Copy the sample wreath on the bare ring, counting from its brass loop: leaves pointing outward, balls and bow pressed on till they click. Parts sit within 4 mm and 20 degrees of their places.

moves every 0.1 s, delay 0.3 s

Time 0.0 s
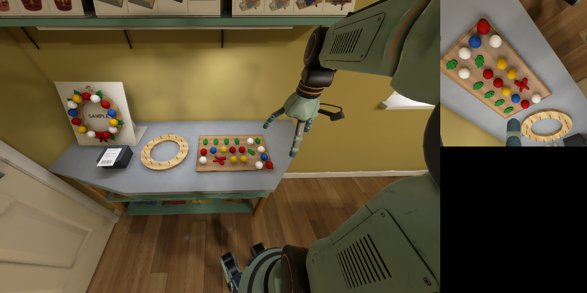C547 R558585345500600500408500462142t500418647i571541647m429541647e544508260

hold
B502502498
B509507494
B517513489
B526519484
B533524480
B539529476
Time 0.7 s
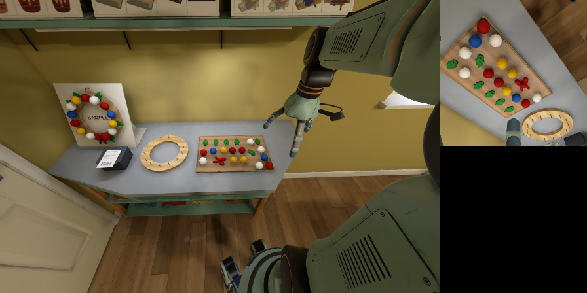C547 R557585346499600500408500462142t500418647i571541647m429541647e544508260

B542531473
B545532472
B545533472
B543532473
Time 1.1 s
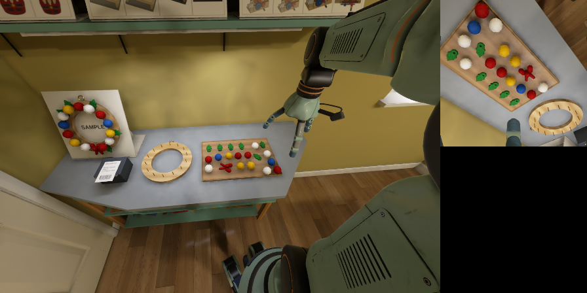C547 R558585345500600500408500462142t500418647i571541647m429541647e546508259

B539529475
B535525478
B529521481
B522516486
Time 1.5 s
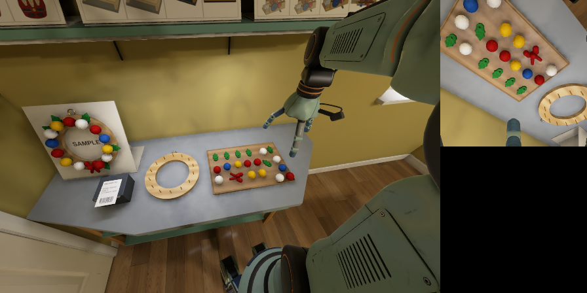C547 R558585345500600500408500462142t500418647i571541647m429541647e547508259

B513510492
hold
hold
hold
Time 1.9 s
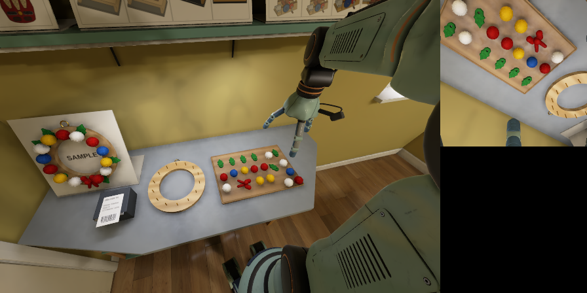C547 R558585345500600500408500462142t500418647i571541647m429541647e545507259

hold
hold
hold
hold
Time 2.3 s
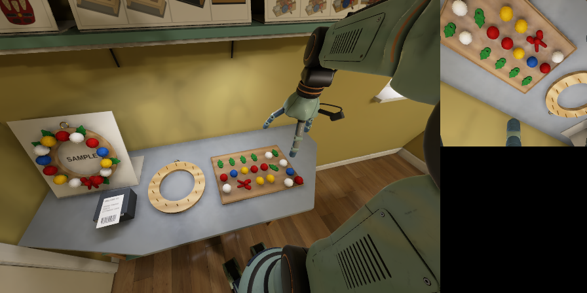C547 R558585345500600500408500462142t500418647i571541647m429541647e543508260

R499506504500499500500t500507500i494497500m506497500
R498513509500497500500t500512500i490494500m510494500
R496525516500495500500t500511500i490494500m510494500
R495534522500495500500t500509499i491495499m509495499
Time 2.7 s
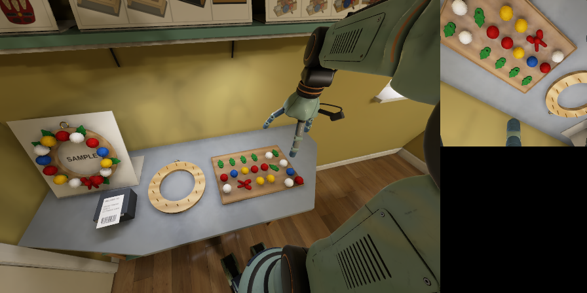C547 R558585346500600500408500461142t500418647i571541647m429541647e544508260

R494541526500494500500t500506500i491495500m509495500
R494544528500494500500t500505500i490495500m510495500
R493545529501494500500t500505500i490494500m510494500
R494544529501495500500t500507500i490494500m510494500
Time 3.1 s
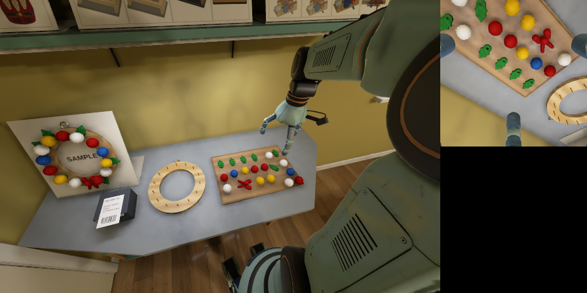C547 R556597353500600500411500455118t500432647i558533647m442533647e545509269

R494544528501495500500t500508500i490494500m510494500
R494545527501494500500t500508500i490494500m510494500
R494545526501494500500t500508500i490494500m510494500
R494546525501494500500t500508500i490494500m510494500
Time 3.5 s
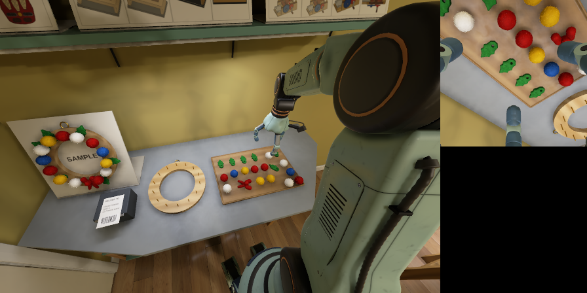C547 R553617366500600499415500448095t500440647i546527647m454527647e546514287

R495543520501494501500t500509500i489494500m511494500
R497536515501495501500t500511500i491495500m509495500
R498527509501496500500t500512500i495497500m505497500
R499517504501497500500t500512500i497498500m503498500
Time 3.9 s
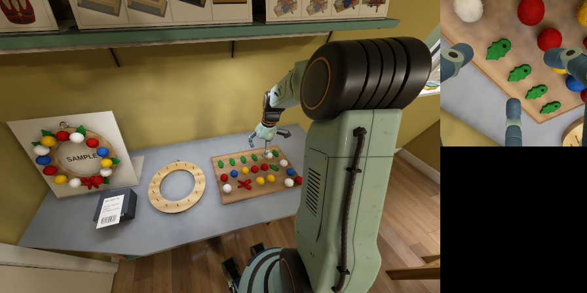C547 R550637377500600499420500440071t500450647i535520647m465520647e546523304

R500507500t500502499i498499499m502499499
Rt500507498i488493496m512493496
Rt500505500i499500500m501500500
Rt500510498i490494497m510494497
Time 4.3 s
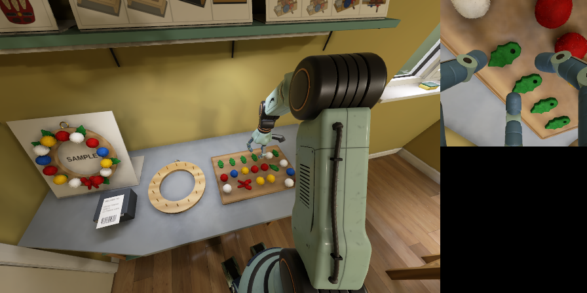C547 R549648380500600499424499436051t500464647i528516647m472516647e546529313

R499500501t500502501i505503502m495503502
R498502505500497500500
R496505508500494500500
R497513505500495500500
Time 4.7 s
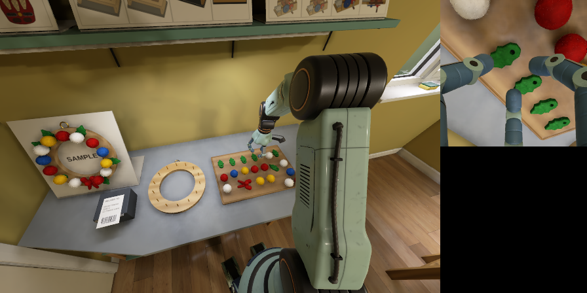C547 R549648380500600500423500436035t500471645i520512645m479512645e546529313

R499521502
R500525500
R500524500
R500517500
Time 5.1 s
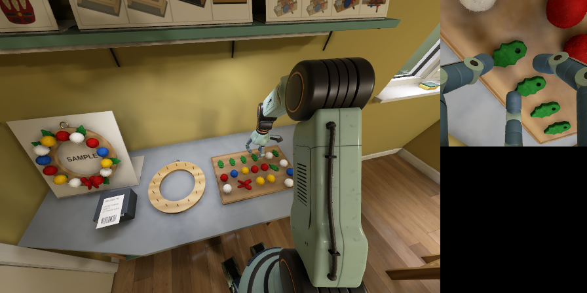C547 R548652382500600499428500431045t500469647i526515647m474515647e546531315

R500510500
hold
R500501500
hold
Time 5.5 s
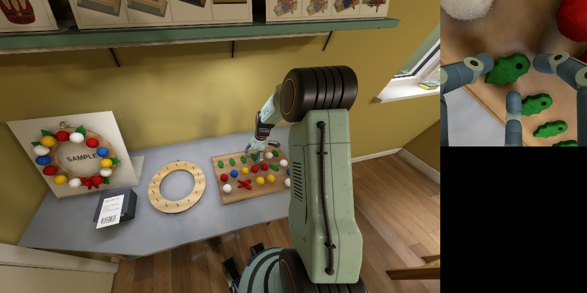C547 R548661382500600500428500431045t500469647i526515647m474515647e546536320

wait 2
R500502500
R500504500
R500504500
R500504500
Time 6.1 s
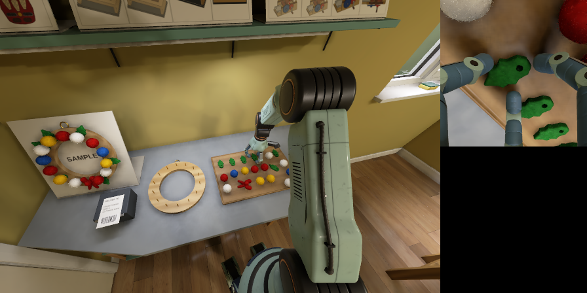C547 R548661382500600500428500431045t500469647i526515647m474515647e546537321

R500500500i501500500
Rm499500500
hold
hold
hold
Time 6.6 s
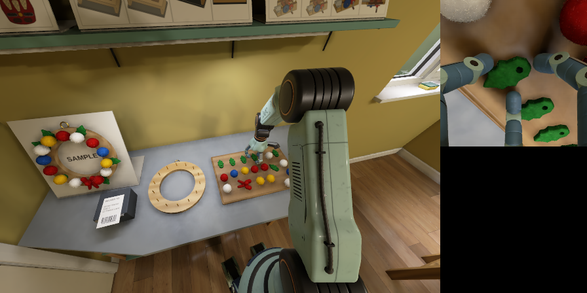C547 R548662382500600500428500431045t500469647i526515647m474515647e546537321

hold
R502500500t500505500i496498500m504498500
R503500499
Rt500505500i496498500m504498500
R500499500t500505500i496498500m504498500
R500493500i496498500m504498500
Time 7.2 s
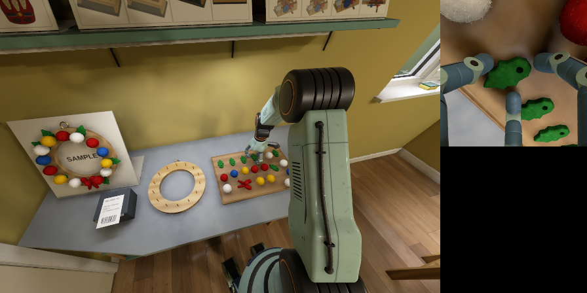C547 R548662382500600500428500431044t500470647i526515647m474515647e546537321

R499485500t500501499i499499499m501499499
R497473499500499500500t500500499
R491464499500497500500
R473468496500496500500i499500500
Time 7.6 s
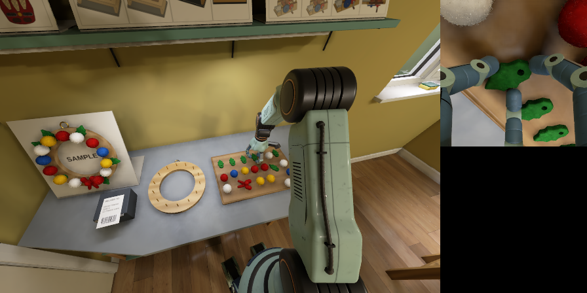C547 R549661382500600500428500431035t500475647i522513647m477514647e546536320

R456480494500495500500
R447490493500495500500
R445497493499495500500
R444499493499494500500
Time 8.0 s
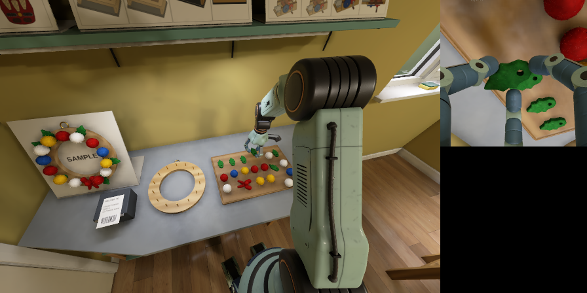C547 R543648381500600500430500429036t500474646i523513646m477513646e543530313

R445500493500495500500
R445500492500495501500
R446500492500495501500
R445500493500495501500
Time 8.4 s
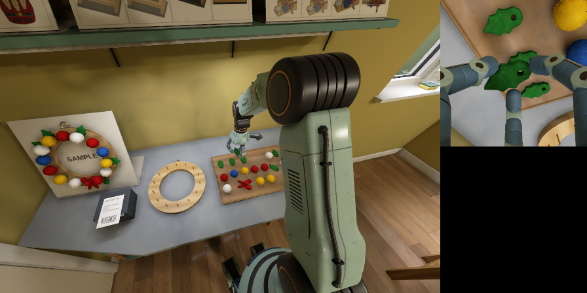C547 R519645378501600500436500423036t500474646i522513647m477513646e534529310

R445500493500494501500
R445500493500494501500
R445501493500495500500
R445500493500495500500
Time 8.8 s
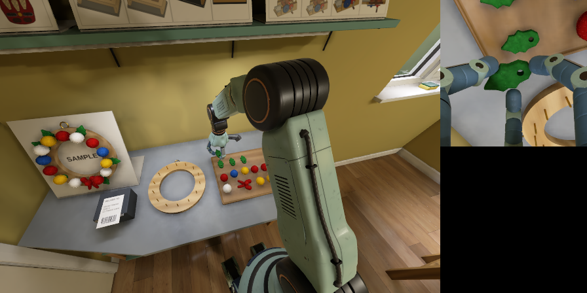C547 R495645374501600500442500418036t500474646i522513647m477513646e524531310

R444500493500495501500
R446500493500495501500
R446500492500495501500
R445501493500495501500
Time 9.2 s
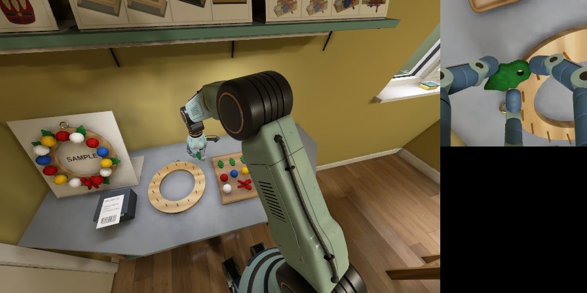C547 R471645370501600500450501414036t500474646i522513647m477513646e513536310

R446501493500494501500
R453502494500494501500
R462502495500495501500i499499499
R475503496500496501500
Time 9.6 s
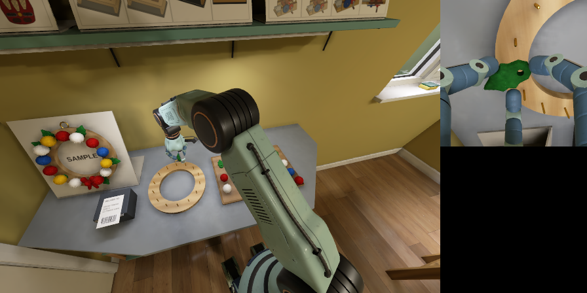C547 R446645367501600500456500410036t500474646i522513647m477513646e501545310

R485503498
R493501500500499500500
hold
hold
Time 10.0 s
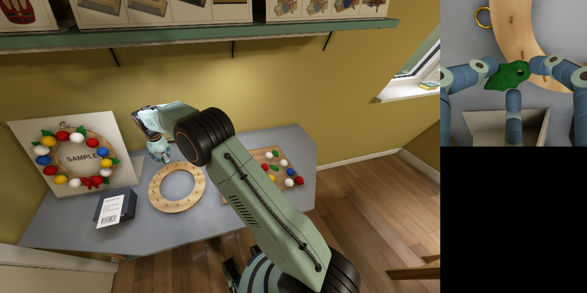C547 R430646364500600500463500407036t500474646i522513646m477513646e492555310

hold
R503503498
R505507496
R504510497
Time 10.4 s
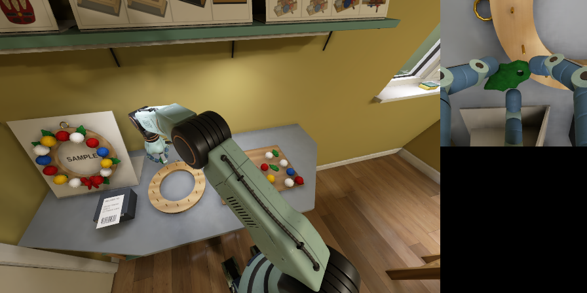C547 R428647364500600500464500407036t500474646i522513646m477513646e490557310

R502512499
R501512500
R500512500
R500512500
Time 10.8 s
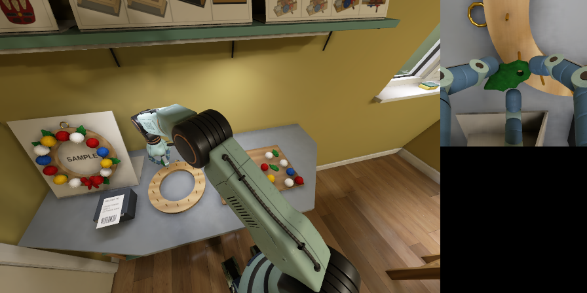C547 R429650363500600500464500407036t500474646i522513646m477513646e491556310

R500512500
R500512500
R500511500
R500508500
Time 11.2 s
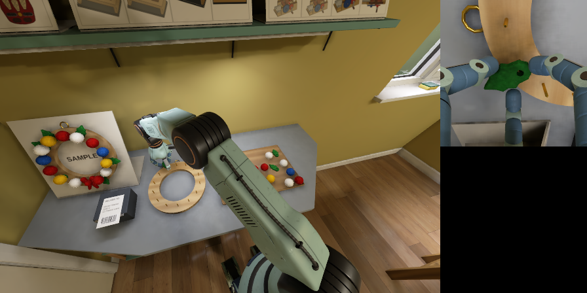C547 R429655363500600500464500407036t500474646i522513646m477513646e490558311

R500505500
hold
hold
hold
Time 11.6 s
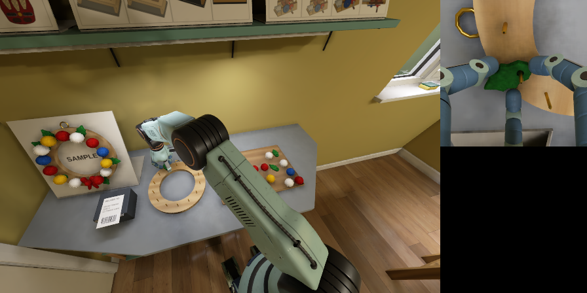C547 R429659363500600500464500407036t500474646i522513646m477513646e489560311

R500499500i500500501
R500497500t500498500i502501500m499501500
R500492500t500495500i504502500m497502500
R500485500i504502500m496502500
R504473501500502501500
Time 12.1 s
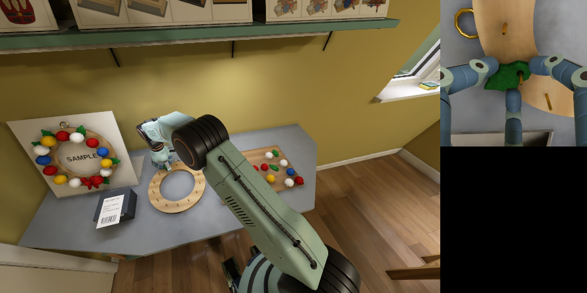C547 R429660363500600500464500407036t500474646i522513646m477513646e489560311

R511465501500503500500
R526468502500505500500i501501500
R540477505500506500500
R548487506500506500500
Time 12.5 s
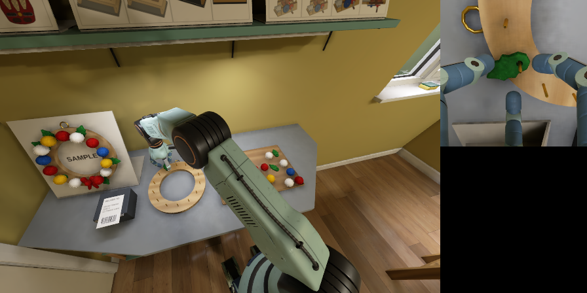C547 R430653363500600500463500407044t500470646i526515646m474515646e491556310

R550495506500506499500
R552499506499507499500
R552500506499507499500
R551500506500506500500
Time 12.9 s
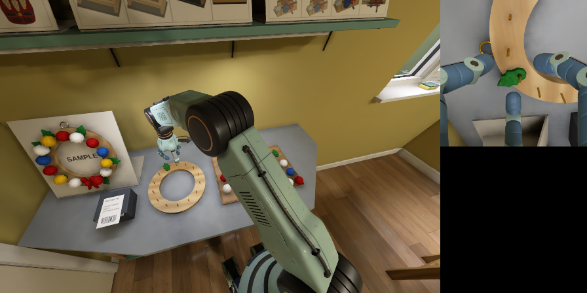C547 R445642365499600501456500410046t500469646i527515646m473515646e502543308

R551500506500506500500
R550500505500506499500
R551500506500506499500
R551501506500506499500
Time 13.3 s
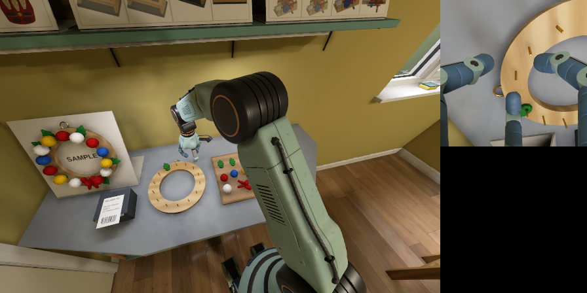C547 R468642368499600500447500415046t500469646i527516646m473515646e514534307

R551502506500506499500
R550505506500507499500
R548508506500507500500
R540513505500506500500
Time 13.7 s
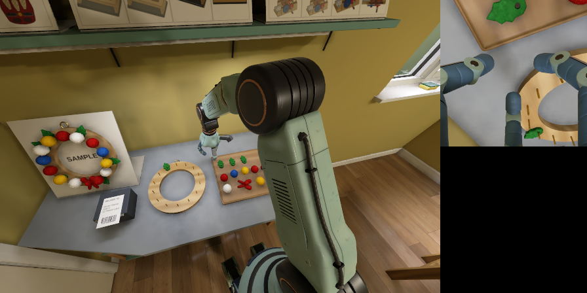C547 R491642371499600500439500420046t500469646i527516646m473515646e524529307

R531517503500506499500
R518517502500505499500
R507512501500503499500
R502507500
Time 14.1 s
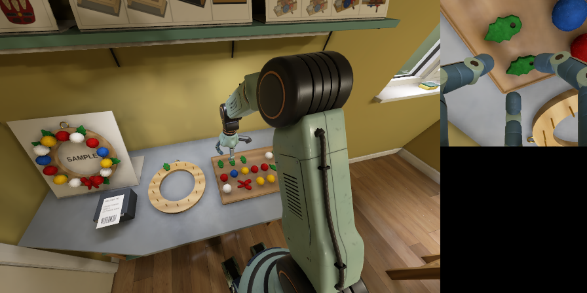C547 R511646374499600500432499427046t500469646i527516646m473515646e531528308

hold
hold
hold
R500510499500501500500
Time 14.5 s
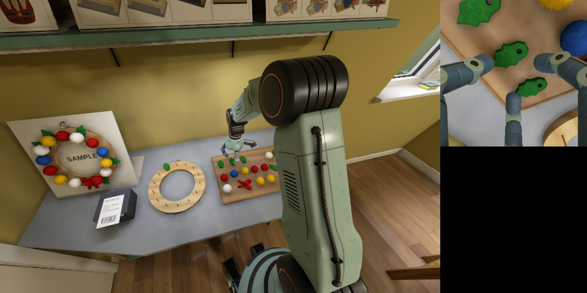C547 R516651374500600500428500430046t500469646i527516646m473515646e532530311

R501520499500502500500
R501523499
R500520500
R499514500
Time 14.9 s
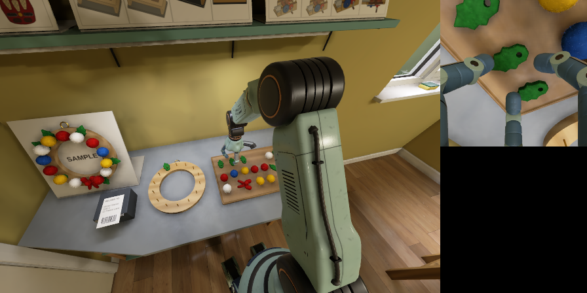C547 R516654374500600500427500431046t500469646i527516646m473515646e532531312

R500508500
R500503500
R500501500
hold
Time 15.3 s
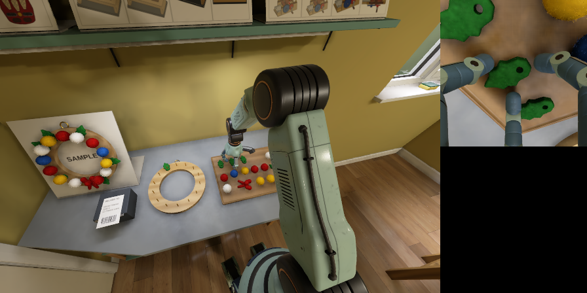C547 R516662374500600500427500432046t500469646i527516646m473515646e531535316

hold
Rt500504500i496498500m508496500
hold
Rt500504500m504498500
Rt500504500i496498500m504498500
Rt500499500i496498500m499500500
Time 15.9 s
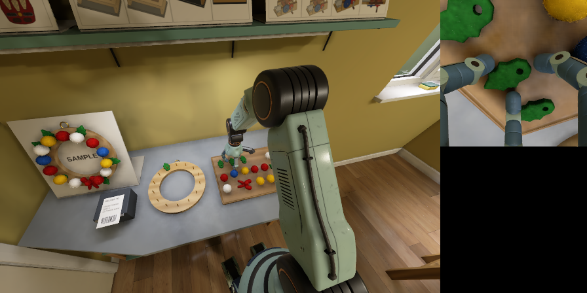C547 R516662374500600500427500432042t500471646i526515646m475514646e531535317

Rt500501500i501500500m500499500
Ri500499499m501499499
hold
Ri499499500
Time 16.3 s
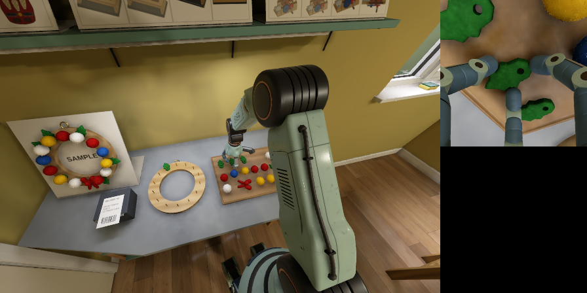C547 R516662374500600500427500432037t500473647i523514647m478513647e531535317

hold
R500497500
R500490500i499500500
R497477499500499500500i498500499
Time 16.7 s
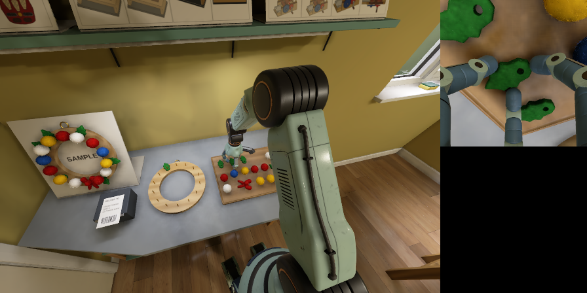C547 R516662374500600500427500432037t500473647i523513646m478513646e531535316

R493464498500495500500m501500500
R481464496500491500500
R464475492500489500500i499499500
R451487490499488500500
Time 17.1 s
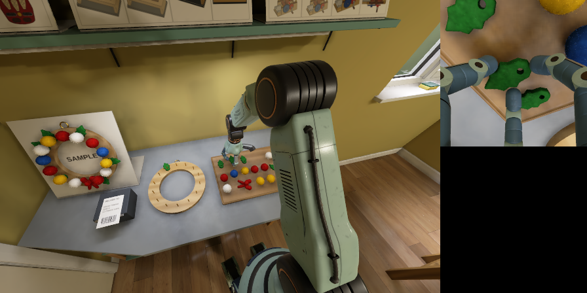C547 R516655373500600500428500431036t500473647i523514646m478512646e531532314

R446495489499487500500
R446499489500486500500m501499500
R447500489500486501500
R448500488500487501500
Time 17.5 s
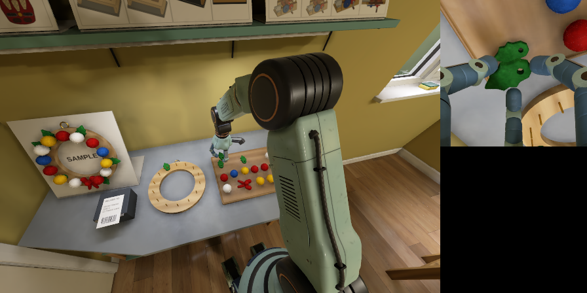C547 R499645370500600500441500419036t500473647i523514646m478513646e527528307

R447500488500487501500
R446500489500487501500
R447500489500487500500
R447500488500487500500
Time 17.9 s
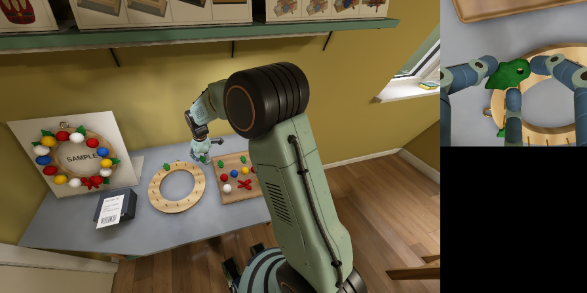C547 R475645364500600501459501409036t500473647i523514646m478513646e518531306

R446500489500488501500
R446501489500487501500
R447501489500487501500
R450501489500487501500
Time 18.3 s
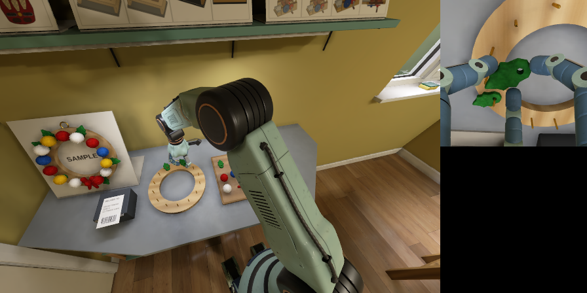C547 R452645359501600500478501402036t500473647i523514646m478512646e506537305

R455502491500487501500m501500500
R465503493500489501500
R478503495500492501500
R489503497500495500500i499500500
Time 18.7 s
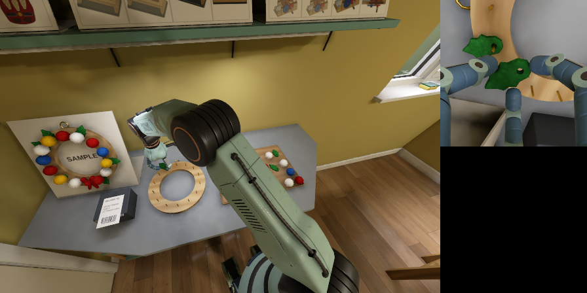C547 R429646354500600500498500400036t500473647i523514646m478512646e494547305

hold
R499500500500500501500
hold
hold
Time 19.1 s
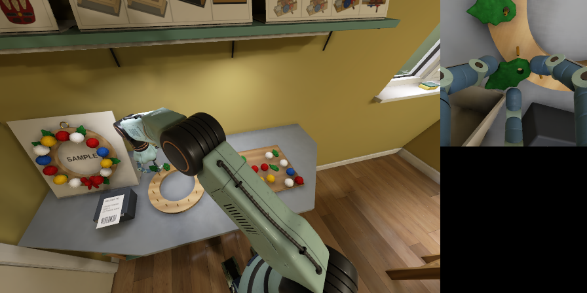C547 R420647352501600500509500400036t500473647i523514647m478513647e487554304

R500509501
R499517501
R499517501
R500514500
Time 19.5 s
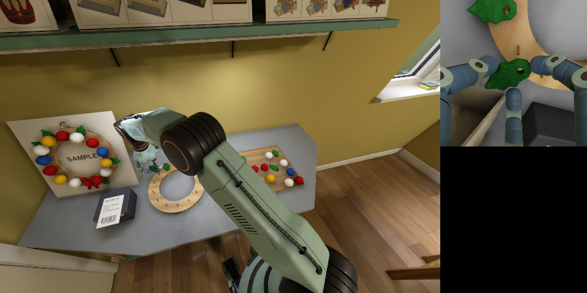C547 R420647352499600500508500400036t500474647i523514647m478513647e487554304

R501512500
R500512500
R500512500
R500511500i499499499
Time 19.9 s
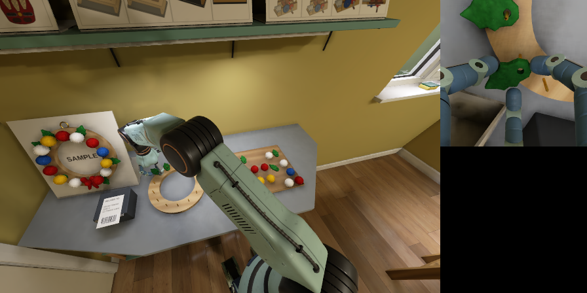C547 R420654352500600500508500400036t500474647i523514647m478513647e486557305

R500508500m501499499
R500505500
hold
R500501500i499499500
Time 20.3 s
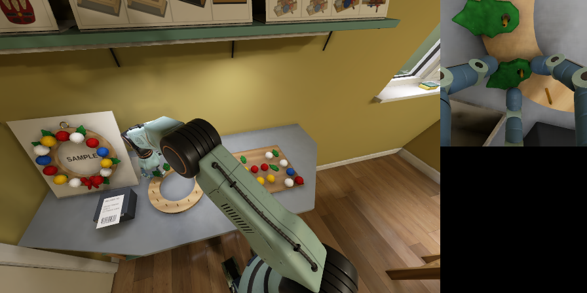C547 R420659352500600500508500400036t500474647i523514646m478513647e485559306

Rm500499500
hold
hold
R500500500i499500500
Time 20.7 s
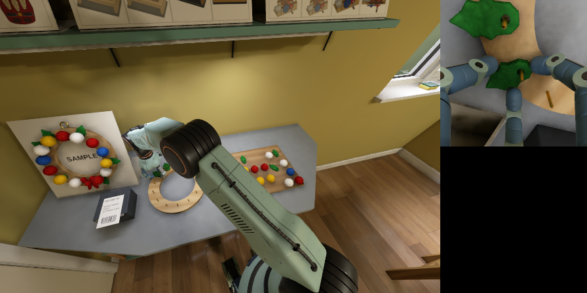C547 R420660352500600500508500400036t500474647i523514646m479513646e485560306

R500498500t500499500i501501500m499501500
R500492500t500497500i503502500m497502500
R500485500t500496500i504502500m497502500
R504474501500503500500i502501500m497502500
R511465502500506500500t500498500i501500500m498501500
R526467506500508500500m498501500
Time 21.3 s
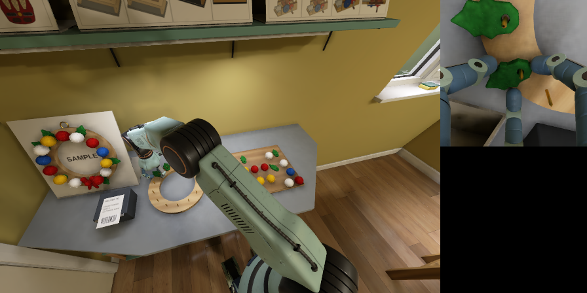C547 R420658352500600500508500400039t500472647i524515646m477513646e485559306

R541476509499510499500
R549486511499510499500
R552495512500510500500
R553499512500511500500
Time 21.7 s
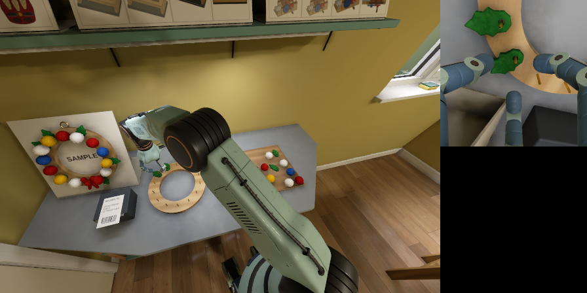C547 R426645354499600501500501400045t500469647i526516646m474515646e491549305

R554500511500511499500
R553500511500510499500
R552500511499510499500
R552500512499511499500
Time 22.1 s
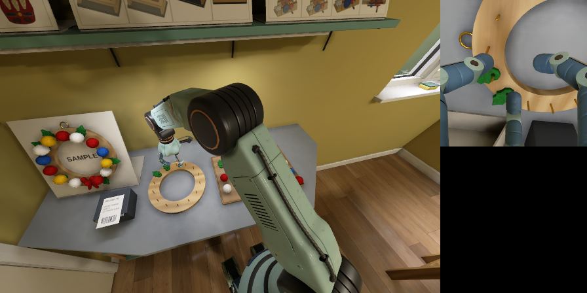C547 R448642359499600500484500401045t500469647i526515646m473516646e504538305

R552500512500511499500i501500500
R553500511500511499500
R553500511500510499500
R553500512500510500500
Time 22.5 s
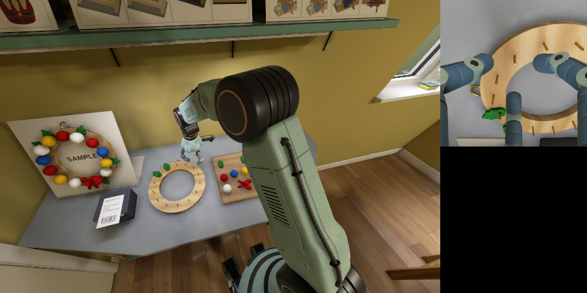C547 R472642364499600500469499405045t500469647i526515646m473516646e515531305

R553500512500511500500
R553501511500511499500
R553502511500510499500
R552504511500510499500
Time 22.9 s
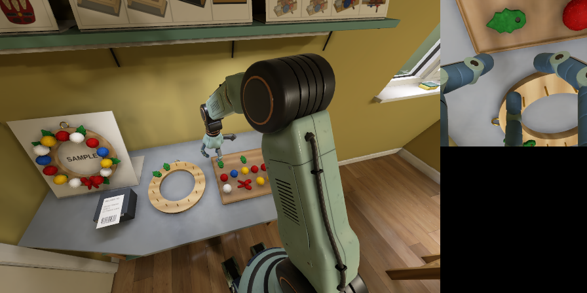C547 R495642370499600500454499411046t500469647i527515646m473516646e526528306

R550508511500511499500
R541514510500511499500
R530517507500510499500
R517516504501508499500
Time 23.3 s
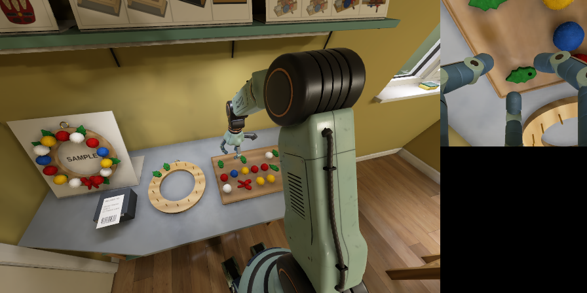C547 R518643375499600500440499420046t500469647i527515647m473516646e534527308

R507512501501505500500
R501507500500503500500
hold
hold
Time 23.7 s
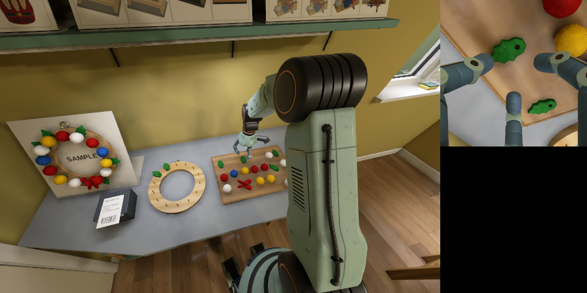C547 R532649378500600500429500430046t500469647i527515647m473516646e539529312

R500500500
R500502500
R501511500
R502520499
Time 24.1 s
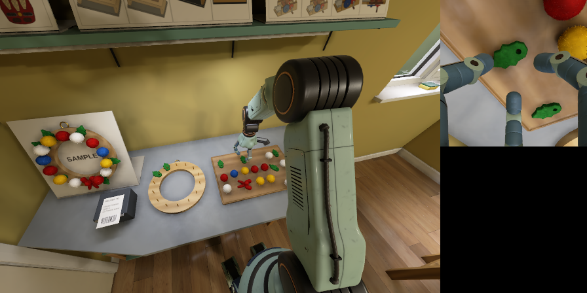C547 R532651378500600500427500432046t500469647i527515647m473516646e539530313

R501523499
R500520500
R500514500
R500508500
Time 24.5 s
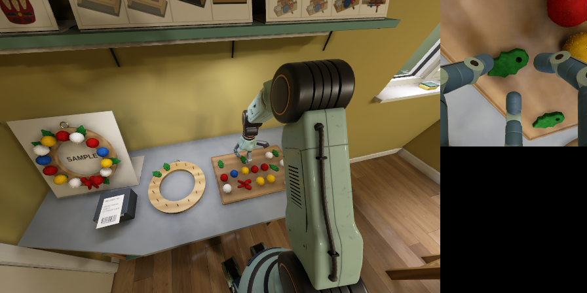C547 R533657378500600500427499432046t500469647i527515647m473516646e539532315

R500504500
hold
hold
R500501500t500505500i496498500m504498500
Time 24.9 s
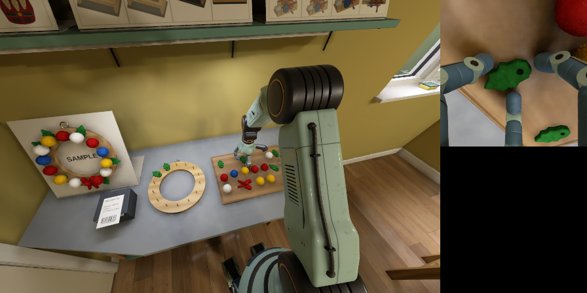C547 R533662378500600500427500432046t500469647i527515646m473516646e538535319

R500500500
Rt500505500m504498500
Rt500505500i496498500m504498500
Rt500505500i496498500m504497500
R500499500t500501500i496498500m499500500
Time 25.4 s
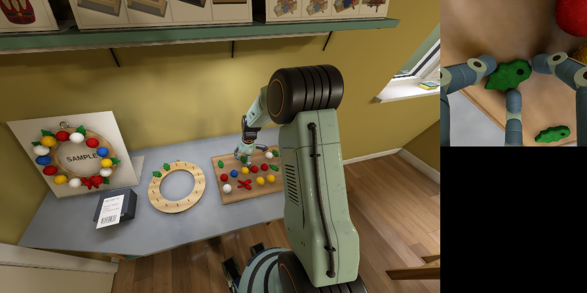C547 R533662378500600500427500432039t500473647i524514646m476514646e538535319

R500494500t500502499i499499499m501499499
R500486500500502500500
R498474498500509500500
R493465495500517500500
R480468487500525500500
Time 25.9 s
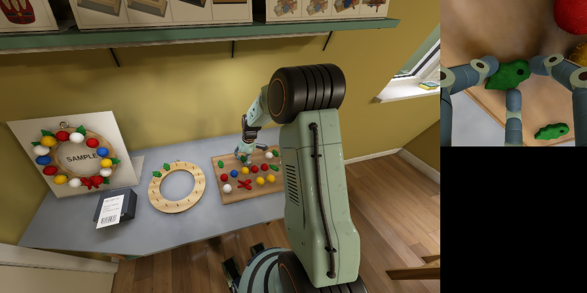C547 R533660378500600500427500432036t500475647i522513647m477513647e539535318

R467478479500531500500
R460489474499533500500
R458496473499533500500
R457499472500534500500
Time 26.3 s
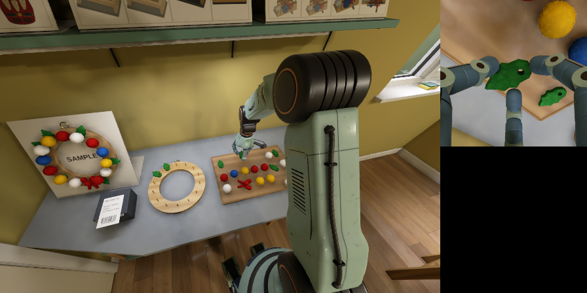C547 R526647374500600501410500457036t500475647i523513646m478513646e538528310

R458500472500534500500
R457500472499533501500
R457501472499533501500
R458501472500534501500
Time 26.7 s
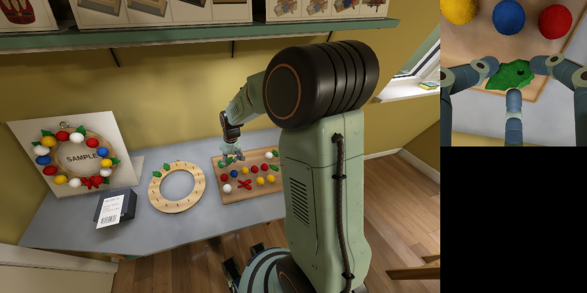C547 R508645361501600501400501506036t500475647i523513646m478513646e532523302

R459501474500534501500
R463502476499534501500
R469503480499532501500
R479503486500525501500m502500500
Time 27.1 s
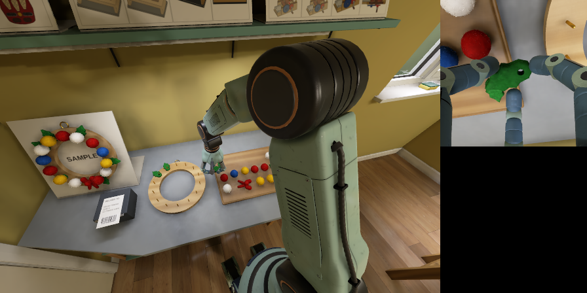C547 R490645349500600501416500554035t500475647i523513646m478513646e525522297

R488503492500516500500
R495502497499508500500
hold
R500500500500500501500i498500500
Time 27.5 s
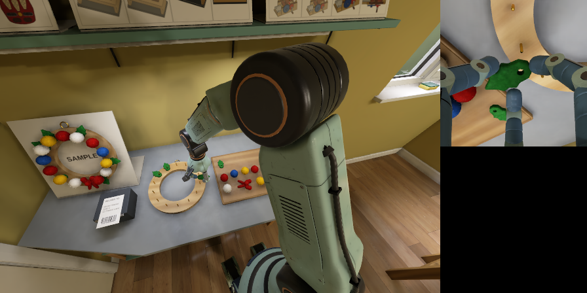C547 R478646341500600501445500584035t500475647i523513646m478514646e520522294

Rt500501500
hold
R500501500500501500500m501499499
R501509501500503500500
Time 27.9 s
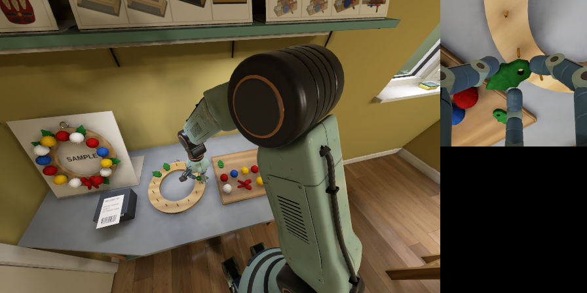C547 R477647340500600500449500586035t500475647i523514646m478514647e519523294

R502516501500504500500
R502516501
R501514500i499499499
R500512500
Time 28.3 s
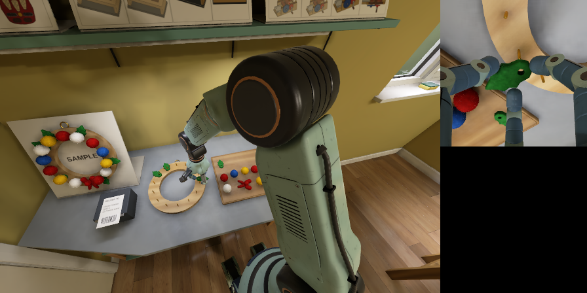C547 R477649341500600500452500587035t500475647i523514647m478514646e519523295

R500512499
R500512500t500501499
R500512500m500499500
R501509500
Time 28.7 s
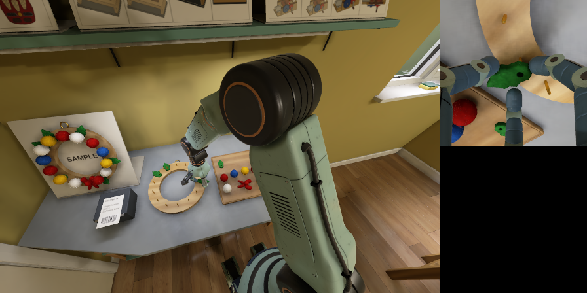C547 R478655341500600500453500588035t500475647i522513646m479513646e516526298

R501506500
hold
hold
hold
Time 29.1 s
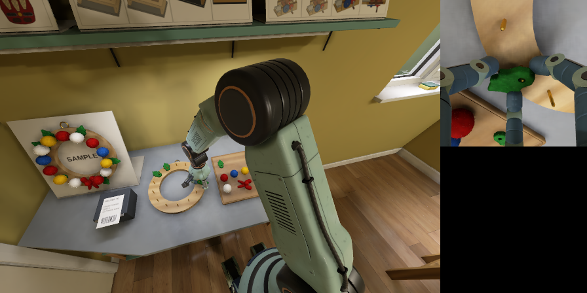C547 R478660341500600500453500588035t500475646i522513646m478514646e515528300

Rm500499500
Rt500499500i501501500m499501500
Rt500496500i503502500m497502500
Rm496502500
hold
R500500500t500498500
Rt500498500
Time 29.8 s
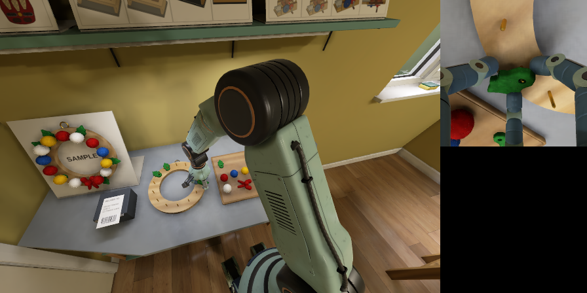C547 R478660341500600500453500588038t500474646i523514646m477514646e515528300

R500499500
R500494500
R500489500t500499500i501500500
R499487500
R498488500i501500501
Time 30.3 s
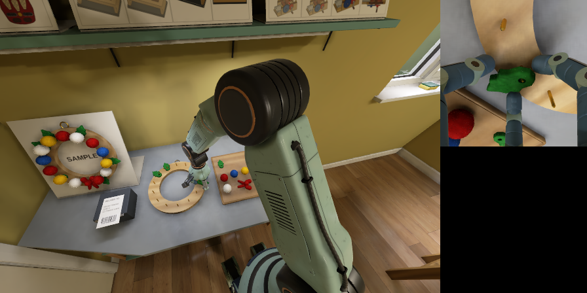C547 R478659341500600500453500588043t500471646i525515646m474515646e515528300

R495492500t500499501m499500501
R493496500i501501501
R495499500
hold
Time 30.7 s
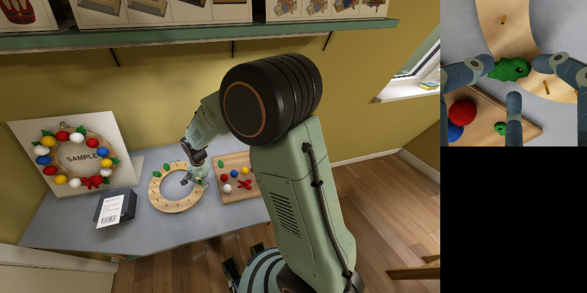C547 R477654341500600500453500588044t500470646i526515646m474515646e516526298

hold
hold
Rt500513500i489494500m511494500
hold
Rt500513500i489493500m511493500
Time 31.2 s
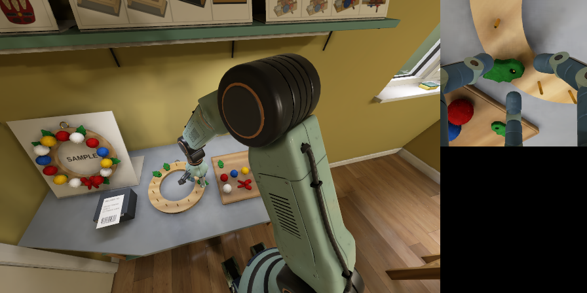C547 R475653341500600500453500588046t500469647i526516647m473516647e516526298

Rt500504499i496497499m504498499
Rt500502499i497498499m502498499
Rt500505500i495497500m505497500
Rt500504500m504498500
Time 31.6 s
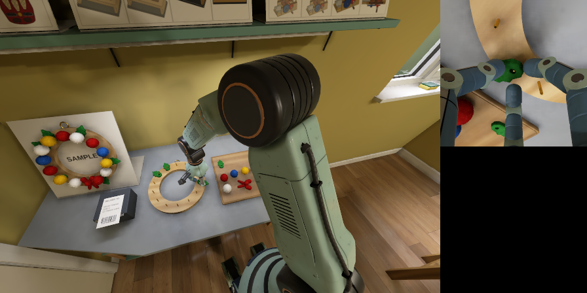C547 R475653341500600500453500588021t500482647i516510647m484509647e516526298

Rt500504500i496498500m504498500
Rt500500499i498499499m501499499
R500500500
R500501500
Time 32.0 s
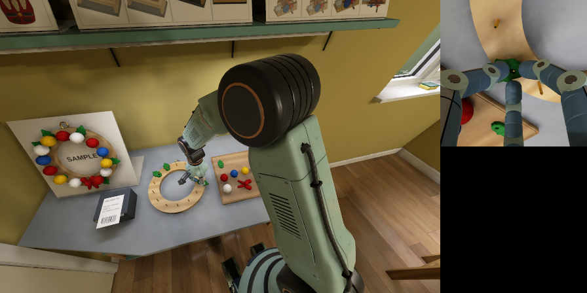C547 R475653341500600500453500588012t500486647i512507647m488507647e516526298

R500503500t500501500m501500500
R500505500
hold
Ri498499499
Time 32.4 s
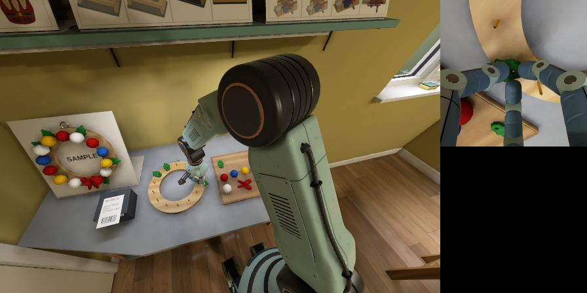C547 R475654341500600500453500588011t500486646i512507647m488506646e516526298

hold
hold
R500503500
R500505500
R500505500
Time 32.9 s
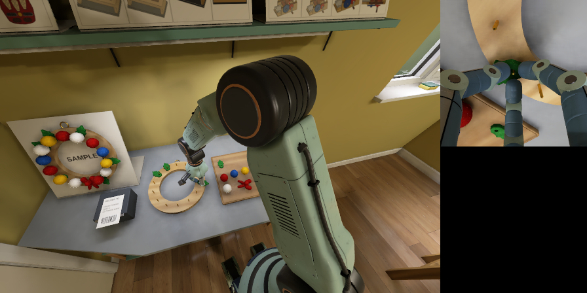C547 R475655341500600500453500588010t500487646i512507647m489506646e515527298

R500505500
R500505500
R500505500
hold
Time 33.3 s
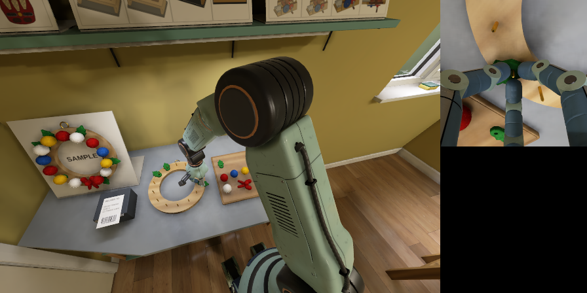C547 R475656341500600500453500588009t500487646i512507646m489506646e515527299

hold
hold
R500499500
R500497500t500496501i503502501m497502501
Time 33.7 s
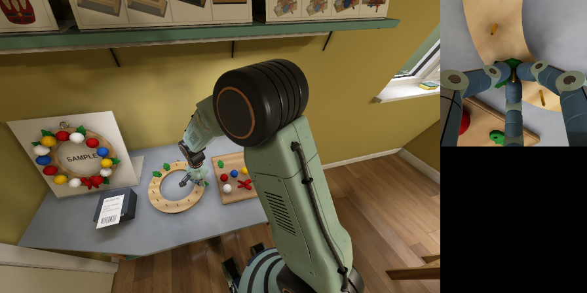C547 R475658341500600500453500588008t500488646i510506646m490506646e514528300

R500493500t500488501i510506501m490506501
R500487501t500483501i515509501m485508501
R503476503500502500500t500486500i514508500m486507500
R507468508500504500500i509505500m491505500
R516471518500505500500
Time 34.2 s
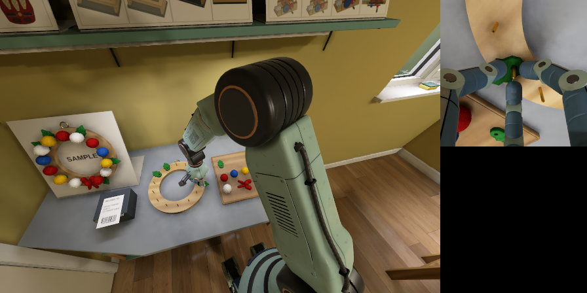C547 R475656341500600500453500588021t500480647i515509647m485509647e515527299

R526480529500506499500
R530489535500506499500
R532497537500506500500
R532503537500507500500
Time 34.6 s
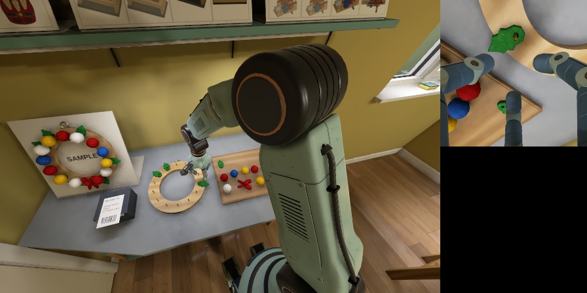C547 R480644347500600500458500591045t500470647i526516647m473515647e520523296

R530508534500507500500
R525515528500507499500
R517519520501506499500
R509517511501505500500
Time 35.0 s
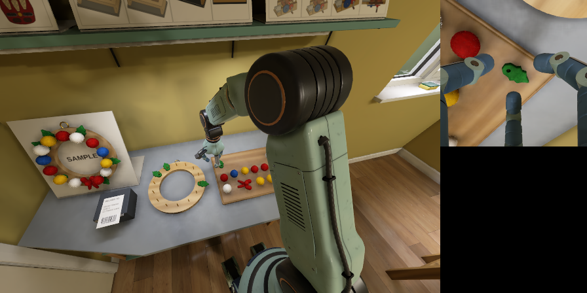C547 R494643363499600500467500595046t500469647i527516647m473516647e525525301

R504512504501503500500
hold
R500502500
R499500500500500500500
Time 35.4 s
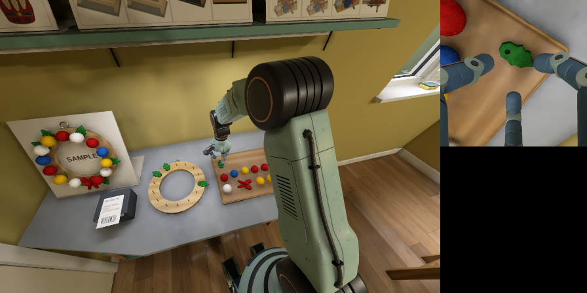C547 R501650370500600500475500597046t500469647i527516647m473516647e526530309

hold
R500501500
R500510498
R501520497
R500523499500499500500
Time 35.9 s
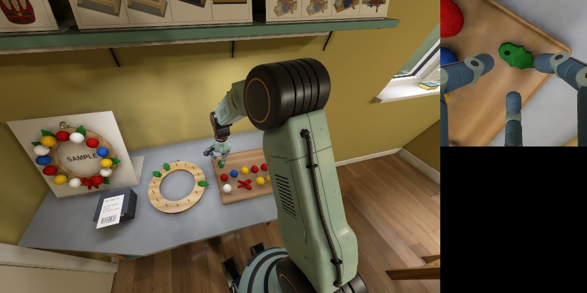C547 R501651370500600500476500597046t500469647i527516647m473516647e526531310

R500520500
R500514500
R500508499
R500504499
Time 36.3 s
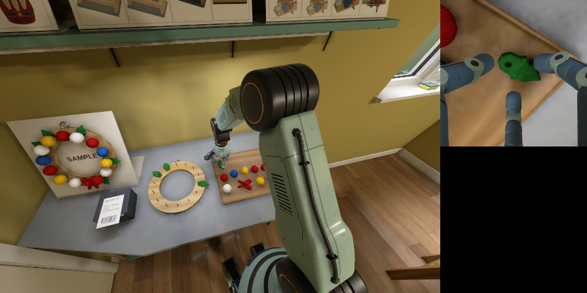C547 R501659370500600500475500597046t500469647i527516647m473516647e525533313

hold
hold
Rt500505500i496497500m505497500
R500500500
Rt500505500i496497500
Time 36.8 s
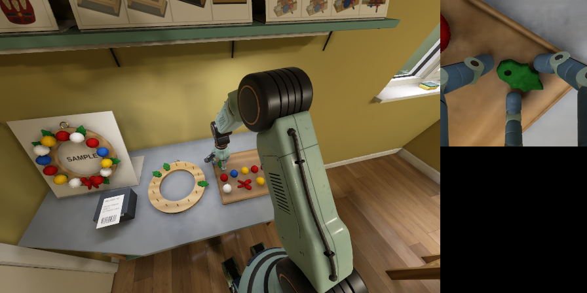C547 R501662370500600500475500597046t500469647i527516647m473516647e524535314

Rt500505500i495497500m505497500
Rt500501499i498499499m502499499
hold
Rt500500499
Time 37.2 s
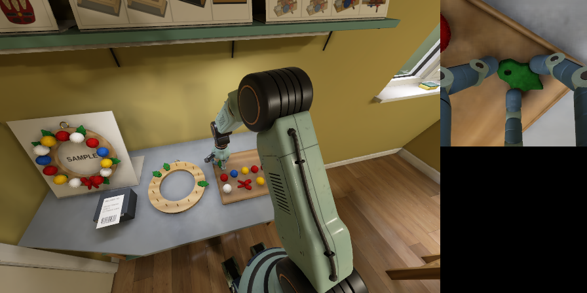C547 R501662369500600500475500597037t500475647i523513647m477513647e524535314

hold
R500497500
R500491500
R499480499500496500500
R498468498500488500500i499500500
R489466492500480500500
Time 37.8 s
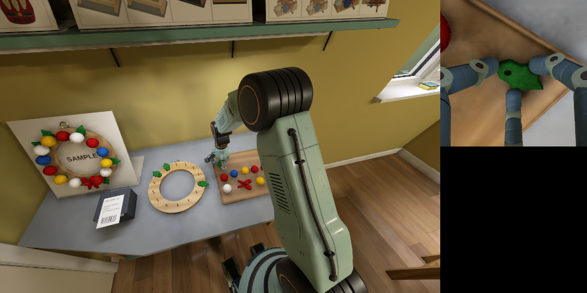C547 R501662369500600500475500597036t500475646i523513646m477513646e524535314

R475473483500473500500
R464484476500469500500i499499500
R459492472499467499500
R458498471499467500500
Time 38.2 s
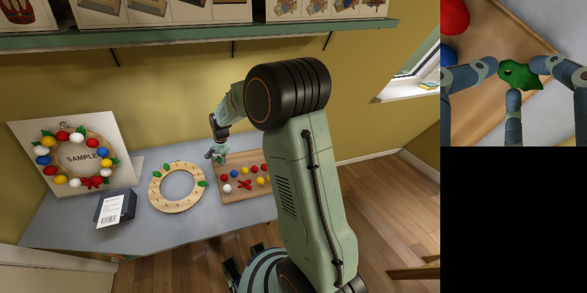C547 R498650368500600500459500591036t500475646i523513646m478513646e525529308

R458500472500468500500
R459500472500468500500m500499500
R459500472499468501500
R459500472499469501500
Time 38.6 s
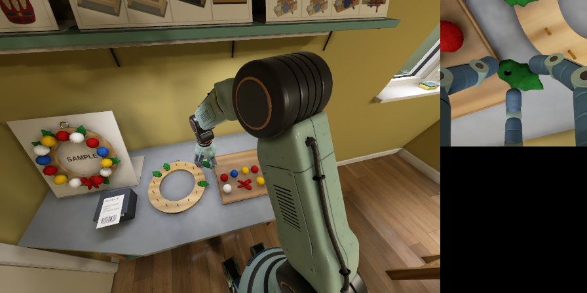C547 R482645356500600500421500561035t500475646i523513647m478513646e520526301

R459500471499468500500
R459500471500468500500m501500500
R458501471500468501500
R459500472499468501500
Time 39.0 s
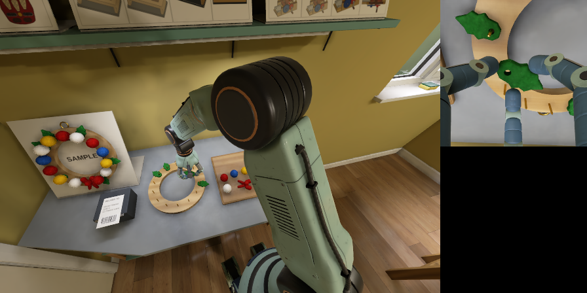C547 R464645343500600500401500517035t500475646i523513647m477512646e513527297

R459501472499468500500
R461501474500468500500
R467502477500468501500
R475503482499473501500
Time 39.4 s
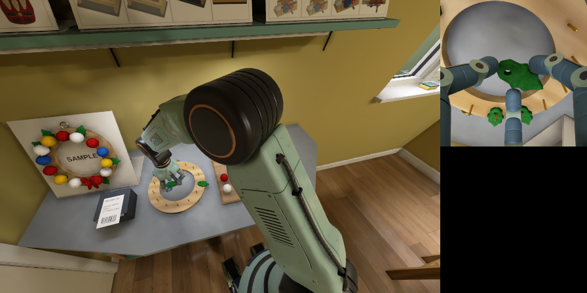C547 R446645330500600500405500468036t500475646i523513647m477513647e504530293

R484503489499481501500
R492503495500489500500
R497501498500495500500
hold
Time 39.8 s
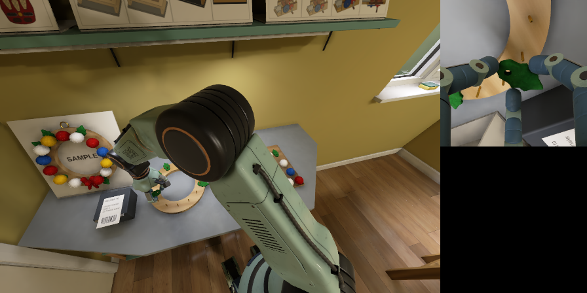C547 R431646320501600500430500429036t500475646i523513647m477513647e496534290

hold
hold
R501504497
R501508495
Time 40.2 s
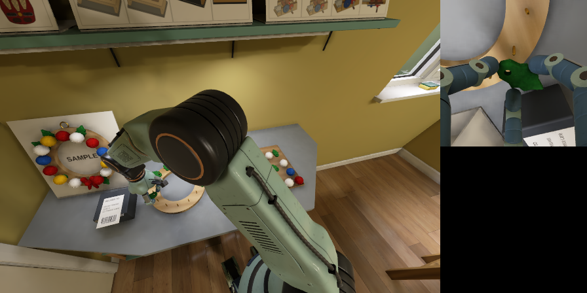C547 R429647319500600500438500422036t500475646i523513647m477513647e494535289

R500511496
R500512498
R500512499
R500512500
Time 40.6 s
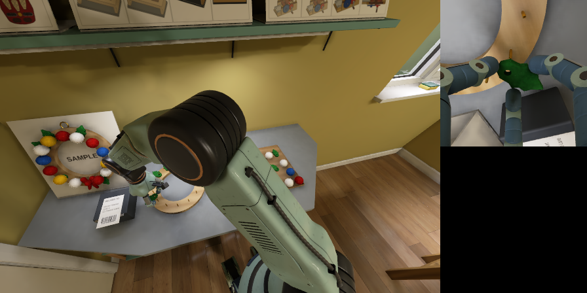C547 R429649317500600500438500422036t500475646i523513647m477513647e494535289

R500512500
R500512500
R500512500
R500511500
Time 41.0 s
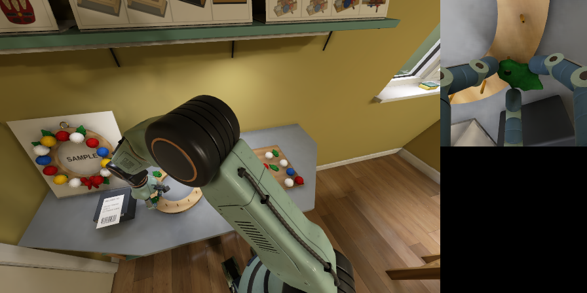C547 R429654317500600500438500422035t500475646i523513647m477513647e492537290

R500508500
R500504500
R500502500
hold
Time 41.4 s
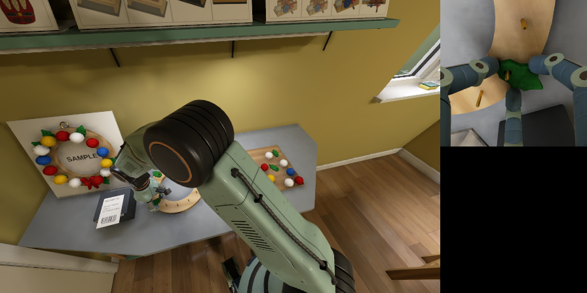C547 R429659317500600500438500422035t500475646i523513647m477513647e490539291

Rm501499500
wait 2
R500501500m500499500
R500499500t500499500i501501500m499501500
R500493500t500496500i503502500m497502500
R501485500500501500500t500496500i504502500m496502500
R504473502500503500500i503502500m497502500
R511463504500506500500t500498500
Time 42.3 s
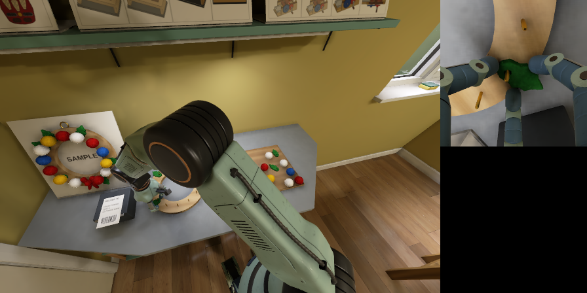C547 R429660317500600500438500422036t500475646i523513647m477513646e490540291

R528466510500509500500m499501500
R543476515500511500500
R552488519500511500500
R555496520500511499500
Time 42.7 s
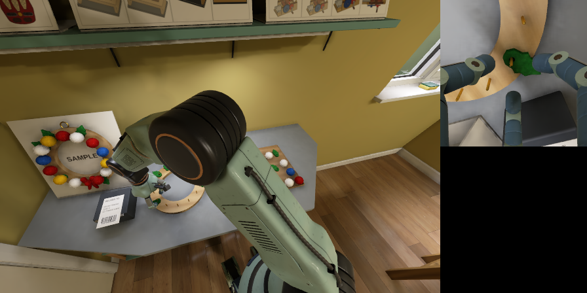C547 R431649318500600500434500425044t500470646i526515647m474515646e496534289

R555499520500512499500
R555500520500512499500
R556500519500512499500t500499501
R556500519500512499500
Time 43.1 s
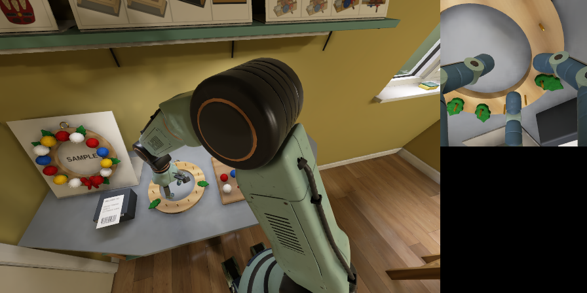C547 R452642326499600500422500437045t500470646i527515647m473515647e510524289

R555500520500511499500
R555501520500511499500
R554501520500512499500
R555500520500512499500
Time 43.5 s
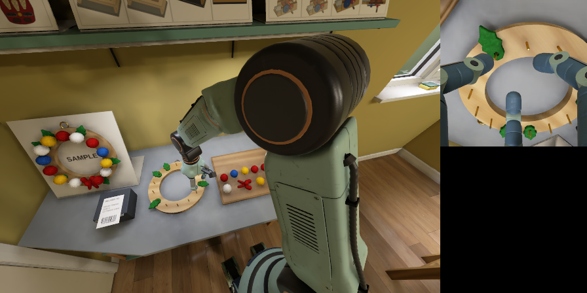C547 R477642335499600500412499452046t500469647i527515647m473515647e522519289

R555500520500511499500
R555500520501511499500
R555500521501512499500
R555500521500512499500
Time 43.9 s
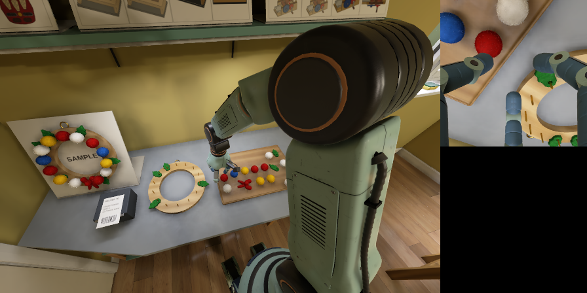C547 R501642344499600499405499469046t500469647i527515647m473515647e531517290

R555501521500511499500
R555502521500511499500
R554504520500512499500
R552509519500512499500
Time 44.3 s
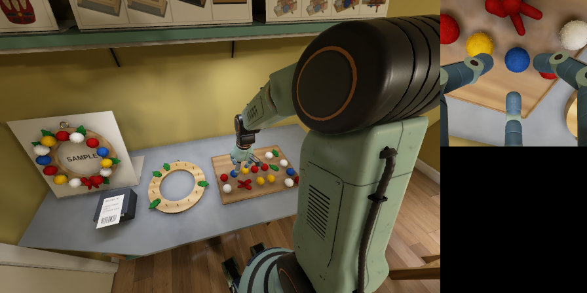C547 R525642353499600500401499486046t500469647i527515647m473515647e538517293

R543514517501512499500
R531518513501511499500
R517517507500508499500
R507513503500505499500
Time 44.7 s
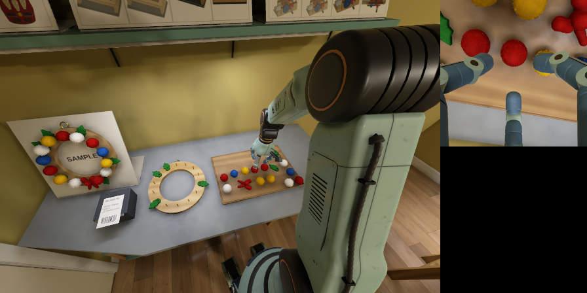C547 R549644361499600499400499503046t500469647i527515647m473515647e545520299

R502507501500503499500
hold
hold
R501510500
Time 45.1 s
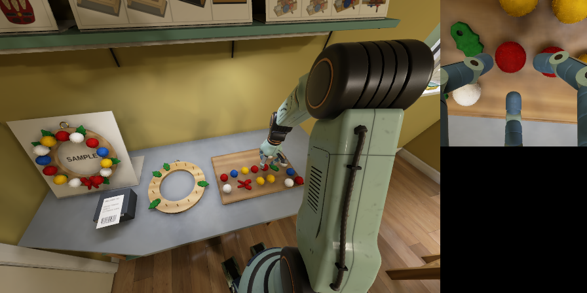C547 R558651365499600500401500516046t500469647i527515647m473515647e549524306

R502519501
R502521501
R501517501501500500500
R500510499
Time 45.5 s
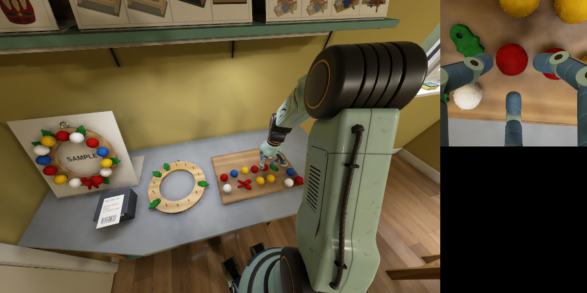C547 R558653365500600500401500517046t500469647i527515647m473515647e549525308

hold
hold
hold
Rt500506500i496498500m504498500
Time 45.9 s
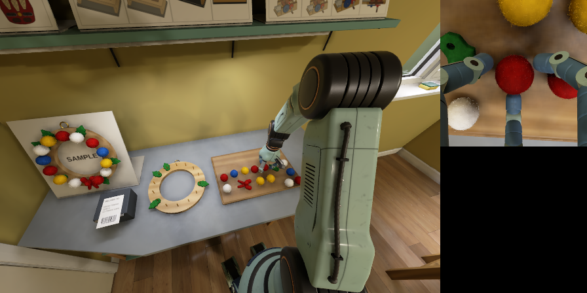C547 R559660365500600500401500517046t500469647i527515647m473515647e550528312

hold
Rt500506500i496498500m504498500
Rt500504500i496498500m504497500
Rt500503499i497498499m503498499
hold
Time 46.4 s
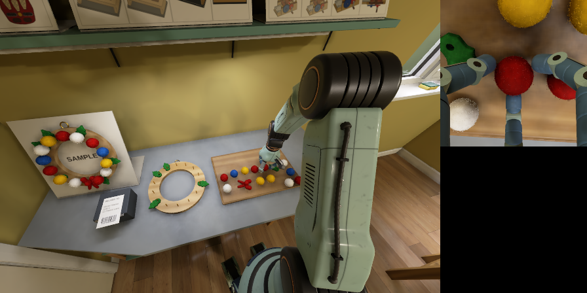C547 R559660365500600500401500517039t500473647i524514647m476514647e550528312

R500497500
R500490500m502499499
R498479500
R495466499500499500500
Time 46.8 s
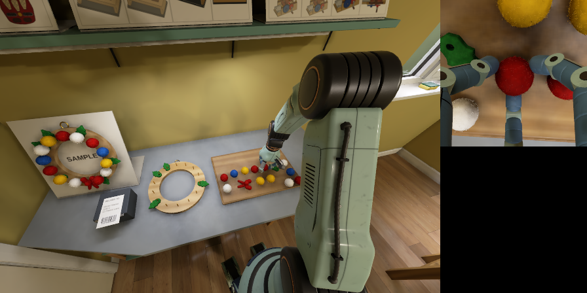C547 R559660365500600500401500517036t500475647i523513647m477513647e550528312

R484462495500498500500
R466466491500498500500
R452478488499497500500
R445490486499497500500
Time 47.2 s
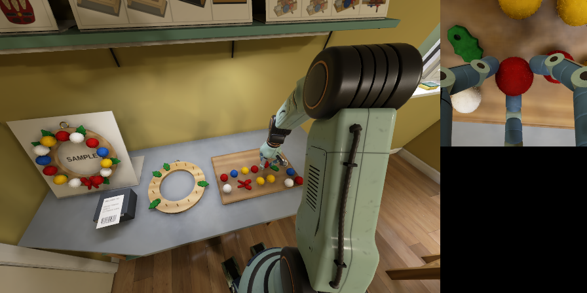C547 R558651365500600501401500516035t500475647i523513647m477513646e549524306

R444498485499497500500
R443500485500497501500
R443500485500497501500
R443500485500497501500
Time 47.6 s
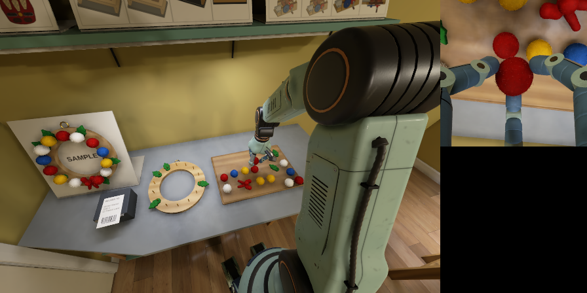C547 R539641360501600500401501513035t500475647i523513647m477513646e542518296

R443501486500497501500
R441501486499497501500
R441501485499497501500
R443501485500497501500
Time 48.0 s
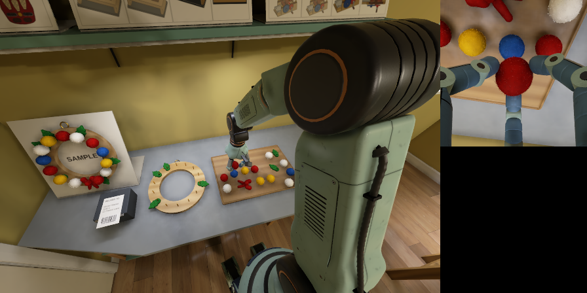C547 R514640353501600501400501508035t500475647i523513646m477513646e535517292

R442500485500497501500
R441500485499497501500
R442501486499497501500
R442501486500497501500
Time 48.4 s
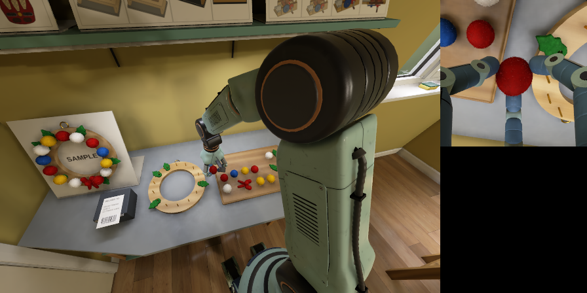C547 R489640346501600501400501504035t500475647i523513646m477513646e526519292

R443501485500498501500
R443501485500498501500
R443501485500497501500
R443501486500497501500
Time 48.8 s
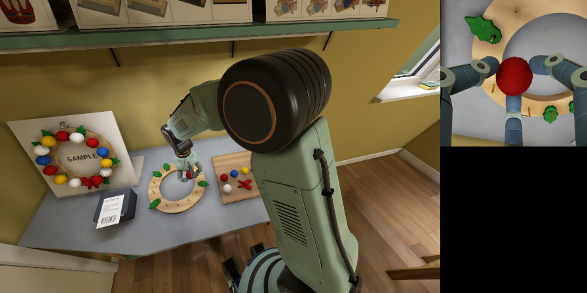C547 R463640339501600500400501499035t500475647i523513646m477513646e514524293

R448501487500497501500
R457502489500497501500
R468502491500497501500
R480502494i498499499
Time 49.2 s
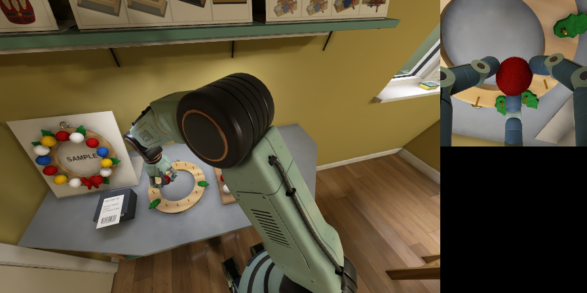C547 R438641332501600500400501495035t500475647i523513646m477513646e501532293

R490502498500499501500
R496501499
R499500500
hold
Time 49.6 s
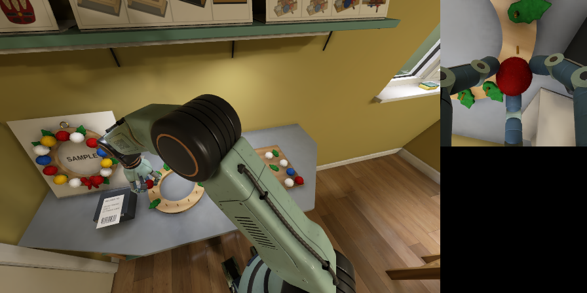C547 R424641328501600501400501492035t500476647i522513646m477513646e492538292

hold
R501511500
R502522500
R502525500
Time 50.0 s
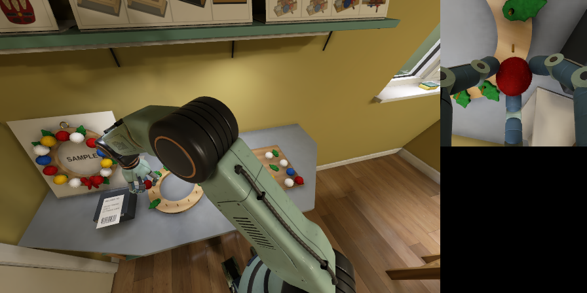C547 R423642328500600500400500491035t500476647i522513646m477513646e492539292

R501521500
R500518500
R500517500m502500499
R500514500
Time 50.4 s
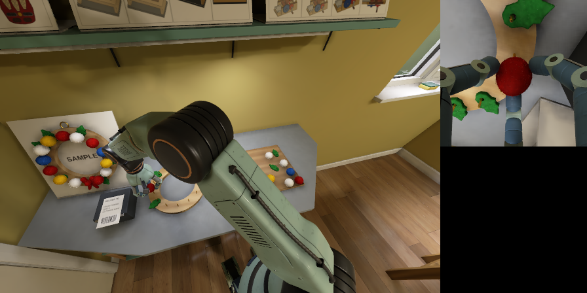C547 R423650328500600500400500491035t500476647i522513646m477513646e490541293

R500509500
R500504500
hold
hold
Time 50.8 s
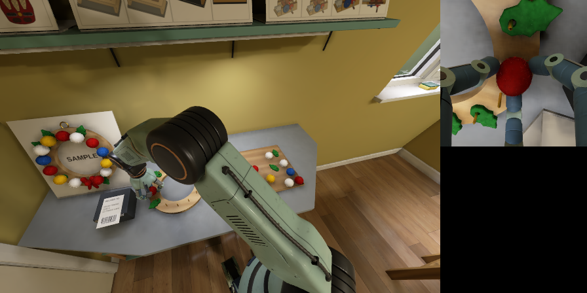C547 R423657328500600500400500491035t500476647i522513646m478513646e488545295

Ri499500500m501499500
R500497500t500501500
R500491500t500499500i501501500m499501500
R502484500t500496500i503501500m497502500
R510473502500502500500t500495500i504502500m496503500
R521466505500505500500t500495500m497502500
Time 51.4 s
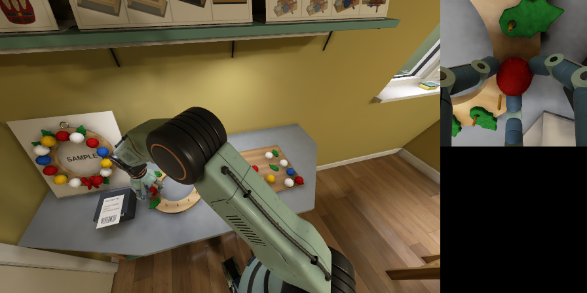C547 R423657328500600500400500491035t500476647i522513646m477513646e488545295

R539473509499507500500m499500500
R555484513499509500500t500498500m499500500
R561494515500509500500
R563498515500509499500
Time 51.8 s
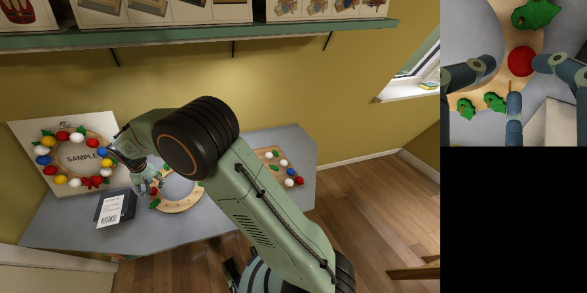C547 R428646329500600501400500495043t500471647i526515646m474516646e494538293

R563500514500509499500
R563500514500509499500
R563500515500509499500
R563500516500509499500
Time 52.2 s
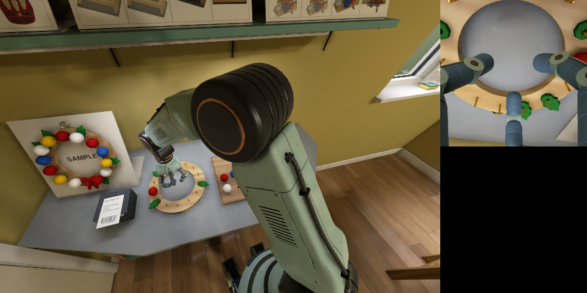C547 R453642335499600500400499508045t500469647i527515646m473516646e509527293

R563501515500509499500
R563501515500509499500
R562500515500509499500
R563500515500509499500
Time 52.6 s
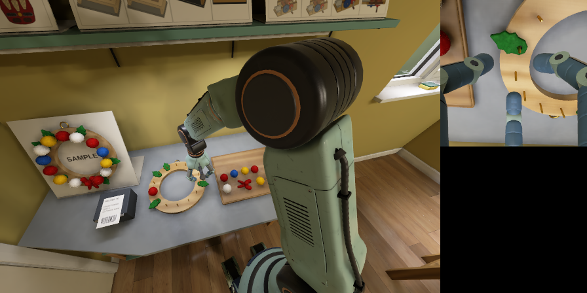C547 R481642342499600500402499522046t500469647i527515646m473516646e523520292

R563500515500509499500
R564500516500509499500
R564500516500509499500
R563500515500509498500
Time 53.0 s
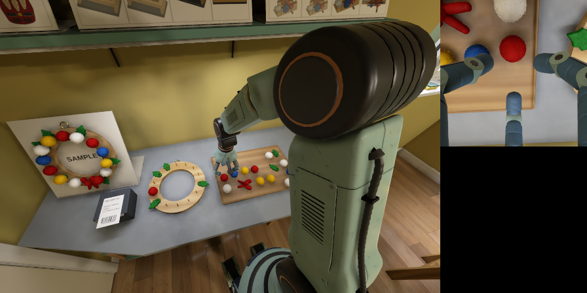C547 R508642349499600500406499535046t500469647i527515646m473516646e533517292

R563500516500510498500
R563501516500509499500
R562504516500509499500
R559508515500509499500
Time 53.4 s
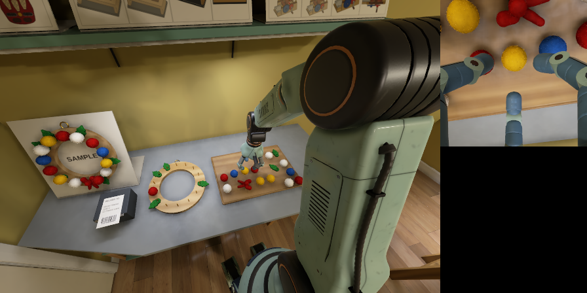C547 R536642355499600500412499548046t500469647i527515646m473516646e541517294

R549514512500509499500
R537518510500509499500
R521517507501507498500
R509514503501504499500
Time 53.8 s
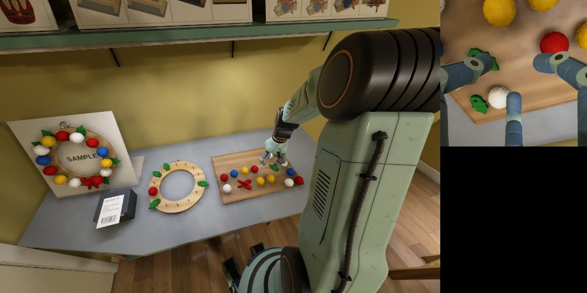C547 R563643362499600500420499560046t500469647i527515646m473516646e550520301

R502508500500502499500
hold
R500500501
hold
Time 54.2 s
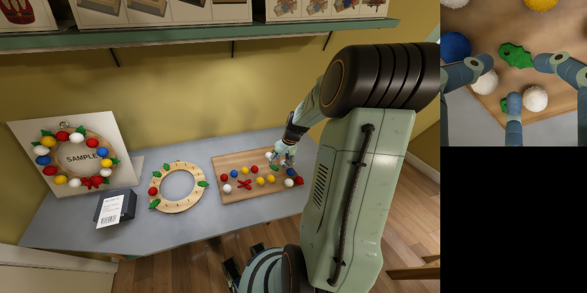C547 R574650365499600500426500567046t500469647i527515646m473516646e555525307

R500502500
R501510500500499500500
R502519501500497500500
R502522501
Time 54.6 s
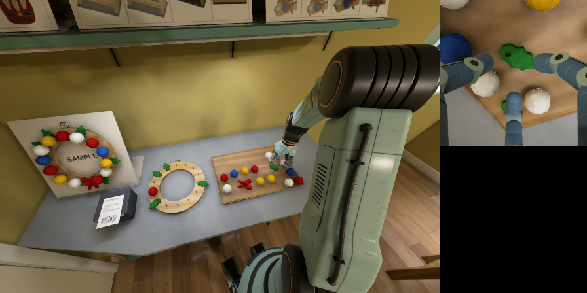C547 R574651365500600500427500568046t500469647i527515646m473516646e555525308

R500520500
R500514500
R500508500
R500504500
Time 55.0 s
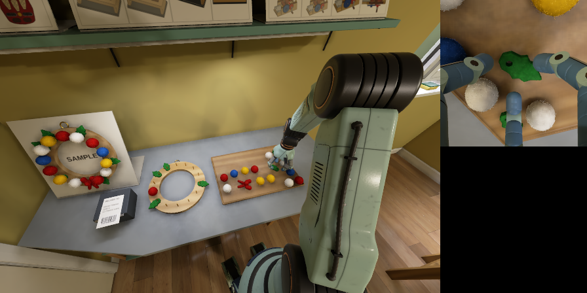C547 R574659365500600500425500566046t500469647i527515646m473516646e556529312

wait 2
Rt500505500i496498501m508495501
hold
Rt500505500i496498500m504497500
Rt500505500i494497500m504498500
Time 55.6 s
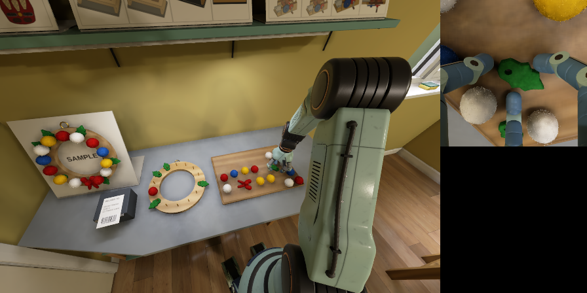C547 R574662365500600500425500566046t500469647i527515646m473516646e557531314

Rt500501500i497499499m503498499
hold
R500498500t500500499
R500492500500500500500
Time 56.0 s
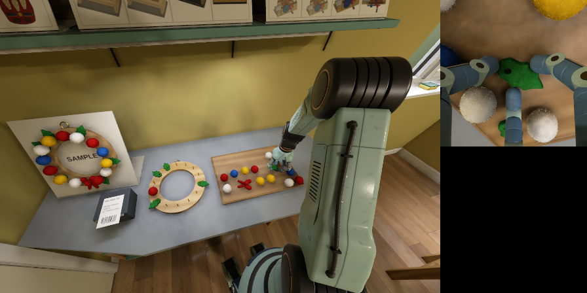C547 R574662365500600500425500566036t500475647i524514647m478513647e557531314

R499479500500502500500i499499499
R498465500500505500500
R487460500500508500500
R470465501500511500500
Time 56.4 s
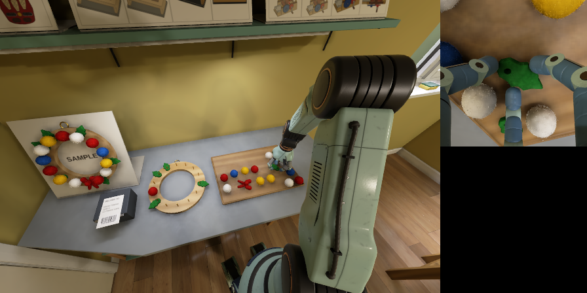C547 R574659365500600500425500566035t500474646i523513647m478512647e557530313

R455476502500512500500
R447488502500512500500
R444496502499512501500
R443499503499513501500
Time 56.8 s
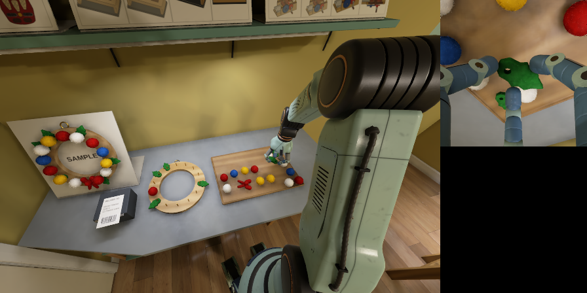C547 R565644366500600501435500576035t500474646i523513646m479512647e552522304

R444501503500513501500
R444501503500513501500
R444500502500513501500
R443500503500512501500
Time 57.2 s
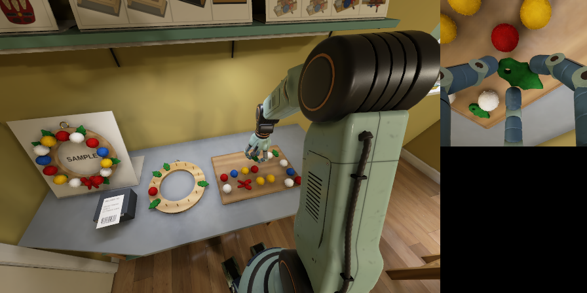C547 R541642366501600500451500587035t500474646i523513646m479512647e543521301

R443501503500512501500
R444501503500513501500
R444500502500513501500
R443500503500513501500
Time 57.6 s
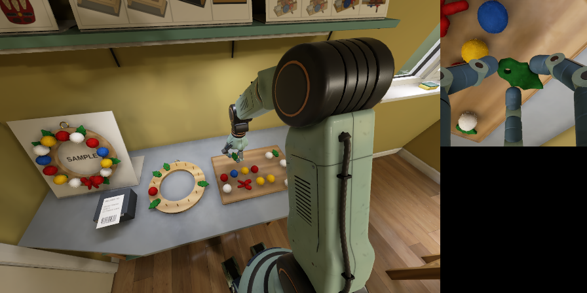C547 R516642367501600500468500595035t500474646i523513646m479512647e535523302

R443500503500513501500
R444501503501512501500
R444502503501512501500
R445503502500513501500
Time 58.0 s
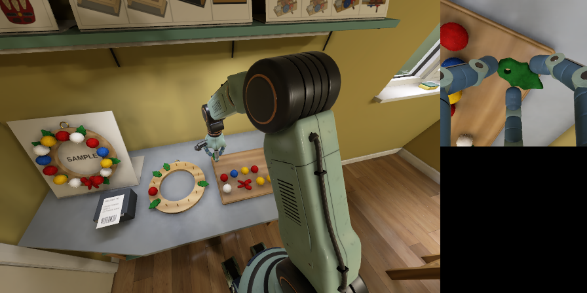C547 R491642368501600500488500599035t500474646i523513646m479512647e525527305

R450505502500513501500
R458507502500512500500
R469509502500511501500
R483510501501508501500
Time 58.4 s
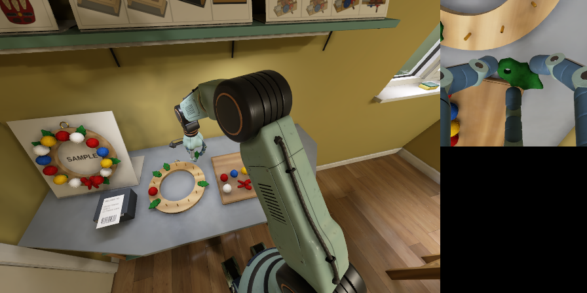C547 R466643369500600500507500600035t500474646i523513646m479512647e513535308

R492507501501504501500
hold
hold
R501500500
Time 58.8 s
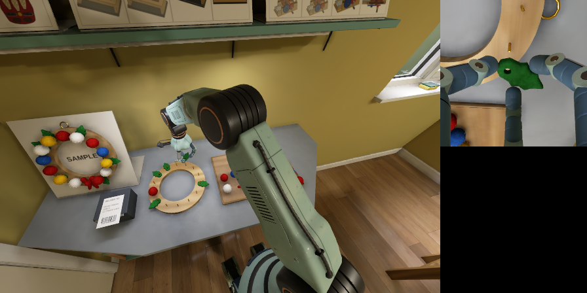C547 R455646369500600500521500598035t500474646i523513646m479512647e506542310

hold
R500505500
R499513499
R499517499
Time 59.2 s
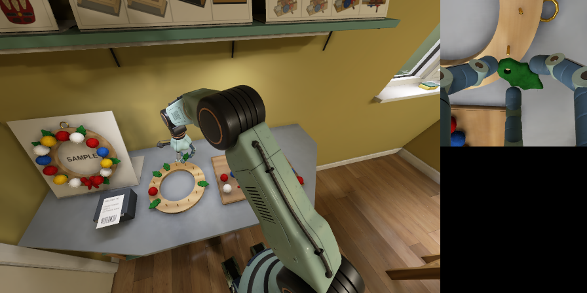C547 R455647369500600500521500598035t500474646i523513646m479512647e505542311

R500515500
R500513500
R500512500
R500512500
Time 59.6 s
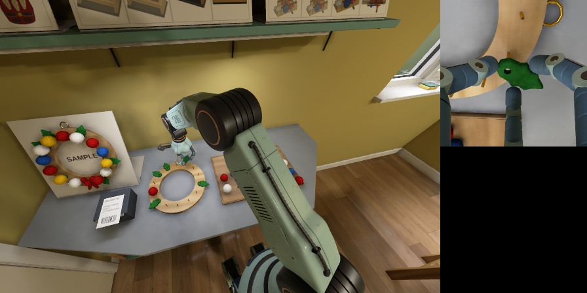C547 R454652369500600500521500598035t500474646i523513646m479512647e504544312

R500512500
R500510500
R500506500m501499499
R500503500
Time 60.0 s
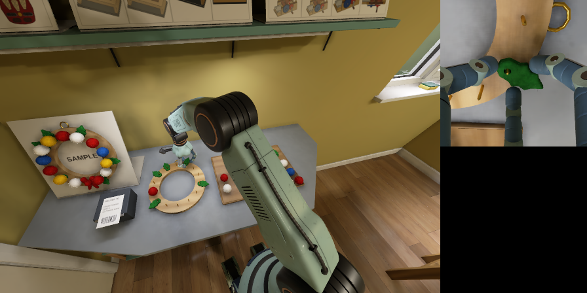C547 R455657369500600500521500598035t500474646i523513646m479512647e503547313

hold
hold
R500500500
R500498500i499500500
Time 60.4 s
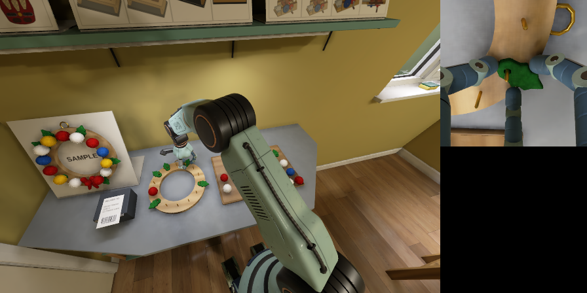C547 R454660369500600500521500598035t500474646i523513646m479512646e502548314

R500492500t500499500i501501500m499501500
R501485500t500496500i503502500m497502500
R504473500500497500500t500495500i504502500m496502500
R511465501500494500500t500497500m495503500
R527467503500491500500i501501500
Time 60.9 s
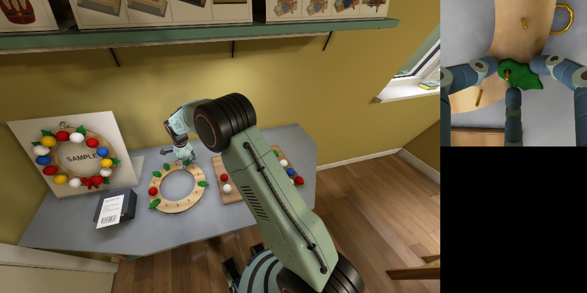C547 R455658369500600500521500598036t500474646i523513646m479512646e503548313

R542476505499489499500
R550486507499488499500t500499500
R553495507500488500500
R554499507500488500500
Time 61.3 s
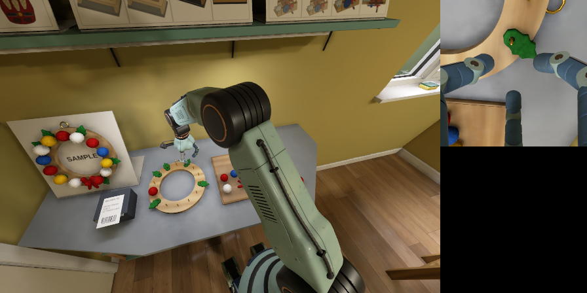C547 R460645370499600501513499599045t500470646i527515646m474515646e509539310

R554500507500488499500
R554500507500488499500
R554500507499488499500
R554500507500488499500
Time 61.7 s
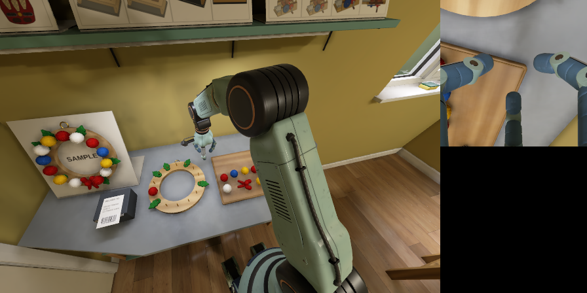C547 R483642373499600500495500600046t500469646i527516646m473515646e520532309

R553500507500489499500
R554500507500488499500
R554500507500488500500
R554500507500488500500
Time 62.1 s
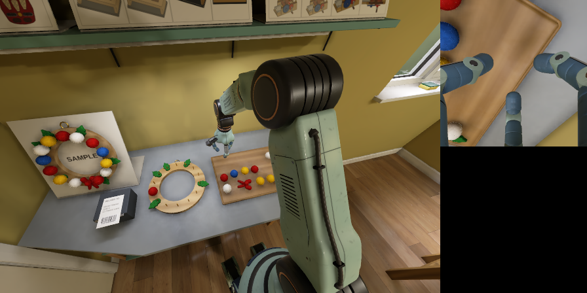C547 R507642376500600500477500597046t500469646i527516646m473515646e530528308

R553500507500488499500
R553501507500488499500
R553502507500489499500
R554504507500488499500
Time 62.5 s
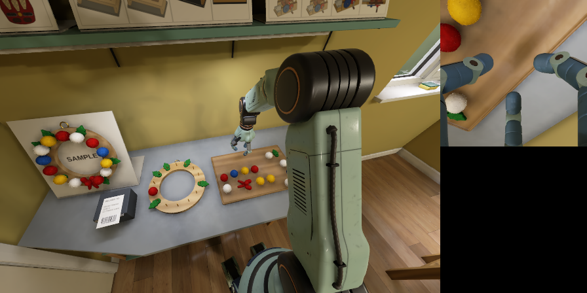C547 R531642380499600500460499591046t500469646i527516646m473515646e539527309

R551508507500488499500
R542514506500488499500
R531518504500489499500
R517516502500491499500
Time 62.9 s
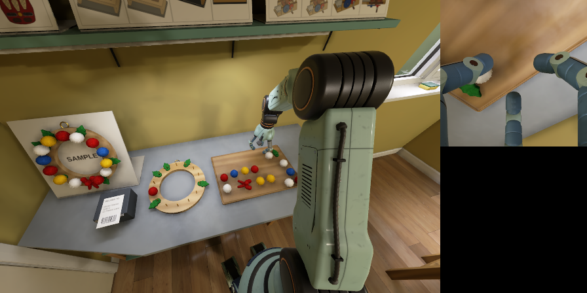C547 R554643383499600500444500583046t500469646i527516646m473515646e548529312

R507512501501494499500
R502506500
hold
R500500500500500500500
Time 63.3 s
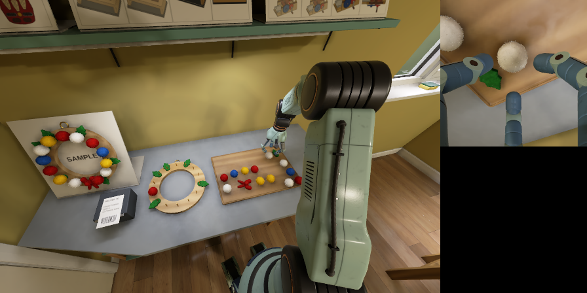C547 R568649385500600500431500572046t500469646i527516646m473515646e554533317

hold
hold
R499510501
R499520501
R499522501
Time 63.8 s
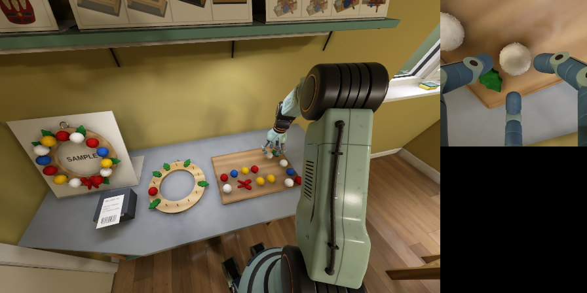C547 R569651385500600500429500571046t500469646i527516646m473515646e555534318

R500518500
R500510499
hold
hold
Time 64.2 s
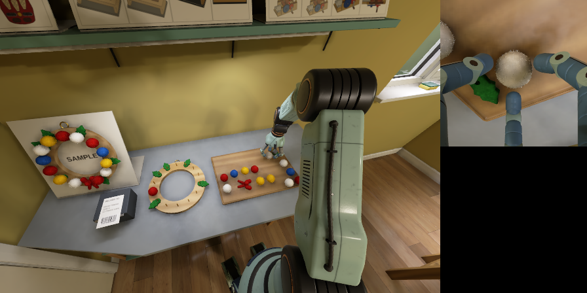C547 R569659385500600500429500571046t500469646i527516646m473515646e555537321

Rt500505500i496498500m504498500
hold
Ri496498500m504498500
Rt500505500i496497500m504498500
Rt500502499i498498499m502499499
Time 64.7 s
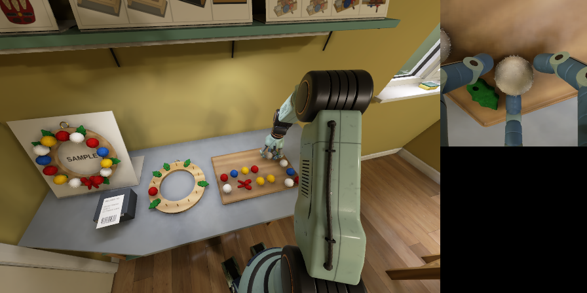C547 R569660385500600500429500571045t500470646i526515646m474515646e555538322

Rm502499499
R500499500i498499499
R500494500
R499486500t500501500
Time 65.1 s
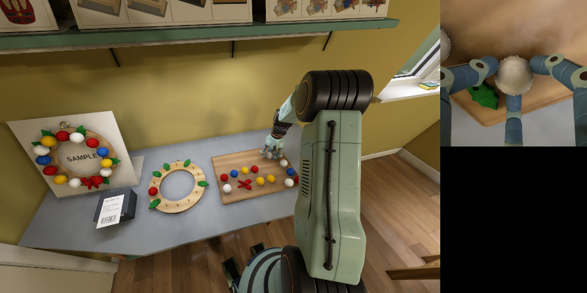C547 R569660385500600500429500571036t500474646i523513647m477513647e555538322

R497473500
R493463499
R478463497
R463471494
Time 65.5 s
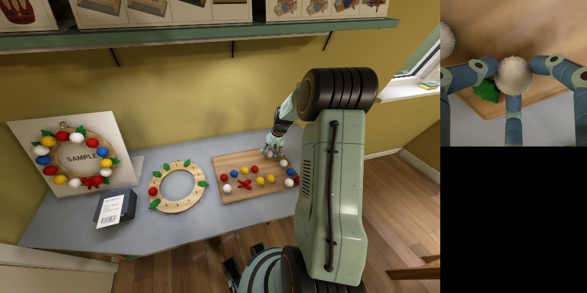C547 R568656385500600500429500571036t500474646i523513646m477513646e555537320

R453483493
R448493493
R447498493
R447500492
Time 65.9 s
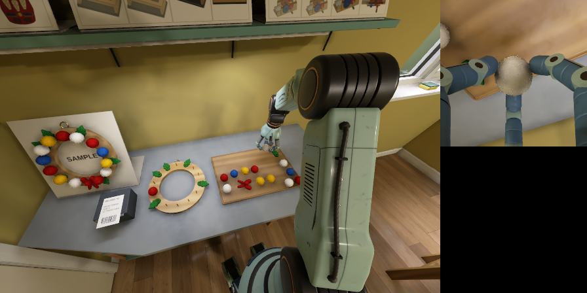C547 R557641383500600501429500571036t500474646i523513646m477513646e550529313

R447500492
R446500492
R446500492
R447500492m501499500
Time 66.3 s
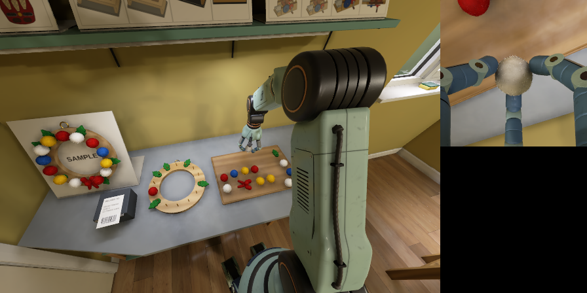C547 R534640380501600500429500571036t500474646i522513646m477513646e541527309

R447500492
R447500492
R447501493
R447501493
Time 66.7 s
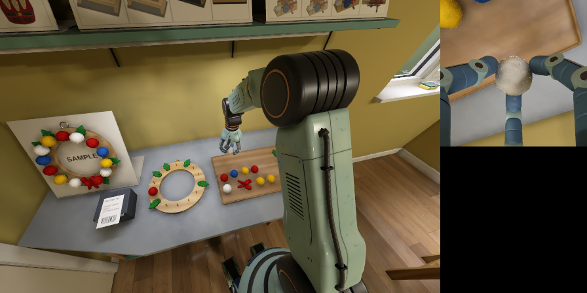C547 R510640376501600500429500571036t500474646i522513646m477513646e532527307

R447500492
R446500492
R447500493m502499499
R449501493
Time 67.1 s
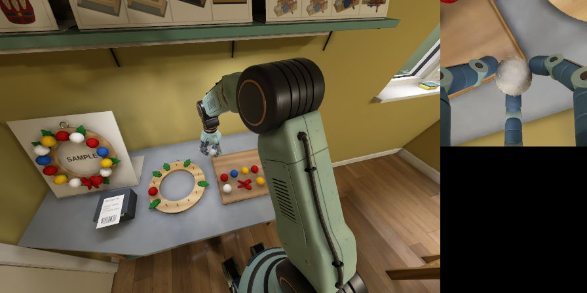C547 R486640372501600500429500571036t500474646i522513646m477513647e523530307

R455501493
R463501495
R475502497
R485503498
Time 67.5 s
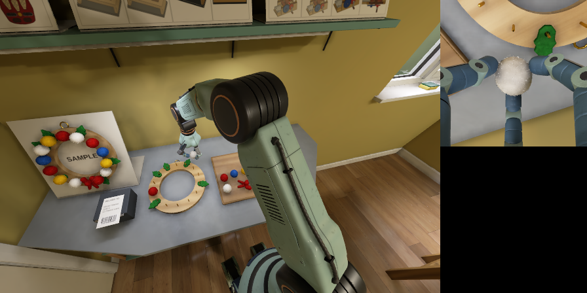C547 R464641368501600500429500571036t500474646i522513646m477513646e512535308

R494501499
hold
hold
R500500500
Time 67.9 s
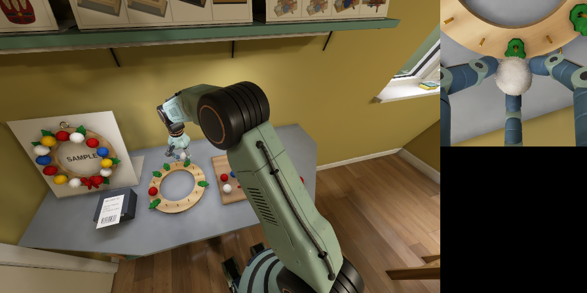C547 R454642367501600500429500571036t500474646i522513646m478513646e506540308

R500502500
R499512501
R499522501
R499523501m501499500
R500519500
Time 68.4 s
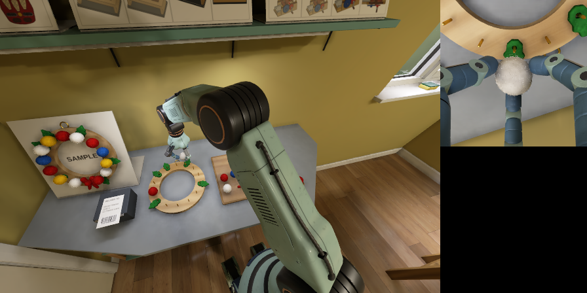C547 R454642367500600500429500571036t500474646i522513646m478513646e506540308

R500515500
R500512500
R500510500
R500507500t500502499m502499499
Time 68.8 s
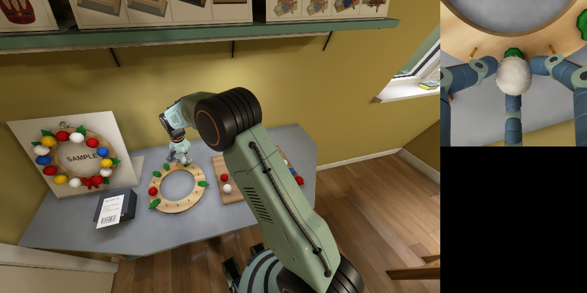C547 R453651367500600500429500571036t500474646i522513646m477513646e504544311

R500503500
Rt500502500
hold
hold
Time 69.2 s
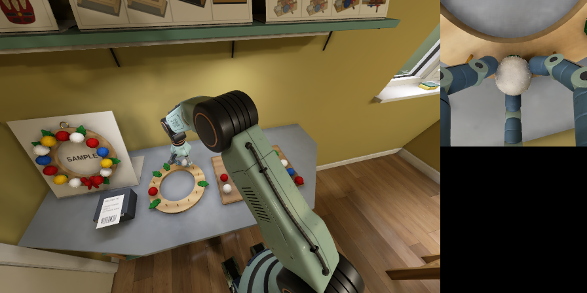C547 R453655367500600500429500571036t500474646i522513646m477513646e503546312

R500499500t500501500m501500500
R500497500t500500499i499500500m500500501
R500492500t500498499i502501500m498501500
R501485501500499500500t500496500i503502500m497502500
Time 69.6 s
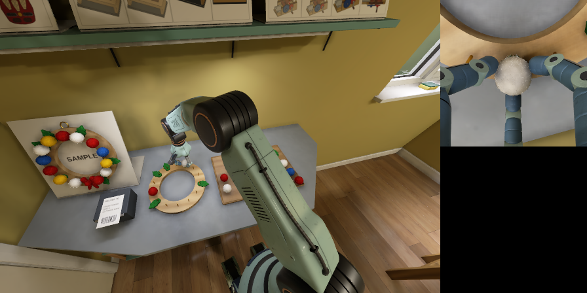C547 R453655367500600500429500571035t500474646i522513646m478512646e503546312

R510475502500495500500i503502500
R522469503500490500500i503501500
R538477506500486500500t500498500i502501500m498501500
R551488508500482500500
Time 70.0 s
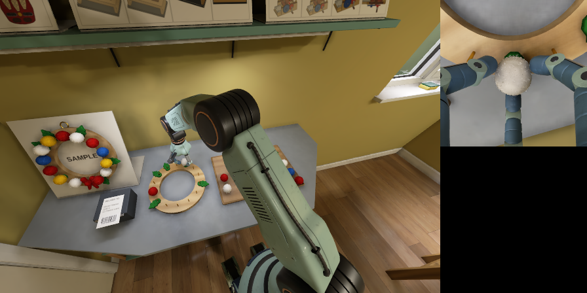C547 R454652367500600500429500570039t500473646i523514646m476513646e504544311

R558496510499481500500t500499500
R559499510499481499500
R558500509500481499500
R557500509500480499500
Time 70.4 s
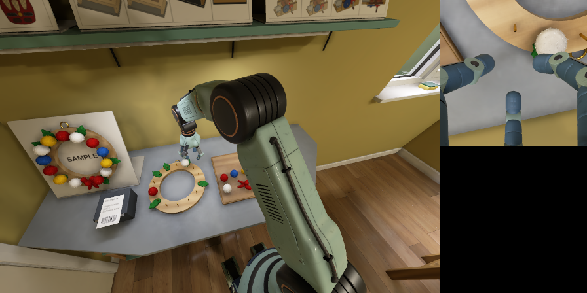C547 R469642370499600501416499554045t500470646i526515646m474515647e514535308

R557500509500480499500
R558500510500481499500
R558500510500481499500
R558500509500480499500
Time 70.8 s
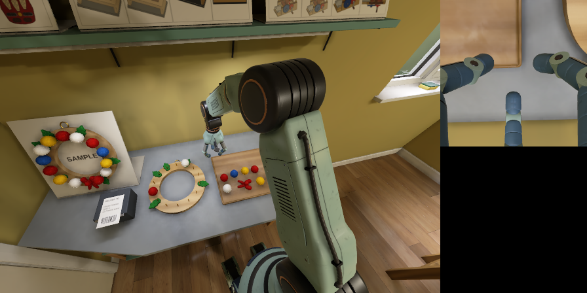C547 R495642374499600500404500527045t500469646i526515646m473515647e525530309

R558500509500480500500
R557500510500481500500
R558500510500481499500
R557500509500481499500
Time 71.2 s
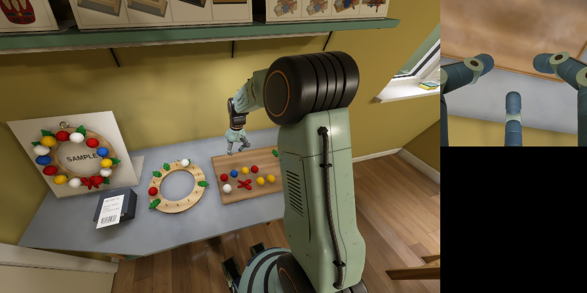C547 R520642379500600500400500498045t500469646i526515646m473515647e535528309

R558500509500480499500
R557501510501480499500
R557504510501481499500
R555508509500481499500
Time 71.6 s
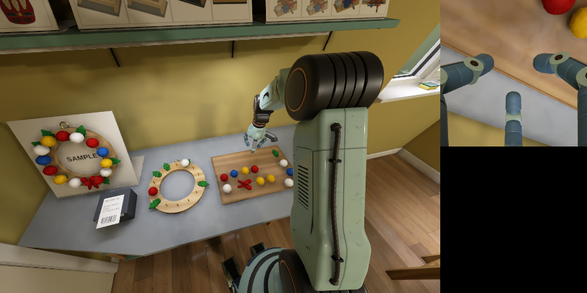C547 R546642383499600500405499469045t500469646i526515646m473515647e545529312

R546513508500481499500
R535518506500481499500
R520517503501485499500
R508513501501490500500
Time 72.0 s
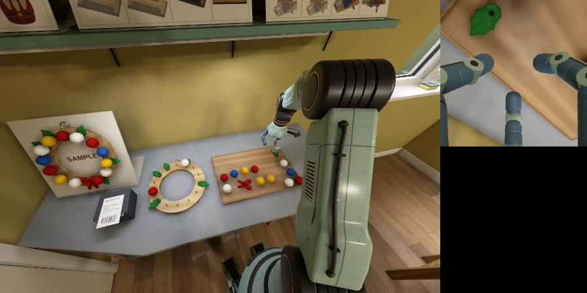C547 R571644388499600500418499443045t500469646i526515646m473515647e555533317

R501507500
R500502501500499499500
hold
hold
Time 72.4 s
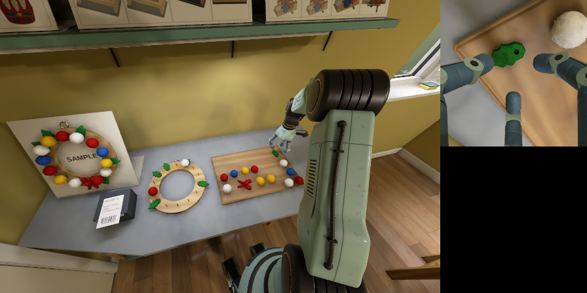C547 R581650389499600500433500426045t500469646i526515646m473515647e560538321

R499511501500501500500
R499521501
R500523501
R500520501
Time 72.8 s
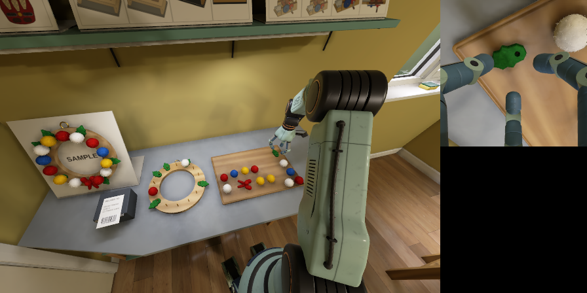C547 R581651390500600500434500425045t500469646i526515646m473515647e560538321

R500515500
R500508500
R500504500
hold
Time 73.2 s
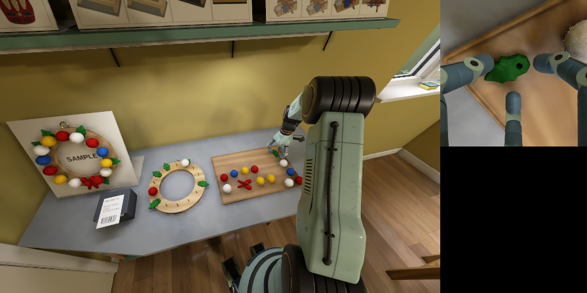C547 R581660390500600500433500426045t500469646i526515646m473515647e561542325

hold
R500500500t500504500i496498500m504498500
hold
Rt500504500
Rt500504500i496498500m504498500
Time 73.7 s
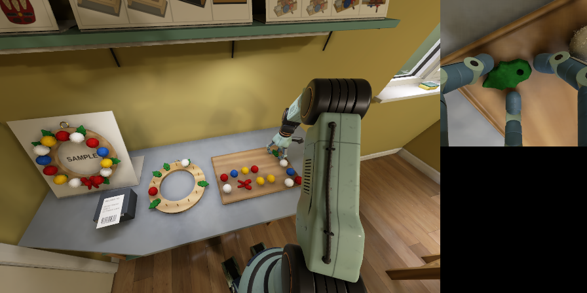C547 R581662390500600500433500426045t500469646i526515646m473515646e561544326

Rt500504500i496498500m504498500
Rt500499500i500499500m501500500
Rt500500499i499499499m501499499
hold
Rt500501500
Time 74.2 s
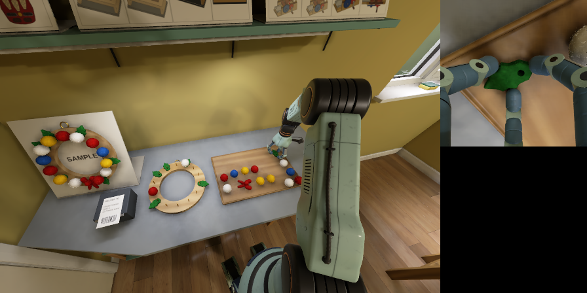C547 R581662390500600500433500426036t500474647i522513647m477513647e561543326

Rm501500500
R500496500
R500490500
R499479499500504500500
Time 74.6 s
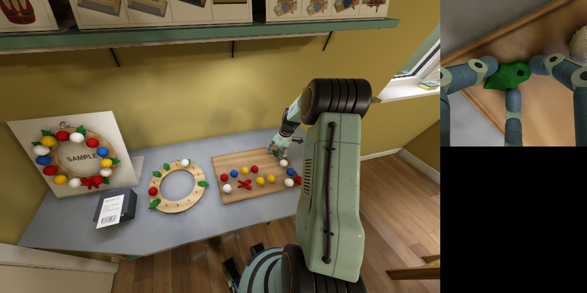C547 R581662390500600500433500426036t500474646i522513646m477513646e561544326

R498466498500512500500
R489461493500519500500
R473465484500525500500
R460475476500528500500
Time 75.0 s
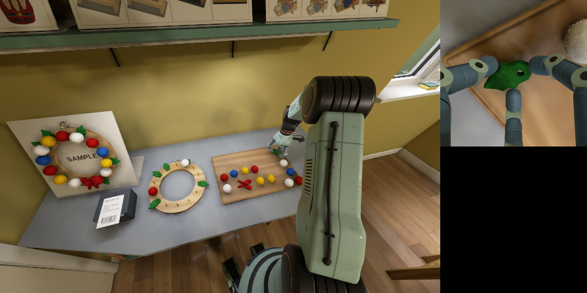C547 R581657390500600500431500427036t500474647i522513646m477513646e561541324

R454487471499529500500
R451496469499530501500
R450500470500530501500
R450501470500529501500
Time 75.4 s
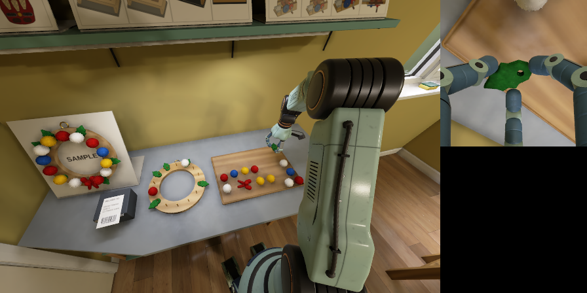C547 R570643384501600501410501456036t500474647i522513646m477513646e554530313

R451500469499529501500
R451500469499529501500
R450500470499529500500
R450500470499529500500
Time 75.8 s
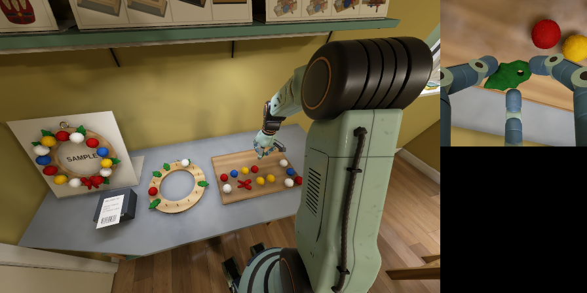C547 R549642370500600501400500499036t500474647i522513646m477513646e545522303

R450501470500530501500
R450501470500530501500
R451500470500529501500
R450500470499529501500
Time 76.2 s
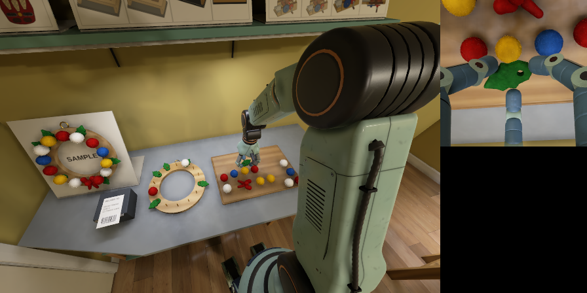C547 R527642356501600500409501542036t500474647i522513646m477513646e538518294

R451500470499529501500
R450501470500530501500
R450501470500529501500
R450501470499529502500
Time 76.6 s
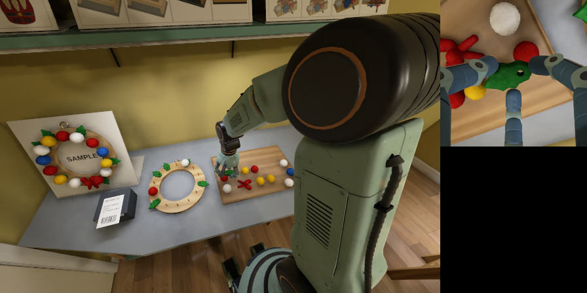C547 R506642343501600501437500578036t500474647i522513646m477513646e533516288

R450503471499530502500
R456505474500529501500
R463508478500529501500
R473509484499525501500
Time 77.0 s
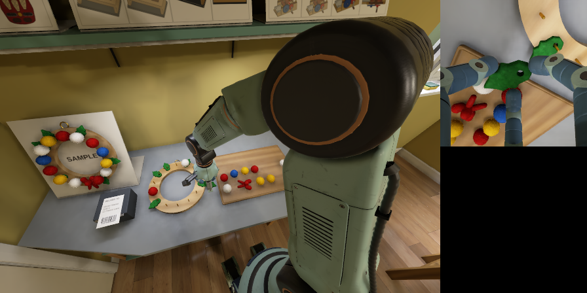C547 R484642329501600501477500597036t500474647i522513646m477513646e526516285

R484510492499518501500
R493508497500511501500
hold
hold
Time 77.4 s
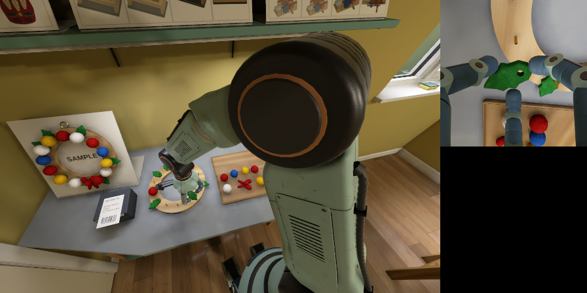C547 R468645319501600500519500598036t500474647i522513646m477513646e518519285

hold
R500509498
R500517497
R499517498
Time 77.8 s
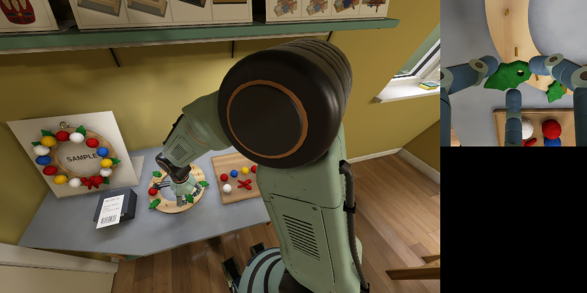C547 R466647318500600500529500596036t500474647i522513646m477513646e516520286

R499513499
R500512499
R500512500
R501512500
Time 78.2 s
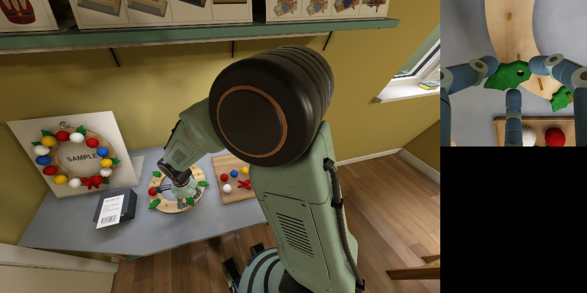C547 R466652317500600500528500596036t500474647i522513646m477513646e514522288

R500511500
R500507500
R500504500
R500502500
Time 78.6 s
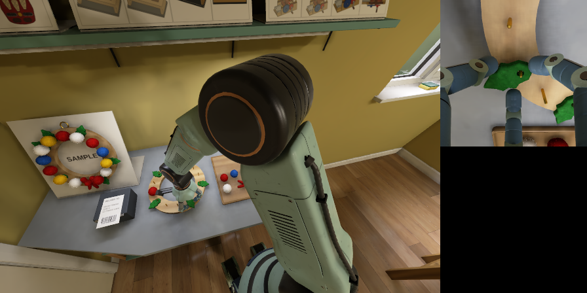C547 R466658317500600500528500596036t500474647i522513646m477513646e511524290

hold
hold
R500500500i499500500
R500498500t500498500i502501500m499501500
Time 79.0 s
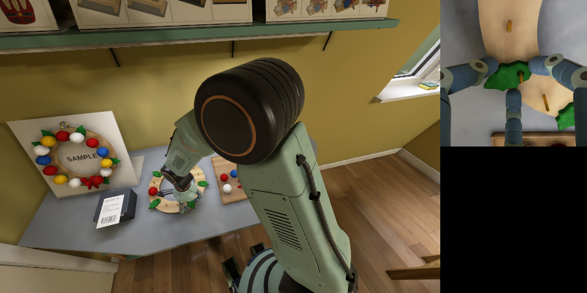C547 R466660317500600500528500596036t500474647i522513646m477513646e509525291

R500492500t500496500i504502500m497502500
R501484500500501500500t500495500i504503500m496502500
R506472502500502500500t500497500
R513463505500503500500
R528468510500504500500
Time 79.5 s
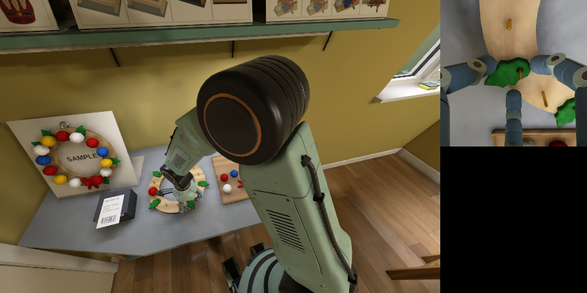C547 R466657317500600500529500596041t500471647i524514646m475514646e510525290

R541479515500506499500
R548489518499506499500
R549496519500506499500
R551499519500506499500
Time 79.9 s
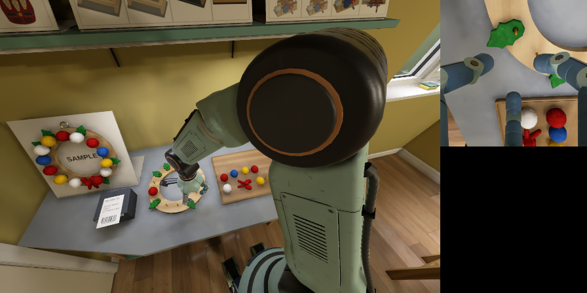C547 R475644321499600500534500594046t500469647i526516646m473515646e521518285

R551500518500506499500
R550501518500506499500
R550502519500506499500
R551505519501506499500
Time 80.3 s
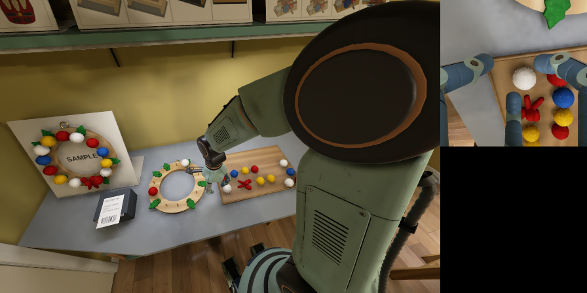C547 R497642329499600500542501591046t500469647i526516646m473515646e531514282

R549508519501506499500
R543513517500506499500
R533518513500505499500
R520518508501504499500
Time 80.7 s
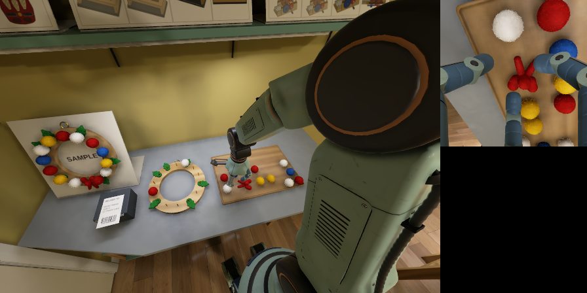C547 R519643337499600500551500586046t500469647i526516646m473515646e537513283

R509514503501503499500
R503507501
hold
R500501500
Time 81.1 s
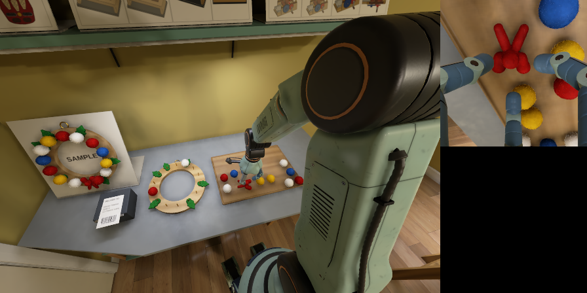C547 R531650342499600500557500582046t500469647i526516646m473515646e540516291

hold
hold
R500501497500502500500
R501503495500503500500
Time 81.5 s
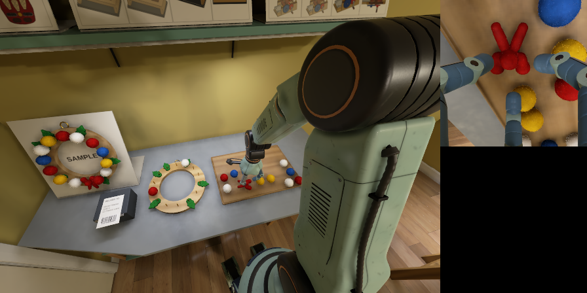C547 R532651342500600500557500582046t500469647i526516646m473515646e539517292

R501510496
R501516498
R500517500
R500515501
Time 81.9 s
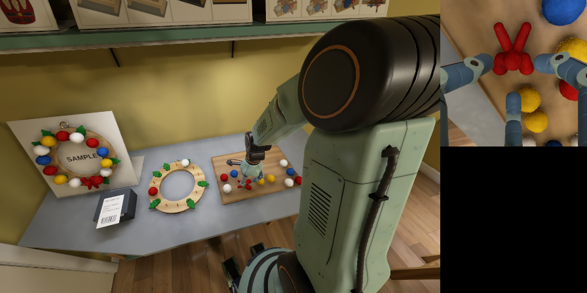C547 R532652341500600500559500581046t500469647i526516646m473515646e539517292

R500508500
hold
R500500500
hold
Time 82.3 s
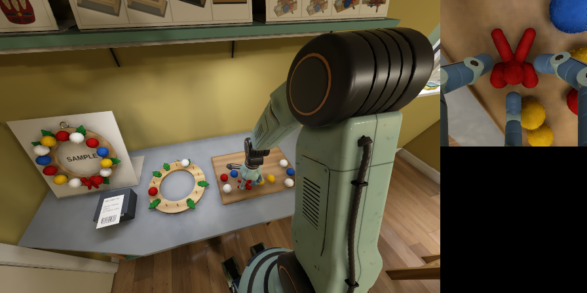C547 R532659341500600500559500581046t500469647i526516646m473515646e538520298

Rt500506500i496497500m505497500
Rt500512500i490494500m510494500
Rt500512500m510494500
Rt500510500i490494500m510494500
Ri496497500m505498500
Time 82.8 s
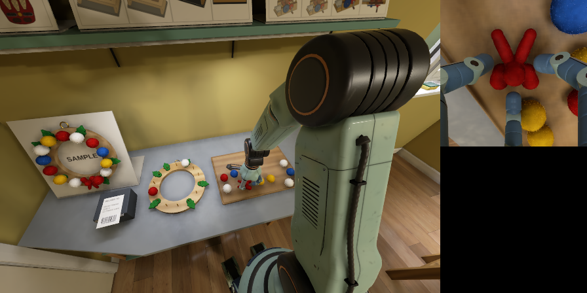C547 R532659341500600500559500581044t500470647i526515646m474515646e538520299

Ri496497500m504498500
Rt500502498i498498498m503499498
hold
R500499500i498499498
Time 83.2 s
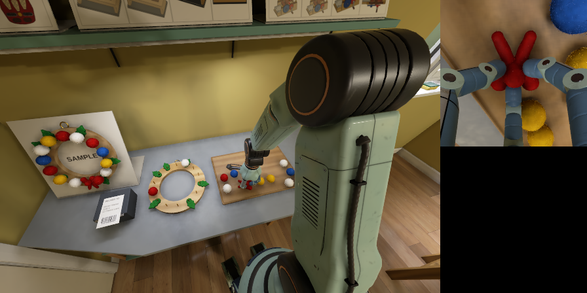C547 R532659341500600500559500581020t500483647i516510647m484509647e538520299

R500493500m502499499
R499485500500499500500
R496472498499492500500
R490463497499484500500
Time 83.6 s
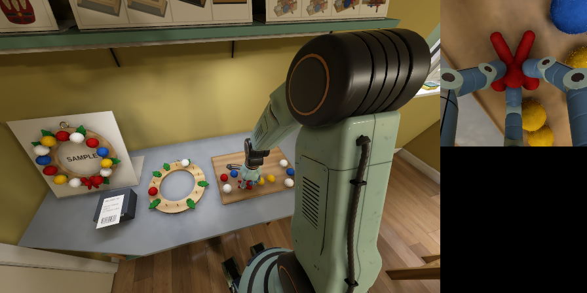C547 R532659341500600500559500581020t500483646i517509646m485509646e538520298

R475466492500477500500
R461476488500471500500
R453487486499469500500
R450495486499469500500
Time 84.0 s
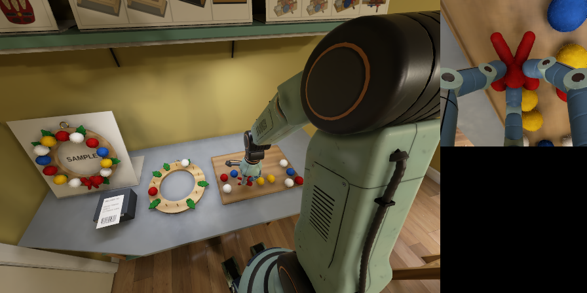C547 R530648340500600500549500587020t500483646i516509646m484509646e539515288

R449499486500469500500
R448501485499469501500
R448501484499468501500
R449501485499469501500
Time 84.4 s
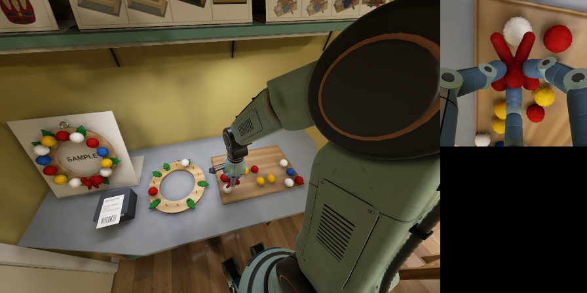C547 R511641334501600500506500600020t500483646i516509646m484509646e536513282

R449501485499469501500
R449501485499469501500
R447501485500469501500t500501500i497499499m502498499
R449502485500469501500
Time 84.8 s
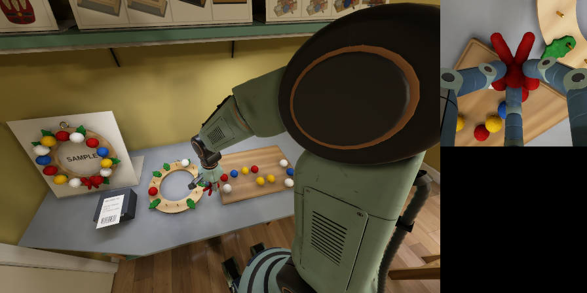C547 R488641327501600500459500591020t500483646i516509646m484509646e529515283

R454502486499469501500
R461502489499470501500
R473502493500477501500
R485503495500485501500
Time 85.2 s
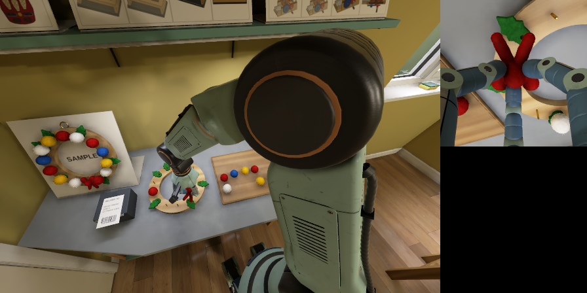C547 R466641320501600501422500563020t500483646i516510646m484509646e519518284

R493502497499492501500
hold
hold
hold
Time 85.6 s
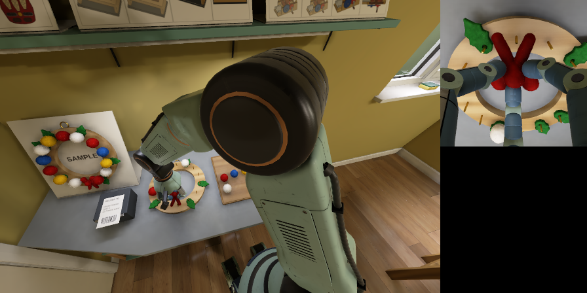C547 R454642316500600500405500532020t500483646i516510646m484509646e512522285

R502505496
R503510492
R502511493
R501510497i499498500
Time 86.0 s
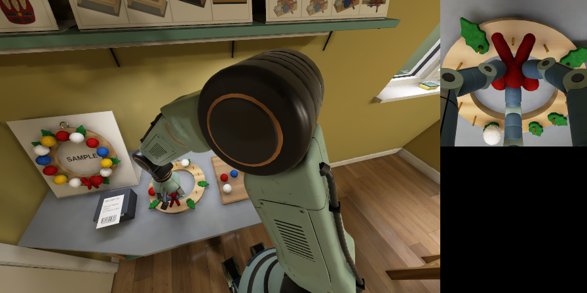C547 R453642316500600500405500530020t500483646i516510646m484509646e511522285

R500513499
R500517500
R500518500
R500517500501500500500
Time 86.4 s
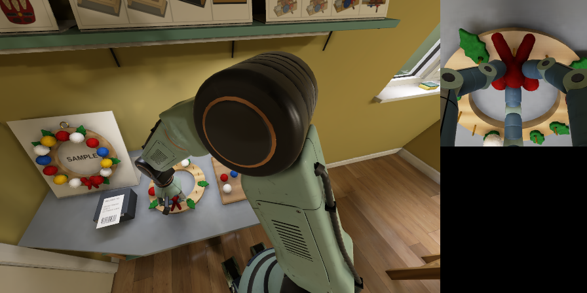C547 R454646314500600500405500530020t500483646i516509646m484509646e510523285

R500514500
R500509500
R500505500
Ri497500499m501499500
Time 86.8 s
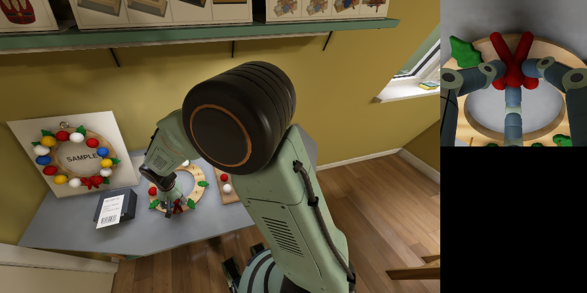C547 R454654314500600500405500530020t500483646i516509647m485508646e506526288

hold
hold
R500499501t500501500i499500500m501499500
R500497501t500500499i500499500m500500499
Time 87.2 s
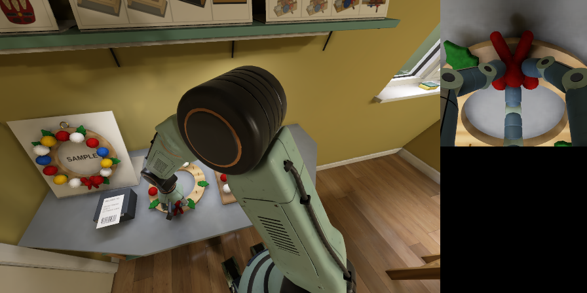C547 R454656314500600500405500530020t500483646i517508647m485508646e505527288

R500491500t500498500i502501500m498501500
R501484501t500496500i504502500m496503500
R508474505t500489500i509506499m491506500
R517468511t500489500i509506500m490506500
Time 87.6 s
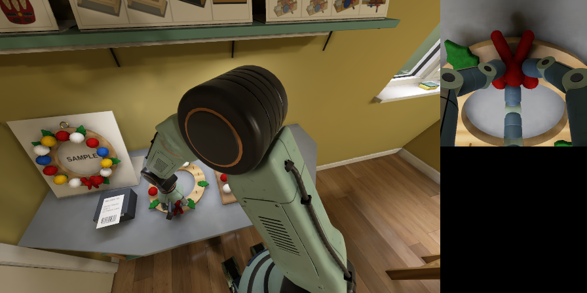C547 R454656314500600500405500530020t500482647i517509647m484508647e505527288

R530475520500501499500
R540486527
R545495530499501500500
R545499531500501500500t500499500
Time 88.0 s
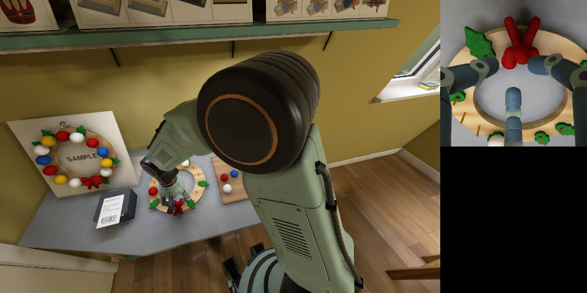C547 R458646316500600500405499530037t500473646i524513646m477513646e513521286

R545500531
R545501531500501499500
R545504530
R544508530501501499500
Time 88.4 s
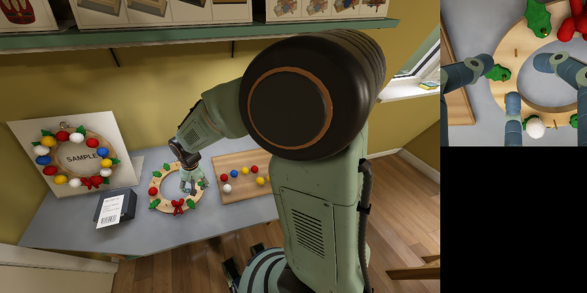C547 R476642329499600500405499532045t500469646i527515647m473515646e523518287

R538513525501501499500
R530518520
R518517512500501499500
R508514506
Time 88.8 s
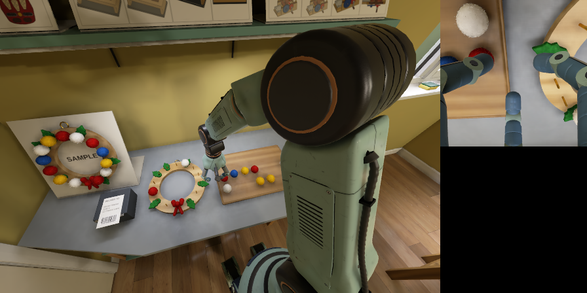C547 R496643343499600500406499533046t500469646i527515647m473515646e529518291

R502508501
R500503500
hold
hold
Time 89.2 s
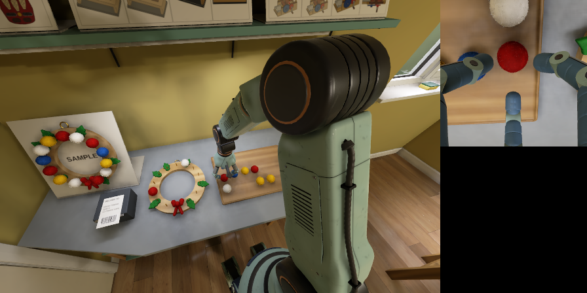C547 R505650349500600499406500534046t500469646i527515647m473515646e529521297

R500510500
R500520499
R500521500
R500517500
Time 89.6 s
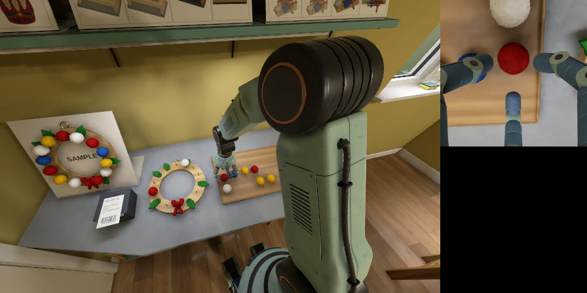C547 R505651349500600500406500534046t500469646i527515647m473515646e529522298

R501510500501500500500
hold
hold
hold
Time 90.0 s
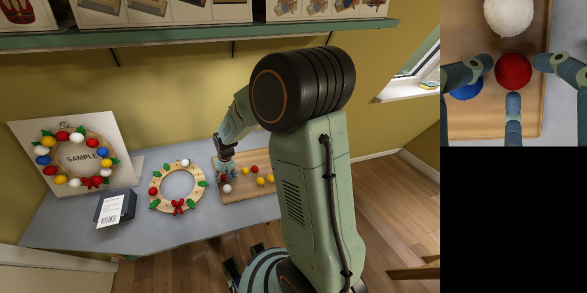C547 R505659349500600500406500534046t500469646i527515647m473515646e527525303

Rt500504500i495498500m504498500
hold
Rt500504500i495497500m504498500
Rt500504500i496497500m504498500
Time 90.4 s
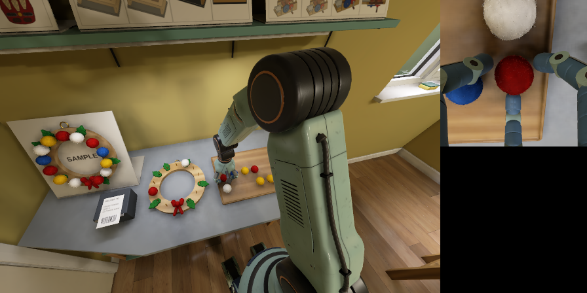C547 R505660349500600500406500534046t500469646i527515647m473515646e526526303

Rt500501500i499499500m501500500
Rt500501499i497498498m502499499
R500497500m502499499
R500491500
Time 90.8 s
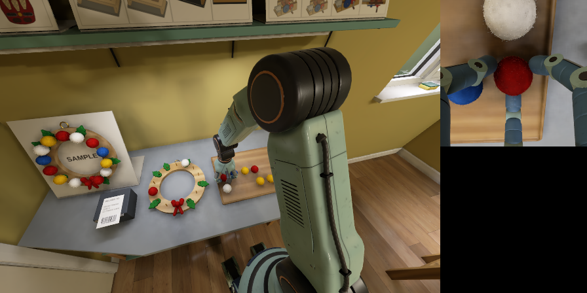C547 R505660349500600500406500534036t500473647i522513647m477513647e526526303

R498480500500501500500i498499500
R496467501500504500500
R487462504500507500500
R473467508500508500500i498499499
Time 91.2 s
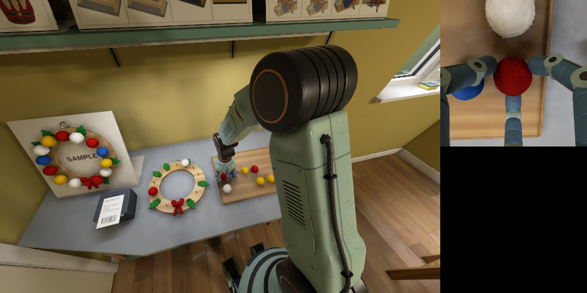C547 R505657349500600500406500534036t500473646i522512646m477513646e527525302

R461477512499509500500
R454488515499510500500
R452496515500510500500
R452499515500509501500
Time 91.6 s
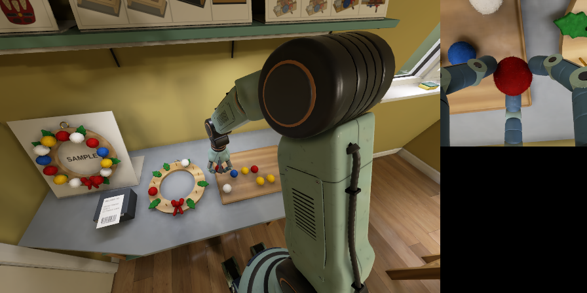C547 R496642351500600501410500544036t500473646i522512647m477513646e528520295

R451500515500510501500m502499499
R451501515501510501500
R451501515501509501500
R451500516500509501500
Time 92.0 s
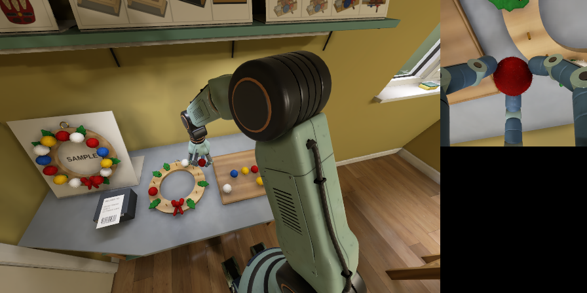C547 R475640357501600500418501557036t500473646i522512646m477513646e519526300

R455501515500510500500m501499500
R461502512501510500500
R470502509501508501500
R480502506500506501500
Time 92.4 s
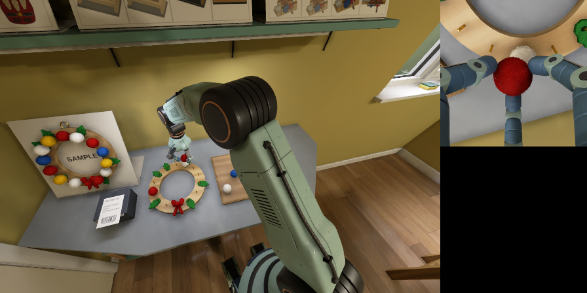C547 R454640364501600500427501568036t500473646i522512646m478513646e508536306

R490502503500504501500
hold
hold
hold
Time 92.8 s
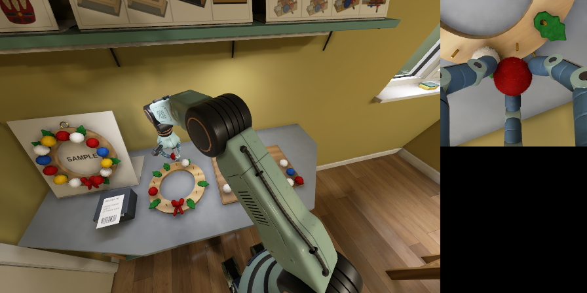C547 R442641367501600500435501576036t500473646i522512646m477512646e500546310

R499512500
R499523500m502499499
R499525500
R499520500
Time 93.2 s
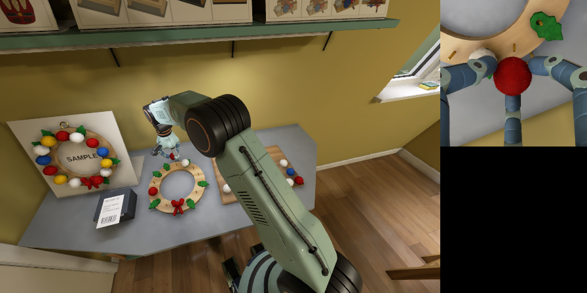C547 R441642367500600500436500577036t500473646i522512646m477512646e499547310

R500518501
R500516500
R500514500i499499500
R500509500
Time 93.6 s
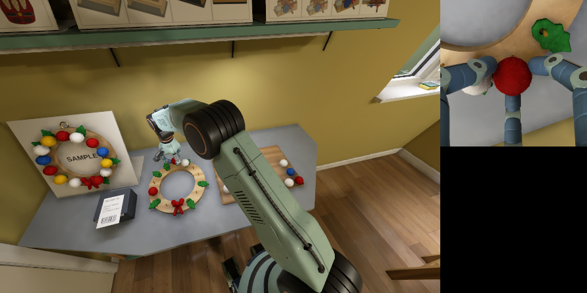C547 R441652367500600500436500577036t500473646i522512646m477512646e497551312

R500505500
Rm501500500
Ri498499499
hold
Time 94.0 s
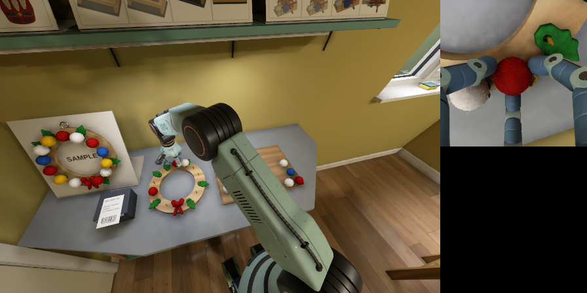C547 R441657367500600500436500577036t500473646i522512647m478512646e496553313

Rt500501500
R500499500i499500500m501500500
R500497500t500499500i501501500m499500500
R500491500t500497500i503502500m497502500
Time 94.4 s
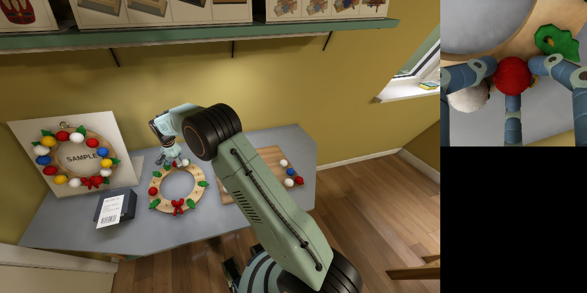C547 R441657367500600500436500577036t500473646i522512646m477512646e496554313

R502484500
R509473498500499500500i504502500
R518466496m498501500
R533472492t500499500m499501500
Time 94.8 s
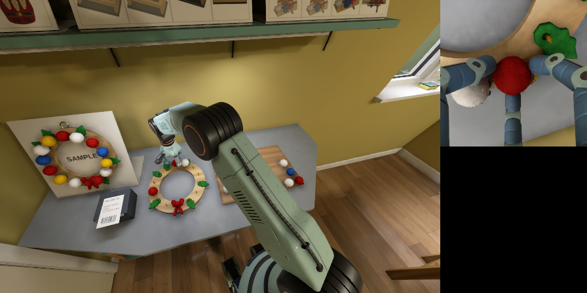C547 R441655367500600500436500577039t500471646i523513646m476513646e496553312

R547485489500499500500i501501500m499501500
R554493488
R555498488500499499500
R554500488
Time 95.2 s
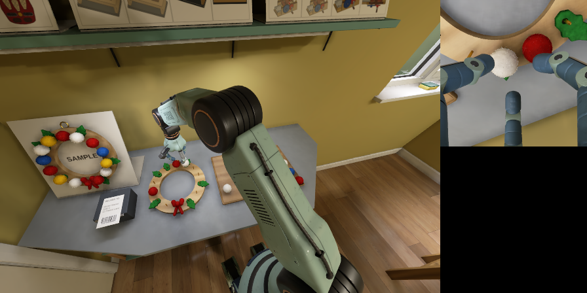C547 R452643365500600500435499576044t500470646i526515646m474515646e503542308

R554500488499499499500
R555500487499498499500
R555500487
R554500488
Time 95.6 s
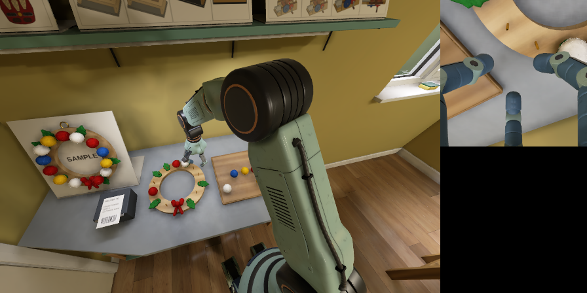C547 R476642360500600501434499575045t500469646i527515646m473515646e517529303

R554500488500499499500
R555500488
R555500488499499499500
R554500488499499500500
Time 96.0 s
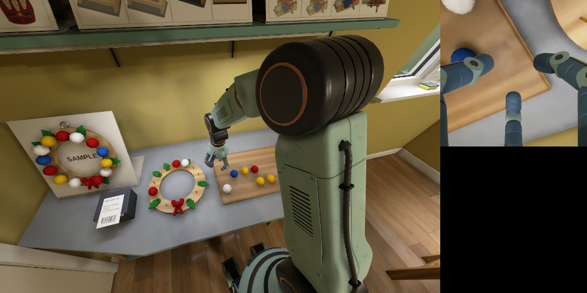C547 R500642355500600501433499574045t500469646i527515646m473515646e528521297

R554501488500498499500
R554504488
R552507489500499499500
R545513490
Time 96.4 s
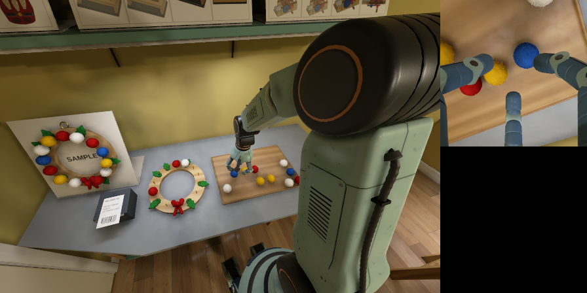C547 R525642349499600500431499572045t500469646i527515646m473515646e537516291

R535518493500499499500
R520517496
R508514498
R502507500
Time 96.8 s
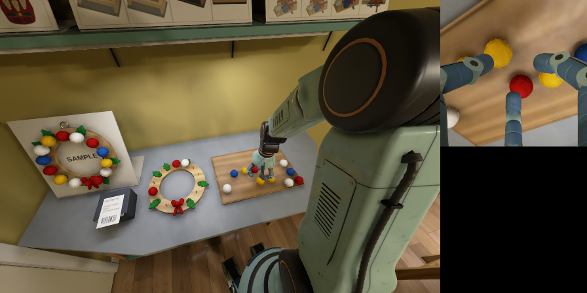C547 R545646345499600501430499571045t500469646i527515646m473515646e543515289

hold
hold
hold
R500511502
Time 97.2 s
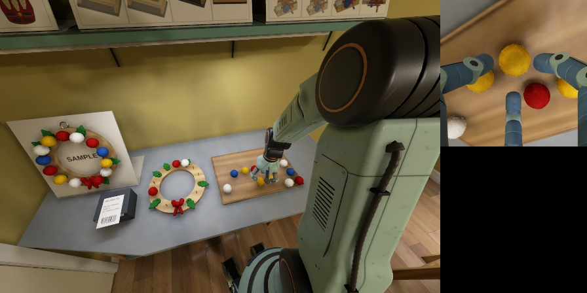C547 R550651344500600500429500571045t500469646i527515646m473515646e545517293

R500520503
R500521502
R500517501500499500500
R500510500
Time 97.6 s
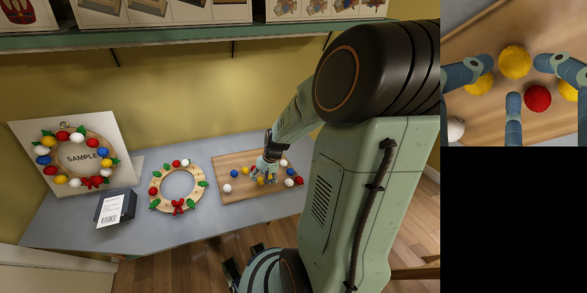C547 R549654345500600500429500571045t500469646i527515646m473515646e545518295

R500503500500500500500
hold
hold
R500500500t500504500i496498500m504498500
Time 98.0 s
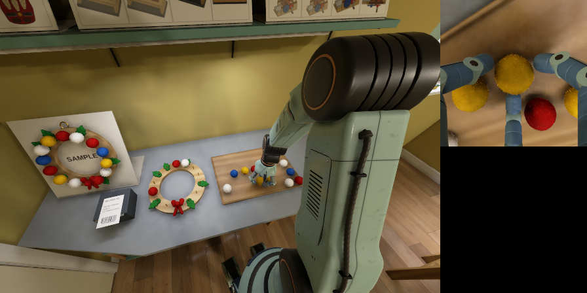C547 R549660345500600500429500570045t500469646i527515646m473515646e545521302

hold
Ri496498500
Rt500504500i496498500m504498500
Ri496498500
Rt500501500i499499500m501500500
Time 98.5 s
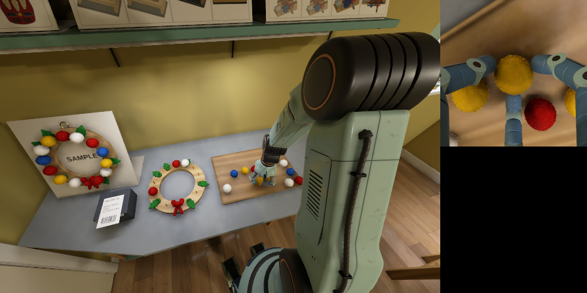C547 R549660345500600500429500570039t500473646i524514646m476514646e545521302

R500499500i498498499m502499499
R500494500
R499486500
R497473500
R492462501i498499499
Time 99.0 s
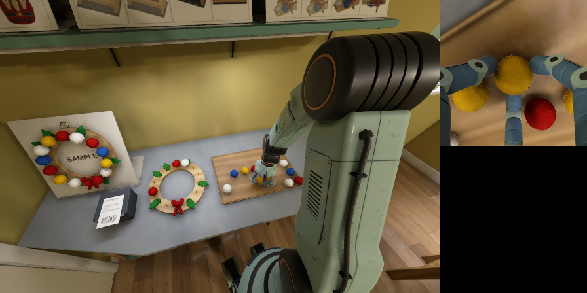C547 R549660345500600500429500570036t500473647i523513647m478513646e545521302

R477463503m501499500
R461472505t500502499
R451484508
R447494509
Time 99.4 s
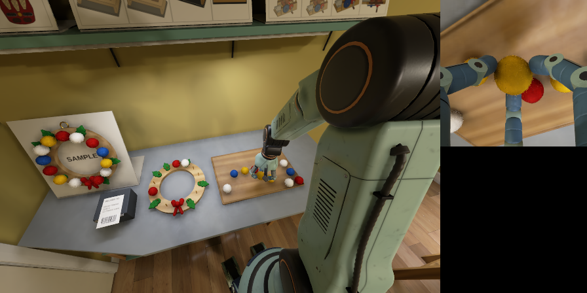C547 R546646345500600501429500571036t500473647i522513647m478512646e544516292

R445499509
R444500508t500501500m502499499
R445501508
R444501509
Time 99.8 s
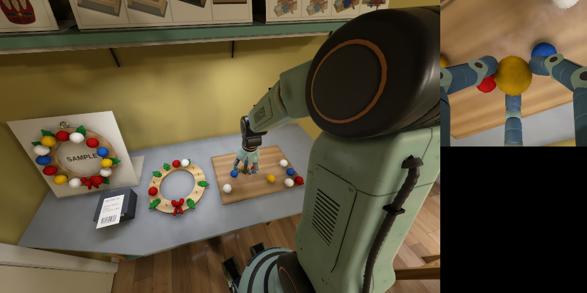C547 R525640348501600500429501571036t500474646i522513646m478512647e539515288

R444501509
R444501508
R445501508
R444501509
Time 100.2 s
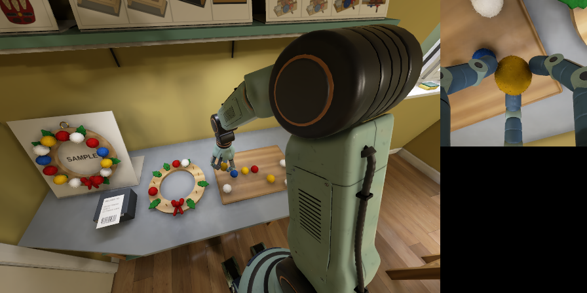C547 R501640352501600500429501570035t500473646i522513646m478512646e531518293

R445501509
R445501508
R445501508
R445501508
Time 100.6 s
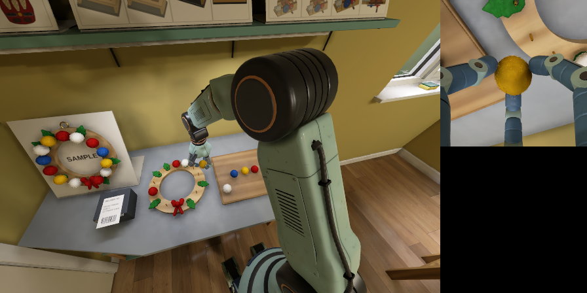C547 R476640355501600500429501570035t500473646i522513646m478512646e520525299

R446501508
R447501508m501500500
R453501508
R462502506
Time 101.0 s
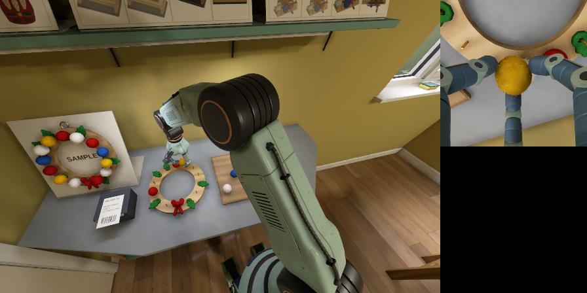C547 R452640358501600500429501570035t500473646i522513646m478512646e508535304

R474502504m501499499
R485502502
R493502501
Rt500501499
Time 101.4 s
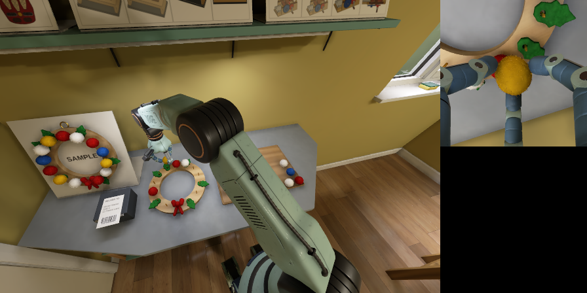C547 R433641361501600500429501570035t500474646i522513646m478513646e496547307

hold
hold
R501511501
R501522501
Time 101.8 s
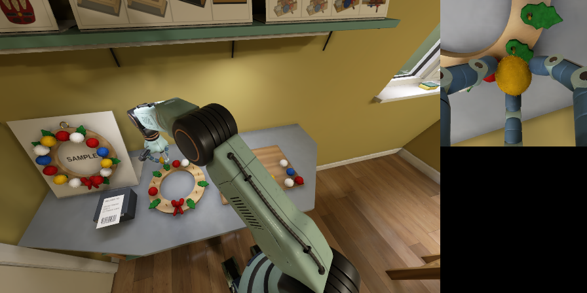C547 R430642361500600500429500570035t500474646i522513646m478512646e493551308

R500524501
R499519501
R500515500
R500512500
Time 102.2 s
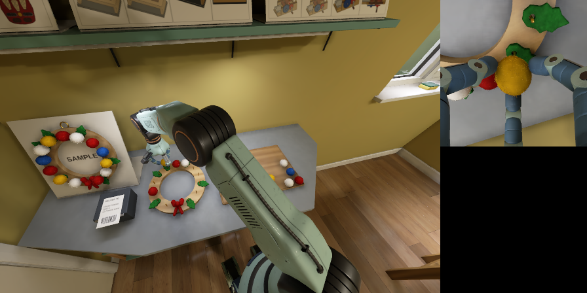C547 R431648361500600500429500570035t500474646i522513646m478512646e492552308

R500509500
R500507500
hold
hold
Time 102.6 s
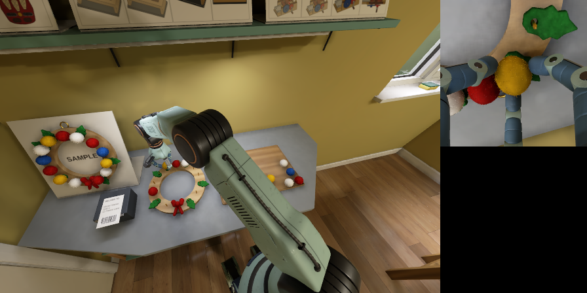C547 R430654362500600500429500570035t500474646i522513646m478512646e491555310

hold
Ri499500500m500499500
R500497500t500499500i499500500m501500500
R500491500t500498500i502501500m498501500
R502485499t500497500i503502500m497502500
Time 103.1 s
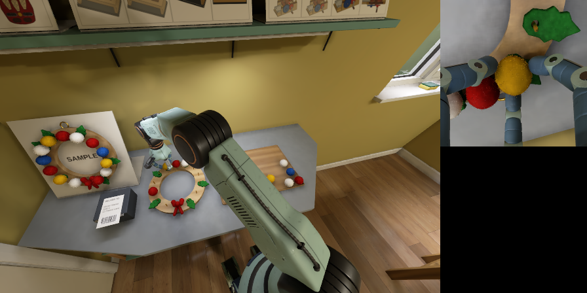C547 R430655362500600500429500570035t500474646i522513646m478512646e491556310

R510476496500497500500
R520470493500494500500i503502500m497502500
R533477488500492500500t500499500
R544488484500490500500
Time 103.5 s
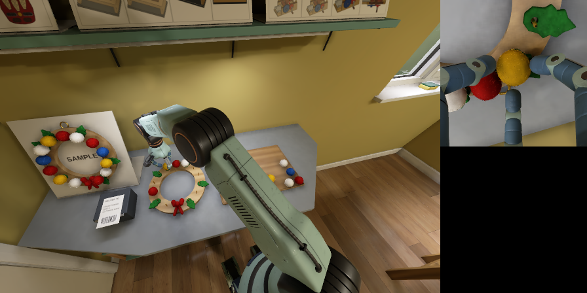C547 R431650361500600500429500570040t500471646i524514646m476513646e492554309

R550495482500489499500i501500500
R551498482500488499500t500499501m499501501
R550500482499488499500
R550500481499489499500
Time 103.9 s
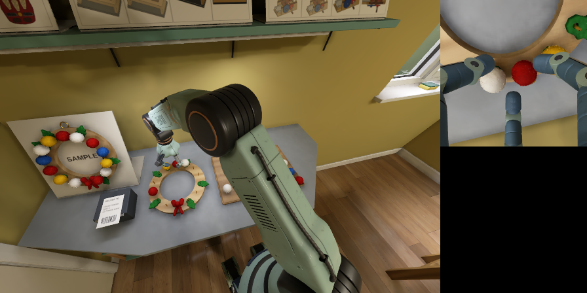C547 R447642356499600501420499560044t500470646i526515646m474515646e502539304

R550500482499489499500
R550500482499488499500
R549500482500489499500
R550501482500489499500
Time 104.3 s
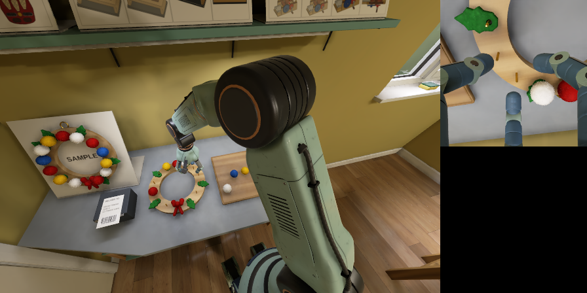C547 R469642348500600501411499545046t500469647i526515646m473516647e515527298

R550504482499489499500
R548508482499489499500
R541513485500488499500
R532517488500489500500
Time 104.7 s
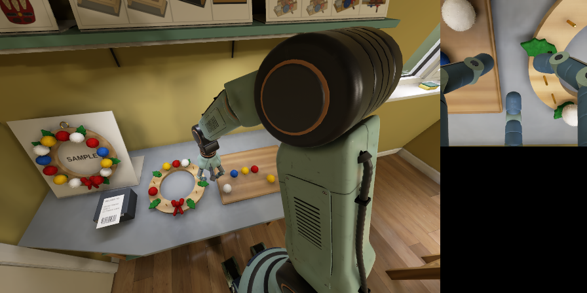C547 R491642340500600501404500528046t500469647i527515646m473516647e526518291

R519516493500492499500
R508513498500494499500
R502508500
hold
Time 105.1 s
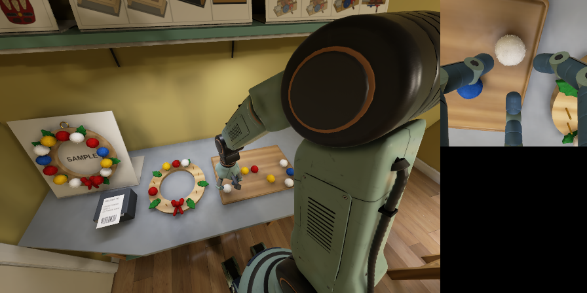C547 R508648335499600500401499512046t500469647i527515646m473516647e533516288

hold
hold
R498510500
R497519500
R497521501
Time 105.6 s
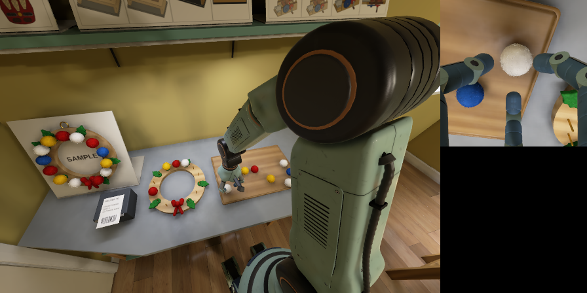C547 R509651334500600501400500508046t500469647i527515646m473516647e532517290

R499517501
R500510500
hold
hold
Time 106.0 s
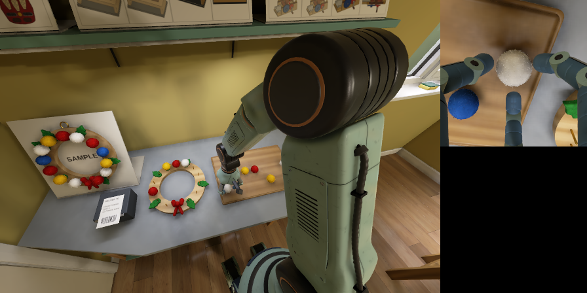C547 R508657334500600500400500508046t500469647i527515646m473516647e529520294

hold
Rt500505500i496498500m505497500
hold
Rt500505500i496498500m505497500
Rt500504500i496498500m504498500
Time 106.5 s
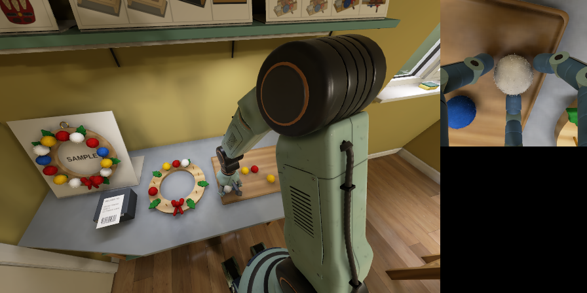C547 R508660334500600500400500508046t500469647i527515646m473516647e528521296

Rt500503499i498498499m503498499
Ri498498499
R500497500
R500491500
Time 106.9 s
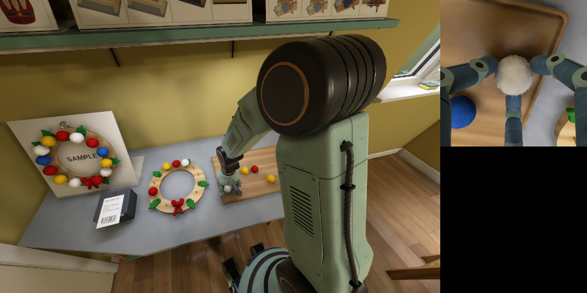C547 R508660334500600501400500508036t500474647i523514647m478513647e528521296

R499480500m502499499
R497468500
R488464502
R473467506
R461476509
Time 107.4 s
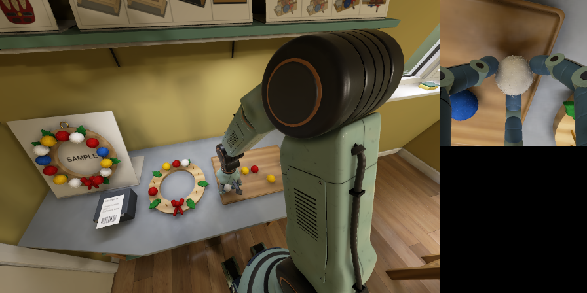C547 R508655334500600501400500508035t500475647i523513646m478512647e530519293

R454488510
R451496511
R450499511
R450500511
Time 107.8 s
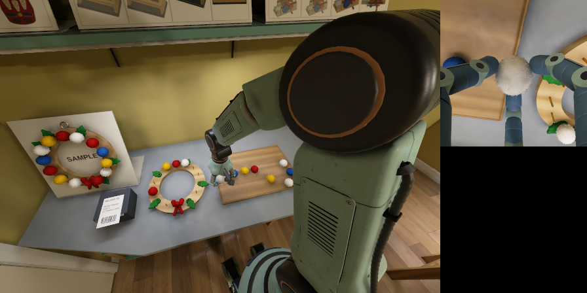C547 R497641337500600501400500509035t500475647i523513646m478513647e531515286

R450500511
R452500511
R451500511
R451500511
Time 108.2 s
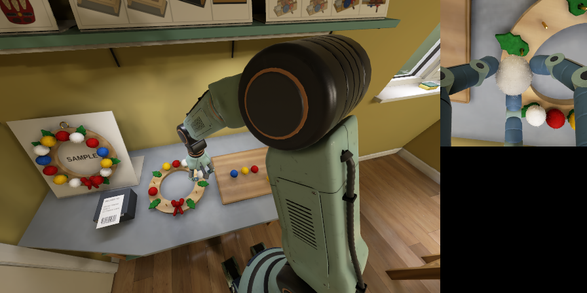C547 R475640341501600500400501509035t500475646i523513646m478513647e521521292

R450500511i497500499
R451501510
R451501510
R454501510
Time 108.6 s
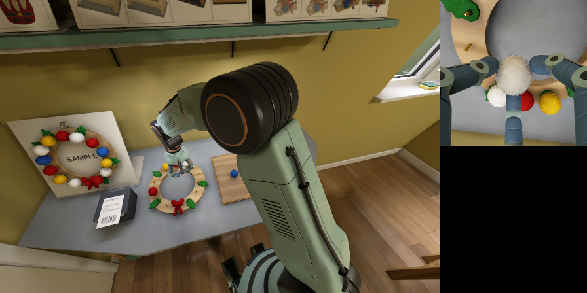C547 R454640345501600500400501509035t500475646i523513646m478513646e509530297

R460501509
R470502507i499499499
R481502504
R490502502
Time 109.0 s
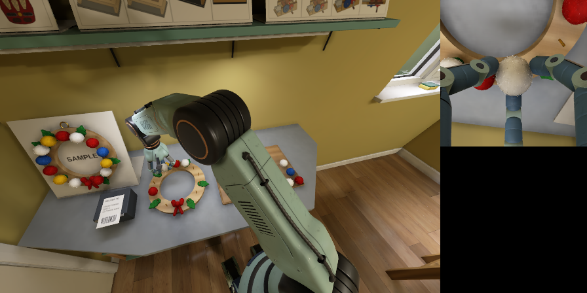C547 R433641350501600500400501509035t500475646i522514646m478513647e496542301

R496501501
hold
hold
R500512500
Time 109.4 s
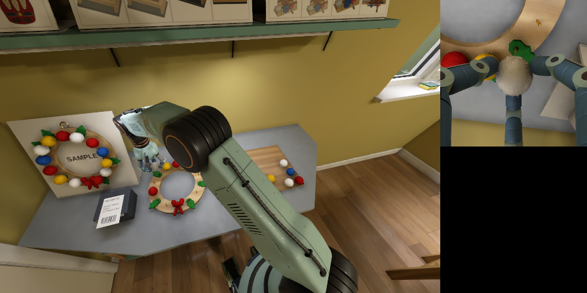C547 R423641351500600500400500508035t500475646i522513646m478513647e490550303

R500523500
R499524501i498499500
R500519501
R500515500
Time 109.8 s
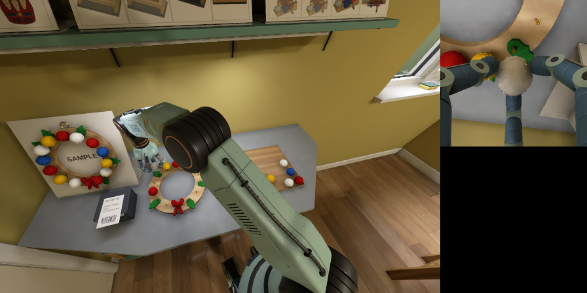C547 R423643352500600500400500508035t500475646i522513646m478513647e489551304

R500512500
R500509500
R500507500
hold
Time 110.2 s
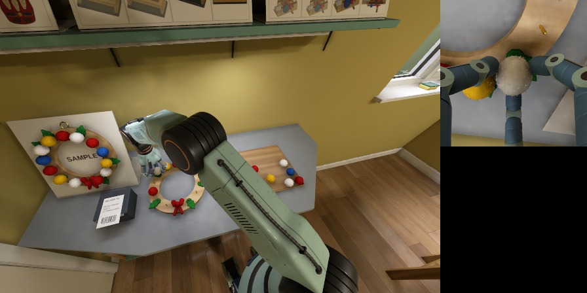C547 R423652352500600500400500508035t500475646i522513646m478513647e487554305

hold
hold
R500499500t500501500i499500500m501499500
R500497500t500499500i499500500m501500500
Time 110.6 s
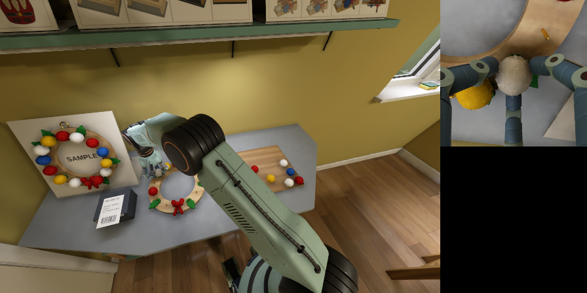C547 R423655352500600500400500508035t500475646i522513646m478513647e487556305

R500492500t500498500i502501500m498501500
R502485500t500495500i504502500m496502500
R510476500500501500500m496502500
R521470500500502500500i502501500m497502500
R536477500500503500500i501500500
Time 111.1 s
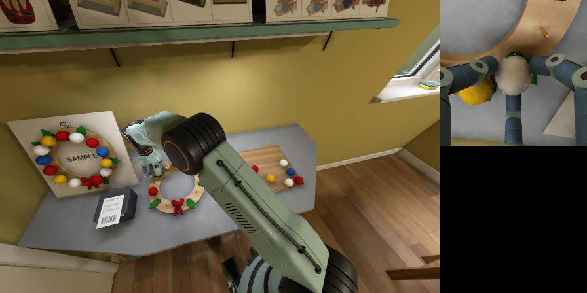C547 R423653352500600500400500508037t500473646i523514646m477513647e487555305

R547487501499504500500t500499500i501500500m499501500
R552495501499504499500
R553499501500504499500
R553500501500503499500
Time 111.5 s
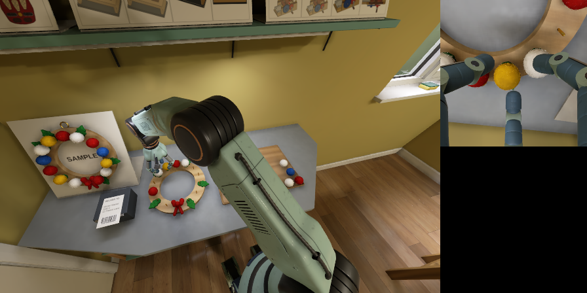C547 R434643352499600501401499512044t500470647i526515646m474515647e495544303

R553500501500503499500
R554500501500504499500
R554500500499504500500
R552500500499504500500
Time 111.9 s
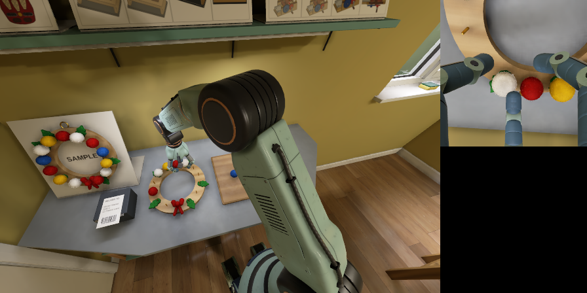C547 R458642353500600501402500517045t500469647i527515646m473515647e508532301

R552500501500504499500
R552500501500504499500
R553501501500504499500
R553504501500504499500
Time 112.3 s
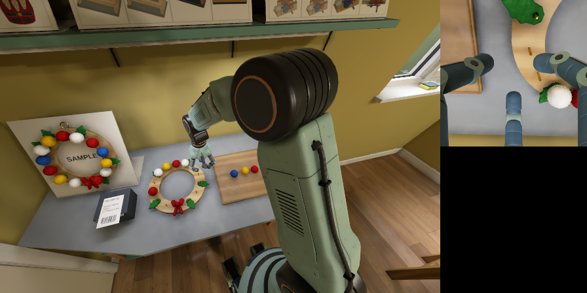C547 R481642353499600500403499523045t500469647i527515646m473515647e520525298

R551508501500504499500
R544513501500504499500
R534517501500503499500
R520517500500502499500
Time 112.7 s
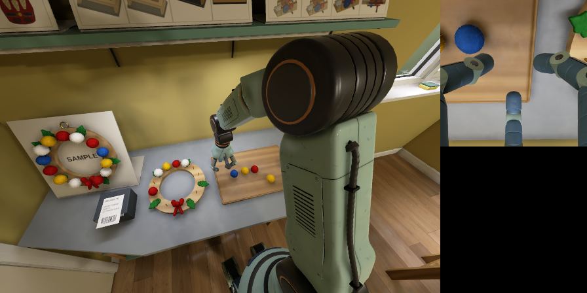C547 R505643354499600500404499529045t500469647i527515646m473515647e530520296

R507513500500502499500
R502508500
hold
hold
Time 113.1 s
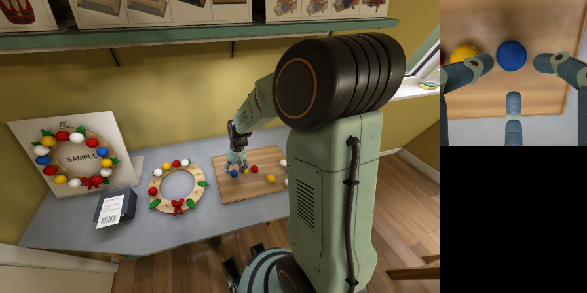C547 R517650354500600500406500533045t500469647i527515646m473515647e534521299

hold
R500510500
R500519500
R500521501
R500517500
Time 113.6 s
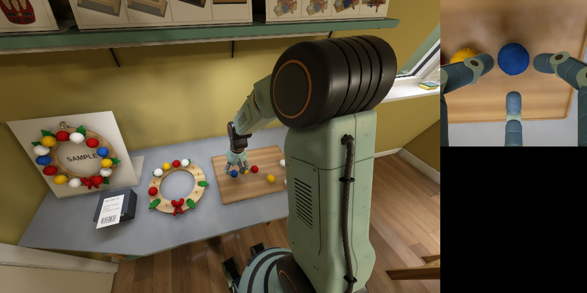C547 R517651355500600500406500534045t500469647i527515646m473515647e534522300

R500510500
hold
hold
hold
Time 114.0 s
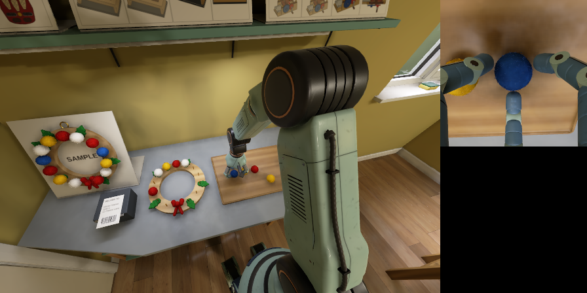C547 R517659355500600500406500534045t500469647i527515646m473515647e532526305

Rt500505500i496498500m505497500
hold
Rt500505500
Rt500504500i496498500m504498500
Rt500502500i498499500m503498499
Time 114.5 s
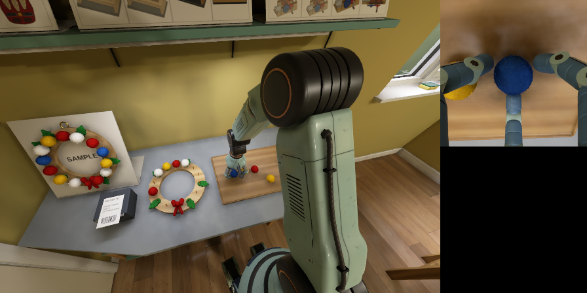C547 R517660355500600500406500534044t500470647i526515646m474515647e532526306

Rt500502499i498498499
R500497500
R500491500
R499480500i498499499
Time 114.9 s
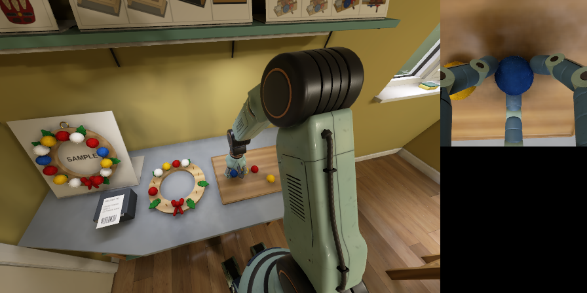C547 R517660355500600500406500534036t500474647i523514647m478513647e532526306

R497467499500498500500
R487463497500497500500
R473468496500496500500
R460478495499496500500
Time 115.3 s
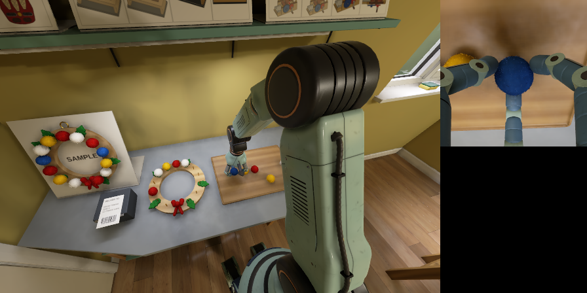C547 R517653355500600500406500534036t500474646i523513646m478513647e533524303

R453488494499496500500
R451495493500495500500
R450499493500495501500
R449500493500495501500
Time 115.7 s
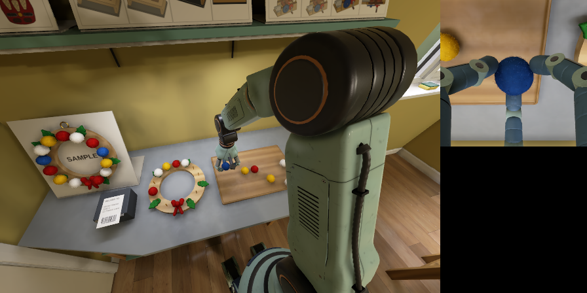C547 R504641353500600500404500528035t500474646i523513646m478513647e532519295

R450500493500495501500
R450500493500496501500
R450501493499496501500
R450501493500495501500
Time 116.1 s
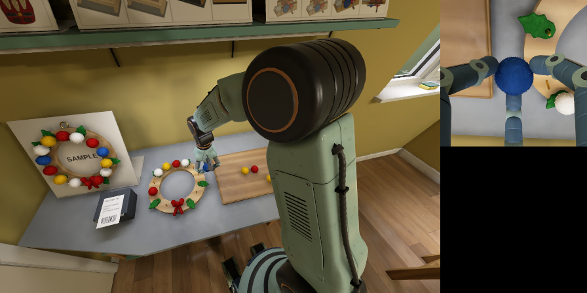C547 R482640349501600501402501521035t500474646i523513646m478513647e524522295

R450500493500495500500
R450500493500495500500
R450500493500496501500
R450500493500496501500
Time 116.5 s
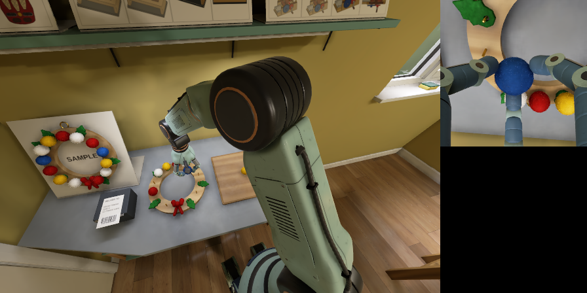C547 R460641346501600500401501514035t500474646i523513646m479513647e513527297

R449500493500495501500
R453501494500495501500
R460502495500496501500
R470502496500496501500
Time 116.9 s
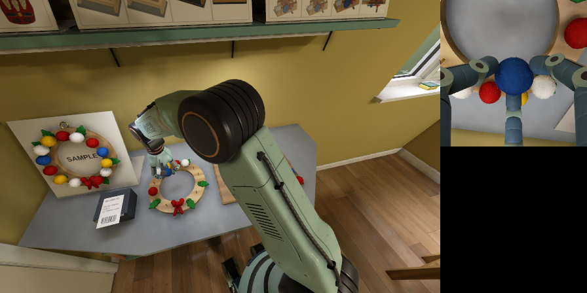C547 R438640342501600500400501507035t500474646i523513646m479512647e501535298

R481502497500497501500
R490502499
hold
hold
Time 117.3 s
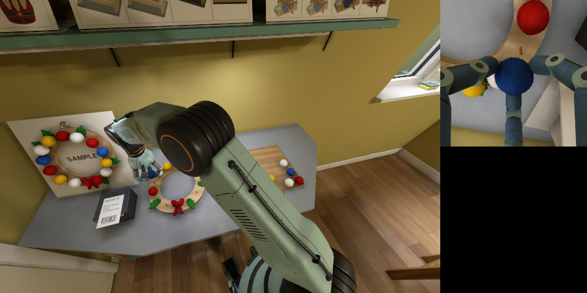C547 R422641340501600500400501501035t500474646i523513646m479512647e491544298

hold
R499511500
R499522501
R499524501
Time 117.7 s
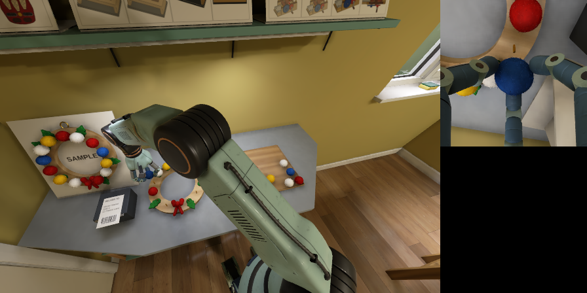C547 R420642340500600500400500500035t500474646i523513646m479512647e489546298

R499521500
R500518500
R500516500
R500514500
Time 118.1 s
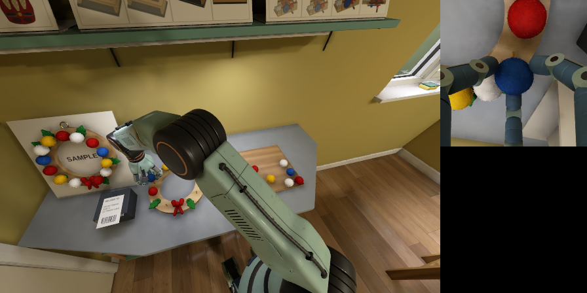C547 R420650340500600500400500500035t500474646i523513646m479512647e487549299

R500509501
R500505500
R500502500
hold
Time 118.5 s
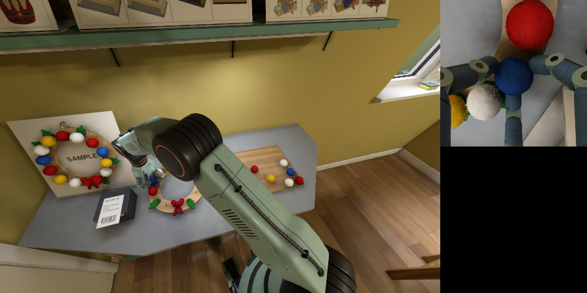C547 R420657340500600500400500500035t500474646i523513646m479512646e486552300

hold
R500499500t500501500i499500500m501499500
R500497500t500499500i500499500m500499500
R500491500t500498500i502501500m498501500
R501484500t500496500i504502500m496502500
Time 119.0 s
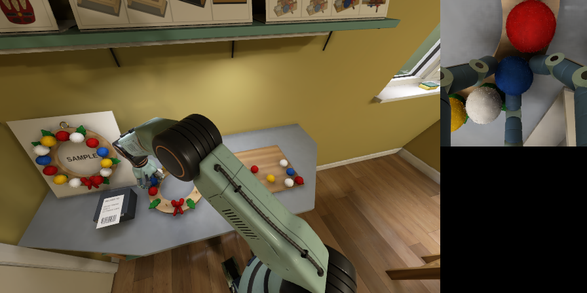C547 R420657340500600500400500500035t500474646i523513646m479512646e485552300

R509473501500502500500
R520466503500504500500i501501500m496503500
R536472506500507500500t500499500i500501500
R549485508500509500500
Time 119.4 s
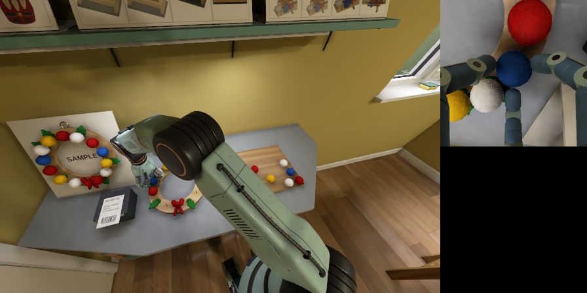C547 R421652340500600500400500501041t500471647i526514646m476513647e487550300

R555494508500509499500
R557498508500509499500
R557499508499509499500
R556500509499509499500
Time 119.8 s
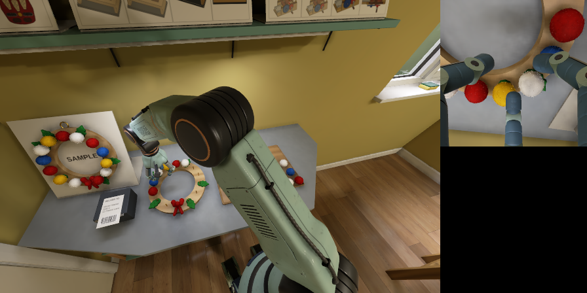C547 R437642343499600501401499512045t500470647i526515646m473515647e498538298

R556500509500509499500
R557500508500509499500
R557500508500509500500
R556500509500509500500
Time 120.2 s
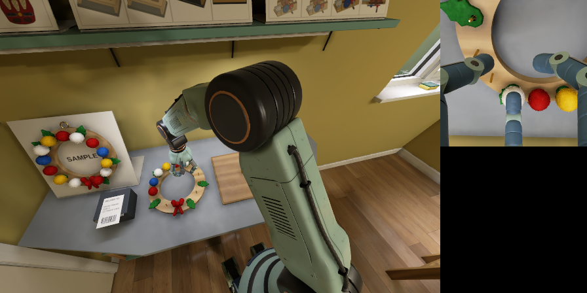C547 R463642347500600500403500525045t500469647i526515646m473516647e511528298

R557500509500509499500
R557500509500509499500
R556500509500509499500
R556501509500509499500
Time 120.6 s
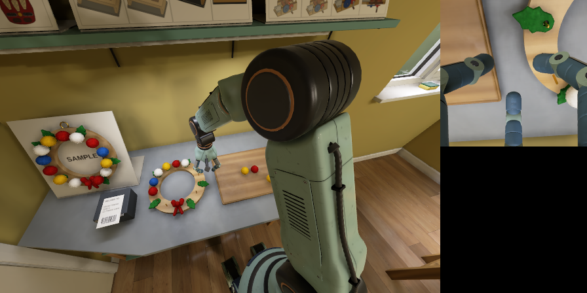C547 R488642351499600500408499538045t500469647i526515646m473516647e523522296

R555504509500509499500
R554508508500509499500
R547513507500509499500
R537517506500509499500
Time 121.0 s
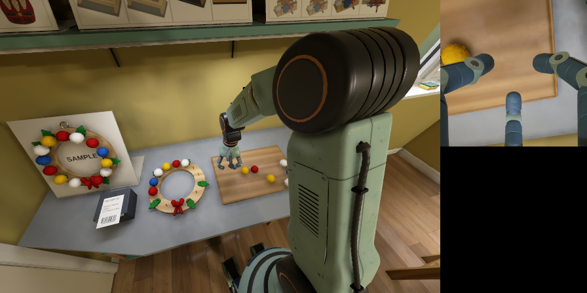C547 R513642355499600500414499551045t500469647i526515646m473516647e533519295

R522517504500507499500
R509514502500505499500
R502508500
hold
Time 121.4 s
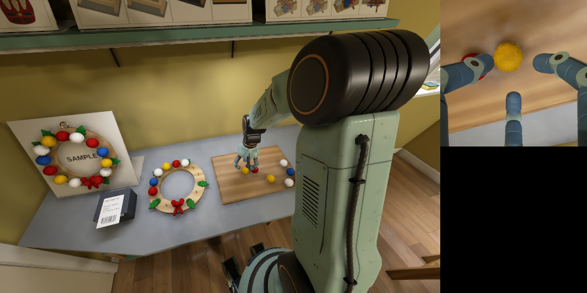C547 R531648358499600500421499562045t500469647i526515646m473516647e539520299

hold
R499510502
R498520503
R498521502
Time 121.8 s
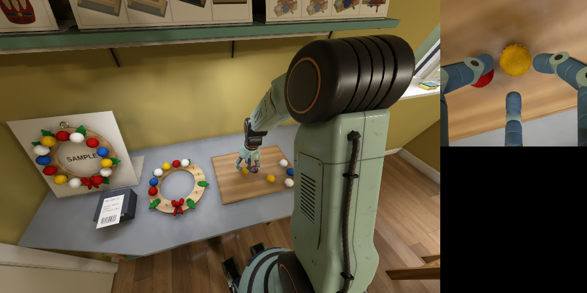C547 R532651359500600500423500564045t500469647i526515646m473516647e539522302

R499517501
R500510500
hold
hold
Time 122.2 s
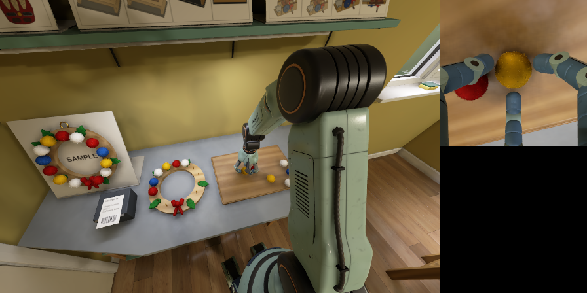C547 R532658359500600500423500564045t500469647i526515646m473516647e538525307

hold
Rt500505500i496498500m505497500
hold
Rt500505500
Rt500504500i496498500m504498500
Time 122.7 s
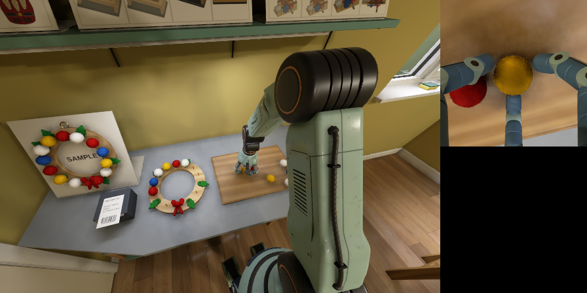C547 R532660359500600500423500564045t500470647i526515646m473516647e538527308

Rt500502499i498499499m503498499
hold
R500496500
R500490500
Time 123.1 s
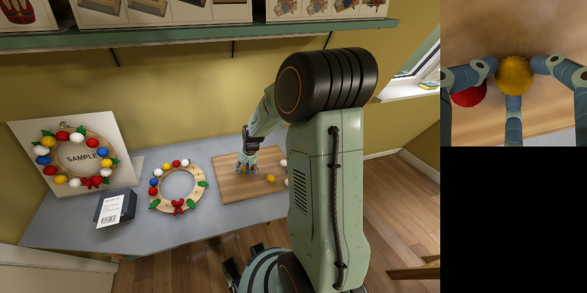C547 R532660359500600500423500564036t500475647i523513647m477513647e538527308

R499478499
R495465497
R484462493
R468468488
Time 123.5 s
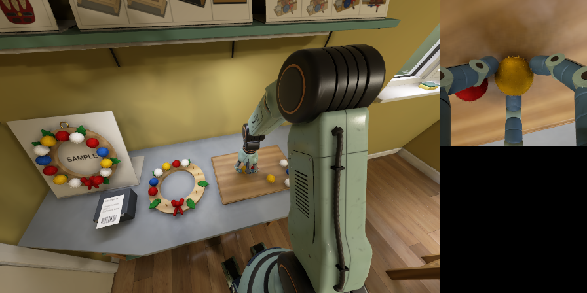C547 R532657359500600500423500564036t500474646i523513646m478513647e538525307

R457479483
R451490481
R450498480
R449500480
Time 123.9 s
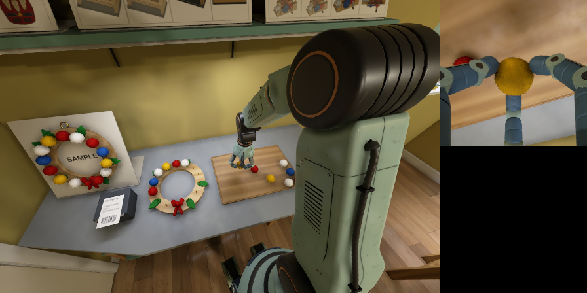C547 R522642355500600501423500564036t500474646i523513646m478513647e537519296

R448501480
R448501480
R448501480
R449501480
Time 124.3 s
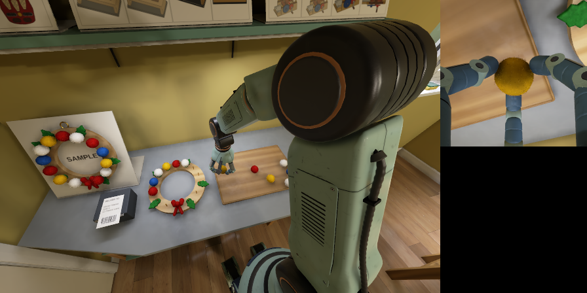C547 R500640346501600500423500564036t500474646i523513646m478513647e531517291

R448500480500500501500
R449501481
R448501480
R448501480
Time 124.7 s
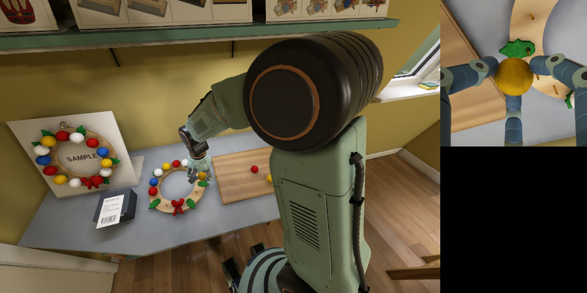C547 R477640337501600500423500564035t500475646i523513646m478513647e523519290

R448501480i499499500
R449501481
R452501482
R458501484
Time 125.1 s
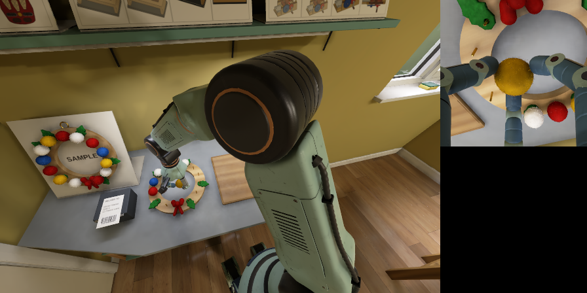C547 R455641328501600501423500564035t500475646i523513646m478513647e513523289

R468502487
R479503492
R489502496
hold
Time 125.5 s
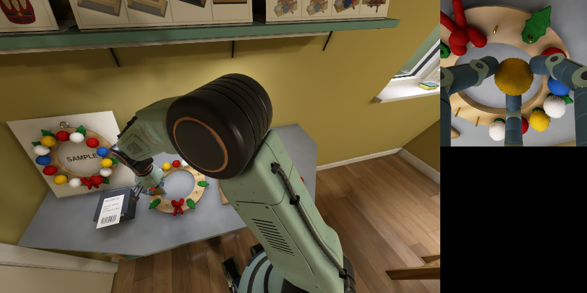C547 R435641320501600500423500564035t500475646i523513646m478513646e501529288

hold
hold
R500512500
R500522500
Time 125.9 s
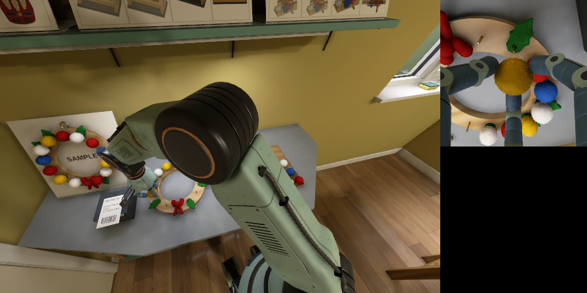C547 R431642318500600500423500564035t500475646i523513646m478513646e498532288

R501523500
R501519500
R501516500i498499499
R500512501
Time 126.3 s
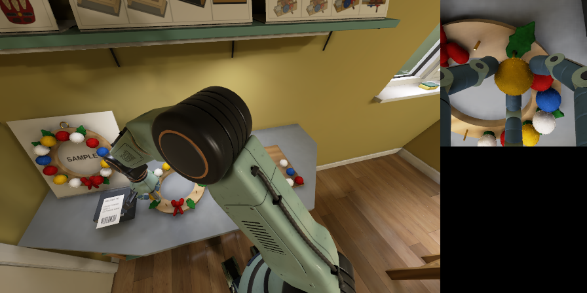C547 R431648318500600500423500564035t500475646i523513646m478513646e496533289

R500509501
R500507500i499499500
Rm501499499
R500501500
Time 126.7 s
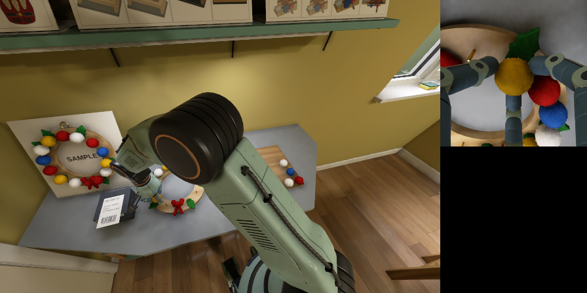C547 R431654318500600500423500564035t500475646i523513646m478513646e493536290

hold
hold
R500499500
R500497500t500501500i499500500m501500500
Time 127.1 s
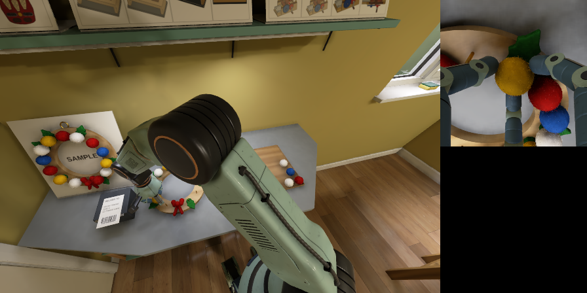C547 R431656318500600500423500564035t500475646i523513646m478513646e493537291

R500492500t500499500i501501500m499501500
R501485501t500497500i503502500m497502500
R509476503t500496500i504502500m497502500
R520470506i502501500m497501500
R537476512500499500500t500497500i501501500m498501500
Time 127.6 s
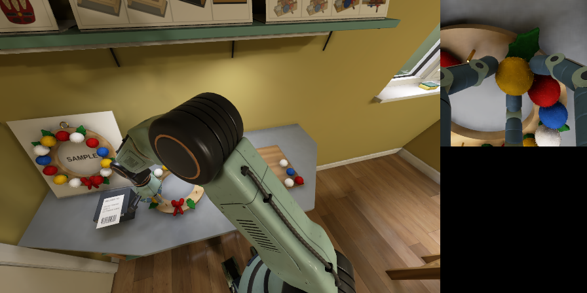C547 R431653318500600500423500564037t500474646i524513646m478513646e493536290

R552487517m498501500
R558496520
R559499520500499499500
R560500520
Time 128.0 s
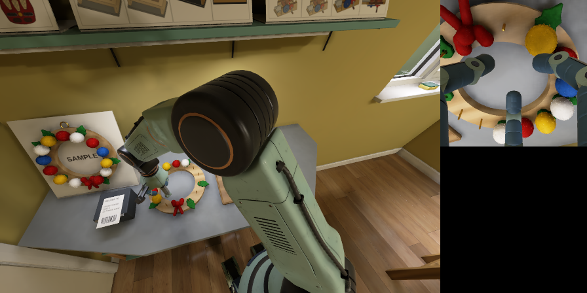C547 R443643323499600501423499563044t500470646i526515646m475515646e503528289

R559500519i501500500
R559500520500499499500
R559500520
R559500520500499499500
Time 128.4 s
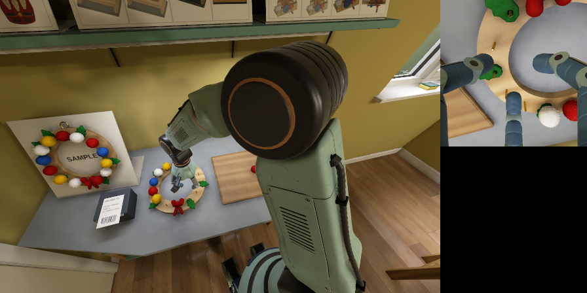C547 R469642332499600500422499563045t500469646i526515646m473516646e517521289

R559500520
R559500520
R560500520500499499500
R560500521
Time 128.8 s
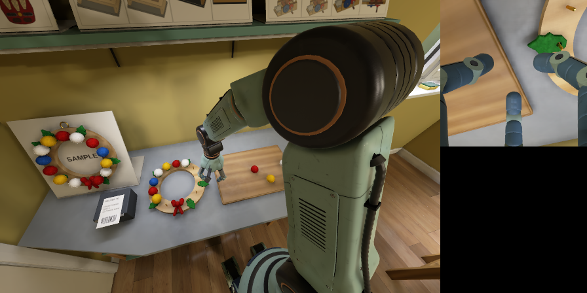C547 R495642341499600500421499561046t500469646i527515646m473516646e528517289

R560501521500499498500
R560501521
R559500520501499499500
R561500521
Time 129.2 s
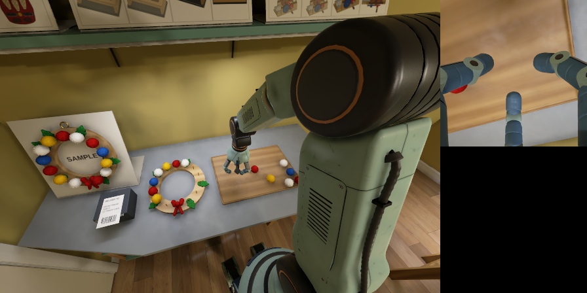C547 R521642350499600500420499560046t500469646i527515646m473516646e537516290

R560500521500499499500
R560501521
R559502521
R559505521500499499500
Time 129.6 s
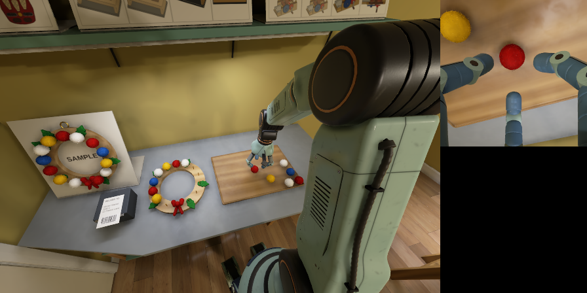C547 R547642359499600500420499559046t500469646i527515646m473516646e544518295

R555508520
R545514516501499499500
R532518512
R518517507
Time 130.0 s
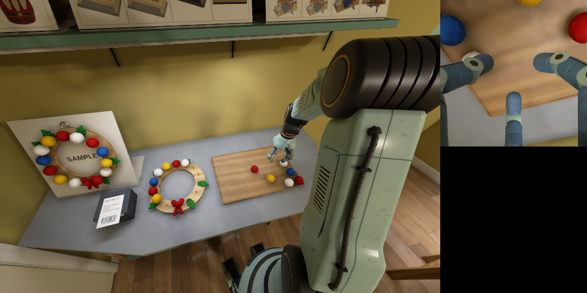C547 R573643368499600500419499558046t500469646i527515646m473516646e553522303

R507513503500499499500
R502507501
hold
R500501500
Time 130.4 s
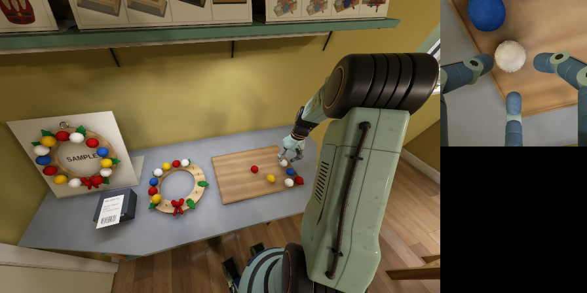C547 R585650372499600500418499558046t500469646i527515646m473516646e561528311

hold
R500502500
R501510499
R501519499
R501521500
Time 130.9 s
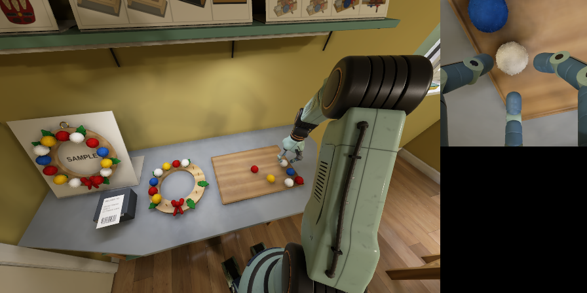C547 R585651372500600500418500557046t500469646i527515646m473516646e561529312

R500517500
R500510500
hold
hold
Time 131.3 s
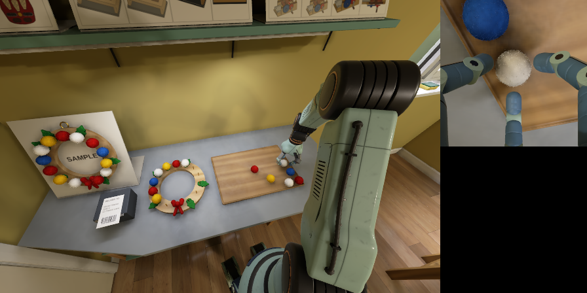C547 R586658372500600500418500557046t500469646i527515646m473516646e562532315

hold
Rt500504500i496498500m503498500
hold
Rt500504500i496498500m503498500
Rt500504500i496498500m503498500
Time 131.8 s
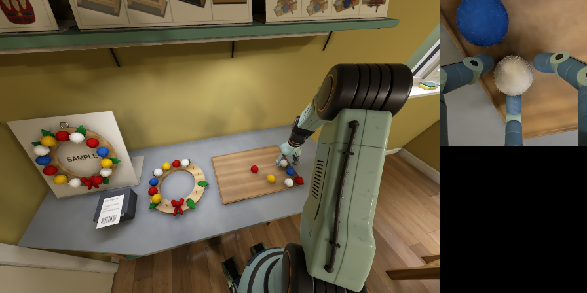C547 R586660372500600500418500557046t500469646i527515646m473516646e563534317

Rt500504500i496498500m503498500
Rt500499500i499500500m504498500
Rt500501499i498499499m502499499
hold
R500496500
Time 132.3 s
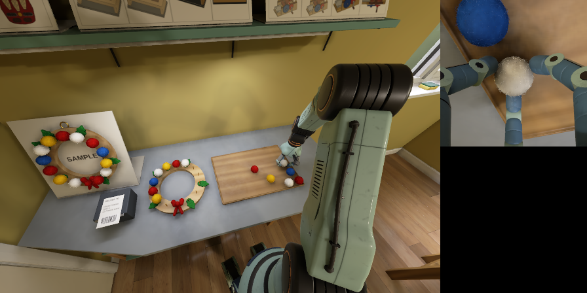C547 R586660372500600500418500557036t500474647i523513647m477513647e563534317

R500489500
R498477499
R494463497500501500500
R480460491
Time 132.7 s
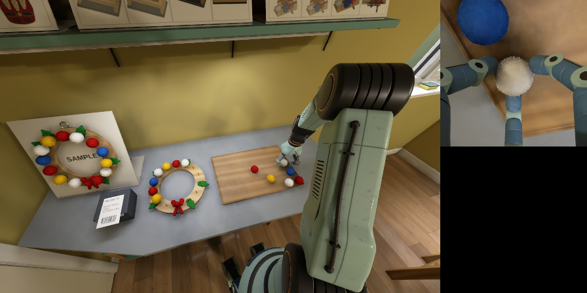C547 R586659372500600500418500557036t500474646i522513646m477513646e562533316

R461468484
R447480479500501500500
R441491477
R440498476499501500500
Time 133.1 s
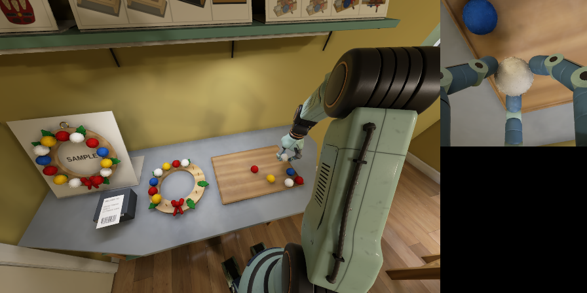C547 R579644369500600501418500558036t500474646i522513646m477513646e558526308

R440501476
R440501477499501501500i498498499
R440501476
R439501476500501501500
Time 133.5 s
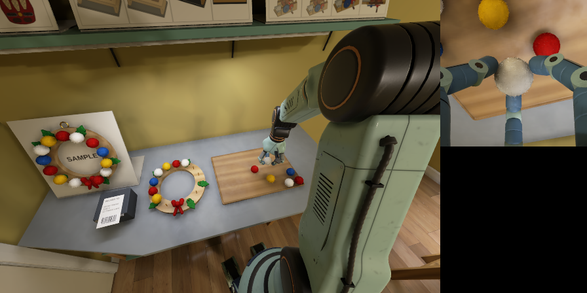C547 R554640359501600501419501559036t500474646i522513646m477513646e548518296

R439501476500501501500
R439501476
R439500476499501501500m501499500
R440500477
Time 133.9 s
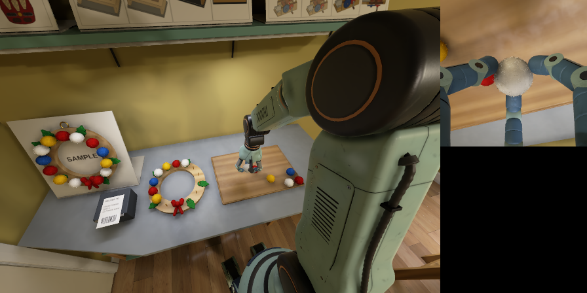C547 R528640348501600501420500560036t500474646i522512646m477513646e540515289

R439501476500501502500
R439501476500501502500
R439501476499501501500
R439501477499501501500
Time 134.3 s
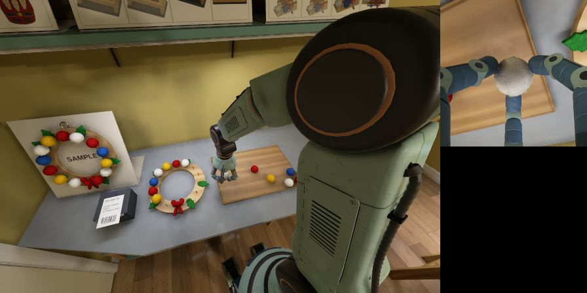C547 R501640337501600501421501561036t500474646i522512646m477513646e533515286

R438501477
R439501477500501501500i498500500
R440501477
R445502479499501501500
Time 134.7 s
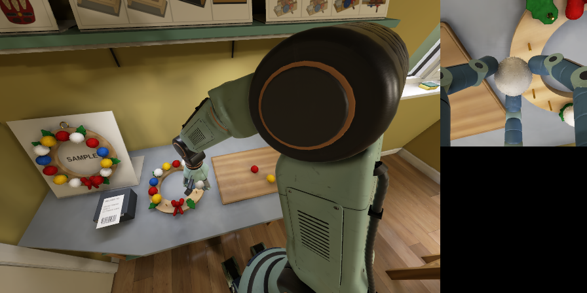C547 R475641326501600501422500562036t500474646i522512646m477513646e524517285

R453503481499501501500i498499499
R466503487
R478502492
R488502496i499498499m502499499
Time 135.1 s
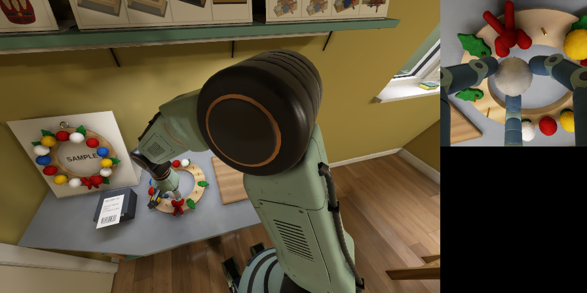C547 R450641317501600500423501564036t500474646i522513646m477513646e511522285

R495502498
hold
hold
Ri498499500
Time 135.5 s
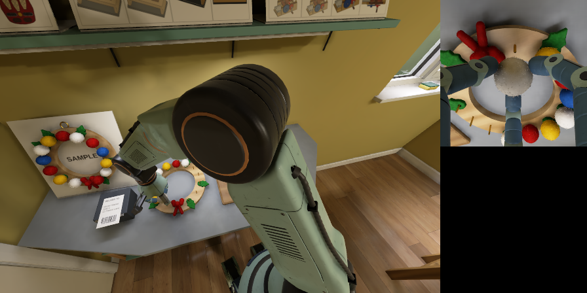C547 R442642313501600500423500564036t500474646i522512646m477513646e505525285

R500506500
R500516501
R500522501
R500522500
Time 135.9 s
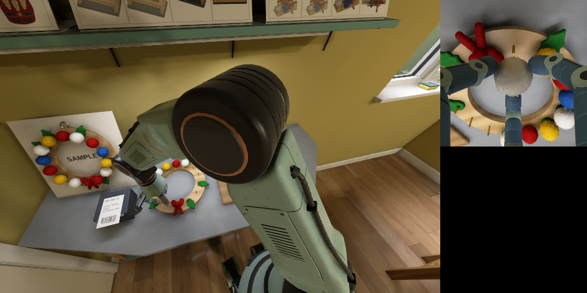C547 R442642313500600500423500564035t500474646i523512646m477513646e504525285

R500519500
R500518500
R500515500
R500511500m501500500
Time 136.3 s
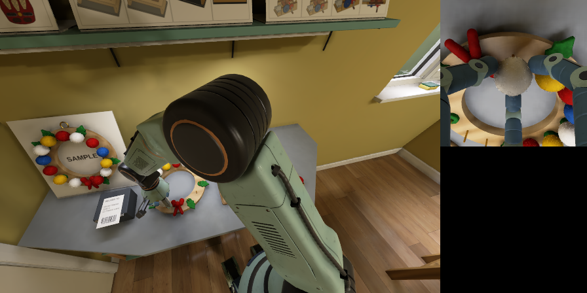C547 R442651313501600500423500564035t500474646i522512646m477513646e501529287

R500507500
hold
hold
Rt500501500
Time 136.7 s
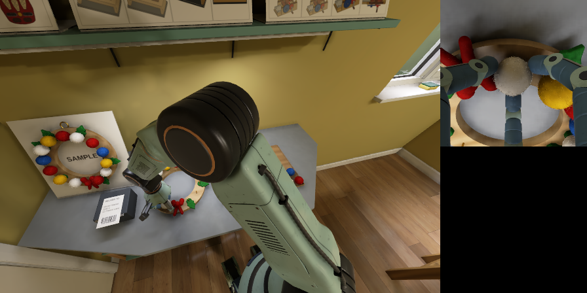C547 R442657313500600500423500564035t500474646i522512646m477513646e498532289

hold
Ri499500500
R500499500t500500499i501500500m501500500
R500494500t500498500i502501500m498501500
R500488500t500496500i503502500m497502500
R505479502
R513468506i503502500
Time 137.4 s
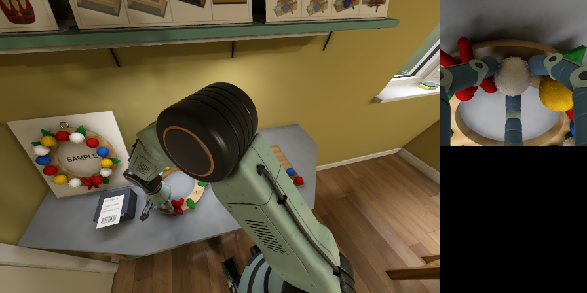C547 R442657313500600500423500564036t500474646i522512647m477513646e498532289

R525468511500499500500m498501500
R539479517500498500500t500499500
R549490522500498500500i501501500
R552497524500498499500
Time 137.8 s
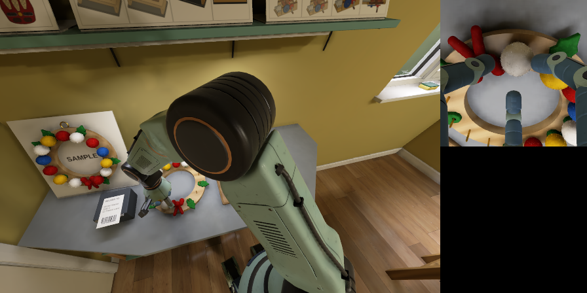C547 R444648314500600500423500564043t500470646i525514647m475515646e504527287

R552499523500497499500
R551500523
R552500524500498499500
R552500524500498499500
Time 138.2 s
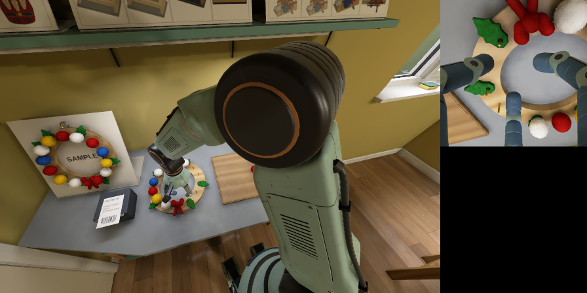C547 R464642323499600500421499562045t500469646i527515647m473515646e517520286

R552501524500497499500
R552500524
R552500524501498499500
R552500523501498499500
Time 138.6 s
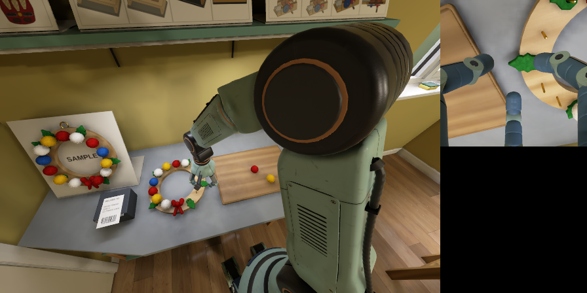C547 R486642334499600500419500559046t500469646i527515647m473515646e527517287

R552501524500498499500
R552501524500497499500
R552503524
R551505524500498499500
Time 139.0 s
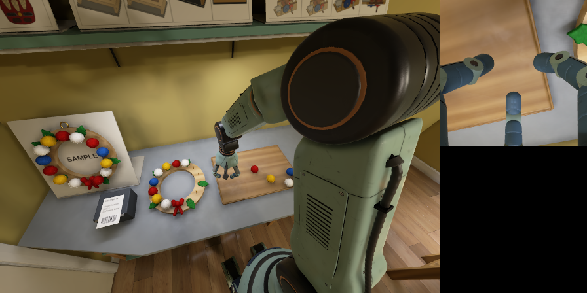C547 R509642345499600500417499556046t500469646i527515647m473515646e534516289

R547510522500497499500
R539516519
R527519513501498499500
R513517507
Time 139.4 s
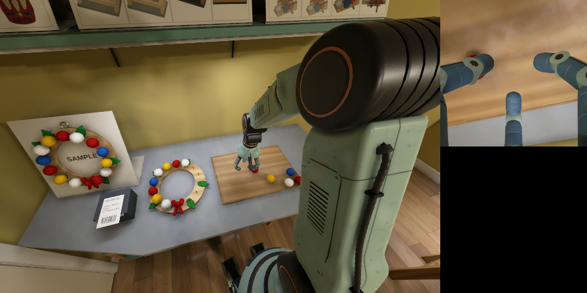C547 R532643355499600500415499553046t500469646i527515647m473515646e540518295

R504511503
R501505501
hold
hold
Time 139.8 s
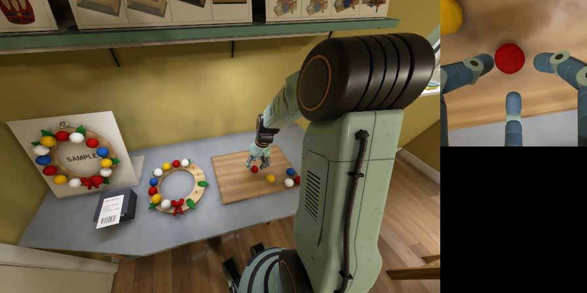C547 R544650361499600500414499550046t500469646i527515647m473515646e543522303

hold
R501510500
R502519501
R502521501
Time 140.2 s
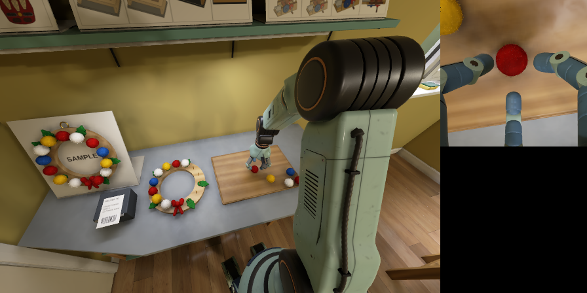C547 R544651361500600500414500550046t500469646i527515647m473515646e544523304

R501517501
R500510500
hold
hold
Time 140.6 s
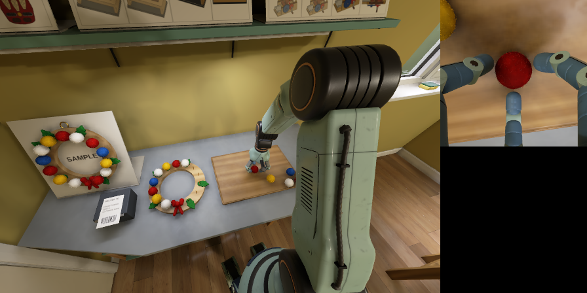C547 R545658361500600500414500550046t500469646i527515647m473515646e544526308

hold
Rt500504500i495498500m504498500
hold
hold
Rt500504500i496497500m504498500
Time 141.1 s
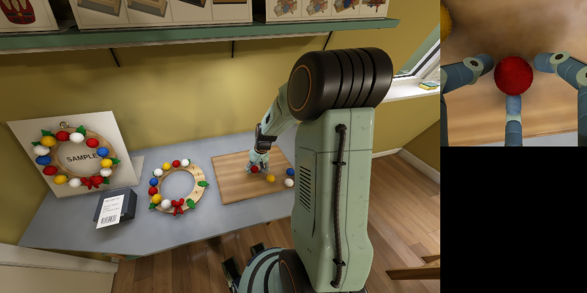C547 R545660362500600500414500550046t500469646i527515647m473515646e544527310

Ri497498500
Rt500501500i497498499m502499500
R500497500m502499499
R500490500
R499479499500498500500
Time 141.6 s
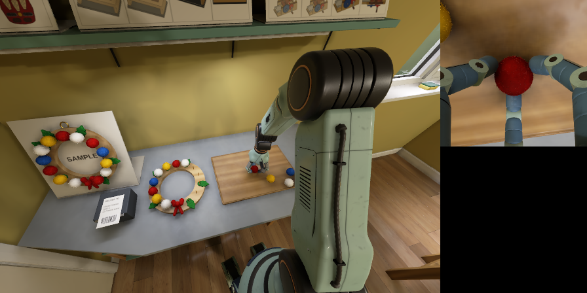C547 R545660362500600500414500550036t500474647i522513647m477513647e544527310

R496466498500497500500i498499499m501499499
R487462493500495500500
R473468486500493500500
R462479480499493500500
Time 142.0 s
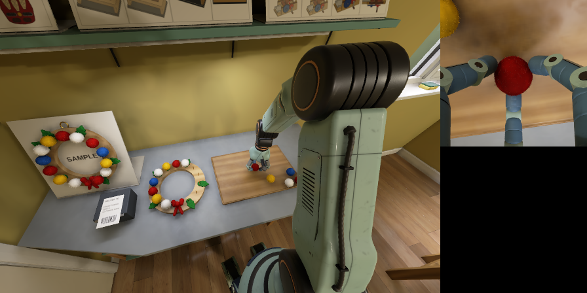C547 R544653361500600500413500549036t500473647i522513647m477513646e544524306

R457489477499493500500
R454496476500492500500
R454500476500492500500
R455500476499493500500
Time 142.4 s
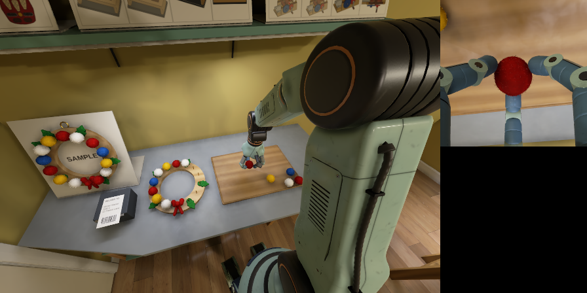C547 R532641355500600500408500540036t500473647i522512646m477513646e541517294

R454500475499492501500
R454501476499492501500
R453501476499492501500i499500500
R454501476500493501500
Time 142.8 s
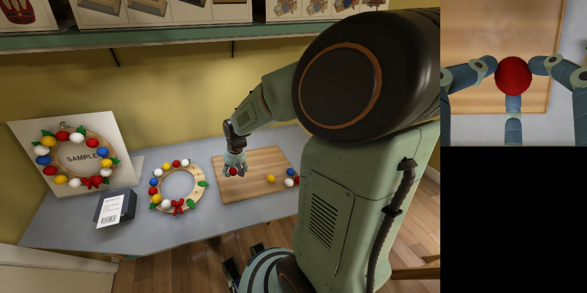C547 R512640344501600501404501529036t500473647i522512646m477513646e536515288

R453500476500493501500t500502499
R453500476499492501500i499499499
R454501477499492501500
R457502478499493501500
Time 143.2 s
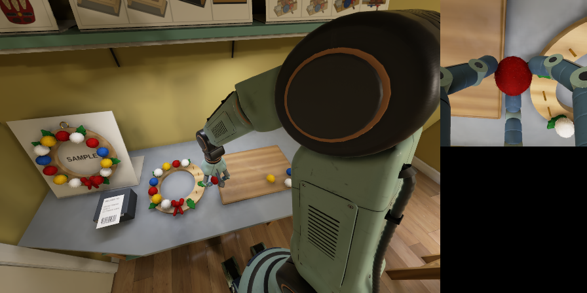C547 R491640333501600501402501518036t500473647i522513647m477513646e530515285

R462502481500493501500t500501500
R471502485500493501500
R481503490499495501500
R490502495
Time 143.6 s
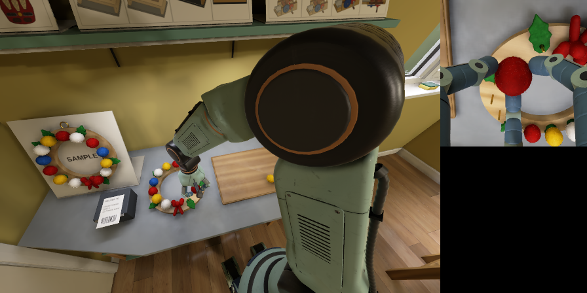C547 R472641322501600500400501506036t500474646i522513646m477513646e523517284

R496501498500499501500
hold
hold
hold
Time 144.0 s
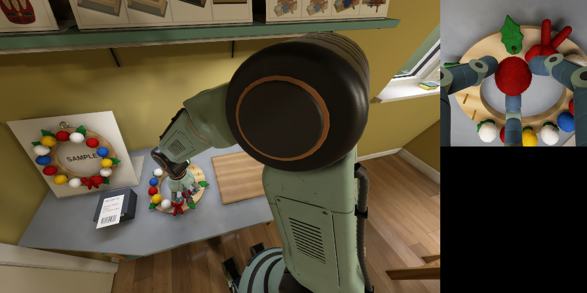C547 R465642318500600500400500500036t500474646i522513646m477513646e518518284

R500511502
R500522502
R500524501
R500520501
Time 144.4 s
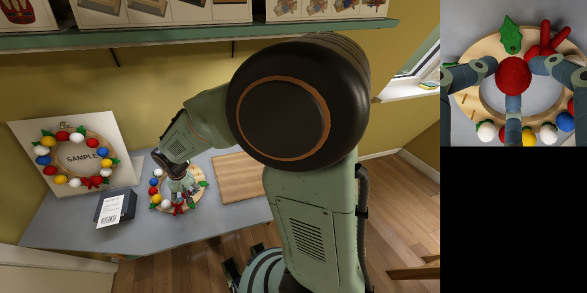C547 R465642318500600501400500500036t500474646i522513646m477513646e518518284

R500515500500500500500
R500512500
R500509500
R500507500
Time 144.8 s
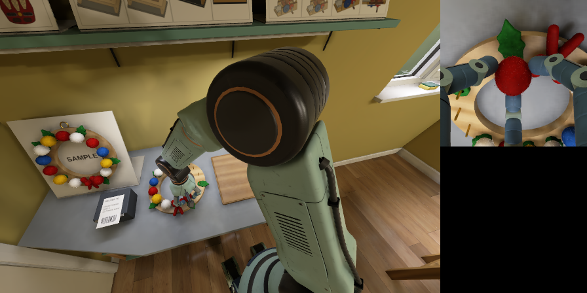C547 R465652319500600500400500500036t500474646i522513646m477513646e513522288

hold
Ri498500500m502499500
hold
hold
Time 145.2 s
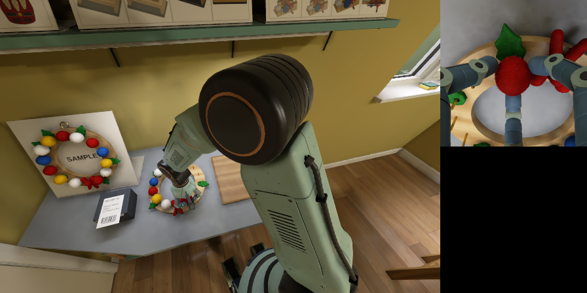C547 R465655319500600500400500500035t500474646i522512646m477513646e511524290

R500499500i499500500m501500500
R500498500t500499500i500500499m500500499
R500493500t500498500i502501500m498501500
R501486500t500496500i503502500m497502500
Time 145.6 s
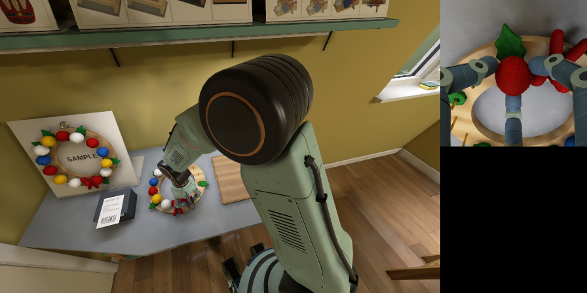C547 R465655319500600500400500500035t500474646i522513646m478513646e511524290

R509476502500502500500
R519470503500503500500i503501500
R535476506500505500500t500499500i502501500m498501500
R547487509500506500500t500499500i502501500
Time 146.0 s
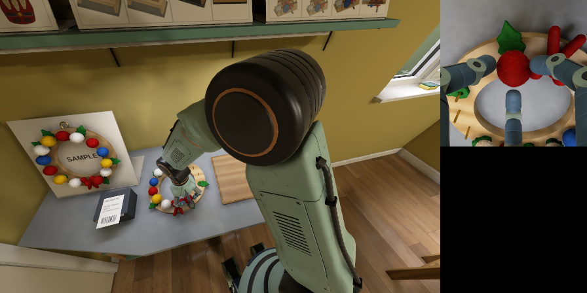C547 R465651319500600500400500500040t500471646i524514646m476514646e513523288

R553495510500506499500
R555499510500506499500
R555500509499506499500
R555500510500506499500
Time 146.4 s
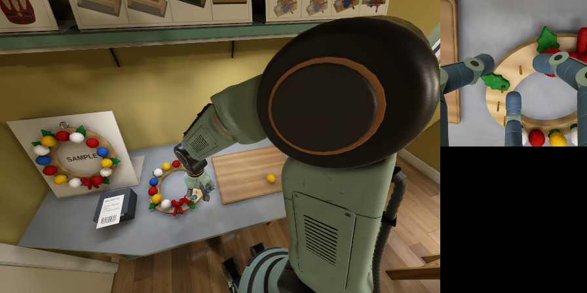C547 R482642322499600501400499508045t500469646i526515646m474515646e525516283

R554501510500506499500
R554501510500506499500
R555500510500507499500
R554500510500507499500
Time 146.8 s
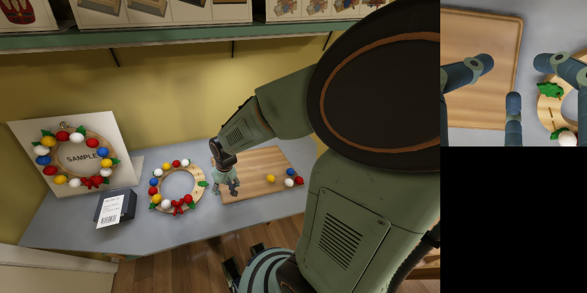C547 R506642327499600500401499517045t500469646i527515646m473515646e535512279

R555500510500506499500
R554500511501506498500
R555500511501506498500
R555501510500506499500
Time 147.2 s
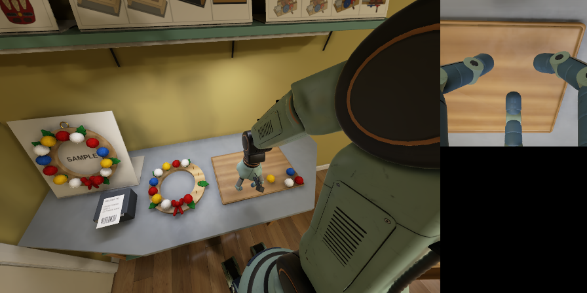C547 R530642331499600500404499527045t500469646i527515646m473515646e541511278

R555501510500506499500
R555502511500507498500
R554505511500506498500
R552508510500506499500
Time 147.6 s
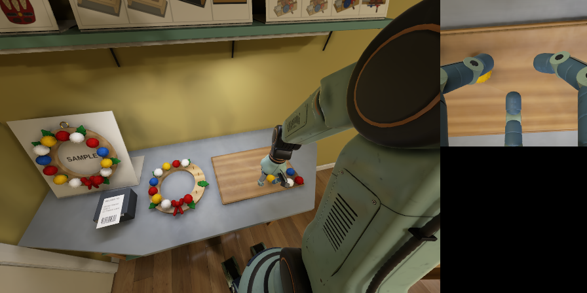C547 R554642336499600500407499536045t500469646i527515646m473515646e545511280

R544514509500506499500
R533518507500506499500
R519517504500505499500
R508513502500503499500
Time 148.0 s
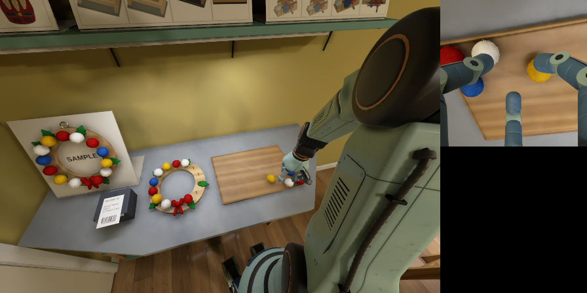C547 R577644341499600500410499544045t500469646i527515646m473515646e552514288

R502507501
hold
hold
hold
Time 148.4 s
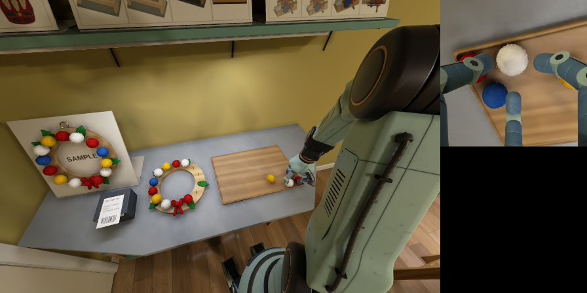C547 R584651342499600500413500550045t500469646i527515646m473515646e558518296

R501510501
R501520502
R501522502
R501517501
R500510500
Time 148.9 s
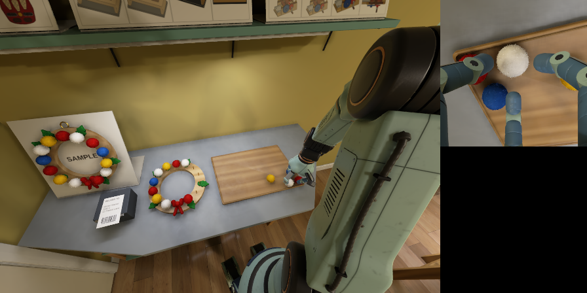C547 R584652342500600500413500550045t500469646i527515646m473515646e559519298

hold
hold
hold
Rt500504500i496498500m503498500
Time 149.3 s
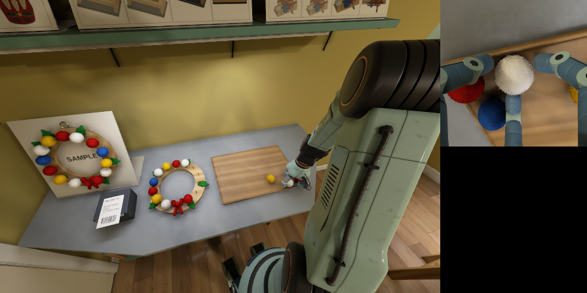C547 R584660343500600500413500550045t500469646i527515646m473515646e561523303

hold
Rt500504500i496498500m503498500
Rt500504500i496498500m503498500
Rt500504500i496498500m503498500
Rt500500501i500499500m501500500
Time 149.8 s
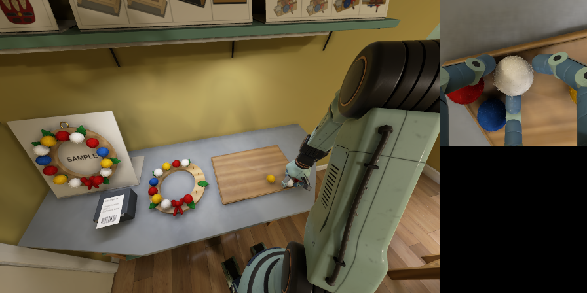C547 R584660343500600500413500550040t500472646i524514646m475514646e561523303

Rt500501499i498498499m502499499
hold
R500496500t500502499
R500489500
R498478500500501499500
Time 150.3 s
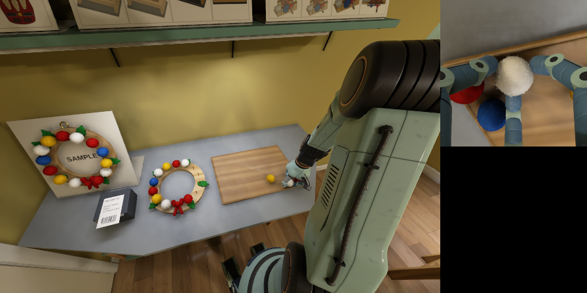C547 R584660343500600500413500550037t500474647i523513647m477513646e561523303

R494464499500503500500
R482461497500504500500
R465468495500505500500
R451480494500505500500
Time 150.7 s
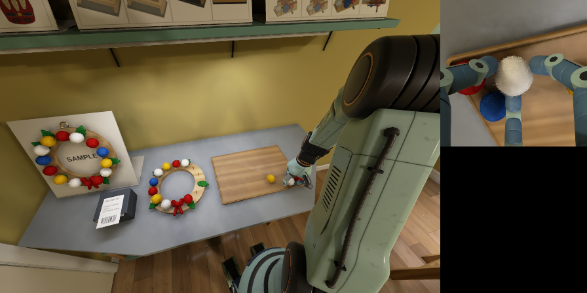C547 R584655343500600500413500550036t500474646i522513647m477513646e559520299

R445491494500506500500
R444498494499506501500
R443500494499505501500
R444501494500505501500
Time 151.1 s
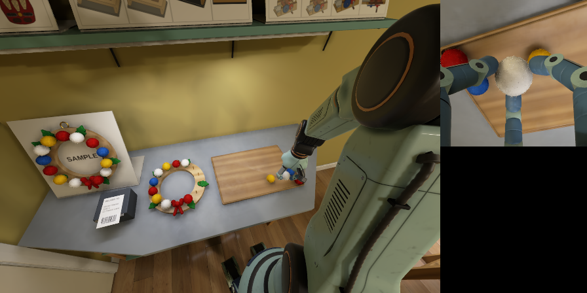C547 R570641341501600501417500556036t500474646i522513646m477513646e550513285

R443501493500506501500
R442501493500506502500i498500499m501499500
R443501494500506502500
R443501494500506501500
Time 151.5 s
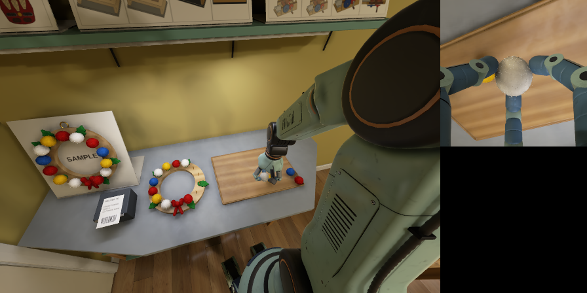C547 R546640338502600500422501563035t500474646i522513646m477513646e544512280

R442501494500505501500
R443501494500505502500
R442501493499506502500i499499500
R442501494499506501500
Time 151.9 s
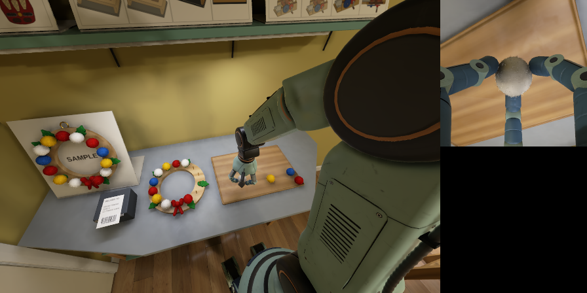C547 R521640335502600501429501570035t500475646i522513646m477513646e539512280

R442501494500506501500
R446502494500505501500
R453502495500505502500
R464503496500505502500
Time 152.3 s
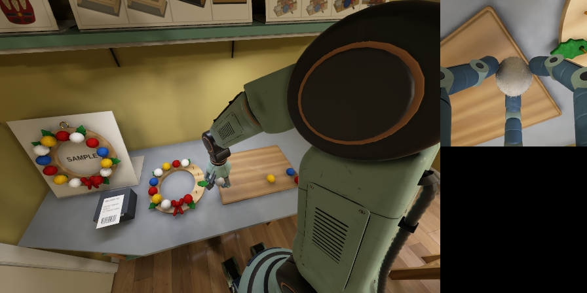C547 R496640332501600500435501576035t500475646i522513646m477513646e531514284

R476503497500504501500
R487503499
R495501500m502499499
hold
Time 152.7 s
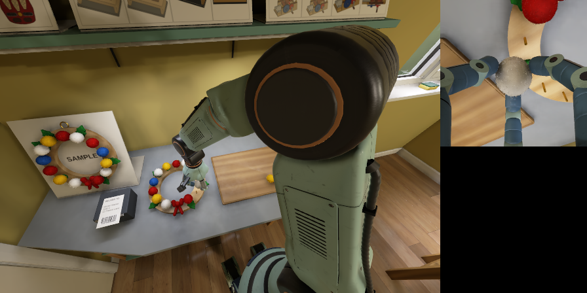C547 R476641329501600501441500581035t500475646i522513646m477513646e523518286

hold
hold
R500512500
R500523499m501500500
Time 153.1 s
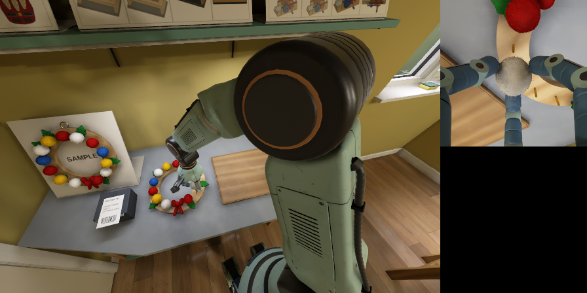C547 R472642329501600500442500582035t500475646i522513646m477513646e521519287

R500524500
R500520500
R500518500
R500517500
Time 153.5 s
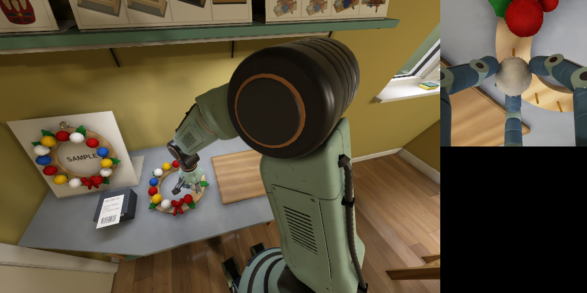C547 R472647328500600500442500582035t500475646i522513646m477513646e518521289

R500513500m502499499
R500509500
hold
Rm501499500
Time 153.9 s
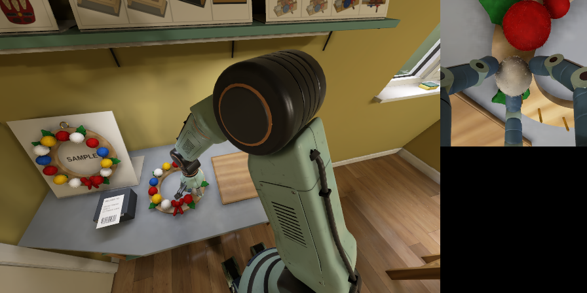C547 R472655329501600500442500582035t500475646i522513646m477513646e514524293

hold
R500501500
hold
R500499500t500501500i499500500m501500500
R500497500t500499500i501501500m499501500
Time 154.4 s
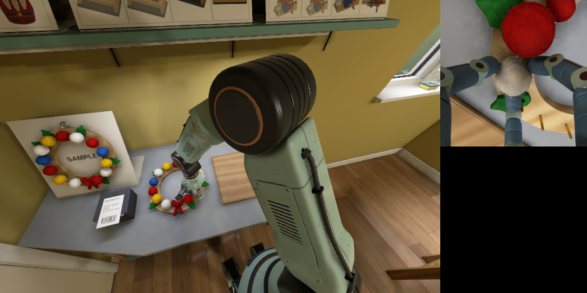C547 R472657329500600500442500582035t500475646i522513646m477513646e513525294

R500492500t500496500i503502500m497502500
R501485500t500495500i504502500m496502500
R507474501m498501500
R516467503m498501500
R531472506t500499500
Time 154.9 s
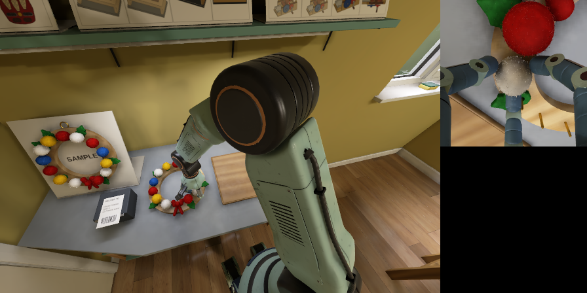C547 R473656328500600500442500582038t500473647i523514646m476513646e514524293

R544484509i501500500
R550493510
R551498510
R552499511
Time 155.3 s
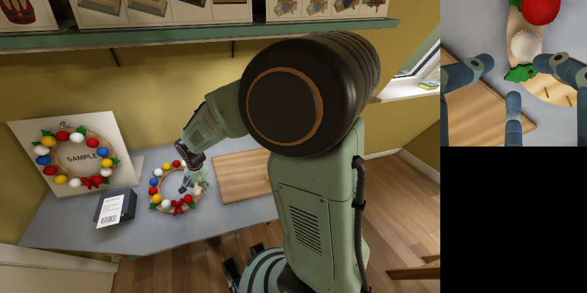C547 R480644330500600501442499582045t500470647i526515646m474515646e523518288

R553500511
R552500510
R552500510
R552500511
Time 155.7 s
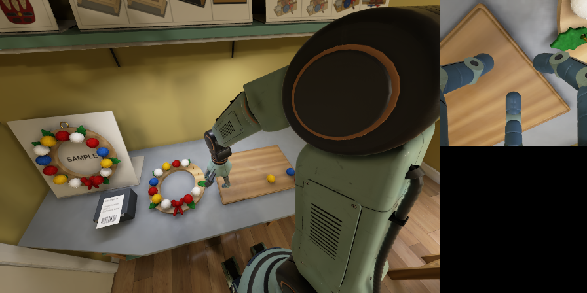C547 R502642335499600500442499582045t500469647i527515647m473515646e533514284

R552501511
R552501511
R552502511
R551505511
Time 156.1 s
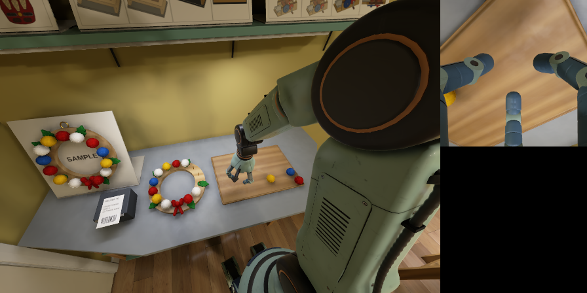C547 R525642340499600500442499582045t500469647i527515647m473515646e539513284

R550508511
R544514509
R534518507
R520517504
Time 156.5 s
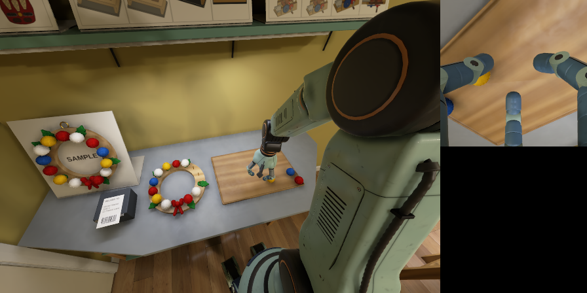C547 R547643344499600500442499582045t500469647i527515647m473515646e545514287

R508513502
R502508501
hold
hold
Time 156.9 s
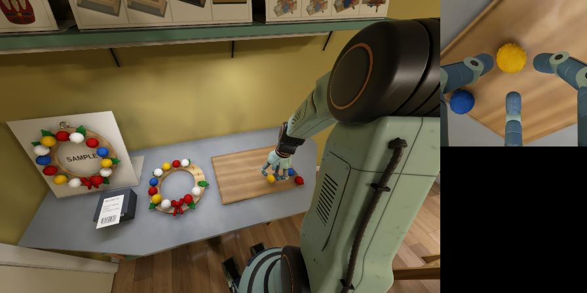C547 R562649347500600500442500582045t500469647i527515647m473515646e549517295

hold
R501510501
R501520501
R501521501
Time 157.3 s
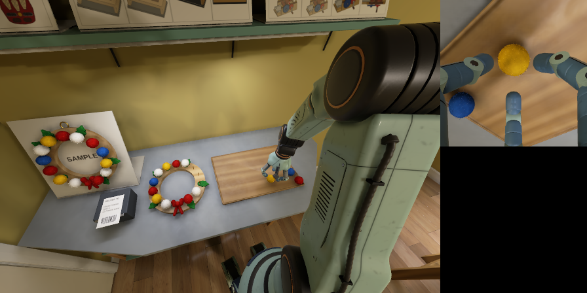C547 R563651348500600501442500582045t500469647i527515647m473515646e550518297

R500517501
R500510500
R500503500500500500500
hold
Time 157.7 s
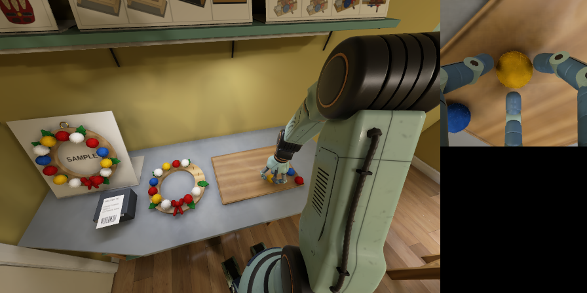C547 R563658348500600500443500582045t500469647i527515647m473515646e551521302

hold
Rt500505500i496498500m504498500
hold
Rt500505500i496498500
Rt500504500i496498500m504498500
Rt500501499i498499499m501499499
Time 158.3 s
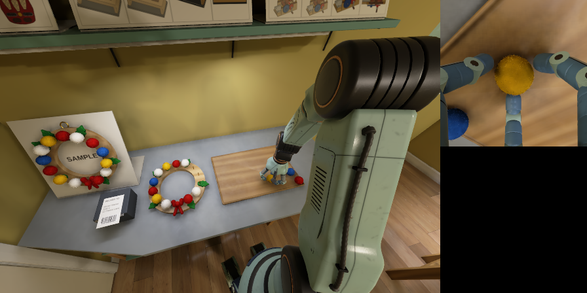C547 R563660348500600500443500582044t500470647i526515647m474515646e551523304

Rt500502499i498498499m502499499
R500499500
R500494500
R500486500
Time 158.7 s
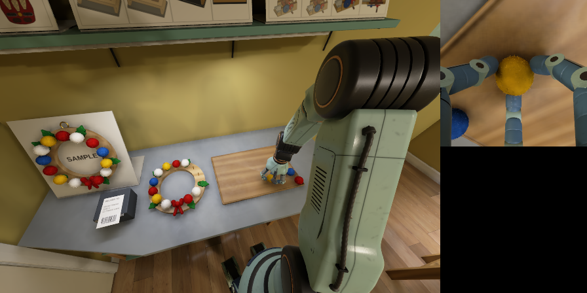C547 R563660348500600500443500582036t500474647i523514647m477513646e551523304

R498474500i498499499
R493464499
R479464498
R465471497
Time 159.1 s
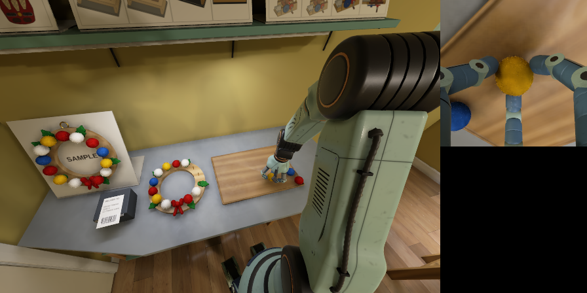C547 R563656348500600500442500582036t500474646i523513646m477513646e551521301

R455483497
R452493497
R450498496
R449500496
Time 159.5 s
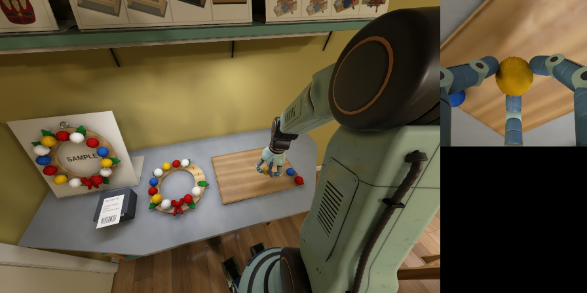C547 R552641347501600501442500582036t500475646i523513646m477513646e546515289

R450500497
R449500497
R449501497
R448501496
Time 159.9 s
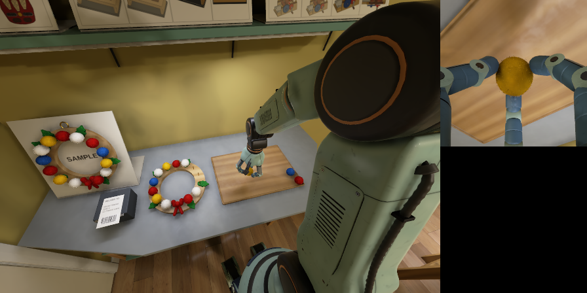C547 R530640345501600500443500582036t500475646i523513646m477513646e541514286

R449501496
R448501497
R449501497
R451501496
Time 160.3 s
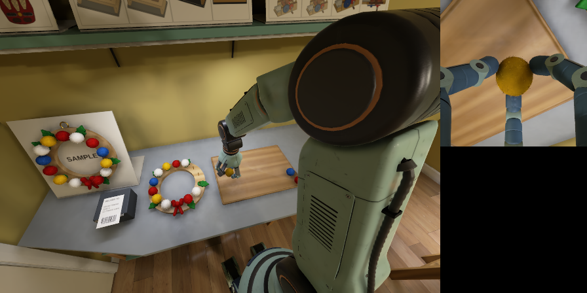C547 R507640343501600501442500582036t500475646i522513646m477513646e535515287

R455502497
R463503497
R475503498
R485502499
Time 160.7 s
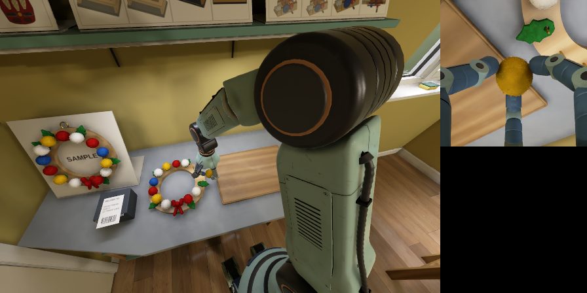C547 R485640341501600500443500582036t500475646i522513646m477513646e526518290

R493502500
hold
hold
hold
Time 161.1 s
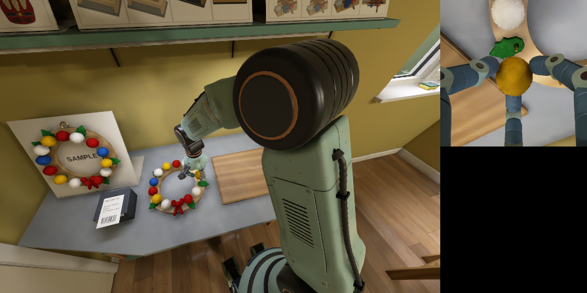C547 R476641340501600500443500582036t500475646i522513646m477513646e521521292

R500511500
R500522500
R500523500
R500519500
R500515500
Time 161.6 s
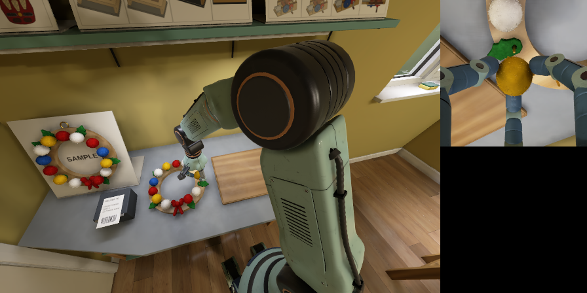C547 R475643341500600500442500582035t500475646i522513646m477513646e519522293

R500512500
R500509500
R500507500
hold
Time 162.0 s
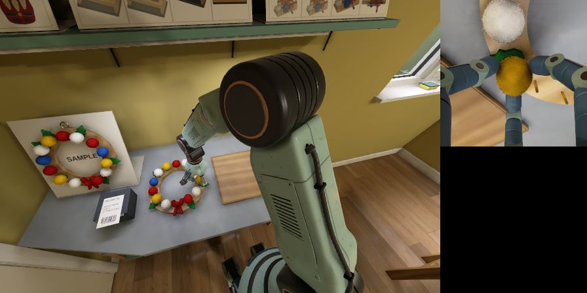C547 R475652341500600500442500582035t500475646i522513646m477513646e516526297

Rm502498500
hold
hold
Rt500501500i499500500m501500500
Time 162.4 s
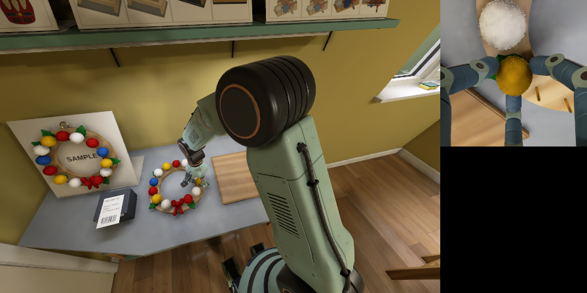C547 R475655340500600500442500582035t500475646i522513646m477513646e515527298

R500497500t500501500i500499500m500501500
R500491500t500498500i502501500m498502500
R502484500t500496500i503502500m496502500
R511475501500499500500i503502500
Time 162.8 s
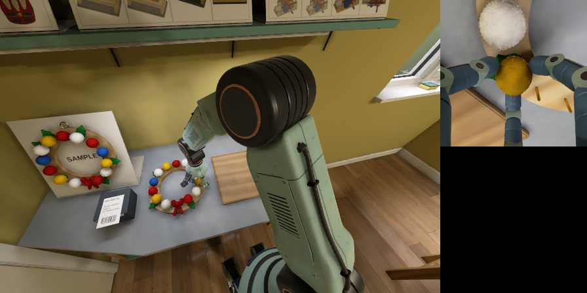C547 R475655340500600500442500582035t500475646i522513646m477512646e515527298

R524471503500497500500t500497500m498501500
R540478506500495500500t500498500
R552489507499493500500
R556496508499493500500t500499500i501500500m499501500
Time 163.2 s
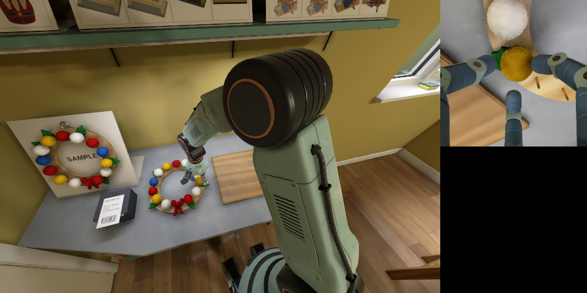C547 R477648341500600500442500581042t500472646i525515646m475515647e519523295

R557499508500493499500
R558501507500493499500
R558501508500493499500
R558500508500493499500
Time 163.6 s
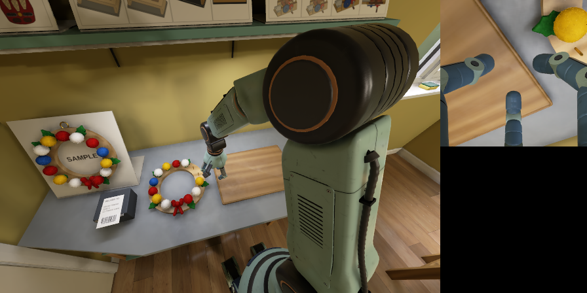C547 R498642344499600500435499576044t500470646i526515646m474515647e530517290

R557500508500494499500
R558500508500493499500
R558501508500493499500
R559501508500493498500
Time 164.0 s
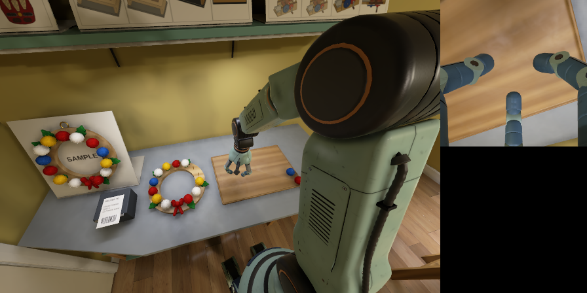C547 R523642348499600500427499568046t500469646i527515646m473516647e538515289

R558501508500493498500
R558500508500493499500
R558501509500494499500
R558504509500494499500
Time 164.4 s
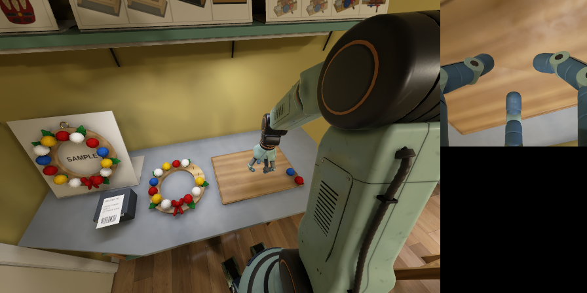C547 R548642351499600500420499560046t500469646i527515646m473516647e545516291

R556508508500493499500
R548514507500493499500
R538518506501493498500
R523518504501495498500
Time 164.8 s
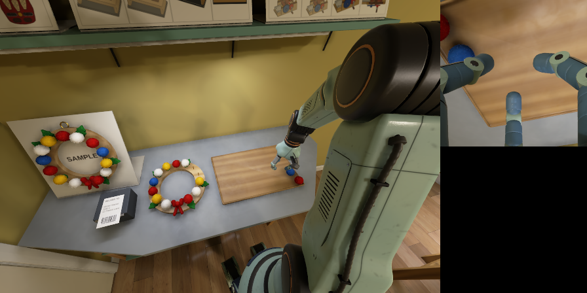C547 R574642355499600500415499552046t500469646i527515646m473516647e554518297

R509515502500497499500
R502508501
hold
hold
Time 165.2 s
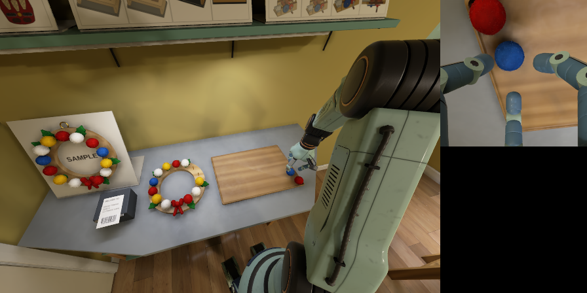C547 R590649357500600500410500544046t500469646i527515646m473516647e561523304

R501510501
R501520501500499500500
R501522501
R500518501
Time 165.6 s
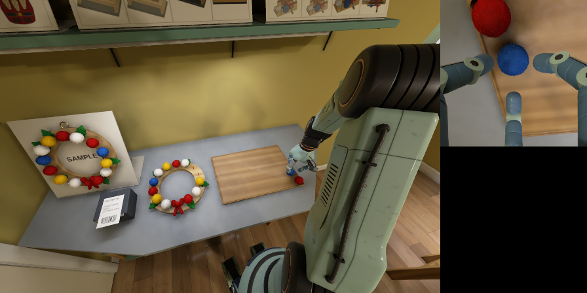C547 R590651358500600500410500543046t500469646i527515646m473516647e562524305

R500510500
hold
hold
hold
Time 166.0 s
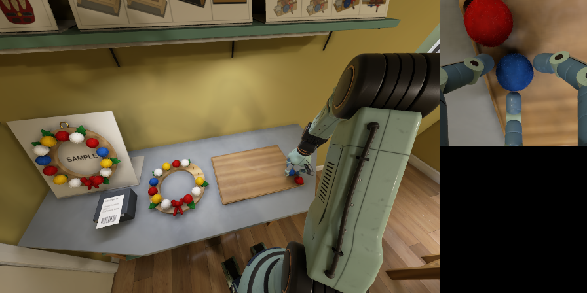C547 R591659358500600500409500542046t500469646i527515646m473516647e564528310

Rt500505500i496498500m504497500
hold
Rm504497500
Rt500504500i496498500m505498500
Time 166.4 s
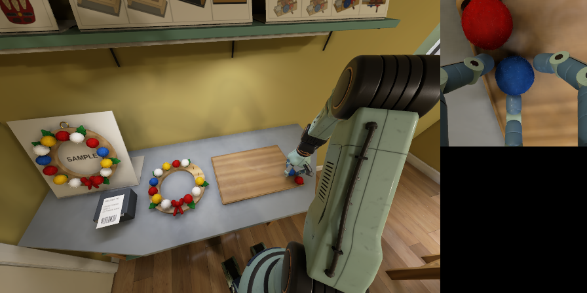C547 R591660358500600500409500542045t500469646i527515646m473516647e565529311

Rt500501499i498499499m502499499
Rt500501499i498499499m503499499
R500499500
R500494500m502499499
R499486500
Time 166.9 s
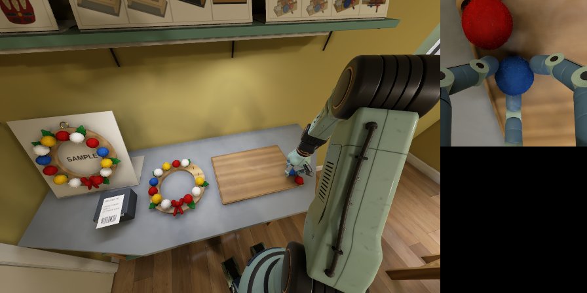C547 R591660358500600500409500542036t500475647i523513647m477513647e565529311

R497473500
R492463499
R477464499
R462471498
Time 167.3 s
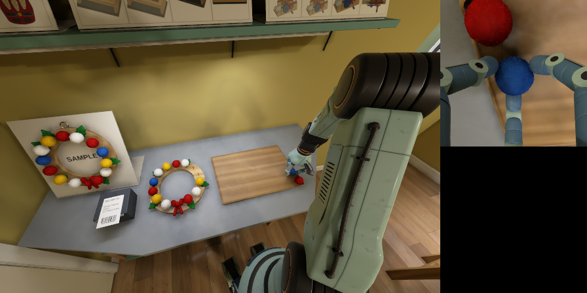C547 R591657358500600500409500542036t500474646i523513646m478513646e564527309

R451483498
R447493498
R446498498
R446500499m501498500
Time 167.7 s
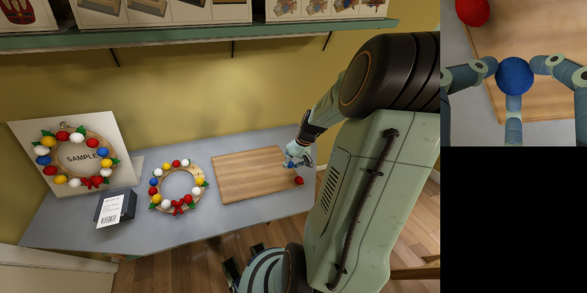C547 R581642358500600500409500542036t500474646i523513646m478513646e556519299

R446501498
R445501498
R445501498
R445501498m502499499
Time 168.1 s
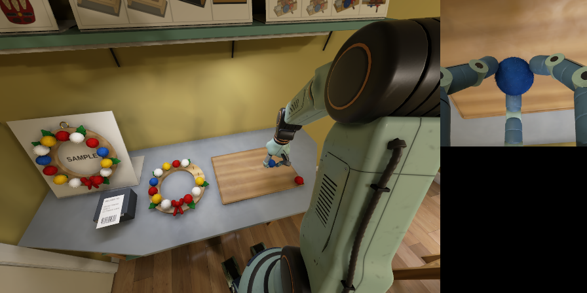C547 R557640357501600500409501542036t500474646i523513646m478513646e547517294

R445500499
R445500499i499499500
R444501499
R445501499
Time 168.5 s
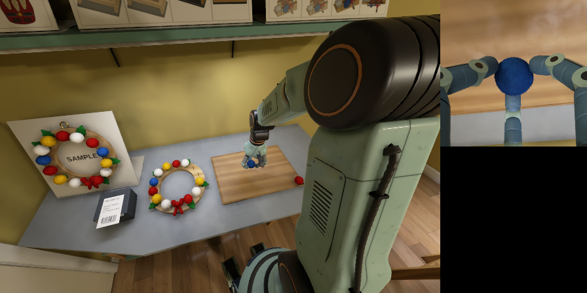C547 R533640355501600500409501542036t500474646i523513646m477512647e540517293

R445501498
R445501498
R445501498
R446501499
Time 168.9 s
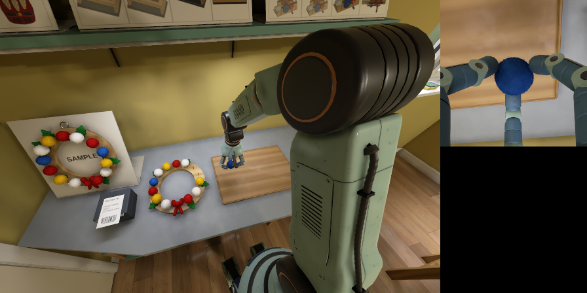C547 R509640354501600500409501542035t500474646i523513646m478512646e533519294

R453501499
R463502499
R475502499m501499500
R485502500
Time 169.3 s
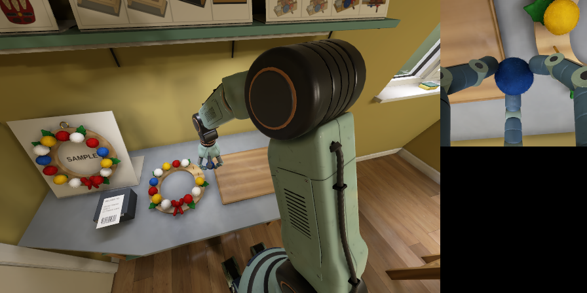C547 R485640353501600500409501542035t500474646i523513646m478512646e523523297

R493502500
R498501500t500502500
Ri498499499
hold
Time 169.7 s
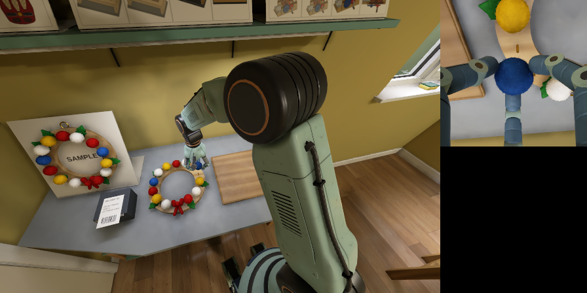C547 R473641352500600500409500542035t500474646i523513646m478512646e518526299

R500502500
R500511501m502499499
R500521502
R500523501
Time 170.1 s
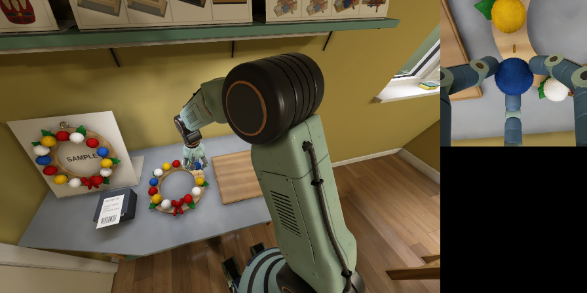C547 R472641352500600500409500542035t500475646i522513646m478512647e517526299

R500521500
R500519500
R500517500
R500513500
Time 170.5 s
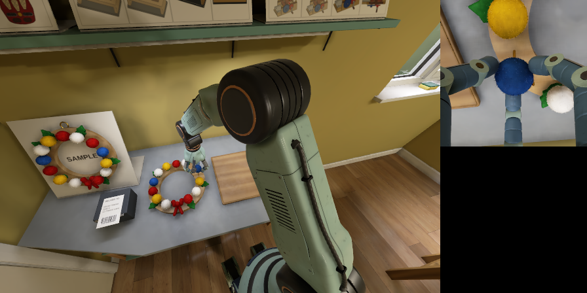C547 R472649353500600500409500542035t500475646i522513646m478512646e515529302

R500509500
R500505500
hold
hold
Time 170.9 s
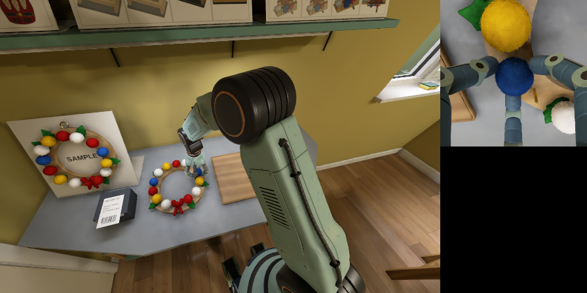C547 R472656353500600500409500542035t500475646i523512646m478512646e513532305

hold
R500499501t500501500i499499500m500499500
R500497501t500499500i500500501m501500500
R500492500t500498500i502501500m498501500
R502485500t500496500i503502500m496502500
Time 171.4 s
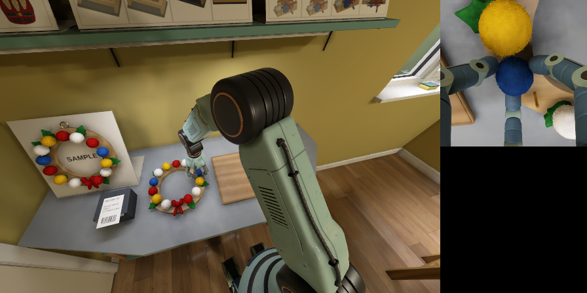C547 R472657353500600500409500542035t500475646i523512646m478512646e512533305

R508474499i503502499
R517467498t500497500i501502500m497502500
R533472497
R549484496i500501500
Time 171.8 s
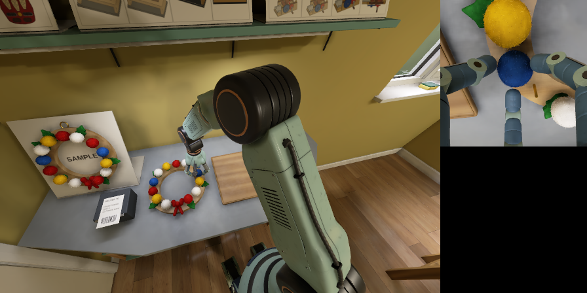C547 R473652353500600500409500542040t500472647i525513646m476513646e514531304

R556493497m499501500
R556498496i501501500
R556500496
R557500496
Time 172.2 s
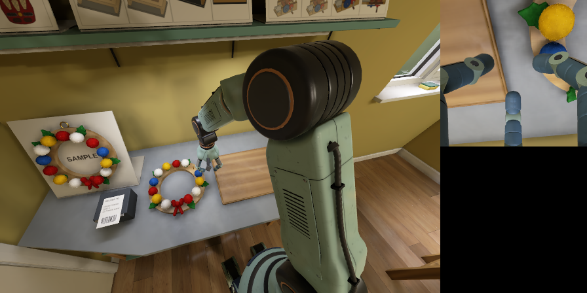C547 R490642352499600500409499542044t500469647i526515646m474515646e524522297

R557500496
R557500496
R558500496
R558500496
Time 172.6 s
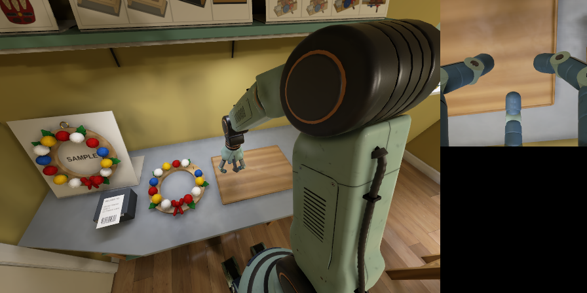C547 R515642350499600500409499542045t500469647i527516646m473515646e534517292

R557501496
R557501496
R557500496
R557500497
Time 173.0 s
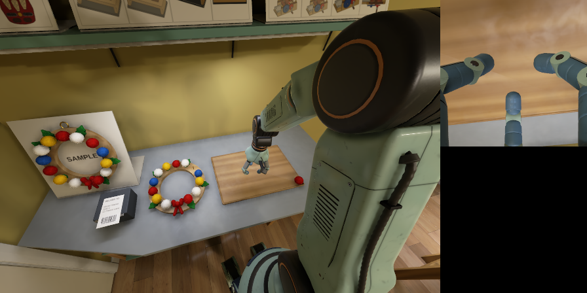C547 R540642349499600500409499542046t500469647i527516646m473515646e542515289

R558501497
R557502497
R557504496
R555508497
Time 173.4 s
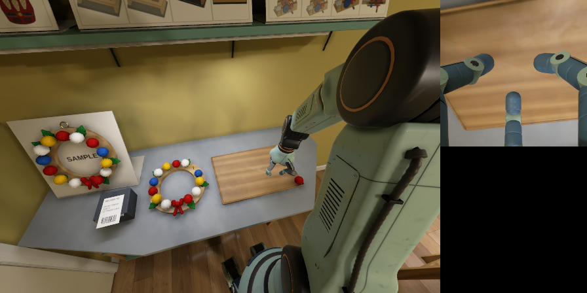C547 R565642347499600500409499542046t500469647i527516646m473515646e549515290

R546514497
R535518498
R520517499
R508513501
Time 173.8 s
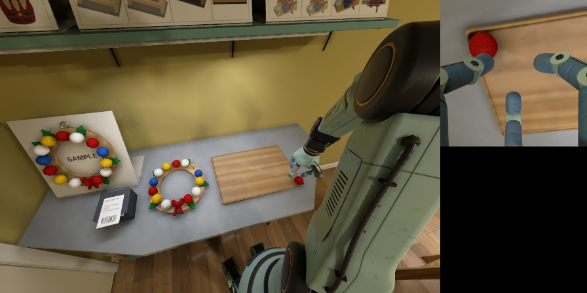C547 R589644346499600500409499542046t500469647i527516646m473515646e558517294

R502507501
R501503500
hold
hold
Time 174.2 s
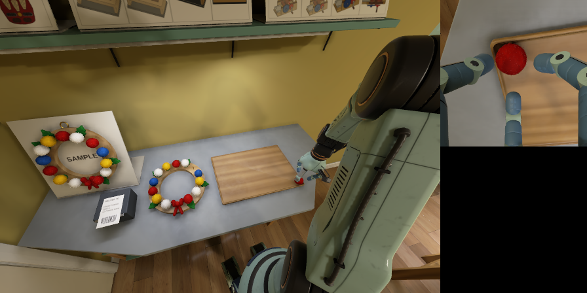C547 R597651345500600500409500542046t500469647i527516646m473515646e564521299

R501510501
R502520502
R501522502
R500517501
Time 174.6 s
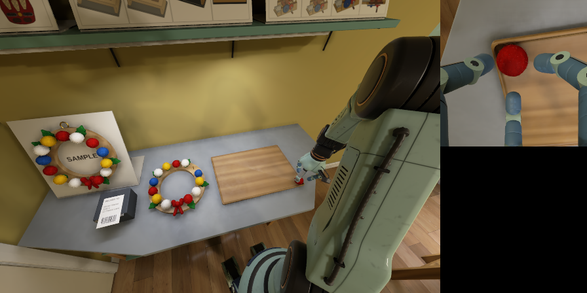C547 R597651346500600500409500542046t500469647i527516646m473515646e564521300

R500509500
hold
R500500500
hold
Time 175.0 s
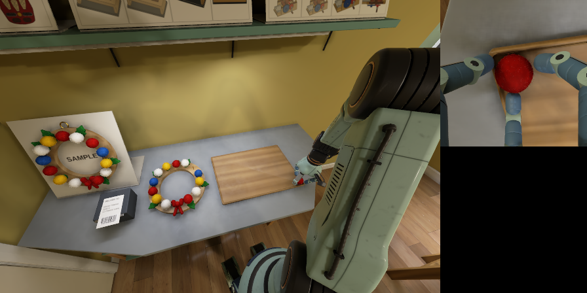C547 R597660346500600500409500542046t500469647i527516646m473515646e567525305

Rt500505500i497498500m504498500
hold
Rt500505500i497498500
Rt500504500i497498500m504498500
Ri497498500
Rt500501500i499500500m501500500
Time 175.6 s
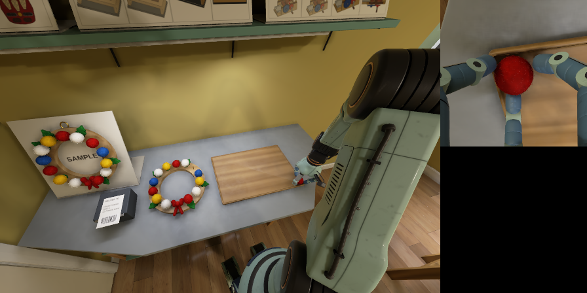C547 R597660346500600500409500542040t500473647i525515646m475514646e567526306

R500499500t500502499i498499499m502499499
R500493500
R499484500
R496470500
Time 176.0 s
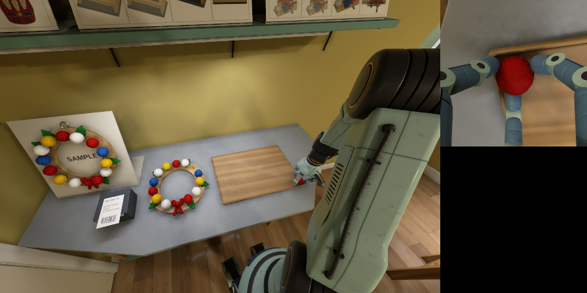C547 R597660346500600500409500542036t500475647i524514647m477513647e567526306

R489460501500499500500
R471463503500498500500
R454474506500497500500
R444486508500496500500
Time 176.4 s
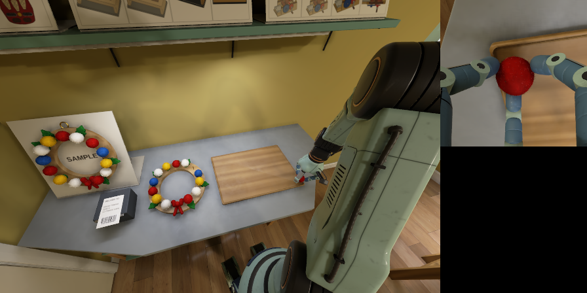C547 R597652346500600500409500542036t500476646i524514646m477513646e565522301

R440495508
R439499508500497501500
R440501508500496501500
R439501509500497501500
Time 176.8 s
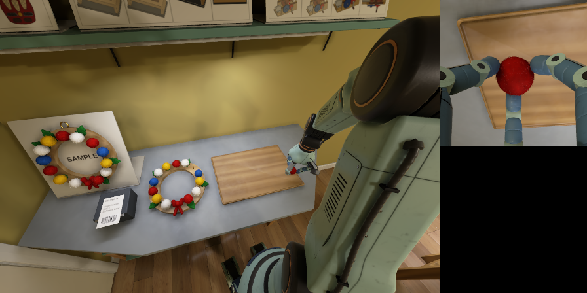C547 R579640348501600501407501538036t500476646i523514646m478513646e554516291

R439501509500497501500
R439501508500497501500
R439501508500497502500
R439501509500497502500
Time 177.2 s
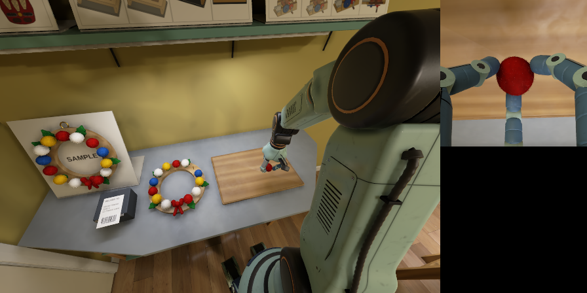C547 R552640352501600501406501534035t500476646i523514646m478513646e546515290

R439501509500497501500
R439501509500497501500
R439501509500497501500
R438501509500496501500
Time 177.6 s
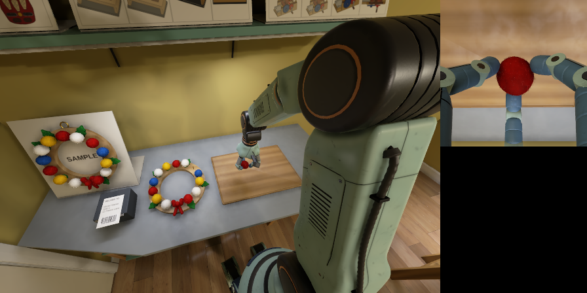C547 R526640355501600501404501529035t500476646i523514646m478513646e538517293

R439501508500496501500
R439501508500497501500
R441502508500497501500
R448502508500497501500
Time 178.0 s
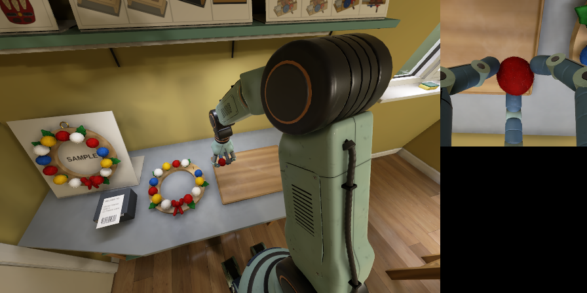C547 R499640358501600501403501524035t500476646i523514646m478513646e528522298

R457502506500497502500
R470503504
R482503503500499501500
R493502501500499500500
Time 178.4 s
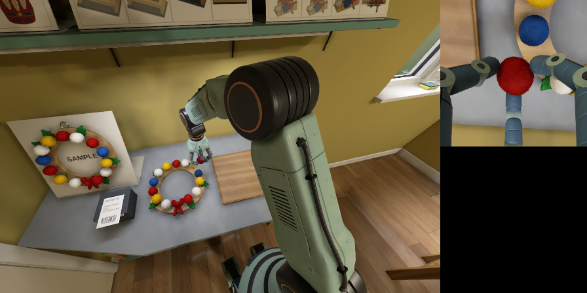C547 R474640361502600500402501520035t500476646i523514646m478513646e517529303

R498500500
R500500500
R500500500500500501500
hold
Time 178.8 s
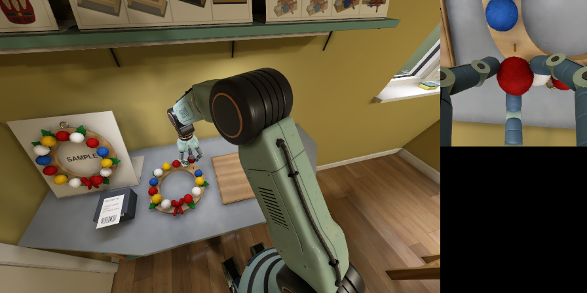C547 R465641362501600500402501518035t500476646i523514646m478513646e512533305

hold
R501512500
R501523500
R501525500
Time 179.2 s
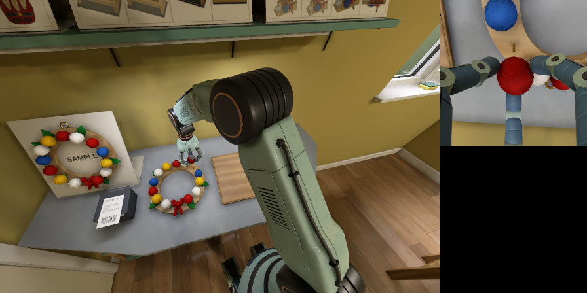C547 R465641362500600500402500518035t500476646i523514646m478513646e512533305

R500520500
R500518500
R500516500
R500514500
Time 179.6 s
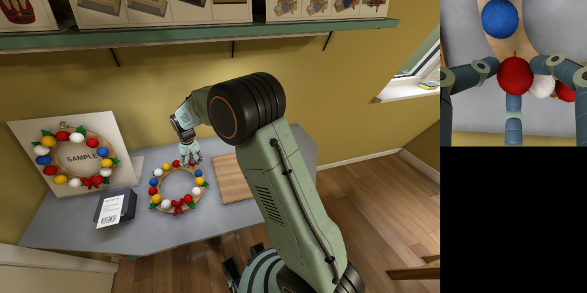C547 R465649362500600500402500518035t500476646i523514646m478513646e511536307

R500510500
hold
R500502500
Rm501498500
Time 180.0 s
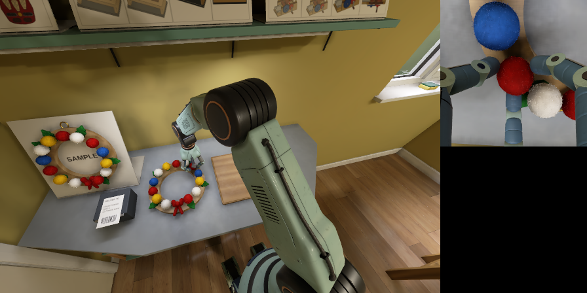C547 R465656362500600500402500518035t500476646i523514646m478513646e509539309

hold
Rt500501500m501499500
R500499500i499500500
R500497500t500499500i501501500m499501500
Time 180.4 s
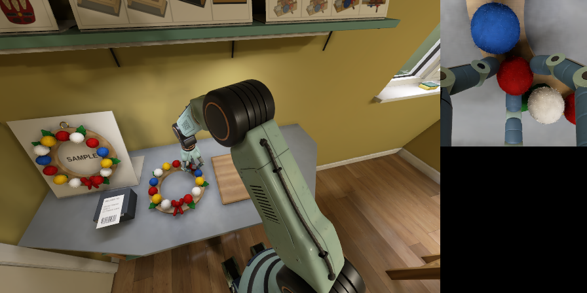C547 R465657362500600500402500518035t500476646i523513646m478513646e508539310

R500490500t500497500i503502500m497502500
R500484500t500496500i504502500m496503500
R499480500t500495500i503501500m498502500
R499481500i501500500m498501500
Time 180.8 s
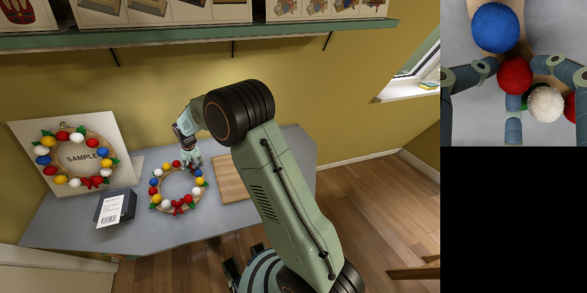C547 R465657362500600500402500518036t500475647i524514646m477513646e509539310

R499488500
Rt500499500
hold
hold
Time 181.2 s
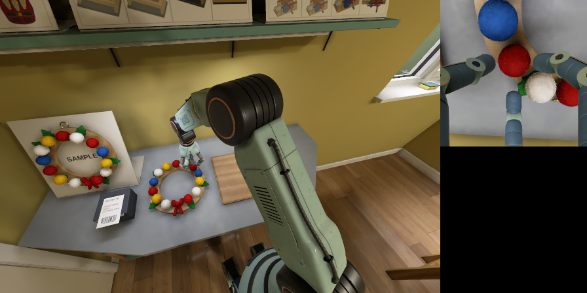C547 R465649362500600500402500518044t500470647i527515646m474515646e510536307

R500498500t500505500i497498501m504498500
R499496501
R497495501t500505500i496498500m504498500
R494495501t500505500i495498500m504498500
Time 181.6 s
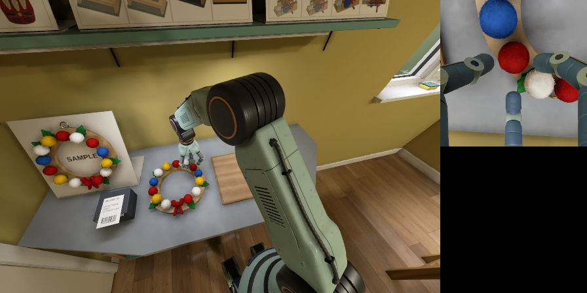C547 R465648362500600500402500518045t500470647i527515646m474515646e511535307

R489495502t500505500i495498500m504498500
R485497504t500505500i495498500m504498500
R481498505t500505500i495497500m504498500
R478498506t500505500i495497500m504497500
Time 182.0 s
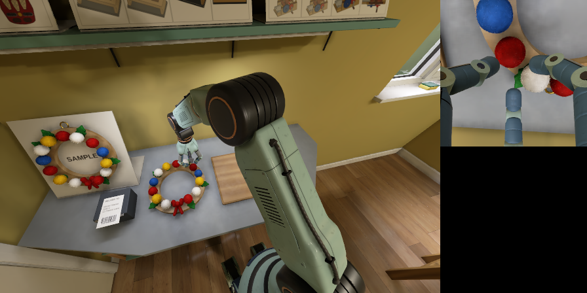C547 R463646363500600500402500518033t500476647i522513647m478513647e510535306

R477500506t500505500i495497500m504497500
R476501506t500505500i495497500m504497500
R479502505t500505500i495497500m504498500
R481503505t500505500i495497500m505498500
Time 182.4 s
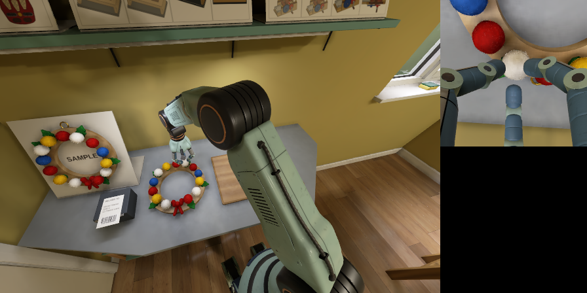C547 R454645365500600500402500518021t500483647i516510647m483510647e506539308

R484504504t500505500i495497500m505498500
R487505503t500505500i495497500m505497500
R491506502t500505500i495497500m505497500
R494506502t500505500i495497500m505497500
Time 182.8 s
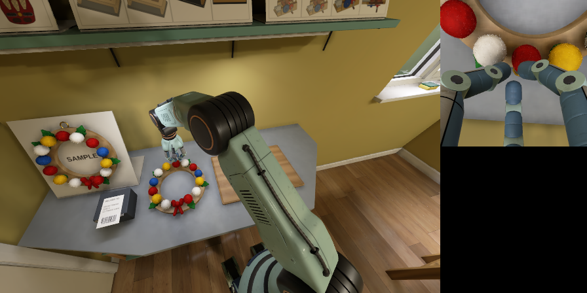C547 R445646367500600500402500518009t500489647i511506647m488507647e501545310

R497505501i496497499m505497500
R499505500t500503498i496497497m503498498
R500509500t500506497i492495496m506496496
R500513500m506496496
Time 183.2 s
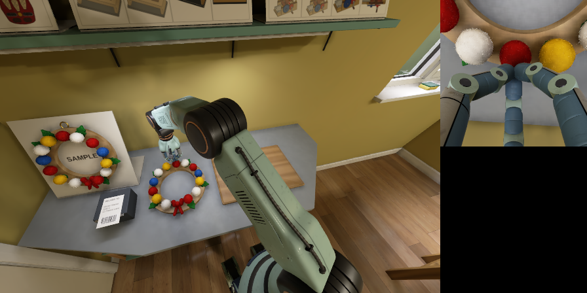C547 R441648368500600500402500517000t500493648i507505648m492505648e498550311

R500509500
hold
hold
R500496500t500508496i491495495m509495495
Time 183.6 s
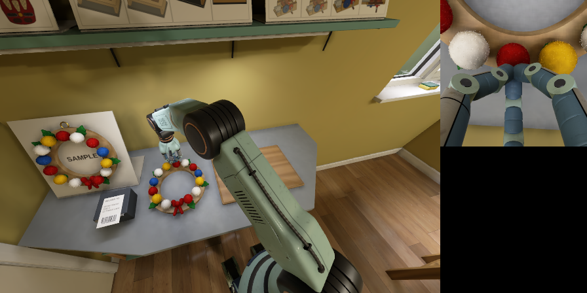C547 R441651368500600500402499518000t500493647i506503647m493504647e497551312

R497486498t500512494i486492492m514492492
R484484493t500514493i483490489m516491490
R473491487t500513493
R474500488i484490489m515491490
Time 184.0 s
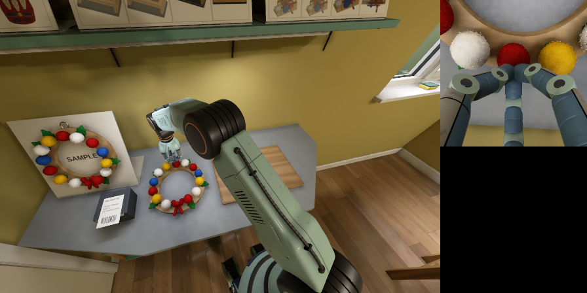C547 R441649367500600500402500518000t500494647i506504648m493504647e497551311

R483506492
R493511497
R498512499t500510495i487492492m512493493
R500509500t500504498i494496497m505497498
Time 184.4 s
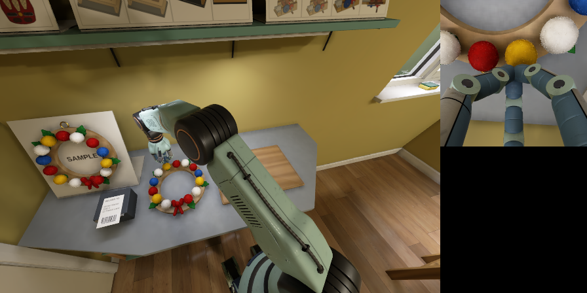C547 R431647363500600500402500518000t500494647i505504648m494504647e493552309

Ri495497497m505498497
Rt500504497
Ri495498498m505497497
R501506500t500509495i490495495m510495494
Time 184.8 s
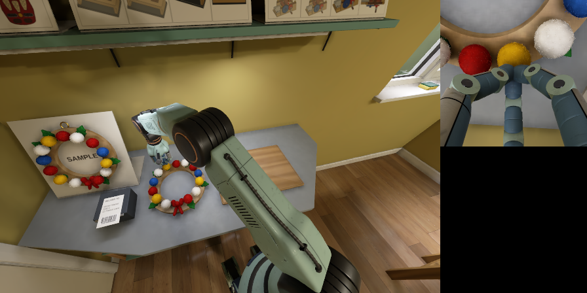C547 R430649363499600500402499518000t500493648i505503646m493504647e491554310

R500499499t500513493i486492491m515492490
R497492496t500513493i485491491
R488490486
R481494476
R483501478t500513494i484490490m515491491
R488505486
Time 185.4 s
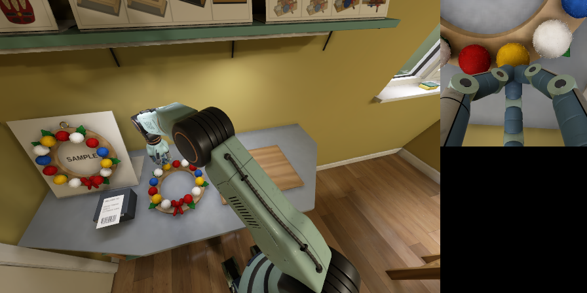C547 R430647361500600500402500518000t500494647i505504647m493504646e492553308

R495510494t500510495i488492492m511493493
R499512499t500504498i495496497m505497497
R500508500i495497497
Rt500504497m505497497
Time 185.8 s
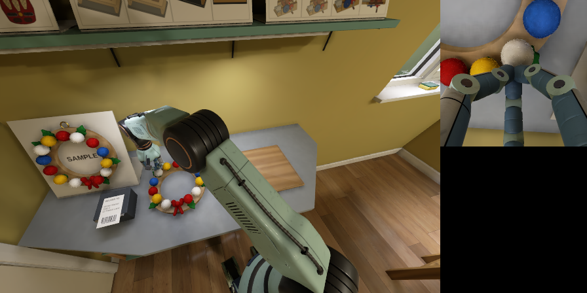C547 R423647353500600500402500517000t500494647i505504647m493504647e489553305

R500507501t500508495i491494495m510495494
Rt500513493i486491491m515492490
R501505500
R500499499i485491491m515492491
R499492496
R496490482t500513493i485490490
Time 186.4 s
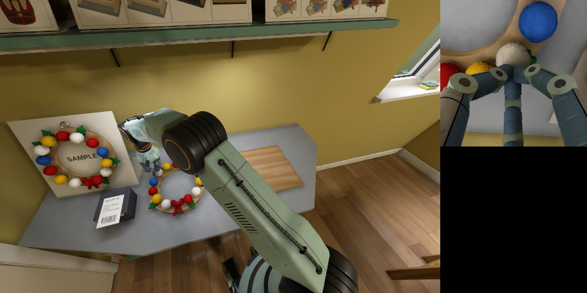C547 R422649353500600500402500517000t500493647i505503646m493503647e488554305

R493494470
R493504473
R495512482
R498515492
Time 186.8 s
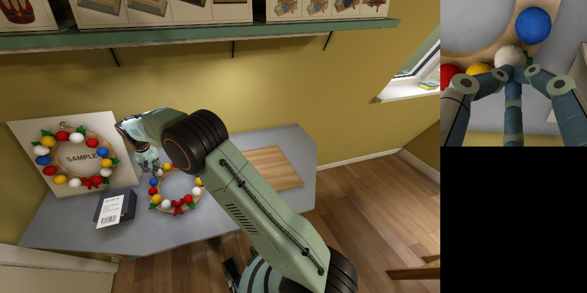C547 R422646349500600500402500518000t500494647i505504647m493504647e488551302

R500514498
R500509500t500507497i492494496m508496496
Rt500510495i488492493m512494493
Rt500513493i485490490m516491490
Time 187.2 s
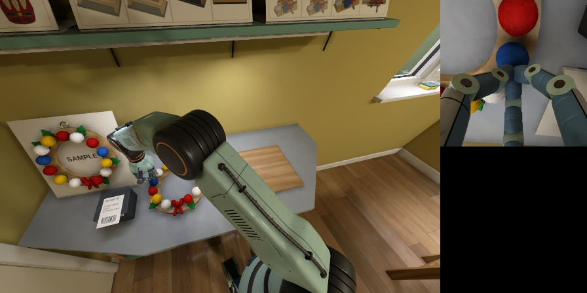C547 R420650340500600500402500518000t500494647i505504647m493504647e487549299

hold
R500506500
R500499499
R501492496
R504490483
R507493470
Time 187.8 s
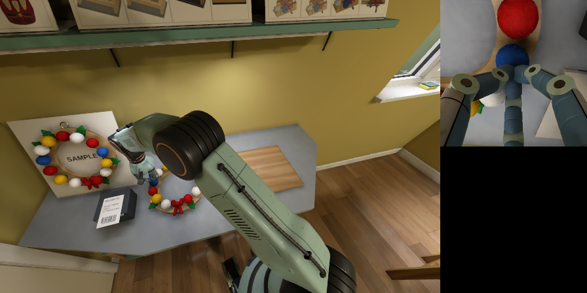C547 R419651340500600500402500518000t500494647i505504647m493504647e486550300

R506500473
R503505483
R502511492
R501513498
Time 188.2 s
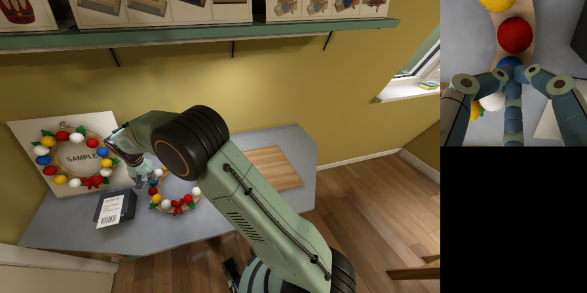C547 R421648333500600500402500518000t500494647i505504647m493504647e489544296

R500508500t500507497i492494496m508496496
R500507500t500509496i488492493m511493493
Rt500512494i485489490m515491490
hold
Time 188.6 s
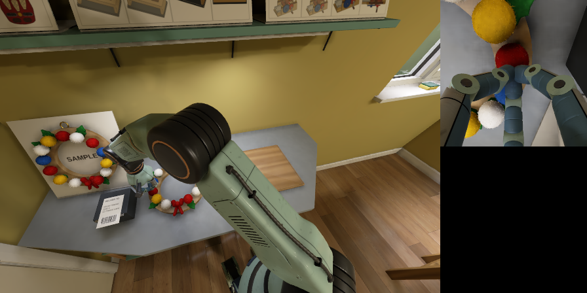C547 R422651328500600500402500518000t500495647i505504647m493504647e489543294

R500505500
R501495499
R503485496
R511484486t500513493
R519492476
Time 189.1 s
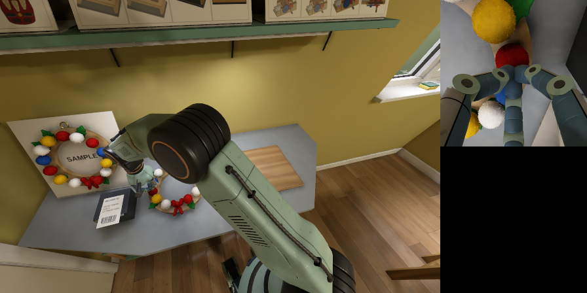C547 R422651328500600500402500517000t500495647i505504647m493504647e489543294

R517500478
R511505486
R505510494
R501512498
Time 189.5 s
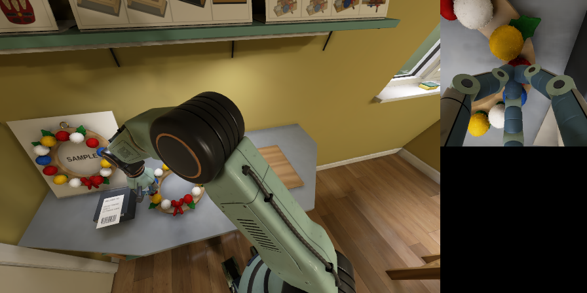C547 R428646321500600500402500517000t500494647i505504647m493504647e493536291

R500509500t500507496i492494495m508496495
Rt500506497
Rt500510495i487491492m513493492
Rt500512494i485489490m516491490
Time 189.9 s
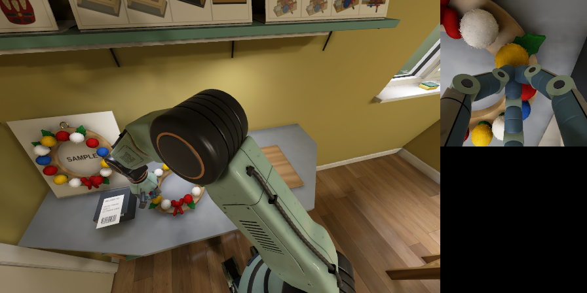C547 R430649319500600500402500518000t500495647i505505647m493504647e494535289

R500505500
R501499499
R504492498
R516489492t500511494i487490491m513492492
R528494486t500512493i485490490m515492491
R525504487t500513493m515491490
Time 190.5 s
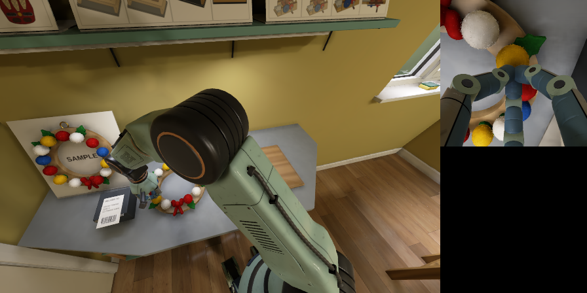C547 R431648318500600500402500518000t500495647i505505647m493504647e495534289

R516512492
R507515497
R502514500
R500509500t500510495i488491492m512493493
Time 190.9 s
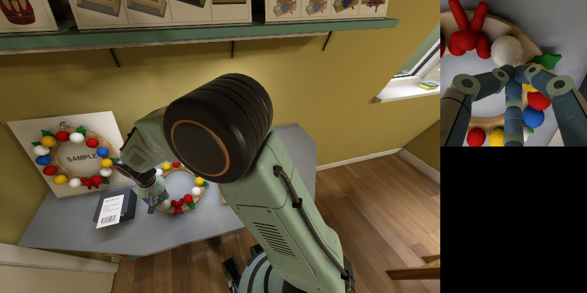C547 R440647314499600500402499518000t500495647i505505647m493504647e501528287

Rt500503498i495495497m505497497
Rt500507496i490492493m510494494
Rt500511494i485489490m515491490
R500504500t500512494i484489489m516490490
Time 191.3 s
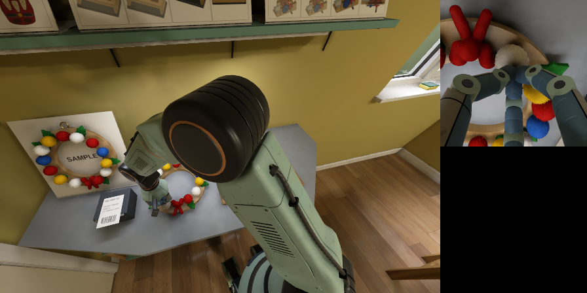C547 R441651313500600500402500518000t500495646i505505648m493505647e500529287

R501498500
R505491500
R519489500
R531494500
R528502500
R517509500
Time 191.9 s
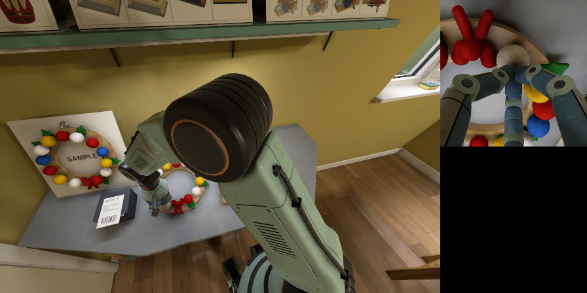C547 R442649313500600500402500517000t500495647i505505647m493504647e502528287

R508513500500500499500
R502513500
R500508499t500506497i492493495m508495495
hold
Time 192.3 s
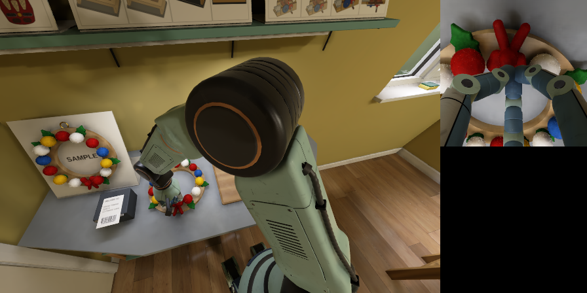C547 R453649313500600500402500518000t500495647i505505647m493504647e508524286

Rt500507497m509495495
hold
R500502500
R501491500
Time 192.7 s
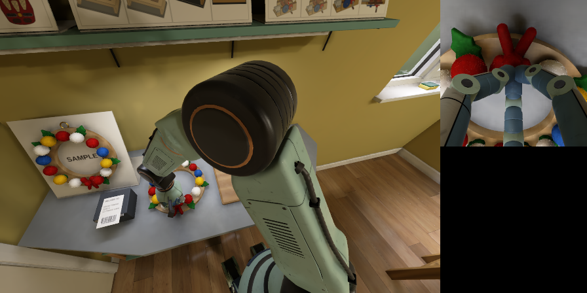C547 R453652313500600500402500517000t500495647i505505648m493504647e506525287

R504480502
R516481507t500508496i490492494m510494494
R527491512t500509495i489492493m511494493
R525500512t500510495i488491492m512493493
R516506508t500510494i487491491m513493492
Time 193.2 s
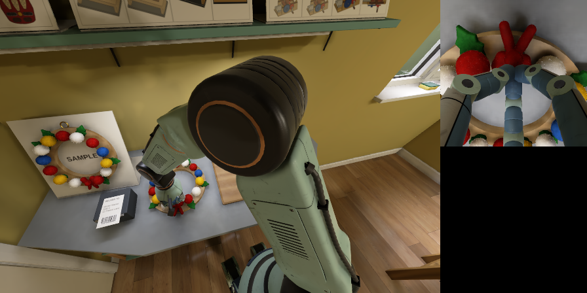C547 R455648314500600500402500518000t500494647i505505648m493504647e510523286

R507510504t500511494i486490490m514492491
R502512501t500509495i488491492m512493493
R500508500t500504498i495495497m506497497
Rt500507496i491493494m510495494
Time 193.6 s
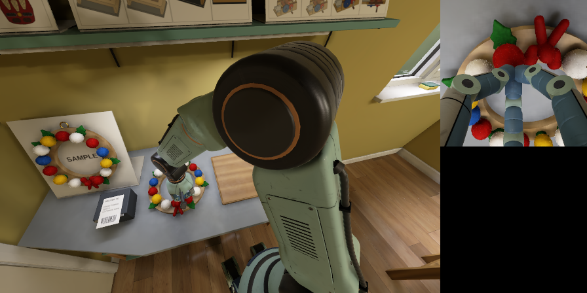C547 R464647318500600500402500518000t500495647i505505648m493504647e515521286

Rt500512494i486490491m515492491
Rt500513493i484489489m516491490
R500504500
R501498501
R503491504
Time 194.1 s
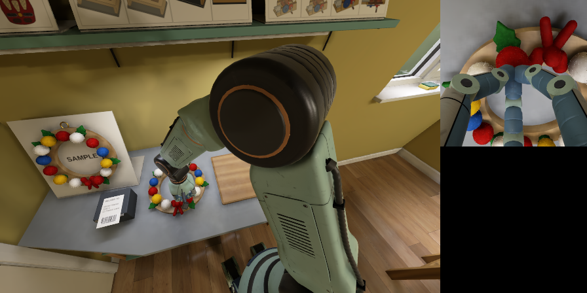C547 R464649319500600500402500518000t500494647i505505647m493504647e514521287

R512489515
R520494524
R518504521
R511512514
R505515506
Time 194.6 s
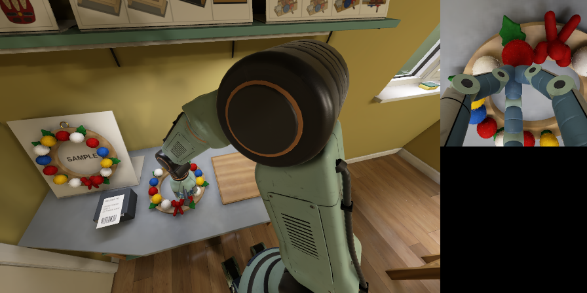C547 R467646322500600500402500517000t500495647i505505647m493504647e517520287

R501514502
R500508500t500506497i492493495m508496495
Rt500504498i495496497m505498497
hold
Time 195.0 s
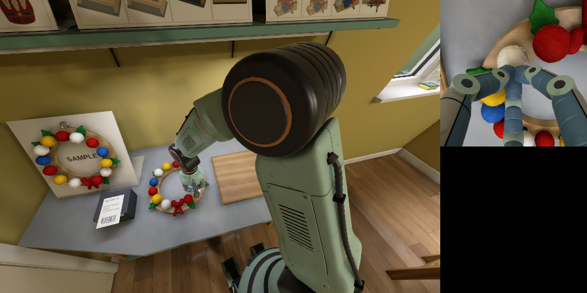C547 R473650328500600500402500517000t500495647i505505647m493504647e517522291

R500505500
R500503500t500504497i495496497
R501493501t500508495i490493494m510495494
R502484505t500512493i485490490m515492490
R504484518t500513494m516492491
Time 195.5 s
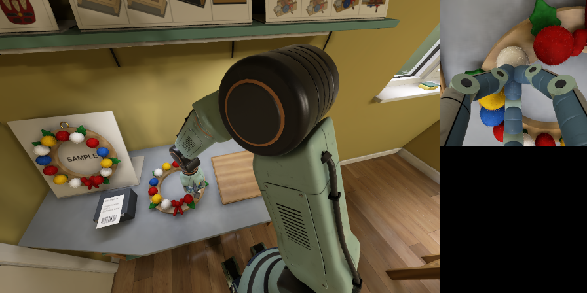C547 R472651328500600500402500518000t500494647i505505647m492504647e516522291

R507492530m515492491
R506501528i485489490
R504506518m515491490
R502510508
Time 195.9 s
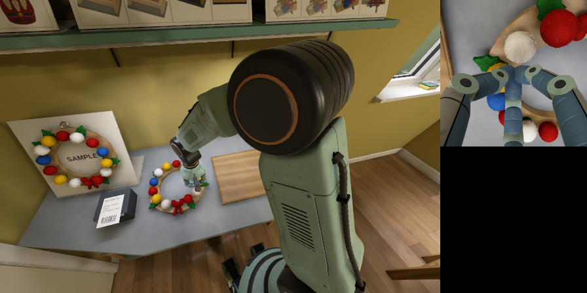C547 R474645334500600500402500517000t500495647i505505647m493504647e519521291

R500511502t500506497i493494496m508496496
R500508500t500504498i495496497m505498498
Rm505498497
Rt500504497
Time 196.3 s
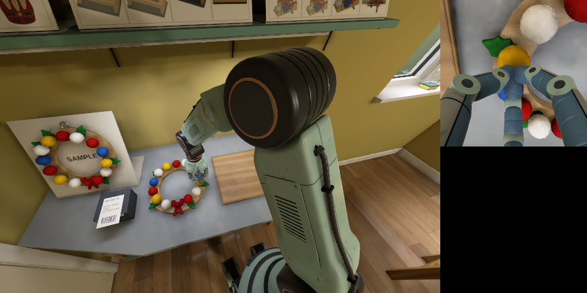C547 R475648341500600500402500518000t500495647i504505647m493504647e518524295

hold
R500504500
R500497501t500504498i496497498
R499491505
R496490518
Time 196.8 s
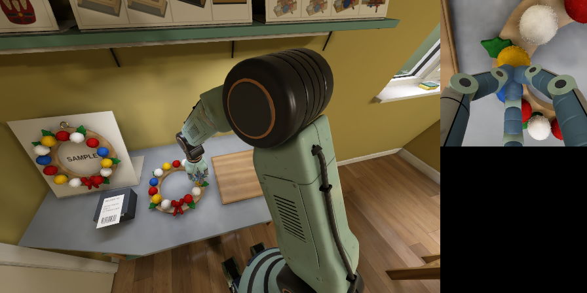C547 R475649341500600500402500518000t500493647i505505647m492504647e517524296

R494495529
R495505527
R496512518i495497497
R498514508
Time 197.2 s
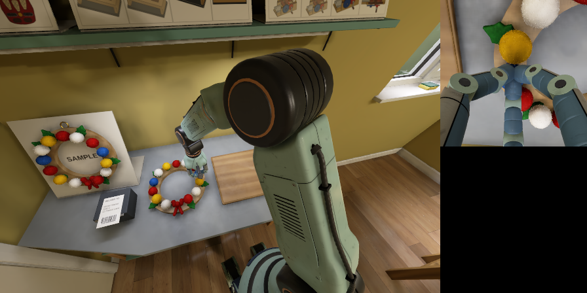C547 R474646346500600500402500517000t500493647i505505647m492504647e518524296

R499514502
R500509500t500503498
Ri496498498
hold
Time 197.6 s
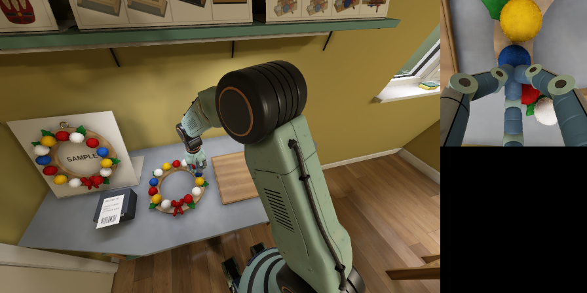C547 R473650353500600500402500517000t500493647i505505647m492504647e515529302

hold
R500497501
R498490504
R489489514m505498498
R482494523
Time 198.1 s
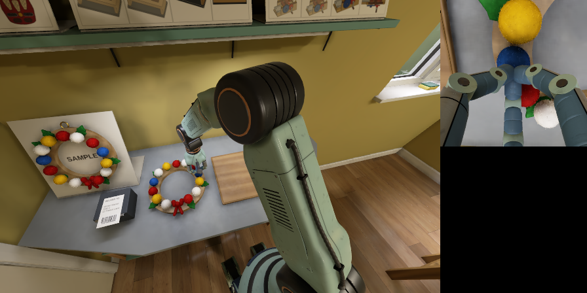C547 R472651353500600500402500517000t500493646i505505646m492504647e514530303

R483501522
R489506515
R495510507
R499512501
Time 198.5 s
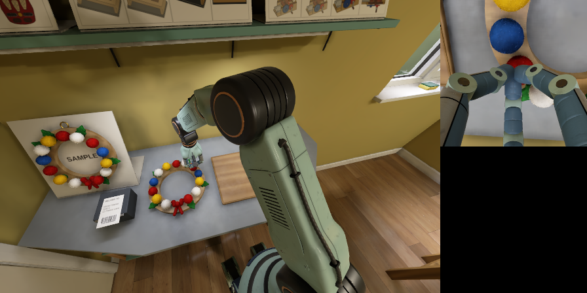C547 R467648359500600500402500517000t500493646i505505647m492504647e513532304

R500508500
hold
hold
R499493501
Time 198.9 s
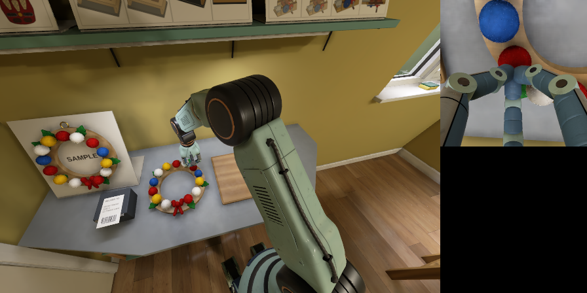C547 R465651362500600500402500517000t500493646i504504646m492504647e510537308

R496483502
R484484508
R473493513
R474501513
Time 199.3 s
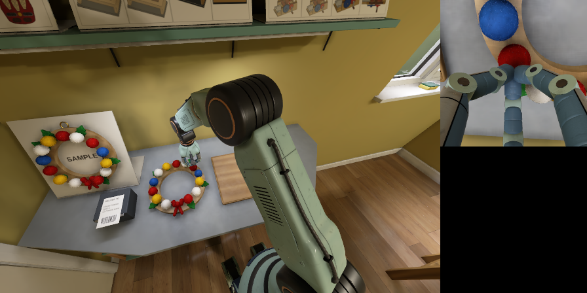C547 R464649362500600500402500518000t500493646i505505647m492504647e510536307

R483506509
R493510504
R499512501
R500508500
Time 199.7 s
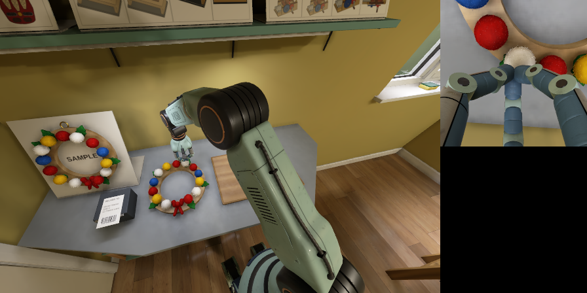C547 R455646367501600500402501517000t500493646i505505647m492504647e506540309

Rm505498497
hold
Ri497499499
R501504500t500503498m504499498
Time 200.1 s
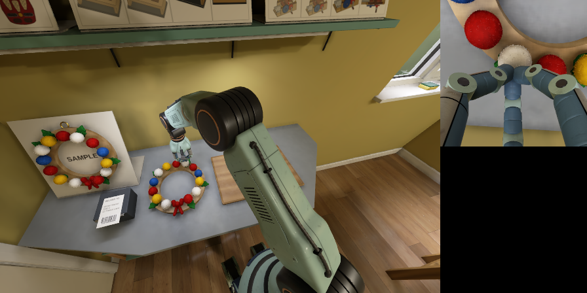C547 R454649368500600500402500517000t500493647i504504646m492503647e504543311

R501499500t500493500i506505501m496503500
R501491500t500476501i523514503m480512501
R503478500t500468500i532519501m471518500
R509468499t500471500i529516500m474516500
R524469498t500482499i517509499
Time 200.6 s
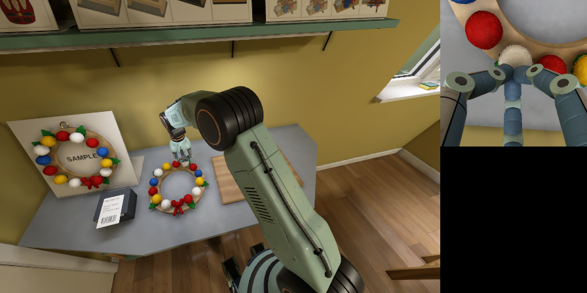C547 R454648367500600500402500517004t500489646i507506646m490505646e504543310

R538475498t500492499i507503499
R545479498t500498500
R545480498i500499500
R539483498t500501500i500499500
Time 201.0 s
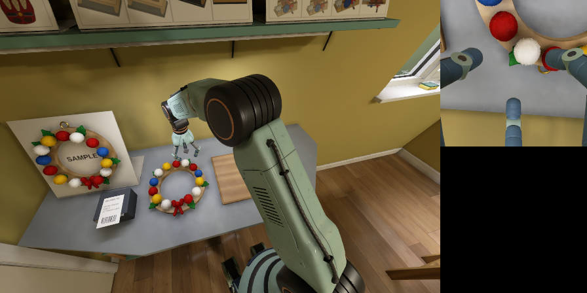C547 R461636367500600501402500517071t500456647i537523647m463521647e510536307

R531486499m501500500
R521490499t500501500
R513495499
R506498500t500501500i499499500m501499500
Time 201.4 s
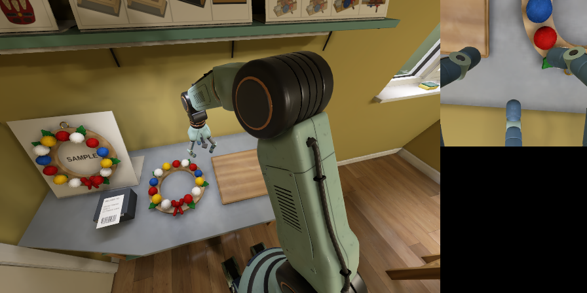C547 R479628367500600501402499517072t500456647i538523647m462522647e521526301

hold
hold
hold
hold
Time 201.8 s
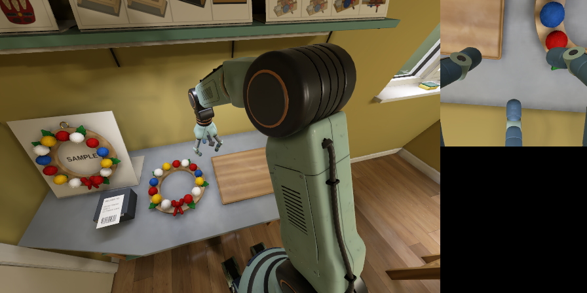C547 R484626366500600500402500517071t500457646i538522647m462522647e524524299

hold
hold
hold
hold
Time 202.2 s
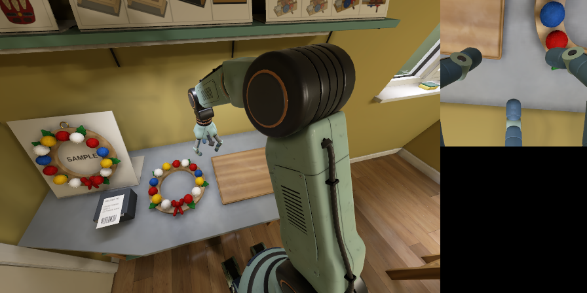C547 R484626366500600500402500517070t500457646i537522647m463522647e524524299

hold
hold
hold
hold
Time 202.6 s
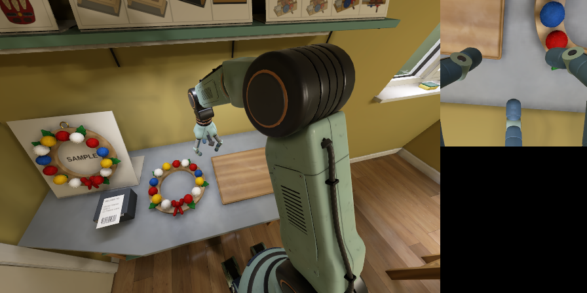C547 R484626366500600500402500517070t500457646i537522647m463522647e524524299

done
